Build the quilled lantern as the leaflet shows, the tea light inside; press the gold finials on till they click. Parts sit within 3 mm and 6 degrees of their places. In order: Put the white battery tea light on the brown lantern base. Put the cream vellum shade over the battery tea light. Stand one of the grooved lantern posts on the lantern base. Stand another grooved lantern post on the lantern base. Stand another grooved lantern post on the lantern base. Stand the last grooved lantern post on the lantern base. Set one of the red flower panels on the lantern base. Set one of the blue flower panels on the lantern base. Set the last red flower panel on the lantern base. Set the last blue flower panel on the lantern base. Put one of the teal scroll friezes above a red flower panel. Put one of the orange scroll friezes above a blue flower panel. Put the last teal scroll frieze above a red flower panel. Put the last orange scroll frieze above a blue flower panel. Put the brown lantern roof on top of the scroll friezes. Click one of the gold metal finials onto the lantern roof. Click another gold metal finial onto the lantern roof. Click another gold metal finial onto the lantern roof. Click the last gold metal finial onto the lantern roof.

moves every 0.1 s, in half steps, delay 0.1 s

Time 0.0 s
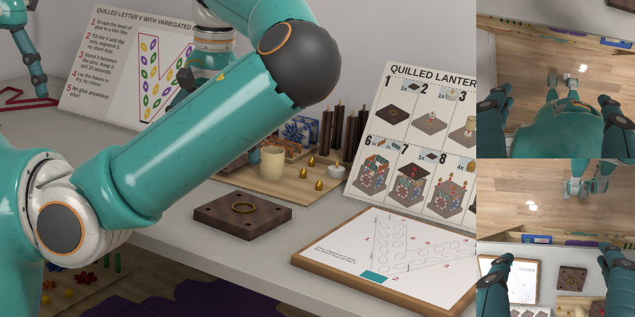C520 R490599529500600500412500547126t500425646i512574647m488574647e514551459 L408588556500600500588500452126t500575645i512426647m488426647e346547593

hold
R500494500 L500494500e512508510
R500478498e495476495 L500478498e529516522
R500460498502500500500e490458492 L500462498502500500500e540510526
R500450498e488446492 L498452498e539500520
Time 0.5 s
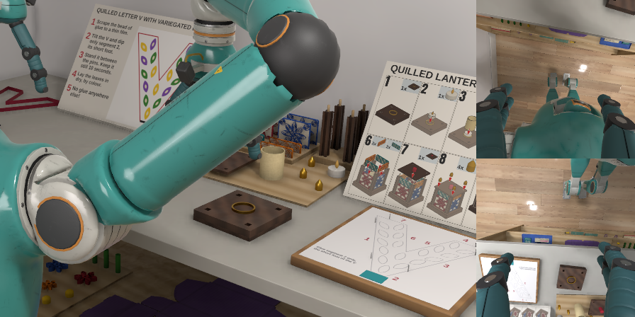C520 R490596529500600501412500547126t500425646i512574647m488574647e514549459 L408584555500600500588500452126t500575645i512426647m488426647e349549595

R500448498e486442493 L498450498e534492513
R500456500e485442495 L500458500e528492508
R500474502e487448499 L503472503e522498507
R501494504498500500500e495472503 L503492503498500502500e521514510
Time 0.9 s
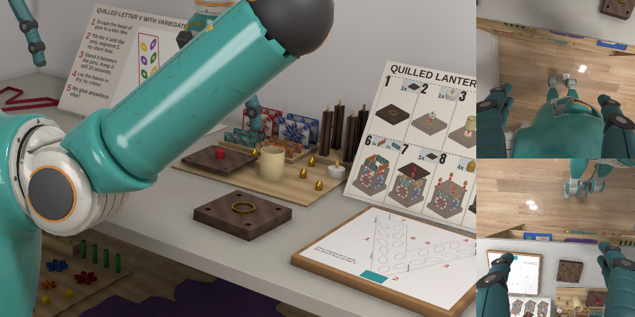C520 R490586529500600501412500547126t500425646i512574647m488574647e511537457 L408574555500600501588500453126t500575645i512426647m488426647e356548598

Le516516507
L500504502
hold
hold
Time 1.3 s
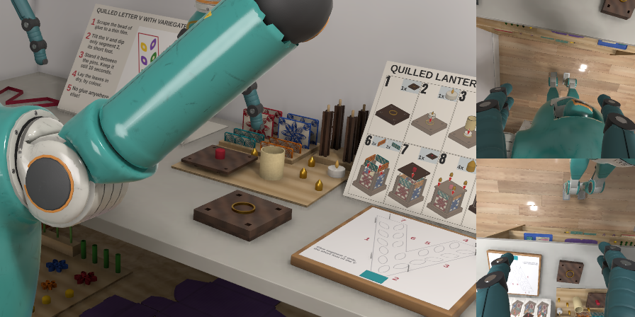C520 R490586529500600500412500547126t500425646i512574647m488574647e510533457 L408574556500600500588500453126t500575645i512426647m488426647e359550600

hold
B501501496
B503503488
B504505478
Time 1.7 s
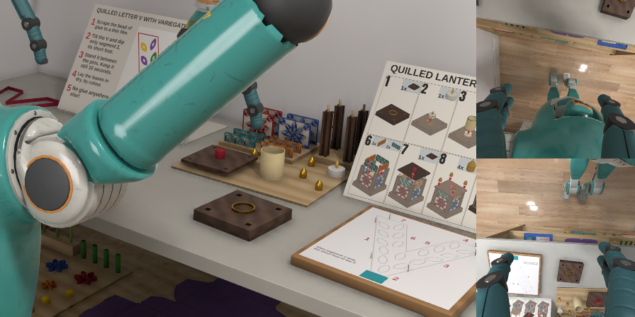C520 R490586529500600500412500547126t500425646i512574647m488574647e510533457 L408574556500600500588501452126t500575645i512426647m488426647e360550600

R500500502 B506507470
B508509462
B510511454
B512512447
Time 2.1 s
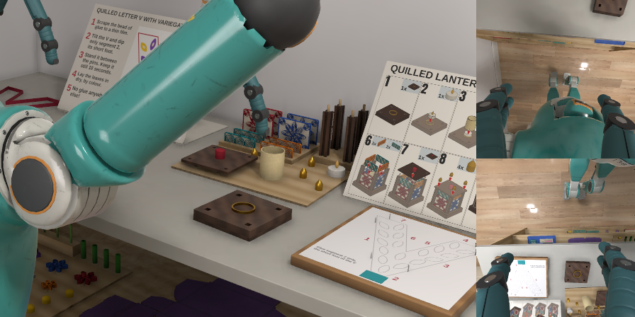C520 R493586523500600500417500556126t500425646i512574647m488574647e506533451 L414574558500600500583501444126t500575645i512426647m488426647e369550606

B514514440
B515515434
B515516429
B516517425
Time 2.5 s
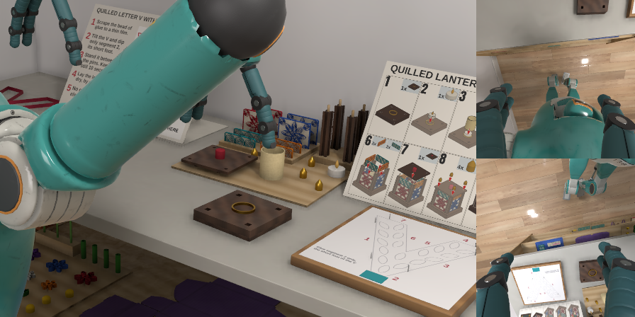C520 R497586512500600500429500570126t500425646i512574647m488574647e497533439 L426574561500600500571501429126t500575645i512426647m488426647e389550616

B518518422
B519518419
B519518417
B518518417
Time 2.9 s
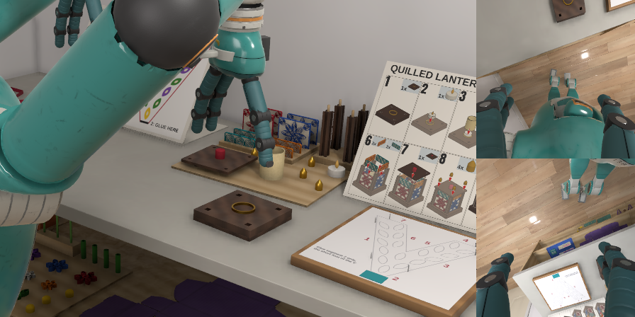C520 R498586497500600500447500585126t500425646i512574647m488574647e482533426 L441574561500600500552501415126t500575645i512426647m488426647e417550623

B518519417
B518519418
B518518421
B517517424
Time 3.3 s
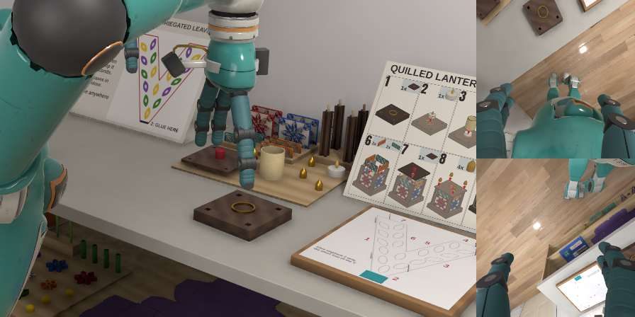C520 R496586481500600501470500595126t500425646i512574647m488574647e462534416 L456574558500600501530501404126t500575645i512426647m488426647e448550623

B516516428
B515515433
B513514439
B512513446
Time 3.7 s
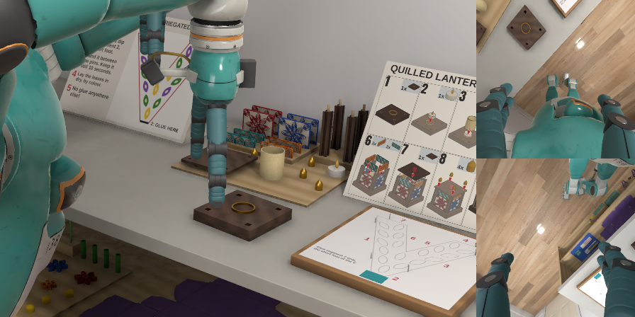C520 R491586468500600500491500600126t500425646i512574647m488574647e444533412 L468574552500600501509501400126t500575645i512426647m488426647e475550617

B510511453
B509509460
B507507468
B505505476
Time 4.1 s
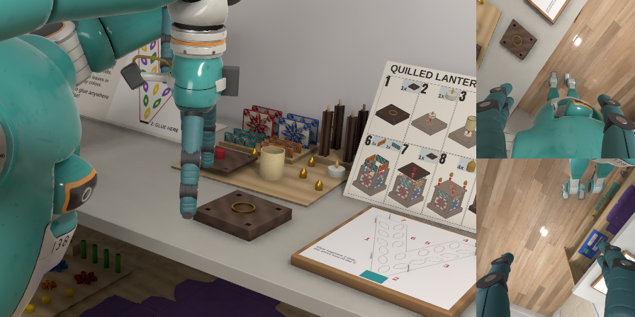C520 R487586461500600500504500600126t500425646i512574647m488574647e431533412 L475574547500600501495501400126t500575645i512426647m488426647e492550610

B503503486
B501502494
hold
hold
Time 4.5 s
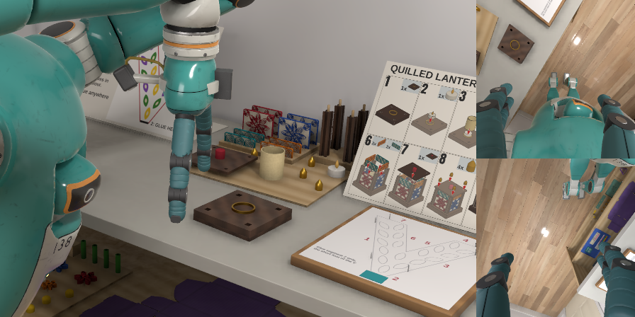C520 R485586459500600500508500600126t500425646i512574647m488574647e427533412 L477574545500600501492501400126t500575645i512426647m488426647e498550607

hold
hold
L504504511500490500500t500496500i500504500m500504500e489492525
L509510525500478500500t500488500i500512500m500512500e476484548
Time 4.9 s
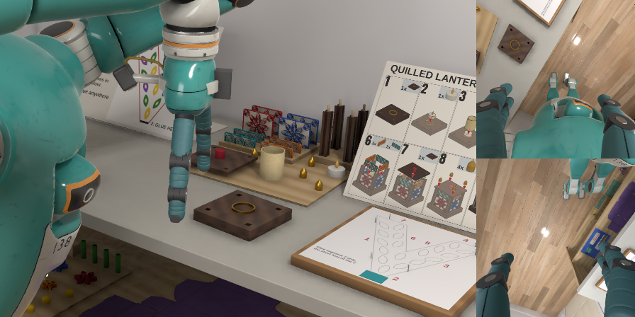C520 R485586459500600500508500600126t500425646i512574647m488574647e427533412 L477574545500600501492501400126t500575645i512426647m488426647e498550607

L514514536500468500500t500488500i500512500m500512500e465480565
L517516539500464500500t500490500i500511500m500511500e458478569
L519514541500462500500t500493500i500511500m500511500e456482569
L518516543500462500500t500494500i500511500m500511500e464498561
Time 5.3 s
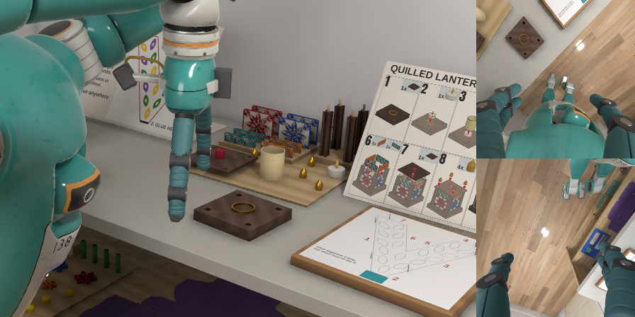C520 R485585459500600500508500600126t500425646i512574647m488574647e427533412 L480577553500600501516501401103t500561646i512441647m488441647e491546619

L518516543500462500500t500495500i500511500m500511500
L520518543500462500500t500494500i500511500m500511500
L520518543500462500500t500493500i500511500m500511500
L518518543500462500500t500492500i500511500m500511500
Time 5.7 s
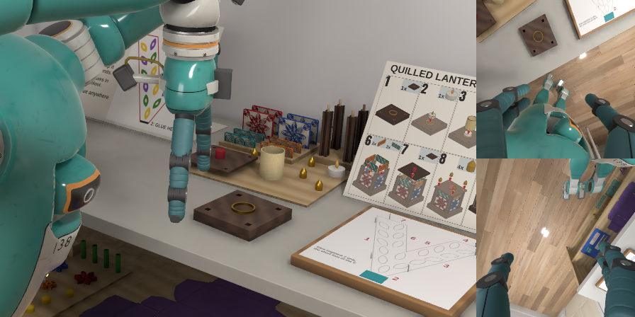C520 R485586459500600500508500600126t500425646i512574647m488574647e427533412 L484581562499600501543501410083t500554646i512454647m488454647e484547631

L518516543500462500500t500491500i500512500m500512500
L518516543500462500500t500491500i500511500m500511500
L518518543500462500500t500491500i500505500m500505500
L517518541502462500500t500491500i500504500m500504500
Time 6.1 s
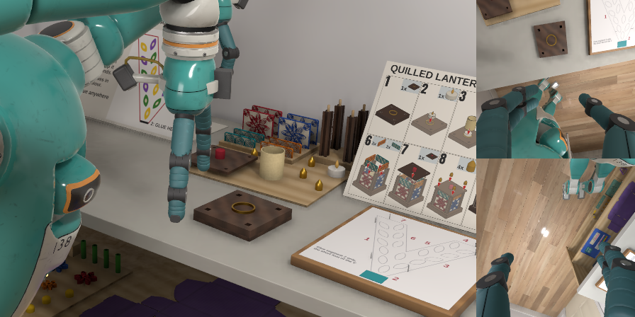C520 R485586459500600500508500600126t500425646i512574647m488574647e427533412 L487585571499600500567500426059t500544646i512467647m488467647e478550640

L517518541502462500500t500489500
L520516543500462500500t500497499i500505499m500505499
L520516543500462500500t500487497i500512497m500512497
L518518543500462500500t500496499i500503499m500503499
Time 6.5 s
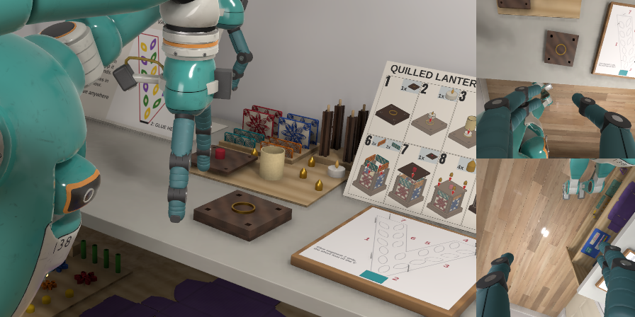C520 R485586459500600500508500600126t500425646i512574647m488574647e427533412 L491588581499600500585501448046t500534646i512471646m488471646e471553647

L518518543500462500500t500488498i500506499m500506499
L518518543500462500500t500502501i500494501m500494501
L518516543502462500500
L517516541502462500500
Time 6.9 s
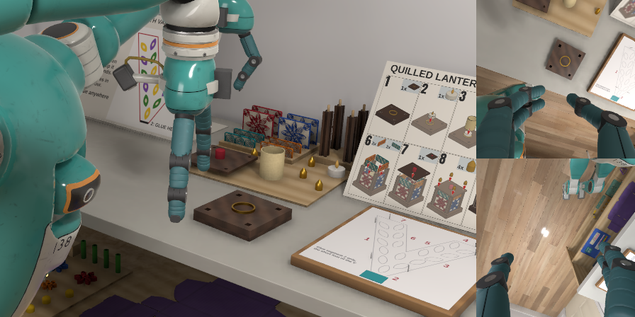C520 R485586459500600500508500600126t500425646i512574647m488574647e427533412 L495592590499600500597501474035t500527645i512475646m488475646e464556653

L519516541500460500500
L520518543500460500500
L518518543500462500500
L518518543500462500500
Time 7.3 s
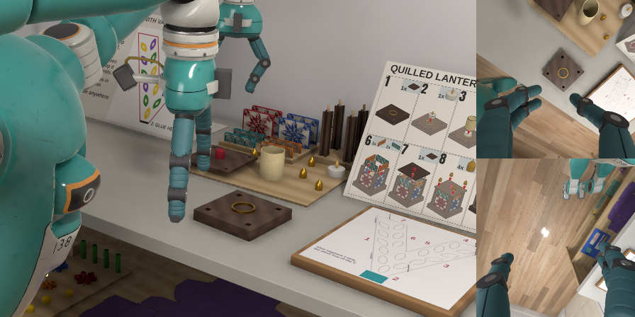C520 R485586459500600500508500600126t500425646i512574647m488574647e427533412 L499596599499600500600501503042t500530645i512471646m488471646e459558657

L519516541502462498500
L519518541502462500500
L519516539500462500500
L519516539500462500500
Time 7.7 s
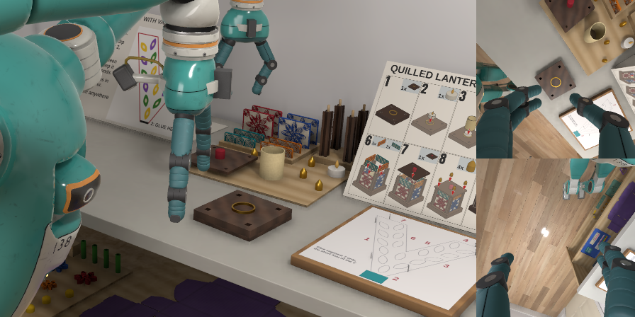C520 R485586459500600500508500600126t500425646i512574647m488574647e427533412 L503600608499600500595501532042t500530645i512471646m488471646e453559659

L520516537500462500500
L522516536500462500500
L522516534500462500500
L522516534502462500500
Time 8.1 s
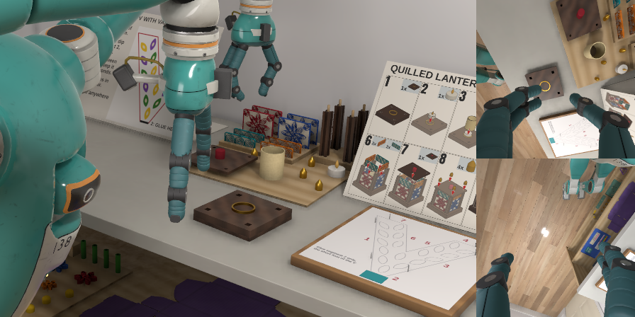C520 R485586459500600500508500600126t500425646i512574647m488574647e427533412 L508603616499600499582501557042t500530645i512471646m488471646e451560661

L521514532502462500500
L523516532500462500500
L534522542500462500500
L546526551500462498500
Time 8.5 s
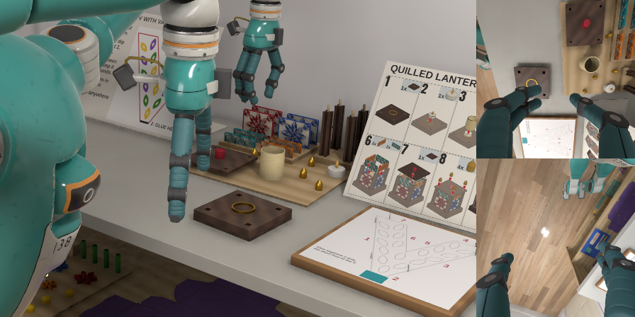C520 R485586459500600500508500600126t500425646i512574647m488574647e427533412 L513607623499600499562501578042t500530645i512471646m488471646e450561661

L557530553502462498500
L560530550502462500500
L561528544500462500500
L564526539500462500500e540508485
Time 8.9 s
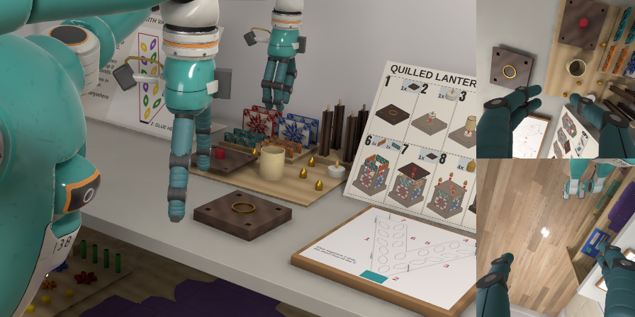C520 R485586459500600500508500600126t500425646i512574647m488574647e427533412 L525613634499600500538501593042t500530645i512471646m488471646e454563660

L565526537502462500500e545504480
L565526535502462498500
L560526532502462498500
L554528531502466500500
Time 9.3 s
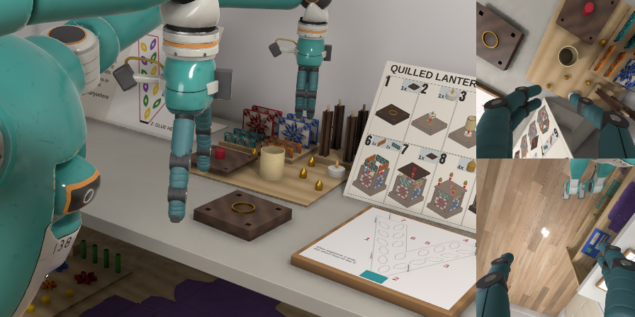C520 R485586459500600500508500600126t500425646i512574647m488574647e427534412 L539619642500600499510501599042t500530645i512471646m488471646e464565656

L552534534502476500500
L550538534502488498500
L544540531
L535538527
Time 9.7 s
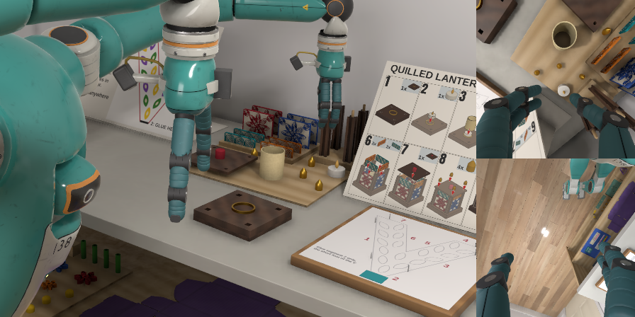C520 R485586459500600500508500600126t500425646i512574647m488574647e427534412 L550626649500600500495500600042t500530645i512471646m488471646e474569651

L525530519
L515518511
hold
hold
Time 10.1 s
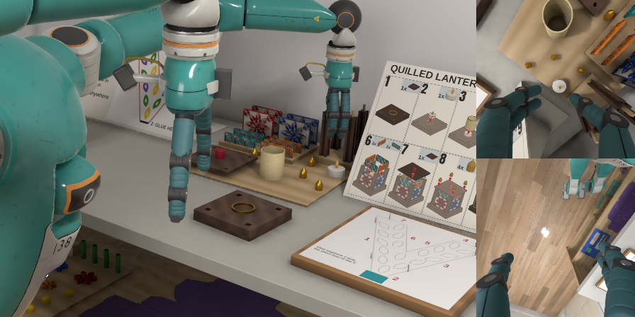C520 R485586459500600500508500600126t500425646i512574647m488574647e427534412 L554632653500600500495500600042t500530645i512471646m488471646e480573648

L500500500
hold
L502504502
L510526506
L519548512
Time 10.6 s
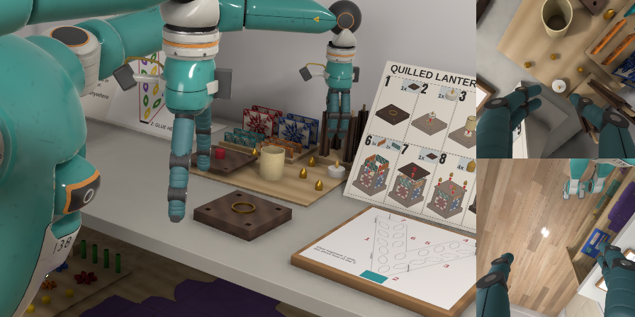C520 R485586459500600500508500600126t500425646i512574647m488574647e427534412 L555632653500600500495500600042t500530645i512471646m488471646e480573647

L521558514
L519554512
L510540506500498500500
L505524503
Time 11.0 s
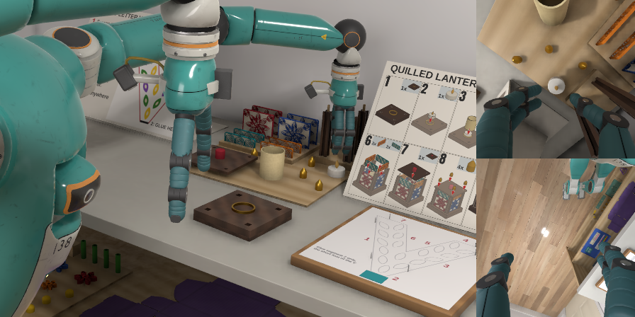C520 R485586459500600500508500600126t500425646i512574647m488574647e427534412 L558643656500600500495500600042t500530645i512471646m488471646e485579644

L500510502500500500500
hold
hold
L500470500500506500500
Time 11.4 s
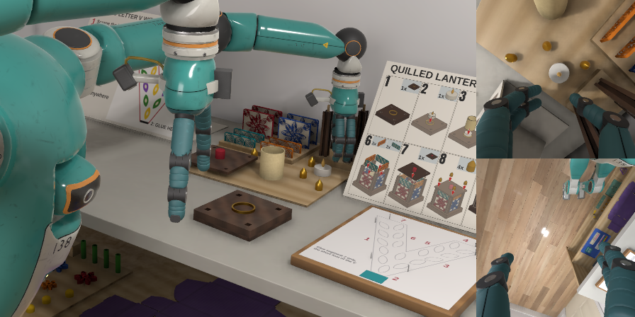C520 R485586459500600500508500600126t500425646i512574647m488574647e427534412 L559646656500600500495500600042t500530645i512471646m488471646e486581643

L498440498500514500500
L492424500500522500500
L482436502500528500500
L472490504500528500500
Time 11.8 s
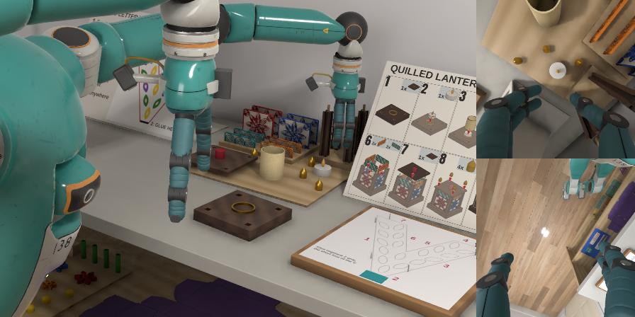C520 R485586459500600500508500600126t500425646i512574647m488574647e427534412 L558636656500600500504500600042t500530645i512471646m488471646e485576644

L464544506500524500500
L472564504500514500500
L486554503
L494536501
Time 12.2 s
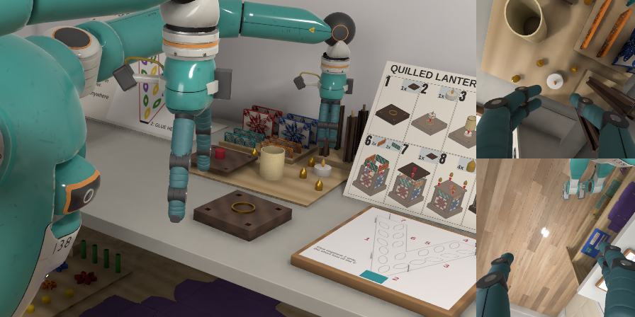C520 R485586459500600500508500600126t500425646i512574647m488574647e427534412 L552640657500600500521500598042t500530645i512471646m488471646e478576650

L498522500
L500512500
hold
hold
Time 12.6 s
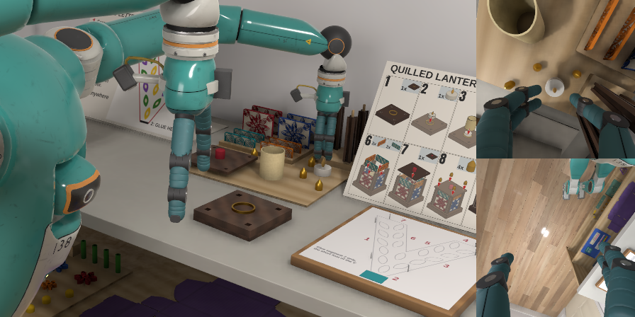C520 R485586459500600500508500600126t500425646i512574647m488574647e427534412 L551646657500600500521500598042t500530645i512471646m488471646e477578650

hold
L500512500
L500526498
L500536498
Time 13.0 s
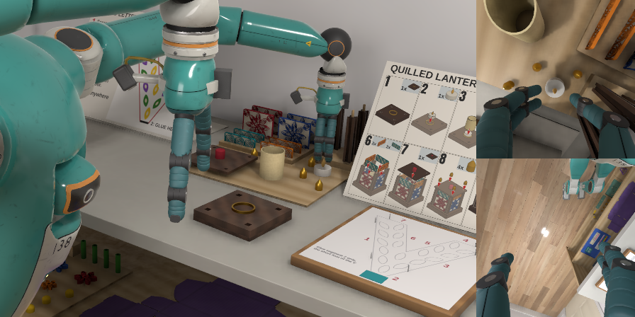C520 R485586459500600500508500600126t500425646i512574647m488574647e427534412 L551648657500600500521500598042t500530645i512471646m488471646e477578650

L500534500
L500526500
L500518500
hold
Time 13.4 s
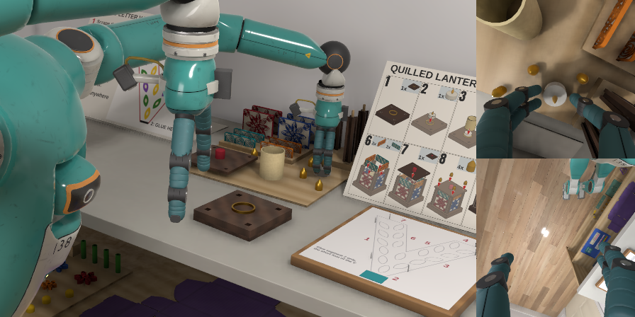C520 R485586459500600500508500600126t500425646i512574647m488574647e427534412 L551654657500600500521500598042t500530645i512471646m488471646e478581650

L500502500
Lt500496500i500503500m500503500
Li500504500m500504500
Lt500495500
Lt500496500i500504500m500504500
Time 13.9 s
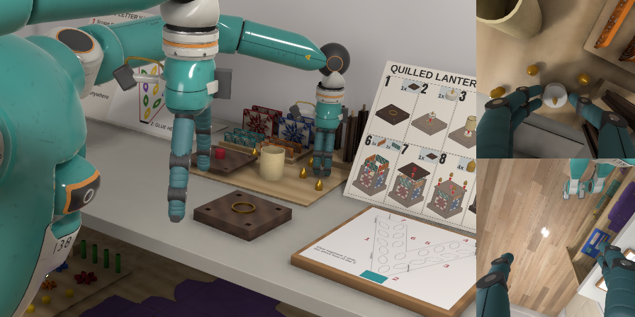C520 R485586459500600500508500600126t500425646i512574647m488574647e427534412 L551655657500600500521500598038t500528645i512473646m488473646e478582650

Lt500496500i500504500m500504500
Lt500498500m500504500
Lt500499500i500499500m500499500
Lt500496499i500502500m500501500
Lt500493498i500504499m500504499
Lt500491497i500507498m500506498
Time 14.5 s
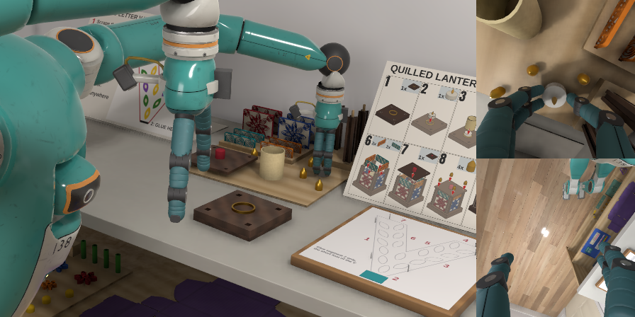C520 R485586459500600500508500600126t500425646i512574647m488574647e427534412 L551655657500600500521500598032t500525646i512475646m488475646e478582650

hold
Li500507499m500507499
hold
hold
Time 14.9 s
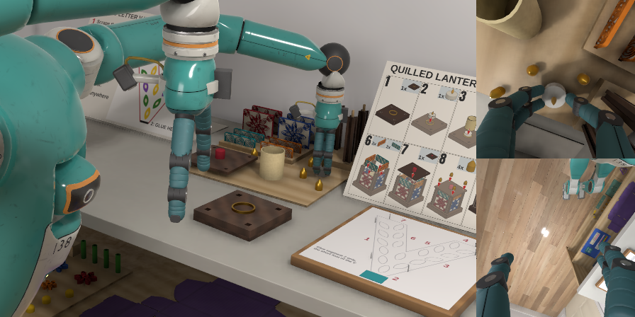C520 R485586459500600500508500600126t500425646i512574647m488574647e427534412 L551655657500600500521500598030t500523645i512476646m488476646e478582650

L500478498500504500500i500507498
L494458493500508500500
L478458472500516500500
L460470447500522500500
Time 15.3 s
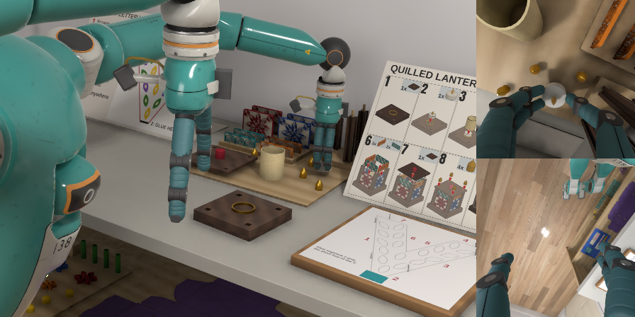C520 R485586459500600500508500600126t500425646i512574647m488574647e427534412 L551650656500600500524500597030t500523645i512476647m488477647e477580651

L448480429500526500500
L442486421500530500500e460470521
L439488419500530502500e465472516
L439488417500530502500
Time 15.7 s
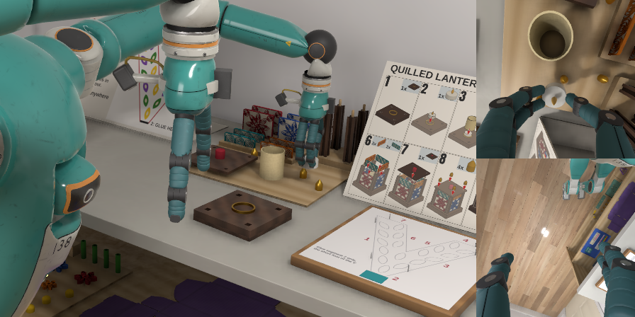C520 R485586459500600500508500600126t500425646i512574647m488574647e427533412 L540645642501600500542499591030t500523645i512476646m488477647e468573656

L439490417498530500500
L439490417498528500500
L439490417498528502500
L439490417500530502500
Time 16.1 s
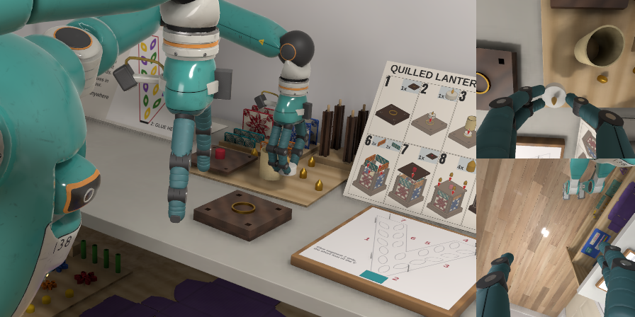C520 R485586459500600500508500600126t500425646i512574647m488574647e427533412 L527643624501600500561499579030t500523645i512476646m488477647e462569659

L439488417500530500500
L439490419498530500500
L447494427498528502500
L456500440500526502500
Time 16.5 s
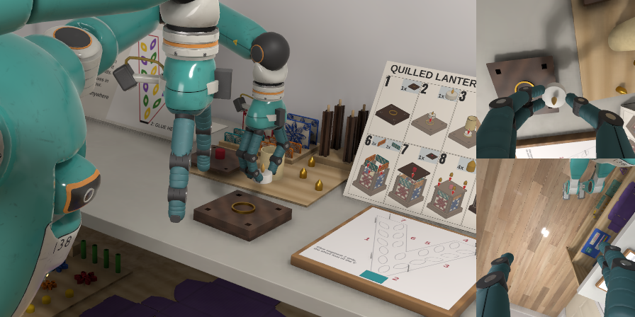C520 R485586459500600500508500600126t500425646i512574647m488574647e427533412 L514640607501600500577499564030t500523645i512476646m488477647e461568659

L468512456500516502500
L477522470e515502493
L488524484
L497518495
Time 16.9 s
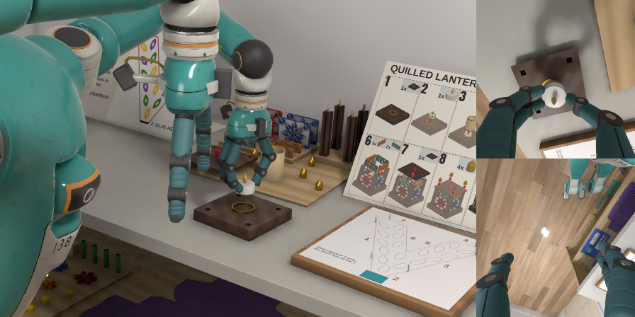C520 R485586459500600500508500600126t500425646i512574647m488574647e427533412 L506643597500600501584500554030t500523645i512476646m488477647e465569657

L500512500498500500500
hold
hold
hold
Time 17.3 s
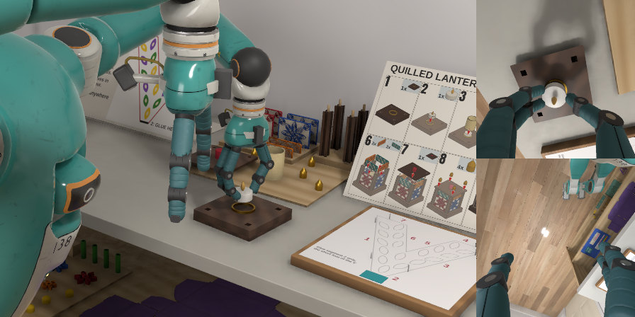C520 R485586459500600500508500600126t500425646i512574647m488574647e427533412 L506645596500600500584500554030t500523645i512476646m488477647e466570657

L503510497
L507520494
L505522497
L502516500
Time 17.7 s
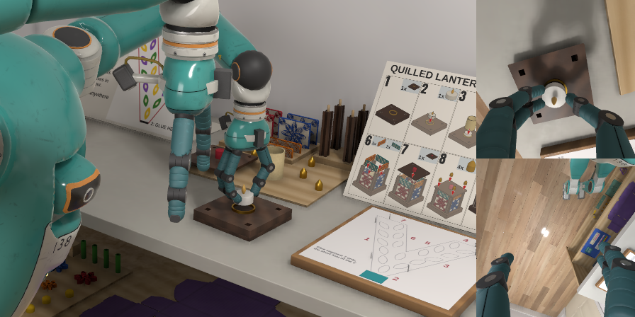C520 R485586459500600500508500600126t500425646i512574647m488574647e427533412 L506647595500600500584500554030t500523645i512476646m488477647e467571656

L500514500
L500512500
L500508500
hold
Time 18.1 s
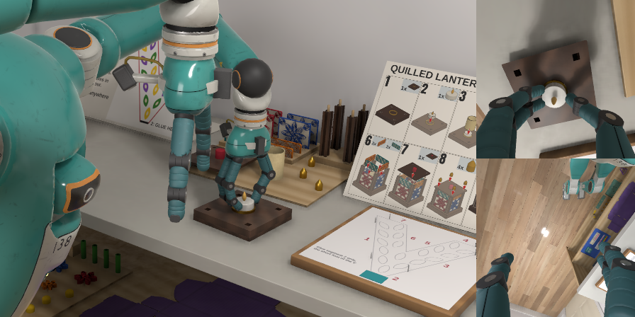C520 R485586459500600500508500600126t500425646i512574647m488574647e427533412 L507650595500600500584500554030t500523645i512476646m488477647e468572656

hold
Lt500496499i500503499m500503499
Lt500499500i500500501m500500501
Lt500501500i500498500m500498500
Lt500503500i500497500m500497500
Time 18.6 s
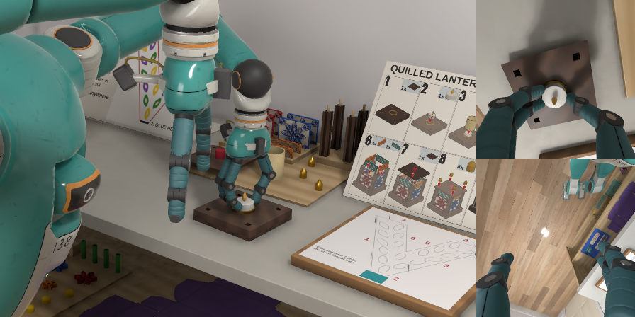C520 R485586459500600500508500600126t500425646i512574647m488574647e427533412 L507650595500600499584500554032t500525645i512475647m488476647e468572656

Lt500503500i500496500m500496500
Lt500503500
Li500499500m500496500
Lt500502500m500498500
hold
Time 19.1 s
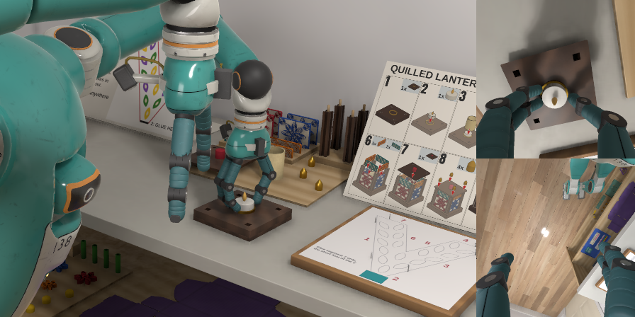C520 R485586459500600500508500600126t500425646i512574647m488574647e427533412 L506651595500600500584500554039t500528645i512472647m488472647e468572656

hold
L500480500
L500458500
L500448502500504500500
L502448510500508500500t500505500i500496500m500496500
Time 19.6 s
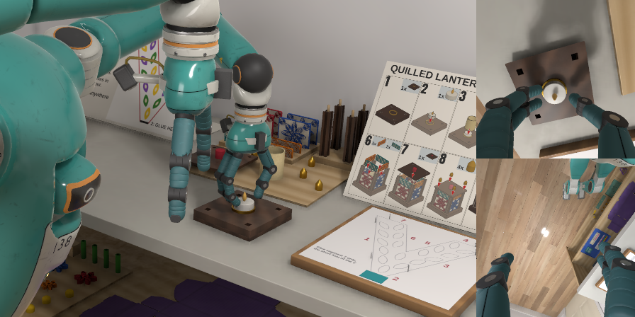C520 R485586459500600500508500600126t500425646i512574647m488574647e427533412 L507646595500600500584500554040t500529645i512472647m488472647e467571656

L511460543500514500500t500509500i500491500m500491500
L520472575500522500500
L525482595500526500500i500494500
L527488598500526500500
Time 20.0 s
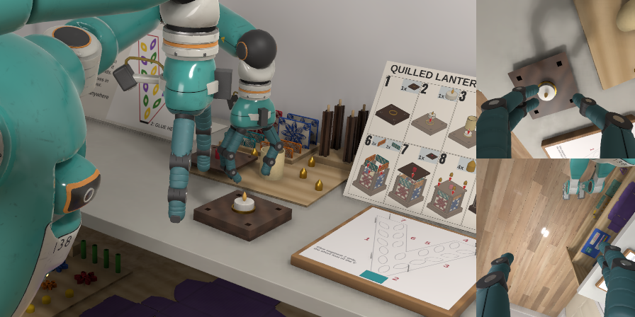C520 R485586459500600500508500600126t500425646i512574647m488574647e427533412 L509638604500600500589500545054t500536645i512465647m488465647e460567659

L528490600502526500500t500501500
L528490602502526500500
L528490602500526500500
L527492598500528500500
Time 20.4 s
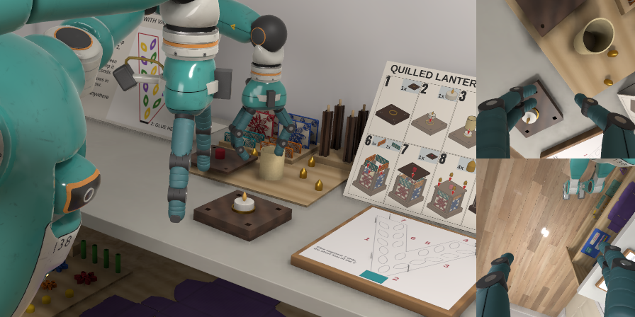C520 R485586459500600500508500600126t500425646i512574647m488574647e427533412 L515635625500600500596500527058t500538645i512463647m488463646e451565662

L524496591502528500500
L522500581502526500500
L517512560502516498500
L512522538
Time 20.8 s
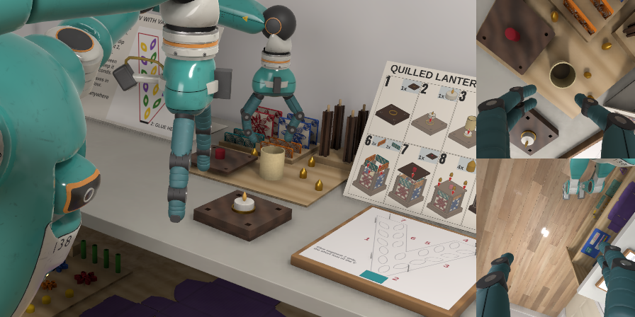C520 R485586459500600500508500600126t500425646i512574647m488574647e427533412 L521634645500600500600500507058t500538645i512463647m488463646e449565663

L506524519
L501518506
L500512500
hold
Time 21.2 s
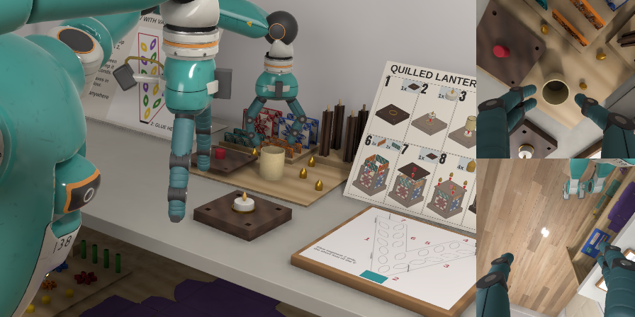C520 R485586459500600500508500600126t500425646i512574647m488574647e427533412 L522639650501600500600499505058t500538645i512463647m488463646e449566663

hold
hold
L500476500
L500452500
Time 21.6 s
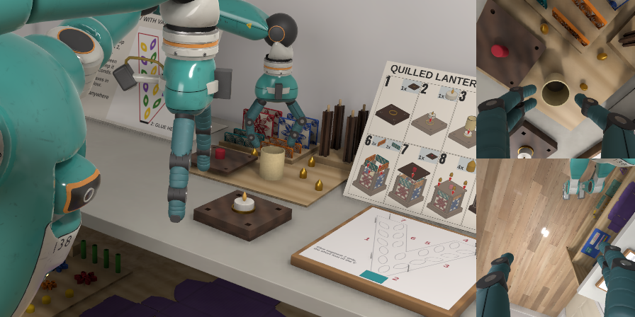C520 R485586459500600500508500600126t500425646i512574647m488574647e427533412 L522639650501600500600499505058t500538645i512463647m488463646e449566663

L500440500
L498444498
L500452500
L500462500
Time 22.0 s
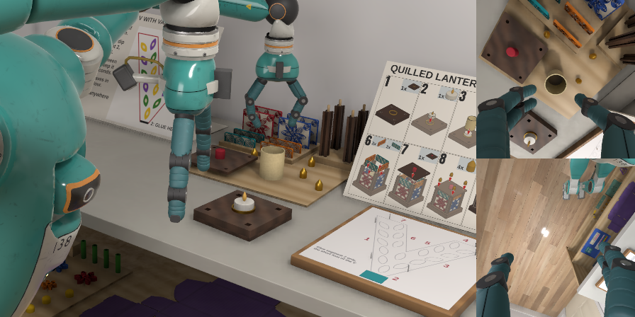C520 R485586459500600500508500600126t500425646i512574647m488574647e427533412 L522627650501600500600499505058t500538645i512463647m488463646e448564663

L500474500
L500484500
hold
hold
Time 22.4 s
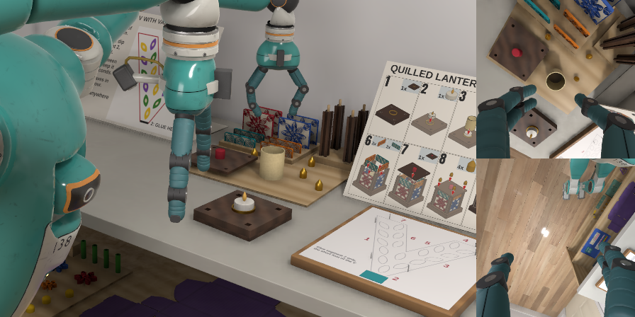C520 R485586459500600500508500600126t500425646i512574647m488574647e427533412 L522622650501600500600499505058t500538645i512463647m488463646e448564663

L500500500
hold
L500504500
L502522498498500502500
L502544498
L502556498
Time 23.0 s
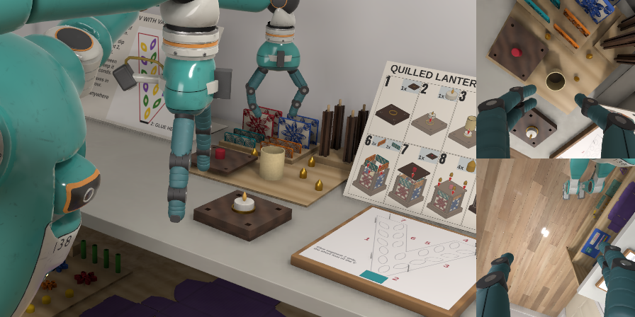C520 R485586459500600500508500600126t500425646i512574647m488574647e427533412 L522623650500600500600500505058t500538645i512463647m488463646e448564662

L502556498
L502550498
L502540498
L502528500
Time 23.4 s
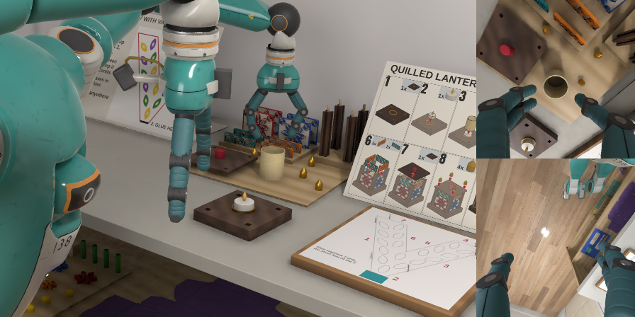C520 R485586459500600500508500600126t500425646i512574647m488574647e427533412 L522635650499600499600501505058t500538645i512463647m488463646e450566663

L500516500
L500508500
hold
hold
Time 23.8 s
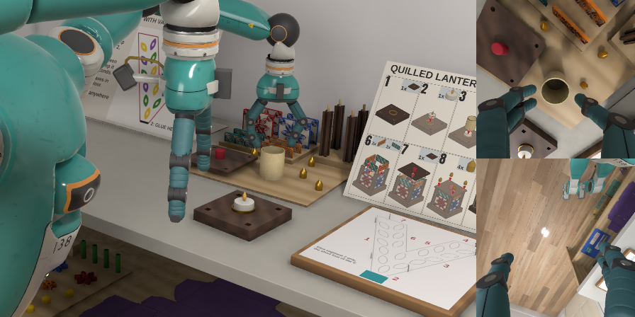C520 R485586459500600500508500600126t500425646i512574647m488574647e427533412 L523639650500600500600500505058t500538645i512463647m488463646e450567663

hold
L500512500
L500524500
L500532500500502500500
L500530500
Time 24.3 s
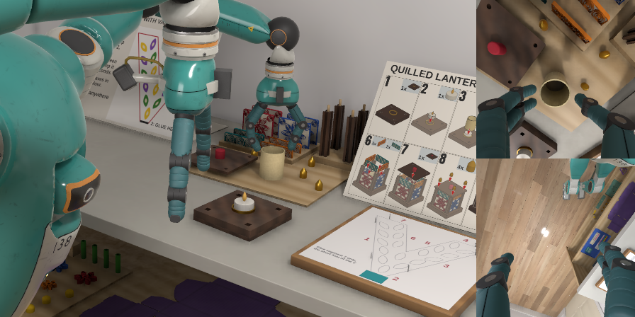C520 R485586459500600500508500600126t500425646i512574647m488574647e427533412 L523642649500600499600500505058t500538645i512463647m488463646e451567663

L500522500
L500514500
L498508500
hold
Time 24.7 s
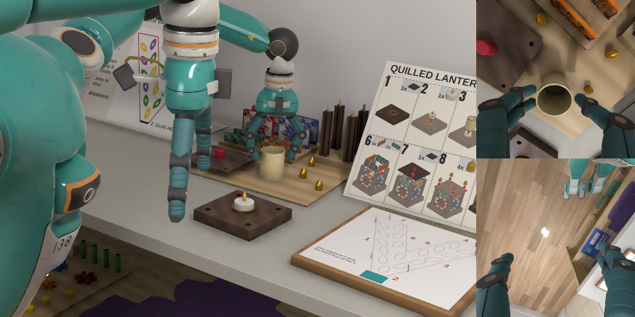C520 R485586459500600500508500600126t500425646i512574647m488574647e427533412 L523647649500600499600500504058t500538645i512463647m488463646e452568663

hold
Lt500496500i500504500m500504500
Lt500495500i500505500m500505500
Lt500495500i500505500m500505500
Lt500495500i500505500m500505500
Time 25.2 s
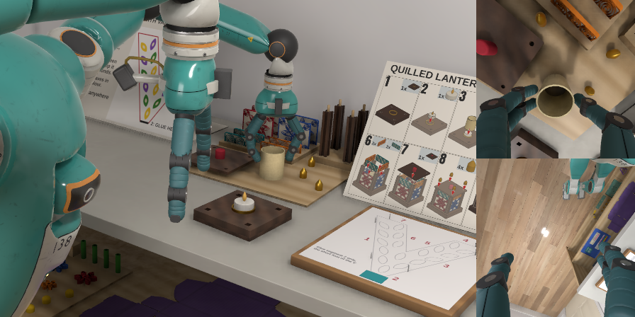C520 R485586459500600500508500600126t500425646i512574647m488574647e427533412 L522647649500600499600500504051t500535645i512466647m488466647e452568663

Lt500495500i500505500m500505500
Lt500501500i500501500m500505500
Lt500498500i500502500m500501500
Lt500494499i500504499m500503499
Lt500489498i500506499m500505499
Li500506499
Lt500490498i500508499m500507499
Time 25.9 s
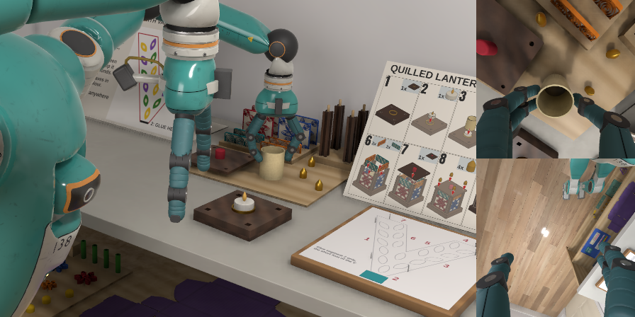C520 R485586459500600500508500600126t500425646i512574647m488574647e427533412 L522647649500600499600500504045t500531645i512469647m488470647e452568663

Lt500491498
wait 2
L500476498
L498456490
L490452461
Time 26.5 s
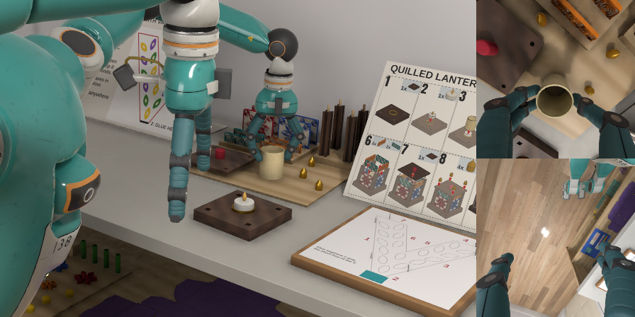C520 R485586459500600500508500600126t500425646i512574647m488574647e427533412 L522645649500600499600500504044t500531645i512469647m488470647e451568663

L478460427
L472466410
L471470404
L473474402500498500500
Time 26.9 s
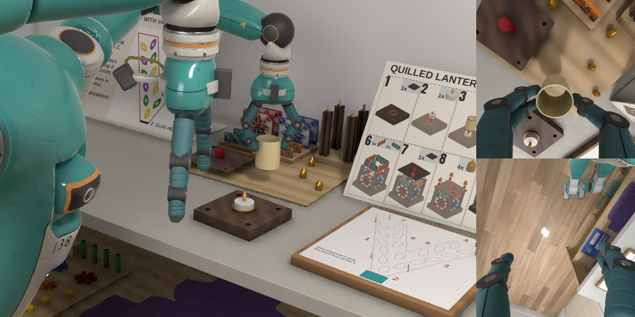C520 R485586459500600500508500600126t500425646i512574647m488574647e427533412 L518636636500600500600500504044t500531645i512469647m488470647e449565663

L472476400
L470476400
L471476402e538502486
L474480407
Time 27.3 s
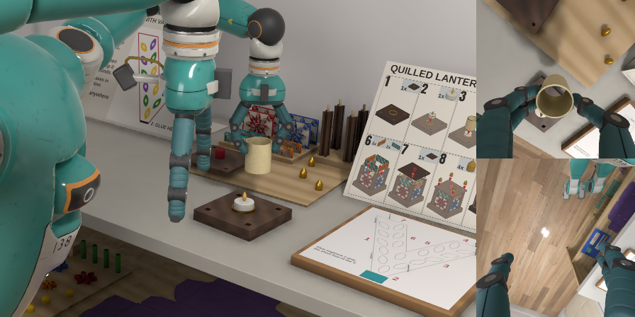C520 R485586459500600500508500600126t500425646i512574647m488574647e427533412 L512631615501600500600499505044t500531645i512469647m488470647e453566661

L476486417500500502500
L480502437
L489516457
L495522478
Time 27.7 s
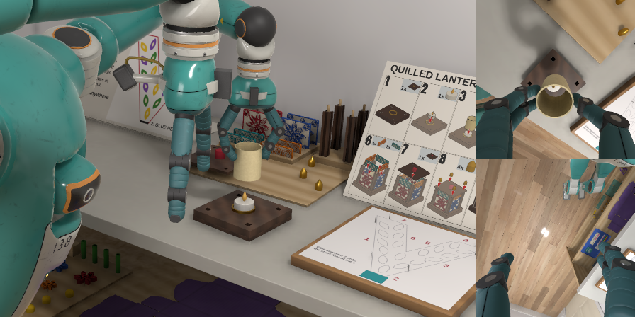C520 R485586459500600500508500600126t500425646i512574647m488574647e427533412 L507628598500600501600500505044t500531645i512469647m488470647e463567658

L499518494
L500510500
hold
hold
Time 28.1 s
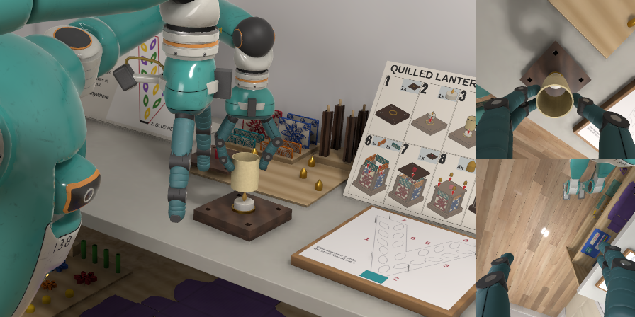C520 R485586459500600500508500600126t500425646i512574647m488574647e427533412 L506632595500600500600500505044t500531645i512469647m488470647e465569657

hold
L500514502
L501528504
L500534502
L502530500
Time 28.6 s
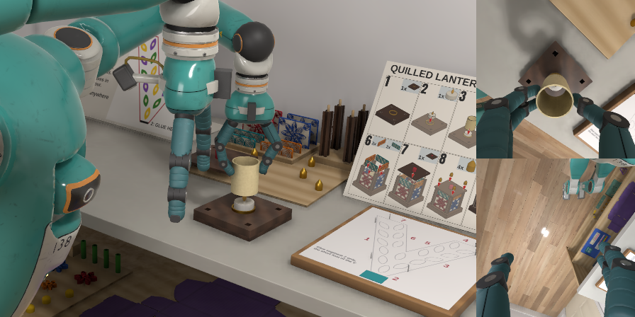C520 R485586459500600500508500600126t500425646i512574647m488574647e427533412 L506635595500600500600500505044t500531645i512469647m488470647e465570657

L500526500
L500522500
L500518500
L500514500
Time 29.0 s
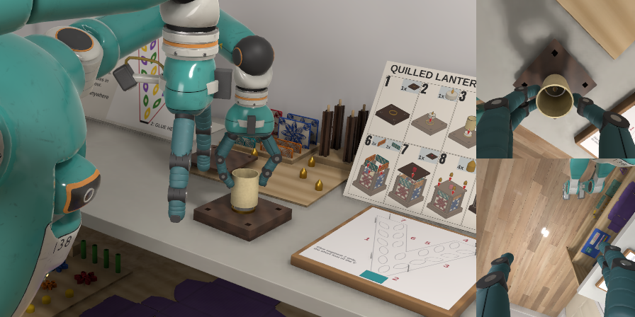C520 R485586459500600500508500600126t500425646i512574647m488574647e427533412 L506640595500600500600500505044t500531645i512469647m488470647e466572657

L500510500
L500510500
hold
L500502500
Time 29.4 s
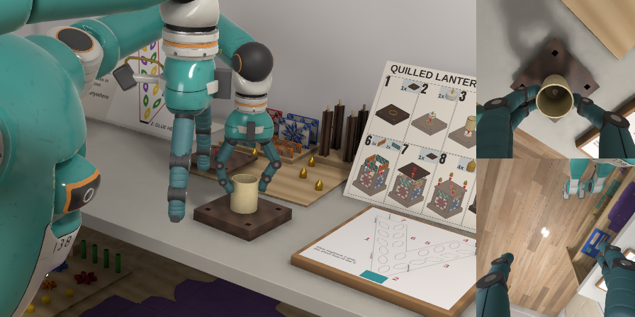C520 R485586459500600500508500600126t500425646i512574647m488574647e427533412 L506643595500600500600500505044t500531645i512469647m488470647e466573657

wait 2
Lt500496499i500504499m500503499
Lt500501500i500501500m500501500
Lt500501500i500498500m500498500
Lt500502500i500497500m500497500
Lt500503500i500496500m500496500
Lt500505500i500495500m500495500
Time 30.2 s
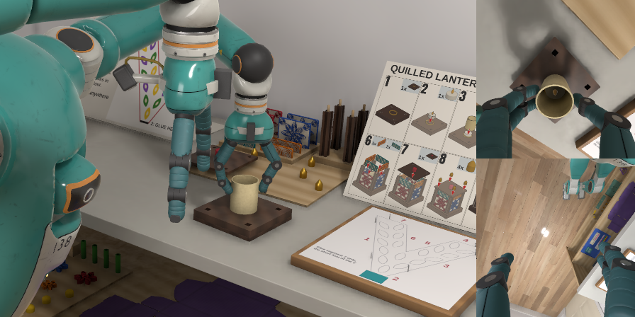C520 R485586459500600500508500600126t500425646i512574647m488574647e427533412 L506643595500600500600500505049t500533645i512467647m488468647e466573657

Lt500504500i500497500
hold
hold
hold
L500480500
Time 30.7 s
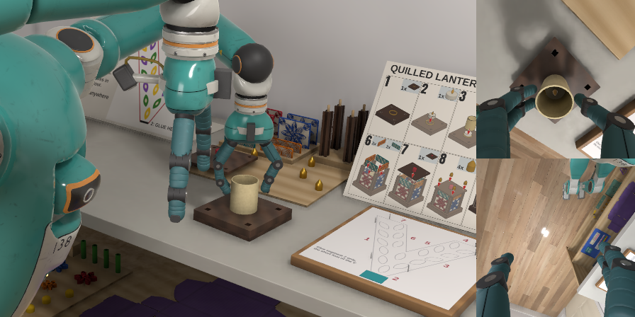C520 R485586459500600500508500600126t500425646i512574647m488574647e427533412 L506643595500600500600500505057t500538645i512464647m488464647e466573657

L500458500500502498500
L503452505503508493500
L505458513508516488500t500496500i500504500m500504500
L511470524511522483500t500488500i500512500m500512500
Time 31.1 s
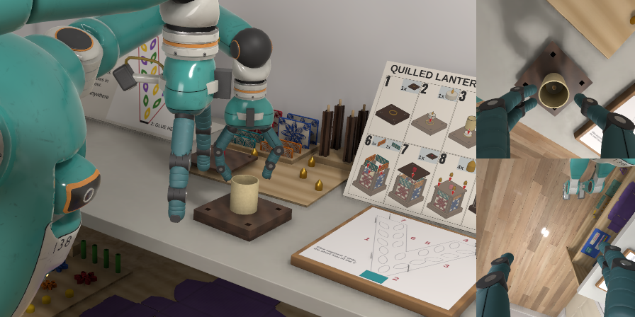C520 R485586459500600500508500600126t500425646i512574647m488574647e427533412 L507635596503600502600497501057t500537645i512464647m488464647e465570657

L517480533512524481500t500488500i500512500m500512500
L518486537512526479500t500489500i500512500m500512500
L518488535512528479500t500496499i500503499m500503499
L518488537511528477500t500497500i500503500m500503500
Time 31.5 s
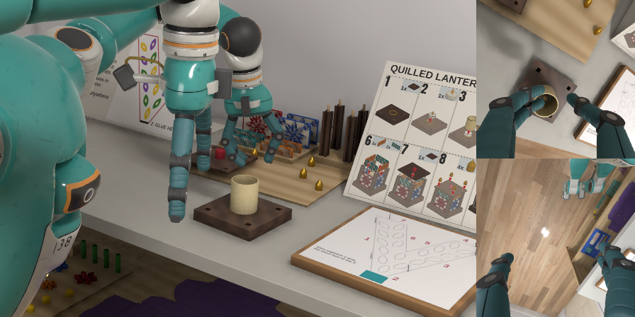C520 R485586459500600500508500600126t500425646i512574647m488574647e427533412 L511631603519598508597483481031t500525645i512477647m488476647e459567660

L521490540513526477500t500498500i500502500m500502500
L522490544514526479500t500495499i500505499m500504499
L522490546514528479500t500499500i500501500m500501500
L522490546511528477500
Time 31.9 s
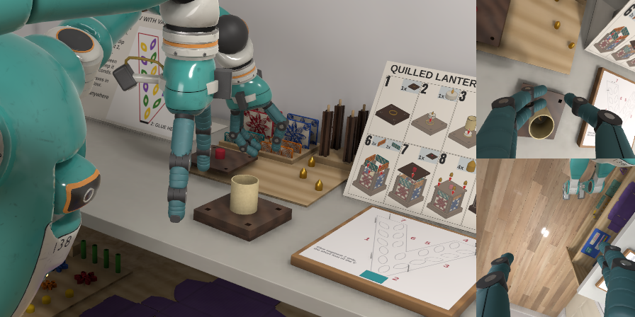C520 R485586459500600500508500600126t500425646i512574647m488574647e427533412 L516629612536593511587471460024t500521645i512480646m488479646e449564662

L524490546511528477500m500500501
L525488548514528479500
L525490550514528479500e445484502
L523490548511528477500
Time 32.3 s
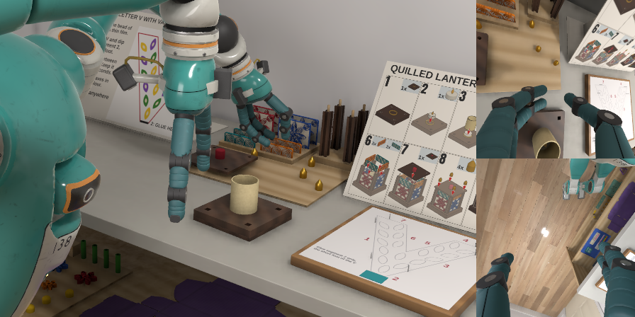C520 R485586459500600500508500600126t500425646i512574647m488574647e427533412 L521626622553584510571463440026t500522645i512479647m488479647e437559663

L523488548511528477500
L523490548513526477500
L525490548513526477500
L525490550514528479500
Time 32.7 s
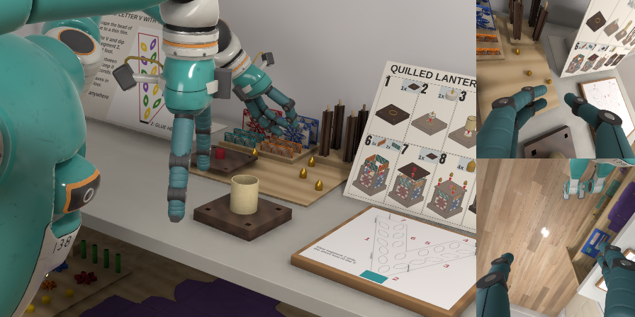C520 R485586459500600500508500600126t500425646i512574647m488574647e427533412 L527624632568573504550458424026t500522645i512479647m488479647e426556663

L525490550512528479500
L525490548511528477500
L525490548513528477500
L525490548514528479500
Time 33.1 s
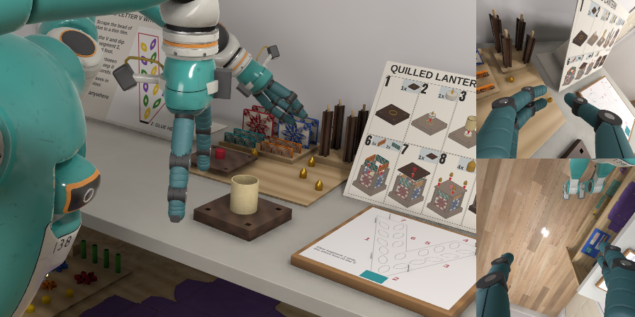C520 R485586459500600500508500600126t500425646i512574647m488574647e427533412 L533621642579561495525460412026t500522645i512479647m488479647e421553661

L527488549512528479500
L527488549511528477500
L527488547513528477500
L527488547513528477500
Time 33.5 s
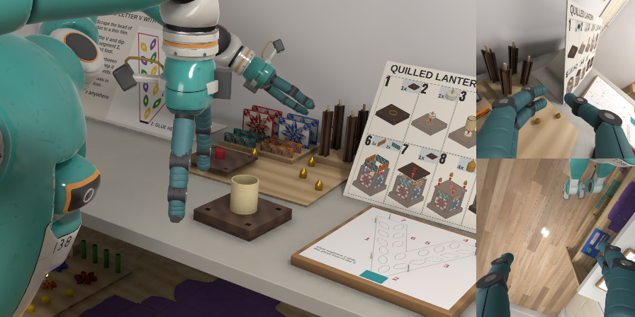C520 R485586459500600500508500600126t500425646i512574647m488574647e427533412 L538619652586549482500466406026t500522645i512479647m488479647e424552661

L527490549511528477500
L527488549511528477500
L526490545514526479500
L526492544514526479500
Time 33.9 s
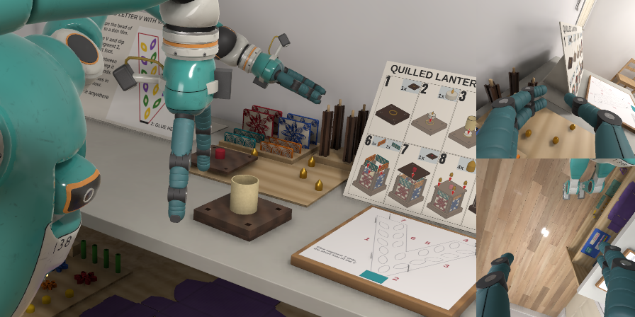C520 R485586459500600500508500600126t500425646i512574647m488574647e427533412 L544616662587536468475477406026t500522645i512479647m488479647e430556663

L525492542511528477500
L523494538511528477500
L520498535514526479500
L520500535512522481500
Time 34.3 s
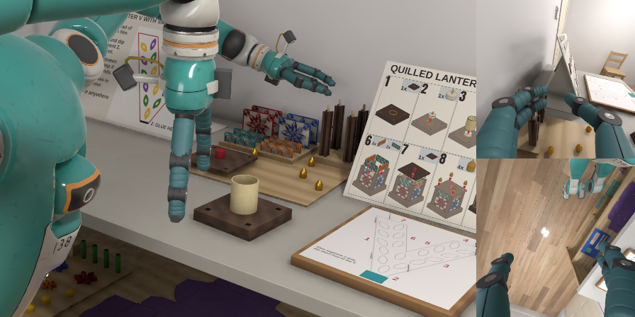C520 R485586459500600500508500600126t500425646i512574647m488574647e427533412 L549615671584526453453491412026t500522645i512479647m488479647e441565664

L520506535509518484500
L516524527504510491500
L512538516
L506534507
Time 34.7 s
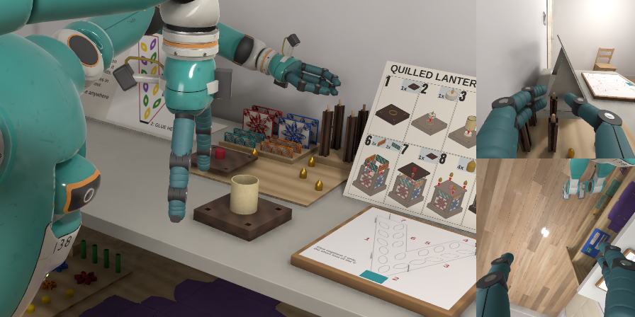C520 R485586459500600500508500600126t500425646i512574647m488574647e427533412 L553619677580521445443500418026t500522645i512479647m488479647e452577664

L501522504
L500510502
hold
hold
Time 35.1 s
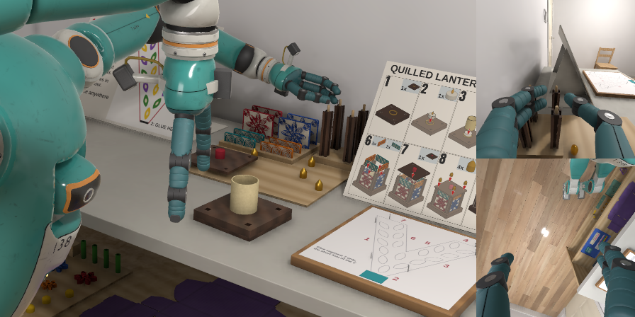C520 R485586459500600500508500600126t500425646i512574647m488574647e427533412 L553623677581521445444500417026t500522645i512479647m488479647e455581664

L500500500
L500502500
L498512498
L495526497500498500500
L495534497
L498536498
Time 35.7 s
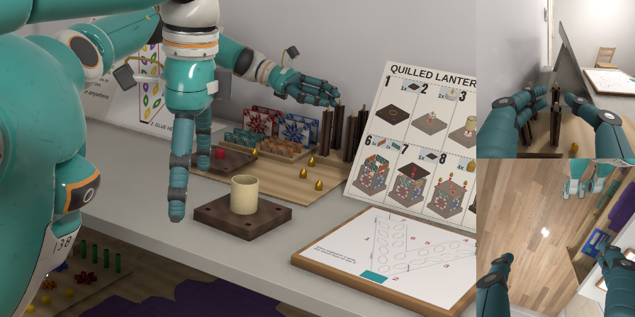C520 R485586459500600500508500600126t500425646i512574647m488574647e427533412 L553625677581521446444500417026t500522645i512479647m488479647e455582664

L500534500
L502532498
L502524500
L500516500
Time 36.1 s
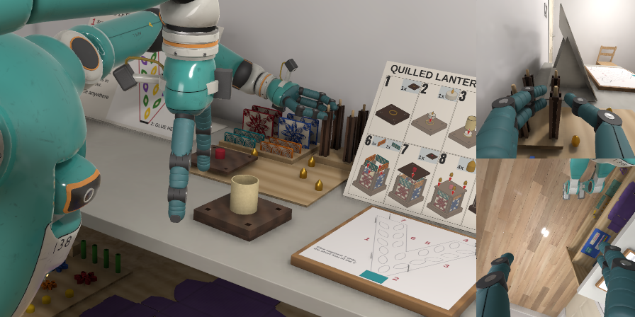C520 R485586459500600500508500600126t500425646i512574647m488574647e427533412 L552633677581521446445500417026t500522645i512479647m488479647e456586663

L500508500
hold
hold
Lt500497500i500504500m500505500
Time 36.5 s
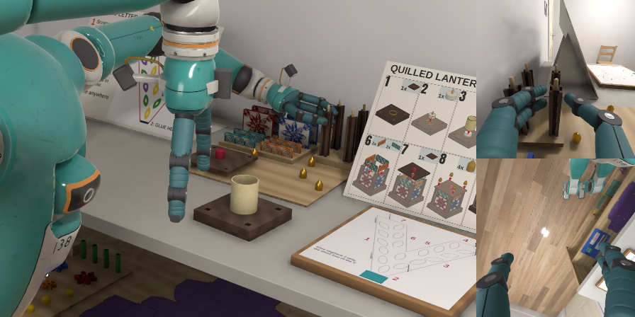C520 R485586459500600500508500600126t500425646i512574647m488574647e427533412 L552635677581521446445500417026t500522645i512479647m488479647e457588663

Lt500496500i500505500m500506500
Lt500496500i500505500m500506500
Lt500496500i500505500m500506500
Lt500496500i500505500m500506500
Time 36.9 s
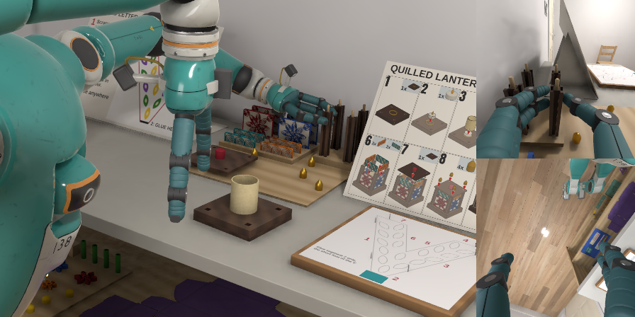C520 R485586459500600500508500600126t500425646i512574647m488574647e427533412 L552635677581521446445500417017t500518645i512483647m488485647e457588663

Lt500501500i500505500m500501499
Lt500497499i500503499m500504498
Lt500489496i500507497m500509496
Lt500481492i500511495m500514495
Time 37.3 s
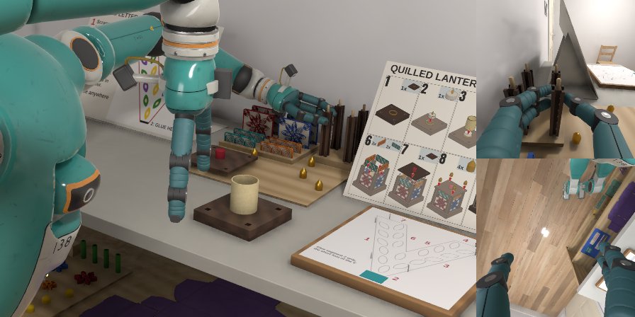C520 R485586459500600500508500600126t500425646i512574647m488574647e427533412 L552635677581521446445500417014t500518646i512487647m488487647e457588663

Lt500480491i500513494m500515494
Li500514494m500515494
hold
hold
L500478500
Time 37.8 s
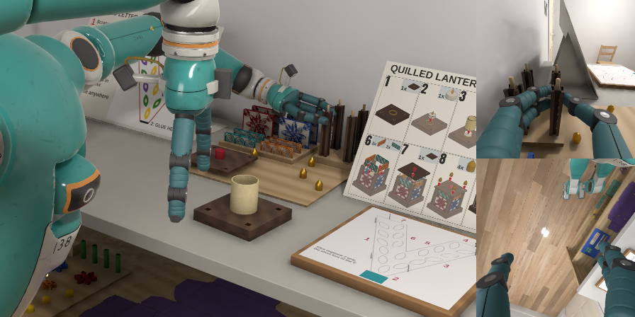C520 R485586459500600500508500600126t500425646i512574647m488574647e427533412 L552635677581521446445500417011t500516645i512487646m488488646e457588663

L497458497
L481452480500502500500
L464460455
L449472433500504500500
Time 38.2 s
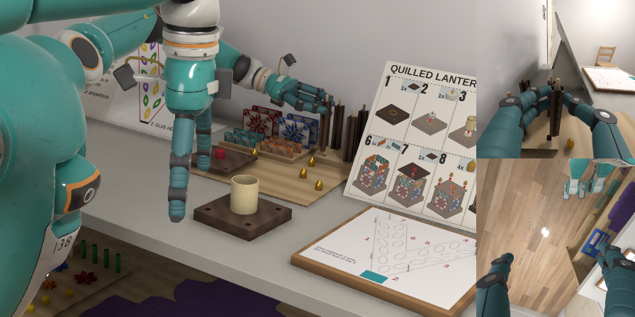C520 R485586459500600500508500600126t500425646i512574647m488574647e427533412 L550627674581521445444500417011t500516645i512487646m488488646e453581664

L438486421
L433494416500504500500
L432494412500506500500
L434496412500506502500e445452491
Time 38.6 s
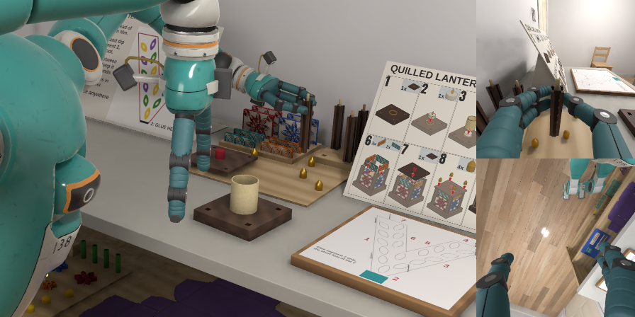C520 R485586459500600500508500600126t500425646i512574647m488574647e427533412 L537624657580521444443500418011t500516645i512487646m488488646e440565665

L434496412500506502500
L434494412498506500500
L432496414500506500500
L434494414500506500500
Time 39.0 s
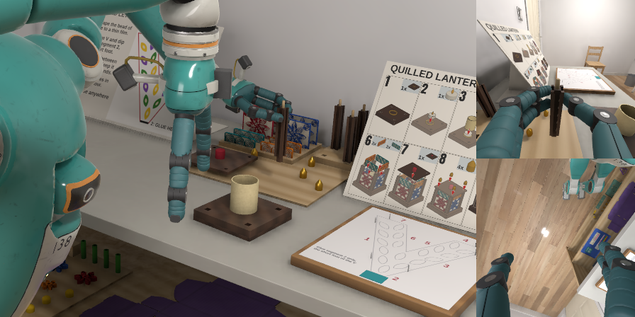C520 R485586459500600500508500600126t500425646i512574647m488574647e427533412 L522622638578521442440500420011t500516645i512487646m488488646e429555662

L434496414
L437498417500506500500
L443502426500506500500e472488492
L457514444
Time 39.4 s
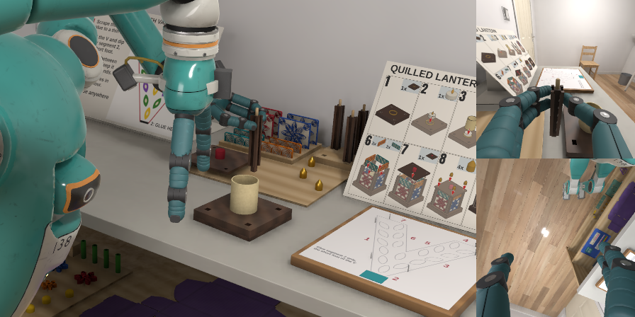C520 R485586459500600500508500600126t500425646i512574647m488574647e427533412 L508621620577521439438501422011t500516645i512487646m488488646e421548659

L472524463
L486526481
L496520493
L500512500500502502500
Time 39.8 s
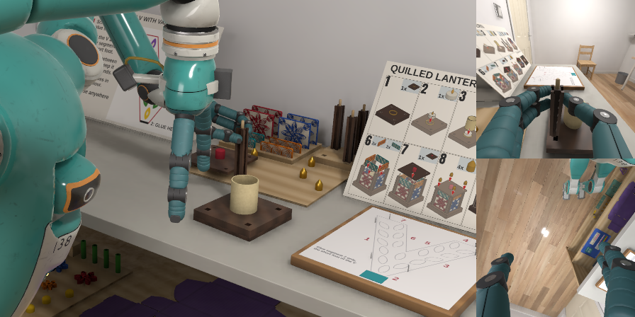C520 R485586459500600500508500600126t500425646i512574647m488574647e427533412 L503625613576521439437500422011t500516645i512487646m488488646e420549660

hold
hold
L500500500
hold
L502504502500504500500
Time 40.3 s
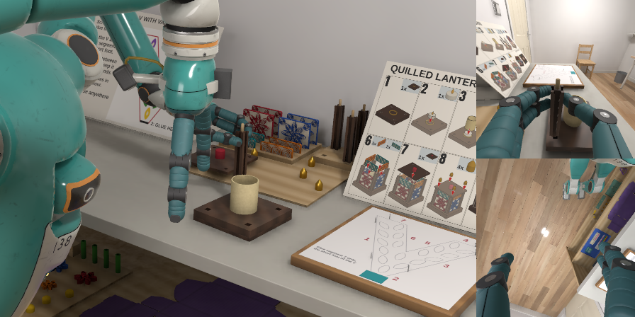C520 R485586459500600500508500600126t500425646i512574647m488574647e427533412 L503626613576521438437500423011t500516645i512487646m488488646e421550660

L506508501500506500500
L506510501
L502512502500502500500
L500512502
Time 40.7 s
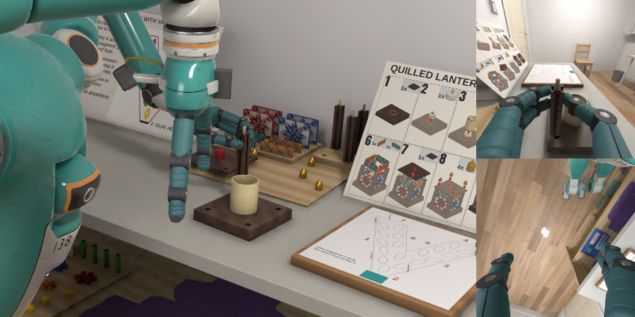C520 R485586459500600500508500600126t500425646i512574647m488574647e427533412 L504628613574521436435500424011t500516645i512487646m488488646e423551661

L500512500
L500512500
L500512500
L500500500
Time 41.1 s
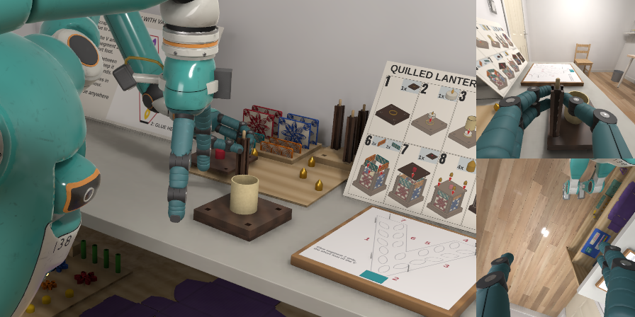C520 R485586459500600500508500600126t500425646i512574647m488574647e427533412 L504630613574521436434500425011t500516645i512487646m488488646e425553662

hold
hold
L500500500
hold
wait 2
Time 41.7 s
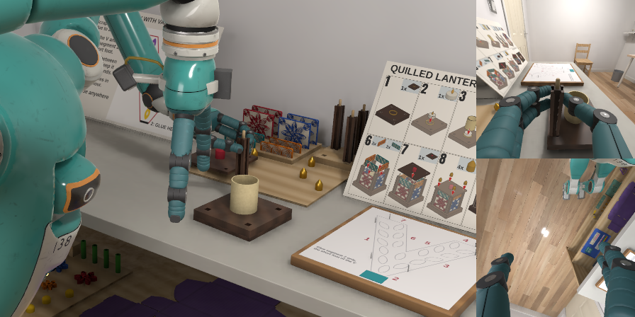C520 R485586459500600500508500600126t500425646i512574647m488574647e427533412 L504630613574521436434500425011t500516645i512487646m488488646e425553661

L500496500
L500494500
L498494502
L498496502
L498500502
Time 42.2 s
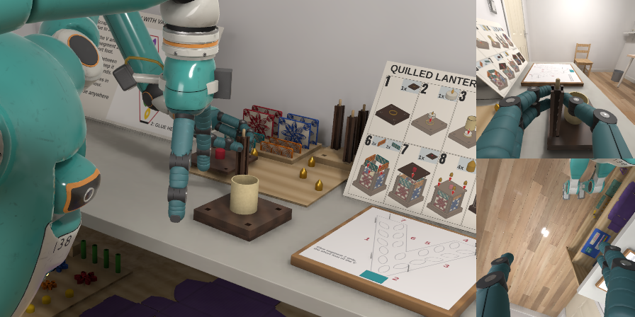C520 R485586459500600500508500600126t500425646i512574647m488574647e427533412 L504629613574521436434500425011t500516645i512487646m488488646e424552661

L500506500
L500510500m500514495
L500512500
L500512500
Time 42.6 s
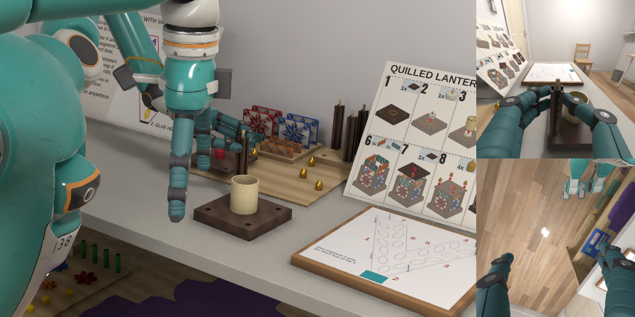C520 R485586459500600500508500600126t500425646i512574647m488574647e427533412 L504630614574521436434500425011t500516645i512487646m488488647e425553661

L500500500
L500498502
hold
hold
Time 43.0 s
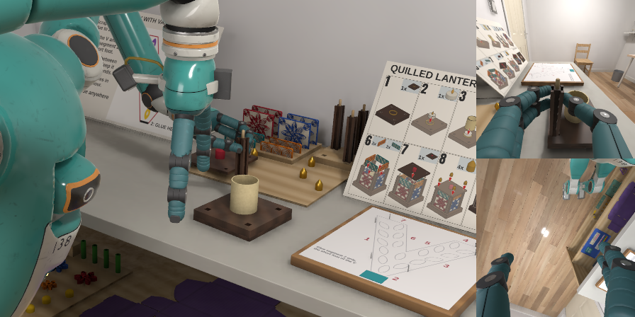C520 R485586459500600500508500600126t500425646i512574647m488574647e427533412 L504630614574521436434500425011t500516645i512487646m488488647e425553661

hold
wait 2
L500496500
L500492500500502500500
L502494498
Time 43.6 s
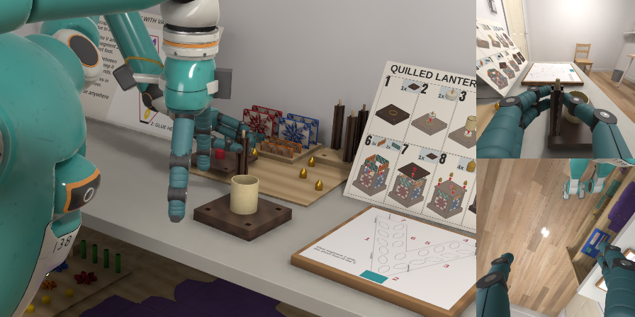C520 R485586459500600500508500600126t500425646i512574647m488574647e427533412 L504630614574521436434500425011t500516645i512487646m488488647e424552661

L502498498
L502502498
L502506500
L500510500
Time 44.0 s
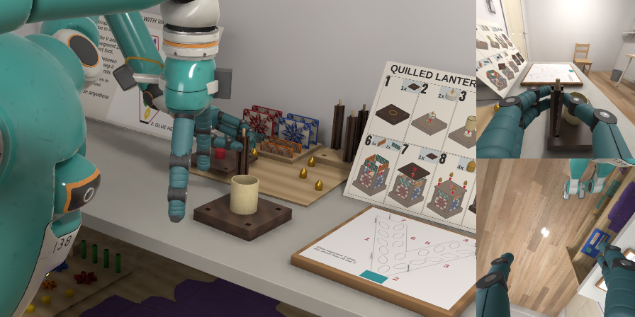C520 R485586459500600500508500600126t500425646i512574647m488574647e427533412 L504629613573521435434500425011t500516645i512487646m488488647e424552661

L500512500
L500514500
L498500500
L498498502
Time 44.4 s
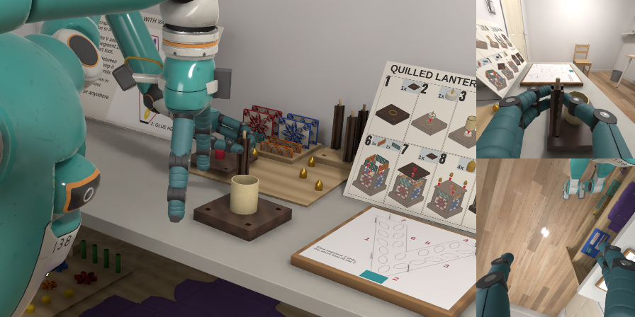C520 R485586459500600500508500600126t500425646i512574647m488574647e427533412 L504630613573520435434500425011t500516645i512487646m488488647e426553662

hold
hold
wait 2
L500498500
L500494500
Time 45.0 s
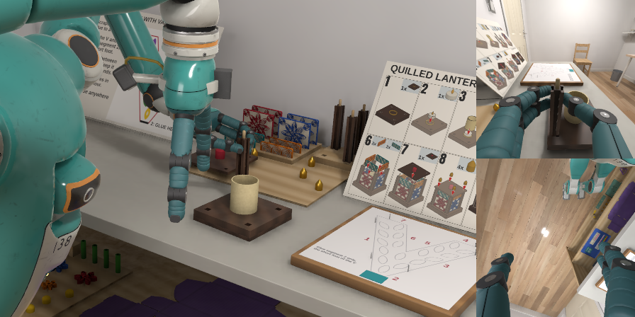C520 R485586459500600500508500600126t500425646i512574647m488574647e427533412 L504630613573521435434500425011t500516645i512487646m488488647e425553661

L500492500
L498494502
L497500503
L498504502
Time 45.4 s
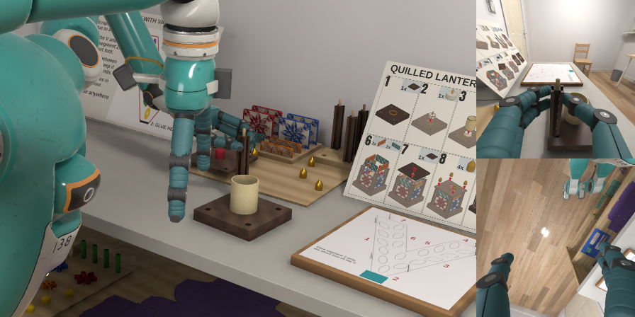C520 R485586459500600500508500600126t500425646i512574647m488574647e427533412 L504629613573521435434500425011t500516645i512487646m488488647e424552661

L500508500
L500512500
L500514500
L500500500
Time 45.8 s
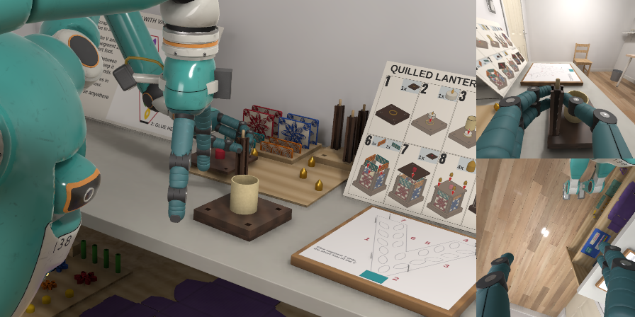C520 R485586459500600500508500600126t500425646i512574647m488574647e427533412 L504630614573521435434500425011t500516645i512487646m488488647e425553661

hold
hold
hold
hold
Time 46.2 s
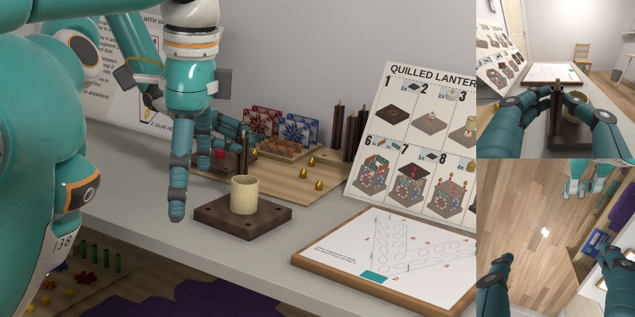C520 R485586459500600500508500600126t500425646i512574647m488574647e427533412 L504630614573521435434500425011t500516645i512487646m488488647e425553661

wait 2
L500498502
L500494502
L502492500500500502500
L504494499
L502500500
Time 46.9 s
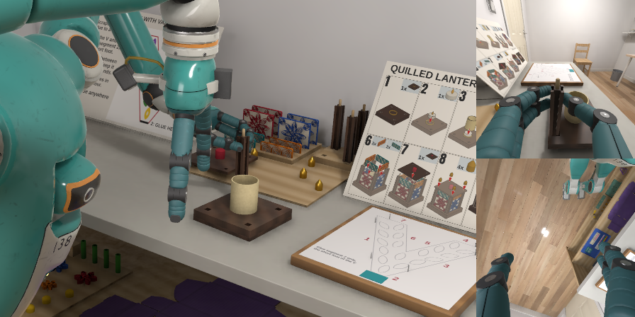C520 R485586459500600500508500600126t500425646i512574647m488574647e427533412 L504629614573522435434500425011t500516645i512487646m488488647e424552661

L500506500
L500510500
L500512500
L500512500
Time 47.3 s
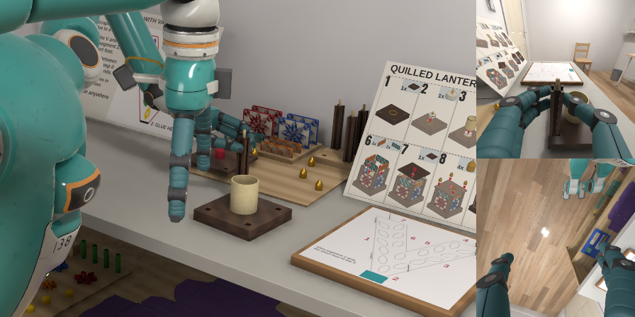C520 R485586459500600500508500600126t500425646i512574647m488574647e427533412 L504630614573522435434500425011t500516645i512487646m488488647e425552661

L500500502
L500498502
hold
hold
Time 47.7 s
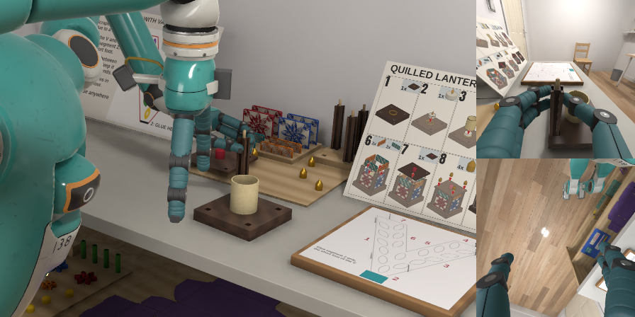C520 R485586459500600500508500600126t500425646i512574647m488574647e427533412 L504630614573522435434500425011t500516645i512487646m488488647e425552661

hold
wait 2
L500496500
L500492500
L497494497
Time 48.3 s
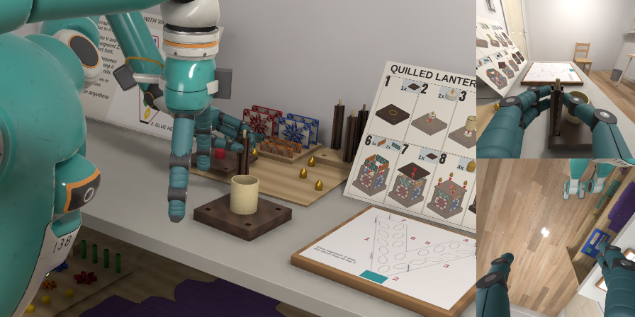C520 R485586459500600500508500600126t500425646i512574647m488574647e427533412 L504629614573522435434500425011t500516645i512487646m488488647e425552661

hold
L498504498
L500508500
L500512500
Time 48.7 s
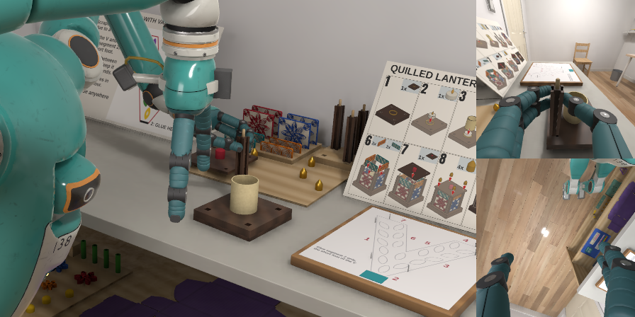C520 R485586459500600500508500600126t500425646i512574647m488574647e427533412 L504629613573522435434500425011t500516645i512487646m488488647e425552661

L500512500
L500500500
hold
hold
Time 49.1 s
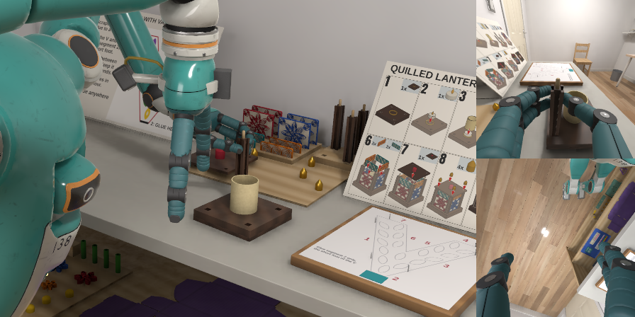C520 R485586459500600500508500600126t500425646i512574647m488574647e427533412 L504630613573522435434500425011t500516645i512487646m488488647e425552661

L500500500
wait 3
L500496500
L500494500
L497494497500498498500
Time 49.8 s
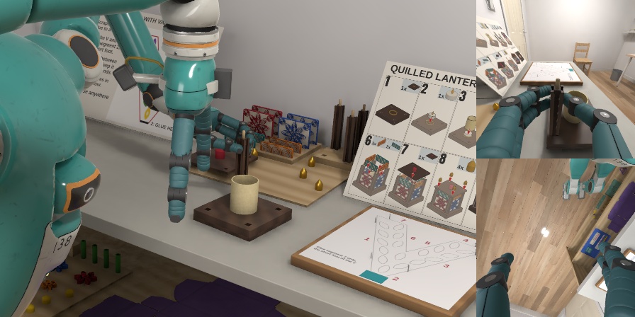C520 R485586459500600500508500600126t500425646i512574647m488574647e427533412 L504630613573522435434500425011t500516645i512487646m488488647e425552661

L494496493
L495502495
L500506498
L500508500
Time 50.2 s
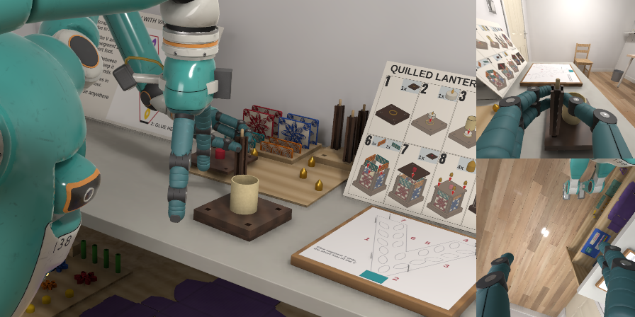C520 R485586459500600500508500600126t500425646i512574647m488574647e427533412 L503629612574521436434500425011t500516645i512487646m488488647e424552661

L500510500
L500510500
L500512500
L500512500
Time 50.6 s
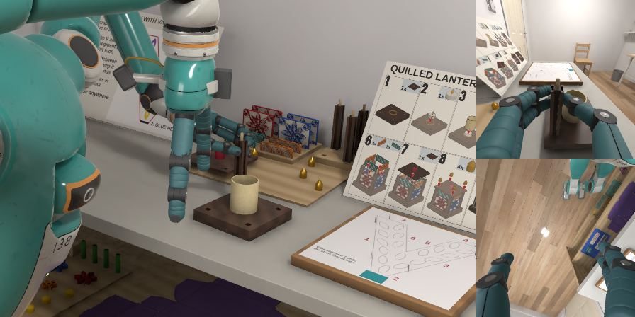C520 R485586459500600500508500600126t500425646i512574647m488574647e427533412 L503631612574521436434500425011t500516645i512487646m488488647e426553662

L500512500
L500510500
hold
hold
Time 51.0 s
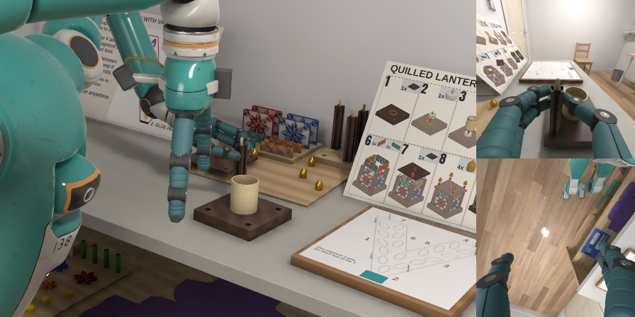C520 R485586459500600500508500600126t500425646i512574647m488574647e427533412 L503633612574521436434500425011t500516645i512487646m488488647e428555662

L500500500
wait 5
Lt500489496i500509497m500509497
Lt500498499i500502499m500502499
Lt500501500i500499500m500499500
Lt500502500i500498500m500497500
Lt500503500i500497500m500496500
Lt500505500i500494500m500493500
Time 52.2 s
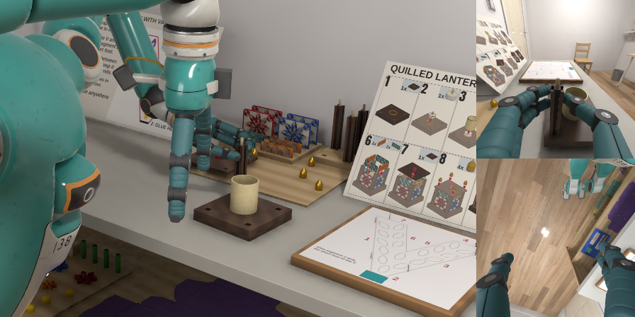C520 R485586459500600500508500600126t500425646i512574647m488574647e427533412 L503633612574521436434500425016t500518645i512485647m488486647e427554662

hold
Lt500502500m500496499
hold
hold
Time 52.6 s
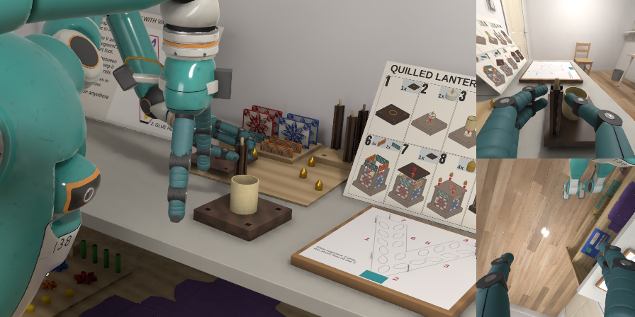C520 R485586459500600500508500600126t500425646i512574647m488574647e427533412 L503633612574521436434500425026t500523645i512479647m488479647e427554662

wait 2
L500480500
L500458500500498500500
L498450500500494500500
L498450502498488500500
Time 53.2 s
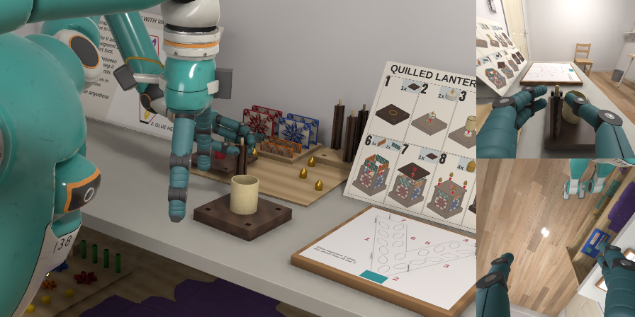C520 R485586459500600500508500600126t500425646i512574647m488574647e427533412 L503629612574521436435500424026t500523645i512479647m488479646e424551661

L506452517498478500500
L513456534498470502500
L518470543498466502500
L518484545500464502500
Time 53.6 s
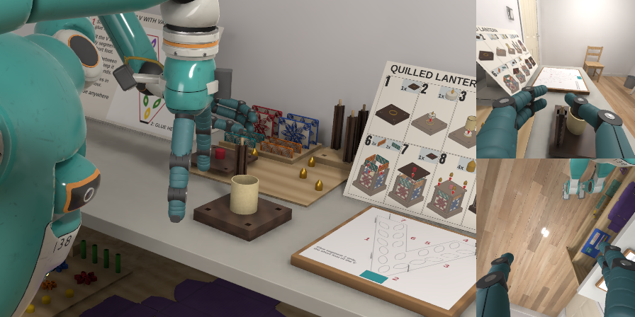C520 R485586459500600500508500600126t500425646i512574647m488574647e427533412 L505619616583522448447499415026t500523645i512479647m488479646e415544656

L521494551500462502500
L525498558498462502500e484510503
L528500562498462502500
L530498563500462502500
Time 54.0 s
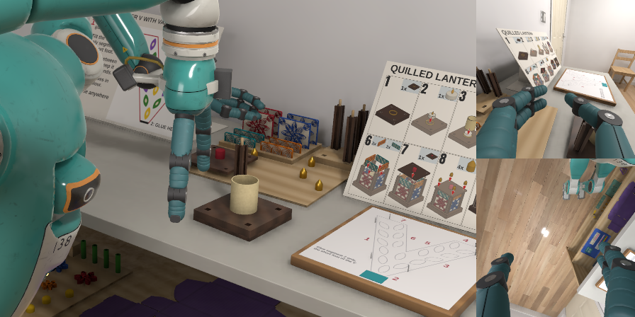C520 R485586459500600500508500600126t500425646i512574647m488574647e427533412 L510617628593524472472498404026t500522645i512479647m488479646e410544655

L534498560500462502500
L537498559498462502500
L541498555498462502500
L544498552498462502500
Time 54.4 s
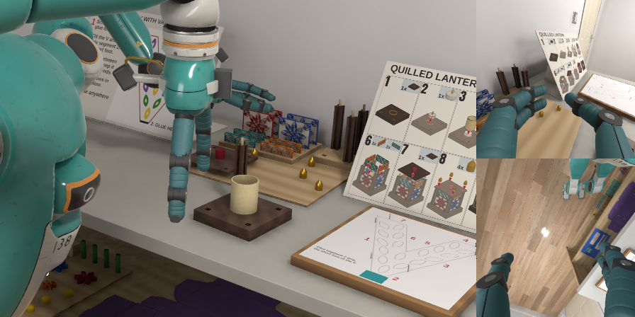C520 R485586459500600500508500600126t500425646i512574647m488574647e427533412 L517617641597525499499497400026t500522645i512479647m488479646e414545656

L549498547498460502500
L554500541500460502500
L559500536500460502500
L563500534498462502500
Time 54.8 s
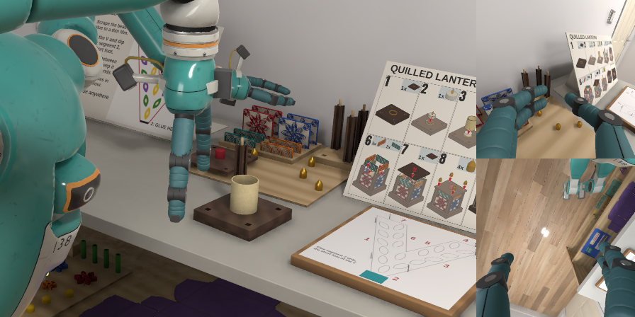C520 R485586459500600500508500600126t500425646i512574647m488574647e427533412 L528616652593527526527498404026t500522645i512479647m488479646e424549659

L566500529498462502500
L569498524498462502500
L572500519498462502500
L571500517498462502500
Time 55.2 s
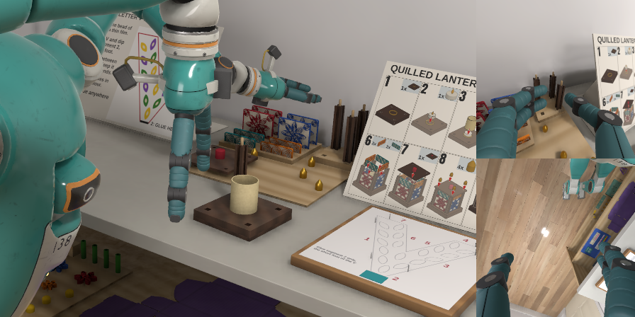C520 R485586459500600500508500600126t500425646i512574647m488574647e427533412 L542616659582529550553498415026t500522645i512479647m488479646e439560663

L569500516500462502500
L563502515500462502500e593562476
L554504511500464502500e585548469
L545504509500470502500
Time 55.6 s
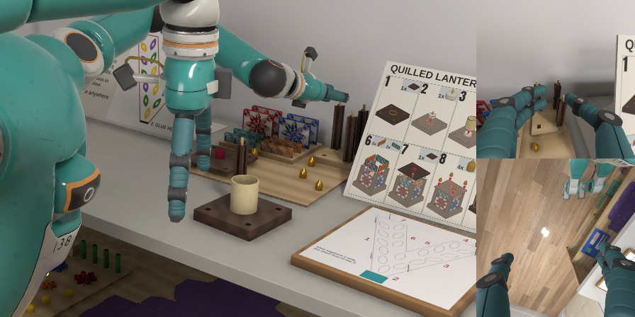C520 R485586459500600500508500600126t500425646i512574647m488574647e427533412 L556617664564531571574499433026t500522645i512479647m488479646e459576661

L537516508500482500500
L533524509
L520526506
L507520503
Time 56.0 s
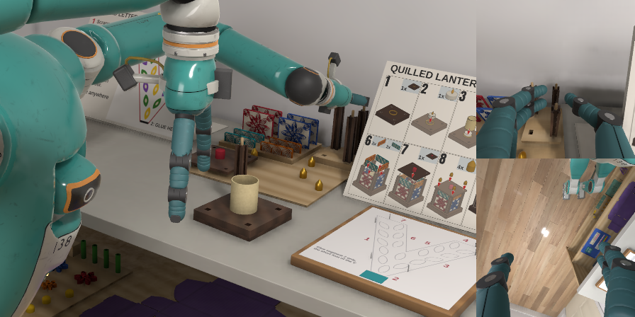C520 R485586459500600500508500600126t500425646i512574647m488574647e427533412 L564620666553531579583500445026t500522645i512479647m488479646e471583656

L500510500
hold
hold
hold
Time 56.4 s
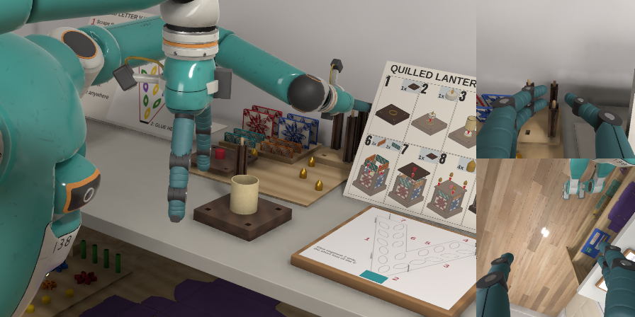C520 R485586459500600500508500600126t500425646i512574647m488574647e427533412 L565622666553531579583499444026t500522645i512479647m488479646e471584655

L502494508500500502500
L503490514
L502496510
L500506502
L500508500
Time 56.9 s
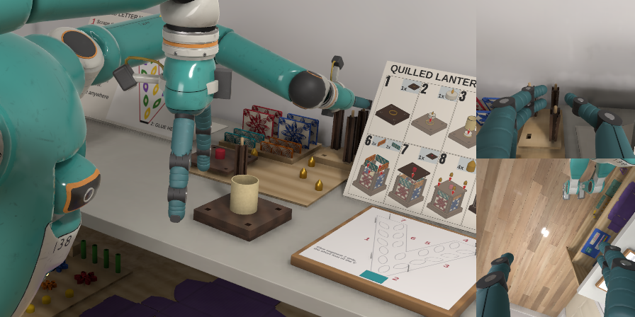C520 R485586459500600500508500600126t500425646i512574647m488574647e427533412 L565621668553531579583500444026t500522645i512479647m488479646e471583655

hold
hold
hold
L502512500498500500500
L502526500
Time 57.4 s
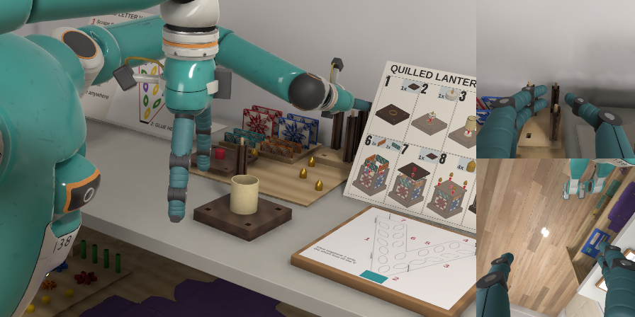C520 R485586459500600500508500600126t500425646i512574647m488574647e427533412 L565622668553531579583500444026t500522645i512479647m488479646e471584655

L500534500
L500534500
L500534500
L500532498
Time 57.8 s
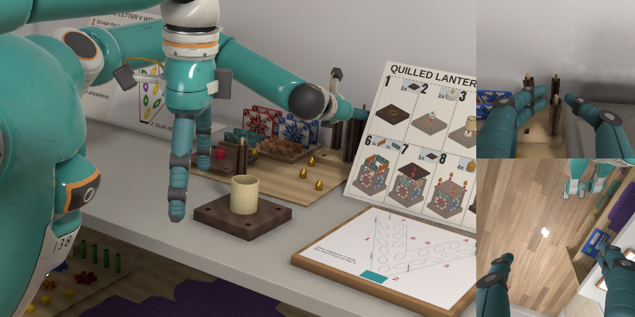C520 R485586459500600500508500600126t500425646i512574647m488574647e427533412 L566629668553532579583500444026t500522645i512479647m488479646e472587655

L500524500
L500516500
L500508500
hold
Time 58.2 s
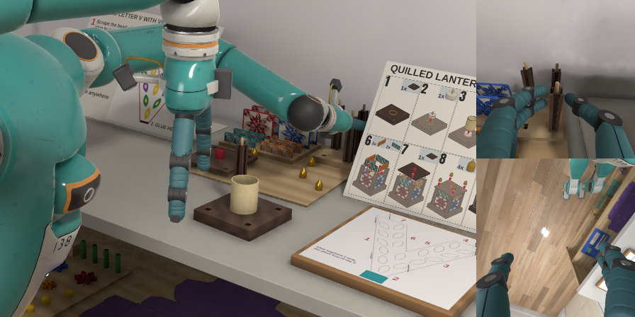C520 R485586459500600500508500600126t500425646i512574647m488574647e427533412 L566634668553532579583500444026t500522645i512479647m488479646e473589654

hold
Lt500495500i500506500m500504500
hold
Li500506500m500504500
Lt500495500i500506499m500504500
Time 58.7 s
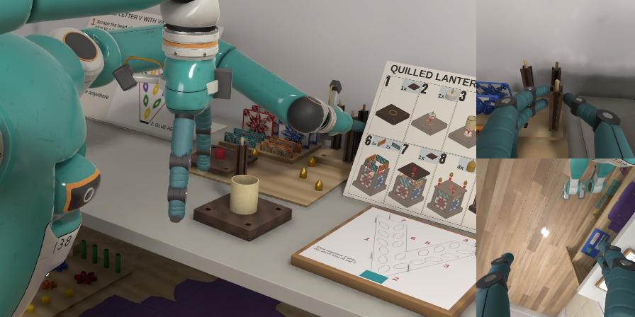C520 R485586459500600500508500600126t500425646i512574647m488574647e427533412 L566634668553532579583500444020t500519645i512483647m488481646e473589654

Li500506499m500504500
Lt500501500i500501500m500504500
Lm500505500
Lt500495498i500504498m500502499
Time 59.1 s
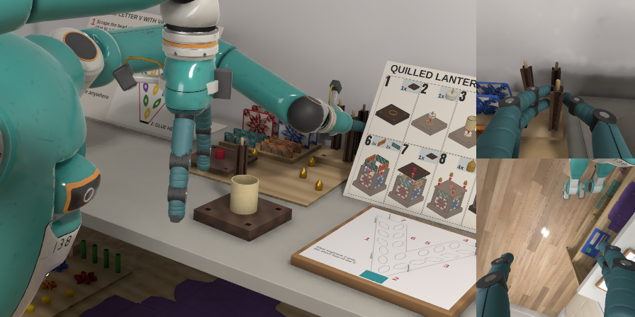C520 R485586459500600500508500600126t500425646i512574647m488574647e427533412 L566634668553532579583500444015t500518646i512485647m488485647e473589654

Lt500486495i500510496m500506497
Lt500479491i500514494m500510495
Lt500479491i500515494m500513495
Li500516494
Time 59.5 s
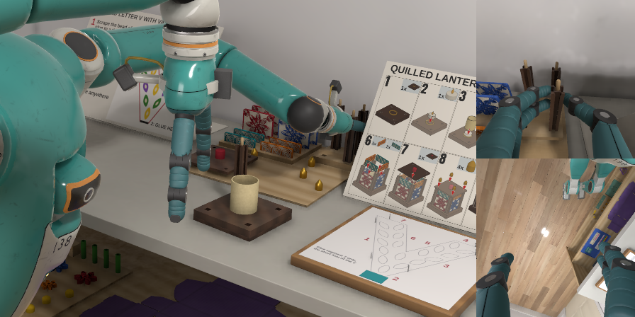C520 R485586459500600500508500600126t500425646i512574647m488574647e427533412 L566634668553532579583500444012t500516645i512486646m488486646e473589654

Lt500481492
Lt500482492
Li500517493
L500488500
L500468500
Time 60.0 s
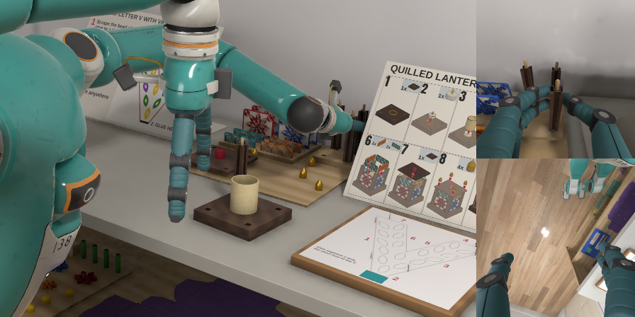C520 R485586459500600500508500600126t500425646i512574647m488574647e427533412 L566634668553532579583500444012t500515645i512486647m488486646e473589654

L492450493
L480440484
L461448463500502500500
L439468444
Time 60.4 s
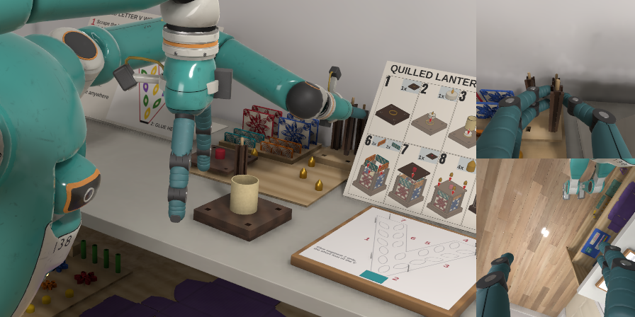C520 R485586459500600500508500600126t500425646i512574647m488574647e427533412 L564625666553532579583500444012t500515645i512486647m488486646e471585656

L426488432500504500500
L423496427
L424498424500502502500
L427498420
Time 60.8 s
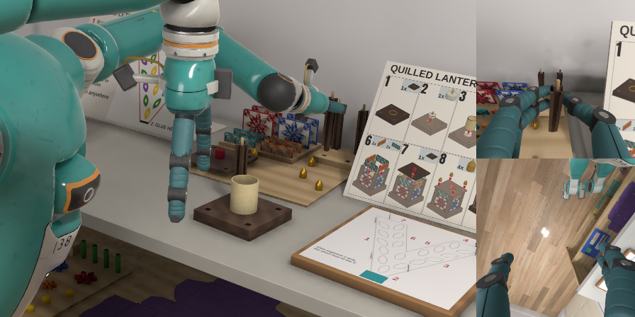C520 R485586459500600500508500600126t500425646i512574647m488574647e427533412 L549620653555532577581500442012t500515645i512486647m488486646e466581658

L442500429500502500500
L465500450
L481502467e520496488
L488502472e525480482
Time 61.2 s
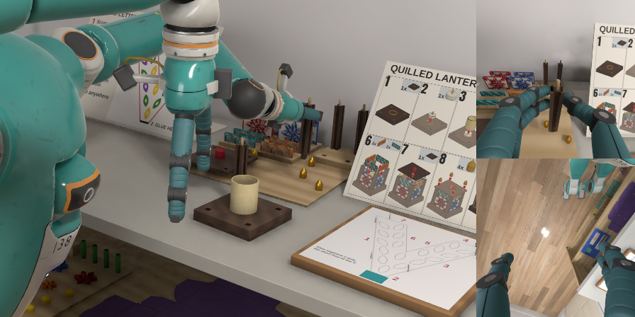C520 R485586459500600500508500600126t500425646i512574647m488574647e427533412 L537620638557532576580500440012t500515645i512486647m488486646e468582657

L487500468e530458477
L485500470e531444473
Re500500500 L484498475500500500500e528438469
Re498502500 L483500467500502500500e534434458
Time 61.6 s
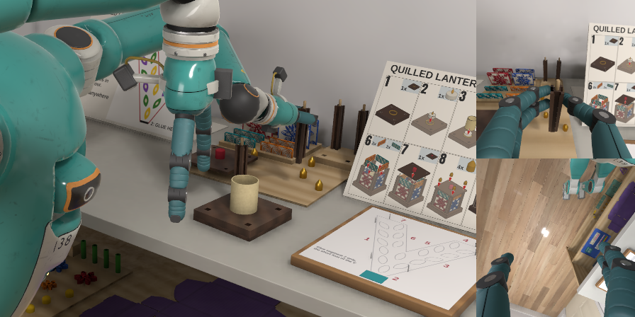C520 R485586459500600500508500600126t500425646i512574647m488574647e427533412 L534620632557531576580500440012t500515645i512486647m488486646e474575652

L480500455e543432444
L479496449e547434433
L480496447e545440427
L478498429500502502500e553444403
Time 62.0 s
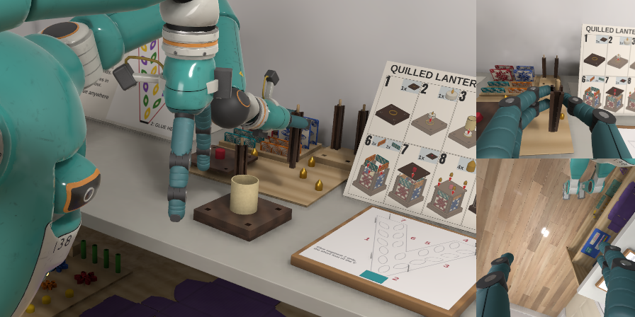C520 R485585459500600500508500600126t500425646i512574647m488574647e427533412 L530620623558531575579500439012t500515645i512486647m488486646e483561641

L474498409e558450379
L473498402500502500500e552460374
L476504407500502500500e542478382
L482514428e530490401
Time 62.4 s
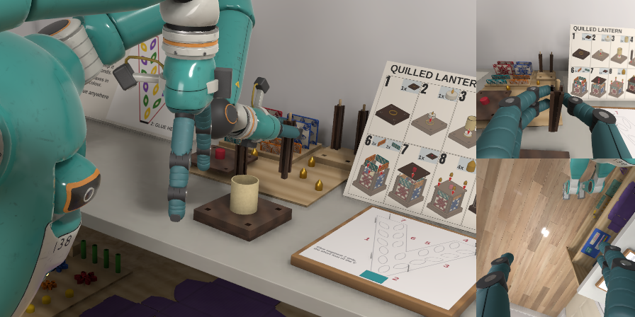C520 R485586459500600500508500600126t500425646i512574647m488574647e427533412 L524619606559531574578500438012t500515645i512486647m488486646e494550617

L487524452e521500420
L493526475e513502446
L498522490e507502468
L500514500e503504485
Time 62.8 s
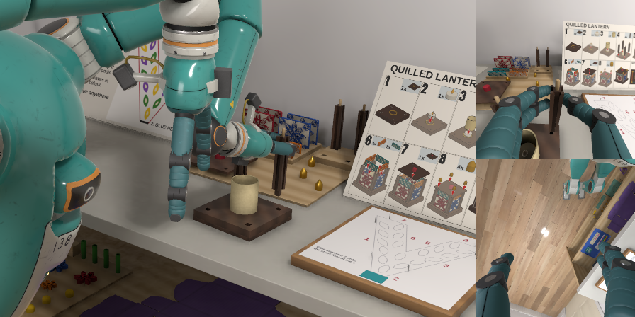C520 R485585459500600500508500600126t500425646i512574647m488574647e427532413 L522623595560531574578500437012t500515645i512486647m488486646e499549600

Le499498496
L500502500
hold
hold
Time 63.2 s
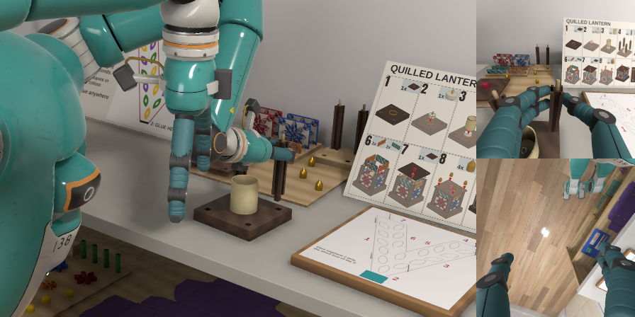C520 R485586459500600500508500600126t500425646i512574647m488574647e427533412 L521625594559531574578501437012t500515645i512486647m488486646e500549598

L500498510497502497500
L500498520497504495500e492486510
L499502516497504497500e491482498
L501508504500502498500e499492486
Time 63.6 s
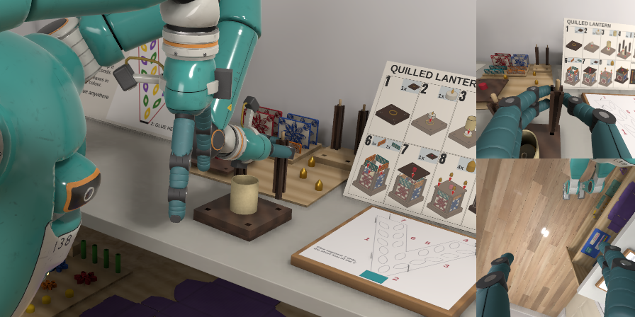C520 R485586459500600500508500600126t500425646i512574647m488574647e427533412 L522625597561531573577498436012t500515645i512486647m488486646e499548599

L500506500e501500487
L500502500
hold
hold
hold
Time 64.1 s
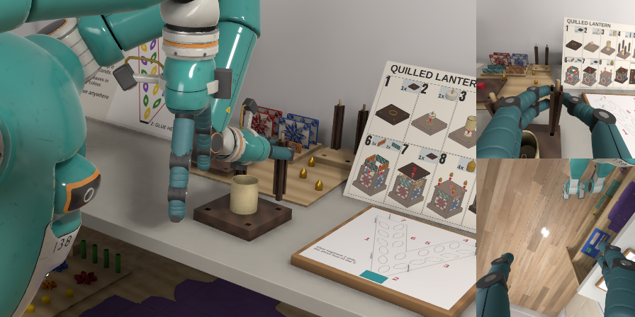C520 R485586459500600500508500600126t500425646i512574647m488574647e427533412 L522626597562531572577497436012t500515645i512486647m488486646e499547597

L500504500
L500510500
L500512500
L500512500
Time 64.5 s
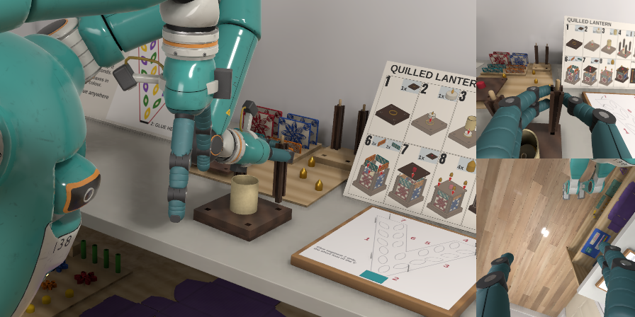C520 R485586459500600500508500600126t500425646i512574647m488574647e427533412 L521627597562531572577497436012t500515645i512486647m488486646e499548597

L500510500t500483492m500514494
L500512500
L500512500
L500512500
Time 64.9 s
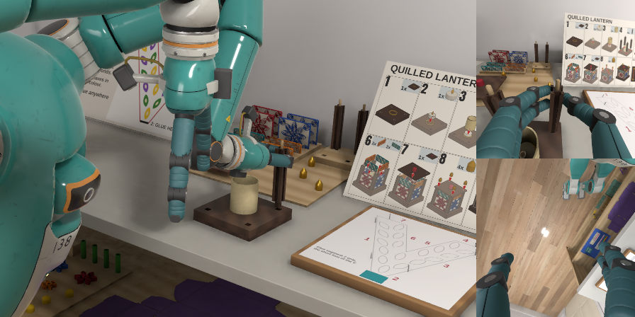C520 R485586459500600500508500600126t500425646i512574647m488574647e427533412 L521630597562531572577497436012t500515645i512486647m488487646e500550596

L500510500
L500512500
L500500500
hold
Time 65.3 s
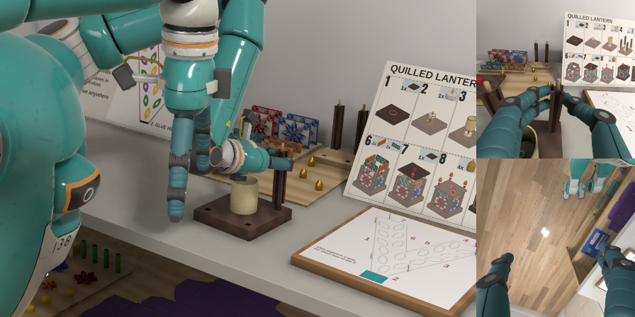C520 R485586459500600500508500600126t500425646i512574647m488574647e427533412 L522631597562530573577497436011t500515645i512486647m488487646e501552595

hold
hold
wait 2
L500498500
L500494500
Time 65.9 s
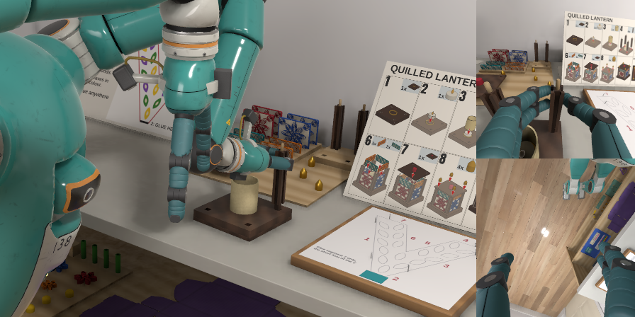C520 R485586459500600500508500600126t500425646i512574647m488574647e427533412 L522631597562531572577497436011t500515645i512486647m488487646e501551595

L500492500
L500494500502502498500
L500500500501502496500
L500506502502502498500
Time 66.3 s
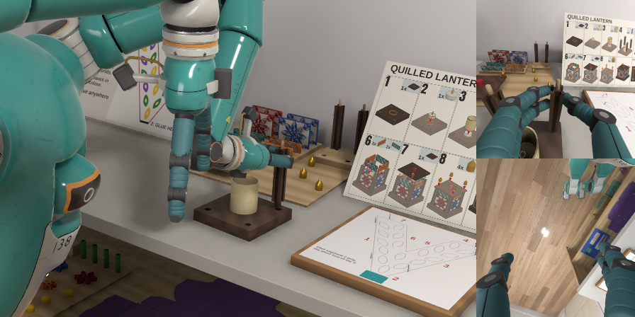C520 R485586459500600500508500600126t500425646i512574647m488574647e427533412 L522629597562530572576497435011t500515645i512486647m488487646e500550596

L500508502
L500506500
L500506498
L500508500
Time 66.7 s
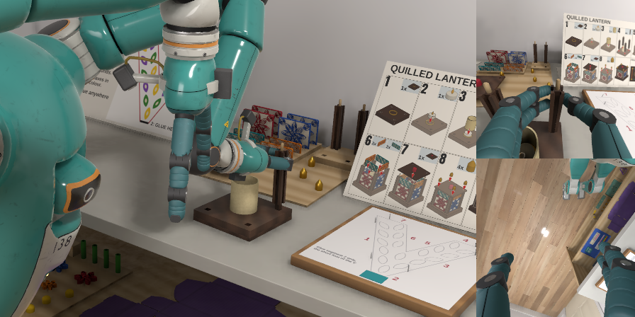C520 R485586459500600500508500600126t500425646i512574647m488574647e427533412 L522631597563529572576497435011t500515645i512486647m488487646e501552595

L500512500
L500512500
L500510500
L500506500
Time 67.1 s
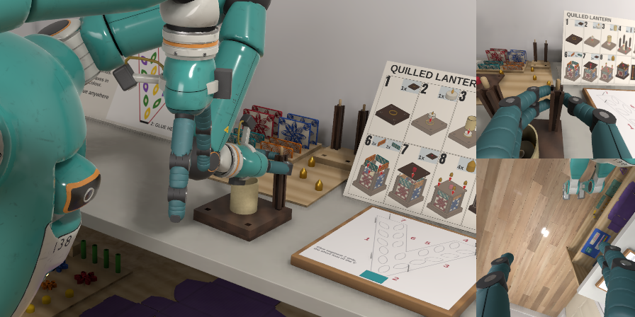C520 R485586459500600500508500600126t500425646i512574647m488574647e427533412 L522633597563529572576497435011t500515645i512486647m488487646e502554594

hold
hold
Lt500486495i500514494m500510496
Lt500495498i500506498m500504498
Lt500501500i500499500m500499500
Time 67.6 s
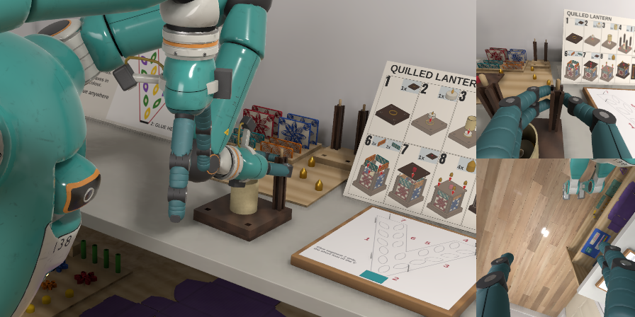C520 R485586459500600500508500600126t500425646i512574647m488574647e427533412 L522634597563529572576497435012t500515645i512486647m488487646e502555594

Lt500502500i500498500m500498500
Lt500502499i500497500m500497500
Lt500503500i500496500m500496500
Lt500504500i500495500m500495501
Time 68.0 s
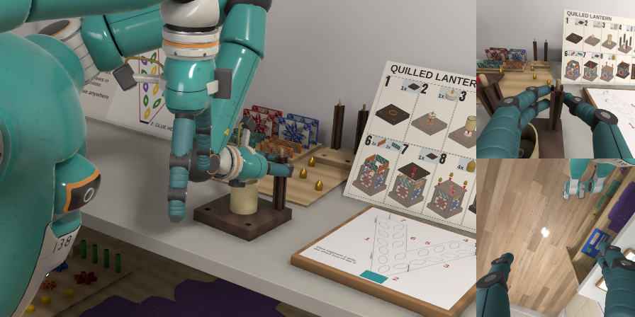C520 R485586459500600500508500600126t500425646i512574647m488574647e427533412 L522634597563529572576497435017t500518645i512484647m488485646e502555594

Lt500503500
hold
hold
Lm500499500
hold
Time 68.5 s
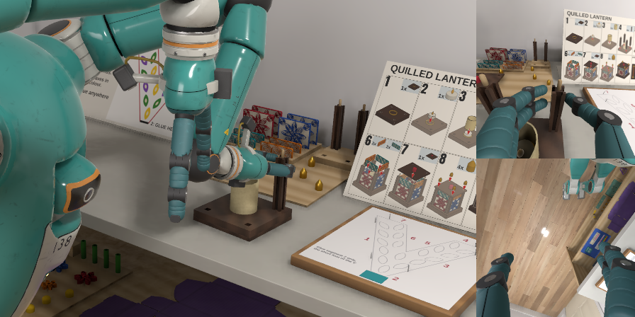C520 R485586459500600500508500600126t500425646i512574647m488574647e427533412 L522634597563529572576497435025t500522645i512479647m488480647e502554594

hold
L500482500
L500462500
L500448502
L504450509500498500500
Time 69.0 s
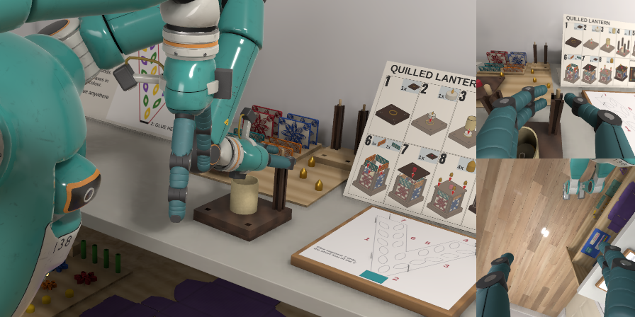C520 R485586459500600500508500600126t500425646i512574647m488574647e427533412 L522628597563529572575497434025t500522645i512479647m488479647e501551595

L524460536
L547474564500496500500
L558484579500496500500
L559492585500496502500e469506593
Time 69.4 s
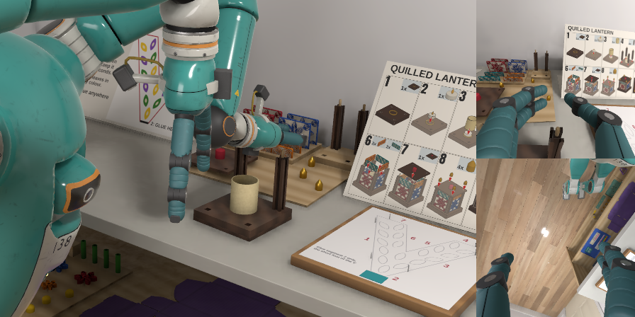C520 R485586459500600500508500600126t500425646i512574647m488574647e427533412 L528621607562529573577497436025t500522645i512479647m488479647e495543605

L559494585e465528614
L556496588500498502500e461542613
L554494591e457546602
L551494591500498500500e454546590
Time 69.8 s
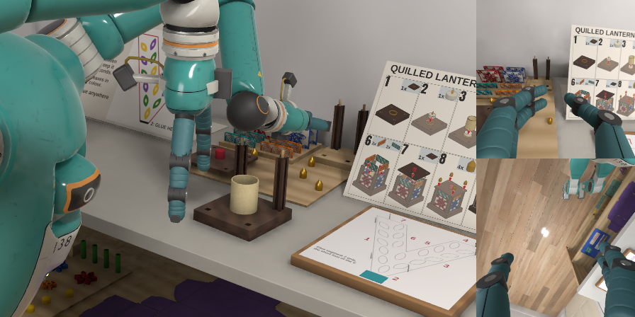C520 R485586459500600500508500600126t500425646i512574647m488574647e427533412 L541620625559530575579498438025t500522645i512479647m488479647e487547627

L547494592500496500500e452548582
L543496593e452550572
L537494596500498500500e453542559
L534494599500498500500e458526544
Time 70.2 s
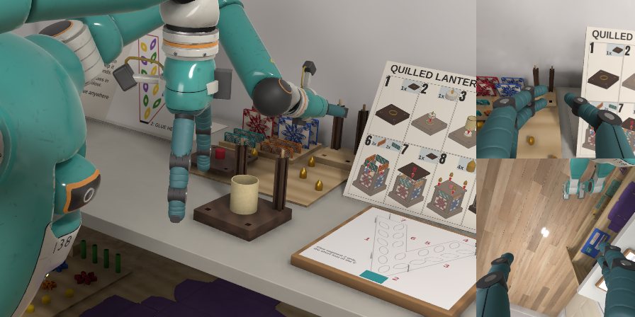C520 R485586459500600500508500600126t500425646i512574647m488574647e427533412 L551619645557531576580499441025t500522645i512479647m488479647e477557644

L528492600500498500500
L526494599500498502500
L522496600500496500500
L522496600500496500500
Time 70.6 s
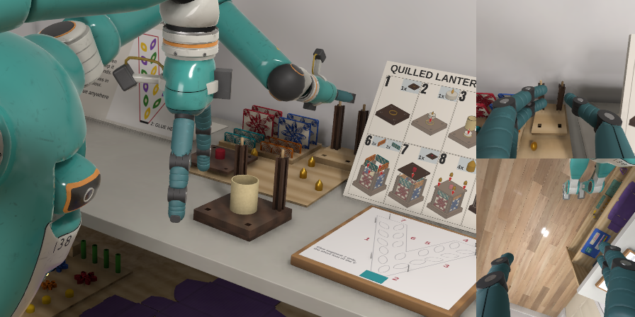C520 R485586459500600500508500600126t500425646i512574647m488574647e427533412 L557617666554531578582499443025t500522645i512479647m488479647e469561652

L520498592
L515504581500498500500
L511516559
L508524537
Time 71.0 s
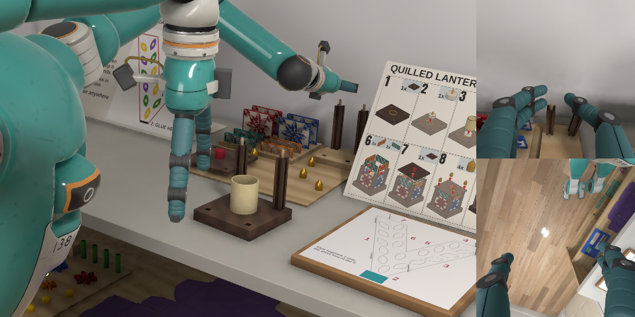C520 R485586459500600500508500600126t500425646i512574647m488574647e427533412 L560618686552531579584500445025t500522645i512479647m488479647e466563655

L505524515
L501518504
L500510500
hold
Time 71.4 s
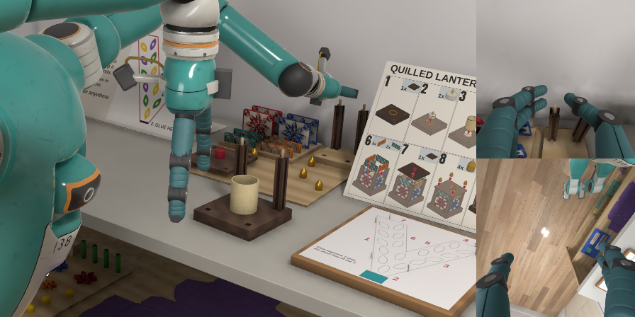C520 R485586459500600500508500600126t500425646i512574647m488574647e427533412 L561622689553531579583500445025t500522645i512479647m488479647e468565654

hold
hold
L500512498500498502500
L499526496
L499534496
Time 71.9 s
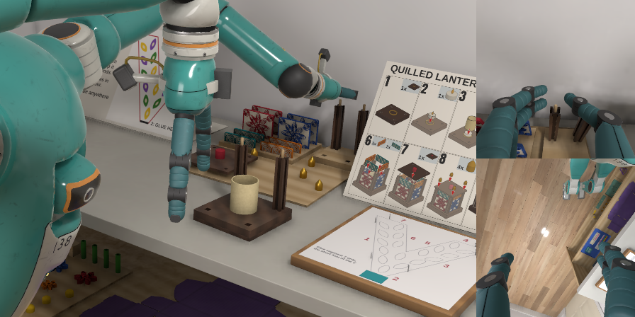C520 R485586459500600500508500600126t500425646i512574647m488574647e427533412 L561623689552531580584500445025t500522645i512479647m488479647e468565654

L500534500
L500534500
L500532500
L502524500
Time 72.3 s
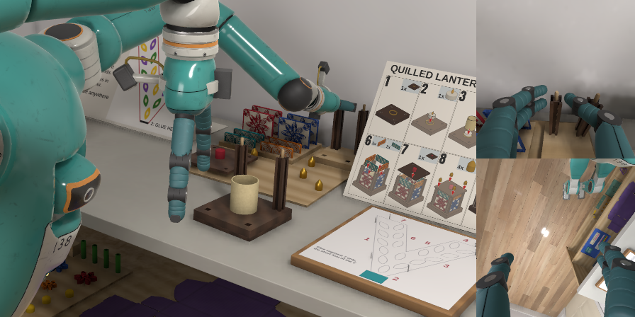C520 R485586459500600500508500600126t500425646i512574647m488574647e427533412 L561631688552531580584500446025t500522645i512479647m488479647e472568653

L500516500e504514501
Le499512504
hold
hold
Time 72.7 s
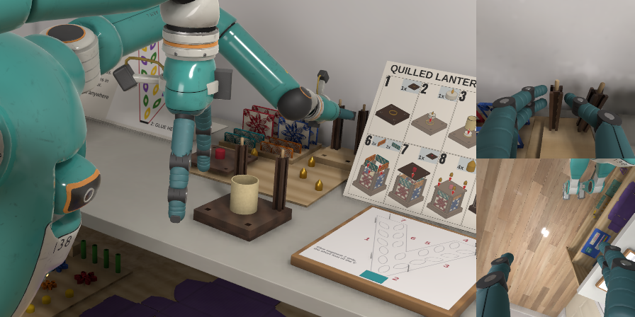C520 R485586459500600500508500600126t500425646i512574647m488574647e427533412 L561634688552531580584500446025t500522645i512479647m488479647e473570653

Lt500496501i500505500m500505500
Lt500496500i500506500
Lt500495500i500506500m500506500
Lt500494500i500506500m500506500
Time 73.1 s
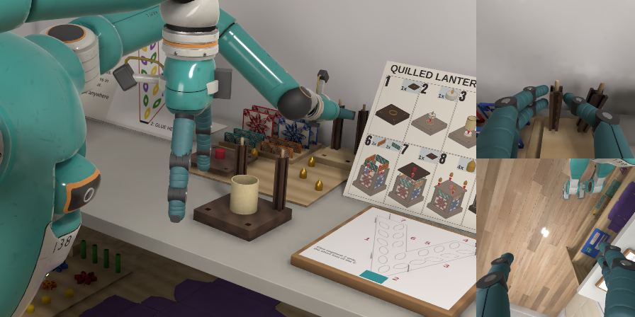C520 R485586459500600500508500600126t500425646i512574647m488574647e427533412 L561634688552531580584500446020t500519646i512482647m488482647e472570653

Li500506500m500506500
Lt500499499i500502499m500501499
Lt500492496i500507497m500506497
Lt500484493i500512495m500511495
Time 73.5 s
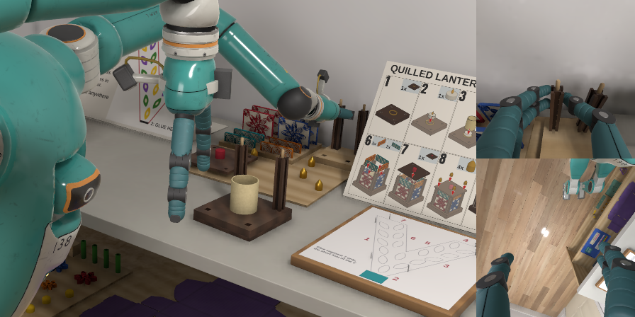C520 R485586459500600500508500600126t500425646i512574647m488574647e427533412 L561634688552531580584500446014t500517647i512486648m488486647e472570653

Lt500480491i500515494m500514494
hold
Lt500481491i500516493m500514494
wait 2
L500480500
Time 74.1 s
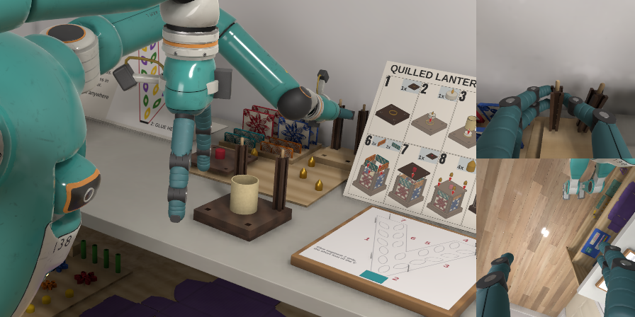C520 R485586459500600500508500600126t500425646i512574647m488574647e427533412 L561634688552531580584500446011t500515645i512486647m488487646e472570653

L499460496500498500500
L491456477500492500500
L482466455498484500500
L475474434496474501500
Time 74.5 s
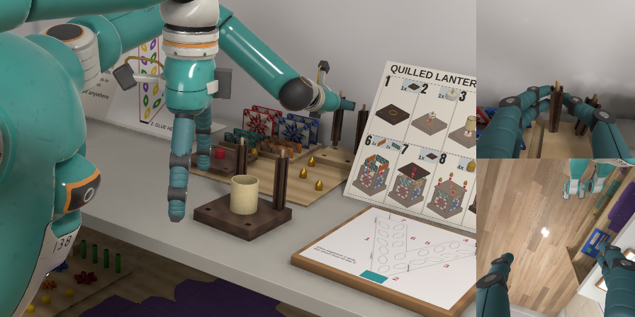C520 R485586459500600500508500600126t500425646i512574647m488574647e427533412 L560628687550531581585500448011t500515645i512487647m488487646e471568653

L470480420496466501500
L462482412498462502500
L452484412498460502500e551492454
L441486415498460500500e542490458
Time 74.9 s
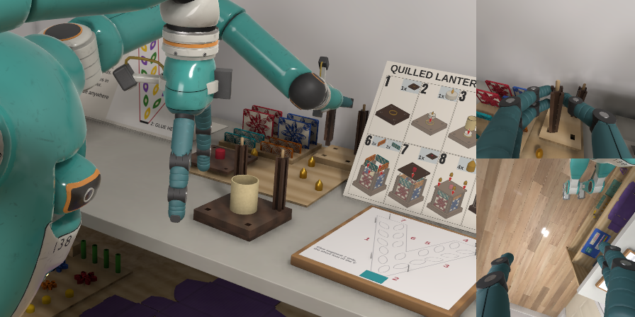C520 R485586459500600500508500600126t500425646i512574647m488574647e427533412 L553623671531533589595500467011t500515645i512487647m488487646e477566648

L429488419498462500500
L419494428500464502500e524488470
L414494435500466502500e524466460
L409496440502468502500e522446450
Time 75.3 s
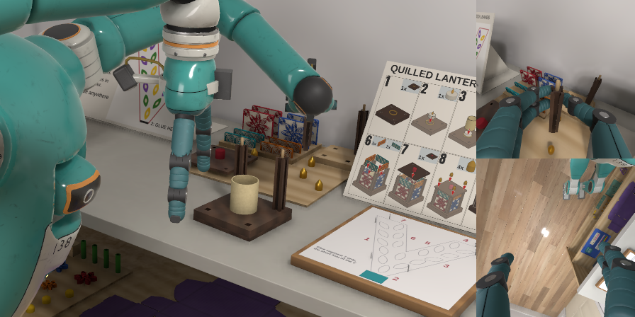C520 R485586459500600500508500600126t500425646i512574647m488574647e427533412 L538620654506534594600500494011t500515645i512487647m488487646e484564641

L405496447502470500500e517440447
L402498452504470499500e512448452
L402498452502470500500e509458457
L401500450502470502500e508468463
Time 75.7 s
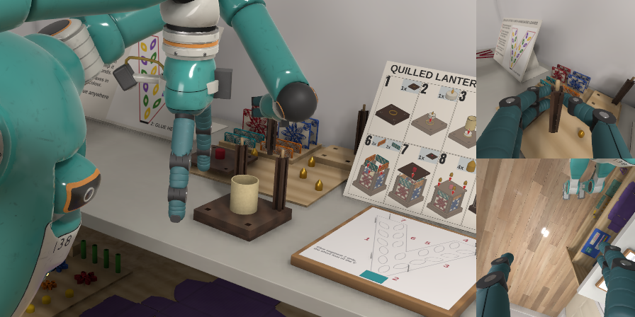C520 R485586459500600500508500600126t500425646i512574647m488574647e427533412 L517619643487532594599500514011t500515645i512487647m488487646e487552631

L403500447502470502500e508476470
L413500439502468502500e513486466
L426502430502466500500e520490453
L449504423500464500500e524498452
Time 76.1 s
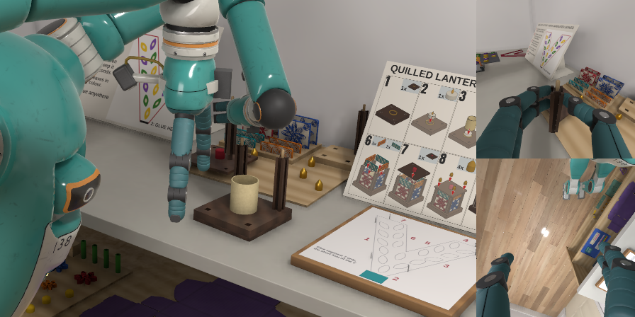C520 R485586459500600500508500600126t500425646i512574647m488574647e427533412 L497619631467530590594500534011t500515645i512487647m488487646e489547624

L470506418498460500500e525506456
L490510414498460498500
L501510412498462498500
L509510410498462500500
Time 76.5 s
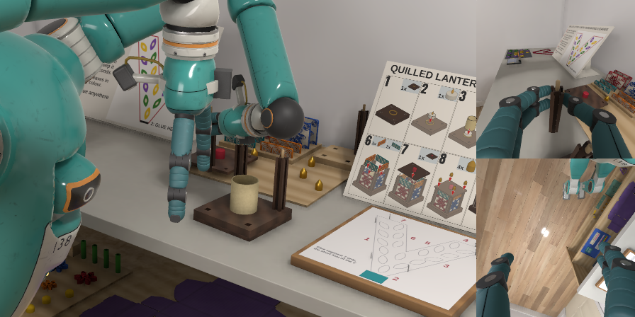C520 R485586459500600500508500600126t500425646i512574647m488574647e427533412 L489620614445530578582500557011t500515645i512487647m488487646e495548613

L510512416498464500500
L508516435498474498500
L507520456500482498500
L503522477
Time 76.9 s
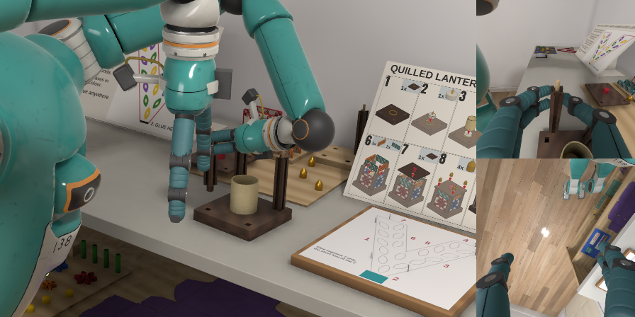C520 R485586459500600500508500600126t500425646i512574647m488574647e427533412 L490622596428531563566500575011t500515645i512487647m488487646e500553605

L501520494
L500512500
hold
hold
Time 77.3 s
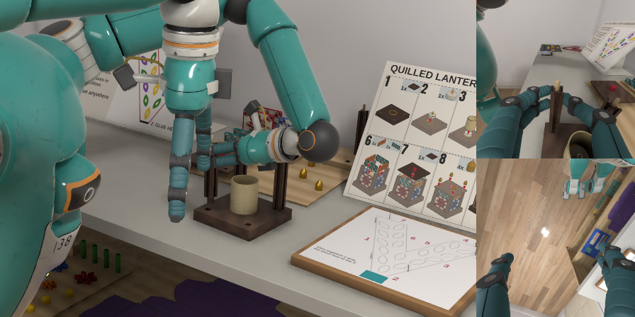C520 R485586459500600500508500600126t500425646i512574647m488574647e427533412 L490626593426531560563500578011t500515645i512487647m488487646e501557603

hold
L498500500
L492502502502502502500
L490504502504504501500
L494508501
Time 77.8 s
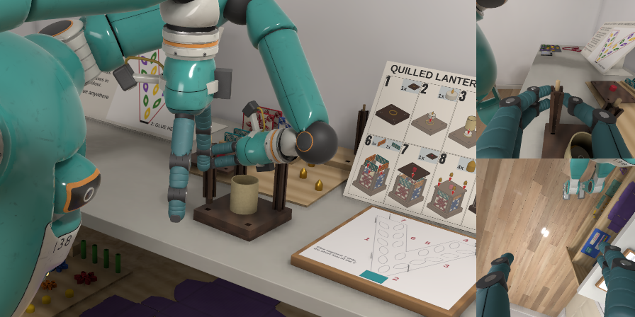C520 R485586459500600500508500600126t500425646i512574647m488574647e427533412 L489626594427530561564499577011t500515645i512487647m488487646e502557603

L500510500
L500512500
L500512500
L500512500
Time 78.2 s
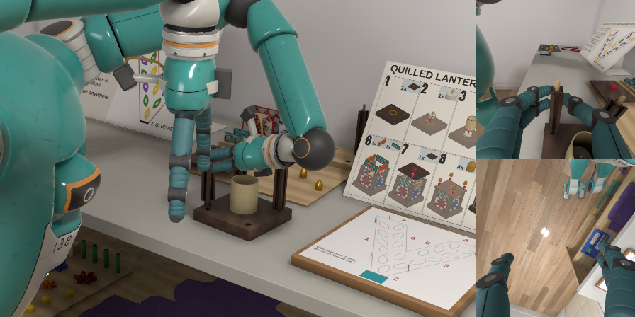C520 R485586459500600500508500600126t500425646i512574647m488574647e427533412 L489629594427530562564499577011t500515645i512487647m488487646e502558602

L500512500
L500512500
L500512500
L500512500
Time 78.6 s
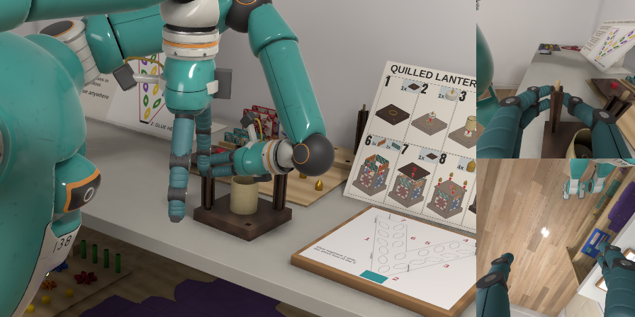C520 R485586459500600500508500600126t500425646i512574647m488574647e427533412 L489631594427530562564499577011t500515645i512487647m488487646e503560602

L500510500
L500506500
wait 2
Lt500490496i500508497m500507498
Lt500500501i500501500m500501500
Lt500502500i500499500m500499500
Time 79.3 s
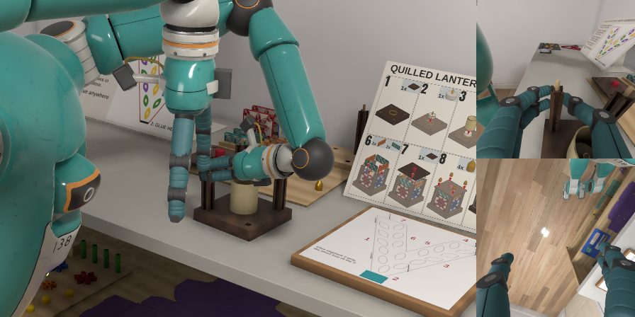C520 R485586459500600500508500600126t500425646i512574647m488574647e427533412 L489633594427530562564499577012t500516645i512486647m488487646e503561602

Lt500502500i500497500m500497500
Lt500503499i500496499m500496499
Lt500505500i500494500m500494500
Lt500504500i500495500
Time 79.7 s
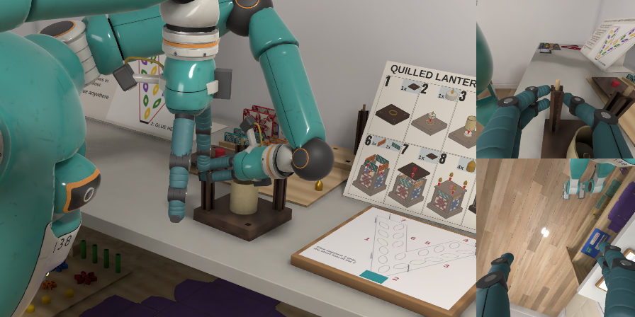C520 R485586459500600500508500600126t500425646i512574647m488574647e427533412 L489633594427530562564499577018t500519646i512484647m488484646e503561602

Lt500502500i500497500
hold
hold
hold
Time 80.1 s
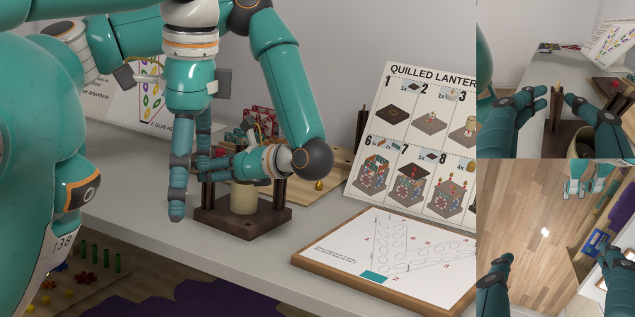C520 R485586459500600500508500600126t500425646i512574647m488574647e427533412 L489633594427530562564499577026t500522645i512479647m488480646e503561602

hold
hold
L500480500
L500458498e488466503
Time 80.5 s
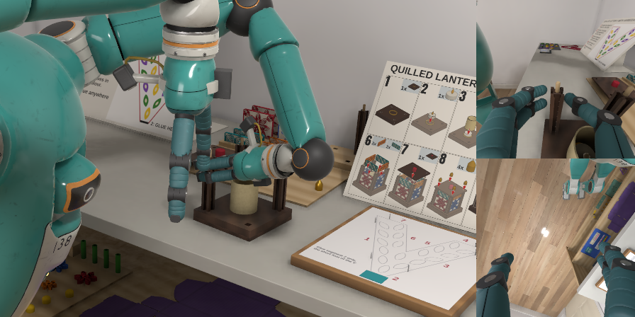C520 R485586459500600500508500600126t500425646i512574647m488574647e427533412 L489633594427530562564499577026t500522645i512479647m488479646e503561602

L500444498500504500500
L500438502500512500500
L513434514500522500500e478440484
L529436529500530500500e473428469
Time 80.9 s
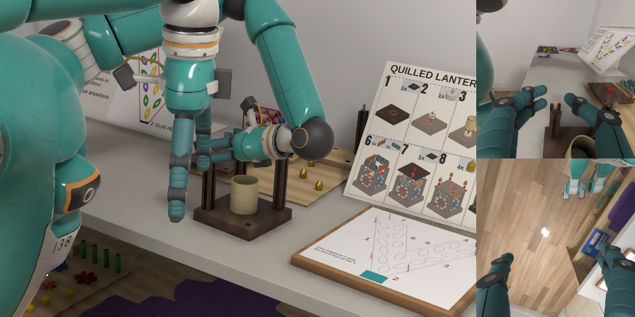C520 R485586459500600500508500600126t500425646i512574647m488574647e427533412 L489622594430530564567499574026t500522645i512479647m488479646e500554603

L545454546502534500500e476446476
L556478560502536502500e487474495
L566496570500538502500e495494513
L571502575500536500500e495500526
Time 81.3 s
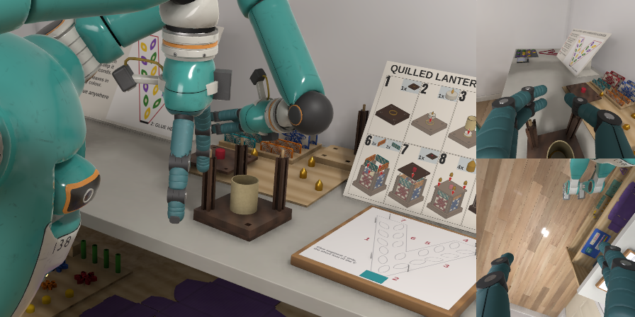C520 R485586459500600500508500600126t500425646i512574647m488574647e427533412 L498612603447530579583499556026t500522645i512479647m488479646e496543599

L574504578500536500500e494502530
L574504578500536500500e495504532
L574504578500536498500e493502532
L574506578502536500500e491502533
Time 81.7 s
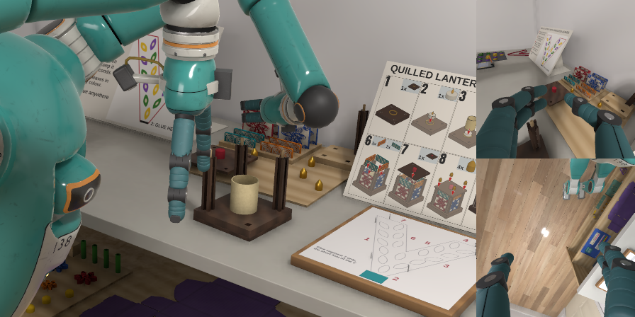C520 R485586459500600500508500600126t500425646i512574647m488574647e427533412 L515613620468530590594500533026t500522645i512479647m488479647e495543605

L575504580502536500500e489502535
L575504580500536500500e485504546
L575504580500536498500e482508557
L573506580500536500500e482522567
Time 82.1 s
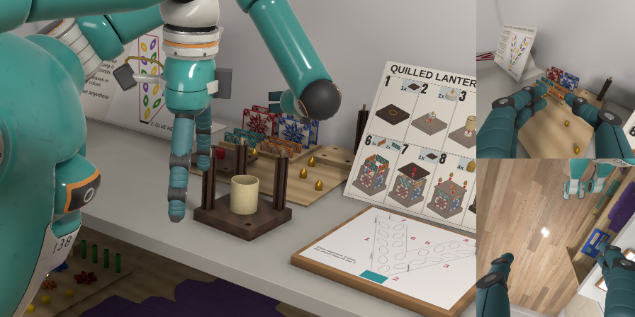C520 R485585459500600500508500600126t500425646i512574647m488574647e427533412 L531613636492530595600500508026t500522645i512479647m488479647e492543613

L573506580500536500500e476532579
L575506580500536500500e471540584
L575506582500536498500e466542581
L573504582500536498500e462544578
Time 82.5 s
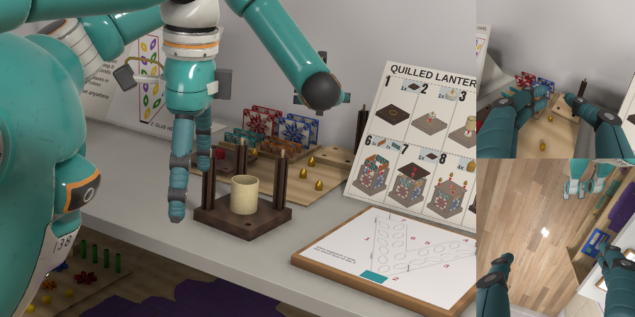C520 R485586459500600500508500600126t500425646i512574647m488574647e427533412 L548615653516530594599501483026t500522645i512479647m488479647e488550628

L571506581500536500500e462550572
L571506581500538500500e459544564
L560508571500536498500e464536551
L550508559500532498500e471526537
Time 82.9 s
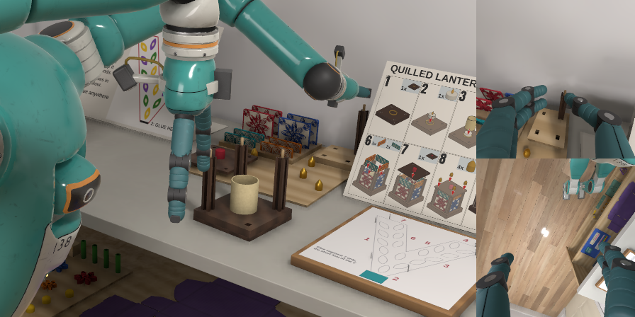C520 R485586459500600500508500600126t500425646i512574647m488574647e427533412 L564616670539531587591501459026t500522645i512479647m488479647e481559642

L538518545500522498500e495518513
L530528532e512518497
L517528515
L505522505
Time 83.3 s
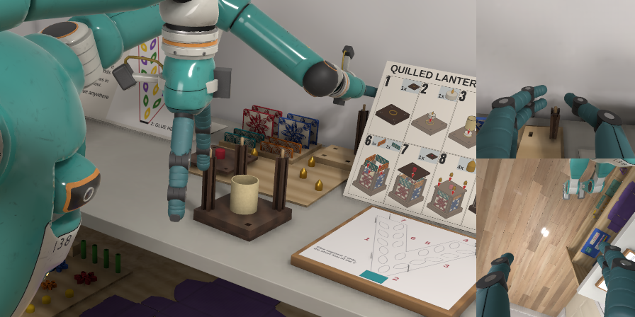C520 R485585459500600500508500600126t500425646i512574647m488574647e427533412 L573619679552531580584500445026t500522645i512479647m488479647e479564646

L500512500500500500500
L498506500
hold
hold
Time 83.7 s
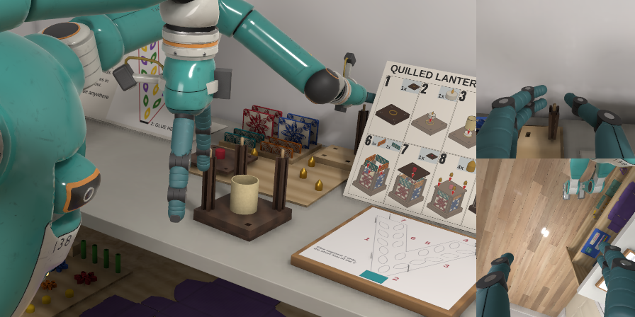C520 R485586459500600500508500600126t500425646i512574647m488574647e427533412 L573622680552531580584500445026t500522645i512479647m488479647e480565645

L500512502
L501524504
L501534504
L502536502
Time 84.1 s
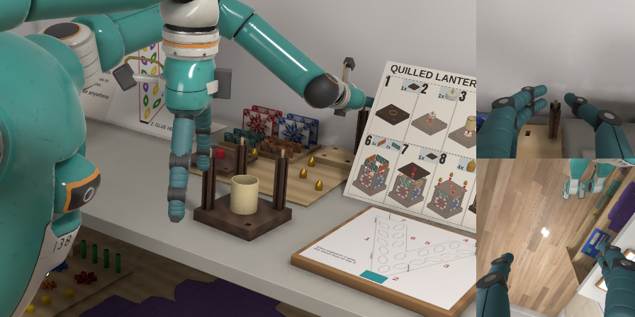C520 R485586459500600500508500600126t500425646i512574647m488574647e427533412 L574626681552531580584500445026t500522645i512479647m488479647e481566645

L502536500
L500534500
L500526500
L500516500
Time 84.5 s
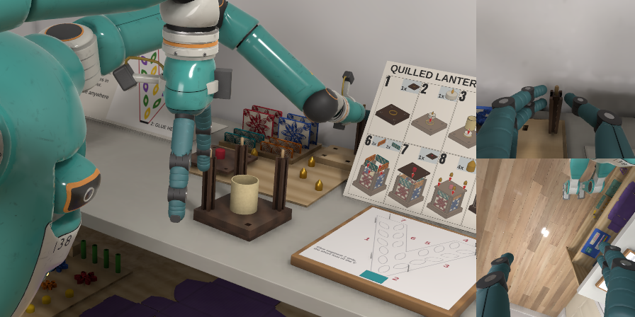C520 R485586459500600500508500600126t500425646i512574647m488574647e427533412 L574633681552531580584500445026t500522645i512479647m488479647e483570643

hold
L500502500
Lt500496500i500504500m500504500
Lt500495500i500505500m500505500
Lt500495500i500505500m500505500
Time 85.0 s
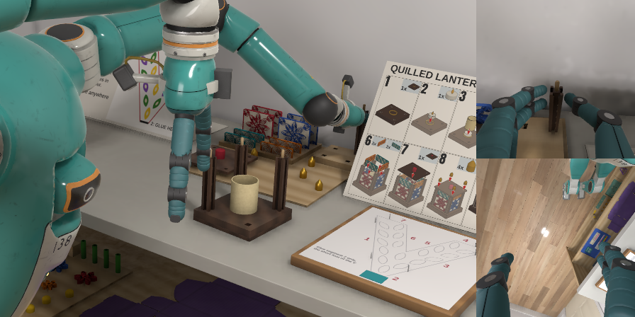C520 R485586459500600500508500600126t500425646i512574647m488574647e427533412 L574635681552531580584500445024t500521645i512480647m488480647e484571643

Lt500495500i500505500m500505500
Lt500495500i500505500m500505500
Lt500499500i500501500m500501500
Lt500493497i500505498m500505498
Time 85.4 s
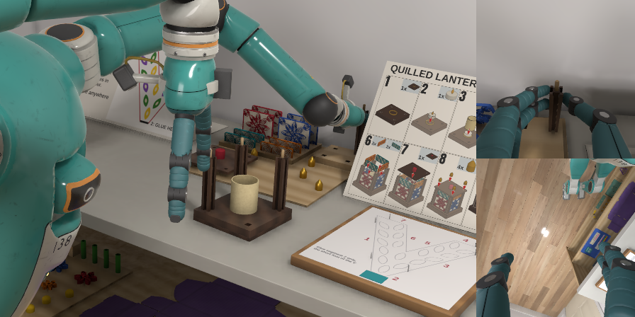C520 R485586459500600500508500600126t500425646i512574647m488574647e427533412 L574635681552531580584500445015t500517646i512484647m488485647e484571643

Lt500486493i500511495m500511495
Lt500481491i500515494m500515494
Lm500514494
Lt500482492i500515494m500515494
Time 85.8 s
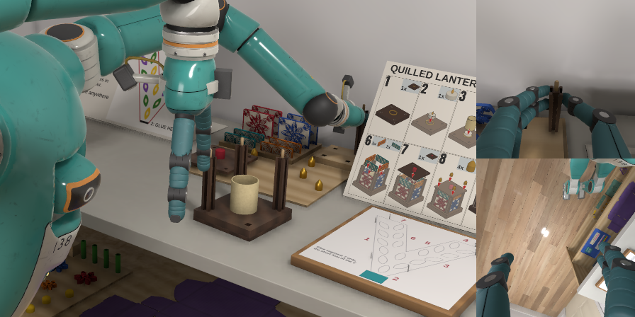C520 R485586459500600500508500600126t500425646i512574647m488574647e427533412 L574635681552531580584500445012t500515645i512485646m488486646e484571643

hold
hold
L498480500
L495458495
L479446478
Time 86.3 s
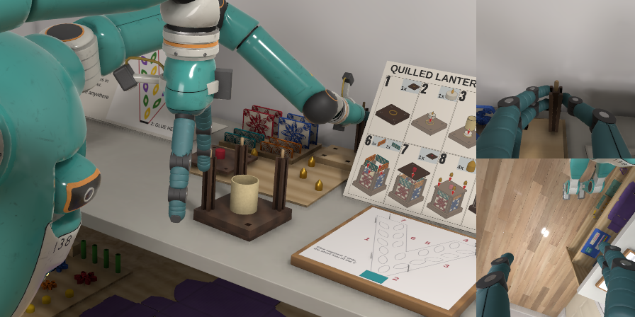C520 R485586459500600500508500600126t500425646i512574647m488574647e427533412 L573632681552531580584500445012t500515645i512485646m488486646e483571643

L460448457498502500500
L446448440
L440450431
L438452423e468470513
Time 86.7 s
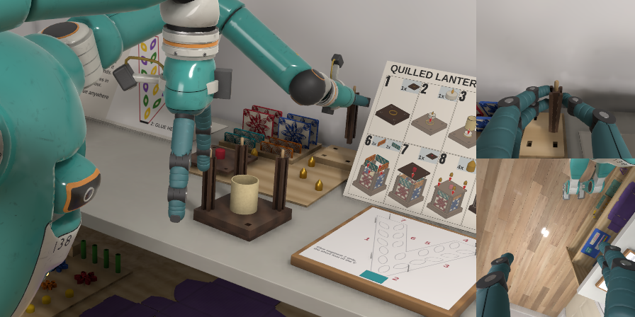C520 R485586459500600500508500600126t500425646i512574647m488574647e427533412 L564620670553532579583499444012t500515645i512485646m488486646e476563648

L438456421
L443462414502502500500
L448470409
L456480401500502502500
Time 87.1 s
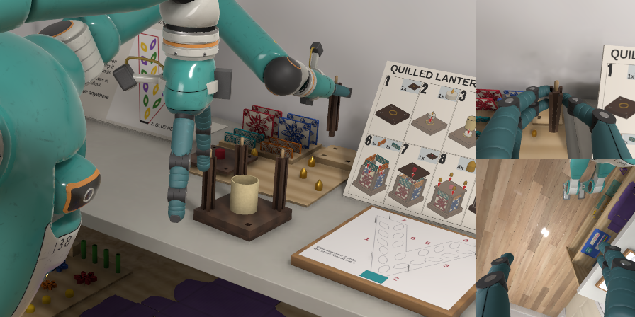C520 R485586459500600500508500600126t500425646i512574647m488574647e427533412 L552611653554531578582499443012t500515645i512485646m488486646e470558651

L463488395500502502500e536478466
L467496395500502500500
L470502392500502500500
L474508391500502500500
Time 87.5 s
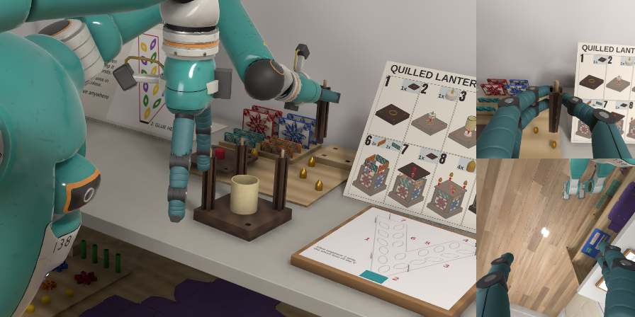C520 R485586459500600500508500600126t500425646i512574647m488574647e427533412 L543609631556531577581500441012t500515645i512485646m488486646e476555644

L476508391500504500500e563492423
L476508391e559476405
L476508391500504500500e553464386
L471508394e541454379
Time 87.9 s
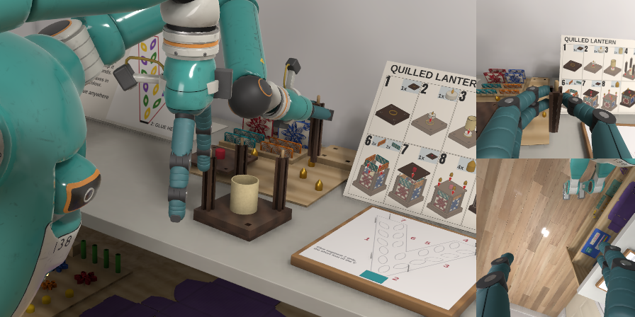C520 R485586459500600500508500600126t500425646i512574647m488574647e427533412 L538611608558531575579500439012t500515645i512485646m488486646e489552628

L463508397498502500500e527454371
L454512410498502502500e513458372
L441514427500502502500e500460379
L429516446e491464391
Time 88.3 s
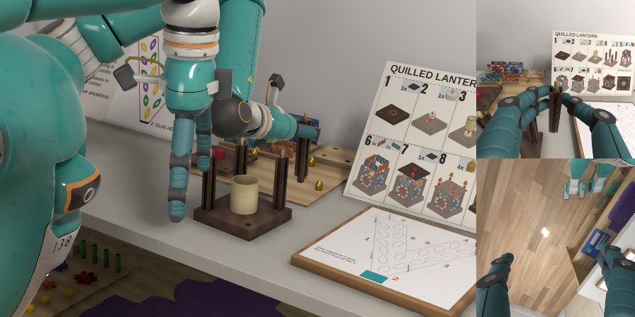C520 R485586459500600500508500600126t500425646i512574647m488574647e427533413 L529613587560531574577500437012t500515645i512485646m488486646e496543601

L420520462498500500500e485472403
L417522475e486486415
L422526480e495506429
L444536486e501518436
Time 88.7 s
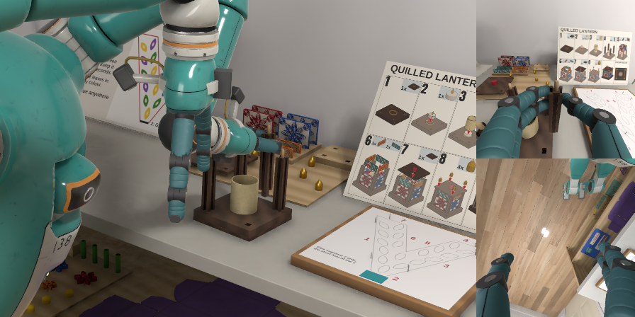C520 R485586459500600500508500600126t500425646i512574647m488574647e427533413 L512617580561531573577500436012t500515645i512485646m488486646e493537579

L470544492e499522441
L487538499e501520459
L496526499
L500510500
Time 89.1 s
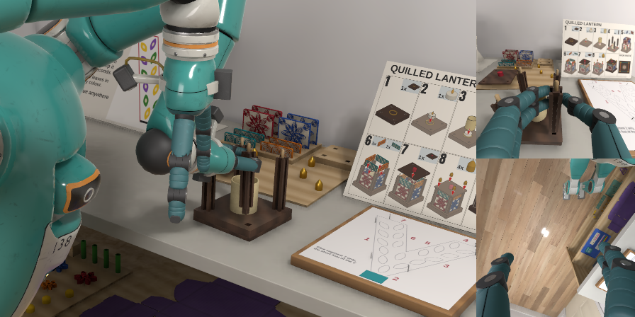C520 R485586459500600500508500600126t500425646i512574647m488574647e427533412 L506625578560531573577500436012t500515645i512485646m488486646e493541566

hold
hold
hold
L502502500
L507506503502498498500
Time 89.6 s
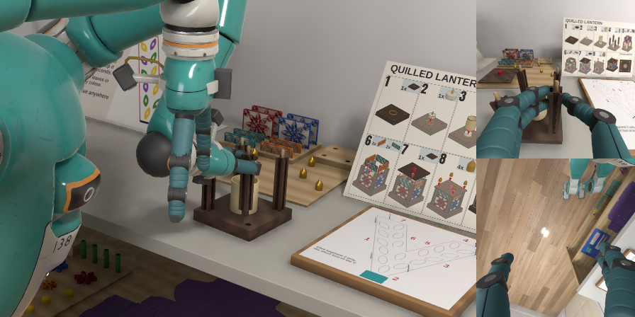C520 R485586459500600500508500600126t500425646i512574647m488574647e427533412 L506626578560532573577500437012t500515645i512485646m488486646e494542566

L509508504503496497500
L507508503503496497500
L502510500
L502512500
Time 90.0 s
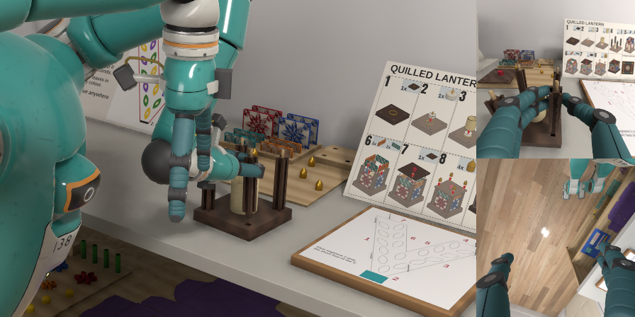C520 R485586459500600500508500600126t500425646i512574647m488574647e427533412 L507627579559529575579500438012t500515645i512485646m488486646e495544565

L500512500
L500512500
L500510500
L500510500
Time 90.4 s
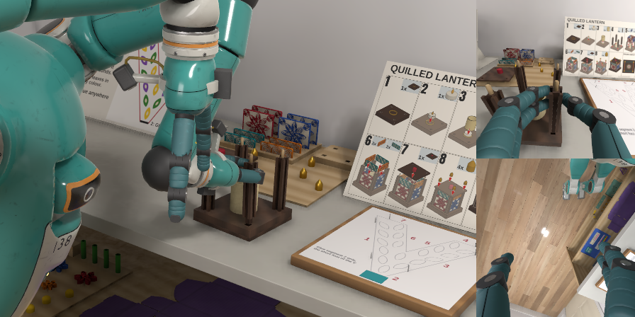C520 R485586459500600500508500600126t500425646i512574647m488574647e427533412 L507630579559529575579500438012t500515645i512485646m488486646e496547564

L500512500
L500500500
hold
hold
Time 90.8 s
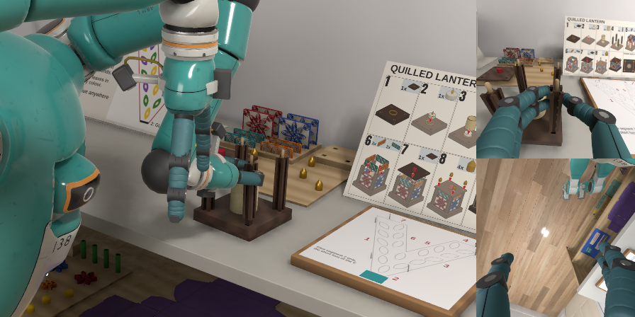C520 R485586459500600500508500600126t500425646i512574647m488574647e427533412 L507630579559529575579500438012t500515645i512485646m488487646e496548564

hold
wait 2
L500498500
L500496500
L500492500
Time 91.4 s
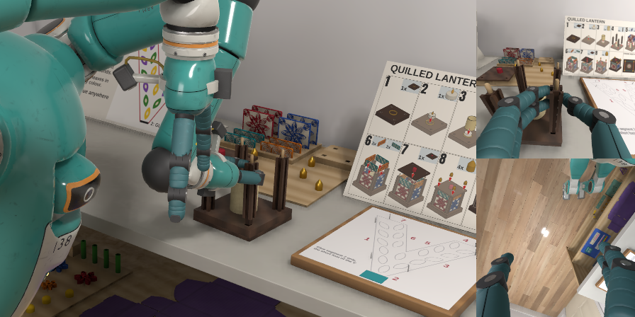C520 R485586459500600500508500600126t500425646i512574647m488574647e427533412 L507630579559529575579500438012t500515645i512485646m488486646e496548564

L498494498498504502500
L496496499498506502500
L498502500500506502500
L500506500
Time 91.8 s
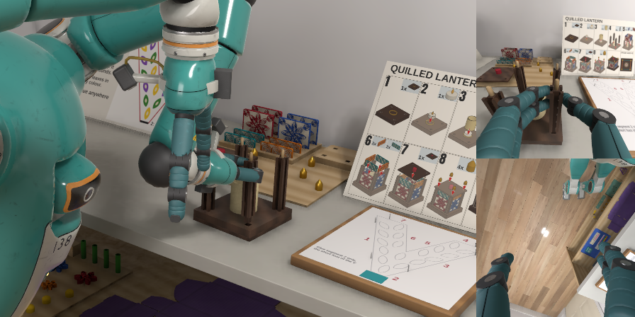C520 R485586459500600500508500600126t500425646i512574647m488574647e427533412 L507629579561530573577500436012t500515645i512485646m488486646e495546565

L500510500
L500508500
L500510500
L500512500
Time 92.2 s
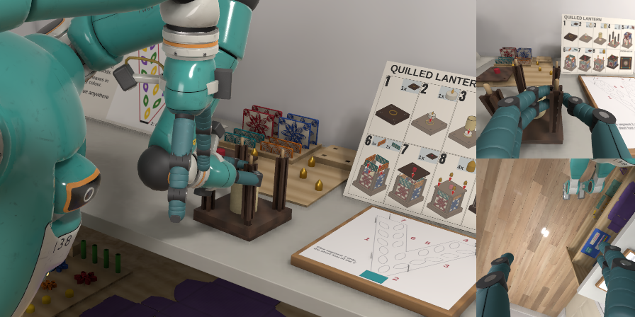C520 R485586459500600500508500600126t500425646i512574647m488574647e427533412 L507631579561530573576501436012t500515645i512485646m488487646e496547564

L500512500
L500510500
L500508500
hold
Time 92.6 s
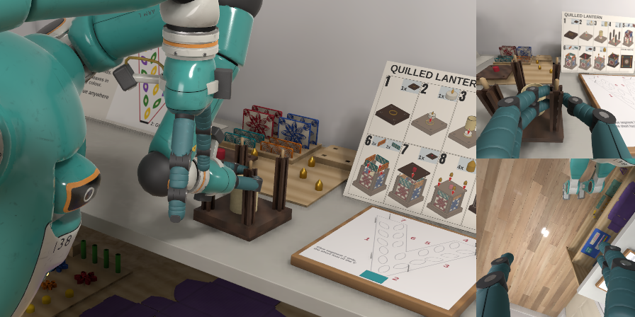C520 R485586459500600500508500600126t500425646i512574647m488574647e427533412 L507633579561530573576501435012t500515645i512485646m488487646e497550563

L500502500
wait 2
Lt500491497i500508497m500507498
Lt500500501i500501500m500501500
Lt500501500i500498500m500499500
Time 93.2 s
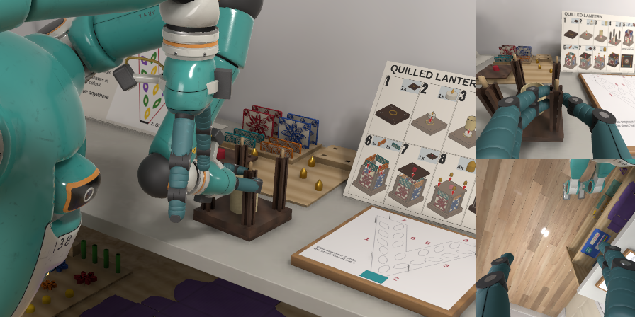C520 R485586459500600500508500600126t500425646i512574647m488574647e427533412 L507634579561530573576501436012t500515645i512485646m488486646e497550563

Lt500502499i500497500m500497500
Lt500503499i500496500m500496500
Lt500504500i500496500m500494500
hold
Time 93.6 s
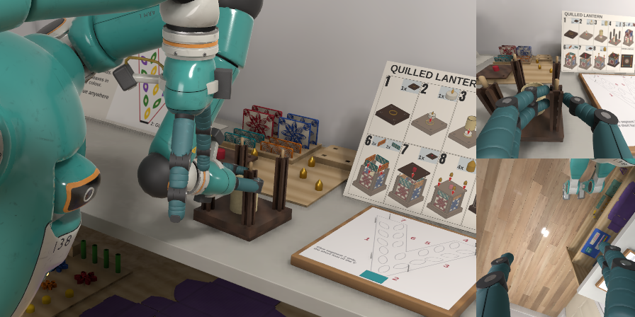C520 R485586459500600500508500600126t500425646i512574647m488574647e427533412 L507633579561530573576501436018t500518645i512482647m488484647e497550563

Lm500497500
Lt500502500
hold
Lt500501500
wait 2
L500480500
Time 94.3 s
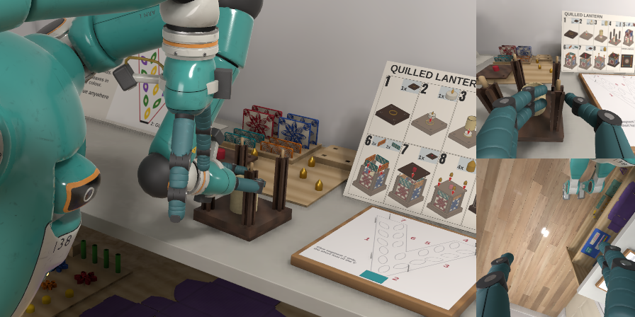C520 R485586459500600500508500600126t500425646i512574647m488574647e427533412 L507633579561530573576501436026t500522645i512479647m488479647e497550563

L500458500
L500446500496496499500
L501446504491490498500t500496500i500505500m500504500
L509452525485484497500t500495500m500505500
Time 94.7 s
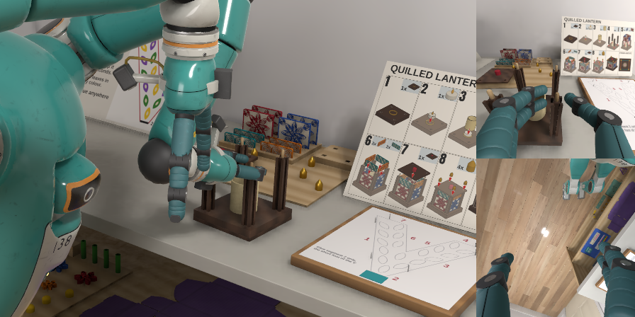C520 R485586459500600500508500600126t500425646i512574647m488574647e427533412 L507626579561531573577500436026t500522645i512479647m488479647e494543566

L520462547481480496500t500495500
L528478562476476495500t500495499i500504499m500504499
L531494569474474493500t500499500i500501500m500501500
L535502578474474493500e492506631
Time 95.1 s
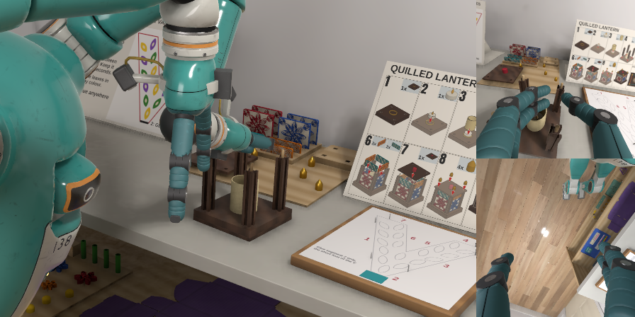C520 R485586459500600500508500600126t500425646i512574647m488574647e427533412 L510618587551540576585490449015t500517645i512484647m488484646e491534584

L539504586474476493500e484518645
L540506590474476493500e475530647
L538508590474474493500e465542641
L536508592476474493500e455550634
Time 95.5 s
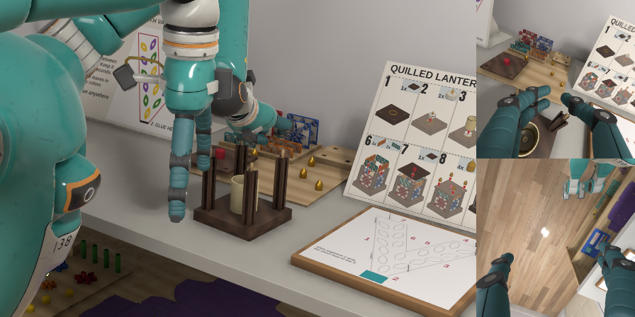C520 R485585459500600500508500600126t500425646i512574647m488574647e427533412 L518620605538553576593477470015t500516645i512485647m488484647e487536614

L534506593476474493500e448554620
L528506592474474493500e442548601
L524508593474476493500e439548587
L518506594474476493500
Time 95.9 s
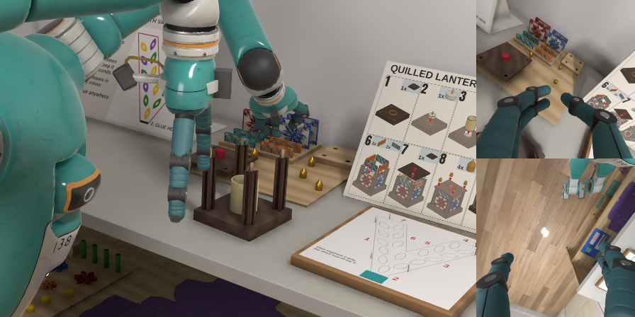C520 R485586459500600500508500600126t500425646i512574647m488574647e427533412 L525622624525566571595470494015t500517645i512485647m488484647e477547640

L514506595474474493500
L510506592474474493500
L506508593474476493500
L502508594474476493500
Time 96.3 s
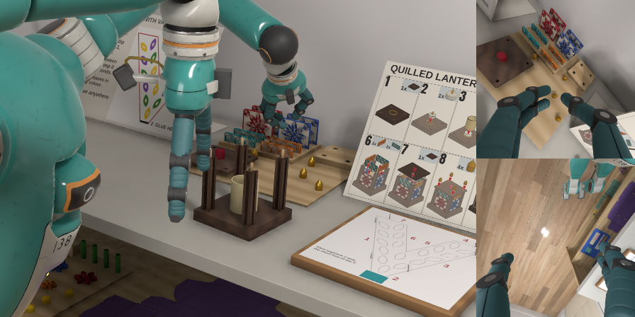C520 R485586459500600500508500600126t500425646i512574647m488574647e427533412 L528623644516578561592467519015t500517645i512485647m488484647e463555653

L496508593476474493500
L490506594476474493500
L486506595474474493500
L482508596474474493500
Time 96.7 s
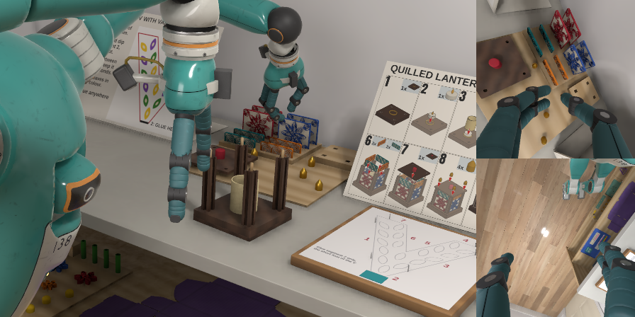C520 R485586459500600500508500600126t500425646i512574647m488574647e427533412 L527625664509588547585469542015t500517645i512485647m488484647e452560660

L480508596476476493500
L478508597476476495500
L476508597474474493500
L477508591474474493500
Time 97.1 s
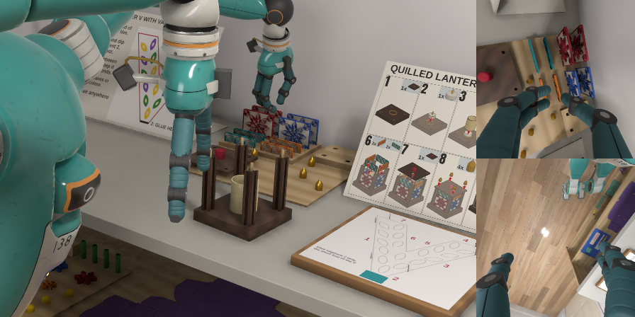C520 R485586459500600500508500600126t500425646i512574647m488574647e427533412 L523627685505595531574476563015t500517645i512485647m488484647e446563663

L477508585476474495500
L483510573478476494500
L486512560480480494500
L490518547489488496500
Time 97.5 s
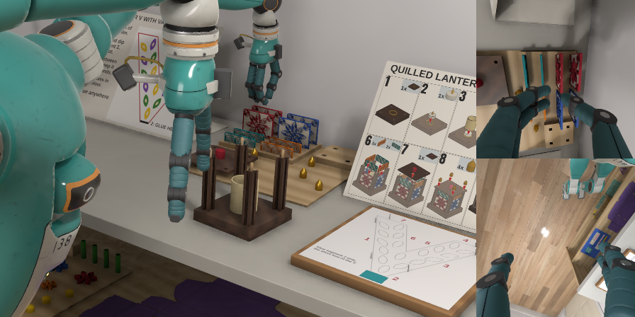C520 R485586459500600500508500600126t500425646i512574647m488574647e427533412 L518630702505599513559487580015t500517645i512485647m488484647e449564662

L491526535
L494526520
L499520506
L500512500
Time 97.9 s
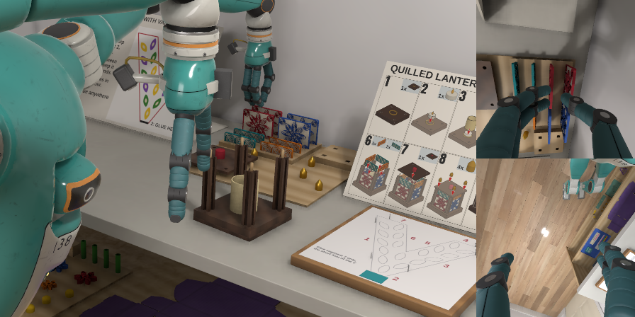C520 R485586459500600500508500600126t500425646i512574647m488574647e427533412 L516634710506600508554490583015t500517645i512485647m488484647e453565661

L500504500
hold
hold
L499510494
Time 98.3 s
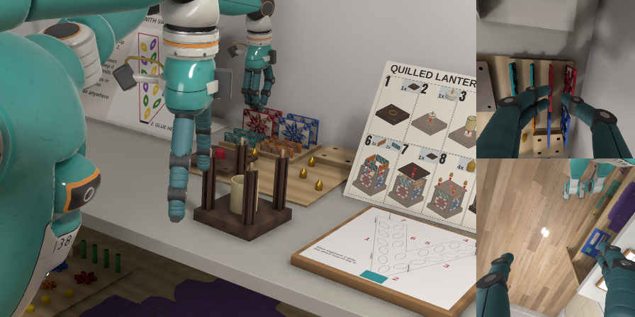C520 R485586459500600500508500600126t500425646i512574647m488574647e427533412 L516636710506600508555490583015t500517645i512485647m488484647e454565661

L497518488502500500500
L498524490
L499526496
L500524500
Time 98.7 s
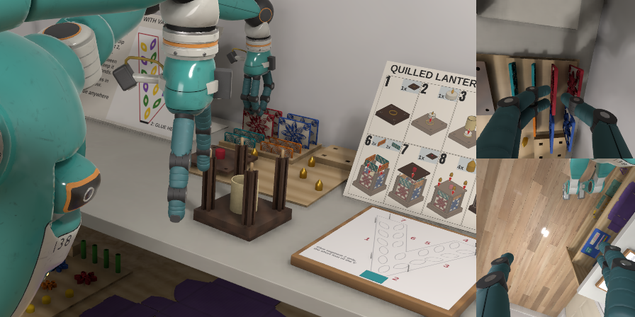C520 R485586459500600500508500600126t500425646i512574647m488574647e427533412 L516640708506599509555489583015t500517645i512485647m488484647e452565662

L502514500
L500506500
hold
hold
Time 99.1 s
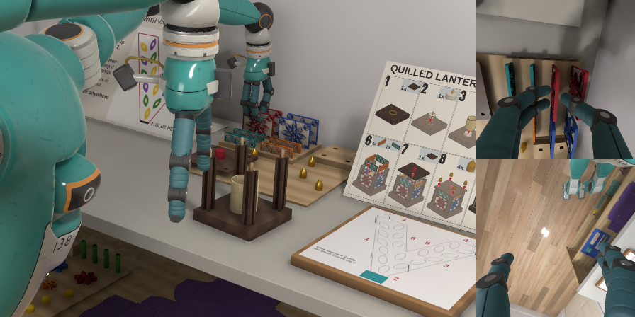C520 R485586459500600500508500600126t500425646i512574647m488574647e427533412 L516643708506599509555489583015t500517645i512485647m488484647e453566662

Lt500496500i500505500m500504500
Lt500495500m500505500
Li500506500m500505500
Lt500495500i500506500m500505500
Lt500495500i500506500m500505500
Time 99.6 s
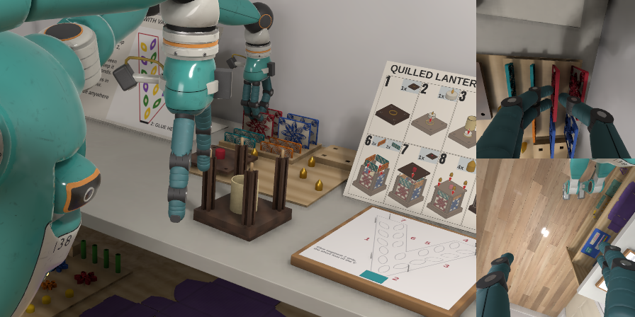C520 R485586459500600500508500600126t500425646i512574647m488574647e427533412 L516643708506599509555489583006t500512645i512489647m488488647e453566662

Lt500498500i500501500m500505500
Li500503499m500501499
Lt500495497i500505497m500503498
Lt500491496i500507497m500505497
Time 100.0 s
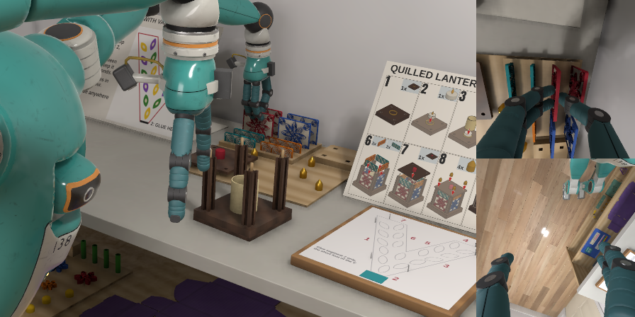C520 R485586459500600500508500600126t500425646i512574647m488574647e427533412 L516643708506599509555489583003t500511646i512491647m488491647e453566662

Lt500490496i500508497m500507498
Lt500491496m500506498
Li500508497
Lm500506497
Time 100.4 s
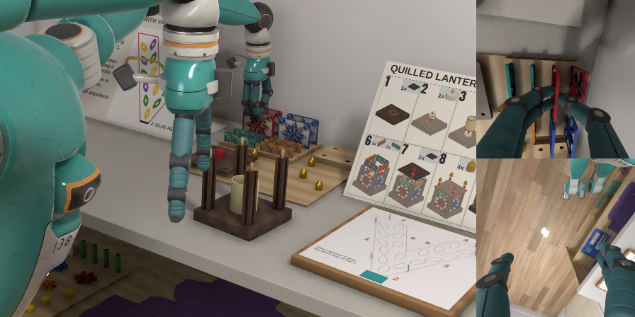C520 R485586459500600500508500600126t500425646i512574647m488574647e427533412 L516643708506599509555489583001t500510645i512492647m488492647e453566662

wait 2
L500480500
L500456500
L500434498
L497420495498502500500
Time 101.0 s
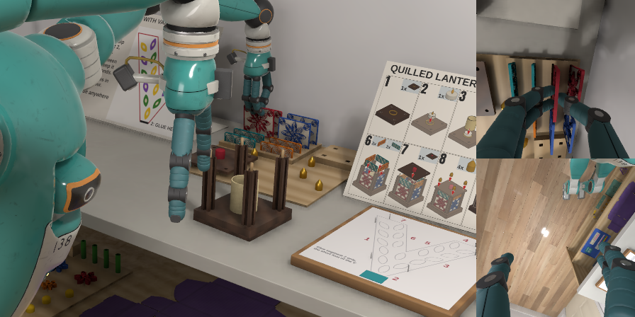C520 R485586459500600500508500600126t500425646i512574647m488574647e427533412 L516638708506599509555489583001t500509645i512492647m488491646e452565662

L495414477497502503500
L493420450497502503500
L489438423497504503500
L486458405
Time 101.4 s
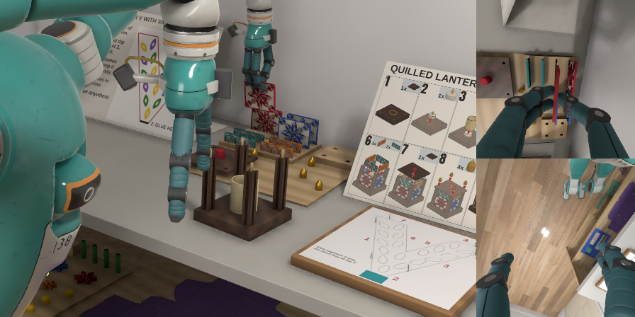C520 R485586459500600500508500600126t500425646i512574647m488574647e427533412 L515621703505600508556491582000t500509645i512492647m488491646e446563663

L486472397497502503500
L487480392497502503500
L486484390497502503500
L485484391497502503500
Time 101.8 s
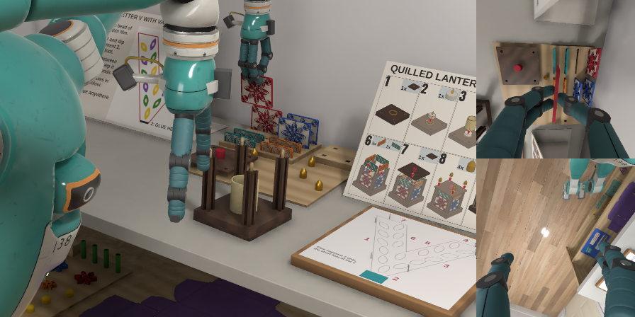C520 R485586459500600500508500600126t500425646i512574647m488574647e427533412 L512613682505600507557492581000t500509645i512492647m488491646e437564665

L485484391495502503500
L486484390495504503500e504506501
L486484390495504503500
L486482390
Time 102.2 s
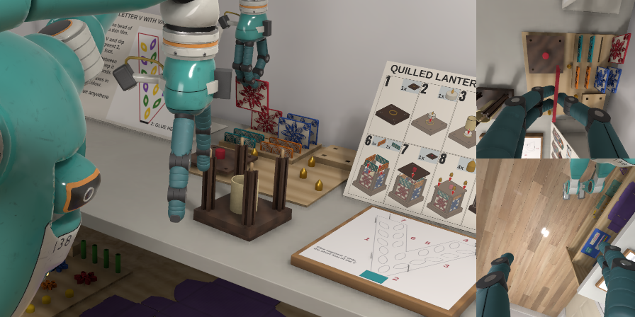C520 R485586459500600500508500600126t500425646i512574647m488574647e427533412 L509609659504600506559493581000t500509645i512492647m488491646e434565665

L486484390495502503500
L486482390
L485482391497502503500
L485482391497504503500
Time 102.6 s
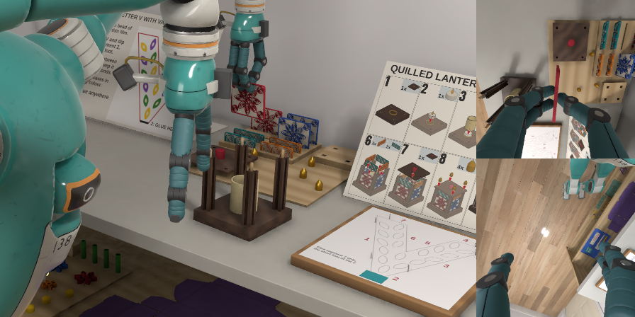C520 R485586459500600500508500600126t500425646i512574647m488574647e427533412 L506605636503600504560495580000t500509645i512492647m488491646e438563664

L486482390497504503500
L486482390495502503500
L485482393495502503500
L485484393e554462468
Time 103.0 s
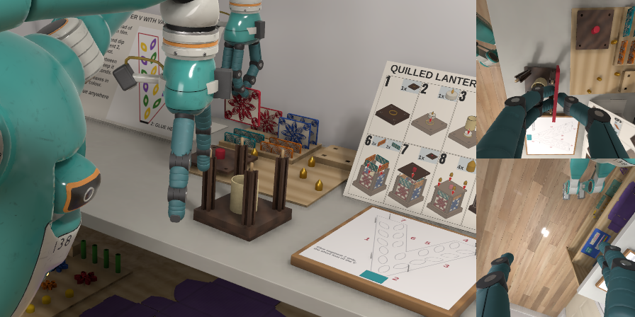C520 R485586459500600500508500600126t500425646i512574647m488574647e427533412 L503601612502600502562497579000t500509645i512492647m488491646e448558661

L486490399497502503500
L489502410
L491524441498502502500
L496538470498502500500
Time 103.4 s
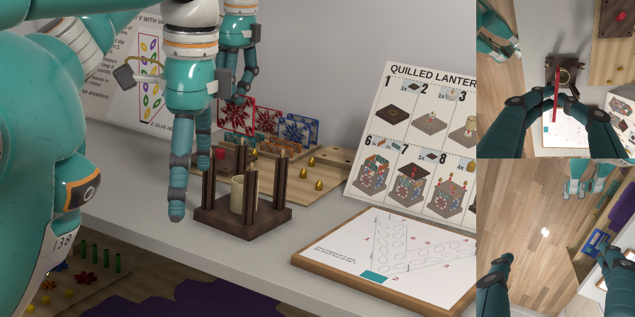C520 R485586459500600500508500600126t500425646i512574647m488574647e427532413 L500599591500600501563499578000t500509645i512492647m488491646e460550653

L500536490
L500524498
L500512500
hold
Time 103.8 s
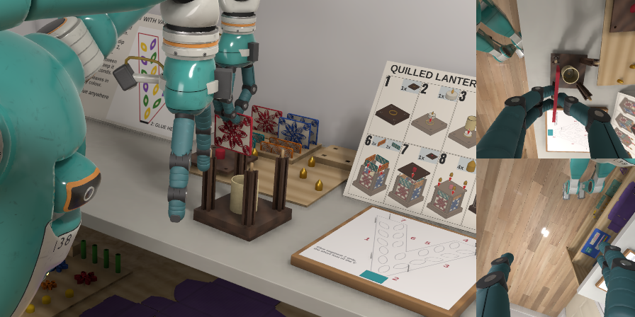C520 R485586459500600500508500600126t500425646i512574647m488574647e427532413 L499606587500600500563500577000t500509645i512492647m488491646e463551652

hold
hold
L500508502498498500500
L498516502497496503500
L498520502497496503500
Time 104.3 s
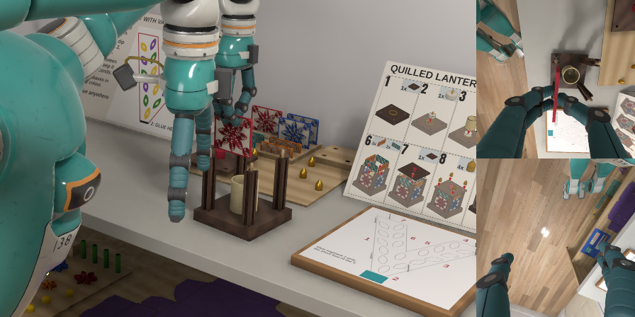C520 R485586459500600500508500600126t500425646i512574647m488574647e427532412 L499607587500600499563501578000t500509645i512492647m488491646e462551652

L498520502498496502500
L500520500
L500518500t500493497i500509496
L500516500
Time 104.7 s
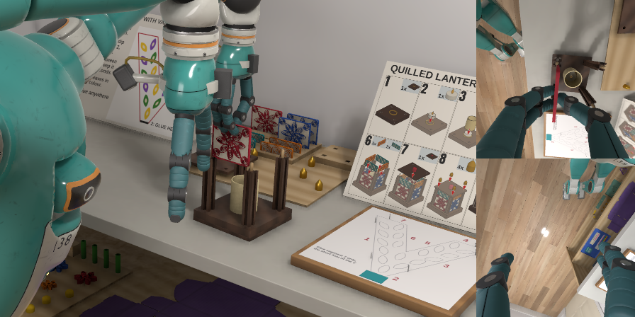C520 R485586459500600500508500600126t500425646i512574647m488574647e427532412 L499612587498600498561503579000t500509645i512492647m488491646e462553653

L500514500
L500508500
hold
hold
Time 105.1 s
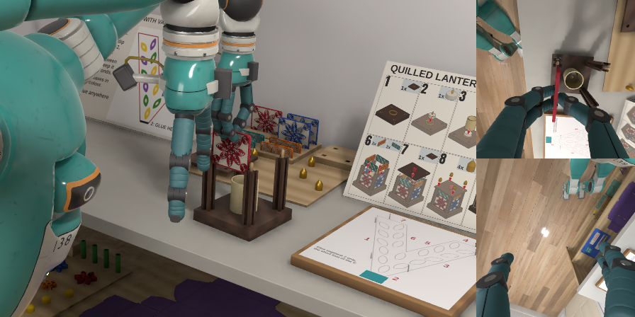C520 R485586459500600500508500600126t500425646i512574647m488574647e427532412 L499615587498600498561503579000t500509645i512492647m488491646e463554653

L500520500
L500542500
L500552500e506506499
L502552500500500498500e504504499
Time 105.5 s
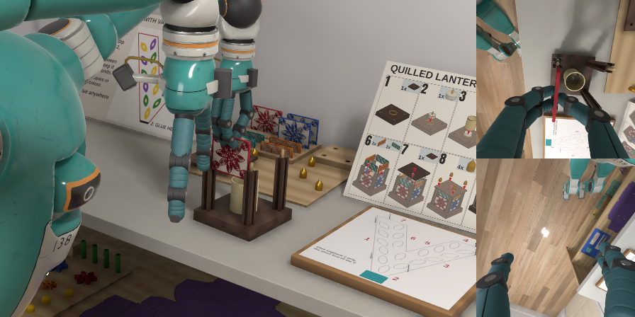C520 R485586459500600500508500600126t500425646i512574647m488574647e427532412 L498619587498600498561503579000t500509645i512492647m488491646e463555653

L502550500
L500550500
L500548500
L500544500
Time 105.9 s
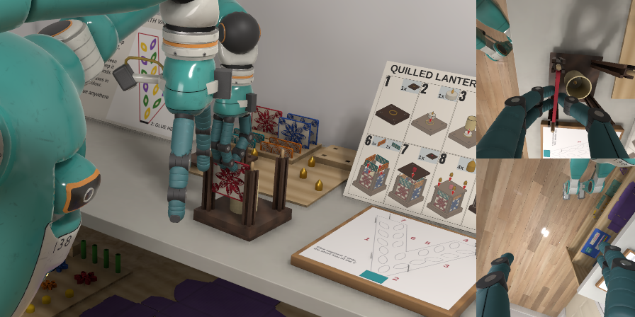C520 R485586459500600500508500600126t500425646i512574647m488574647e427533412 L499630587499600498561503579000t500509645i512492647m488491646e465556653

L500532500
L500522500
L500516502
L500512500
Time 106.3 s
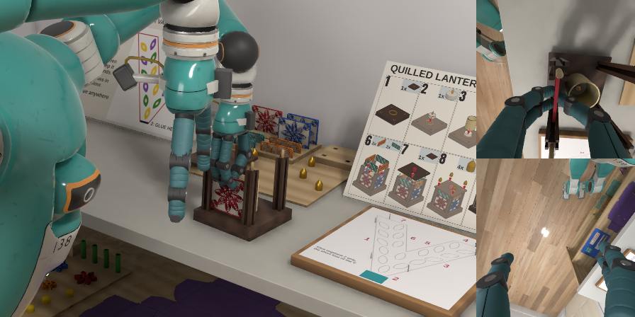C520 R485586459500600500508500600126t500425646i512574647m488574647e427533412 L499637587499600498561503579000t500509645i512492647m488491646e467558653

L500506500
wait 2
Lt500496499i500504499m500503499
Lt500500501i500501500m500501500
Lt500502500i500499500m500498500
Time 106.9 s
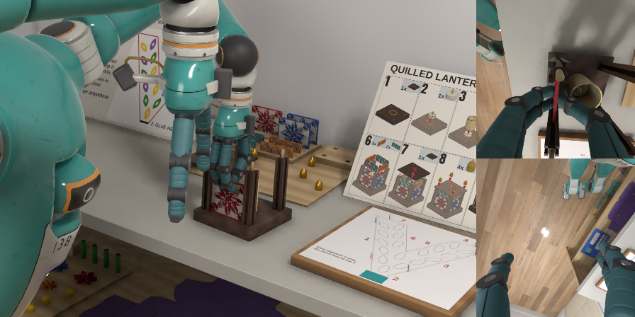C520 R485586459500600500508500600126t500425646i512574647m488574647e427533412 L499639587499600497561503579001t500509645i512492647m488491646e467559653

Lt500503500i500497500m500497500
Lt500503499i500496500m500496500
hold
Lt500503500
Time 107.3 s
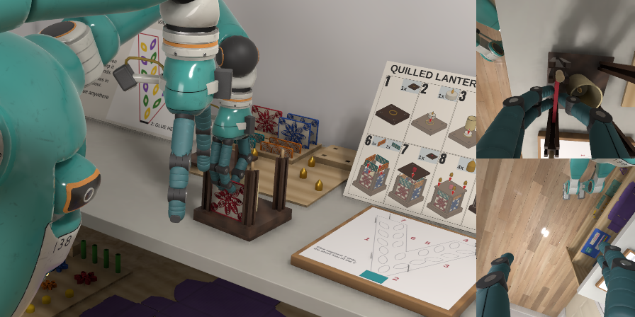C520 R485586459500600500508500600126t500425646i512574647m488574647e427533412 L499639587499600497561503579006t500512645i512490647m488489647e467559653

Lt500503500
hold
Lt500503501
Lt500503501
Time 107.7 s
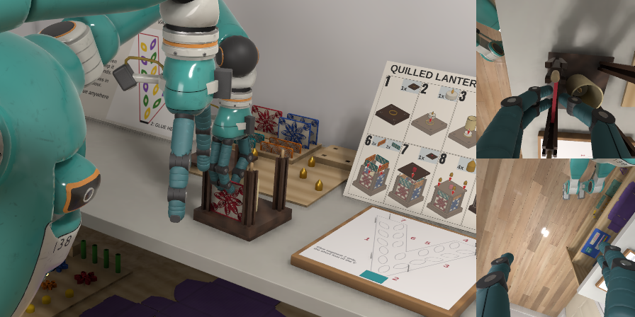C520 R485586459500600500508500600126t500425646i512574647m488574647e427533412 L498639587499600497561503579009t500513644i512488647m488487647e467559653

hold
Lt500503501
L500490502
L500472500
L508458509t500503501i500497500m500498500
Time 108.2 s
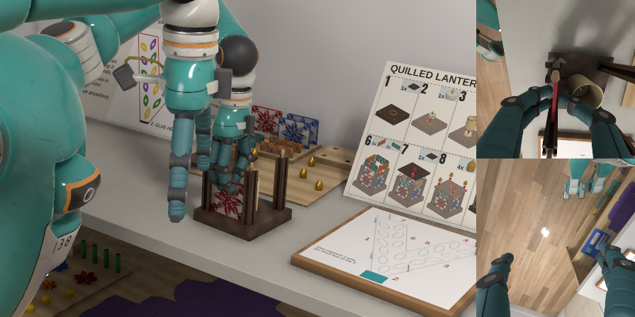C520 R485586459500600500508500600126t500425646i512574647m488574647e427533412 L499638587499600498561503579011t500515645i512488647m488487647e467559653

L519456522502500500500t500501500
L534468544
L553482564503498497500
L562494579i500499499
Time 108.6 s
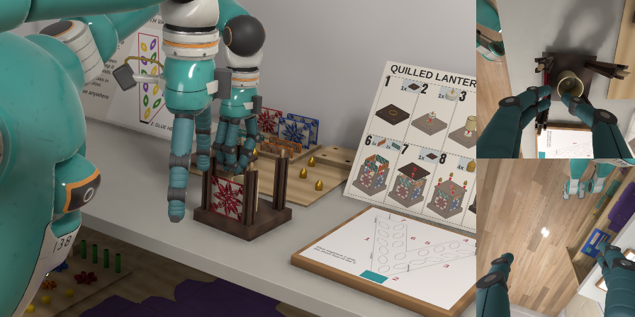C520 R485586459500600500508500600126t500425646i512574647m488574647e427533412 L503630592499600498561502579015t500517645i512485647m488485647e463558655

L565500582503498497500
L565502582503498497500e493500504
L563500584503498497500
L559498585503498497500
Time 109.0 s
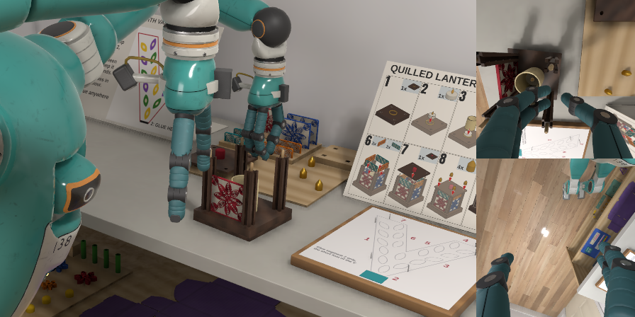C520 R485586459500600500508500600126t500425646i512574647m488574647e427533412 L516629609500600500560500580015t500517645i512485646m488485647e460559657

L554502589503498497500
L548502590505498497500
L543500595
L537500596503498497500
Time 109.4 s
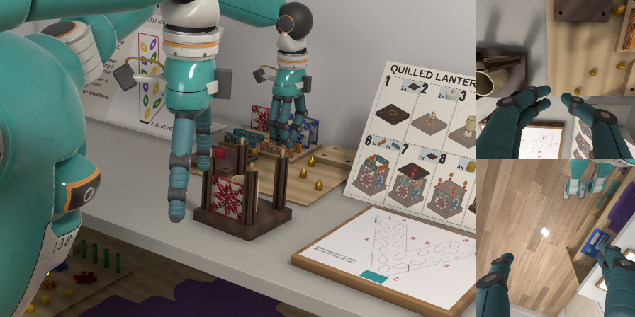C520 R485586459500600500508500600126t500425646i512574647m488574647e427533412 L528629628502600502559497581015t500517645i512484646m488485647e460560657

L529500598503498497500
L522500600505498497500
L516500603505498497500e498500500
L510500602503498497500
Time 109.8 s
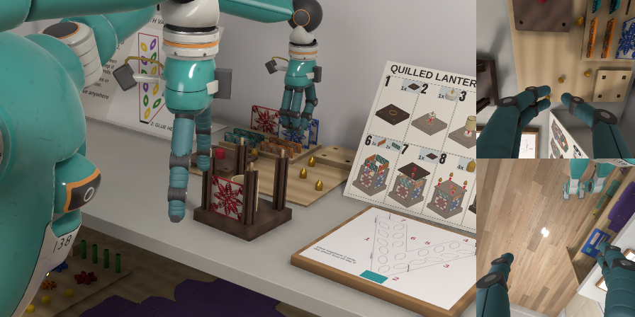C520 R485586459500600500508500600126t500425646i512574647m488574647e427533412 L535629649503600504558495582015t500517645i512484646m488485647e460562658

L506500603503498497500
L502502604505498497500
L500502604
L499502598503498497500
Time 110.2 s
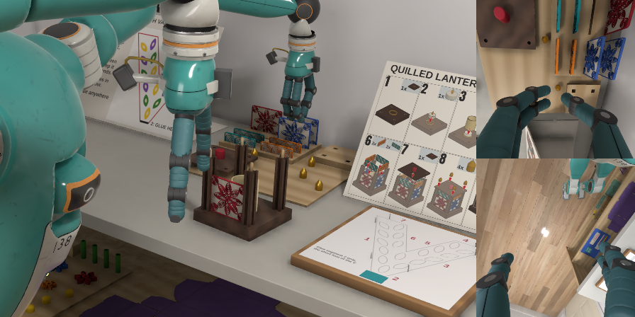C520 R485586459500600500508500600126t500425646i512574647m488574647e427533412 L537629672504600506556492582015t500517645i512484646m488485647e460563658

L499506590505498497500
L500514574
L501524551
L502526528
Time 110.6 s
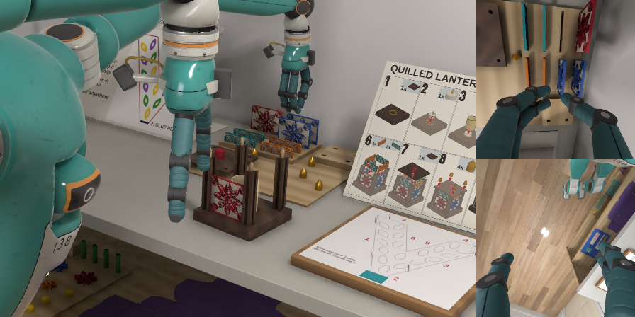C520 R485586459500600500508500600126t500425646i512574647m488574647e427533412 L537631691506599508555490583015t500517645i512484646m488485647e465566656

L501522512
L500514502
hold
hold
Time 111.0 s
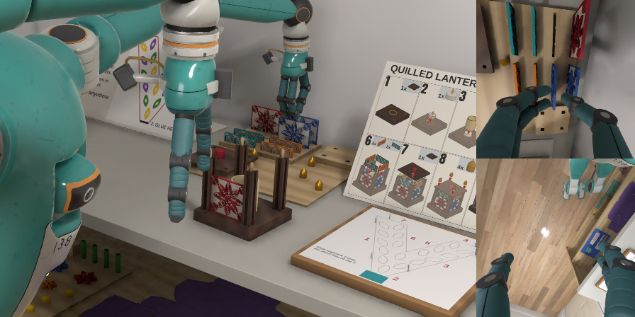C520 R485586459500600500508500600126t500425646i512574647m488574647e427533412 L537636695506599509555490583015t500517645i512484646m488485647e467569656

L500500500
hold
L500506502e503498497
L500518502500498500500e507500496
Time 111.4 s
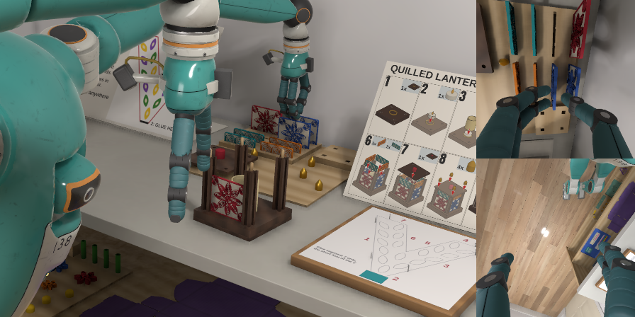C520 R485586459500600500508500600126t500425646i512574647m488574647e427533412 L537636695506599509555489583015t500517645i512484646m488485647e467569656

L500526502
L500528502
L500524502
L500516500
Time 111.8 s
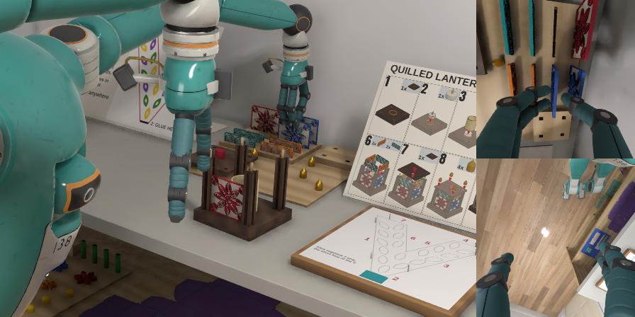C520 R485586459500600500508500600126t500425646i512574647m488574647e427533412 L537641695506599509555490583015t500517645i512484646m488485647e468570655

L500508500
L500504500
hold
hold
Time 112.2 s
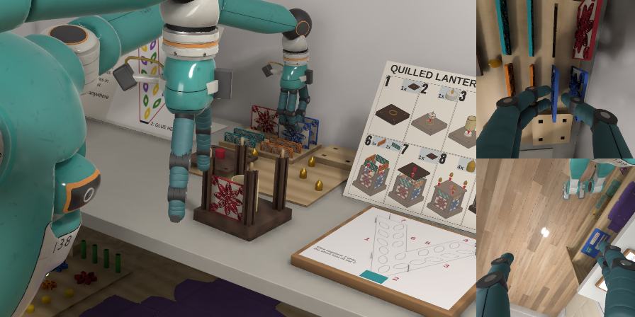C520 R485586459500600500508500600126t500425646i512574647m488574647e427533412 L537643695506599509555490583015t500517645i512484646m488485647e469571655

Lt500495500i500504500m500505500
hold
Li500504500m500505500
Lt500495500i500504500m500505500
Li500504500m500505500
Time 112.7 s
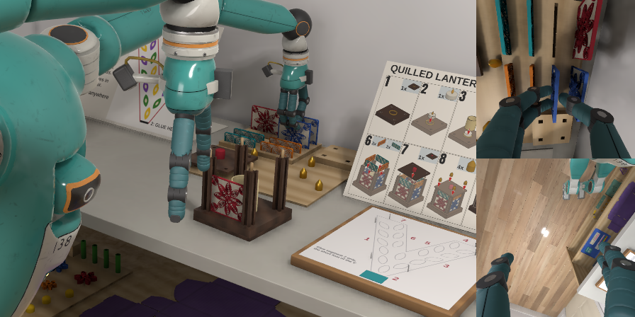C520 R485586459500600500508500600126t500425646i512574647m488574647e427533412 L537643695506599509555490583007t500512645i512488646m488489647e469571655

Lt500495500i500504500m500506500
Lt500501500i500505500m500501499
Lt500498499i500501500m500503499
Lt500494497i500502498m500505497
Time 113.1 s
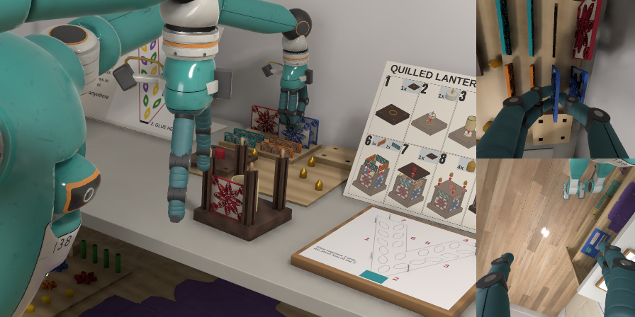C520 R485586459500600500508500600126t500425646i512574647m488574647e427533412 L537643695506599509555490583002t500511646i512491647m488491648e469571655

Lt500490496i500504498m500507497
Lt500490496i500505498m500508497
Li500505498
hold
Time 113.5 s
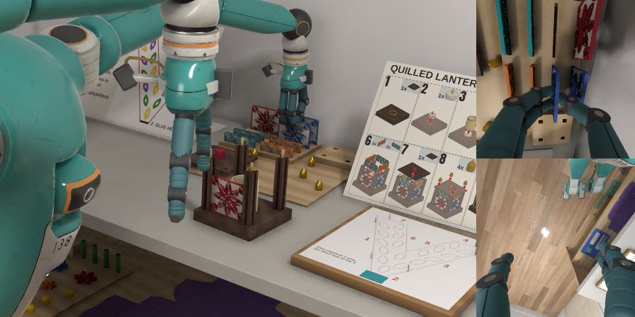C520 R485586459500600500508500600126t500425646i512574647m488574647e427533412 L537643695506599509555490583001t500510645i512491646m488492647e469571655

hold
L500500498
hold
hold
hold
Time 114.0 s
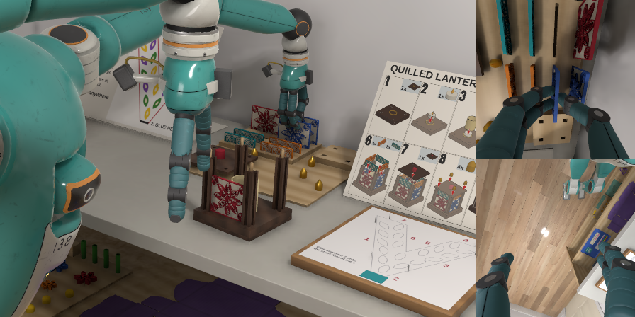C520 R485586459500600500508500600126t500425646i512574647m488574647e427533412 L537643695506599509555490583001t500510645i512491646m488492647e468571655

L498480500
L497458497500498500500
L492448481500490500500
L484450465498480500500
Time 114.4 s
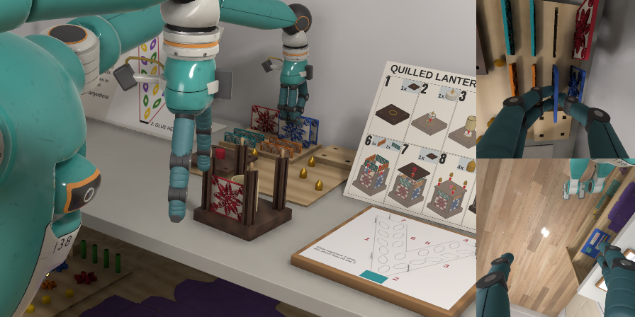C520 R485586459500600500508500600126t500425646i512574647m488574647e427533412 L536639694506599509554489583001t500509645i512491646m488492647e467569656

L477458450496472501500
L473466440496466499500
L471470431496462499500
L467470421494460501500
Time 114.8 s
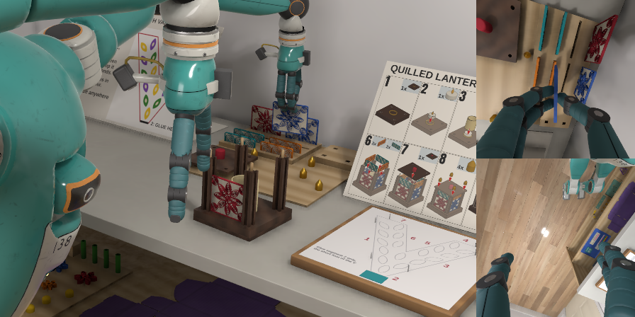C520 R485586459500600500508500600126t500425646i512574647m488574647e427533412 L532629685505600509537490592001t500509645i512491646m488492647e458564659

L463468414494462501500
L463468414494462501500
L463468414494462501500i500506497
L462468412494462501500
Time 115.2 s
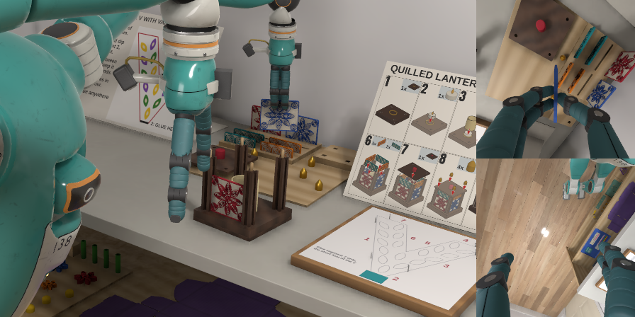C520 R485586459500600500508500600126t500425646i512574647m488574647e427533412 L524622667503600507510492599001t500509645i512491646m488492647e448563662

L462466412494462501500
L463466414494460501500
L463466414494460501500
L462466412494462501500
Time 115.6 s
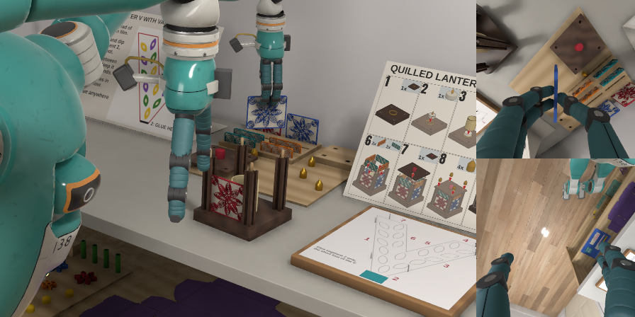C520 R485586459500600500508500600126t500425646i512574647m488574647e427533412 L516615649502600506481495598001t500509645i512491646m488492647e443562663

L462466412494462501500
L462466412495462503500
L462466412495462503500
L463468414494462501500
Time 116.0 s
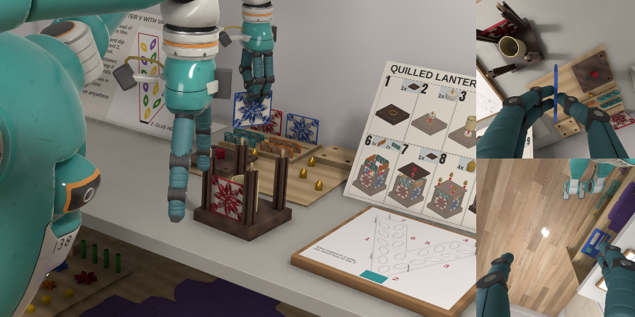C520 R485586459500600500508500600126t500425646i512574647m488574647e427533412 L508608630501600504455497589001t500509645i512491646m488492647e443561663

L464470418494462501500
L467474425496462501500
L471484435496466501500
L478496443496472501500e514486491
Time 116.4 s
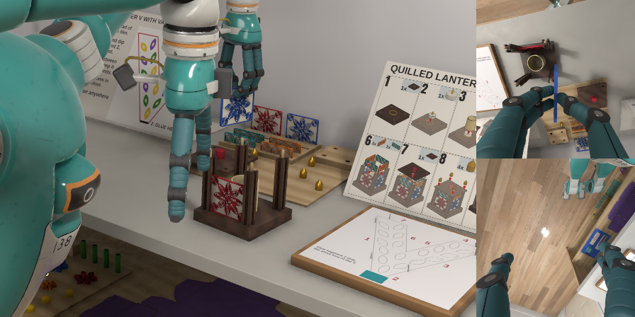C520 R485586459500600500508500600126t500425646i512574647m488574647e427533412 L500601612500600502432499573001t500509645i512491646m488492647e447559661

L483516461496484501500
L491532477
L496536491
L500524498
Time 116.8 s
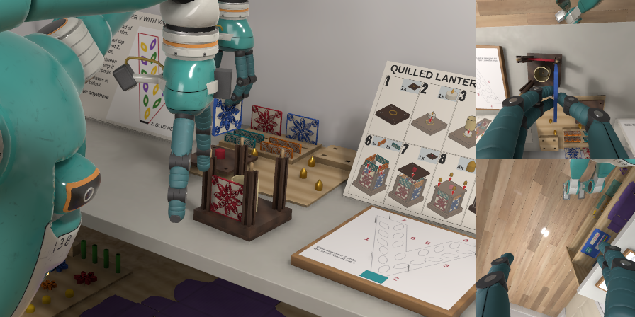C520 R485586459500600500508500600126t500425646i512574647m488574647e427533412 L496604603500600500423500563001t500509645i512491646m488492647e449557660

L500512500500500500500
hold
hold
L500508502502504500500
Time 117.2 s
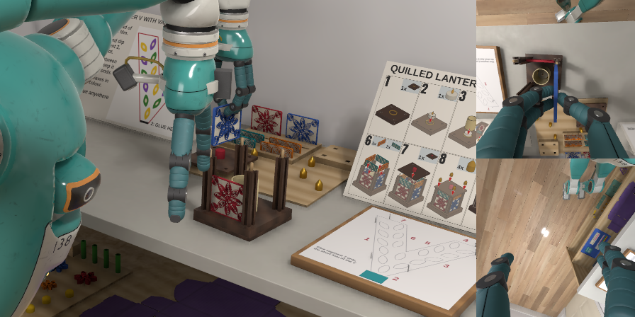C520 R485586459500600500508500600126t500425646i512574647m488574647e427533412 L496607603500600500423500563001t500509645i512491646m488492647e449558661

L501516504503506497500
L501520504503504497500
L501520504502504498500
L500520502502502500500
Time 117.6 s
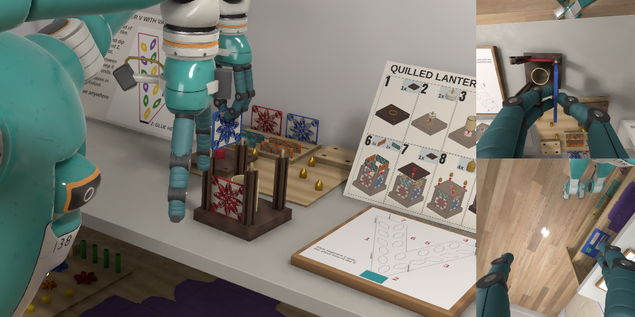C520 R485586459500600500508500600126t500425646i512574647m488574647e427533412 L496610604502600502425500566001t500509645i512491646m488492647e449558661

L500518500
L502516500
L500512500
L500508500
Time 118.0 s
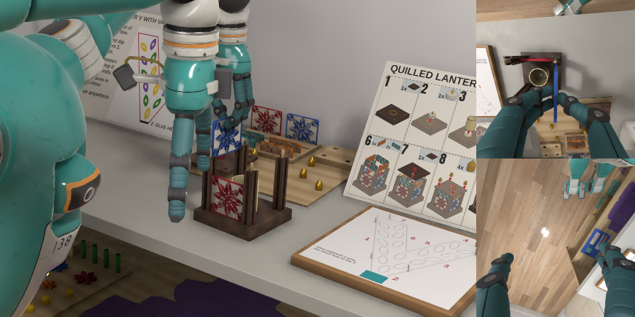C520 R485586459500600500508500600126t500425646i512574647m488574647e427533412 L497614604502600503425500566001t500509645i512491646m488492647e449559661

hold
hold
hold
L500520500
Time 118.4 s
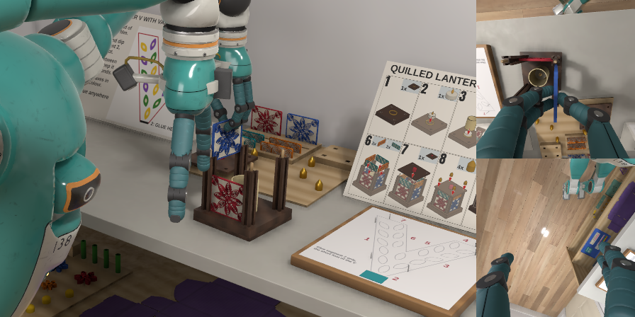C520 R485586459500600500508500600126t500425646i512574647m488574647e427533412 L497615604502600503425500566001t500509645i512491646m488492647e449559661

L500540500
L500550502
L500552500500500498500
L500552500
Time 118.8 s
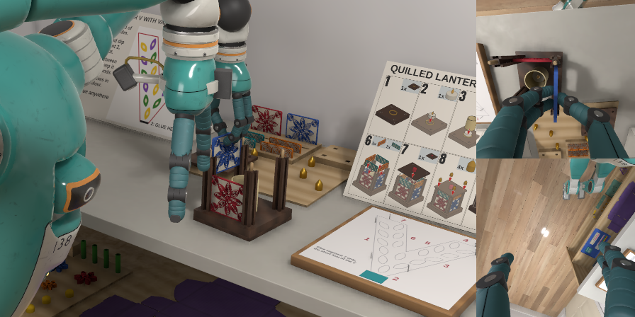C520 R485586459500600500508500600126t500425646i512574647m488574647e427533412 L497623604502600502425500566001t500509645i512491646m488492647e449560661

L500550500
L500546500
L500542500
L500532500
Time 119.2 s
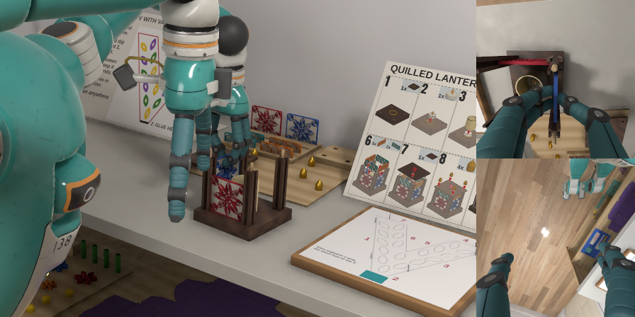C520 R485586459500600500508500600126t500425646i512574647m488574647e427533412 L496634604502600502425500566001t500509645i512491646m488492647e450561661

L500522500
L500516500
L500512500
hold
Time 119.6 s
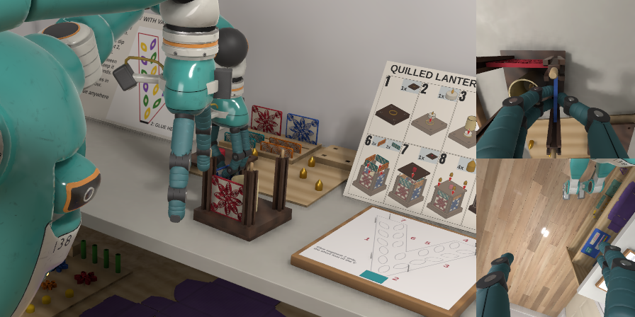C520 R485586459500600500508500600126t500425646i512574647m488574647e427533412 L496639604502600502425500566000t500509645i512491646m488492647e452562661

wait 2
Lt500496498i500503499m500504498
Lt500501500i500501500m500501500
Lt500502500i500499500m500498500
Lt500503500i500497500m500497500
Lt500503500i500496500m500496500
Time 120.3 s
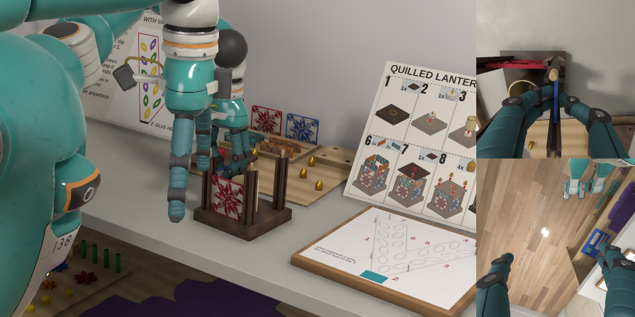C520 R485586459500600500508500600126t500425646i512574647m488574647e427533412 L496639604502600502425501566004t500511645i512490646m488491647e452562661

Lt500503500i500496500m500496500
Li500498500m500496500
hold
Lt500501500
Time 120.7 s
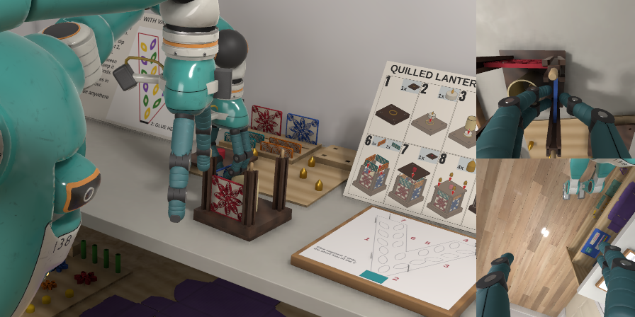C520 R485586459500600500508500600126t500425646i512574647m488574647e427533412 L496639604502600502425500566011t500514645i512486646m488486647e452562661

Lm500500499
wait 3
L500480500
L500458500500502500500
L500436500502510500500
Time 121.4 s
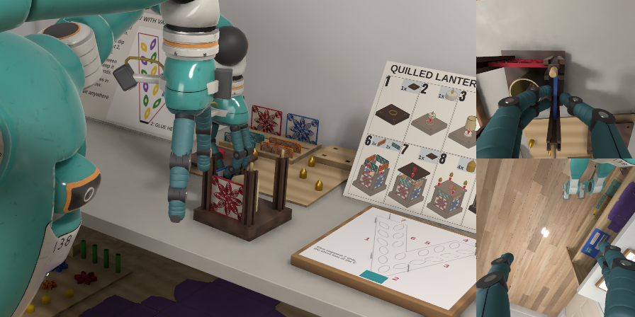C520 R485586459500600500508500600126t500425646i512574647m488574647e427533412 L496636604502600502425501567011t500515645i512486646m488486646e451562661

L500426502504520501500t500502500i500498500m500498500
L504422520504528501500
L508428539505534503500
L514452563507536503500
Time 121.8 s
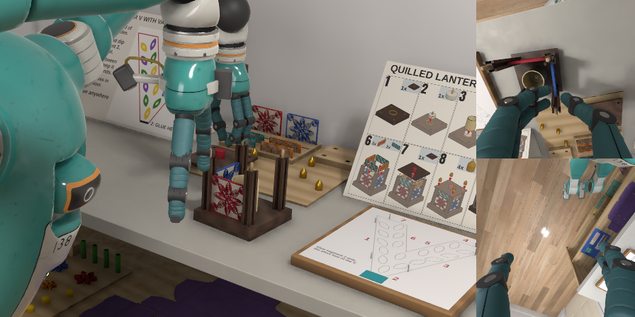C520 R485586459500600500508500600126t500425646i512574647m488574647e427533412 L497620607503600504437498578015t500516645i512485646m488485646e448560662

L517480580508536500500
L520502594508534500500
L522512600506532501500e462520512
L522516604506532501500
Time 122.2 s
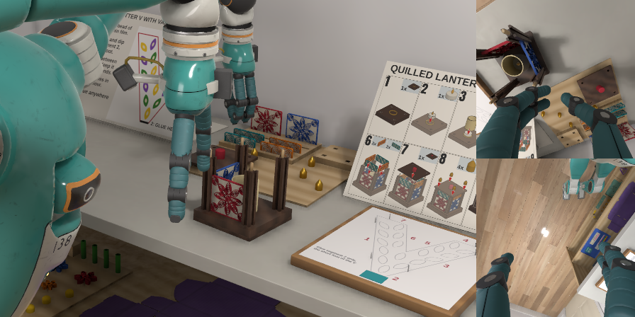C520 R485586459500600500508500600126t500425646i512574647m488574647e427533412 L501617625503600508459494591015t500517645i512484646m488484646e440562664

L522514602506532501500
L521516604509532502500
L522514604508532500500
L522514604508532500500
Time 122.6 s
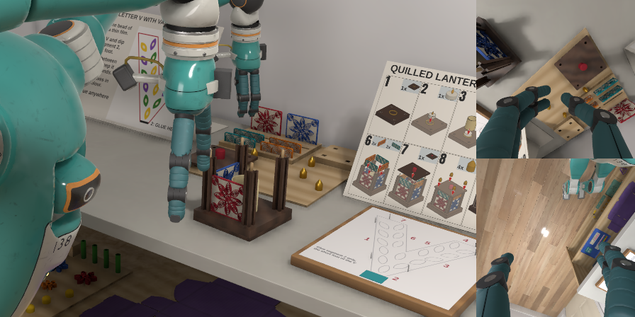C520 R485586459500600500508500600126t500425646i512574647m488574647e427533412 L506620647503599511482490598015t500517645i512484646m488484646e434565665

L522514602508532500500
L522516602508534500500
L522514602506534501500e504506501
L522514604506532501500
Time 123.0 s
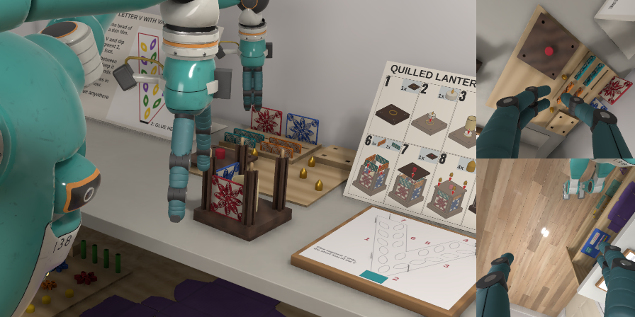C520 R485586459500600500508500600126t500425646i512574647m488574647e427533412 L511623669505599514506486599015t500517645i512484646m488484646e433565666

L524514603508532498500
L522514602508532500500
L522512602508532500500
L524514601508532500500
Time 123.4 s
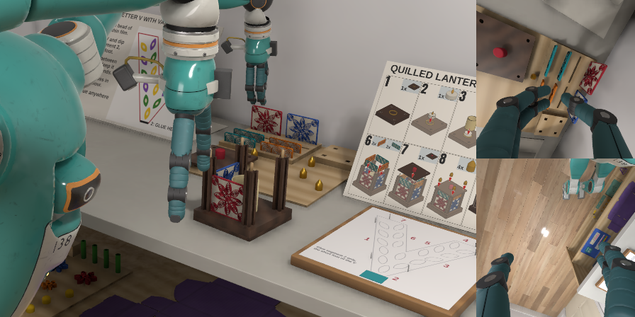C520 R485586459500600500508500600126t500425646i512574647m488574647e427533412 L515626691508598516529482594015t500517645i512484646m488484646e437565665

L523514597508534500500
L521516586508532500500
L517518570508528498500
L513524550506516499500
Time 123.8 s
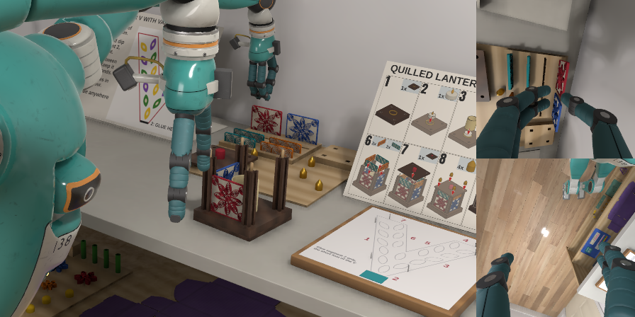C520 R485586459500600500508500600126t500425646i512574647m488574647e427533412 L520630711511598518550479584015t500517645i512484646m488484646e448564663

L510528535
L506526519
L503520505
L500512500
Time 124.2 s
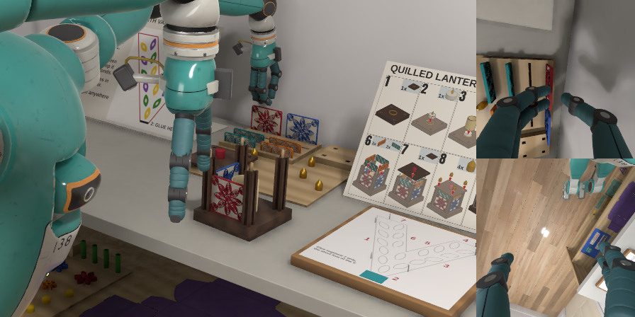C520 R485586459500600500508500600126t500425646i512574647m488574647e427533412 L521635717512597519554478581015t500517645i512484646m488484646e456567661

hold
hold
hold
L501510496
L501522494
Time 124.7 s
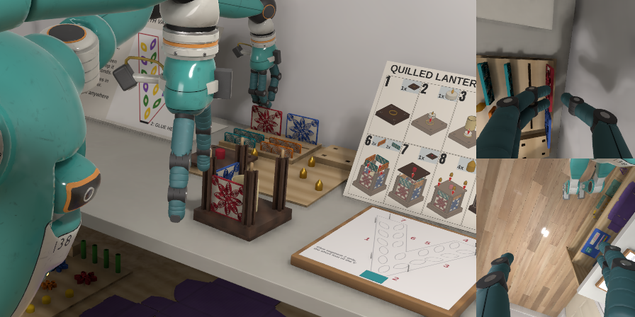C520 R485586459500600500508500600126t500425646i512574647m488574647e427533412 L521636717512597519553477581015t500517645i512484646m488484646e456567661

L499528496
L500526498
L500520500
L502512500
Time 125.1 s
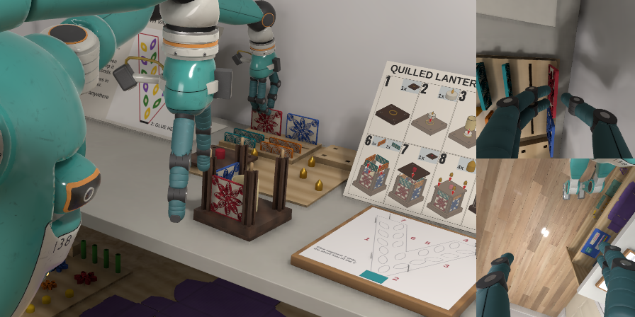C520 R485586459500600500508500600126t500425646i512574647m488574647e427533412 L521641716512597519553477581015t500517645i512484646m488484646e456568661

L500506500
hold
hold
Lt500496500i500503500m500504500
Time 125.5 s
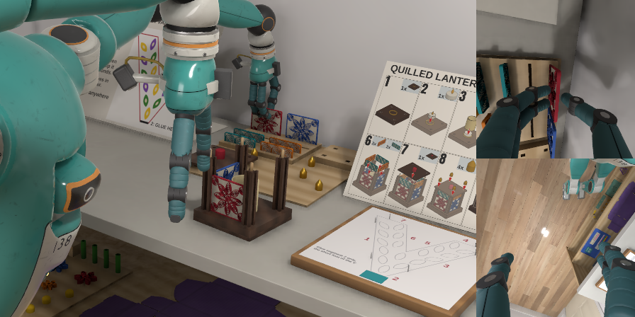C520 R485586459500600500508500600126t500425646i512574647m488574647e427533412 L521643716512597519553478581015t500517645i512484646m488484646e456569661

Lt500495500i500504500
Lt500495500i500504500m500504500
Lt500495500i500504500m500505500
Lt500495500i500504500
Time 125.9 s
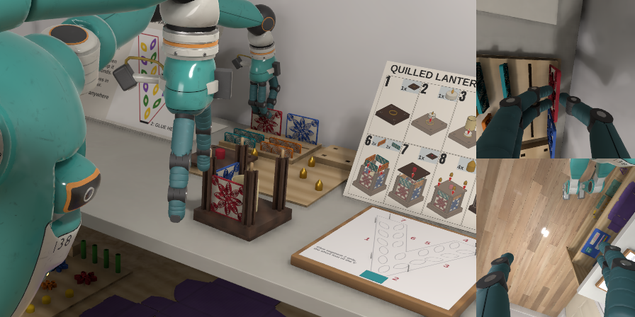C520 R485586459500600500508500600126t500425646i512574647m488574647e427533412 L521643716512597519553477581007t500512645i512488646m488488646e456569661

Lt500495500i500504500m500505500
Lt500499500i500501500m500501500
Lt500496498i500502499m500503499
Lt500493496i500505497m500505497
Lt500491495i500506497m500507497
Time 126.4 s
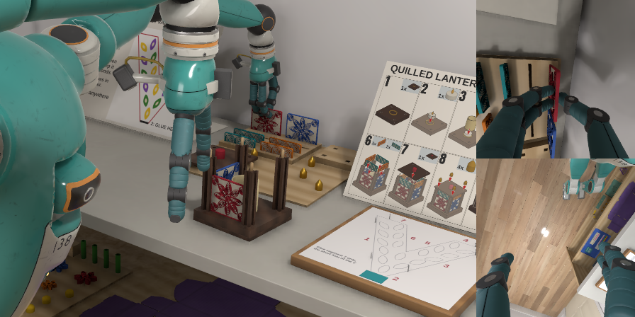C520 R485586459500600500508500600126t500425646i512574647m488574647e427533412 L521643716512597519553477581003t500510646i512490647m488490647e456569661

Lt500492496
Lt500492496i500506498m500507497
hold
hold
L500480500
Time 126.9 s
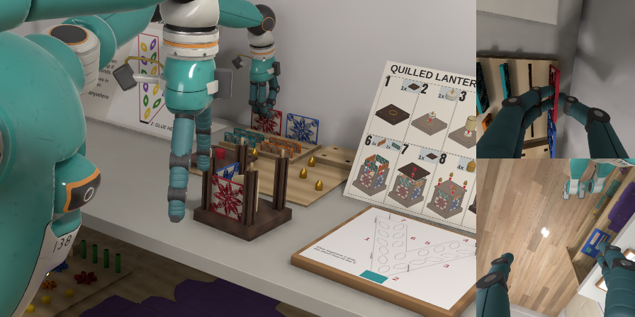C520 R485586459500600500508500600126t500425646i512574647m488574647e427533412 L521643716512597519554478581001t500509645i512490646m488490646e456569661

L500456500
L498434500498502500500e500480498
L499420496497502503500
L499414476495502503500
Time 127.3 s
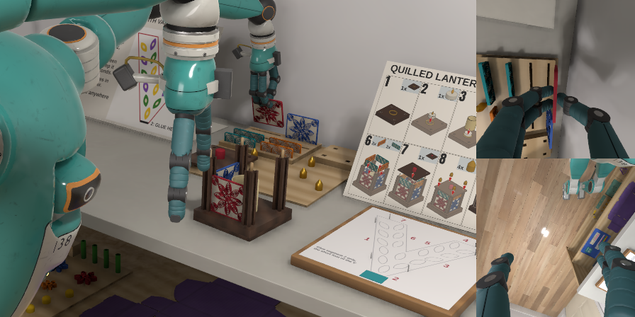C520 R485586459500600500508500600126t500425646i512574647m488574647e427533412 L521635717512598518554478581001t500508645i512490646m488491646e455566661

L496422452495502505500
L494440426495504505500
L494460407495504503500
L492474397493502504500
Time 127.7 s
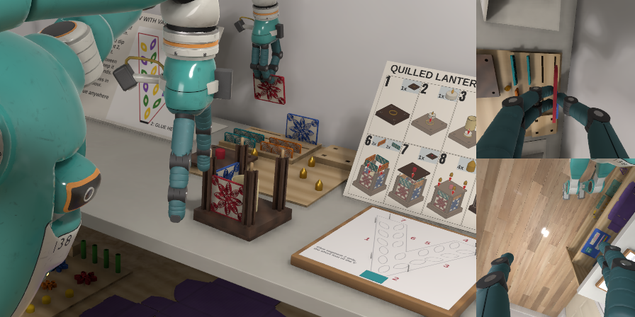C520 R485586459500600500508500600126t500425646i512574647m488574647e427533412 L521618707510598515556482581001t500508645i512490646m488491646e449563662

L493482393493502506500
L493484391493502506500
L493484391495504503500
L493486391495504503500
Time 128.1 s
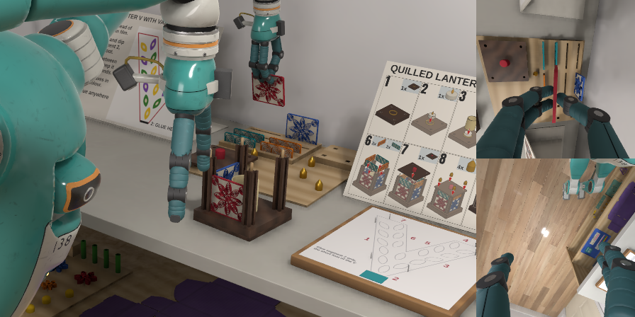C520 R485586459500600500508500600126t500425646i512574647m488574647e427533412 L519613684508599512558486580001t500508645i512490646m488491646e441563664

L493486391493502504500
L495486391493502506500
L495486393493502506500
L493484391493502504500
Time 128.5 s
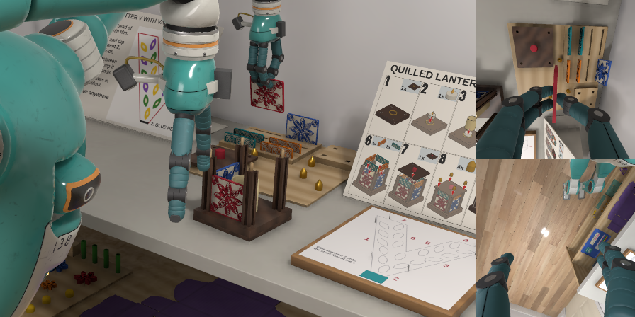C520 R485586459500600500508500600126t500425646i512574647m488574647e427533412 L517610661506599509560489580001t500508645i512490646m488491646e440563664

L493484391493504504500
L493484391493504506500t500493498i500507497m500507497
L493484393495502505500
L493484393495502503500
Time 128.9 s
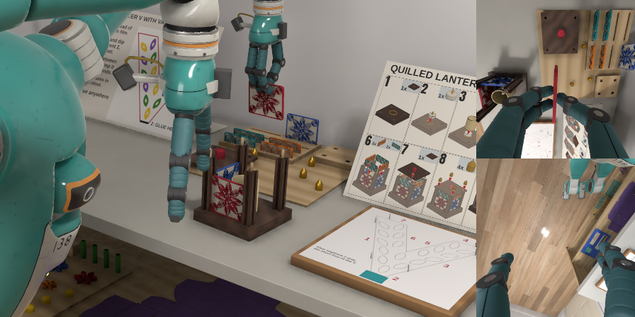C520 R485586459500600500508500600126t500425646i512574647m488574647e427533412 L516606638504600505562494579001t500508645i512490646m488491646e445561662

L493484393493504504500e539476479
L492488399493504504500e540470475
L495492409495502503500
L495508431
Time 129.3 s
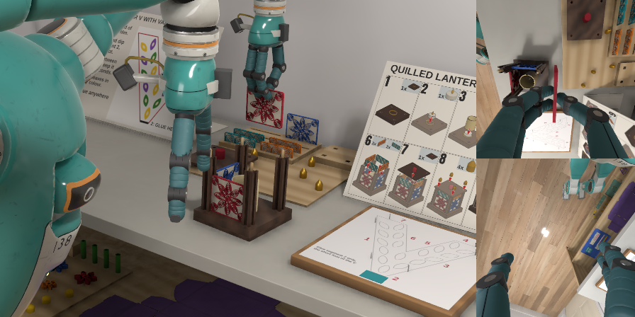C520 R485586459500600500508500600126t500425646i512574647m488574647e427533412 L514603616502600501563498577001t500508645i512490646m488491646e453556658

L498518453
L500522480
L499520494
hold
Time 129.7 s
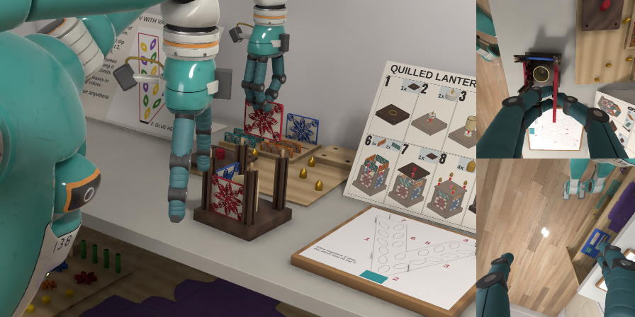C520 R485586459500600500508500600126t500425646i512574647m488574647e427533412 L513606605500600500563500577001t500508645i512490646m488491646e458554655

hold
hold
L503510503500502498500
L502522508500504498500
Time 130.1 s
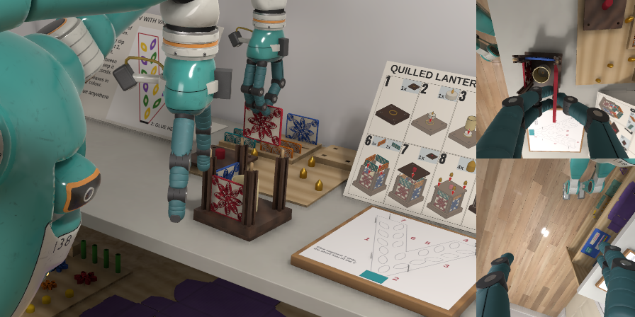C520 R485586459500600500508500600126t500425646i512574647m488574647e427533412 L513607605501600500563500577001t500508645i512490646m488491646e458554656

L499526506
L500526502
L502524500500500498500
L500522500
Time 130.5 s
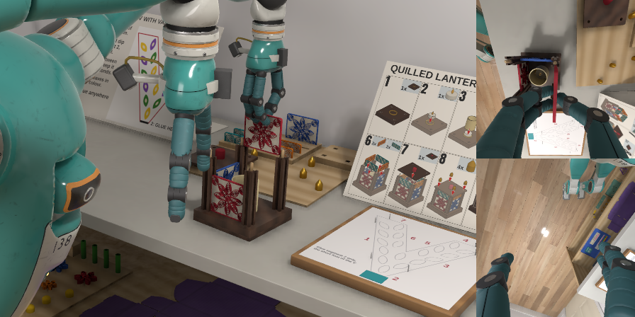C520 R485586459500600500508500600126t500425646i512574647m488574647e427533412 L514613606501600500565499576001t500508645i512490646m488491646e458555656

L500524500
L500532500
L500542498
L500550498
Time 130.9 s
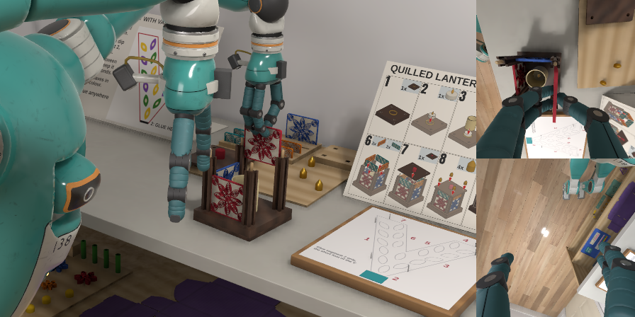C520 R485586459500600500508500600126t500425646i512574647m488574647e427533412 L513619606502600499565499576001t500508645i512490646m488491646e458557657

L500554500
L500554500
L500552500
L500548500
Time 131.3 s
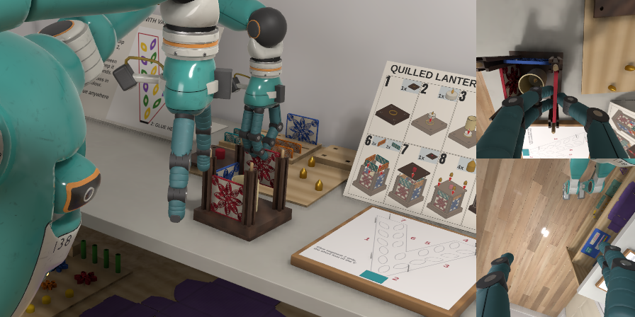C520 R485586459500600500508500600126t500425646i512574647m488574647e427533412 L513630605502600499565500576001t500508645i512490646m488491646e459559657

L500538500e507500496
L502526500
L502516498
L500514500
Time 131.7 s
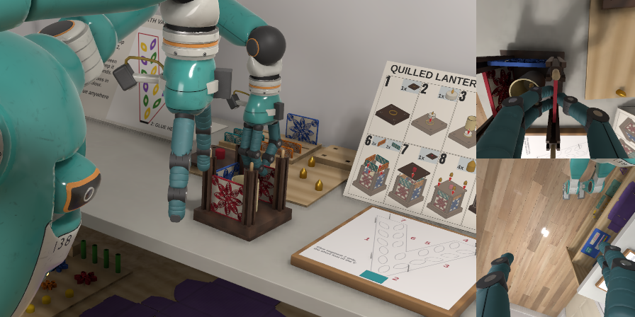C520 R485586459500600500508500600126t500425646i512574647m488574647e427533412 L514638605502600499565500576001t500508645i512490646m488491646e461559656

L500508500
hold
hold
Lt500497499i500504499m500504499
Lt500501500i500501500m500501500
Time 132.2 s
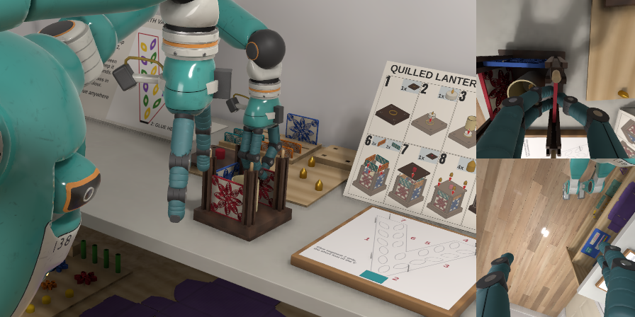C520 R485586459500600500508500600126t500425646i512574647m488574647e427533412 L513639605502600499565500576001t500508645i512490646m488491646e461560656

Lt500502500i500498500m500498500
Lt500502500i500497500m500497500
Lt500503500i500496500m500496500
hold
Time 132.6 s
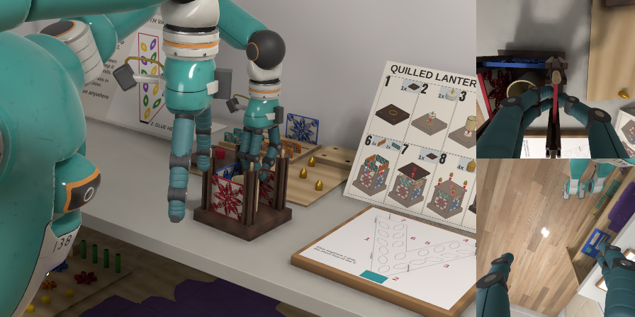C520 R485586459500600500508500600126t500425646i512574647m488574647e427533412 L513639605502600499565500576005t500511646i512488646m488488647e461560656

Lt500504500i500499500
hold
hold
hold
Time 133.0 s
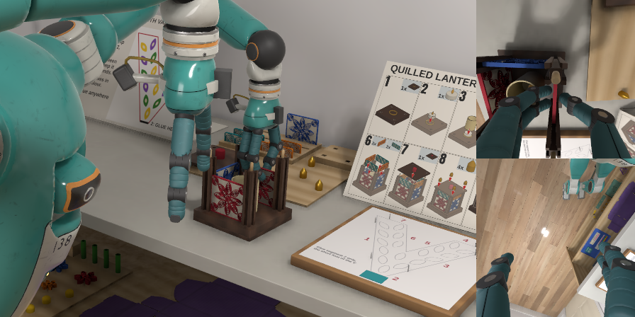C520 R485586459500600500508500600126t500425646i512574647m488574647e427533412 L513639605502600499565500576011t500515646i512487646m488486647e461560656

hold
L500480500
L498458500
L500438500502498500500
L502430508504498499500t500502500i500498500m500498500
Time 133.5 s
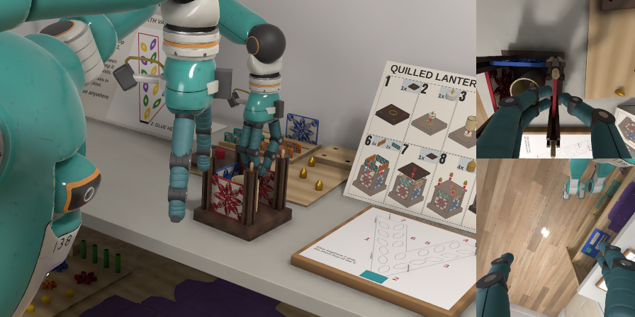C520 R485586459500600500508500600126t500425646i512574647m488574647e427533412 L513635605502600499565499576012t500515646i512486646m488486647e460559657

L510440539505498497500
L520460571505496497500t500501500
L526482593505496497500
L530500600505496497500
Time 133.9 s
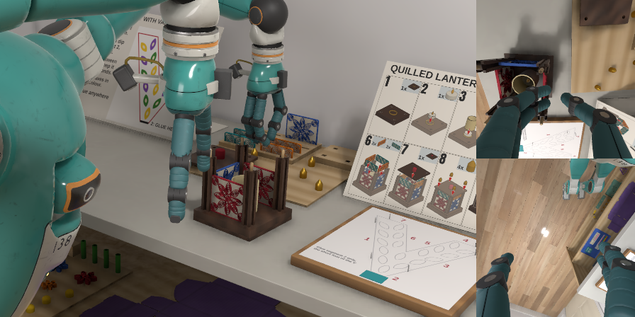C520 R485586459500600500508500600126t500425646i512574647m488574647e427533412 L516623613504600503563496578015t500517646i512485646m488485647e455559659

L530508602505496497500
L528510600507496496500
L528510600507496496500
L528510600505496497500
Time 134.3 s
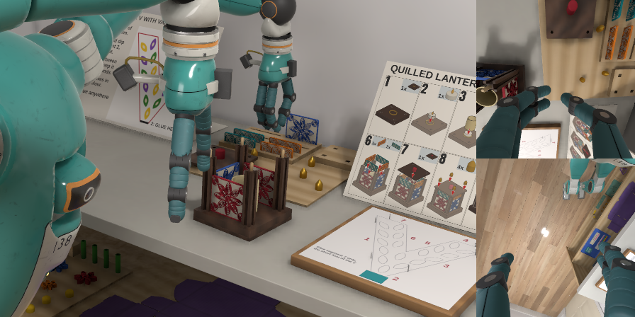C520 R485586459500600500508500600126t500425646i512574647m488574647e427533412 L522623635506600506561491579015t500517646i512485646m488484647e450561661

L528510600505498497500
L530508600507498494500
L530508600507496494500
L527510598507496496500
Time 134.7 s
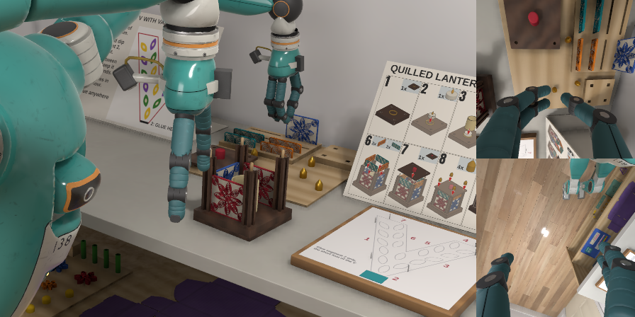C520 R485586459500600500508500600126t500425646i512574647m488574647e427533412 L528625656508599510559487580015t500517646i512485646m488484647e450562662

L528510600507496496500e525498491
L530510600505496497500e532498487
L530506600507496494500e540500485
L527510596507498496500
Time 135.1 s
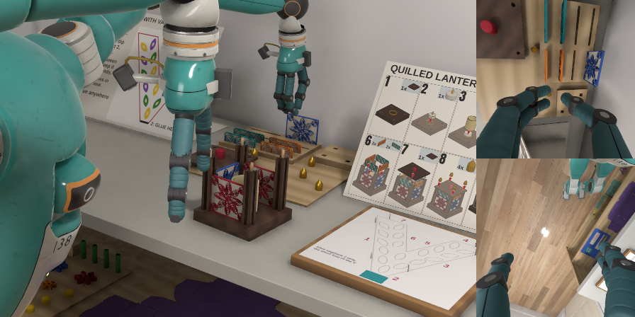C520 R485586459500600500508500600126t500425646i512574647m488574647e427533412 L535627678510599514556483581015t500517646i512485646m488484647e455562660

L528510590507498496500
L526516580507496496500
L519524559
L512530538
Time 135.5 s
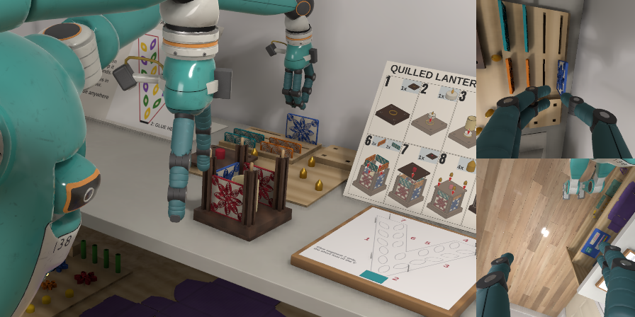C520 R485586459500600500508500600126t500425646i512574647m488574647e427533412 L540630698511598518554479581015t500517646i512485646m488484647e466565655

L506526519502500498500
L503518505
L500510500
hold
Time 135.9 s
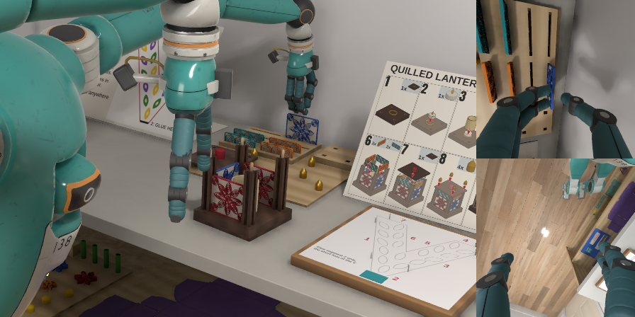C520 R485586459500600500508500600126t500425646i512574647m488574647e427533412 L542636703512597519553478581015t500517646i512485646m488484647e471570653

hold
hold
L500510502
L501522504
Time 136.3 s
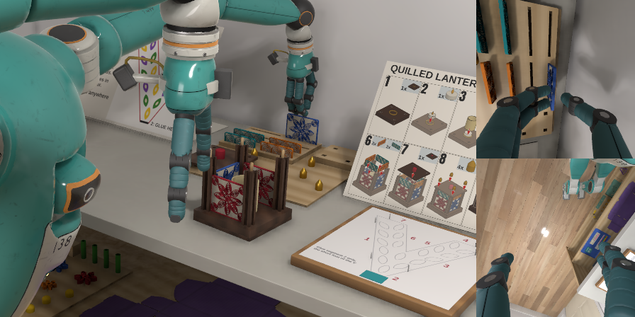C520 R485586459500600500508500600126t500425646i512574647m488574647e427533412 L542636703513597519553477581015t500517646i512485646m488484647e471570654

L500528502
L500528500
L500520500
L500512500
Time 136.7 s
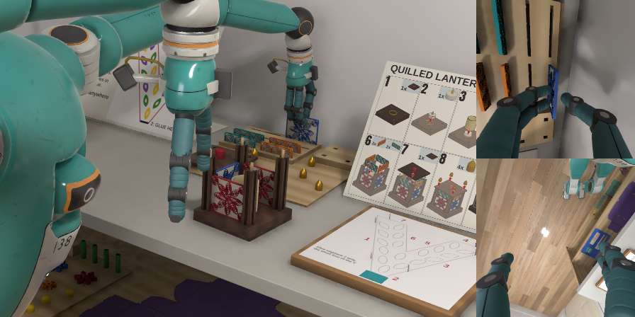C520 R485586459500600500508500600126t500425646i512574647m488574647e427533412 L542642703512597519553477581015t500517646i512485646m488484647e472572653

L500506500
hold
hold
Lt500495500i500504500m500504500
Lm500505500
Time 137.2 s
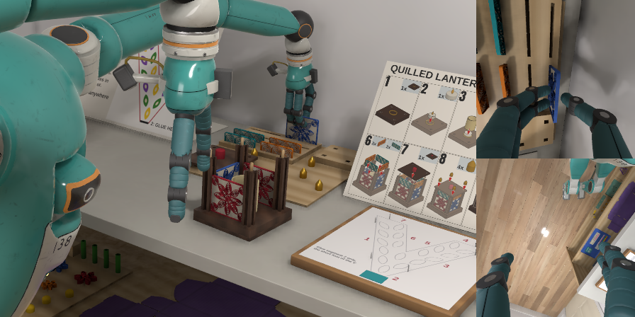C520 R485586459500600500508500600126t500425646i512574647m488574647e427533412 L542643703512597519553477581015t500517646i512485646m488484647e472573654

Lt500495500i500504500m500505500
Lt500495500i500505500m500505500
Lt500495500m500505500
Lt500499500i500505500m500506500
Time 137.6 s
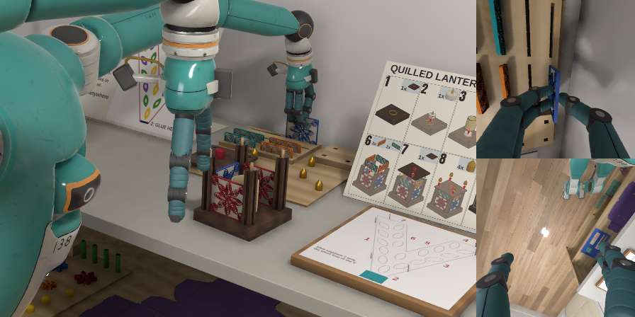C520 R485586459500600500508500600126t500425646i512574647m488574647e427533412 L542643703512597519553477581005t500511646i512489646m488489647e472573654

Lt500497498i500501499m500502499
Lt500494497i500503498m500504498
Lt500489495i500505497m500505496
Lm500507497
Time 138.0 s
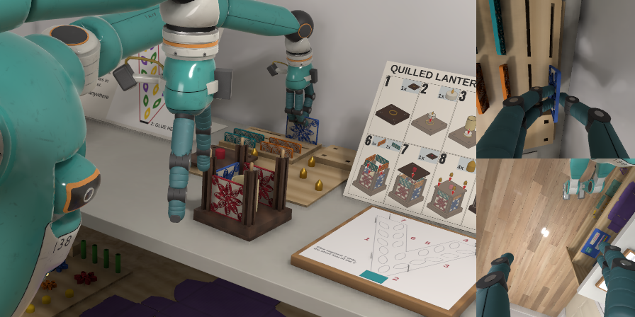C520 R485586459500600500508500600126t500425646i512574647m488574647e427533412 L542643703512597519553477581003t500510646i512490646m488491647e472573654

Li500506498
hold
hold
L500480500
L499460496500502500500
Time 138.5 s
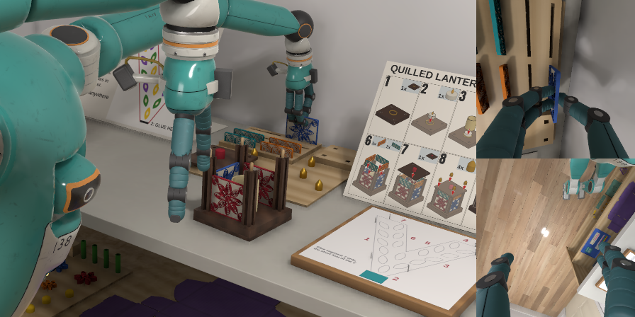C520 R485586459500600500508500600126t500425646i512574647m488574647e427533412 L542643703512597519553477581001t500509645i512491646m488490647e472573654

L496450482500508502500
L492454465499518504500e471460506
L487464452499526504500
L485474442499532504500
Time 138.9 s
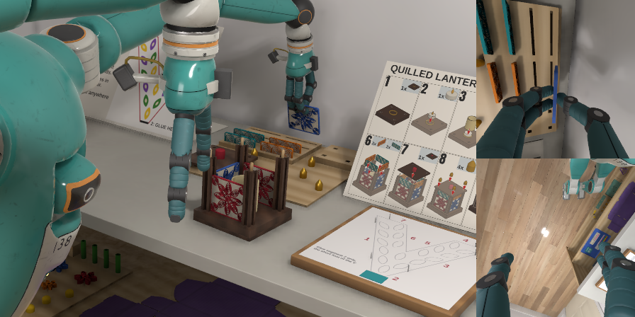C520 R485586459500600500508500600126t500425646i512574647m488574647e427533412 L541634699512598518559478578001t500508645i512490647m488491647e468567655

L483478430499536506500t500493497i500507497m500508497
L480476418497536507500
L479476412497536507500
L479476411499536506500
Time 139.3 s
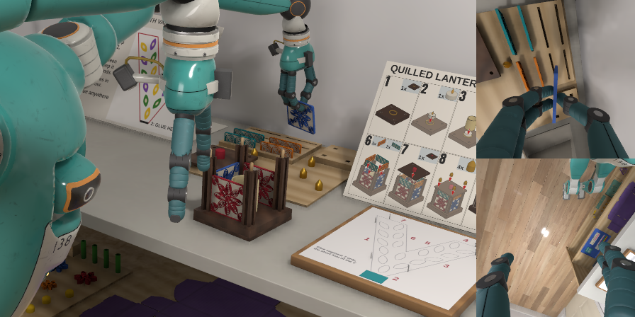C520 R485586459500600500508500600126t500425646i512574647m488574647e427533412 L538628685513598514577481560001t500508645i512490646m488491647e458563659

L481476410499536506500
L481476410497536507500
L481476410497536507500
L479476411497536507500
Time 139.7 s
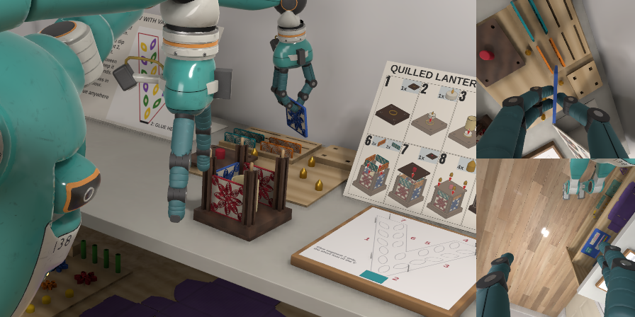C520 R485586459500600500508500600126t500425646i512574647m488574647e427533412 L533623665512599511591485537001t500508645i512490646m488491647e451562661

L479476411497536507500
L479476411499536506500
L481476410499536506500
L480474408497536507500
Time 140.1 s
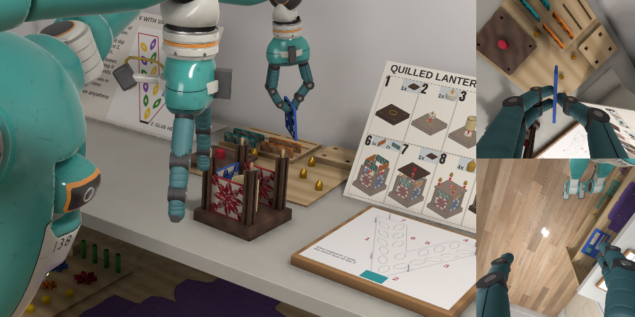C520 R485586459500600500508500600126t500425646i512574647m488574647e427533412 L528618646510599507599489512001t500508645i512490646m488491647e450561661

L480474408497536507500
L481476410499536506500e520484488
L481476410499536506500e523480485
L479474411497536507500e525478482
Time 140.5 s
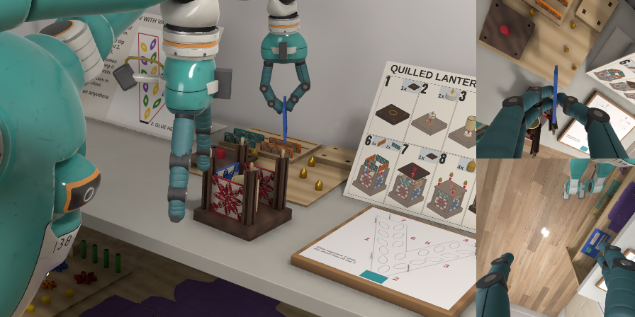C520 R485586459500600500508500600126t500425646i512574647m488574647e427533412 L524612626507600504599493485001t500508645i512490646m488491647e454558659

L478476409497536507500
L481476410499534504500
L481478414499536504500
L481480422497536507500
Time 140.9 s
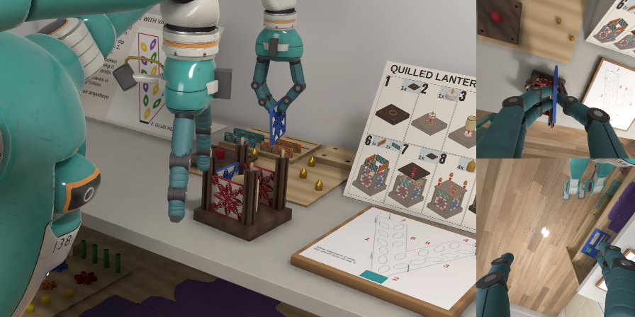C520 R485586459500600500508500600126t500425646i512574647m488574647e427533412 L519607607504600502591497460001t500508645i512490646m488491647e460554654

L484486434497532507500
L489492447499526504500e526484476
L491506457498516502500e518484480
L493516467e515492484
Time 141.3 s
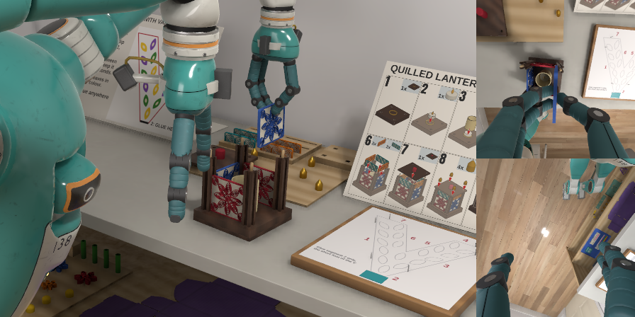C520 R485586459500600500508500600126t500425646i512574647m488574647e427533412 L516604593500600501579500439001t500508645i512490646m488491647e467550649

L496520480t500494498m500508496
L499518494
L500510500
hold
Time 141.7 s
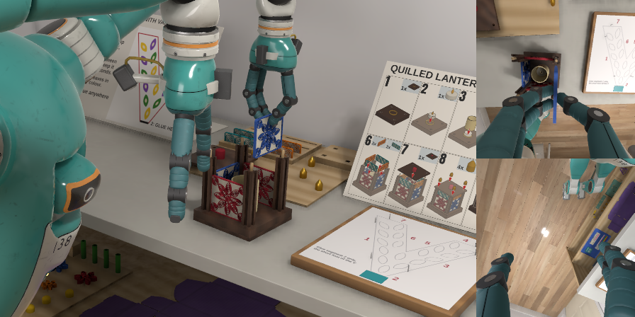C520 R485586459500600500508500600126t500425646i512574647m488574647e427533412 L515607588500600500578500437001t500509645i512490646m488491646e469550647

hold
L503510503500504498500
L504522507500508498500
L501526506500506498500
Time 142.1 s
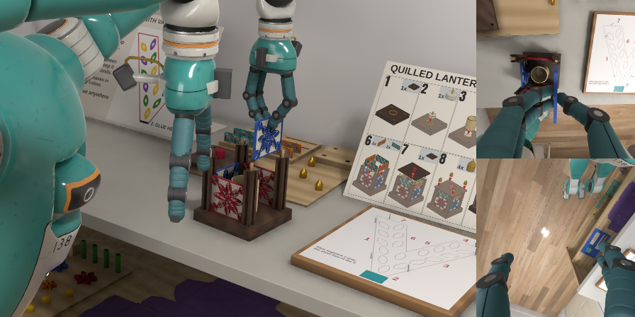C520 R485586459500600500508500600126t500425646i512574647m488574647e427533412 L515608588500600500577500436001t500509645i512490646m488491646e469550647

L500526502
L502524500
L500526500
L500538498
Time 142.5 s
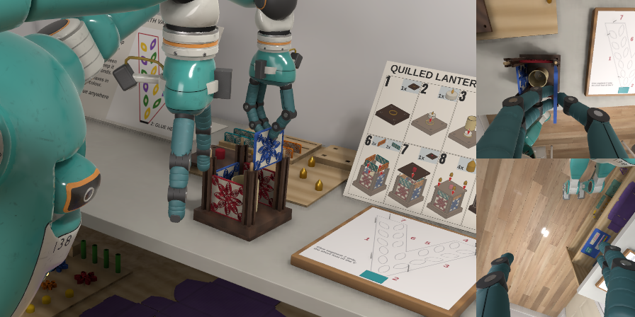C520 R485586459500600500508500600126t500425646i512574647m488574647e427533412 L515614589501600500575499434001t500509645i512490646m488491646e469552648

L500548500
L502556500
L502558500
L500558498e510510498
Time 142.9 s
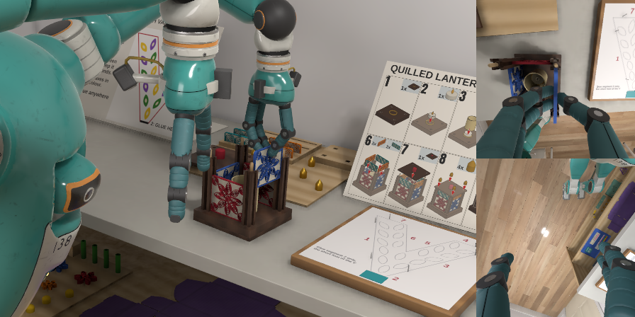C520 R485586459500600500508500600126t500425646i512574647m488574647e427533412 L515624589501600499575499434001t500509645i512490646m488491646e471555649

L500556498e511508496
L500544500
L500532500
L500522500
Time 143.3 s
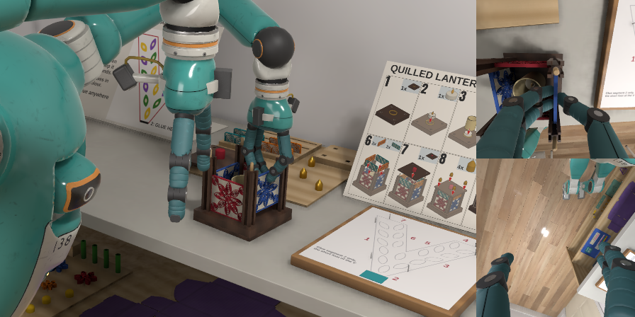C520 R485586459500600500508500600126t500425646i512574647m488574647e427533412 L515635588501600499575499434001t500509645i512490646m488491646e473557648

L500516500
L500508500
hold
hold
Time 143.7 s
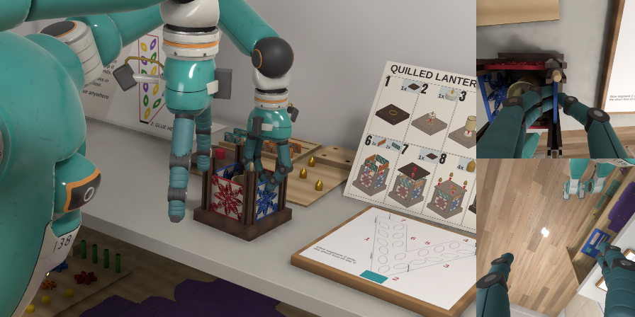C520 R485586459500600500508500600126t500425646i512574647m488574647e427533412 L515639588501600499575499434001t500509645i512490646m488491646e474558648

Lt500495498i500506497m500505498
Lt500498499i500502499m500502499
Lt500501500i500499500m500499500
Lt500502500i500498500m500498500
Lt500503500i500497500m500497500
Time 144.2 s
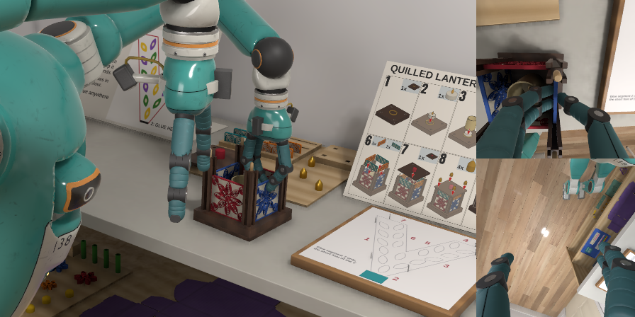C520 R485586459500600500508500600126t500425646i512574647m488574647e427533412 L515639588501600499575499434004t500510646i512489647m488490647e474558648

Lt500504500i500496500m500497500
Lt500504500i500498500
hold
Lm500499500
hold
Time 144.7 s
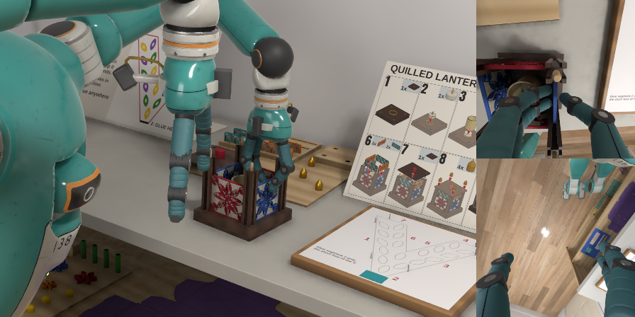C520 R485586459500600500508500600126t500425646i512574647m488574647e427533412 L515639588501600499575499434011t500515645i512486647m488487647e474558648

hold
L500480500
L500458500500498500500
L500440500500488500500
L498434500500478500500
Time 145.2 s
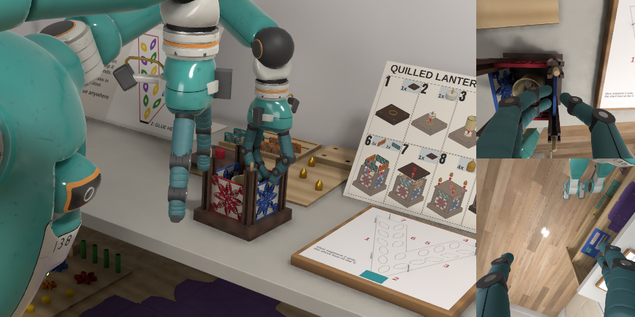C520 R485586459500600500508500600126t500425646i512574647m488574647e427533412 L515633588501600499576499435011t500515645i512486647m488486647e473557648

L498428511500470500500
L497432523498464502500t500502500i500498500m500498500e472484512
L494452540498462502500e465490518
L493478555500464502500
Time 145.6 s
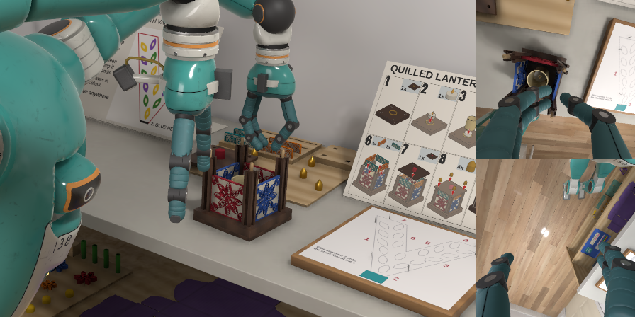C520 R485586459500600500508500600126t500425646i512574647m488574647e427533412 L515618592501600499589498455013t500516645i512486646m488486647e468554650

L494500569500464502500
L492512577500464500500
L492518586500464500500
L491522590500464500500
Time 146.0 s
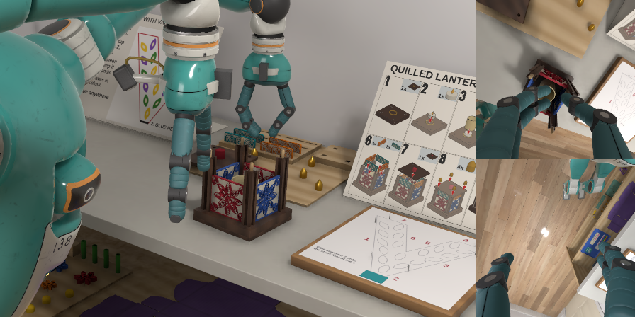C520 R485586459500600500508500600126t500425646i512574647m488574647e427533412 L513618607501600499598499481015t500517646i512484647m488485647e459556656

L491524592500464502500
L491524592500464502500
L491524592500464500500
L489524592502464500500
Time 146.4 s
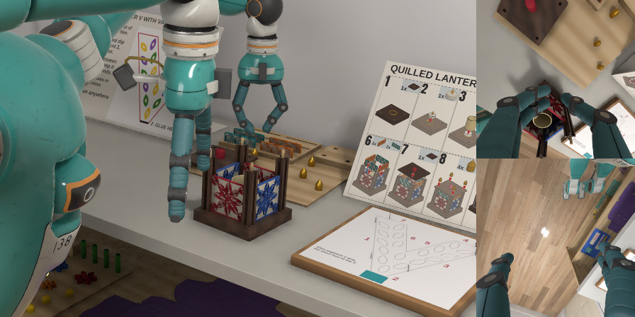C520 R485586459500600500508500600126t500425646i512574647m488574647e427533412 L511623626500600499600500508015t500517646i512484647m488484647e447561662

L489522592502464500500
L491522592500464500500
L491524592500462500500e471516508
L491524592500462502500
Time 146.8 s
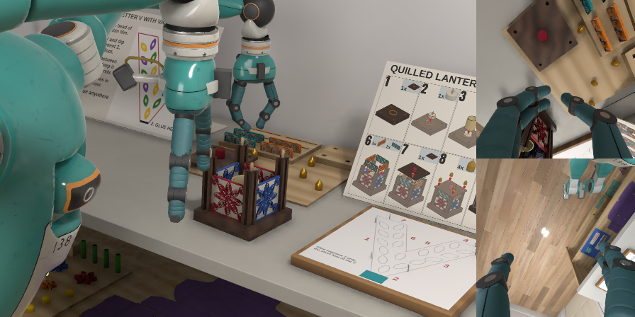C520 R485586459500600500508500600126t500425646i512574647m488574647e427533412 L509628646501600499594500534015t500517646i512484647m488484647e437564665

L491522590500464500500
L489524592502464500500
L491524592502464500500
L491524590500464502500
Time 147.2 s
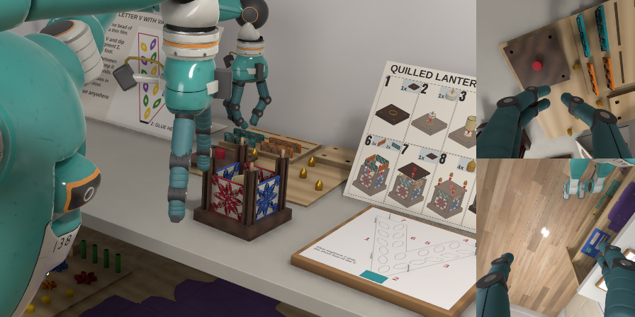C520 R485586459500600500508500600126t500425646i512574647m488574647e427533412 L507633666501600500581500559015t500517646i512484647m488484647e433566666

L490522586500464500500
L491520580502464500500
L494520567502468500500
L495522554500474500500
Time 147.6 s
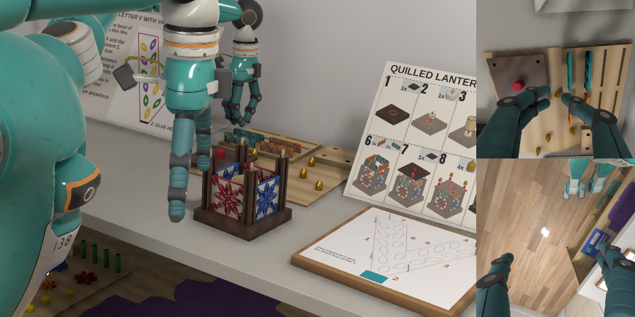C520 R485586459500600500508500600126t500425646i512574647m488574647e427533412 L505638684500600500562500578015t500517646i512484647m488484647e434566666

L497528542500484500500
L499532531
L499528516502500500500
L499520506
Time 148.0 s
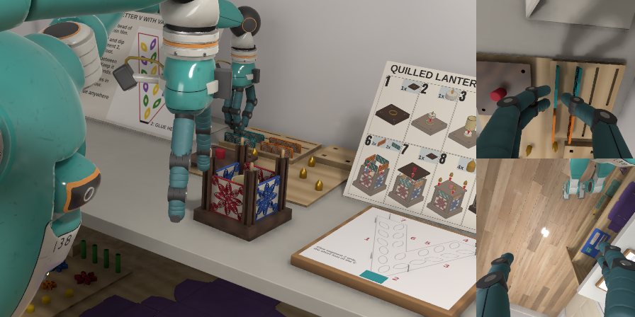C520 R485586459500600500508500600126t500425646i512574647m488574647e427533412 L505644692500600499554501584015t500517646i512484647m488484647e438566665

L500510500
hold
hold
hold
L502516498
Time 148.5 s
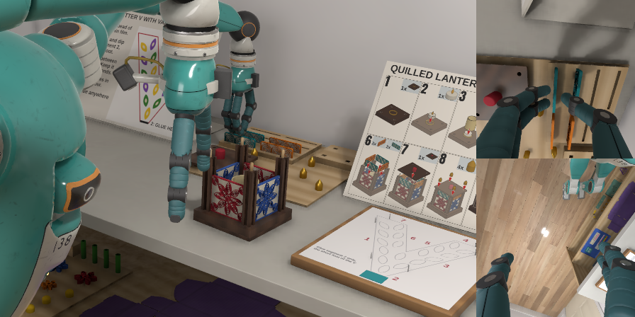C520 R485586459500600500508500600126t500425646i512574647m488574647e427533412 L505646692500600500555500584015t500517646i512484647m488484647e438566665

L503530495
L501530496
L502520500
L500510500
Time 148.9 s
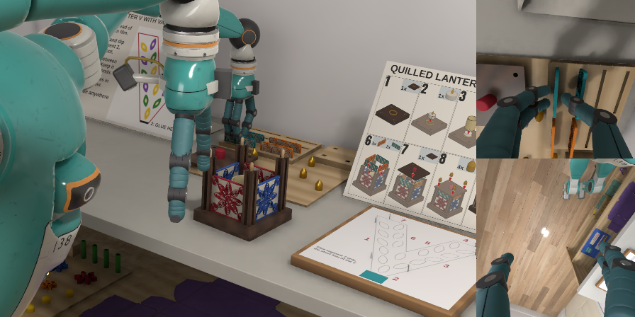C520 R485586459500600500508500600126t500425646i512574647m488574647e427533412 L505651692500600500555500584015t500517646i512484647m488484647e440566665

hold
L500500500
Lt500496500i500504500m500505500
Lt500495500i500505500
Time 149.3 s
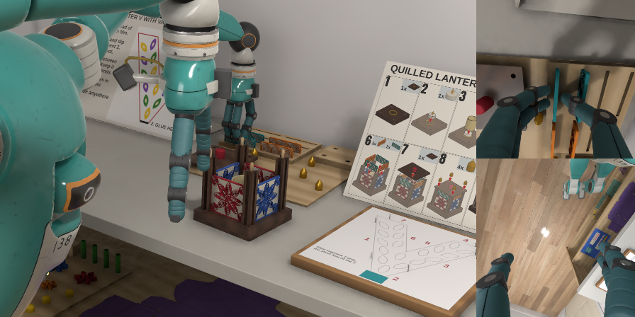C520 R485586459500600500508500600126t500425646i512574647m488574647e427533412 L505652691500600500555500584015t500517646i512484647m488485647e441566665

Lt500495500i500505500m500505500
Lt500495500i500505500m500506500
Lt500495500i500505500m500506500
Lt500495500i500505500m500506500
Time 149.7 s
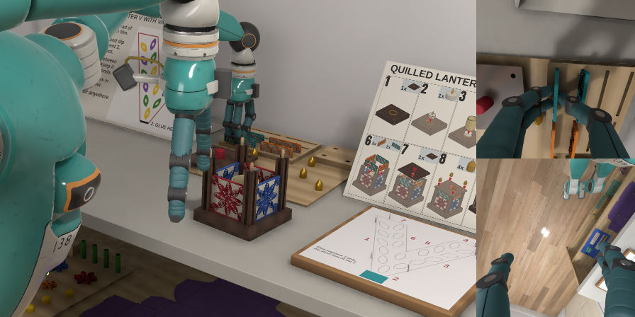C520 R485586459500600500508500600126t500425646i512574647m488574647e427533412 L505652692500600500555500584003t500511646i512490647m488491647e441566665

Lt500498499i500501499m500502499
Lt500495497i500503498m500504497
Lt500492496i500506497m500507496
Lt500491495m500508496
Lt500491496
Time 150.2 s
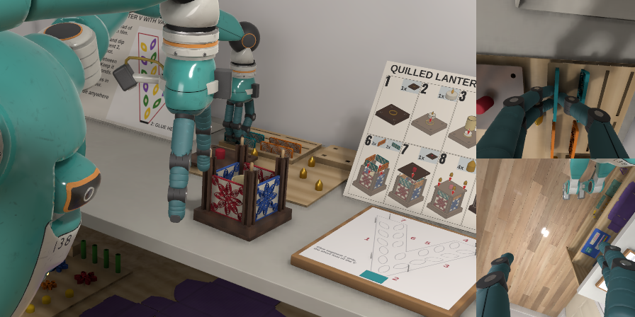C520 R485586459500600500508500600126t500425646i512574647m488574647e427533412 L505652692500600500555500584001t500510645i512491646m488492647e441566665

hold
hold
L500480500
L500458498
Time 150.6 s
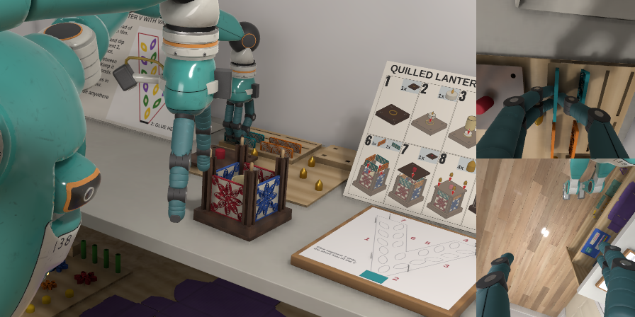C520 R485586459500600500508500600126t500425646i512574647m488574647e427533412 L505652691500600500555500584001t500509645i512491646m488492647e441566665

L497442488500502500500
L496436474
L496440446500502500500
L495450419498502500500
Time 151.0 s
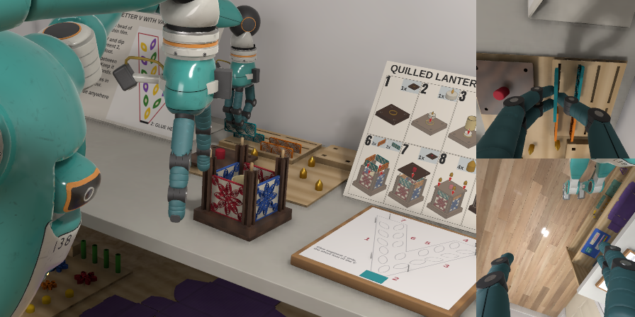C520 R485586459500600500508500600126t500425646i512574647m488574647e427533412 L505641689500600500556500583000t500509645i512491646m488492647e436565665

L494458405498504500500
L493464401e480506502
L494466399498502502500e490508502
L494468399498502502500
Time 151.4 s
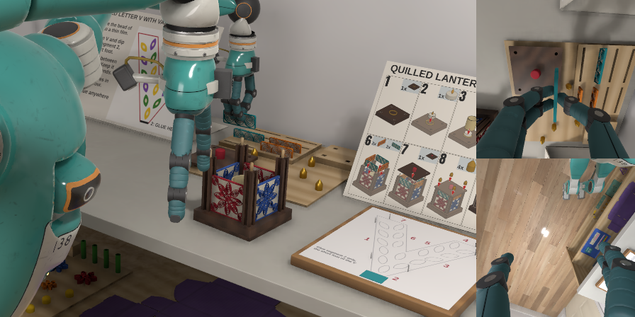C520 R485586459500600500508500600126t500425646i512574647m488574647e427532412 L503631670501600500557499582000t500509645i512491646m488492646e429566666

L495468401498504500500
L493466401498504500500
L492466399
L494466399498502500500
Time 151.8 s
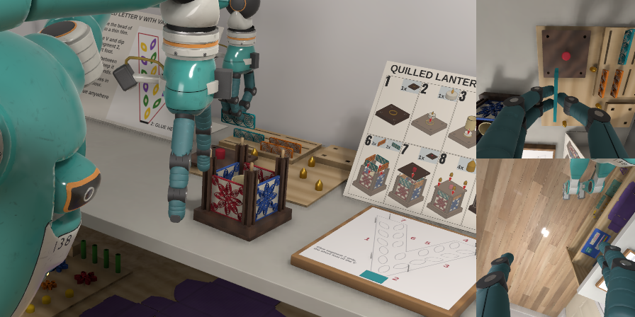C520 R485586459500600500508500600126t500425646i512574647m488574647e427533412 L502624649501600501559499581000t500509645i512491646m488492646e429566666

L495466401498504500500
L495466401
L492466399498502502500i500507497m500507497
L492466399498504502500
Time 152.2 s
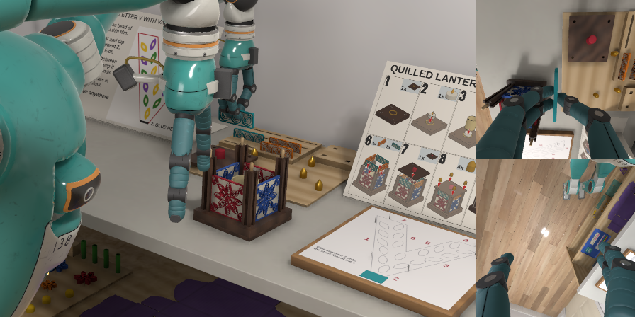C520 R485586459500600500508500600126t500425646i512574647m488574647e427533413 L501617627501600501561499580000t500509645i512491646m488492646e436563665

L493466401
L492466399498502500500
L494468399498502500500
L495478403498504500500e566466463
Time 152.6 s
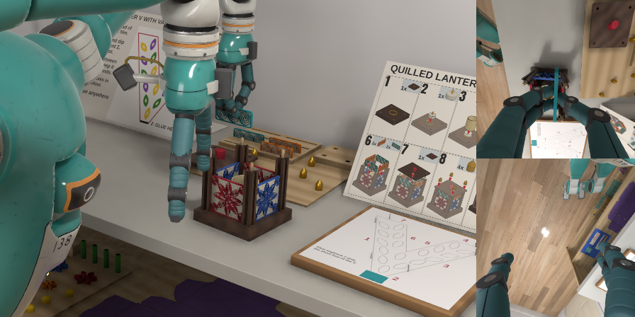C520 R485586459500600500508500600126t500425646i512574647m488574647e427532413 L499609606500600501562499578000t500509645i512492646m488492647e449559661

L494502415
L494526434
L499544466
L502548489
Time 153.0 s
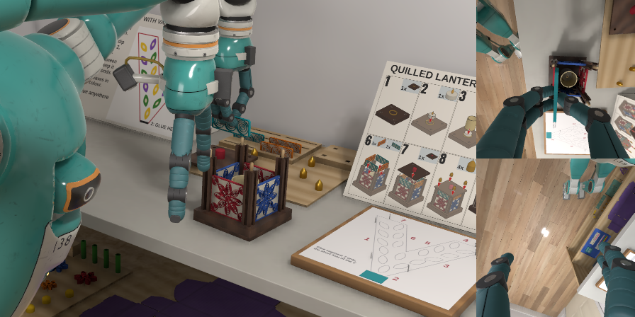C520 R485586459500600500508500600126t500425646i512574647m488574647e427532413 L498609588501600500563499577000t500509645i512492646m488492647e462553653

L502538500
L500524500
hold
hold
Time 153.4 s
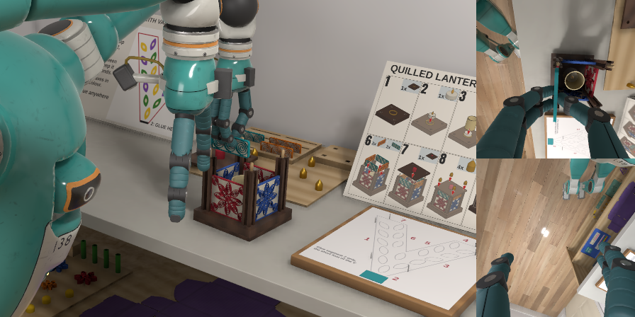C520 R485586459500600500508500600126t500425646i512574647m488574647e427533412 L498617586500600500563500577000t500509645i512492646m488492647e464555653

hold
L503512503492502502500
L503524505484504503500
L503528505488502503500
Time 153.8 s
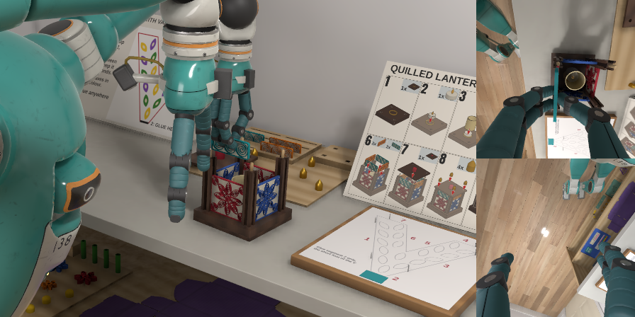C520 R485586459500600500508500600126t500425646i512574647m488574647e427533412 L498618586500600497564502577000t500509645i512492646m488492647e463556654

L500524502
L500524500
L500526498
L500526500
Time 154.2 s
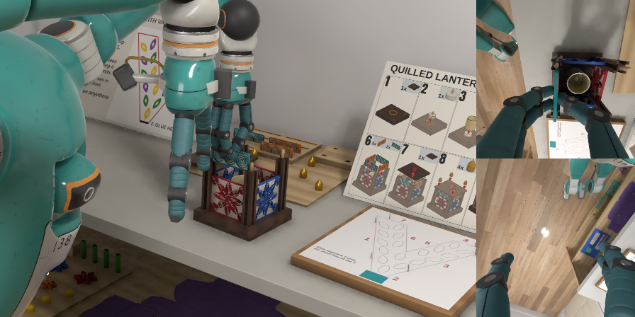C520 R485586459500600500508500600126t500425646i512574647m488574647e427533412 L498624587499600492565507576000t500509645i512492646m488492647e461558656

L500526500
L500522500
L500516500
L500508500
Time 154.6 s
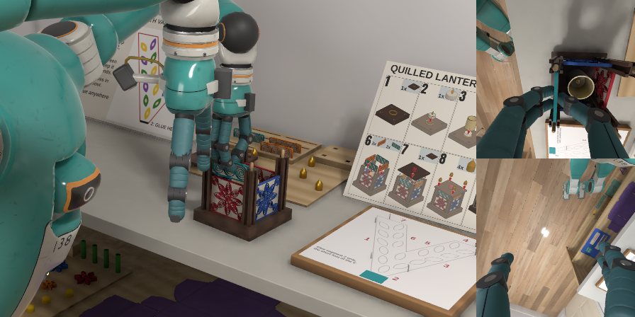C520 R485586459500600500508500600126t500425646i512574647m488574647e427533412 L498629587499600492565507576000t500509645i512492646m488492647e463559655

hold
hold
Lt500496499i500503499m500503499
Lt500499500i500501500m500501500
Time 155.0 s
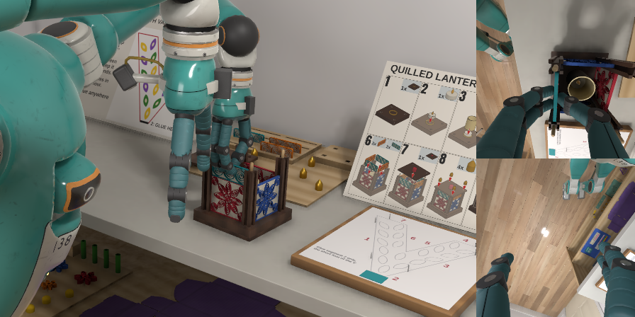C520 R485586459500600500508500600126t500425646i512574647m488574647e427533412 L498630587499600492565507576000t500509645i512492646m488492647e463559655

Lt500501500i500498500m500499500
Lt500503500i500497500m500497500
Lt500504499i500496499m500496499
Li500497500
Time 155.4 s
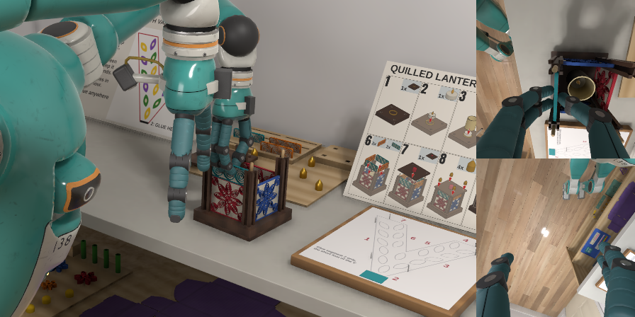C520 R485586459500600500508500600126t500425646i512574647m488574647e427533412 L498630587499600492565507576005t500512646i512489646m488490647e463559655

Lt500502500m500497500
hold
Li500499500
hold
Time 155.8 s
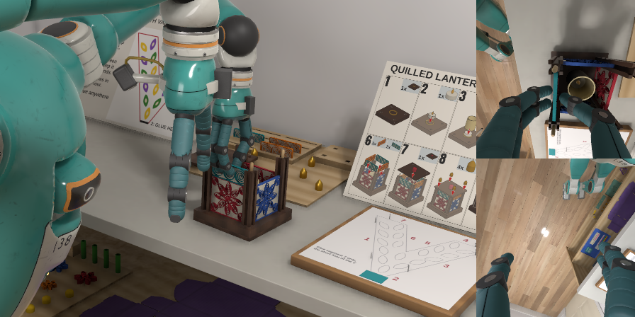C520 R485586459500600500508500600126t500425646i512574647m488574647e427533412 L498630587499600492565507576010t500515645i512487646m488487647e463559655

hold
L500480500
L500458500t500501500
L500440500
L501432506500498500500t500502500i500498500m500498500
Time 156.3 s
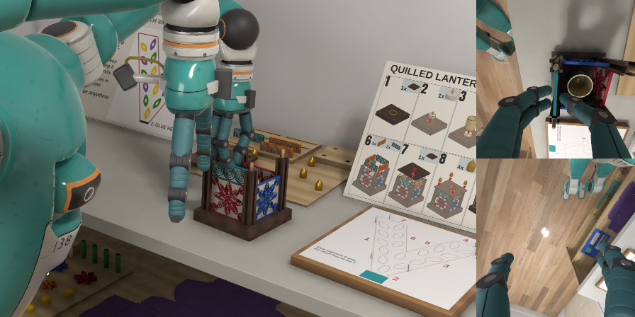C520 R485586459500600500508500600126t500425646i512574647m488574647e427533412 L498626587499600492565507576011t500515645i512486646m488486647e462559656

L510446539
L520470573502496502500
L526496593504496501500
L529516598504496499500
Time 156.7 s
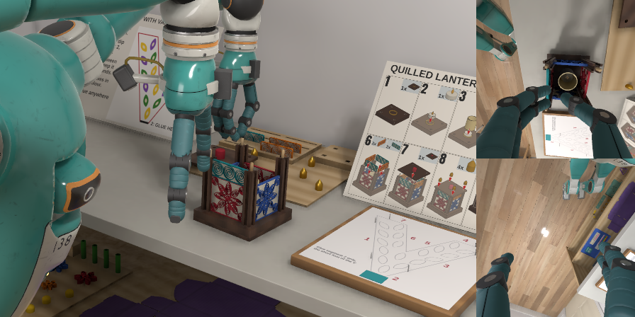C520 R485586459500600500508500600126t500425646i512574647m488574647e427533412 L501615595499600493563506577014t500516645i512485646m488485647e456558658

L529524598502496500500
L529526598504496499500
L529526598
L529526598504498499500
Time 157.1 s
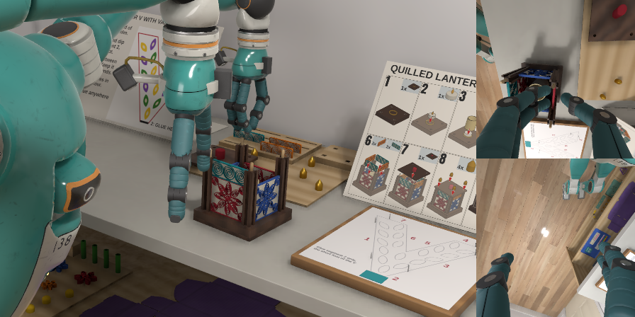C520 R485586459500600500508500600126t500425646i512574647m488574647e427533412 L507619615499600494561505579015t500517645i512484646m488485647e447561662

L529526596504496499500
L529526596
L529524596503496497500
L529524598503496497500
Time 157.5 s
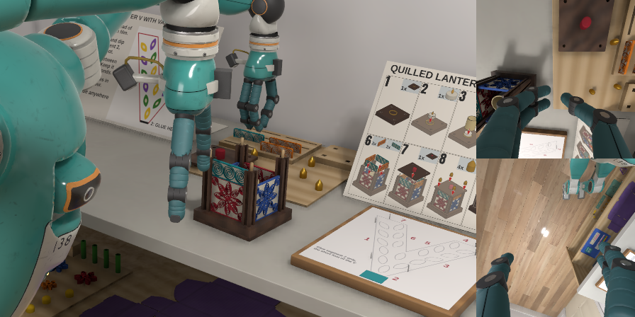C520 R485586459500600500508500600126t500425646i512574647m488574647e427533412 L513625636499600496559504580015t500517645i512484646m488485647e443562663

L529524598504496499500
L529526596
L529526594504496499500
L529528594
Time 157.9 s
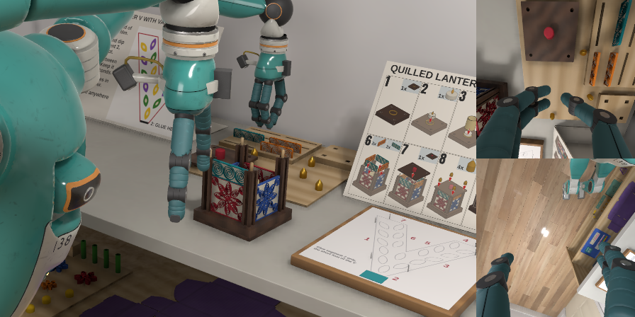C520 R485586459500600500508500600126t500425646i512574647m488574647e427533412 L520630657499600497557503582015t500517645i512484646m488485647e446563663

L525534585503498497500e535504490
L521540569503498497500
L515542542503498497500
L504548520
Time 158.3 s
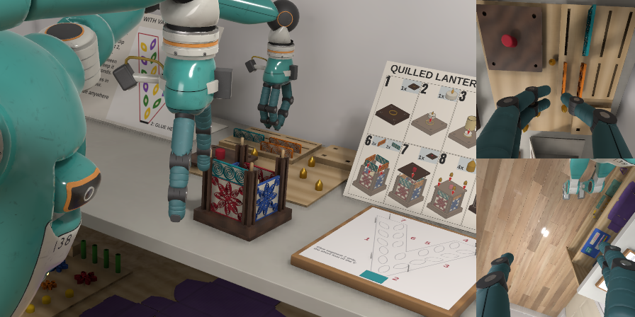C520 R485585459500600500508500600126t500425646i512574647m488574647e427532412 L525637675500600498556501583015t500517645i512484646m488485647e453564661

L501536506
L502522500
hold
hold
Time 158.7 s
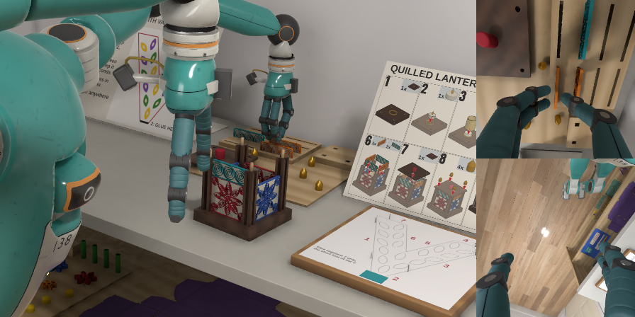C520 R485586459500600500508500600126t500425646i512574647m488574647e427532412 L526645678500600499555501583015t500517645i512484646m488485647e456566661

L500500500
hold
L500502500
L498512502
L499522504502500502500
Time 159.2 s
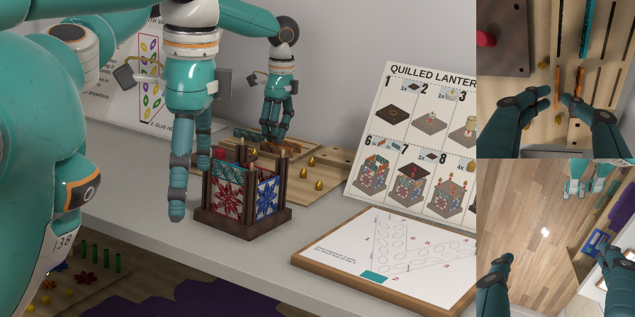C520 R485586459500600500508500600126t500425646i512574647m488574647e427532412 L526646678500600499555500583015t500517645i512484646m488485647e456566661

L501528504
L502528502
L500522500
L500514500
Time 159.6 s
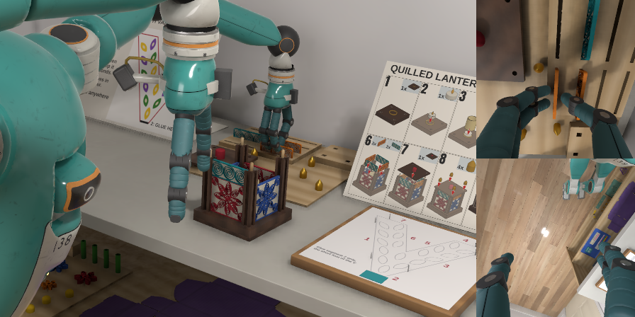C520 R485586459500600500508500600126t500425646i512574647m488574647e427532412 L526652678499600500555500583015t500517645i512484646m488485647e458568660

hold
hold
Lt500496500i500504500m500504500
Lt500495500m500505500
Lt500495500i500504500m500505500
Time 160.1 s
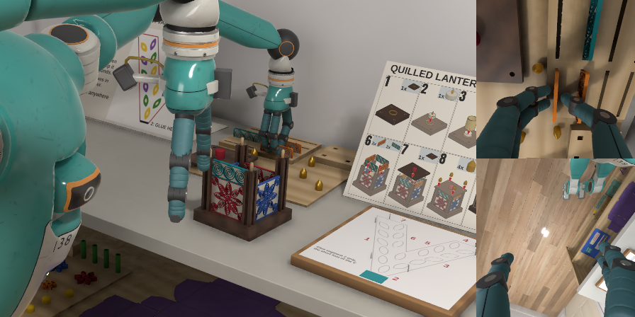C520 R485586459500600500508500600126t500425646i512574647m488574647e427532412 L526653678500600500555500583014t500516645i512485646m488485647e458568660

Lt500495500i500505500m500505500
Lt500495500m500505500
Lt500495500i500505500m500505500
Lt500499499i500501499m500502499
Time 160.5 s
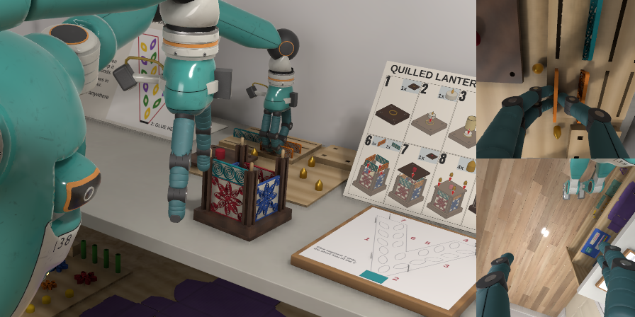C520 R485586459500600500508500600126t500425646i512574647m488574647e427532412 L526653678500600500555500583003t500510646i512490647m488490647e458568660

Lt500496497i500503498m500504497
Lt500492496i500505497m500506497
Lt500491496i500506498m500507497
hold
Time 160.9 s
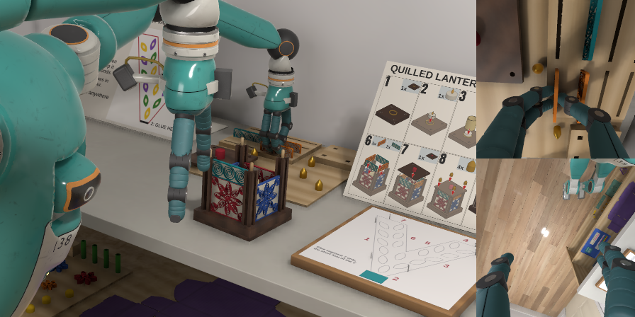C520 R485586459500600500508500600126t500425646i512574647m488574647e427532412 L526653678500600500555500583001t500510645i512491646m488491646e458568660

hold
L498480500
L498460498500498500500
L494448483500490498500
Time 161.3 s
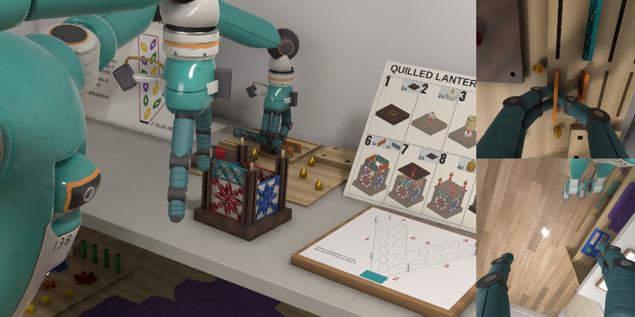C520 R485586459500600500508500600126t500425646i512574647m488574647e427532412 L526651678499600500555500583001t500509645i512491646m488491646e457568660

L489448468498480500500
L483456459498470500500
L482468453498464500500
L478472445498462500500
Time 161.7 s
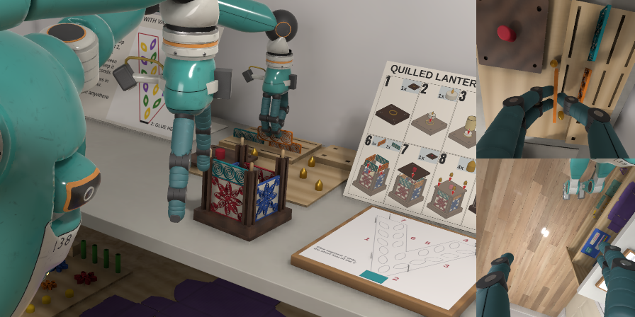C520 R485586459500600500508500600126t500425646i512574647m488574647e427532412 L523641673500600500543500590001t500509645i512491646m488491646e451565662

L477470440498462500500
L475468434498462500500
L472468428498462502500
L472468428498462502500
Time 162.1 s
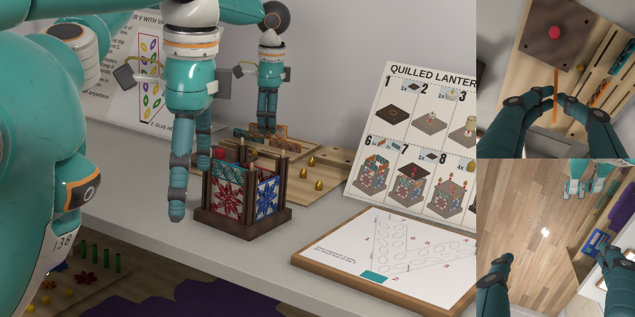C520 R485586459500600500508500600126t500425646i512574647m488574647e427532412 L518634660501600500517500599001t500509645i512491646m488491646e444563663

L472468428498462500500
L472466428498462500500
L472466428498462502500e493504504
L472468428498462502500
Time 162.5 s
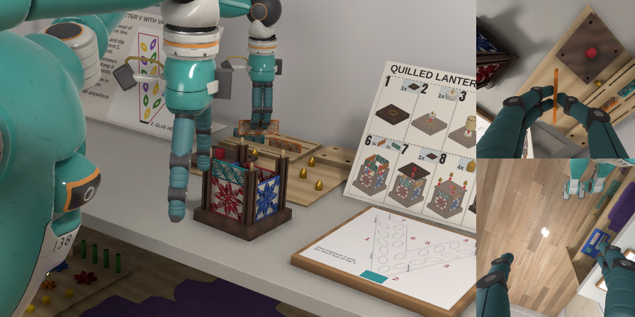C520 R485586459500600500508500600126t500425646i512574647m488574647e427532412 L512627644501600501489500599001t500509645i512491646m488491646e440562664

L474466428498462500500
L472468428498460500500
L472466428498462500500
L472466428498462502500
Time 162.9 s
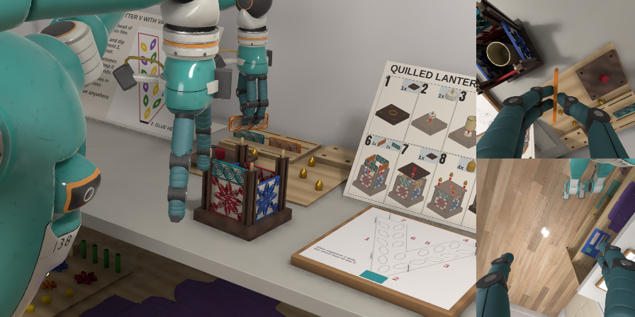C520 R485586459500600500508500600126t500425646i512574647m488574647e427533412 L506620629501600501461500592001t500509645i512491646m488491646e440563664

L475468430498462502500
L475472434498462500500
L477478440498462500500
L478484447498466502500
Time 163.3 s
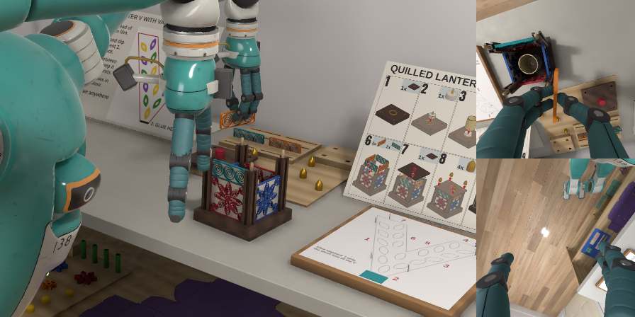C520 R485586459500600500508500600126t500425646i512574647m488574647e427533412 L501613614501600501437500578001t500509645i512491646m488491646e444561663

L484494454498474502500
L488516466498484500500
L493534477
L496534489
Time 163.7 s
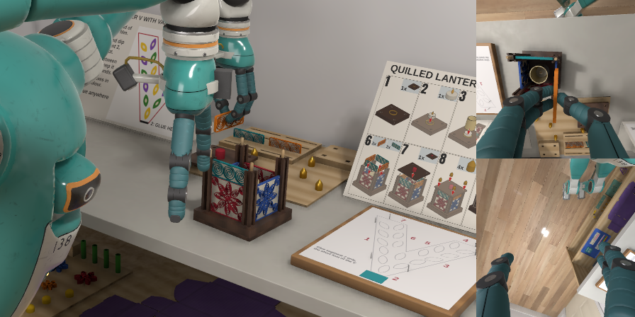C520 R485586459500600500508500600126t500425646i512574647m488574647e427533412 L497612605501600501423500564001t500509645i512491646m488491646e448559661

L500524498
L500512502
hold
hold
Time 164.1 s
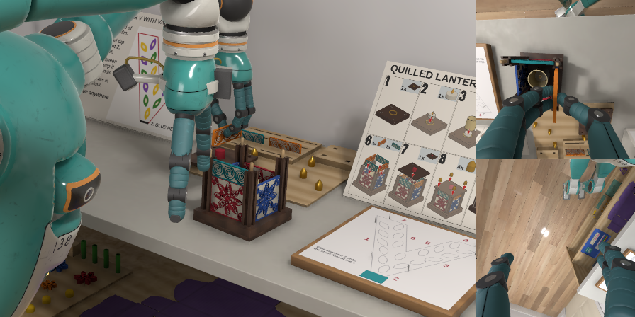C520 R485586459500600500508500600126t500425646i512574647m488574647e427533412 L497618603500600500423500563001t500509645i512491646m488491646e449560661

L500512502494502493500
L499522504491504488500
L499526504492502491500
L500524500
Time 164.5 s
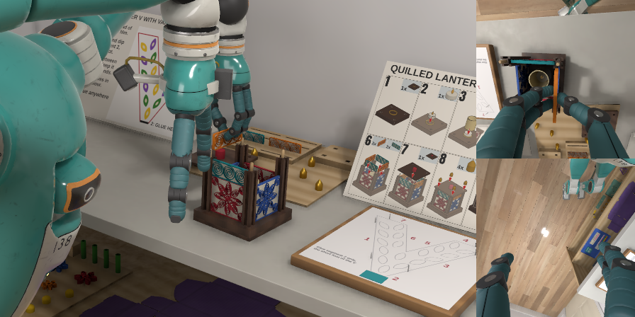C520 R485586459500600500508500600126t500425646i512574647m488574647e427533412 L497620604505600497424506564001t500509645i512491646m488491646e445561662

L502526498
L500526498
L500526500
L500526502t500493497i500507497
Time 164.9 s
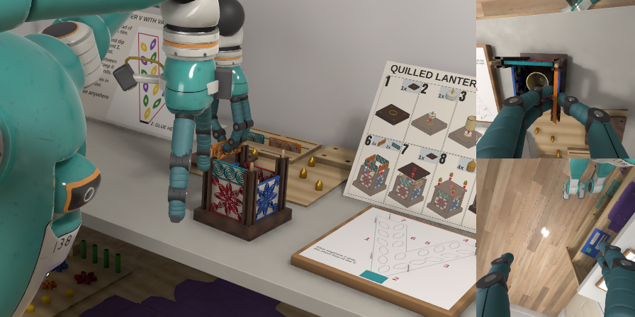C520 R485586459500600500508500600126t500425646i512574647m488574647e427533412 L497625603506600495424508564001t500509645i512491646m488491646e444561663

L500522500
L500516500
hold
hold
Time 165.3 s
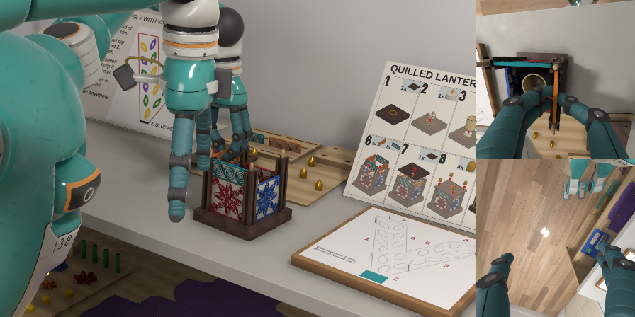C520 R485586459500600500508500600126t500425646i512574647m488574647e427533412 L496630603506600495424508564001t500509645i512491646m488491646e445562663

hold
Lt500496499i500503499m500503499
L500500500502500500500t500501500i500501500m500501500
Lt500501500i500498500m500498500
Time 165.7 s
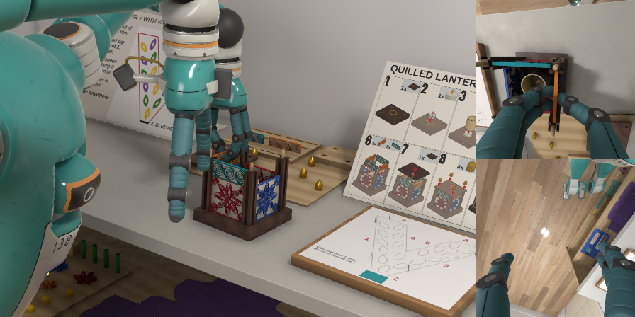C520 R485586459500600500508500600126t500425646i512574647m488574647e427533412 L496630603506600495424508564001t500510645i512491646m488491647e445562663

Lt500503500i500497500m500497500
Lt500503500i500496500m500496500
hold
Lt500502500
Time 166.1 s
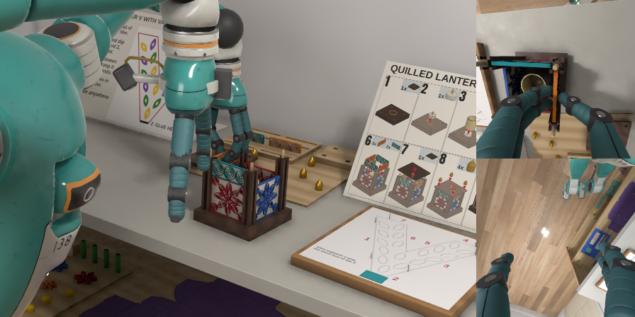C520 R485586459500600500508500600126t500425646i512574647m488574647e427533412 L496630603506600496424507565008t500513646i512488647m488488647e445562663

hold
Lt500501500m500499500
Lt500501500
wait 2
L500480500
L500458500500504500500
L500438500500514500500
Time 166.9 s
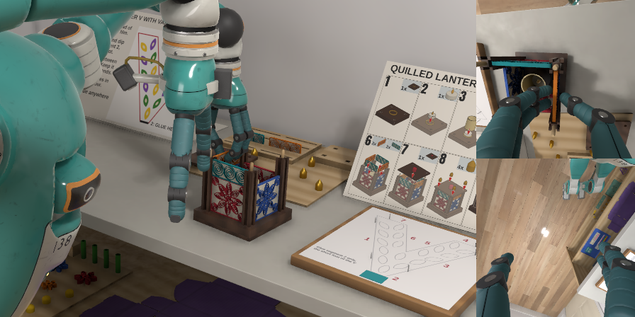C520 R485586459500600500508500600126t500425646i512574647m488574647e427533412 L496629603506600496424507565011t500515646i512487647m488486647e445562663

L499432506500524500500t500502500i500498500m500498500
L504446528500530500500
L508470554500534500500
L509494572500536500500e459516511
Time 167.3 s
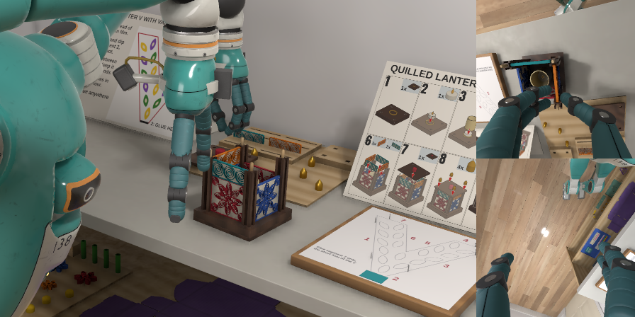C520 R485586459500600500508500600126t500425646i512574647m488574647e427533412 L497616606506600495435507575014t500516646i512485647m488485647e442561663

L512510581502538500500
L515520589502538500500
L514528595502536500500
L515530597502536500500
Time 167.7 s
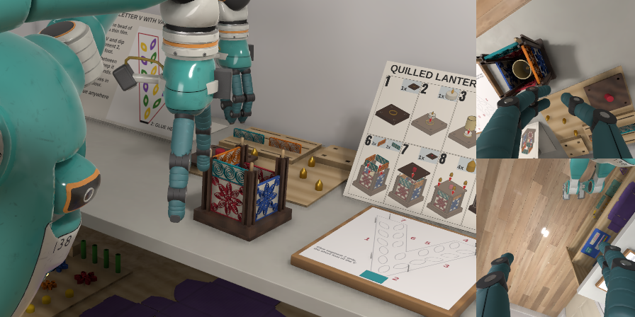C520 R485586459500600500508500600126t500425646i512574647m488574647e427533412 L499617623503600493458507590015t500517646i512485647m488484647e433564665

L513528599504538499500
L513528599504538499500e486508503
L513528597502538500500e495510503
L515528597502538500500
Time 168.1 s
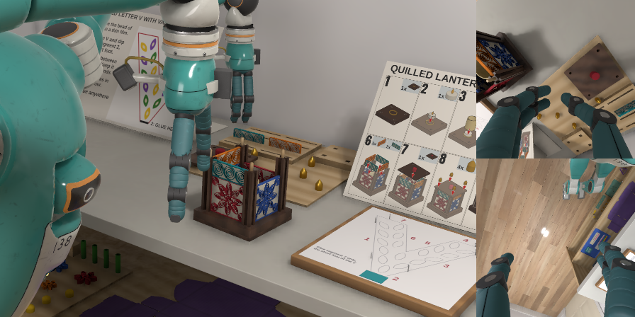C520 R485586459500600500508500600126t500425646i512574647m488574647e427533412 L502623644501600493483507598015t500517646i512485647m488484647e429565666

L515528597504538499500
L515528597504538499500
L515526597502538498500
L515526597502538498500
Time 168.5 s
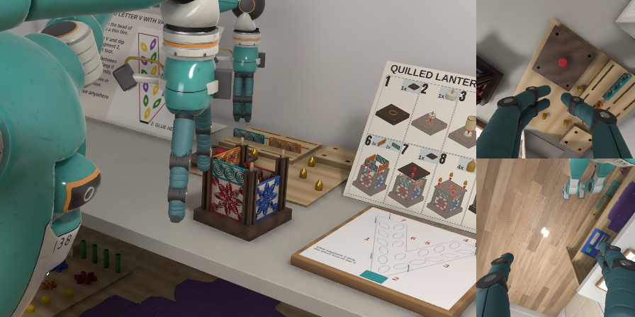C520 R485586459500600500508500600126t500425646i512574647m488574647e427532412 L505629665499600493511507599015t500517646i512485647m488484647e431565666

L513528597504536499500
L514528591504536499500
L514526585504538499500
L512524573504534499500
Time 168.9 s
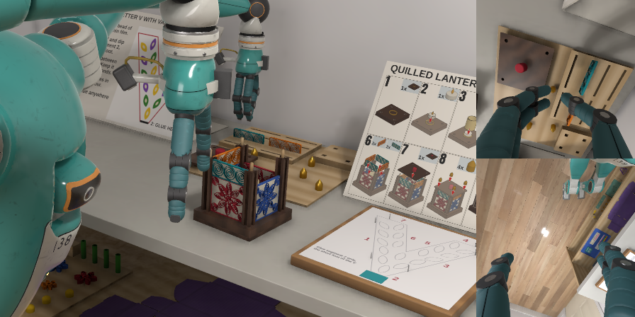C520 R485586459500600500508500600126t500425646i512574647m488574647e427532412 L508635685498600494537507593015t500517646i512485647m488484647e440564665

L509524559504528499500
L506528546502516500500
L505532532502506500500
L504530518
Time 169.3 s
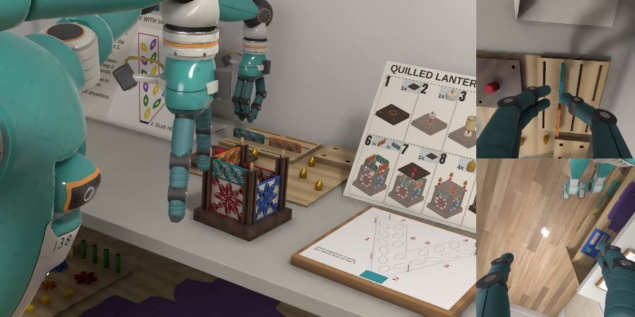C520 R485586459500600500508500600126t500425646i512574647m488574647e427532412 L510641698497600495555506583015t500517646i512485647m488484647e450566662

L501522506
hold
hold
hold
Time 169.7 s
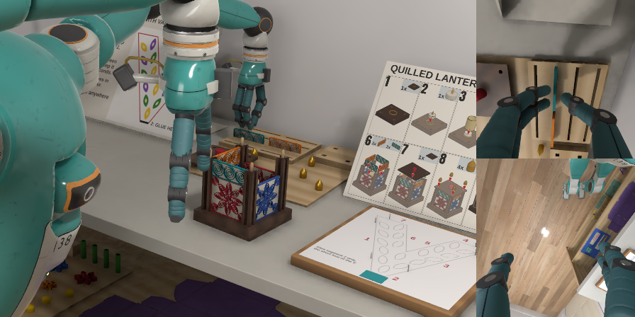C520 R485586459500600500508500600126t500425646i512574647m488574647e427532412 L511646701497600495555506583015t500517646i512485647m488484647e453568662

hold
L502512498
L499524494
L499528496
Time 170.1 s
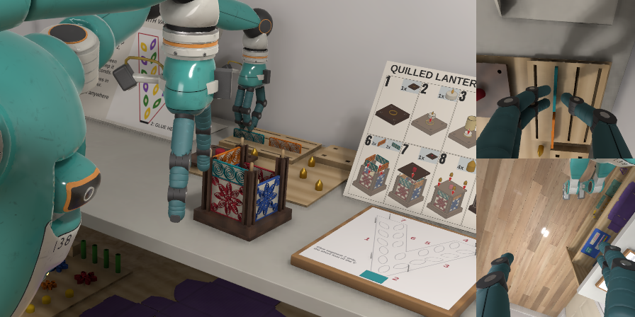C520 R485586459500600500508500600126t500425646i512574647m488574647e427532412 L511647700497600496555505583015t500517646i512485647m488484647e453568662

L500526500
L500520500
L500512500
hold
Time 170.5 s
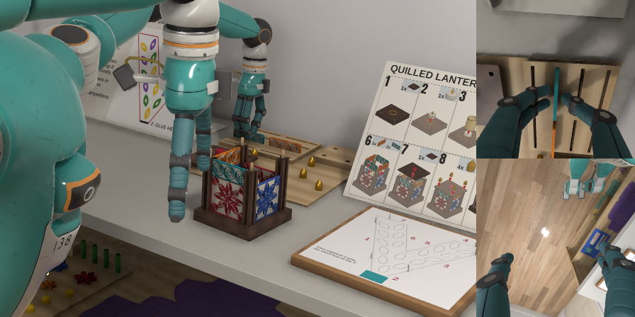C520 R485586459500600500508500600126t500425646i512574647m488574647e427532412 L510652700497600495555506583015t500517646i512485647m488484647e455569662

L500502500
Lt500495500i500504500m500505500
Li500505500m500506500
Lt500495500i500505500m500506500
Lt500495500i500505500m500506500
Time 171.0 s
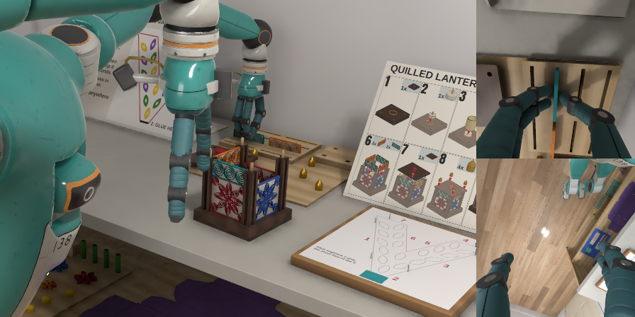C520 R485586459500600500508500600126t500425646i512574647m488574647e427532412 L510653700497600495555506583009t500514646i512487647m488487647e455569662

Lt500495500i500505500m500506500
Lt500497500i500505500m500506500
Lt500497499i500502499m500503499
Lt500494497i500504498m500505497
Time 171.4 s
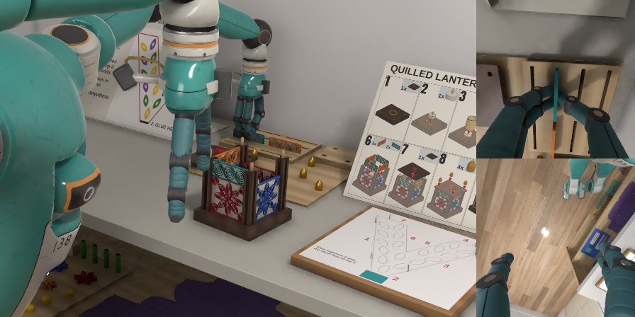C520 R485586459500600500508500600126t500425646i512574647m488574647e427532412 L510652700497600495555506583002t500511646i512491647m488492648e455569662

Lt500490495i500506497m500507496
hold
Li500506497
hold
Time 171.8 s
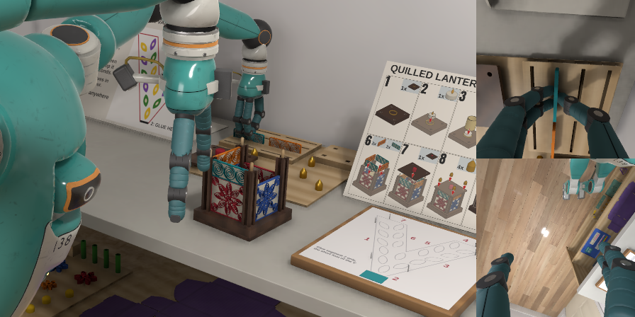C520 R485586459500600500508500600126t500425646i512574647m488574647e427532412 L510653700497600495555506583000t500509646i512492647m488492647e455569662

hold
L500480500
L499458496
L501448475500502498500
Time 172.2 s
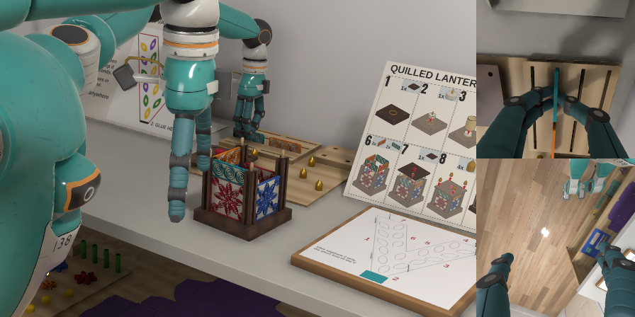C520 R485586459500600500508500600126t500425646i512574647m488574647e427532412 L510651700497600495555506583000t500509645i512491647m488492647e454569662

L501450449
L502454424498502500500
L502460407
L503464401498502500500
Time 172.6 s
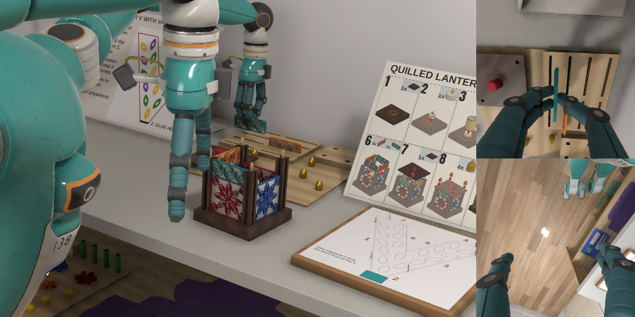C520 R485586459500600500508500600126t500425646i512574647m488574647e427532412 L511640690498600496557505582000t500509645i512491647m488492647e445565664

L505466399498504500500
L503466399
L503468399498502500500
L503466399498504500500
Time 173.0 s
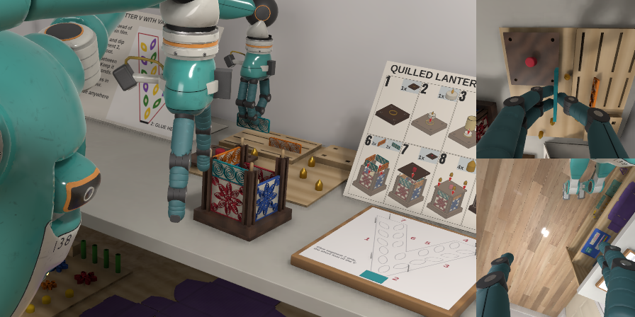C520 R485586459500600500508500600126t500425646i512574647m488574647e427532412 L511633669498600496558505581000t500509645i512491647m488492647e439564665

L505466399
L505466399
L505466399498502500500
L503466399498504502500
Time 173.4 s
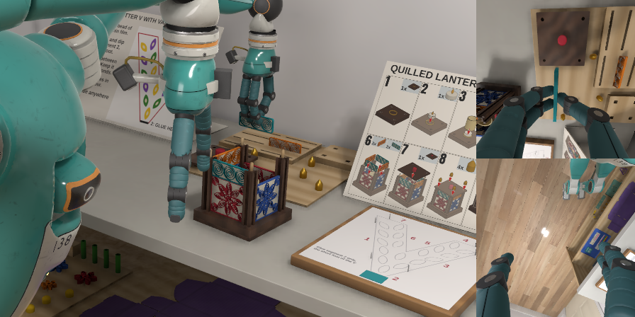C520 R485586459500600500508500600126t500425646i512574647m488574647e427532413 L512625647498600496560505580000t500509645i512491647m488492647e440563664

L503466399498504502500
L503468399
L503468399498504500500
L502472405e546482478
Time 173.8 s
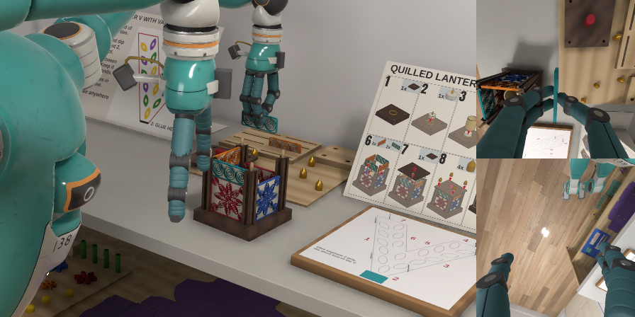C520 R485586459500600500508500600126t500425646i512574647m488574647e427532413 L513618625497600496561505579000t500509645i512491647m488492647e448561662

L504478415500502500500
L504492434500502500500
L500512455
L500520480
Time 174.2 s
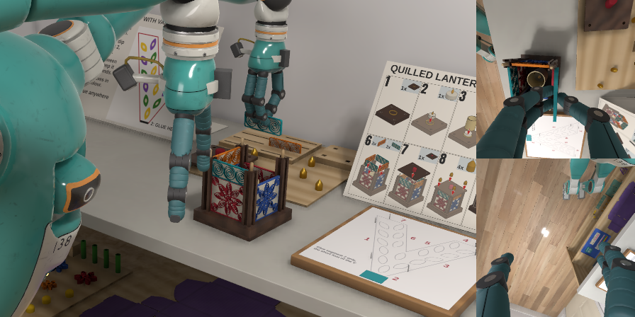C520 R485586459500600500508500600126t500425646i512574647m488574647e427533412 L513614608497600497563505577000t500509645i512491647m488492647e457558657

L501518494
L500512500
hold
hold
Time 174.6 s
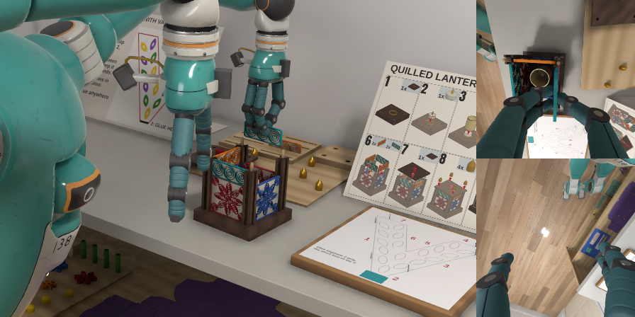C520 R485586459500600500508500600126t500425646i512574647m488574647e427533412 L513617605497600496563505577000t500509645i512491647m488492647e459558657

hold
L500512502497502497500
L501524504495504495500
L501526504495504497500t500492496m500508496
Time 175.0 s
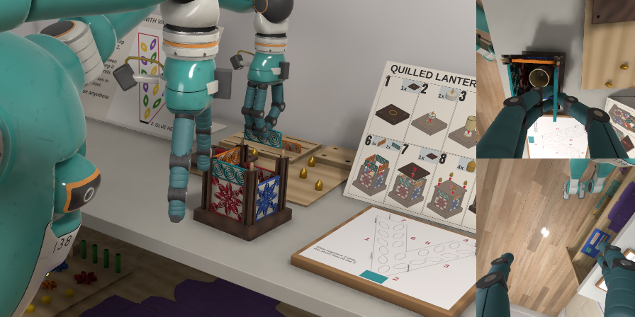C520 R485586459500600500508500600126t500425646i512574647m488574647e427533412 L514619605498600495564505577000t500509645i512491647m488492647e459558657

L500524500
L500526498
L500526498
L502526500
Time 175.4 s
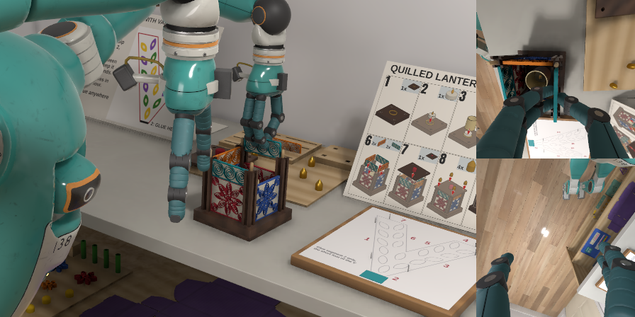C520 R485586459500600500508500600126t500425646i512574647m488574647e427533412 L513625605499600493565506576000t500509645i512491647m488492647e458560658

L502526500
L500522500
L500516500
hold
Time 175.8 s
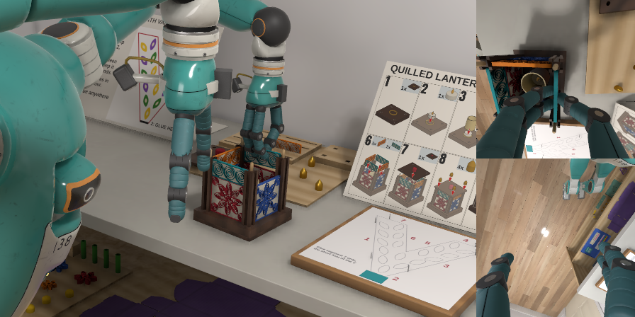C520 R485586459500600500508500600126t500425646i512574647m488574647e427533412 L514630605499600493565506576000t500509645i512491647m488492647e459561658

L500504500
hold
hold
Lt500494498i500505498m500505498
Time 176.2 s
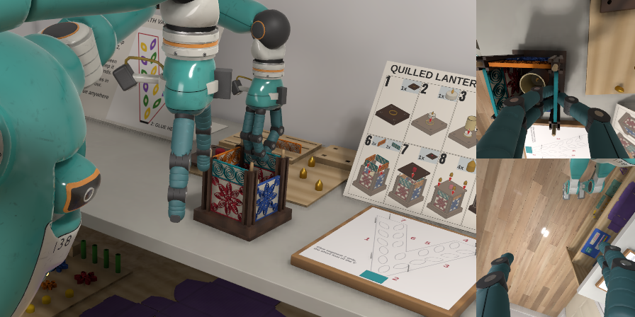C520 R485586459500600500508500600126t500425646i512574647m488574647e427533412 L514630605499600493565506576000t500509645i512492646m488492647e459561658

Lt500498499i500502499m500502499
Lt500501500i500499500m500499500
Lt500502500i500498500m500498500
Lt500503500i500496500m500497500
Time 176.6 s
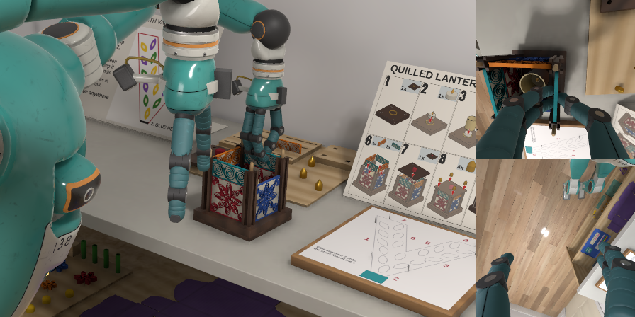C520 R485586459500600500508500600126t500425646i512574647m488574647e427533412 L514630605499600493565506576003t500511646i512491647m488491647e459561658

Lt500504500i500496500m500496500
Lt500503500m500496500
hold
hold
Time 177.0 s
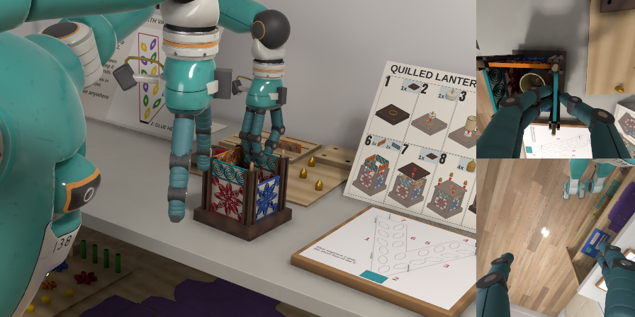C520 R485586459500600500508500600126t500425646i512574647m488574647e427533412 L514630605499600493565506576011t500515646i512487647m488487647e459561658

hold
L500480500
L501460504t500502500i500498500m500498500
L505458522502498500500
L509470543
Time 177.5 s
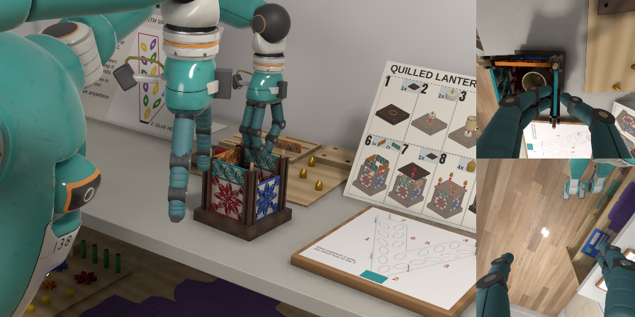C520 R485586459500600500508500600126t500425646i512574647m488574647e427533412 L514626605499600493565506576012t500515646i512486647m488486647e458560658

L515492570502496500500
L518510592502494500500
L520520600504496499500
L522522600504496499500
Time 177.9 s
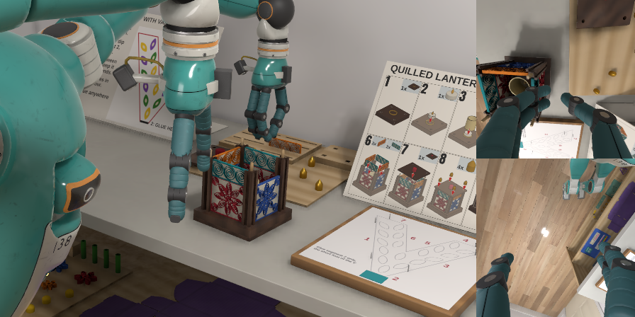C520 R485586459500600500508500600126t500425646i512574647m488574647e427533412 L517624619499600494563505578015t500517646i512485647m488484647e453561660

L522524600504496499500
L522524600504496499500
L522524600504496499500
L522522600504496499500
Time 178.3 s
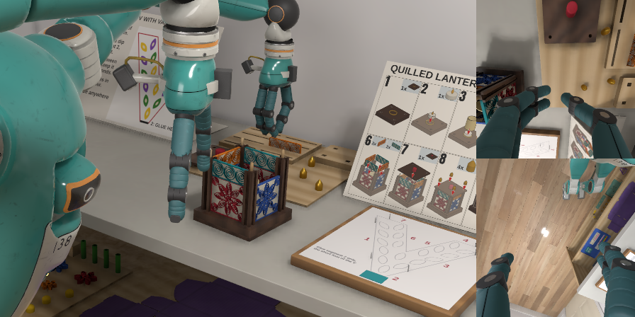C520 R485586459500600500508500600126t500425646i512574647m488574647e427533412 L521629641499600496561503579015t500517646i512485647m488484647e450563662

L520522600504496499500
L519524598504496499500e517502494
L521524598503496497500e525502493
L523520597503496497500e532504489
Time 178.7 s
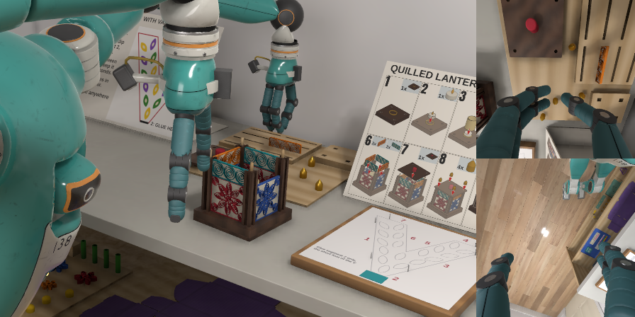C520 R485586459500600500508500600126t500425646i512574647m488574647e427533412 L526634662499600498558502581015t500517646i512485647m488484647e452564661

L520526592504494499500
L517526578504496499500
L512532557504498499500
L508534535
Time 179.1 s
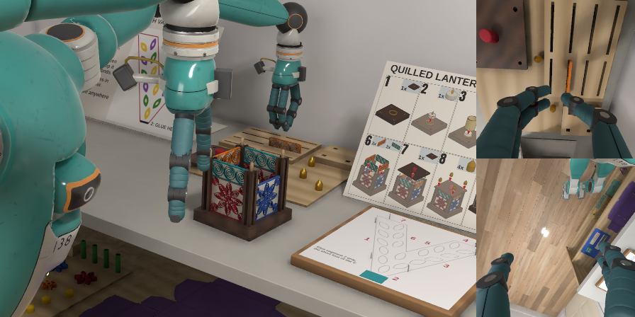C520 R485586459500600500508500600126t500425646i512574647m488574647e427533412 L530639681500600499556501583015t500517646i512485647m488484647e460566659

L504528518
L501518506
L500510500
hold
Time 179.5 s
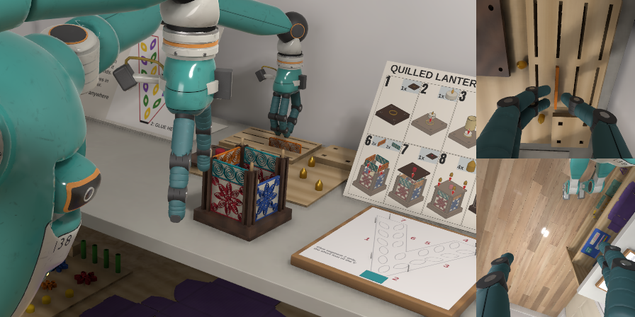C520 R485586459500600500508500600126t500425646i512574647m488574647e427533412 L531645686500600500555500583015t500517646i512485647m488484647e464569658

hold
hold
L502510500
L502522502
L502530502
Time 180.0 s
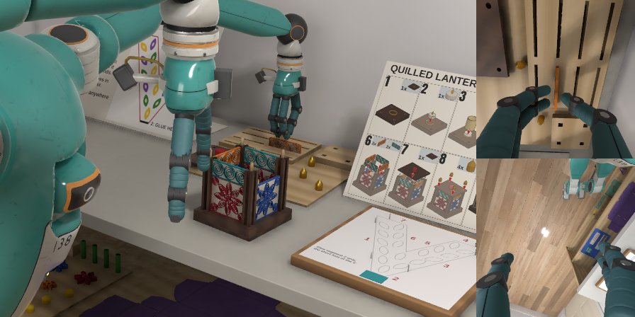C520 R485586459500600500508500600126t500425646i512574647m488574647e427533412 L531646686500600500555500583015t500517646i512485647m488484647e464570658

L502528502
L502520500
L500512500
L500506500
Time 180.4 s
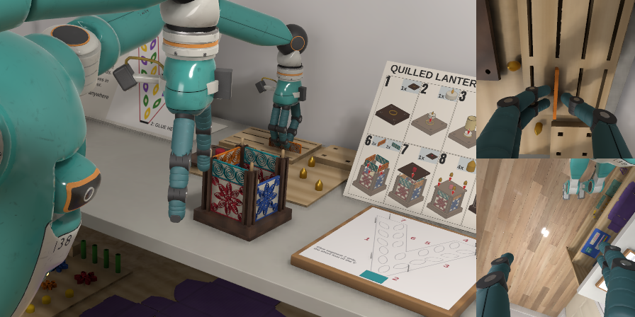C520 R485586459500600500508500600126t500425646i512574647m488574647e427533412 L531652686500600500555500583015t500517646i512485647m488484647e466572657

hold
hold
Lt500495500i500504500m500505500
Li500505500m500506500
Lt500495500i500505500m500506500
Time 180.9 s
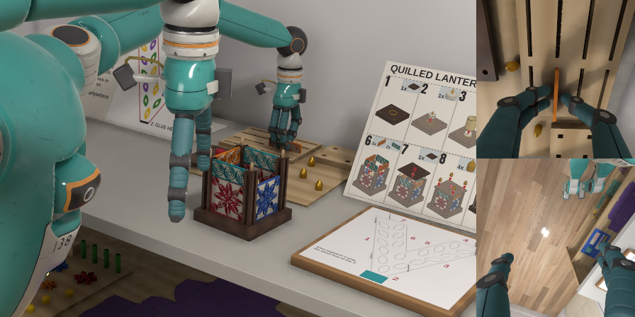C520 R485586459500600500508500600126t500425646i512574647m488574647e427533412 L531653686500600500555500583014t500516646i512485647m488485647e466572657

Lt500494500i500505500m500506500
Lt500495500i500505500m500506500
Lt500499500i500505500m500503500
Lt500497498i500502499m500503498
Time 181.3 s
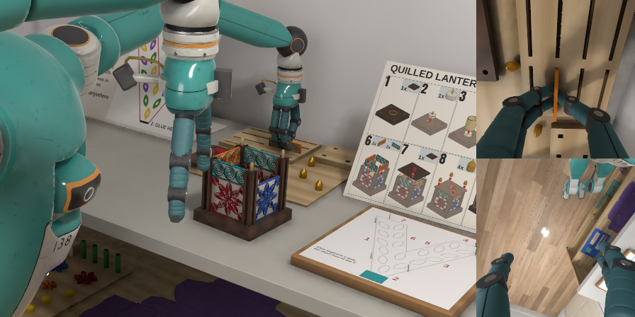C520 R485586459500600500508500600126t500425646i512574647m488574647e427533412 L531653686500600500555500583002t500510646i512490647m488491648e466572657

Lt500493497i500504498m500505497
Lt500489495i500505497m500507496
Li500506497
Lm500508497
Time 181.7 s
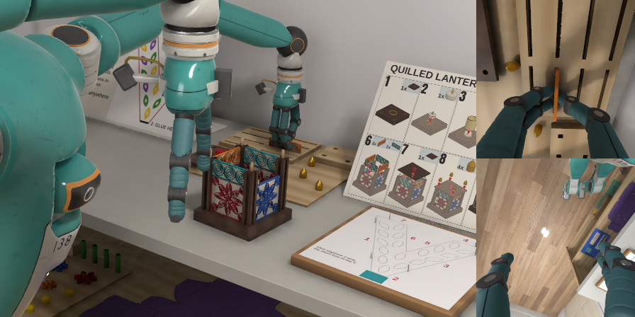C520 R485586459500600500508500600126t500425646i512574647m488574647e427533412 L531653686500600500555500583001t500509646i512491647m488492647e466572657

Li500507497
hold
hold
L500480500500498500500
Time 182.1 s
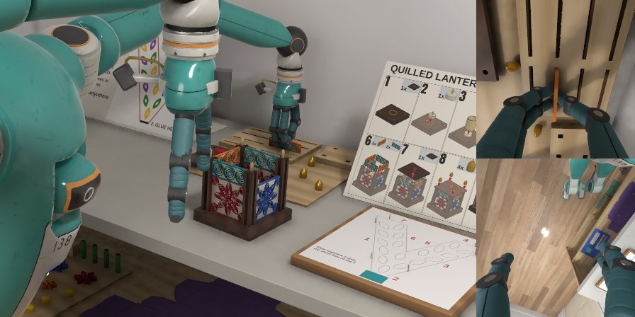C520 R485586459500600500508500600126t500425646i512574647m488574647e427533412 L531653686500600500555500583000t500509645i512491647m488492647e466572657

L499460496500496500500
L496448480500490500500
L492450463498480500500
L491458447498472500500
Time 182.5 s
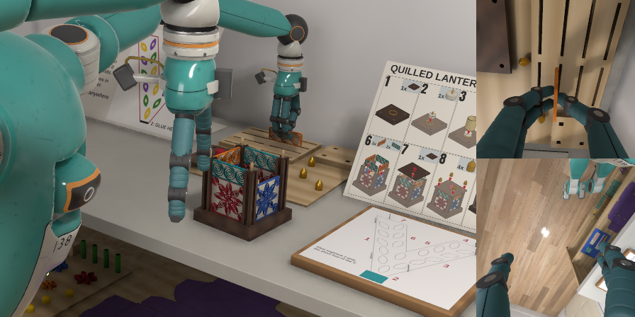C520 R485586459500600500508500600126t500425646i512574647m488574647e427533412 L531644684500600500551500586000t500509645i512491647m488492647e463569658

L490468437498466500500
L487470423498462502500
L485470413498462502500
L486468409498462500500
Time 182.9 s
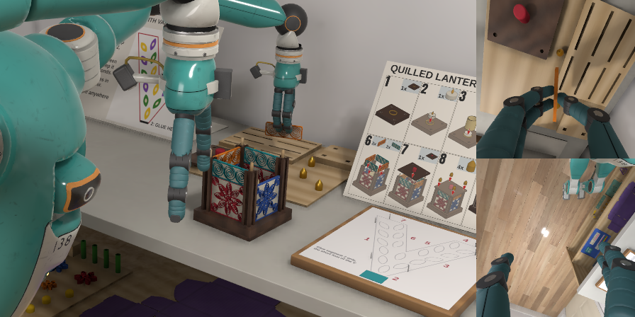C520 R485586459500600500508500600126t500425646i512574647m488574647e427533412 L528637669500600500527500596000t500509645i512491647m488492647e456565660

L486468407498460500500
L484466407498460500500
L484466407498462502500
L484468407498462502500
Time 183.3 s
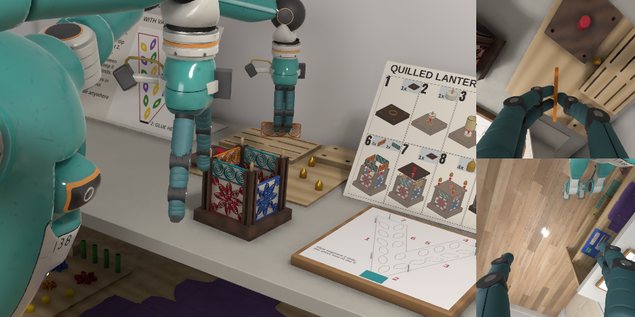C520 R485586459500600500508500600126t500425646i512574647m488574647e427533412 L525630649501600501499499600000t500509645i512491647m488492647e452563661

L486468405496462501500
L486466405496460501500e512482489
L486466405498460502500e520482488
L485466403498460502500e525482484
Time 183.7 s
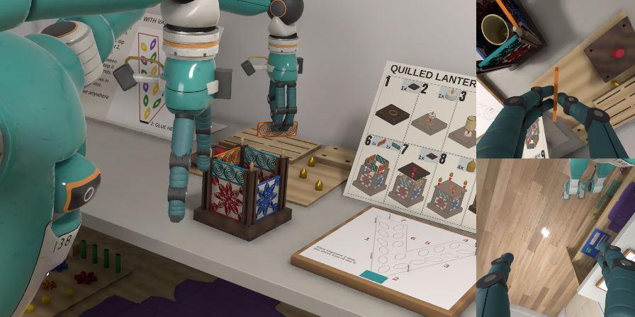C520 R485586459500600500508500600126t500425646i512574647m488574647e427533412 L522622629501600500471500596000t500509645i512491647m488492647e453561660

L484470407498462502500e527486484
L484466407498462500500
L484466407498462500500
L485470411498462500500
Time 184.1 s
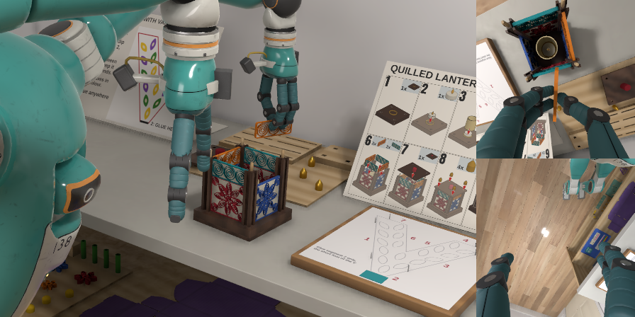C520 R485586459500600500508500600126t500425646i512574647m488574647e427533412 L518615609500600500445500584000t500509645i512491647m488492647e459557656

L487476419498462502500
L489484429498466502500
L491494441498472500500
L493516459
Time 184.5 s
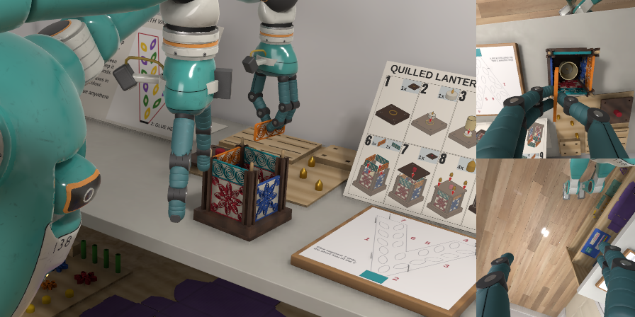C520 R485586459500600500508500600126t500425646i512574647m488574647e427533412 L516611592500600500425500567000t500509645i512491647m488492647e467554650

L497536476e512498491
L500536490
L500524498500498500500
hold
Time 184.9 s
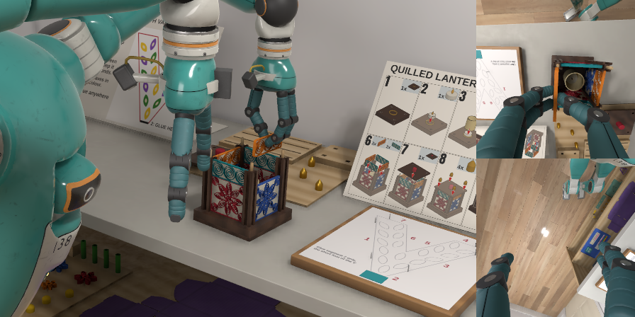C520 R485586459500600500508500600126t500425646i512574647m488574647e427533412 L515617588500600500423500564000t500509645i512491647m488492647e471553648

hold
hold
L505508503504502499500
L505518505508504498500
L503522503
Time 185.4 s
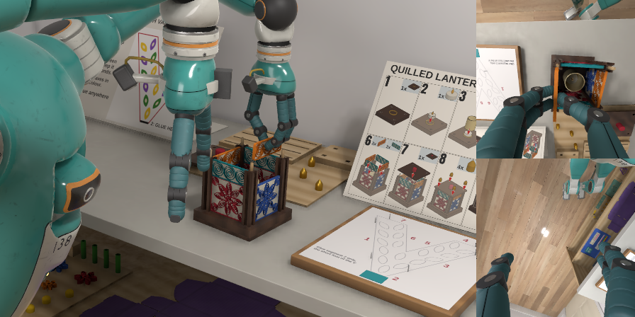C520 R485586459500600500508500600126t500425646i512574647m488574647e427533412 L515618588500600501423500563000t500509645i512491647m488492647e471553648

L502522502
L500522500
L500522500
L500522500
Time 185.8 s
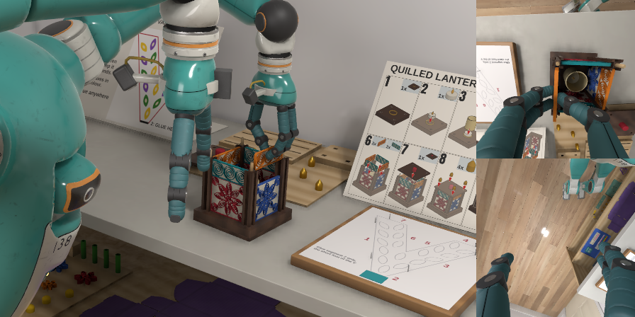C520 R485586459500600500508500600126t500425646i512574647m488574647e427533412 L516623589501600503423498564000t500509645i512491647m488492647e473555647

L500526500
L500524498
L500520500
L500516500
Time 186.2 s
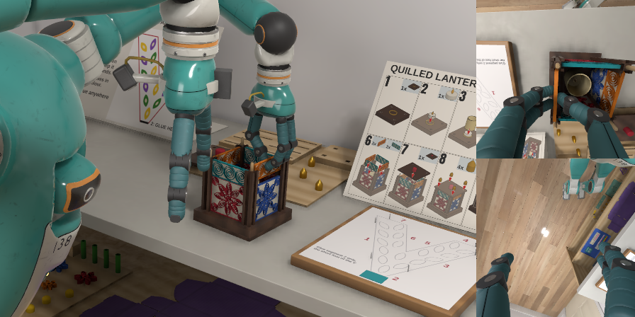C520 R485586459500600500508500600126t500425646i512574647m488574647e427533412 L516628588501600503423498564000t500509645i512491647m488492647e474556647

L500512500
hold
hold
hold
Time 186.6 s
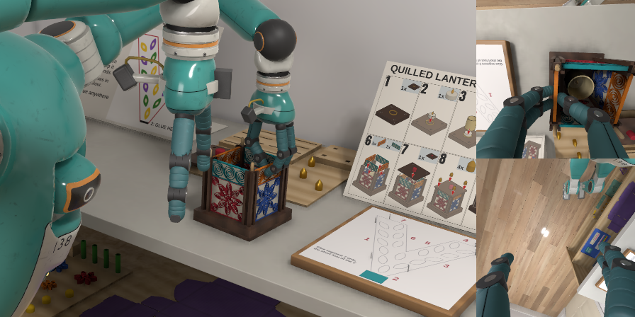C520 R485586459500600500508500600126t500425646i512574647m488574647e427533412 L516631588501600503423499564000t500509645i512491647m488492647e474557647

Lt500496498i500504498m500504498
Lt500499500i500501500m500501500
Lt500501500i500498500m500498500
Lt500503500i500497500m500497500
Lt500504500i500496500m500496500
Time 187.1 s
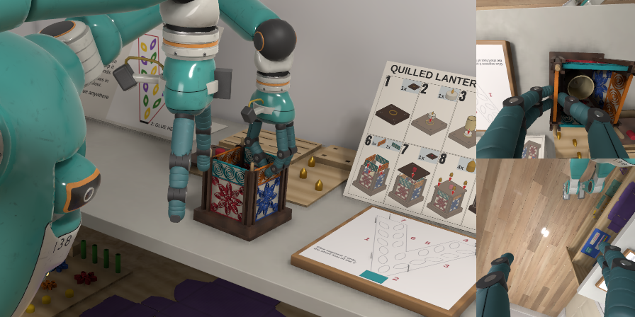C520 R485586459500600500508500600126t500425646i512574647m488574647e427533412 L516630588501600503423499564003t500511646i512490647m488490647e474557647

Lt500504500i500496500m500496500
Li500498500
Li500499500
hold
hold
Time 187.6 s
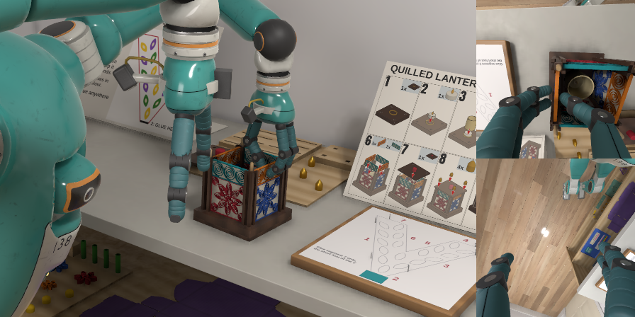C520 R485586459500600500508500600126t500425646i512574647m488574647e427533412 L516631588501600503423499564012t500515646i512486647m488486647e474557647

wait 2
L500480500
L500456500
L498434502
L497428513500498502500t500503500i500496500m500497500e480478504
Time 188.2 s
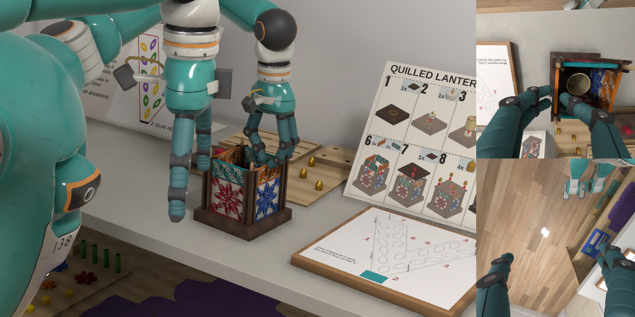C520 R485586459500600500508500600126t500425646i512574647m488574647e427533412 L516624589501600503423499564012t500515646i512486647m488486647e473556647

L490452549500496502500t500509500i500491500m500492500e458492525
L484486585498496500500e436512545
L482516604498496500500
L480530605500496500500
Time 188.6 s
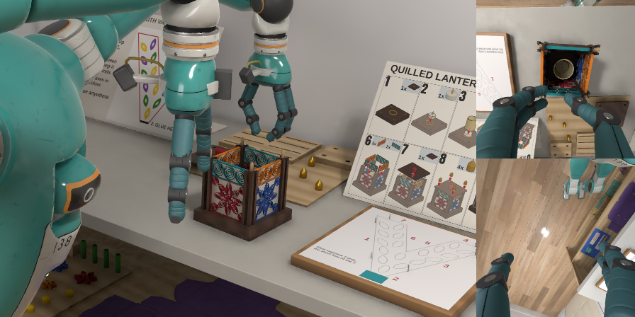C520 R485586459500600500508500600126t500425646i512574647m488574647e427533412 L513617601500600502422499562026t500523646i512479647m488479647e464555653

L479536601500496500500
L477536601500496500500
L475536602500496500500
L471538601
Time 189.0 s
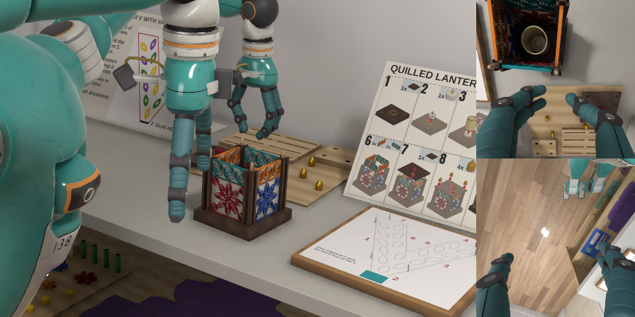C520 R485586459500600500508500600126t500425646i512574647m488574647e427533412 L509624623500600502420499560029t500524646i512478647m488478647e448561662

L469538601500496500500
L466536599
L464536598500496500500e437520510
L463536594500496500500
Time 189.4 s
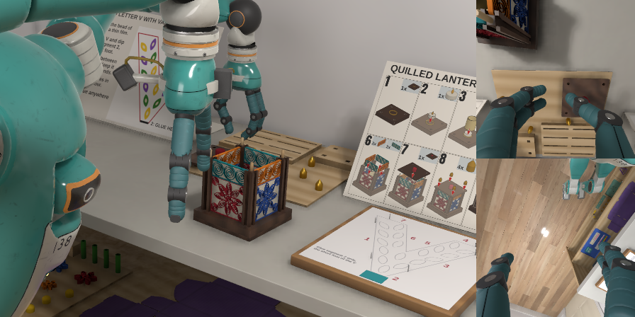C520 R485586459500600500508500600126t500425646i512574647m488574647e427533412 L502632644500600501419499558029t500524646i512477647m488478647e432565666

L464538588500496500500
L466540579
L476540560
L484538538
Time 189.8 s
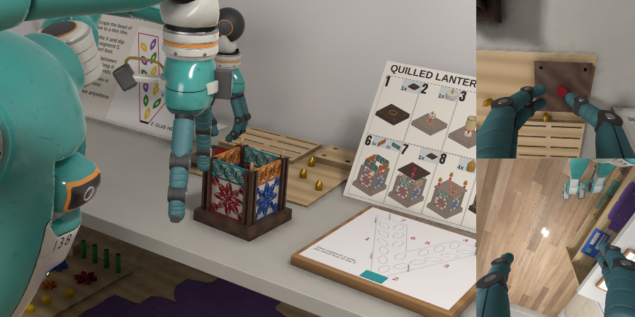C520 R485586459500600500508500600126t500425646i512574647m488574647e427532412 L494640662500600500417500556029t500524646i512477647m488478647e422568666

L492532518
L499522506502498500500
L502510500
hold
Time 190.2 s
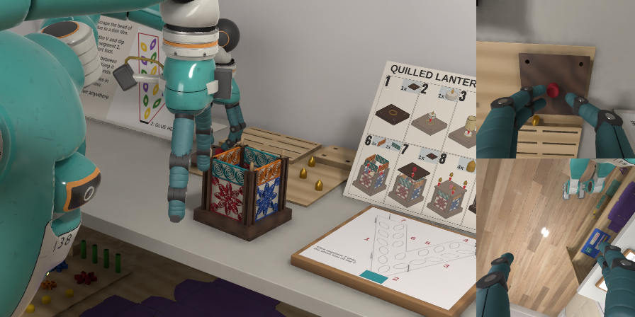C520 R485586459500600500508500600126t500425646i512574647m488574647e427532412 L493646666500600501417499556029t500524646i512477647m488478647e421568666

L500500500
hold
L500502500
L502516498498500500500
L502530498
L502528500
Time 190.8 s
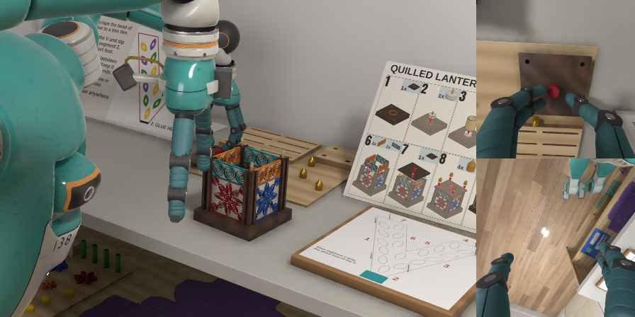C520 R485586459500600500508500600126t500425646i512574647m488574647e427532412 L493648666500600500417500556029t500524646i512477647m488478647e422568666

L500520502e504506501
L500510500
hold
Lt500495500i500505500m500506500
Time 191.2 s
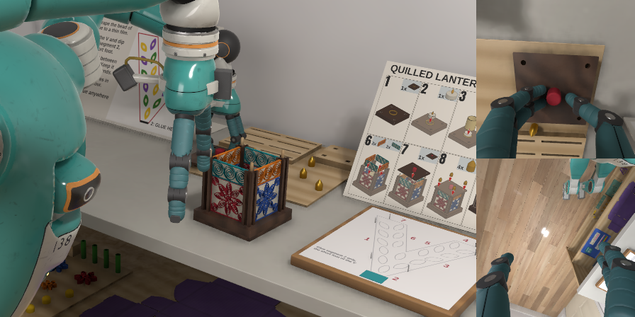C520 R485586459500600500508500600126t500425646i512574647m488574647e427533412 L493652666500600500417500556029t500524646i512477647m488478647e423568666

hold
Lt500494500i500505500m500507500
Lt500494500i500505500m500507500
Lt500494500i500505500m500506500
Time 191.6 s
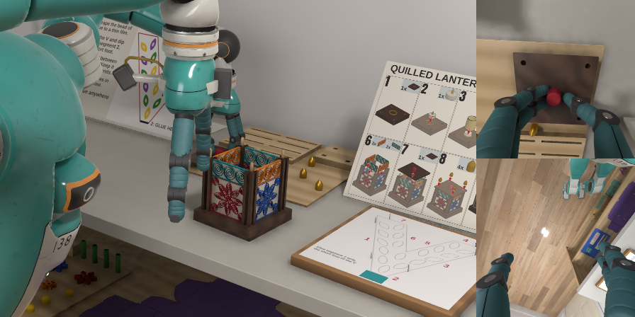C520 R485586459500600500508500600126t500425646i512574647m488574647e427533412 L493652666500600500417500556020t500520646i512482647m488483647e423568666

Lt500494500i500501500m500507500
Lt500498499i500502499m500503499
Lt500494497i500505498m500506497
Lt500489495i500510497m500509496
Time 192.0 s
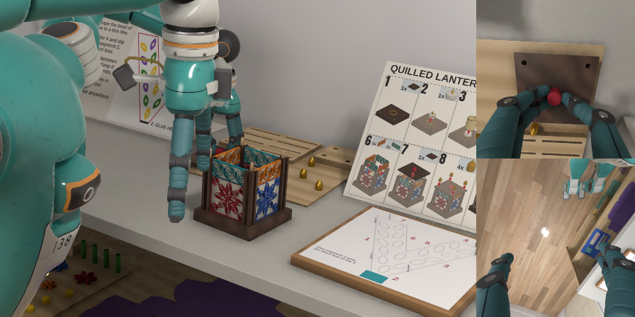C520 R485586459500600500508500600126t500425646i512574647m488574647e427533412 L493652665500600500417500556014t500516646i512484647m488487648e423568666

Lt500486494i500511496m500511495
Lt500487495
hold
Lm500510496
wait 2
L500476500
L500448500500502500500
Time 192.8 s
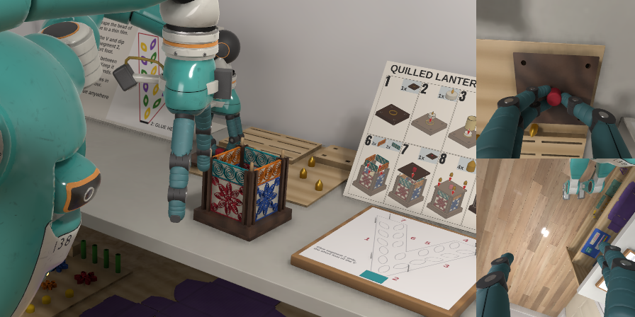C520 R485586459500600500508500600126t500425646i512574647m488574647e427533412 L493652665499600500417499556011t500515645i512485647m488488647e423568666

L500420498500502498500
L499402496500502498500
L504398479498504500500e492504500
L511406457e511502502
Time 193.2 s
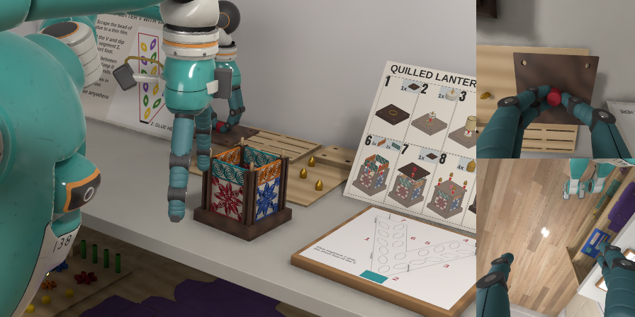C520 R485586459500600500508500600126t500425646i512574647m488574647e427533412 L493634665501600500418501557011t500515645i512485647m488488647e419568666

L517426429500504500500e525496501
L523448407500504500500e537490500
L523468397500504502500
L526476394498504500500
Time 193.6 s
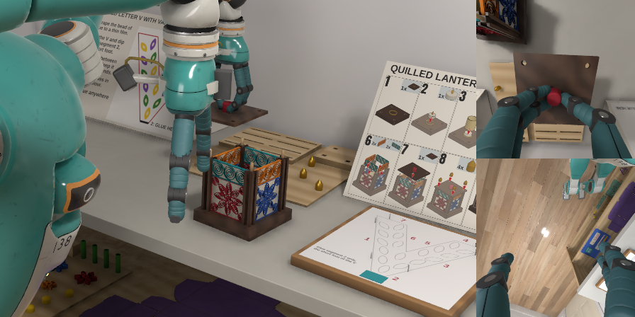C520 R485586459500600500508500600126t500425646i512574647m488574647e427533412 L497619649501600500419501559011t500515645i512485647m488488647e423568666

L526482394498504500500
L526482392
L523480391498504500500
L524480393
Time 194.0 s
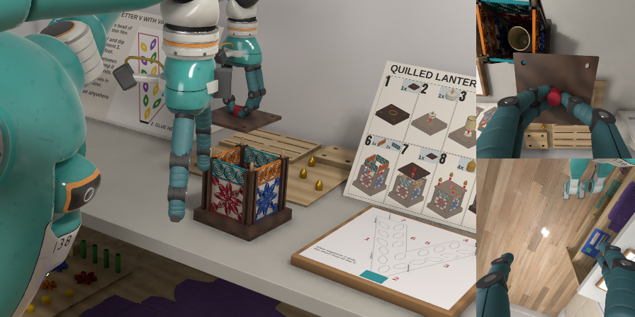C520 R485586459500600500508500600126t500425646i512574647m488574647e427533412 L502615626500600500421500561011t500515645i512485647m488488647e436563665

L525484396500504500500
L523490407500504500500
L517504427e556480474
L512518450
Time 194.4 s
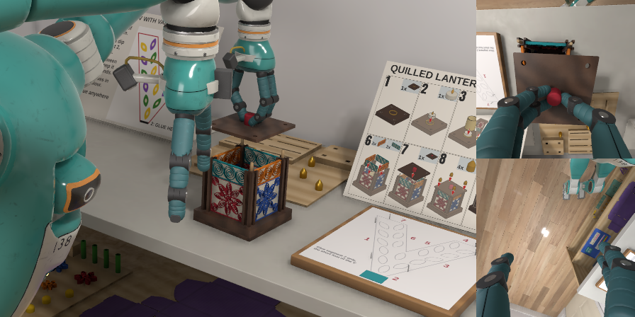C520 R485586459500600500508500600126t500425646i512574647m488574647e427533412 L507613605500600500423500563011t500515645i512485647m488488647e454559659

L505522476
L501520494
L500510500
hold
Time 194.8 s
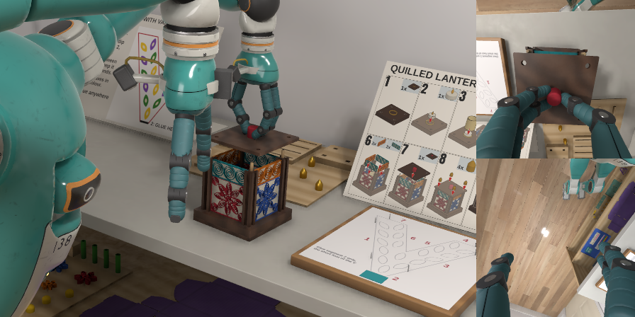C520 R485586459500600500508500600126t500425646i512574647m488574647e427533412 L508617600500600500423500563011t500515645i512485647m488488647e459557656

hold
L500500500
L497502497
L494504493
L494504491
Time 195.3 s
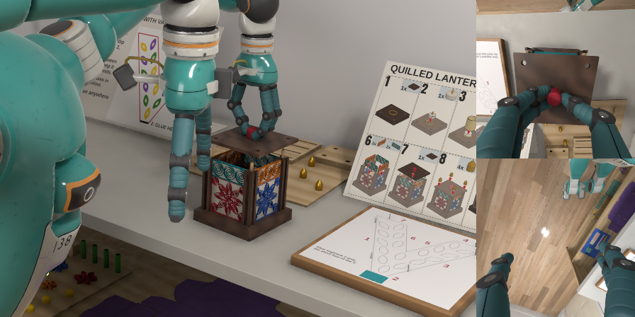C520 R485586459500600500508500600126t500425646i512574647m488574647e427533412 L508617600500600500423500563011t500515645i512485647m488488647e459557657

L494504491
L494504491
L494504491
L492504493
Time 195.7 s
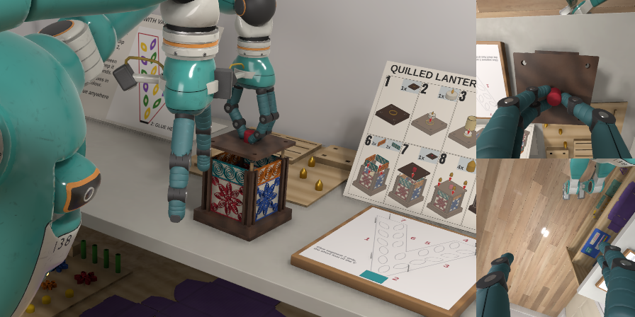C520 R485586459500600500508500600126t500425646i512574647m488574647e427533412 L507618598501600500423501564011t500515645i512485647m488488647e459557656

L495506495
L498508498
L500510498
L500512500
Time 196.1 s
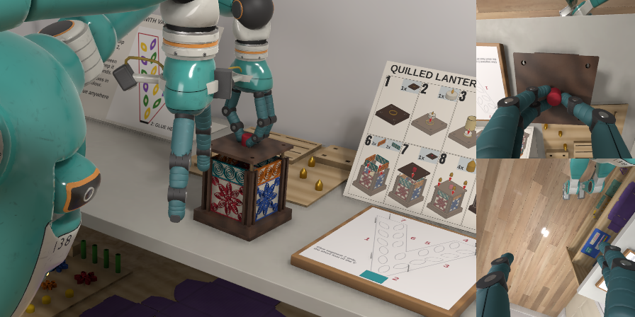C520 R485586459500600500508500600126t500425646i512574647m488574647e427533412 L506620597501600500423501563011t500515645i512485647m488488647e460557656

L500512500
L500512500
L500510500
L500510500
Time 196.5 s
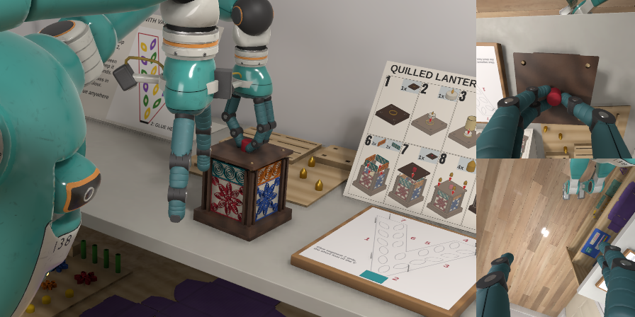C520 R485586459500600500508500600126t500425646i512574647m488574647e427533412 L506622597500600500423500564011t500515645i512485647m488488647e460558656

L500510500
L500508500
L500506500
L500500500
hold
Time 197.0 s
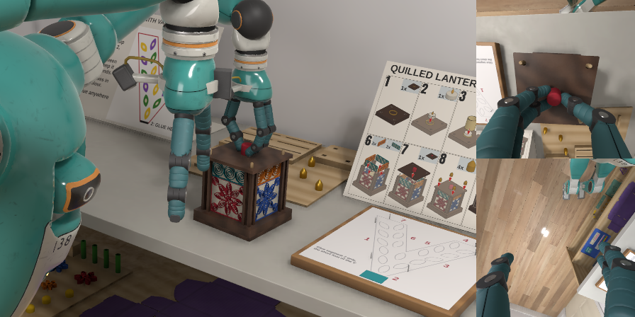C520 R485586459500600500508500600126t500425646i512574647m488574647e427533412 L506624597500600500423500564011t500515645i512485647m488488647e460558656

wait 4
Lt500492497i500507497m500506498
Lt500498499i500502499m500501499
Lt500501500i500499500m500499500
Lt500502500i500498500m500498500
Lt500504500i500497500m500497500
Lt500506500i500495500m500493500
Lt500507500i500495500m500492500
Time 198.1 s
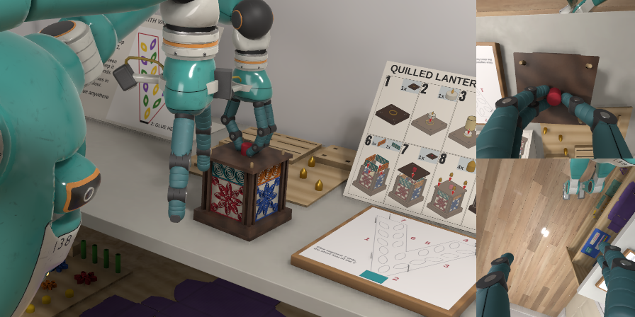C520 R485586459500600500508500600126t500425646i512574647m488574647e427533412 L506624597500600500423501564016t500517645i512482647m488485647e460558656

Lt500506500i500497500m500494500
Lt500505500i500499500
hold
hold
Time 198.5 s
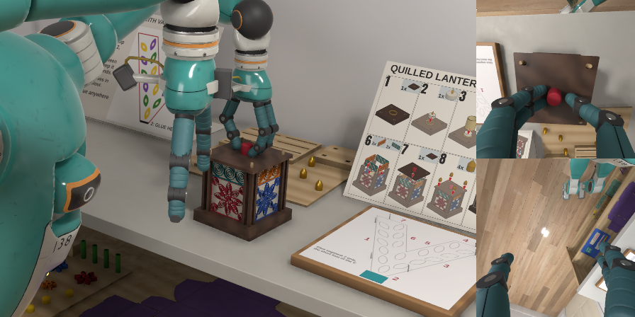C520 R485586459500600500508500600126t500425646i512574647m488574647e427533412 L506624597500600500423501564029t500524645i512478647m488478647e460558656

Lt500501501
Lt500500501m500501500
Lt500499501
hold
L500496500t500499500
L500476500t500499500
L505462505498502498500t500497500i500501500m500501500
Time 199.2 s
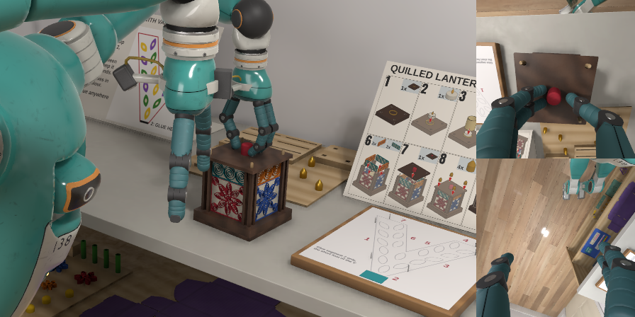C520 R485586459500600500508500600126t500425646i512574647m488574647e427533412 L505623597500600500423500564029t500525646i512478647m488479647e460558656

L521466520498506498500t500495498i500504499m500504499
L539482539498510498500t500496500i500503500m500503500
L559506557497514497500t500495499i500504499m500504499
L572526566497518497500t500500501i500500501m500500501
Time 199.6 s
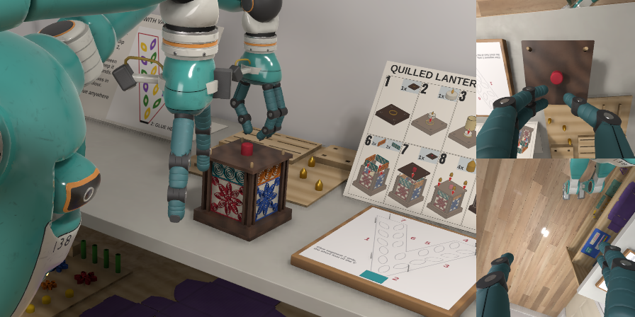C520 R485586459500600500508500600126t500425646i512574647m488574647e427533412 L512617602501600498426503568022t500520645i512481646m488482646e459558657

L575536572497518497500t500500501i500500501
L574536570497516495500t500501500m500499500
L573536572499514494500
L573538570499516494500
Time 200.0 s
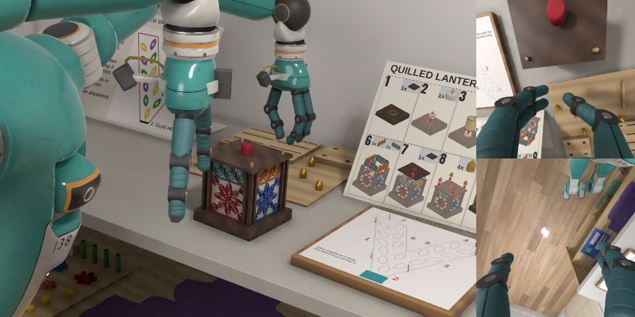C520 R485586459500600500508500600126t500425646i512574647m488574647e427533412 L528624617503600494435506576021t500520646i512481647m488482647e460561657

L572542568499518494500i500500499e532512487
L567548561499516494500e535512484
L551558548499510496500e533514485
L536566533e530520487
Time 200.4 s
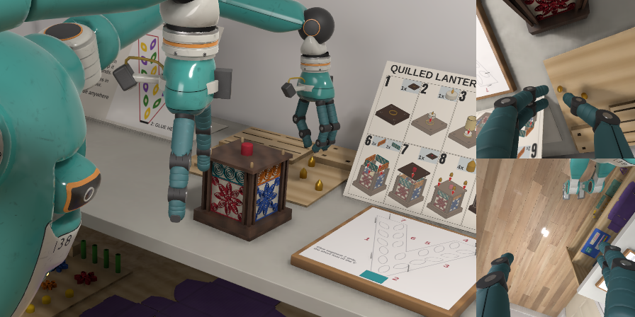C520 R485586459500600500508500600126t500425646i512574647m488574647e427533412 L542634631505600492445509583021t500520645i512481646m488482646e467563655

L517562515
L505552503
L500536500
L500520498
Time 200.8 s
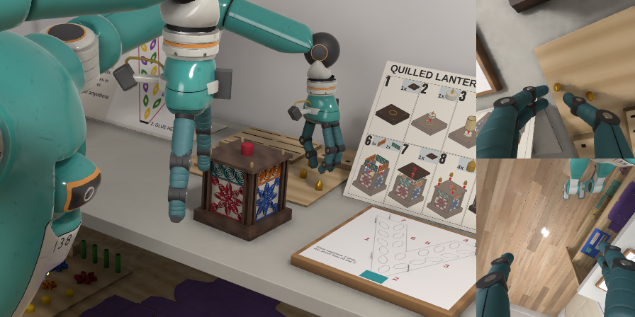C520 R485586459500600500508500600126t500425646i512574647m488574647e427532412 L545647634505600492446510583021t500520645i512481646m488482646e471568653

L500508500
L500502500500502500500
hold
hold
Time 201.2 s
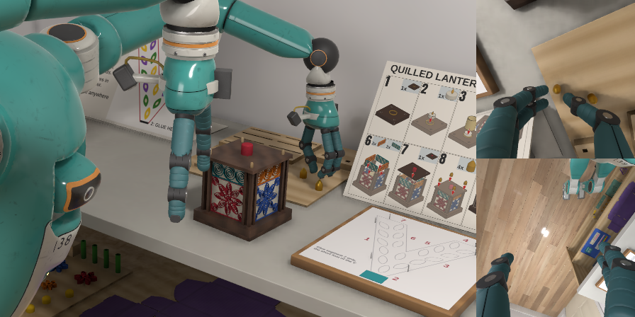C520 R485586459500600500508500600126t500425646i512574647m488574647e427532412 L545648634505600492446510584021t500520645i512481646m488482646e472569653

L500512502
L501524504
L503530503
L502528502
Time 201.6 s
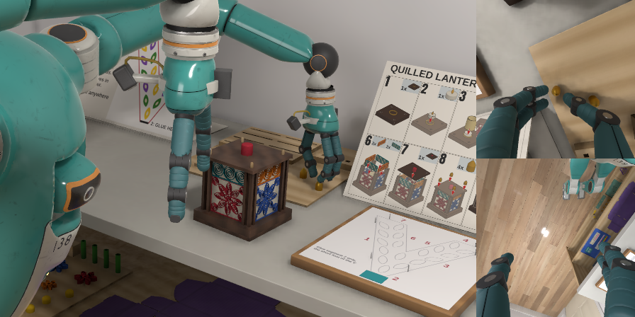C520 R485586459500600500508500600126t500425646i512574647m488574647e427532412 L545652634505600492446510584021t500520645i512481646m488482646e472569652

L500522500
L500514500
L500506500
hold
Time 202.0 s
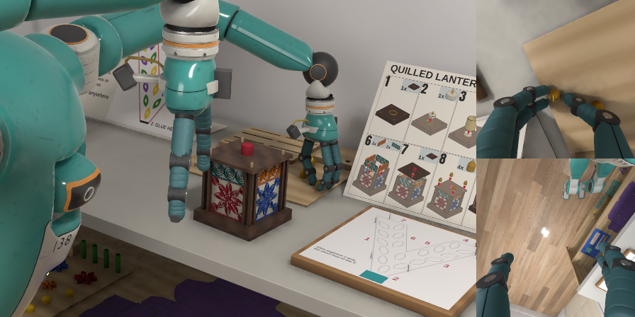C520 R485586459500600500508500600126t500425646i512574647m488574647e427532412 L545656634505600492446510584021t500520645i512481646m488482646e474571652

L500502500t500497500i500504500m500504500
Lt500496500
Li500504500m500504500
Lt500496500i500504500m500505500
Lt500496500i500504500
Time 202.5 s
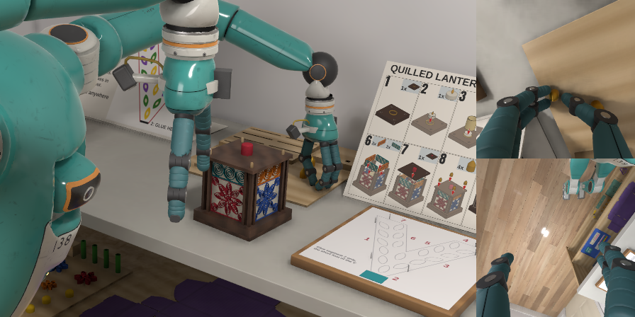C520 R485586459500600500508500600126t500425646i512574647m488574647e427532412 L545656635505600492446510584015t500517645i512485646m488485646e474571652

Lt500495500i500504500m500505500
Lt500495500i500505500m500505500
Lt500499500i500505500m500505500
Lt500497498i500502499m500502499
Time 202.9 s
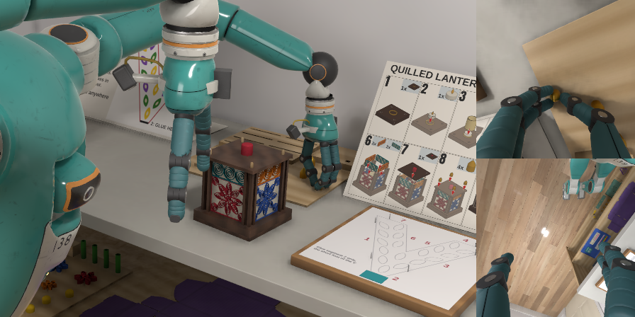C520 R485586459500600500508500600126t500425646i512574647m488574647e427532412 L545656635505600492446510584008t500515646i512489647m488490647e474571652

Lt500490496i500506497m500506497
Lt500483492i500510495m500510495
Lt500482492i500512495m500511495
Lm500511495
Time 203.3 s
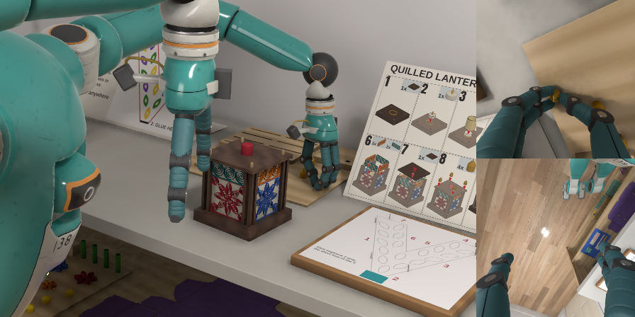C520 R485586459500600500508500600126t500425646i512574647m488574647e427532412 L545656634505600492446510584004t500512645i512490646m488492646e474571652

Lt500485493i500513494
Li500514494m500509496
hold
hold
L500474500502504500500
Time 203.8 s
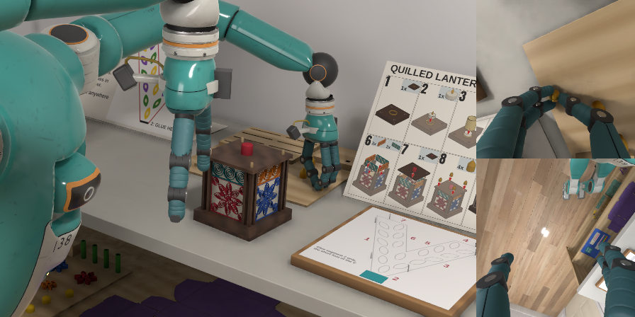C520 R485586459500600500508500600126t500425646i512574647m488574647e427532412 L545656634505600491446510584003t500512645i512490646m488493645e474571652

L498448500502512500500
L495422497500522500500
L488410492500528500500
L473414479500532500500e473466508
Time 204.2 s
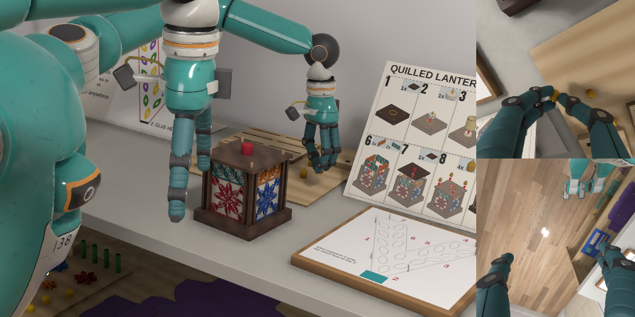C520 R485586459500600500508500600126t500425646i512574647m488574647e427532412 L545643634505600492456510589003t500512645i512490646m488493645e471569653

L456430467500534500500
L441444453500536500500
L429452448500536502500
L424458443498536502500
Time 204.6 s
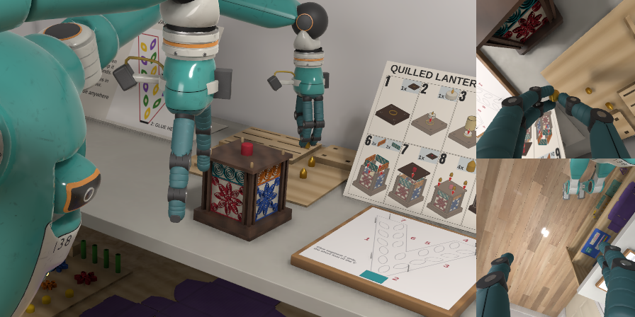C520 R485586459500600500508500600126t500425646i512574647m488574647e427533412 L535629626503600491481509598003t500512645i512490646m488493645e464563656

L422462441498536500500
L419464440500534502500
L419462440500534502500
L421460439498534502500
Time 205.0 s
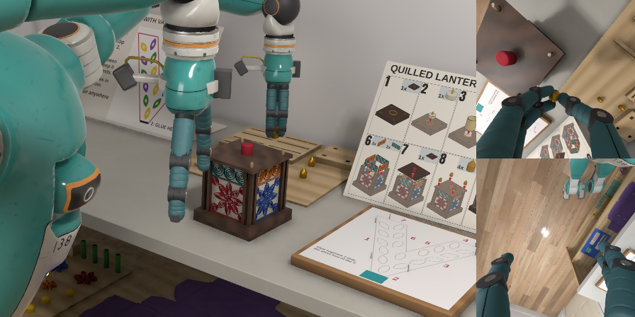C520 R485586459500600500508500600126t500425646i512574647m488574647e427533412 L517620614500600491506509599003t500512645i512490646m488493645e455561659

L421462439498534502500
L422464441498534502500i500515493m500508497
L424468443500534500500
L436480448500532500500
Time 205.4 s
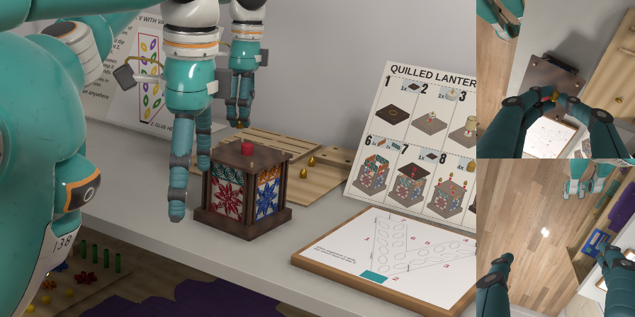C520 R485586459500600500508500600126t500425646i512574647m488574647e427533412 L501612602498600491531509595003t500512645i512490646m488493645e451560661

L448494460498524502500
L465516473498514502500
L483534485
L493534495
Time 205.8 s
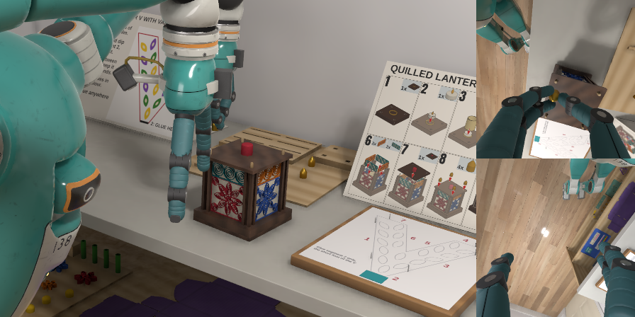C520 R485586459500600500508500600126t500425646i512574647m488574647e427533412 L491613594497600492545509589003t500512645i512490646m488493646e450559660

L498524500
L500512500
hold
hold
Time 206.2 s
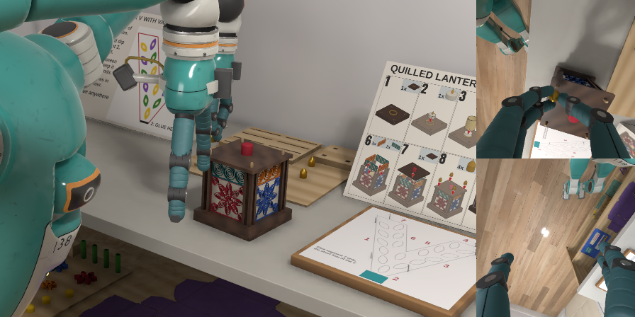C520 R485586459500600500508500600126t500425646i512574647m488574647e427533412 L490617594496600491545509589003t500512645i512490646m488493646e450560661

hold
L497508505
L494516510
L495516507
L498512502
L500510500
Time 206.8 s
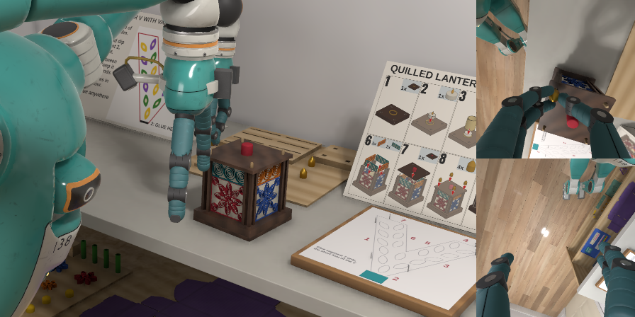C520 R485586459500600500508500600126t500425646i512574647m488574647e427533412 L489620595496600491545510589003t500512645i512490646m488493646e449560661

L500510500
L500510500
L500510500
hold
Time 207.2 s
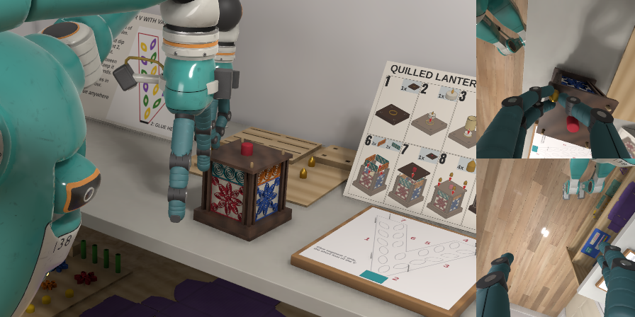C520 R485586459500600500508500600126t500425646i512574647m488574647e427533412 L490621595496600491545510589003t500512645i512490646m488493646e449560661

hold
hold
hold
hold
L500504500
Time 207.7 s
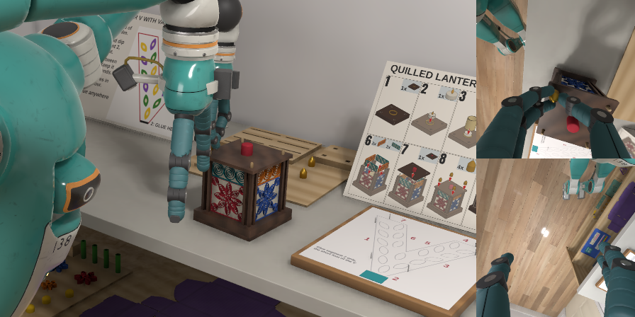C520 R485586459500600500508500600126t500425646i512574647m488574647e427533412 L490622595496600491545510589003t500512645i512490646m488493645e449560661

hold
L498502498
L496500501
hold
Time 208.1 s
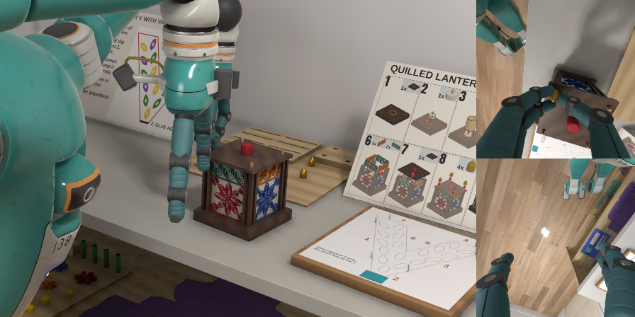C520 R485586459500600500508500600126t500425646i512574647m488574647e427533412 L489621595496600491545510589003t500512645i512490646m488493645e449560661

L500500502
L505498503
L502502502
L500504500
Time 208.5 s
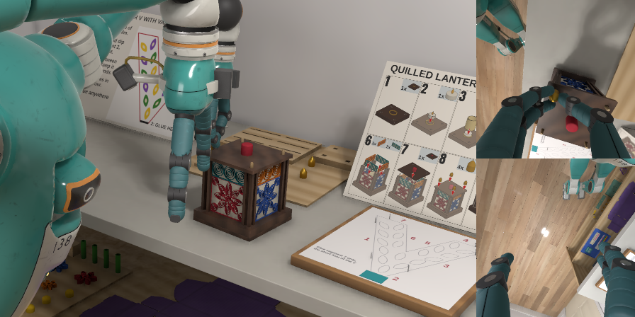C520 R485586459500600500508500600126t500425646i512574647m488574647e427533412 L490621595496600491545510589003t500512645i512490646m488493646e449560661

L500506500
L500506500
L498506498
L498504498
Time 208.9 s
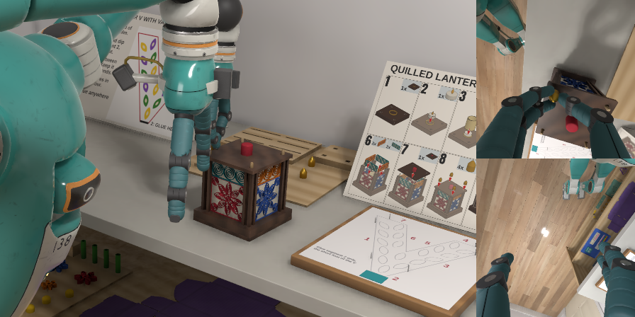C520 R485586459500600500508500600126t500425646i512574647m488574647e427533412 L490622595496600491545510589003t500512645i512490646m488493646e449560661

L502502500
hold
L502502498
L499500494
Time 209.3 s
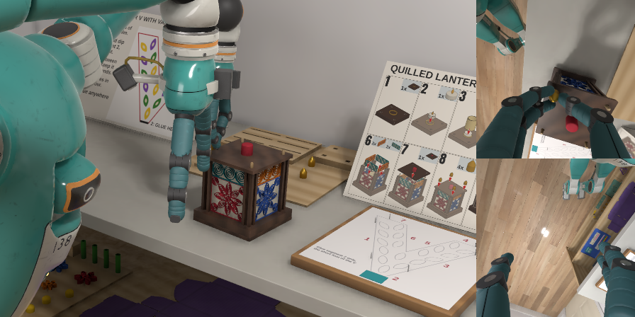C520 R485586459500600500508500600126t500425646i512574647m488574647e427533412 L490621595496600491545510589003t500512645i512490646m488493646e449560661

L499500496
L498500500
L498498500
L498500498
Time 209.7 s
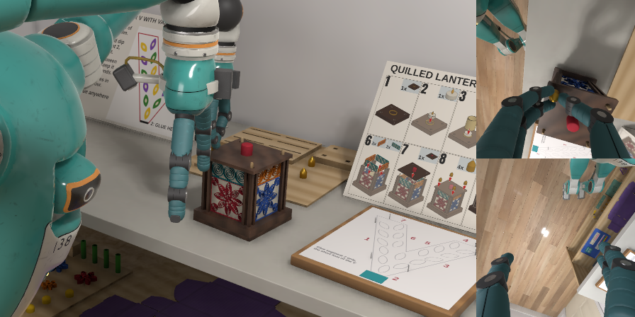C520 R485586459500600500508500600126t500425646i512574647m488574647e427533412 L490621595496600491545510589003t500512645i512490646m488493646e449560661

L500504498
L500506500
L500506500
L500506502
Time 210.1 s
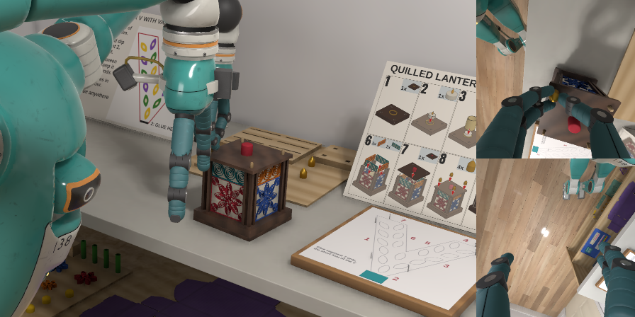C520 R485586459500600500508500600126t500425646i512574647m488574647e427533412 L489622594496600491545510589003t500512645i512490646m488493646e449560661

L500508500
L500508500
L500508500502500500500
L500508500
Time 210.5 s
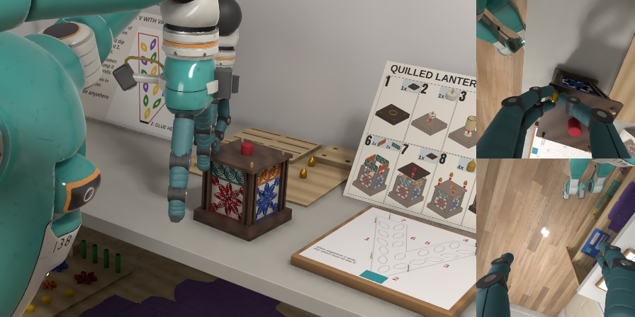C520 R485586459500600500508500600126t500425646i512574647m488574647e427533412 L489623594496600491545509589003t500512645i512490646m488493646e449561661

L500512500
hold
L500512502502500500500
L500514502t500486494i500515493
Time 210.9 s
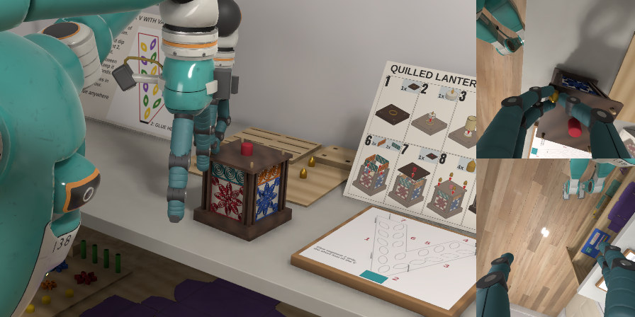C520 R485586459500600500508500600126t500425646i512574647m488574647e427533412 L489624594497600492545509589003t500511644i512490646m488493645e450561661

L500514500
L500514500
L500516500
Lt500485493i500512495m500510495
L502500502500500500500
hold
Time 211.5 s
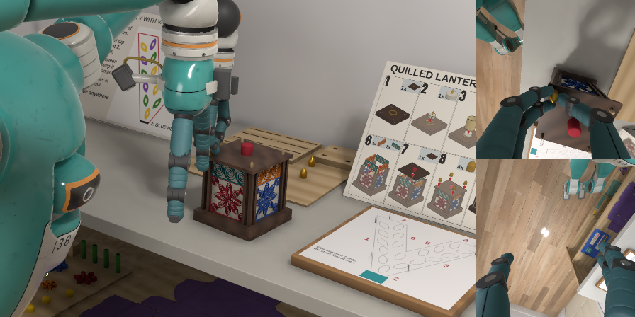C520 R485586459500600500508500600126t500425646i512574647m488574647e427533412 L489624594497600493545508589003t500511644i512489645m488493645e450561661

L502502500
hold
hold
hold
Lt500492497i500507498m500505498
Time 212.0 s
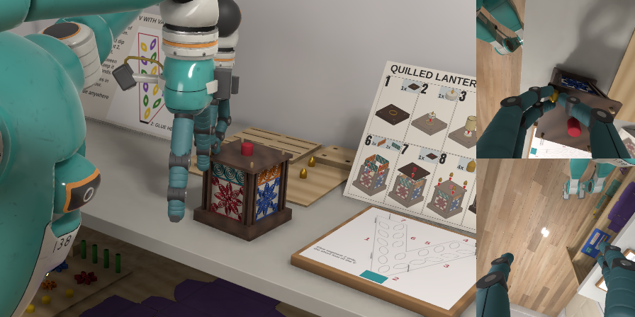C520 R485586459500600500508500600126t500425646i512574647m488574647e427533412 L490624594497600493545508589003t500511644i512489646m488493645e450561661

L500500500t500499500i500501500m500501500
Lt500501500i500499500m500499500
Lt500502500i500498500m500498500
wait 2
Lm500499500
Lt500501500
Lt500504500i500497500m500496500
L500498500t500505500i500497499m500495500
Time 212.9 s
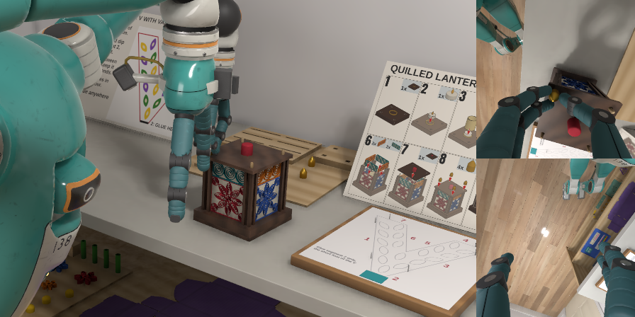C520 R485586459500600500508500600126t500425646i512574647m488574647e427533412 L490624594497600493545508589008t500514645i512486646m488491646e450561661

L500496500t500505500i500497499m500495500
L500496500t500502500i500499500m500495500
Li500499501m500496501
Lt500500501i500499501
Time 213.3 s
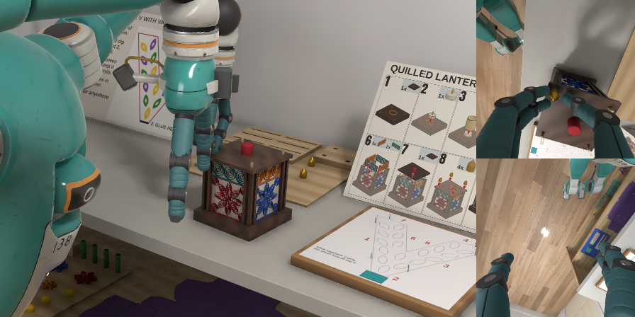C520 R485586459500600500508500600126t500425646i512574647m488574647e427533412 L490623594497600493545508589017t500519645i512483646m488485646e450560661

Lm500498501
L500496500
L500478500
L502460502
L511450512
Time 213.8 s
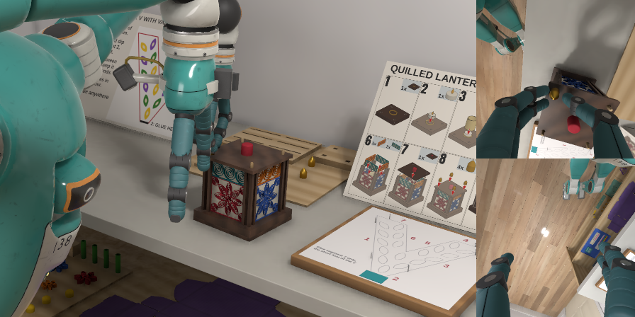C520 R485586459500600500508500600126t500425646i512574647m488574647e427533412 L490621595497600493545508589019t500519645i512483646m488483647e450560661

L522452526t500501500i500499500m500499500
L541478548
L560508569
L568528579498500502500
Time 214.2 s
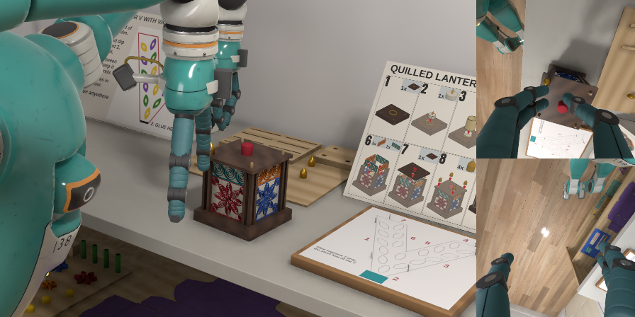C520 R485586459500600500508500600126t500425646i512574647m488574647e427533412 L495612600498600493545508589020t500519645i512482646m488482647e448560661

L570534579
L570534579
L570534577
L568534577
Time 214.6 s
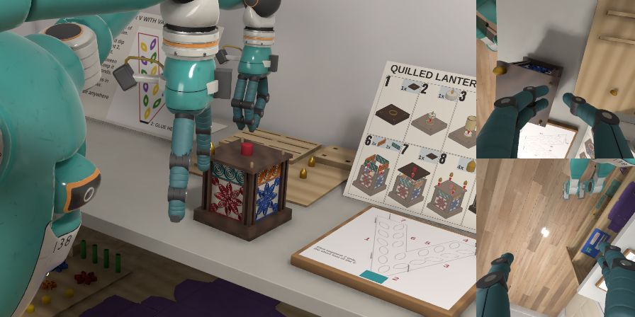C520 R485586459500600500508500600126t500425646i512574647m488574647e427533412 L510619617496600491545510589021t500520646i512482646m488482647e449561662

L568534577
L570534577
L570536577e544508484
L568538575
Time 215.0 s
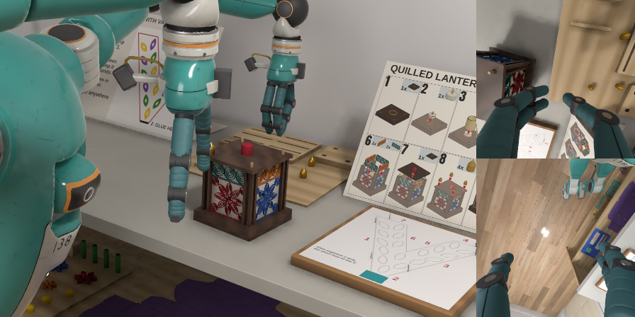C520 R485586459500600500508500600126t500425646i512574647m488574647e427533412 L524626633495599491545510589021t500520646i512482646m488482647e455564660

L564542570
L551554556
L538564541
L521562520
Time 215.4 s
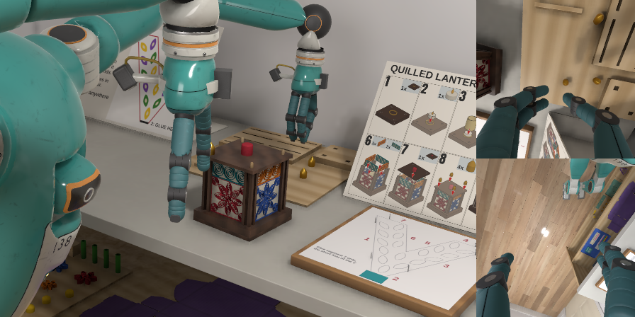C520 R485586459500600500508500600126t500425646i512574647m488574647e427533412 L537636648495599491545511589021t500520646i512482646m488482647e466567656

L508554507
L500540500
L500526498
hold
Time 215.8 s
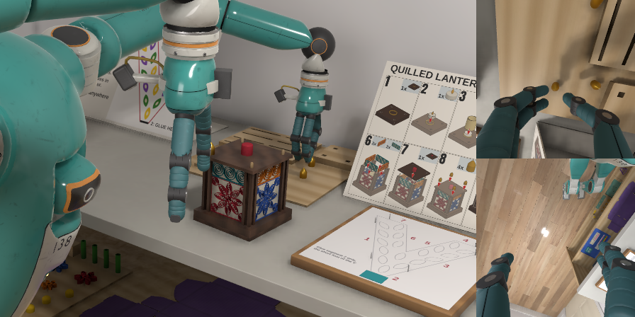C520 R485586459500600500508500600126t500425646i512574647m488574647e427533412 L540647651495599491545510589021t500520646i512482646m488482647e470572655

hold
L500500500
hold
L500502500
L500512500500502500500
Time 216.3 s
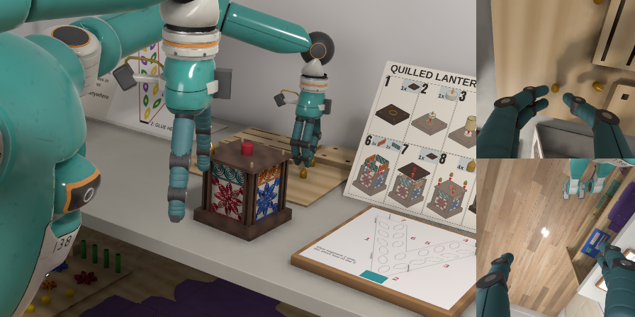C520 R485586459500600500508500600126t500425646i512574647m488574647e427533412 L540649651496600491545510589021t500520646i512482646m488482647e470572655

L498522500
L498528500
L500526500
L500520500
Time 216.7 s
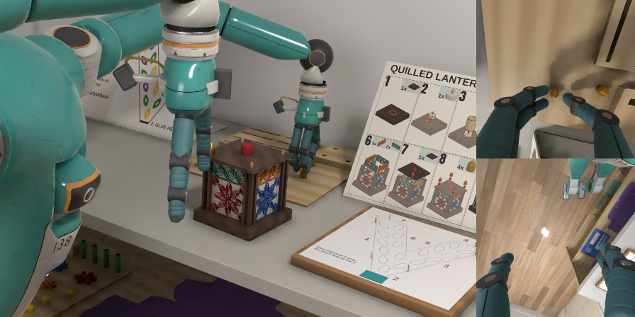C520 R485586459500600500508500600126t500425646i512574647m488574647e427533412 L539653651496599491546510588021t500520646i512482646m488482647e470573655

L500514500
hold
hold
Lt500496500i500504500m500504500
Lt500495500m500505500
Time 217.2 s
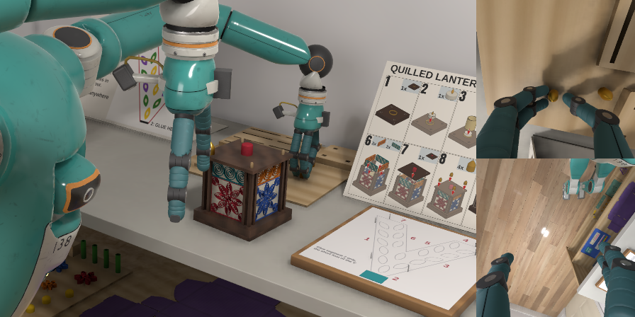C520 R485586459500600500508500600126t500425646i512574647m488574647e427533412 L539656651496600491546510588020t500519645i512482646m488482647e471575655

Li500504500m500505500
Lt500495500i500504500m500505500
Lt500495500i500504500m500505500
Lt500495500i500504500m500505500
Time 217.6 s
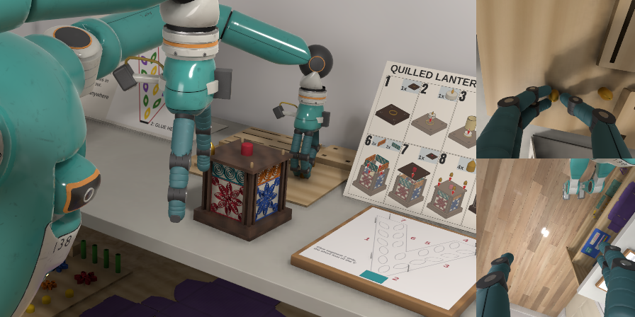C520 R485586459500600500508500600126t500425646i512574647m488574647e427533412 L540656651496600491546510588011t500515645i512486646m488487647e471575655

Lt500499500i500505500m500506500
Lt500494497i500504498m500505498
Lt500487494i500508496m500509496
Lt500481491i500511495m500512494
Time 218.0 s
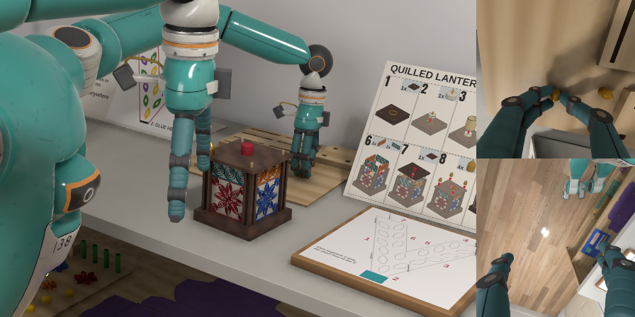C520 R485586459500600500508500600126t500425646i512574647m488574647e427533412 L539656651496600491546510588007t500514646i512489647m488490647e471575655

Lt500483492i500511495m500511494
Li500512495m500512495
Li500513495
hold
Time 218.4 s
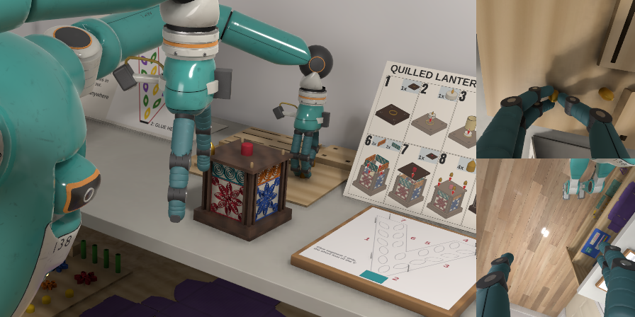C520 R485586459500600500508500600126t500425646i512574647m488574647e427533412 L539656651496599491546510588003t500511645i512489646m488492646e471575655

hold
L500474500e496486499
L500446498e492474500
L497422495
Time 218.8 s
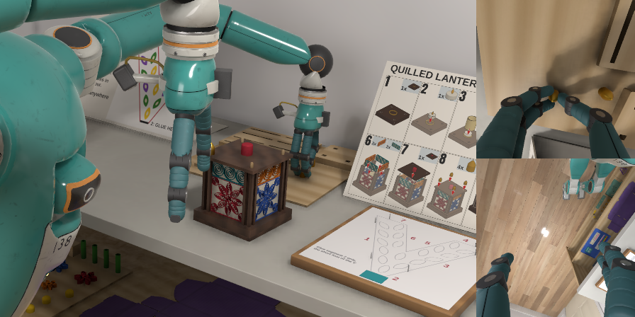C520 R485586459500600500508500600126t500425646i512574647m488574647e427533412 L539654651496599491546510588003t500511645i512489646m488492646e470574655

L491414486
L483412461
L474428436
L466448417500500502500
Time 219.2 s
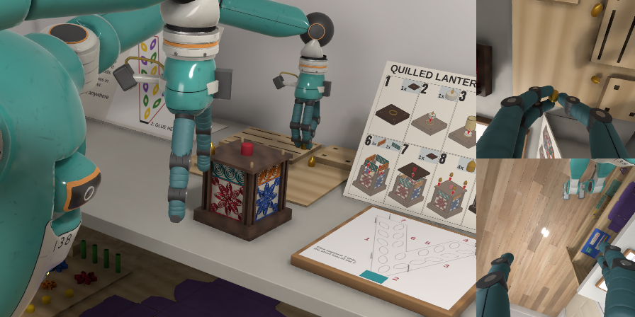C520 R485586459500600500508500600126t500425646i512574647m488574647e427532413 L538636647496600491546509588003t500511645i512489646m488492646e466567656

L464460408
L461468406
L461472404
L461472404
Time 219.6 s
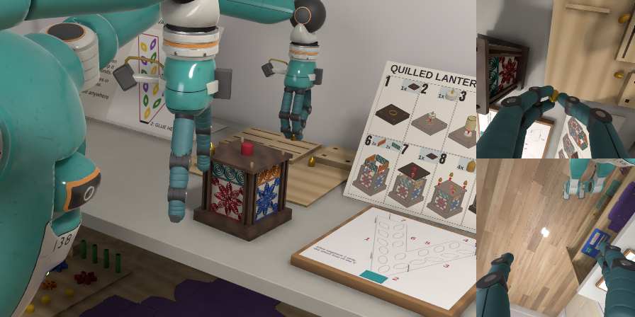C520 R485586459500600500508500600126t500425646i512574647m488574647e427532413 L530627628496600492546509588003t500511645i512489646m488492646e462564657

L461470404e508484490
L461470404
L461470404
L461472404498500502500
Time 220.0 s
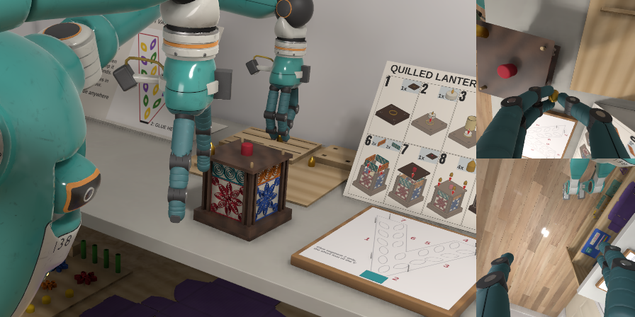C520 R485586459500600500508500600126t500425646i512574647m488574647e427533412 L522620608496600493546508589003t500511645i512489646m488492646e463561656

L461472406
L462476410
L466482419e531482473
L474498438e526486476
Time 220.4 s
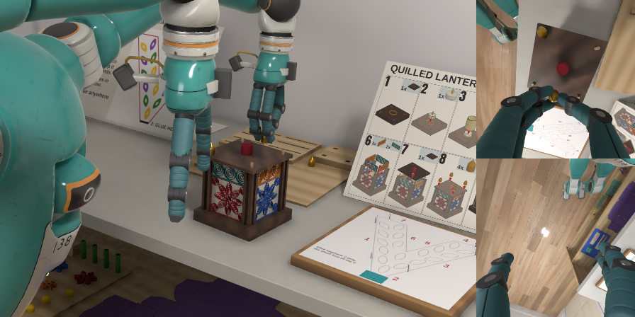C520 R485586459500600500508500600126t500425646i512574647m488574647e427533412 L513614588496600493546508589003t500511645i512489646m488492646e470559651

L483514459
L491520479
L499516494
L500512500
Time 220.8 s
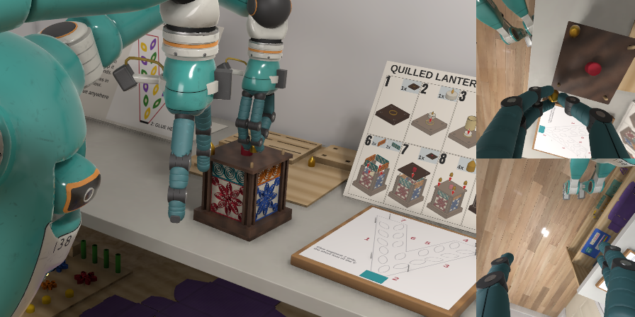C520 R485586459500600500508500600126t500425646i512574647m488574647e427533412 L509616578496600492546509589003t500511645i512489646m488492646e474557647

hold
hold
hold
L498508509
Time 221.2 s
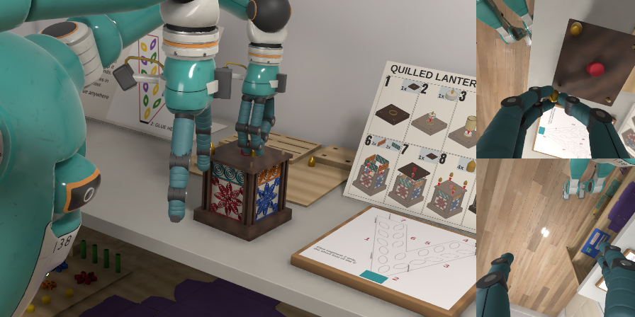C520 R485586459500600500508500600126t500425646i512574647m488574647e427533412 L509617578496600492546509588003t500511645i512489646m488492646e474558647

L496514517
L497516513
L499512504
L500510500
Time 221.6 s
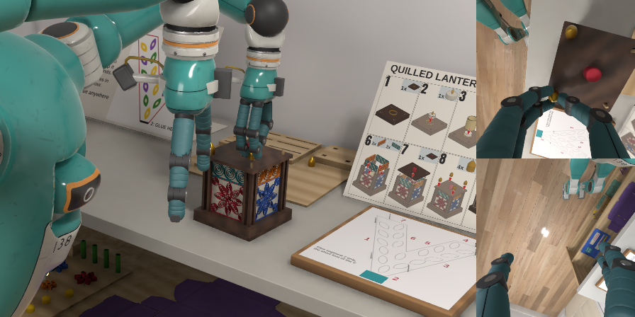C520 R485586459500600500508500600126t500425646i512574647m488574647e427533412 L508620580495600492546509588003t500511645i512489646m488492646e473559649

L500510500
L500510500
L500508500
L500504500
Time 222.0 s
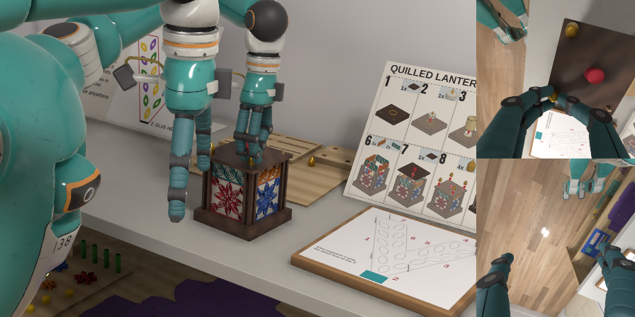C520 R485586459500600500508500600126t500425646i512574647m488574647e427533412 L508622580496600492546509588003t500511645i512489646m488492646e473559649

hold
hold
L500504500
L500508500
L500512500
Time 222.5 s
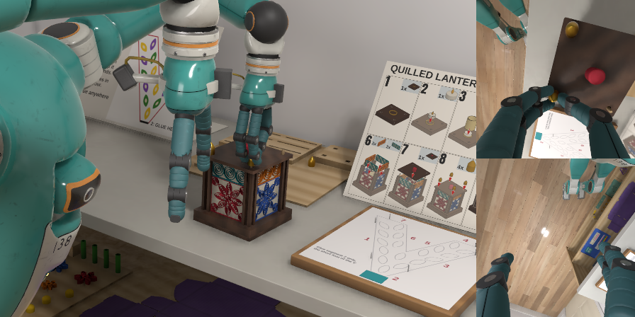C520 R485586459500600500508500600126t500425646i512574647m488574647e427533412 L508623580496600492546509588003t500511645i512489646m488492646e473560649

L500514500
L500518500
L500520502
L500520502
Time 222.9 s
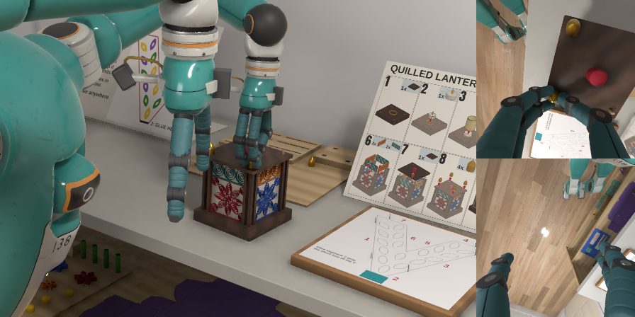C520 R485586459500600500508500600126t500425646i512574647m488574647e427533412 L508624580496600492546509588003t500510644i512489646m488492646e473560649

L500522502
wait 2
L500514502
L498508502t500489495i500510496m500509496
L500502500t500496499i500503499m500503499
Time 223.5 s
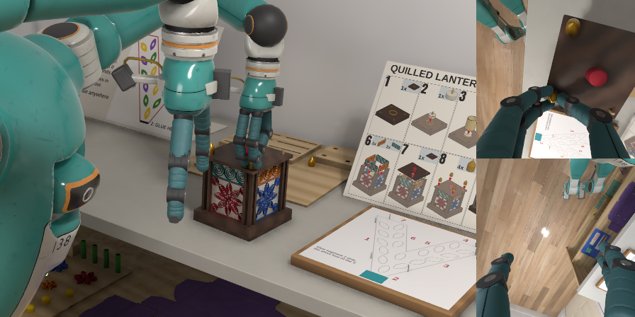C520 R485586459500600500508500600126t500425646i512574647m488574647e427533412 L508624580496600492546509588002t500510644i512489646m488491646e473560649

L500500500t500501500i500499500m500499500
L500498500t500502500i500498500m500498500
Lt500503499i500497500m500497500
L500496500t500503500i500496500m500496500
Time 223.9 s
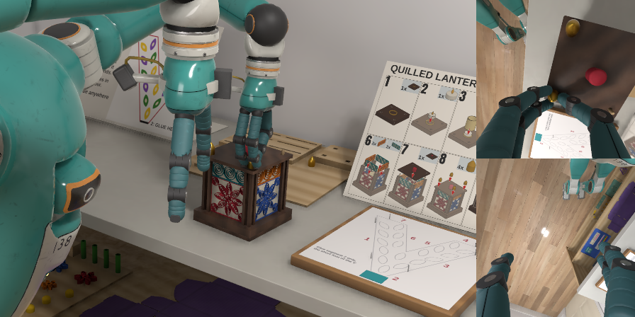C520 R485586459500600500508500600126t500425646i512574647m488574647e427533412 L508624580495600492546509588007t500512644i512486646m488490647e473560649

L500494500t500506500i500495500m500492500
Lt500505501m500493500
L500498502i500499500m500496500
L500498502
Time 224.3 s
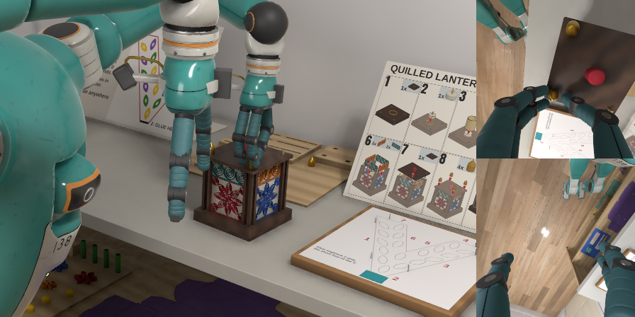C520 R485585459500600500508500600126t500425646i512574647m488574647e427533412 L508623580496600492546509588018t500518645i512481646m488483647e473560649

hold
hold
hold
L500480498
L500460500500498500500
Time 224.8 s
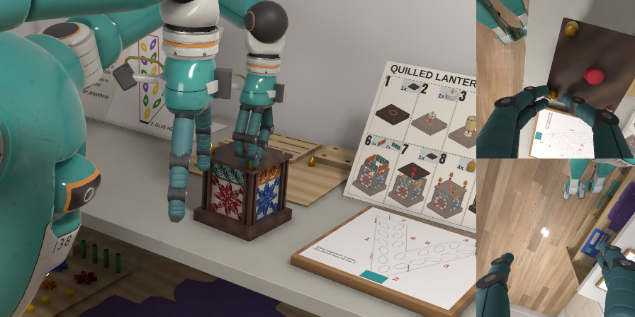C520 R485586459500600500508500600126t500425646i512574647m488574647e427533412 L508623580496600492546509588019t500518645i512482646m488482647e473560649

L502448510500492500500
L509450525500482500500t500501500i500499500
L519474549500474500500
L530504571498470500500
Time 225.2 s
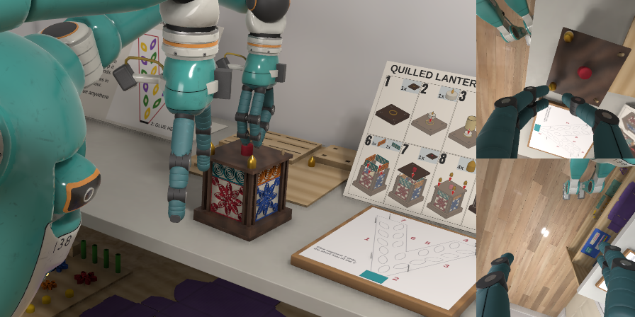C520 R485586459500600500508500600126t500425646i512574647m488574647e427533412 L509613583496600492540509591019t500518645i512482646m488482647e471558650

L535526587500468500500
L538532592500470500500
L536534590500472500500
L536534590500472500500
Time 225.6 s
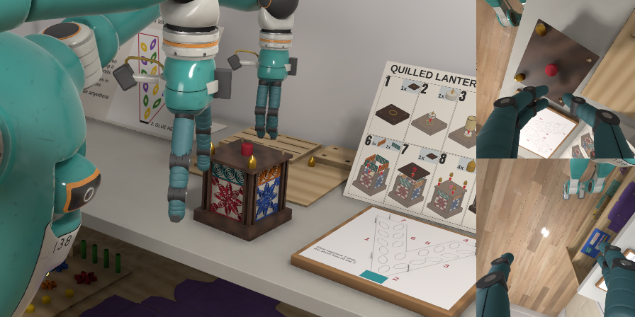C520 R485586459500600500508500600126t500425646i512574647m488574647e427533412 L516616600498600490518510598020t500519645i512481646m488482647e463560656

L536534592502472500500e478502511
L538534592502472500500
L538534590500472498500
L536536590500470500500
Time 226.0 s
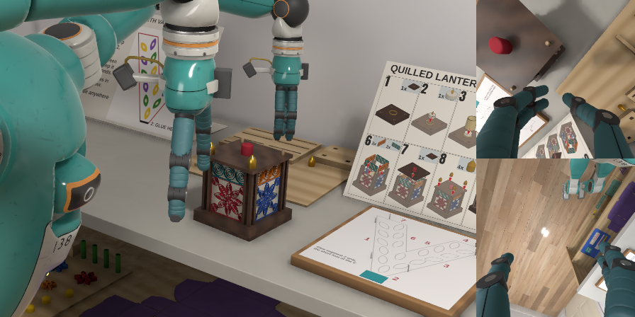C520 R485585459500600500508500600126t500425646i512574647m488574647e427533412 L524623619500600490498510600020t500519645i512481646m488482647e458562658

L536534590502470500500
L538534590502472498500
L538534590502472498500
L538534590500472500500
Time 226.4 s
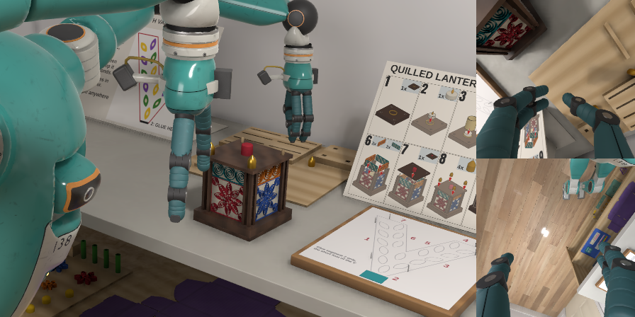C520 R485586459500600500508500600126t500425646i512574647m488574647e427533412 L532631638502600490476510597020t500519645i512481646m488482647e458564659

L536534590500472500500
L536536588502470498500
L531534579502472498500e532514485
L526532564502476500500
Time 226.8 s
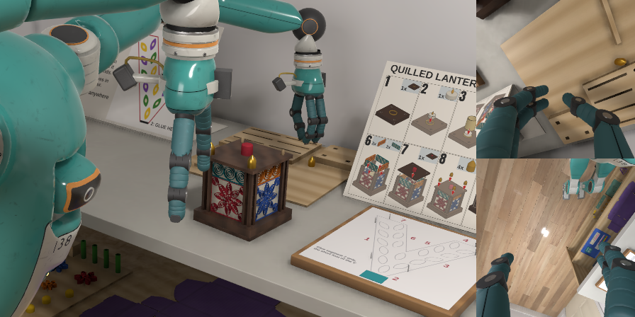C520 R485586459500600500508500600126t500425646i512574647m488574647e427533412 L540639658504599491456510589020t500519645i512481646m488482647e464568657

L520532545502486500500
L512538528
L507530515
L503520503
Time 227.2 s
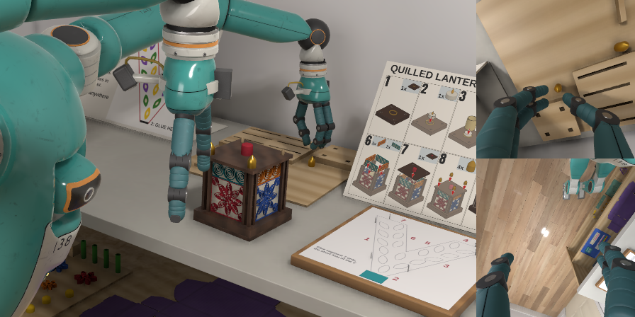C520 R485586459500600500508500600126t500425646i512574647m488574647e427533412 L545646668505600492446510584020t500519645i512481646m488482647e471573654

L500510500
hold
hold
L498510502
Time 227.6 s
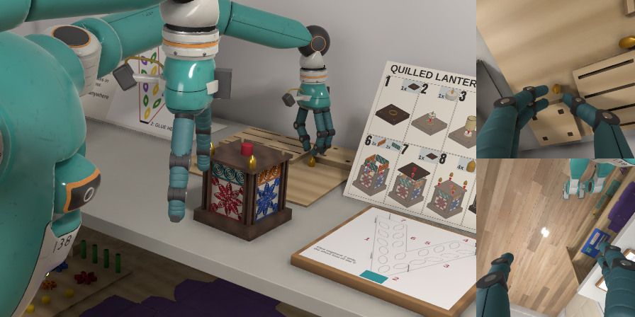C520 R485586459500600500508500600126t500425646i512574647m488574647e427533412 L545649669505600492446510584020t500519645i512481646m488482647e472574654

L498522502
L498528500
L500528500
L500522500
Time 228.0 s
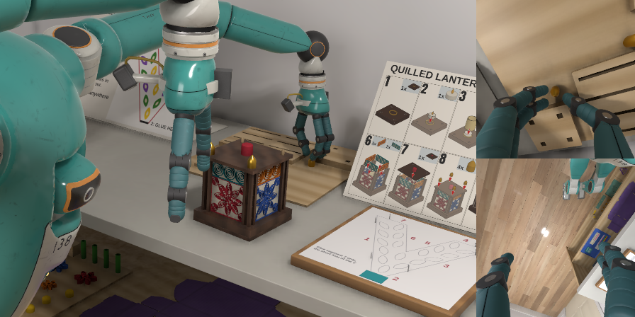C520 R485586459500600500508500600126t500425646i512574647m488574647e427533412 L545653669505600492446510584020t500519645i512481646m488482647e472575654

L500514500
hold
Lt500501501
Lt500497501i500504500m500504500
Lt500496500i500505500m500505500
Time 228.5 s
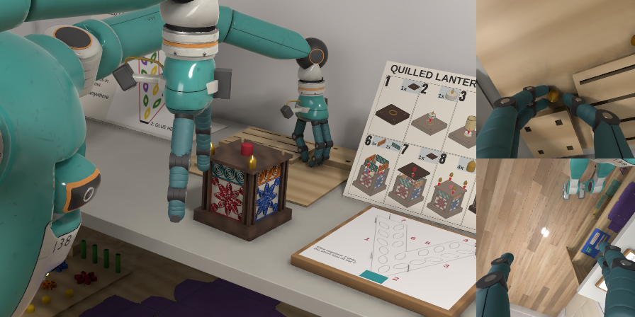C520 R485586459500600500508500600126t500425646i512574647m488574647e427533412 L545656669505600492446510584020t500519645i512481646m488482647e473577654

L502502500500498498500t500495500m500505500
L502504498t500494500i500505500m500505500
L500502498500500500500t500495500i500505500m500505500
Lt500495500i500505500m500505500
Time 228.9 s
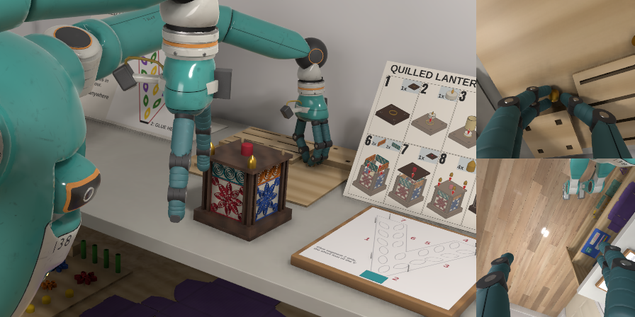C520 R485586459500600500508500600126t500425646i512574647m488574647e427533412 L545656669506600492446510583012t500515646i512486647m488487647e472577654

Lt500499500i500502500m500506500
Lt500493497i500504498m500504498
Lt500486494i500509496m500508496
Lt500481491i500512495m500512494
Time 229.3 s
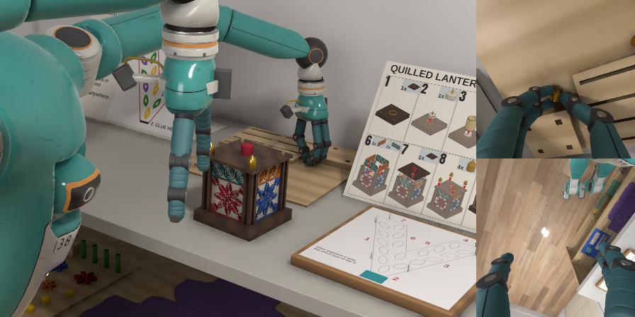C520 R485586459500600500508500600126t500425646i512574647m488574647e427533412 L545656669505600492446510583007t500514646i512489647m488491647e472577654

Li500512495
Li500514494
hold
hold
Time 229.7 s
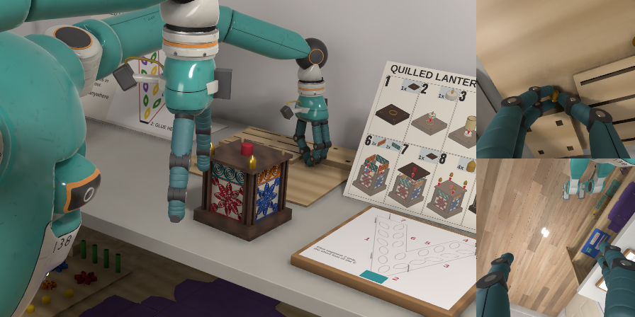C520 R485586459500600500508500600126t500425646i512574647m488574647e427533412 L545656669505600492446510583003t500511645i512489646m488492646e472577654

L500480498
L494456493
L480442472
L462444449
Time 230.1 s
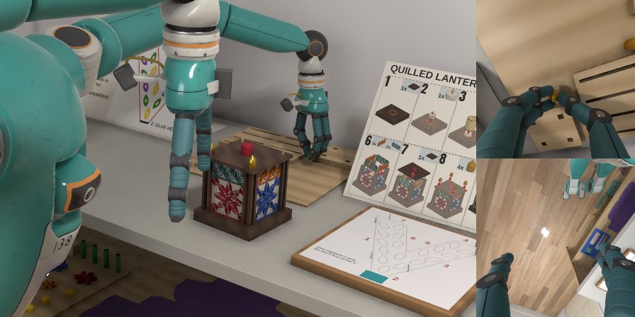C520 R485586459500600500508500600126t500425646i512574647m488574647e427533412 L544650668506600492446510583003t500511645i512489646m488492646e471575655

L453446434
L450450429
L449452427
L449452427
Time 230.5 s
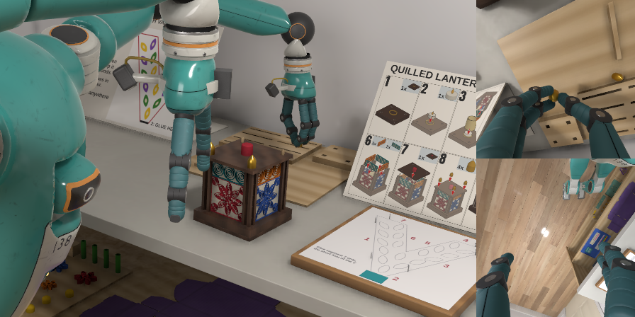C520 R485586459500600500508500600126t500425646i512574647m488574647e427533412 L534638654506600493446509584003t500511645i512489646m488492646e458567660

L451450427
L449452427497500503500
L449452427
L449452427
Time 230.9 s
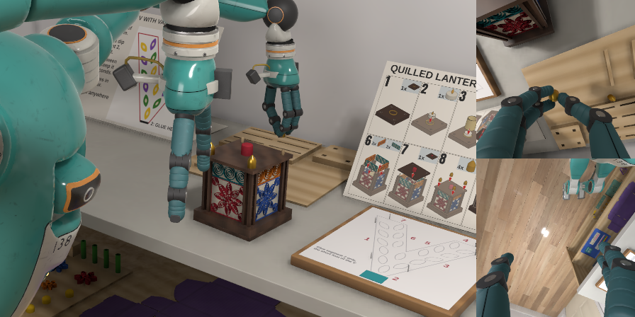C520 R485586459500600500508500600126t500425646i512574647m488574647e427533412 L523628638506600493446510583003t500511645i512489646m488492646e449563662

L449450427
L449452427
L453458433498502502500
L458468439
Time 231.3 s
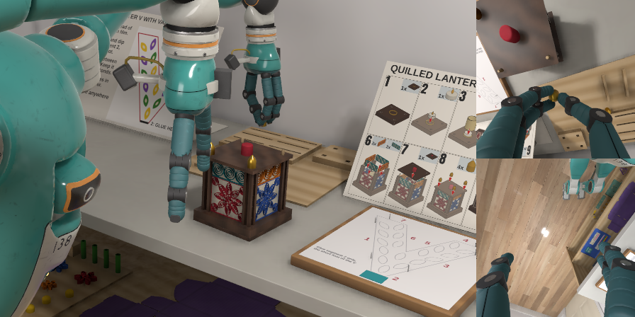C520 R485586459500600500508500600126t500425646i512574647m488574647e427533412 L512617623506600493446509583003t500511645i512489646m488492646e443561663

L469488453
L481508469
L491516486
L497516497
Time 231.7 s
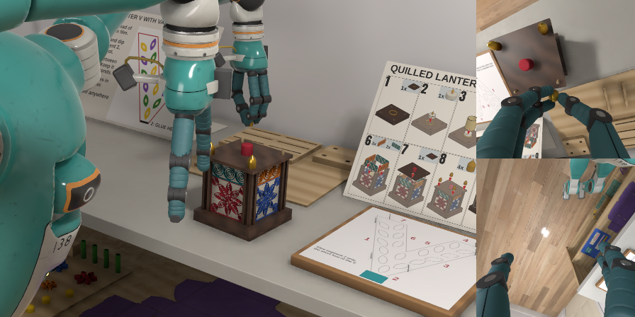C520 R485586459500600500508500600126t500425646i512574647m488574647e427533412 L506616614505600492446509584003t500511645i512489646m488492646e443561663

hold
hold
hold
L491508498
L485516495
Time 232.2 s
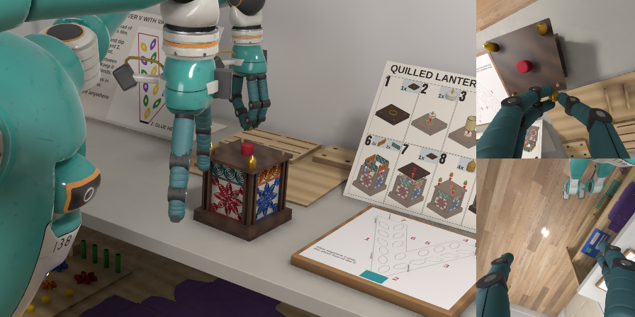C520 R485586459500600500508500600126t500425646i512574647m488574647e427533412 L506617614505600492446509584003t500511645i512489646m488492646e443561663

L487516499i500515493m500510496
L496512499
L500512500
L500512500
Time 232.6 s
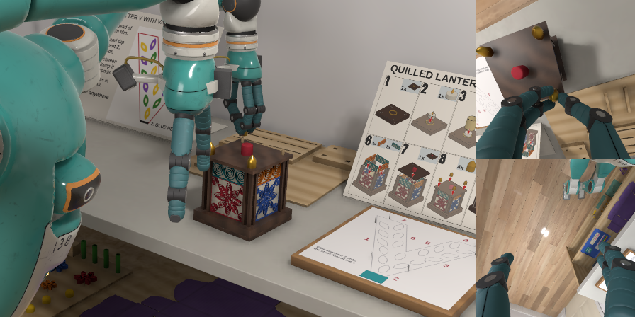C520 R485586459500600500508500600126t500425646i512574647m488574647e427533412 L504620613505600492446510584003t500511645i512489646m488492646e441561663

L500510500
L500508500
hold
hold
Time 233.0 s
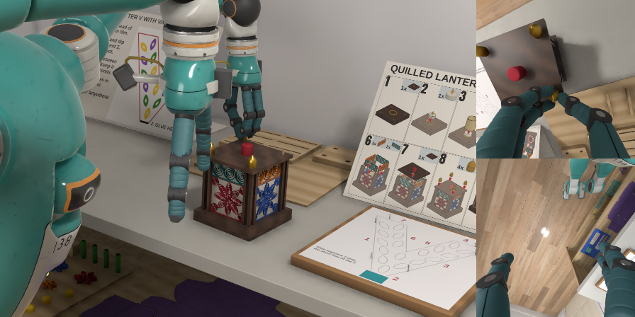C520 R485586459500600500508500600126t500425646i512574647m488574647e427533412 L504623613505600492446510584003t500511645i512489646m488492646e441561663

hold
L500502500
L500508500
L500514500
L500516500
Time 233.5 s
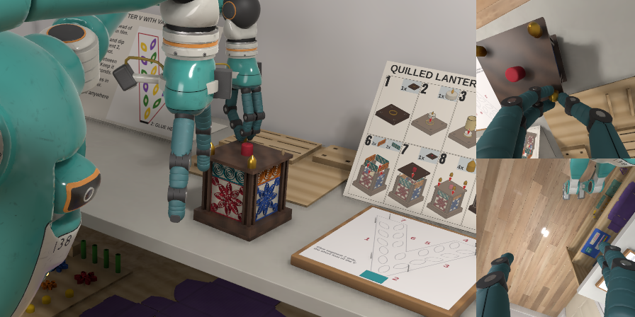C520 R485586459500600500508500600126t500425646i512574647m488574647e427533412 L504623613505600492446510584003t500511645i512489646m488492646e441561663

L500518500500500500500
L500520500
Li500513495m500511495
L500522500
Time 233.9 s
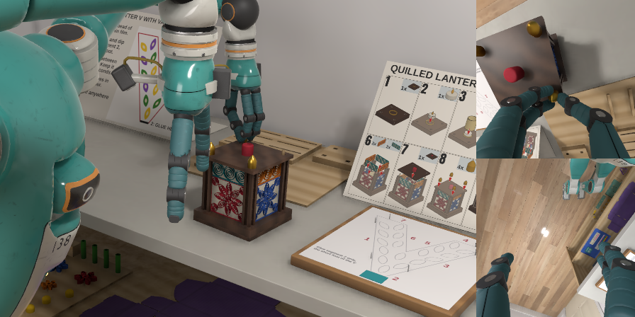C520 R485586459500600500508500600126t500425646i512574647m488574647e427533412 L504624613506599492446510584003t500510644i512489646m488492646e441561663

hold
hold
hold
L500514500
L500508500t500489495i500511496m500509496
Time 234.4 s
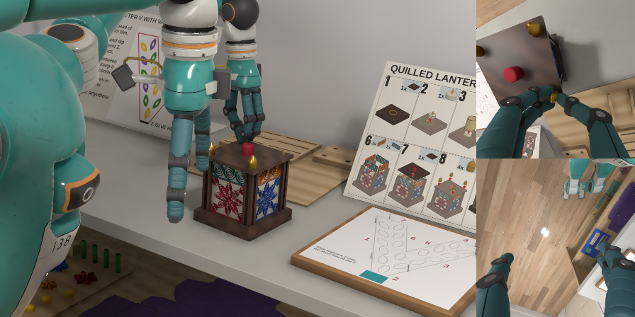C520 R485586459500600500508500600126t500425646i512574647m488574647e427533412 L504624613506599492446510584002t500510644i512488646m488492646e441561663

L500504500t500496499i500504499m500503499
L500500500t500501500i500499500m500499500
L500500500t500502500i500498500m500498500
L500500500t500503500i500497500m500497500
L500498500t500503500i500496500m500496500
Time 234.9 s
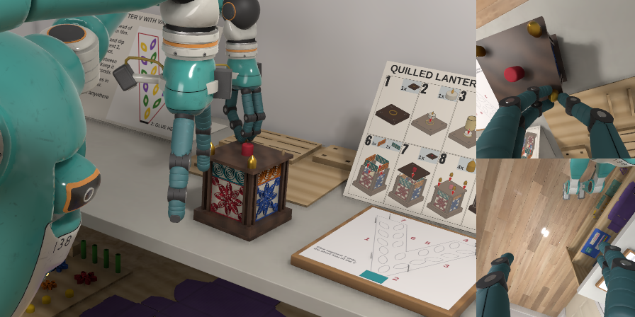C520 R485586459500600500508500600126t500425646i512574647m488574647e427533412 L504624613506600492446510584006t500512644i512486646m488491646e441561663

L500494500t500506500i500495500m500491500
L500494500t500505501
L500496500i500499500m500495500
hold
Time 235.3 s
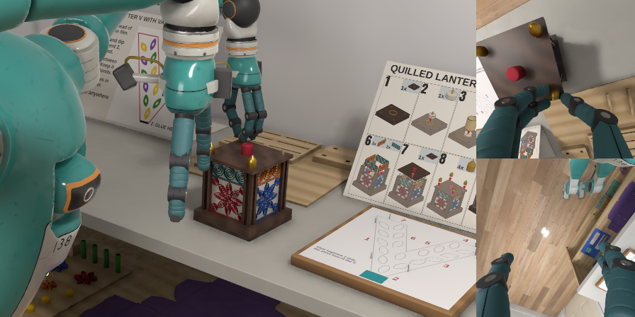C520 R485585459500600500508500600126t500425646i512574647m488574647e427533412 L504623613506600492446510584017t500517645i512481646m488483646e441561663

hold
Lt500501500
hold
L500498500
L498480500
L498464502t500501500i500499500
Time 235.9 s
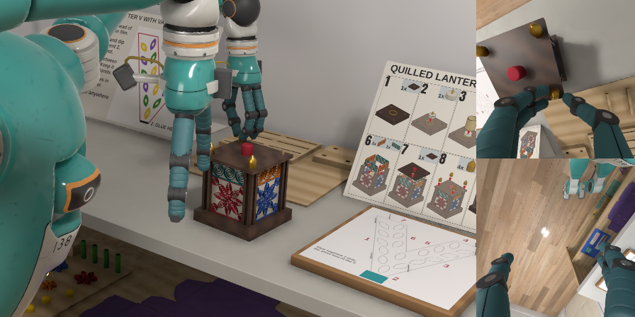C520 R485586459500600500508500600126t500425646i512574647m488574647e427533412 L504622613505600492446510584020t500519645i512482646m488482646e441561663

L502464520
L505478544502498502500
L509502570503496503500
L513526587503496503500
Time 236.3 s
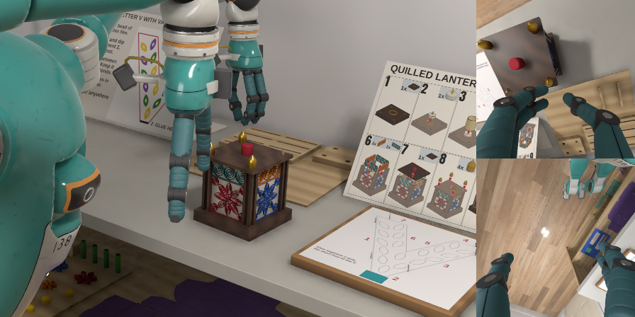C520 R485586459500600500508500600126t500425646i512574647m488574647e427533412 L504616619505600493445509583021t500520645i512481646m488482646e439561664

L513538596504496501500
L513540597504498501500
L513538596505498503500
L513538596504496501500
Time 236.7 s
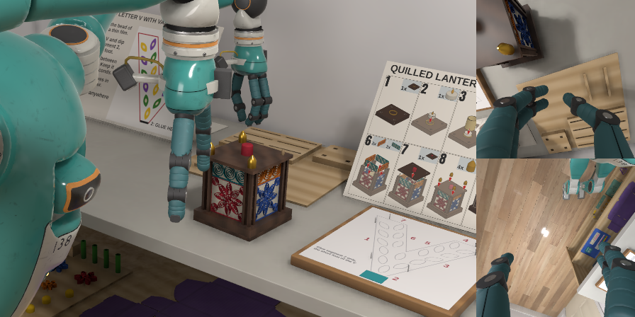C520 R485586459500600500508500600126t500425646i512574647m488574647e427533412 L507624640503600495443506582022t500520645i512481646m488482646e434561664

L513540596504496501500
L511540596504498501500
L512542594507498503500
L512542592507496503500
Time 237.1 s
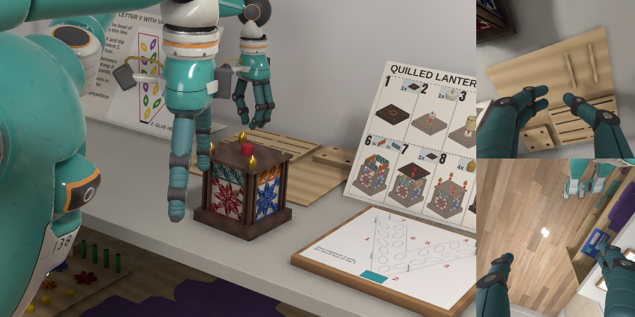C520 R485586459500600500508500600126t500425646i512574647m488574647e427533412 L510632660501600497442503581022t500520645i512481646m488482646e435561664

L512546581
L508550566504498499500
L505550540
L502546518
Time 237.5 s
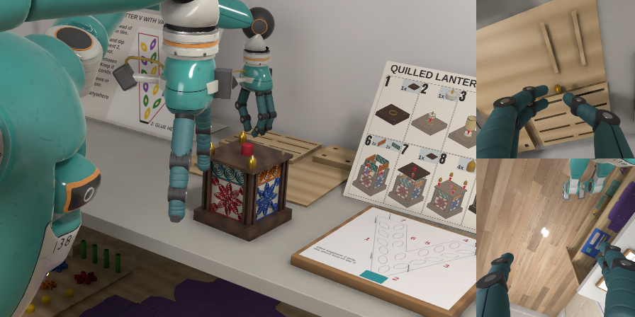C520 R485586459500600500508500600126t500425646i512574647m488574647e427533412 L512642676500600500440500580022t500520645i512481646m488482646e440563664

L501536504
L500522500
L500510500
hold
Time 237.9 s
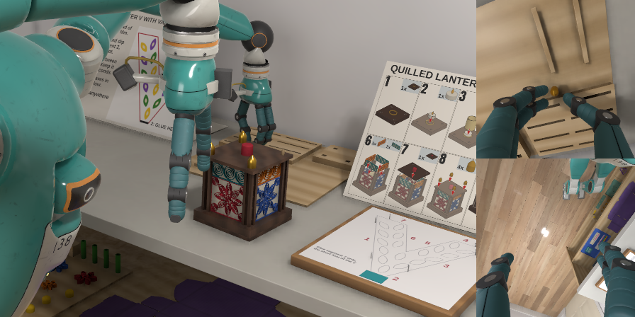C520 R485586459500600500508500600126t500425646i512574647m488574647e427533412 L512649677500600500440500580022t500520645i512481646m488482646e443565664

hold
L501510496500500502500
L501520494
L501526496
L500524500
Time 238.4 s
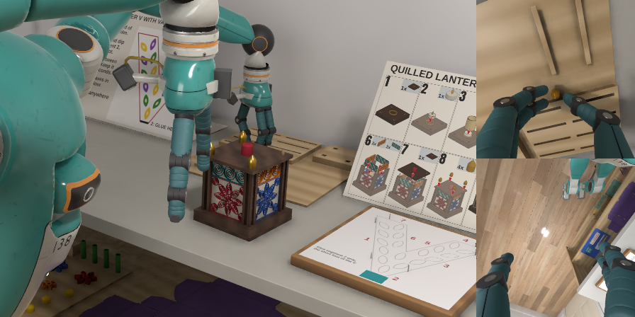C520 R485586459500600500508500600126t500425646i512574647m488574647e427533412 L512651677500600500440500580022t500520645i512481646m488482646e444565664

L500518502
L500512500
hold
L500502500
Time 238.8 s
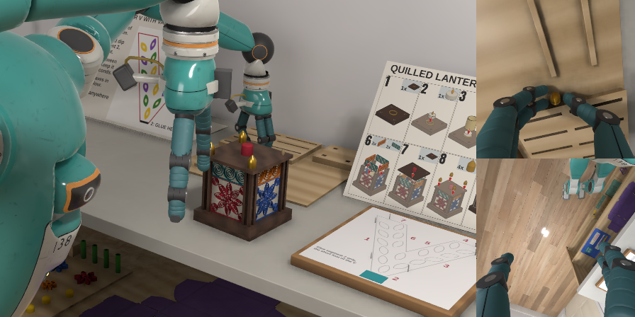C520 R485586459500600500508500600126t500425646i512574647m488574647e427533412 L512655677500600500440500580022t500520645i512481646m488482646e445566664

hold
Lt500495500i500505500m500504500
hold
Lt500495500i500505500
Lt500499500i500501500m500501500
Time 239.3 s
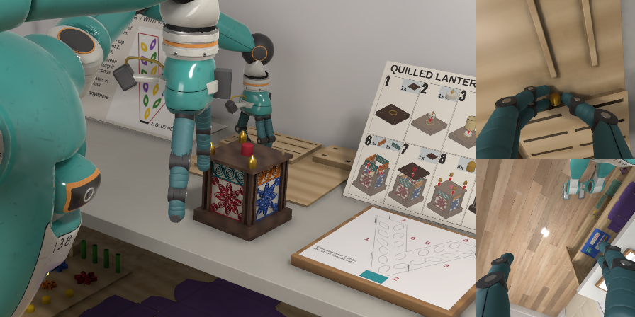C520 R485586459500600500508500600126t500425646i512574647m488574647e427533412 L512656677500600500440500580016t500517645i512484647m488484646e445566664

Lt500497499i500502499m500502500
Lt500493498i500505499m500505499
hold
Li500504499
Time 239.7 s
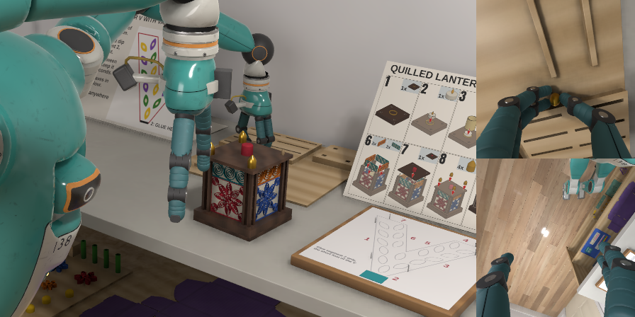C520 R485586459500600500508500600126t500425646i512574647m488574647e427533412 L512656677500600500440500580010t500514645i512487646m488486646e445566664

Lm500507498
Li500502500
Li500501500
L501500496i500501500
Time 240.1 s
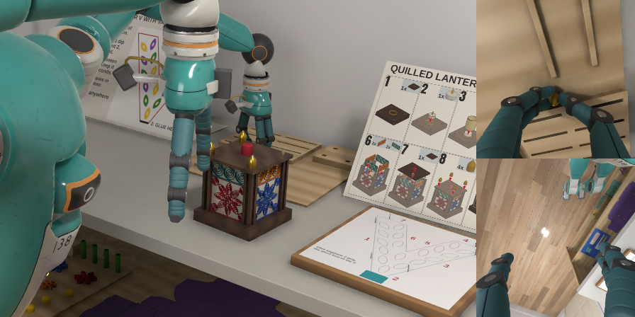C520 R485586459500600500508500600126t500425646i512574647m488574647e427533412 L512655677500600500440500580007t500512645i512491645m488486647e445566664

L500496490
L500496482
L501496477
L502500479
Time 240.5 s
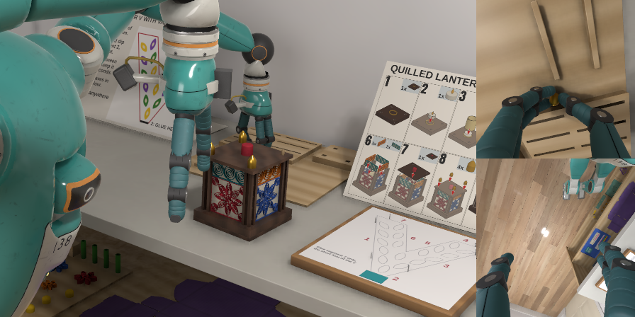C520 R485586459500600500508500600126t500425646i512574647m488574647e427533412 L512655675500600500440500580006t500512645i512491645m488486647e445566664

L501504487m500506498
L501506494t500497499
L500504498
Li500499500
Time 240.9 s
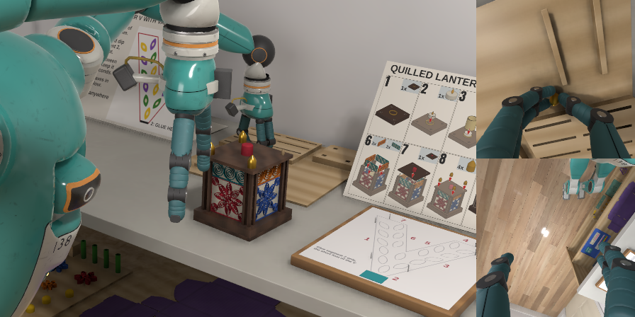C520 R485586459500600500508500600126t500425646i512574647m488574647e427533412 L512655672500600500440500580006t500512645i512492645m488486647e445566664

hold
hold
Lt500498499m500503499
Lt500499500i500501500m500500501
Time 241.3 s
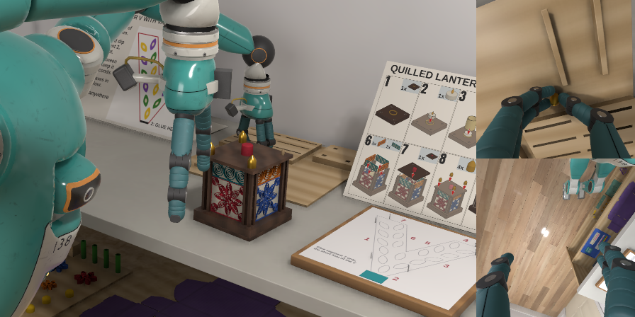C520 R485586459500600500508500600126t500425646i512574647m488574647e427533412 L512656672500600500440500580007t500512645i512491645m488486647e445566664

Lt500502500i500499500m500498500
Lt500503500i500497500m500497500
Lt500504500i500495500m500496499
Lt500504500m500496500
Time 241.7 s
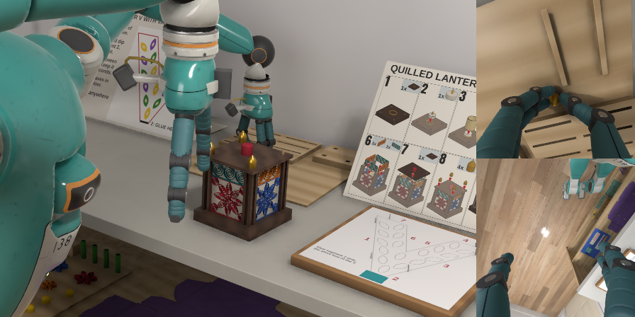C520 R485586459500600500508500600126t500425646i512574647m488574647e427533412 L512656672500600500440500580010t500514645i512490645m488484647e445566664

Lt500503500i500495501m500499500
Lt500502500i500495501
Lt500502500
hold
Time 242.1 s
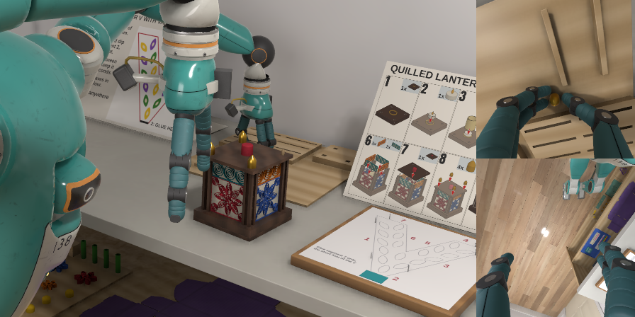C520 R485586459500600500508500600126t500425646i512574647m488574647e427533412 L512656672500600500440500580018t500518645i512484646m488481647e445566664

hold
hold
L503500503495504495500
L504500509490510492500
L502500510488510492500i500499500
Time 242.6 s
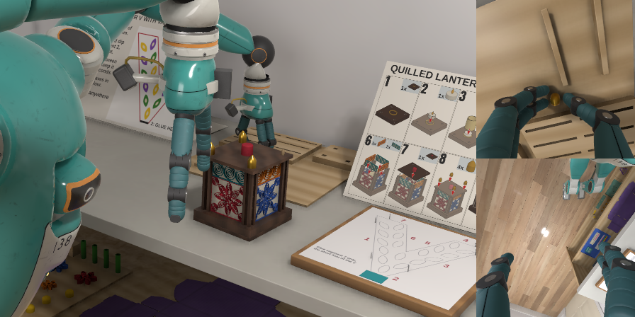C520 R485586459500600500508500600126t500425646i512574647m488574647e427533412 L512656672501600499441502581020t500520645i512482646m488482647e445566664

L504500507490508494500
L503502503495504495500
hold
Lt500501501
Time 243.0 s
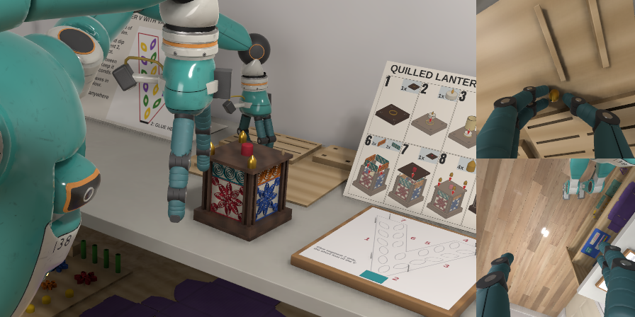C520 R485586459500600500508500600126t500425646i512574647m488574647e427533412 L513655673505600492446510584020t500519645i512482646m488482647e444566664

Lt500497501i500503501m500504500
Lt500496501i500504501m500505500
Lt500495500i500505500m500505500
Lt500494500i500506500m500505500
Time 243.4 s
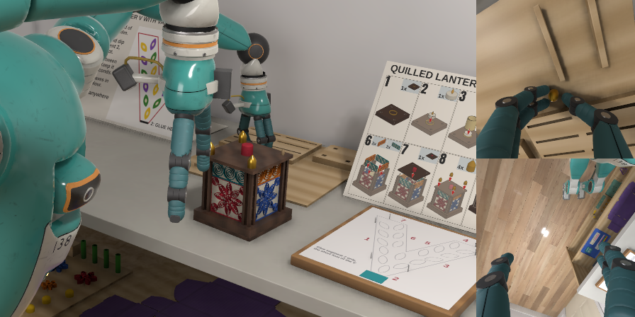C520 R485586459500600500508500600126t500425646i512574647m488574647e427533412 L513655673505600492446510584017t500518646i512483647m488484647e443565664

Lt500494500i500506500m500505500
Lt500494500i500506500m500505500
Lt500499499i500503499m500506499
Lt500494497i500504498m500503498
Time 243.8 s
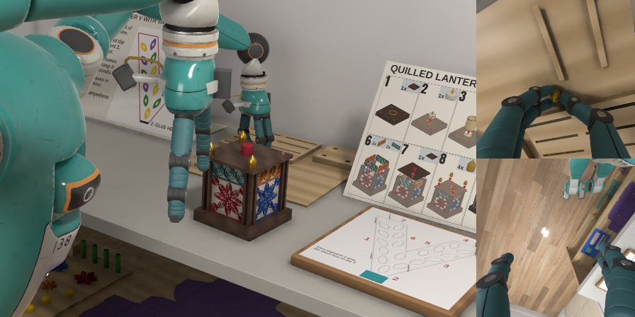C520 R485586459500600500508500600126t500425646i512574647m488574647e427533412 L513655673505600492446510584008t500514647i512489648m488489647e443565664

Lt500487494i500508496m500507496
Lt500481491i500512494m500510495
Lt500481491i500513494m500511495
Lt500483492
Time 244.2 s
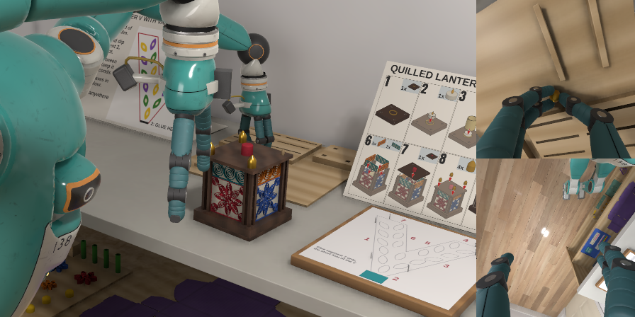C520 R485586459500600500508500600126t500425646i512574647m488574647e427533412 L513656673505600492446510584004t500512645i512490646m488491646e444566664

hold
Li500514494
hold
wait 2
L501476496
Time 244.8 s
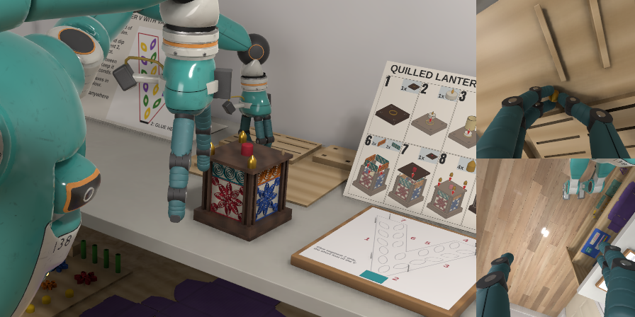C520 R485586459500600500508500600126t500425646i512574647m488574647e427533412 L513656673506599492446510584002t500511645i512490646m488493645e444566664

L501454487
L505442458
L509444427
L513448409i500515494m500508497
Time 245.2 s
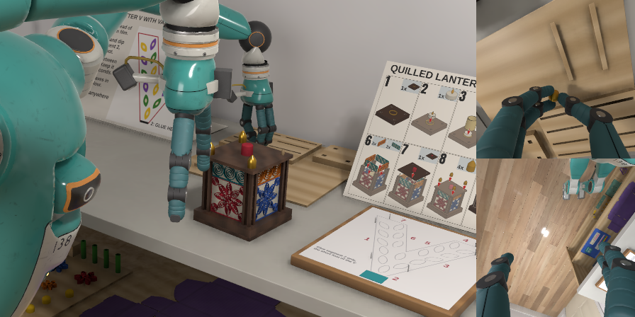C520 R485586459500600500508500600126t500425646i512574647m488574647e427533412 L514646667506600492446510584003t500511645i512490646m488493645e441564664

L514452405
L516452402498500502500
L514452403
L514452403
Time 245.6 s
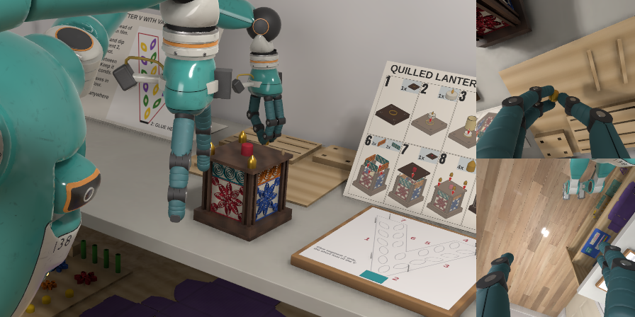C520 R485586459500600500508500600126t500425646i512574647m488574647e427533412 L517636646505600492446509584003t500511645i512490647m488493645e441562664

L514452405
L514452403
L514454403
L514454403
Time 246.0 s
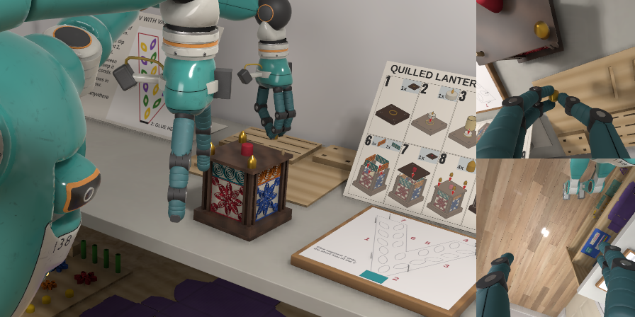C520 R485586459500600500508500600126t500425646i512574647m488574647e427533412 L520625626505600493446509584003t500511645i512490647m488493646e448563662

L514454405e558498477
L513458409e560494473
L510464416e557496471
L508486435e546500476
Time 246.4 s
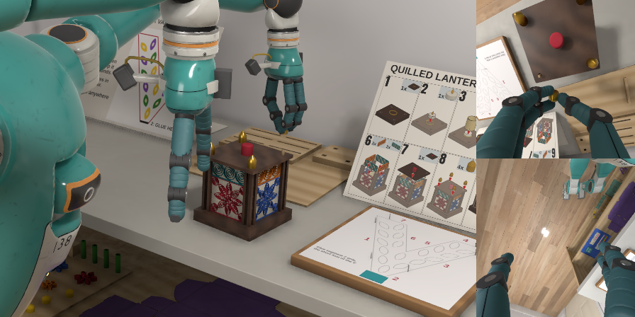C520 R485586459500600500508500600126t500425646i512574647m488574647e427533413 L523616606506600493446509584003t500511645i512490647m488493646e460563658

L507504456
L503516477498500500500
L501518494
L500512500t500485493i500516492
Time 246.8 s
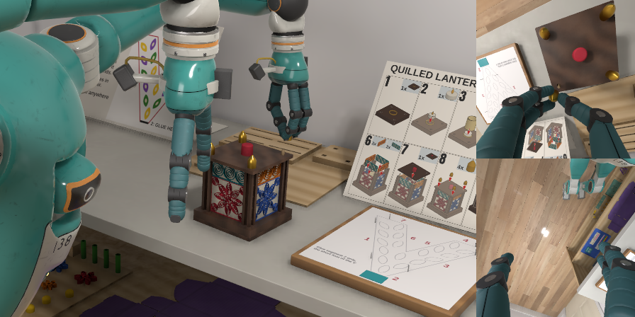C520 R485586459500600500508500600126t500425646i512574647m488574647e427533412 L524617598505600492446509583003t500511645i512490647m488492646e467564654

hold
L500500500
hold
L498500500
L495508503
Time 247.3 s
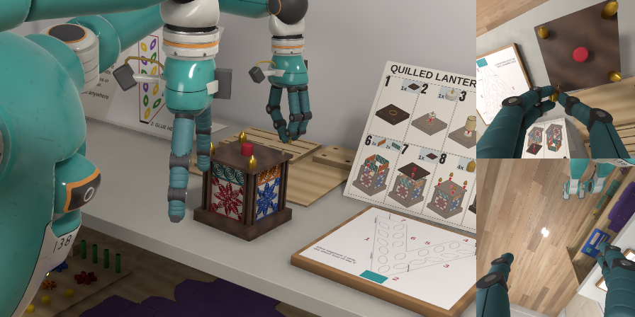C520 R485586459500600500508500600126t500425646i512574647m488574647e427533412 L524618598505600492446509584003t500511645i512490646m488493645e467564654

L491514504
L493516504
L497512503
L498510500
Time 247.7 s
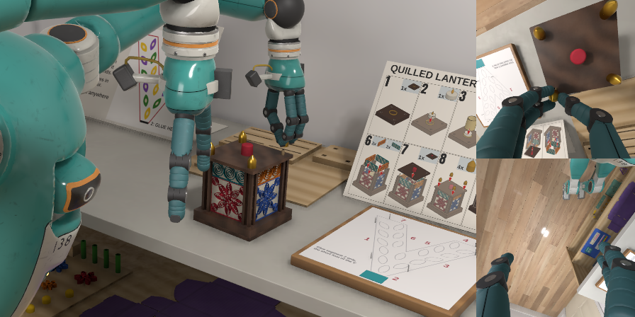C520 R485586459500600500508500600126t500425646i512574647m488574647e427533412 L523620598505600492446510584003t500511645i512490646m488493645e466564655

L500510500
L500510500
L500508500
hold
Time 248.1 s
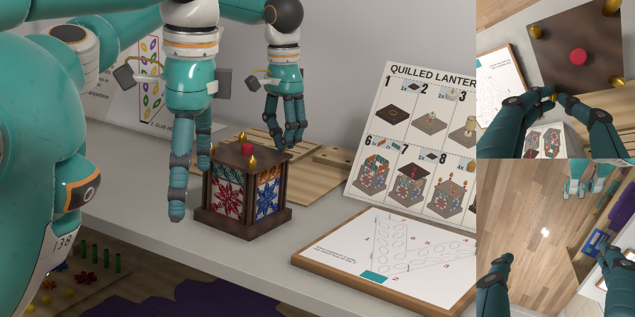C520 R485586459500600500508500600126t500425646i512574647m488574647e427533412 L522622598505600492446510584003t500511645i512490646m488493645e466565655

hold
hold
L500504500
L500510500
L500514500
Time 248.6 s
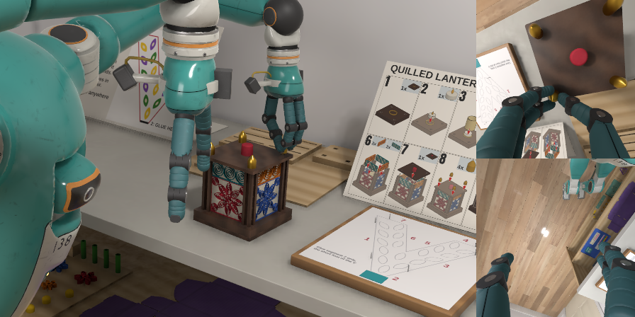C520 R485586459500600500508500600126t500425646i512574647m488574647e427533412 L522623598505600492446510584003t500511645i512490646m488493645e466565655

L500514500
L500518500
L500522502
L500522502
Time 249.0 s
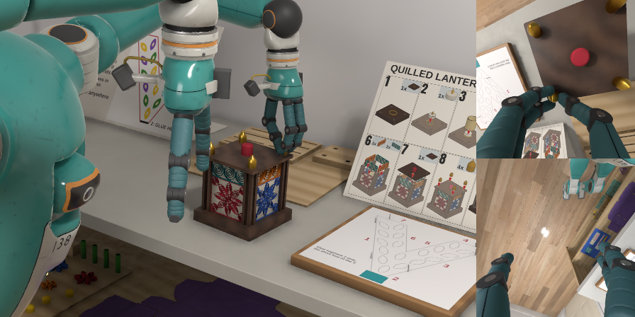C520 R485586459500600500508500600126t500425646i512574647m488574647e427533412 L522624598506599492446510584002t500511645i512490646m488493645e466565656

L500524500t500485493i500513495m500510495
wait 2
L500516500
L500510500t500489495i500511496m500508497
L500504500t500496499i500504499m500503499
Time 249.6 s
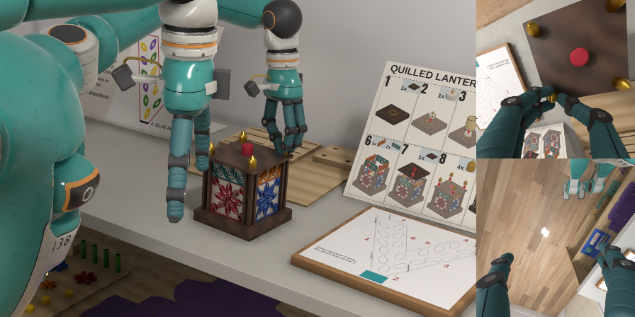C520 R485586459500600500508500600126t500425646i512574647m488574647e427533412 L522624598506600492446510584002t500510644i512489646m488492645e466566656

L500502500t500501500i500499500m500499500
L500500500t500502500i500498500m500498500
L500500500t500503499i500497500m500496500
L500498500t500504500i500496500m500495500
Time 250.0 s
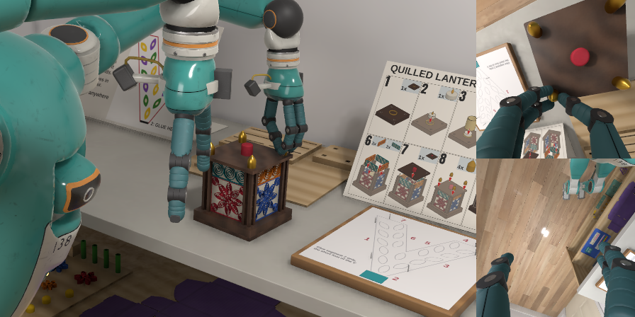C520 R485586459500600500508500600126t500425646i512574647m488574647e427533412 L522624598505600492446510584006t500512644i512488646m488491645e466566656

L500496500t500503500i500497500
L500494500t500501500m500497500
Lt500501500i500498500m500497500
L500498500t500502501m500497501
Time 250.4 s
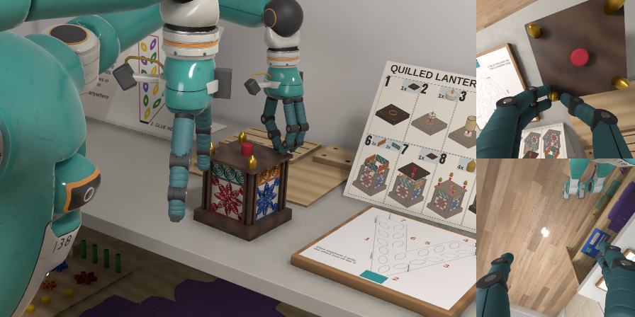C520 R485585459500600500508500600126t500425646i512574647m488574647e427533412 L522623598505600492446510584013t500515644i512484646m488486645e466565656

Lt500503501m500497501
hold
hold
L500482500t500501500
L498462500t500505500i500495500m500495500
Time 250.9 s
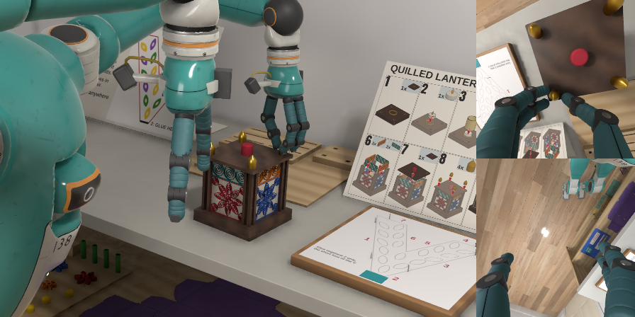C520 R485586459500600500508500600126t500425646i512574647m488574647e427533412 L522623598505600492446510584018t500518645i512483646m488483646e466565656

L491452504t500513500i500487500m500486500
L480452511t500515500i500485500m500485500
L467452517i500489500
L458450521
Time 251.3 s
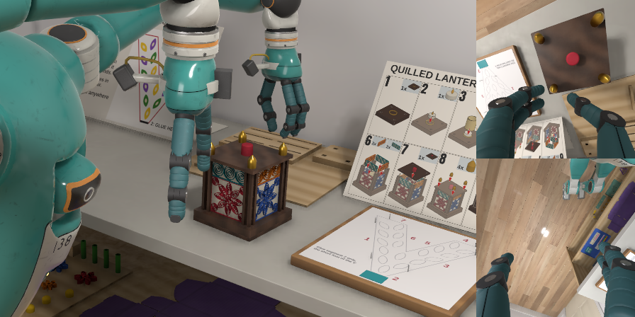C520 R485586459500600500508500600126t500425646i512574647m488574647e427533412 L520614600506600492446510583039t500529645i512472646m488473646e464563656

L454450522
L456452522
L463460518
L470470515
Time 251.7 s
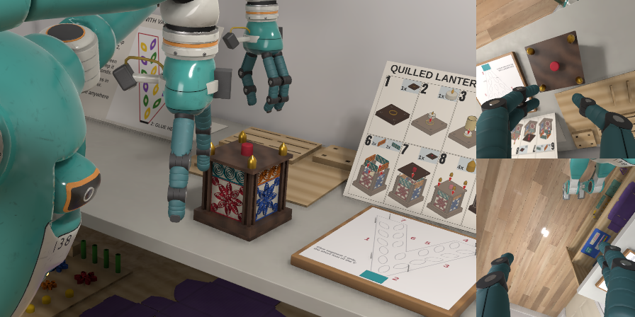C520 R485586459500600500508500600126t500425646i512574647m488574647e427533412 L511603604506600492446510583050t500534645i512467646m488467646e455560659

L481480508
L489488506
hold
hold
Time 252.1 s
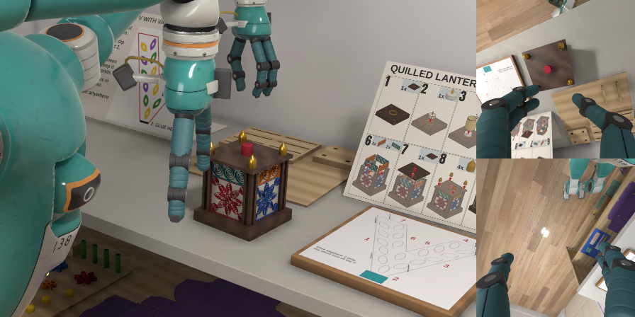C520 R485586459500600500508500600126t500425646i512574647m488574647e427533412 L506598607506600492446509583050t500534645i512467646m488467646e451559660

hold
hold
hold
hold
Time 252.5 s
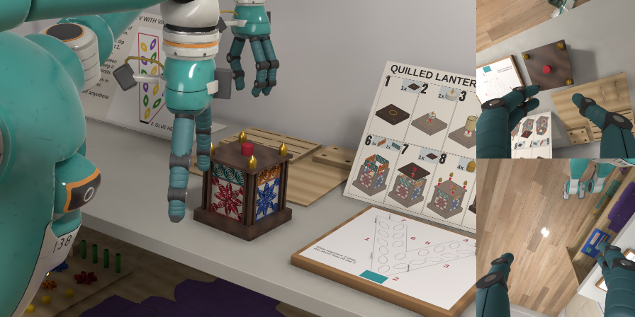C520 R485586459500600500508500600126t500425646i512574647m488574647e427533412 L506598607505600492446509583050t500534645i512467646m488467646e451559660

hold
hold
hold
hold
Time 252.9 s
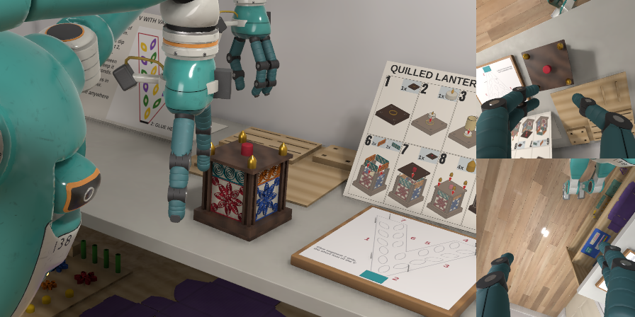C520 R485586459500600500508500600126t500425646i512574647m488574647e427533412 L506598607505600492446509583050t500534645i512467646m488467646e451559660

done
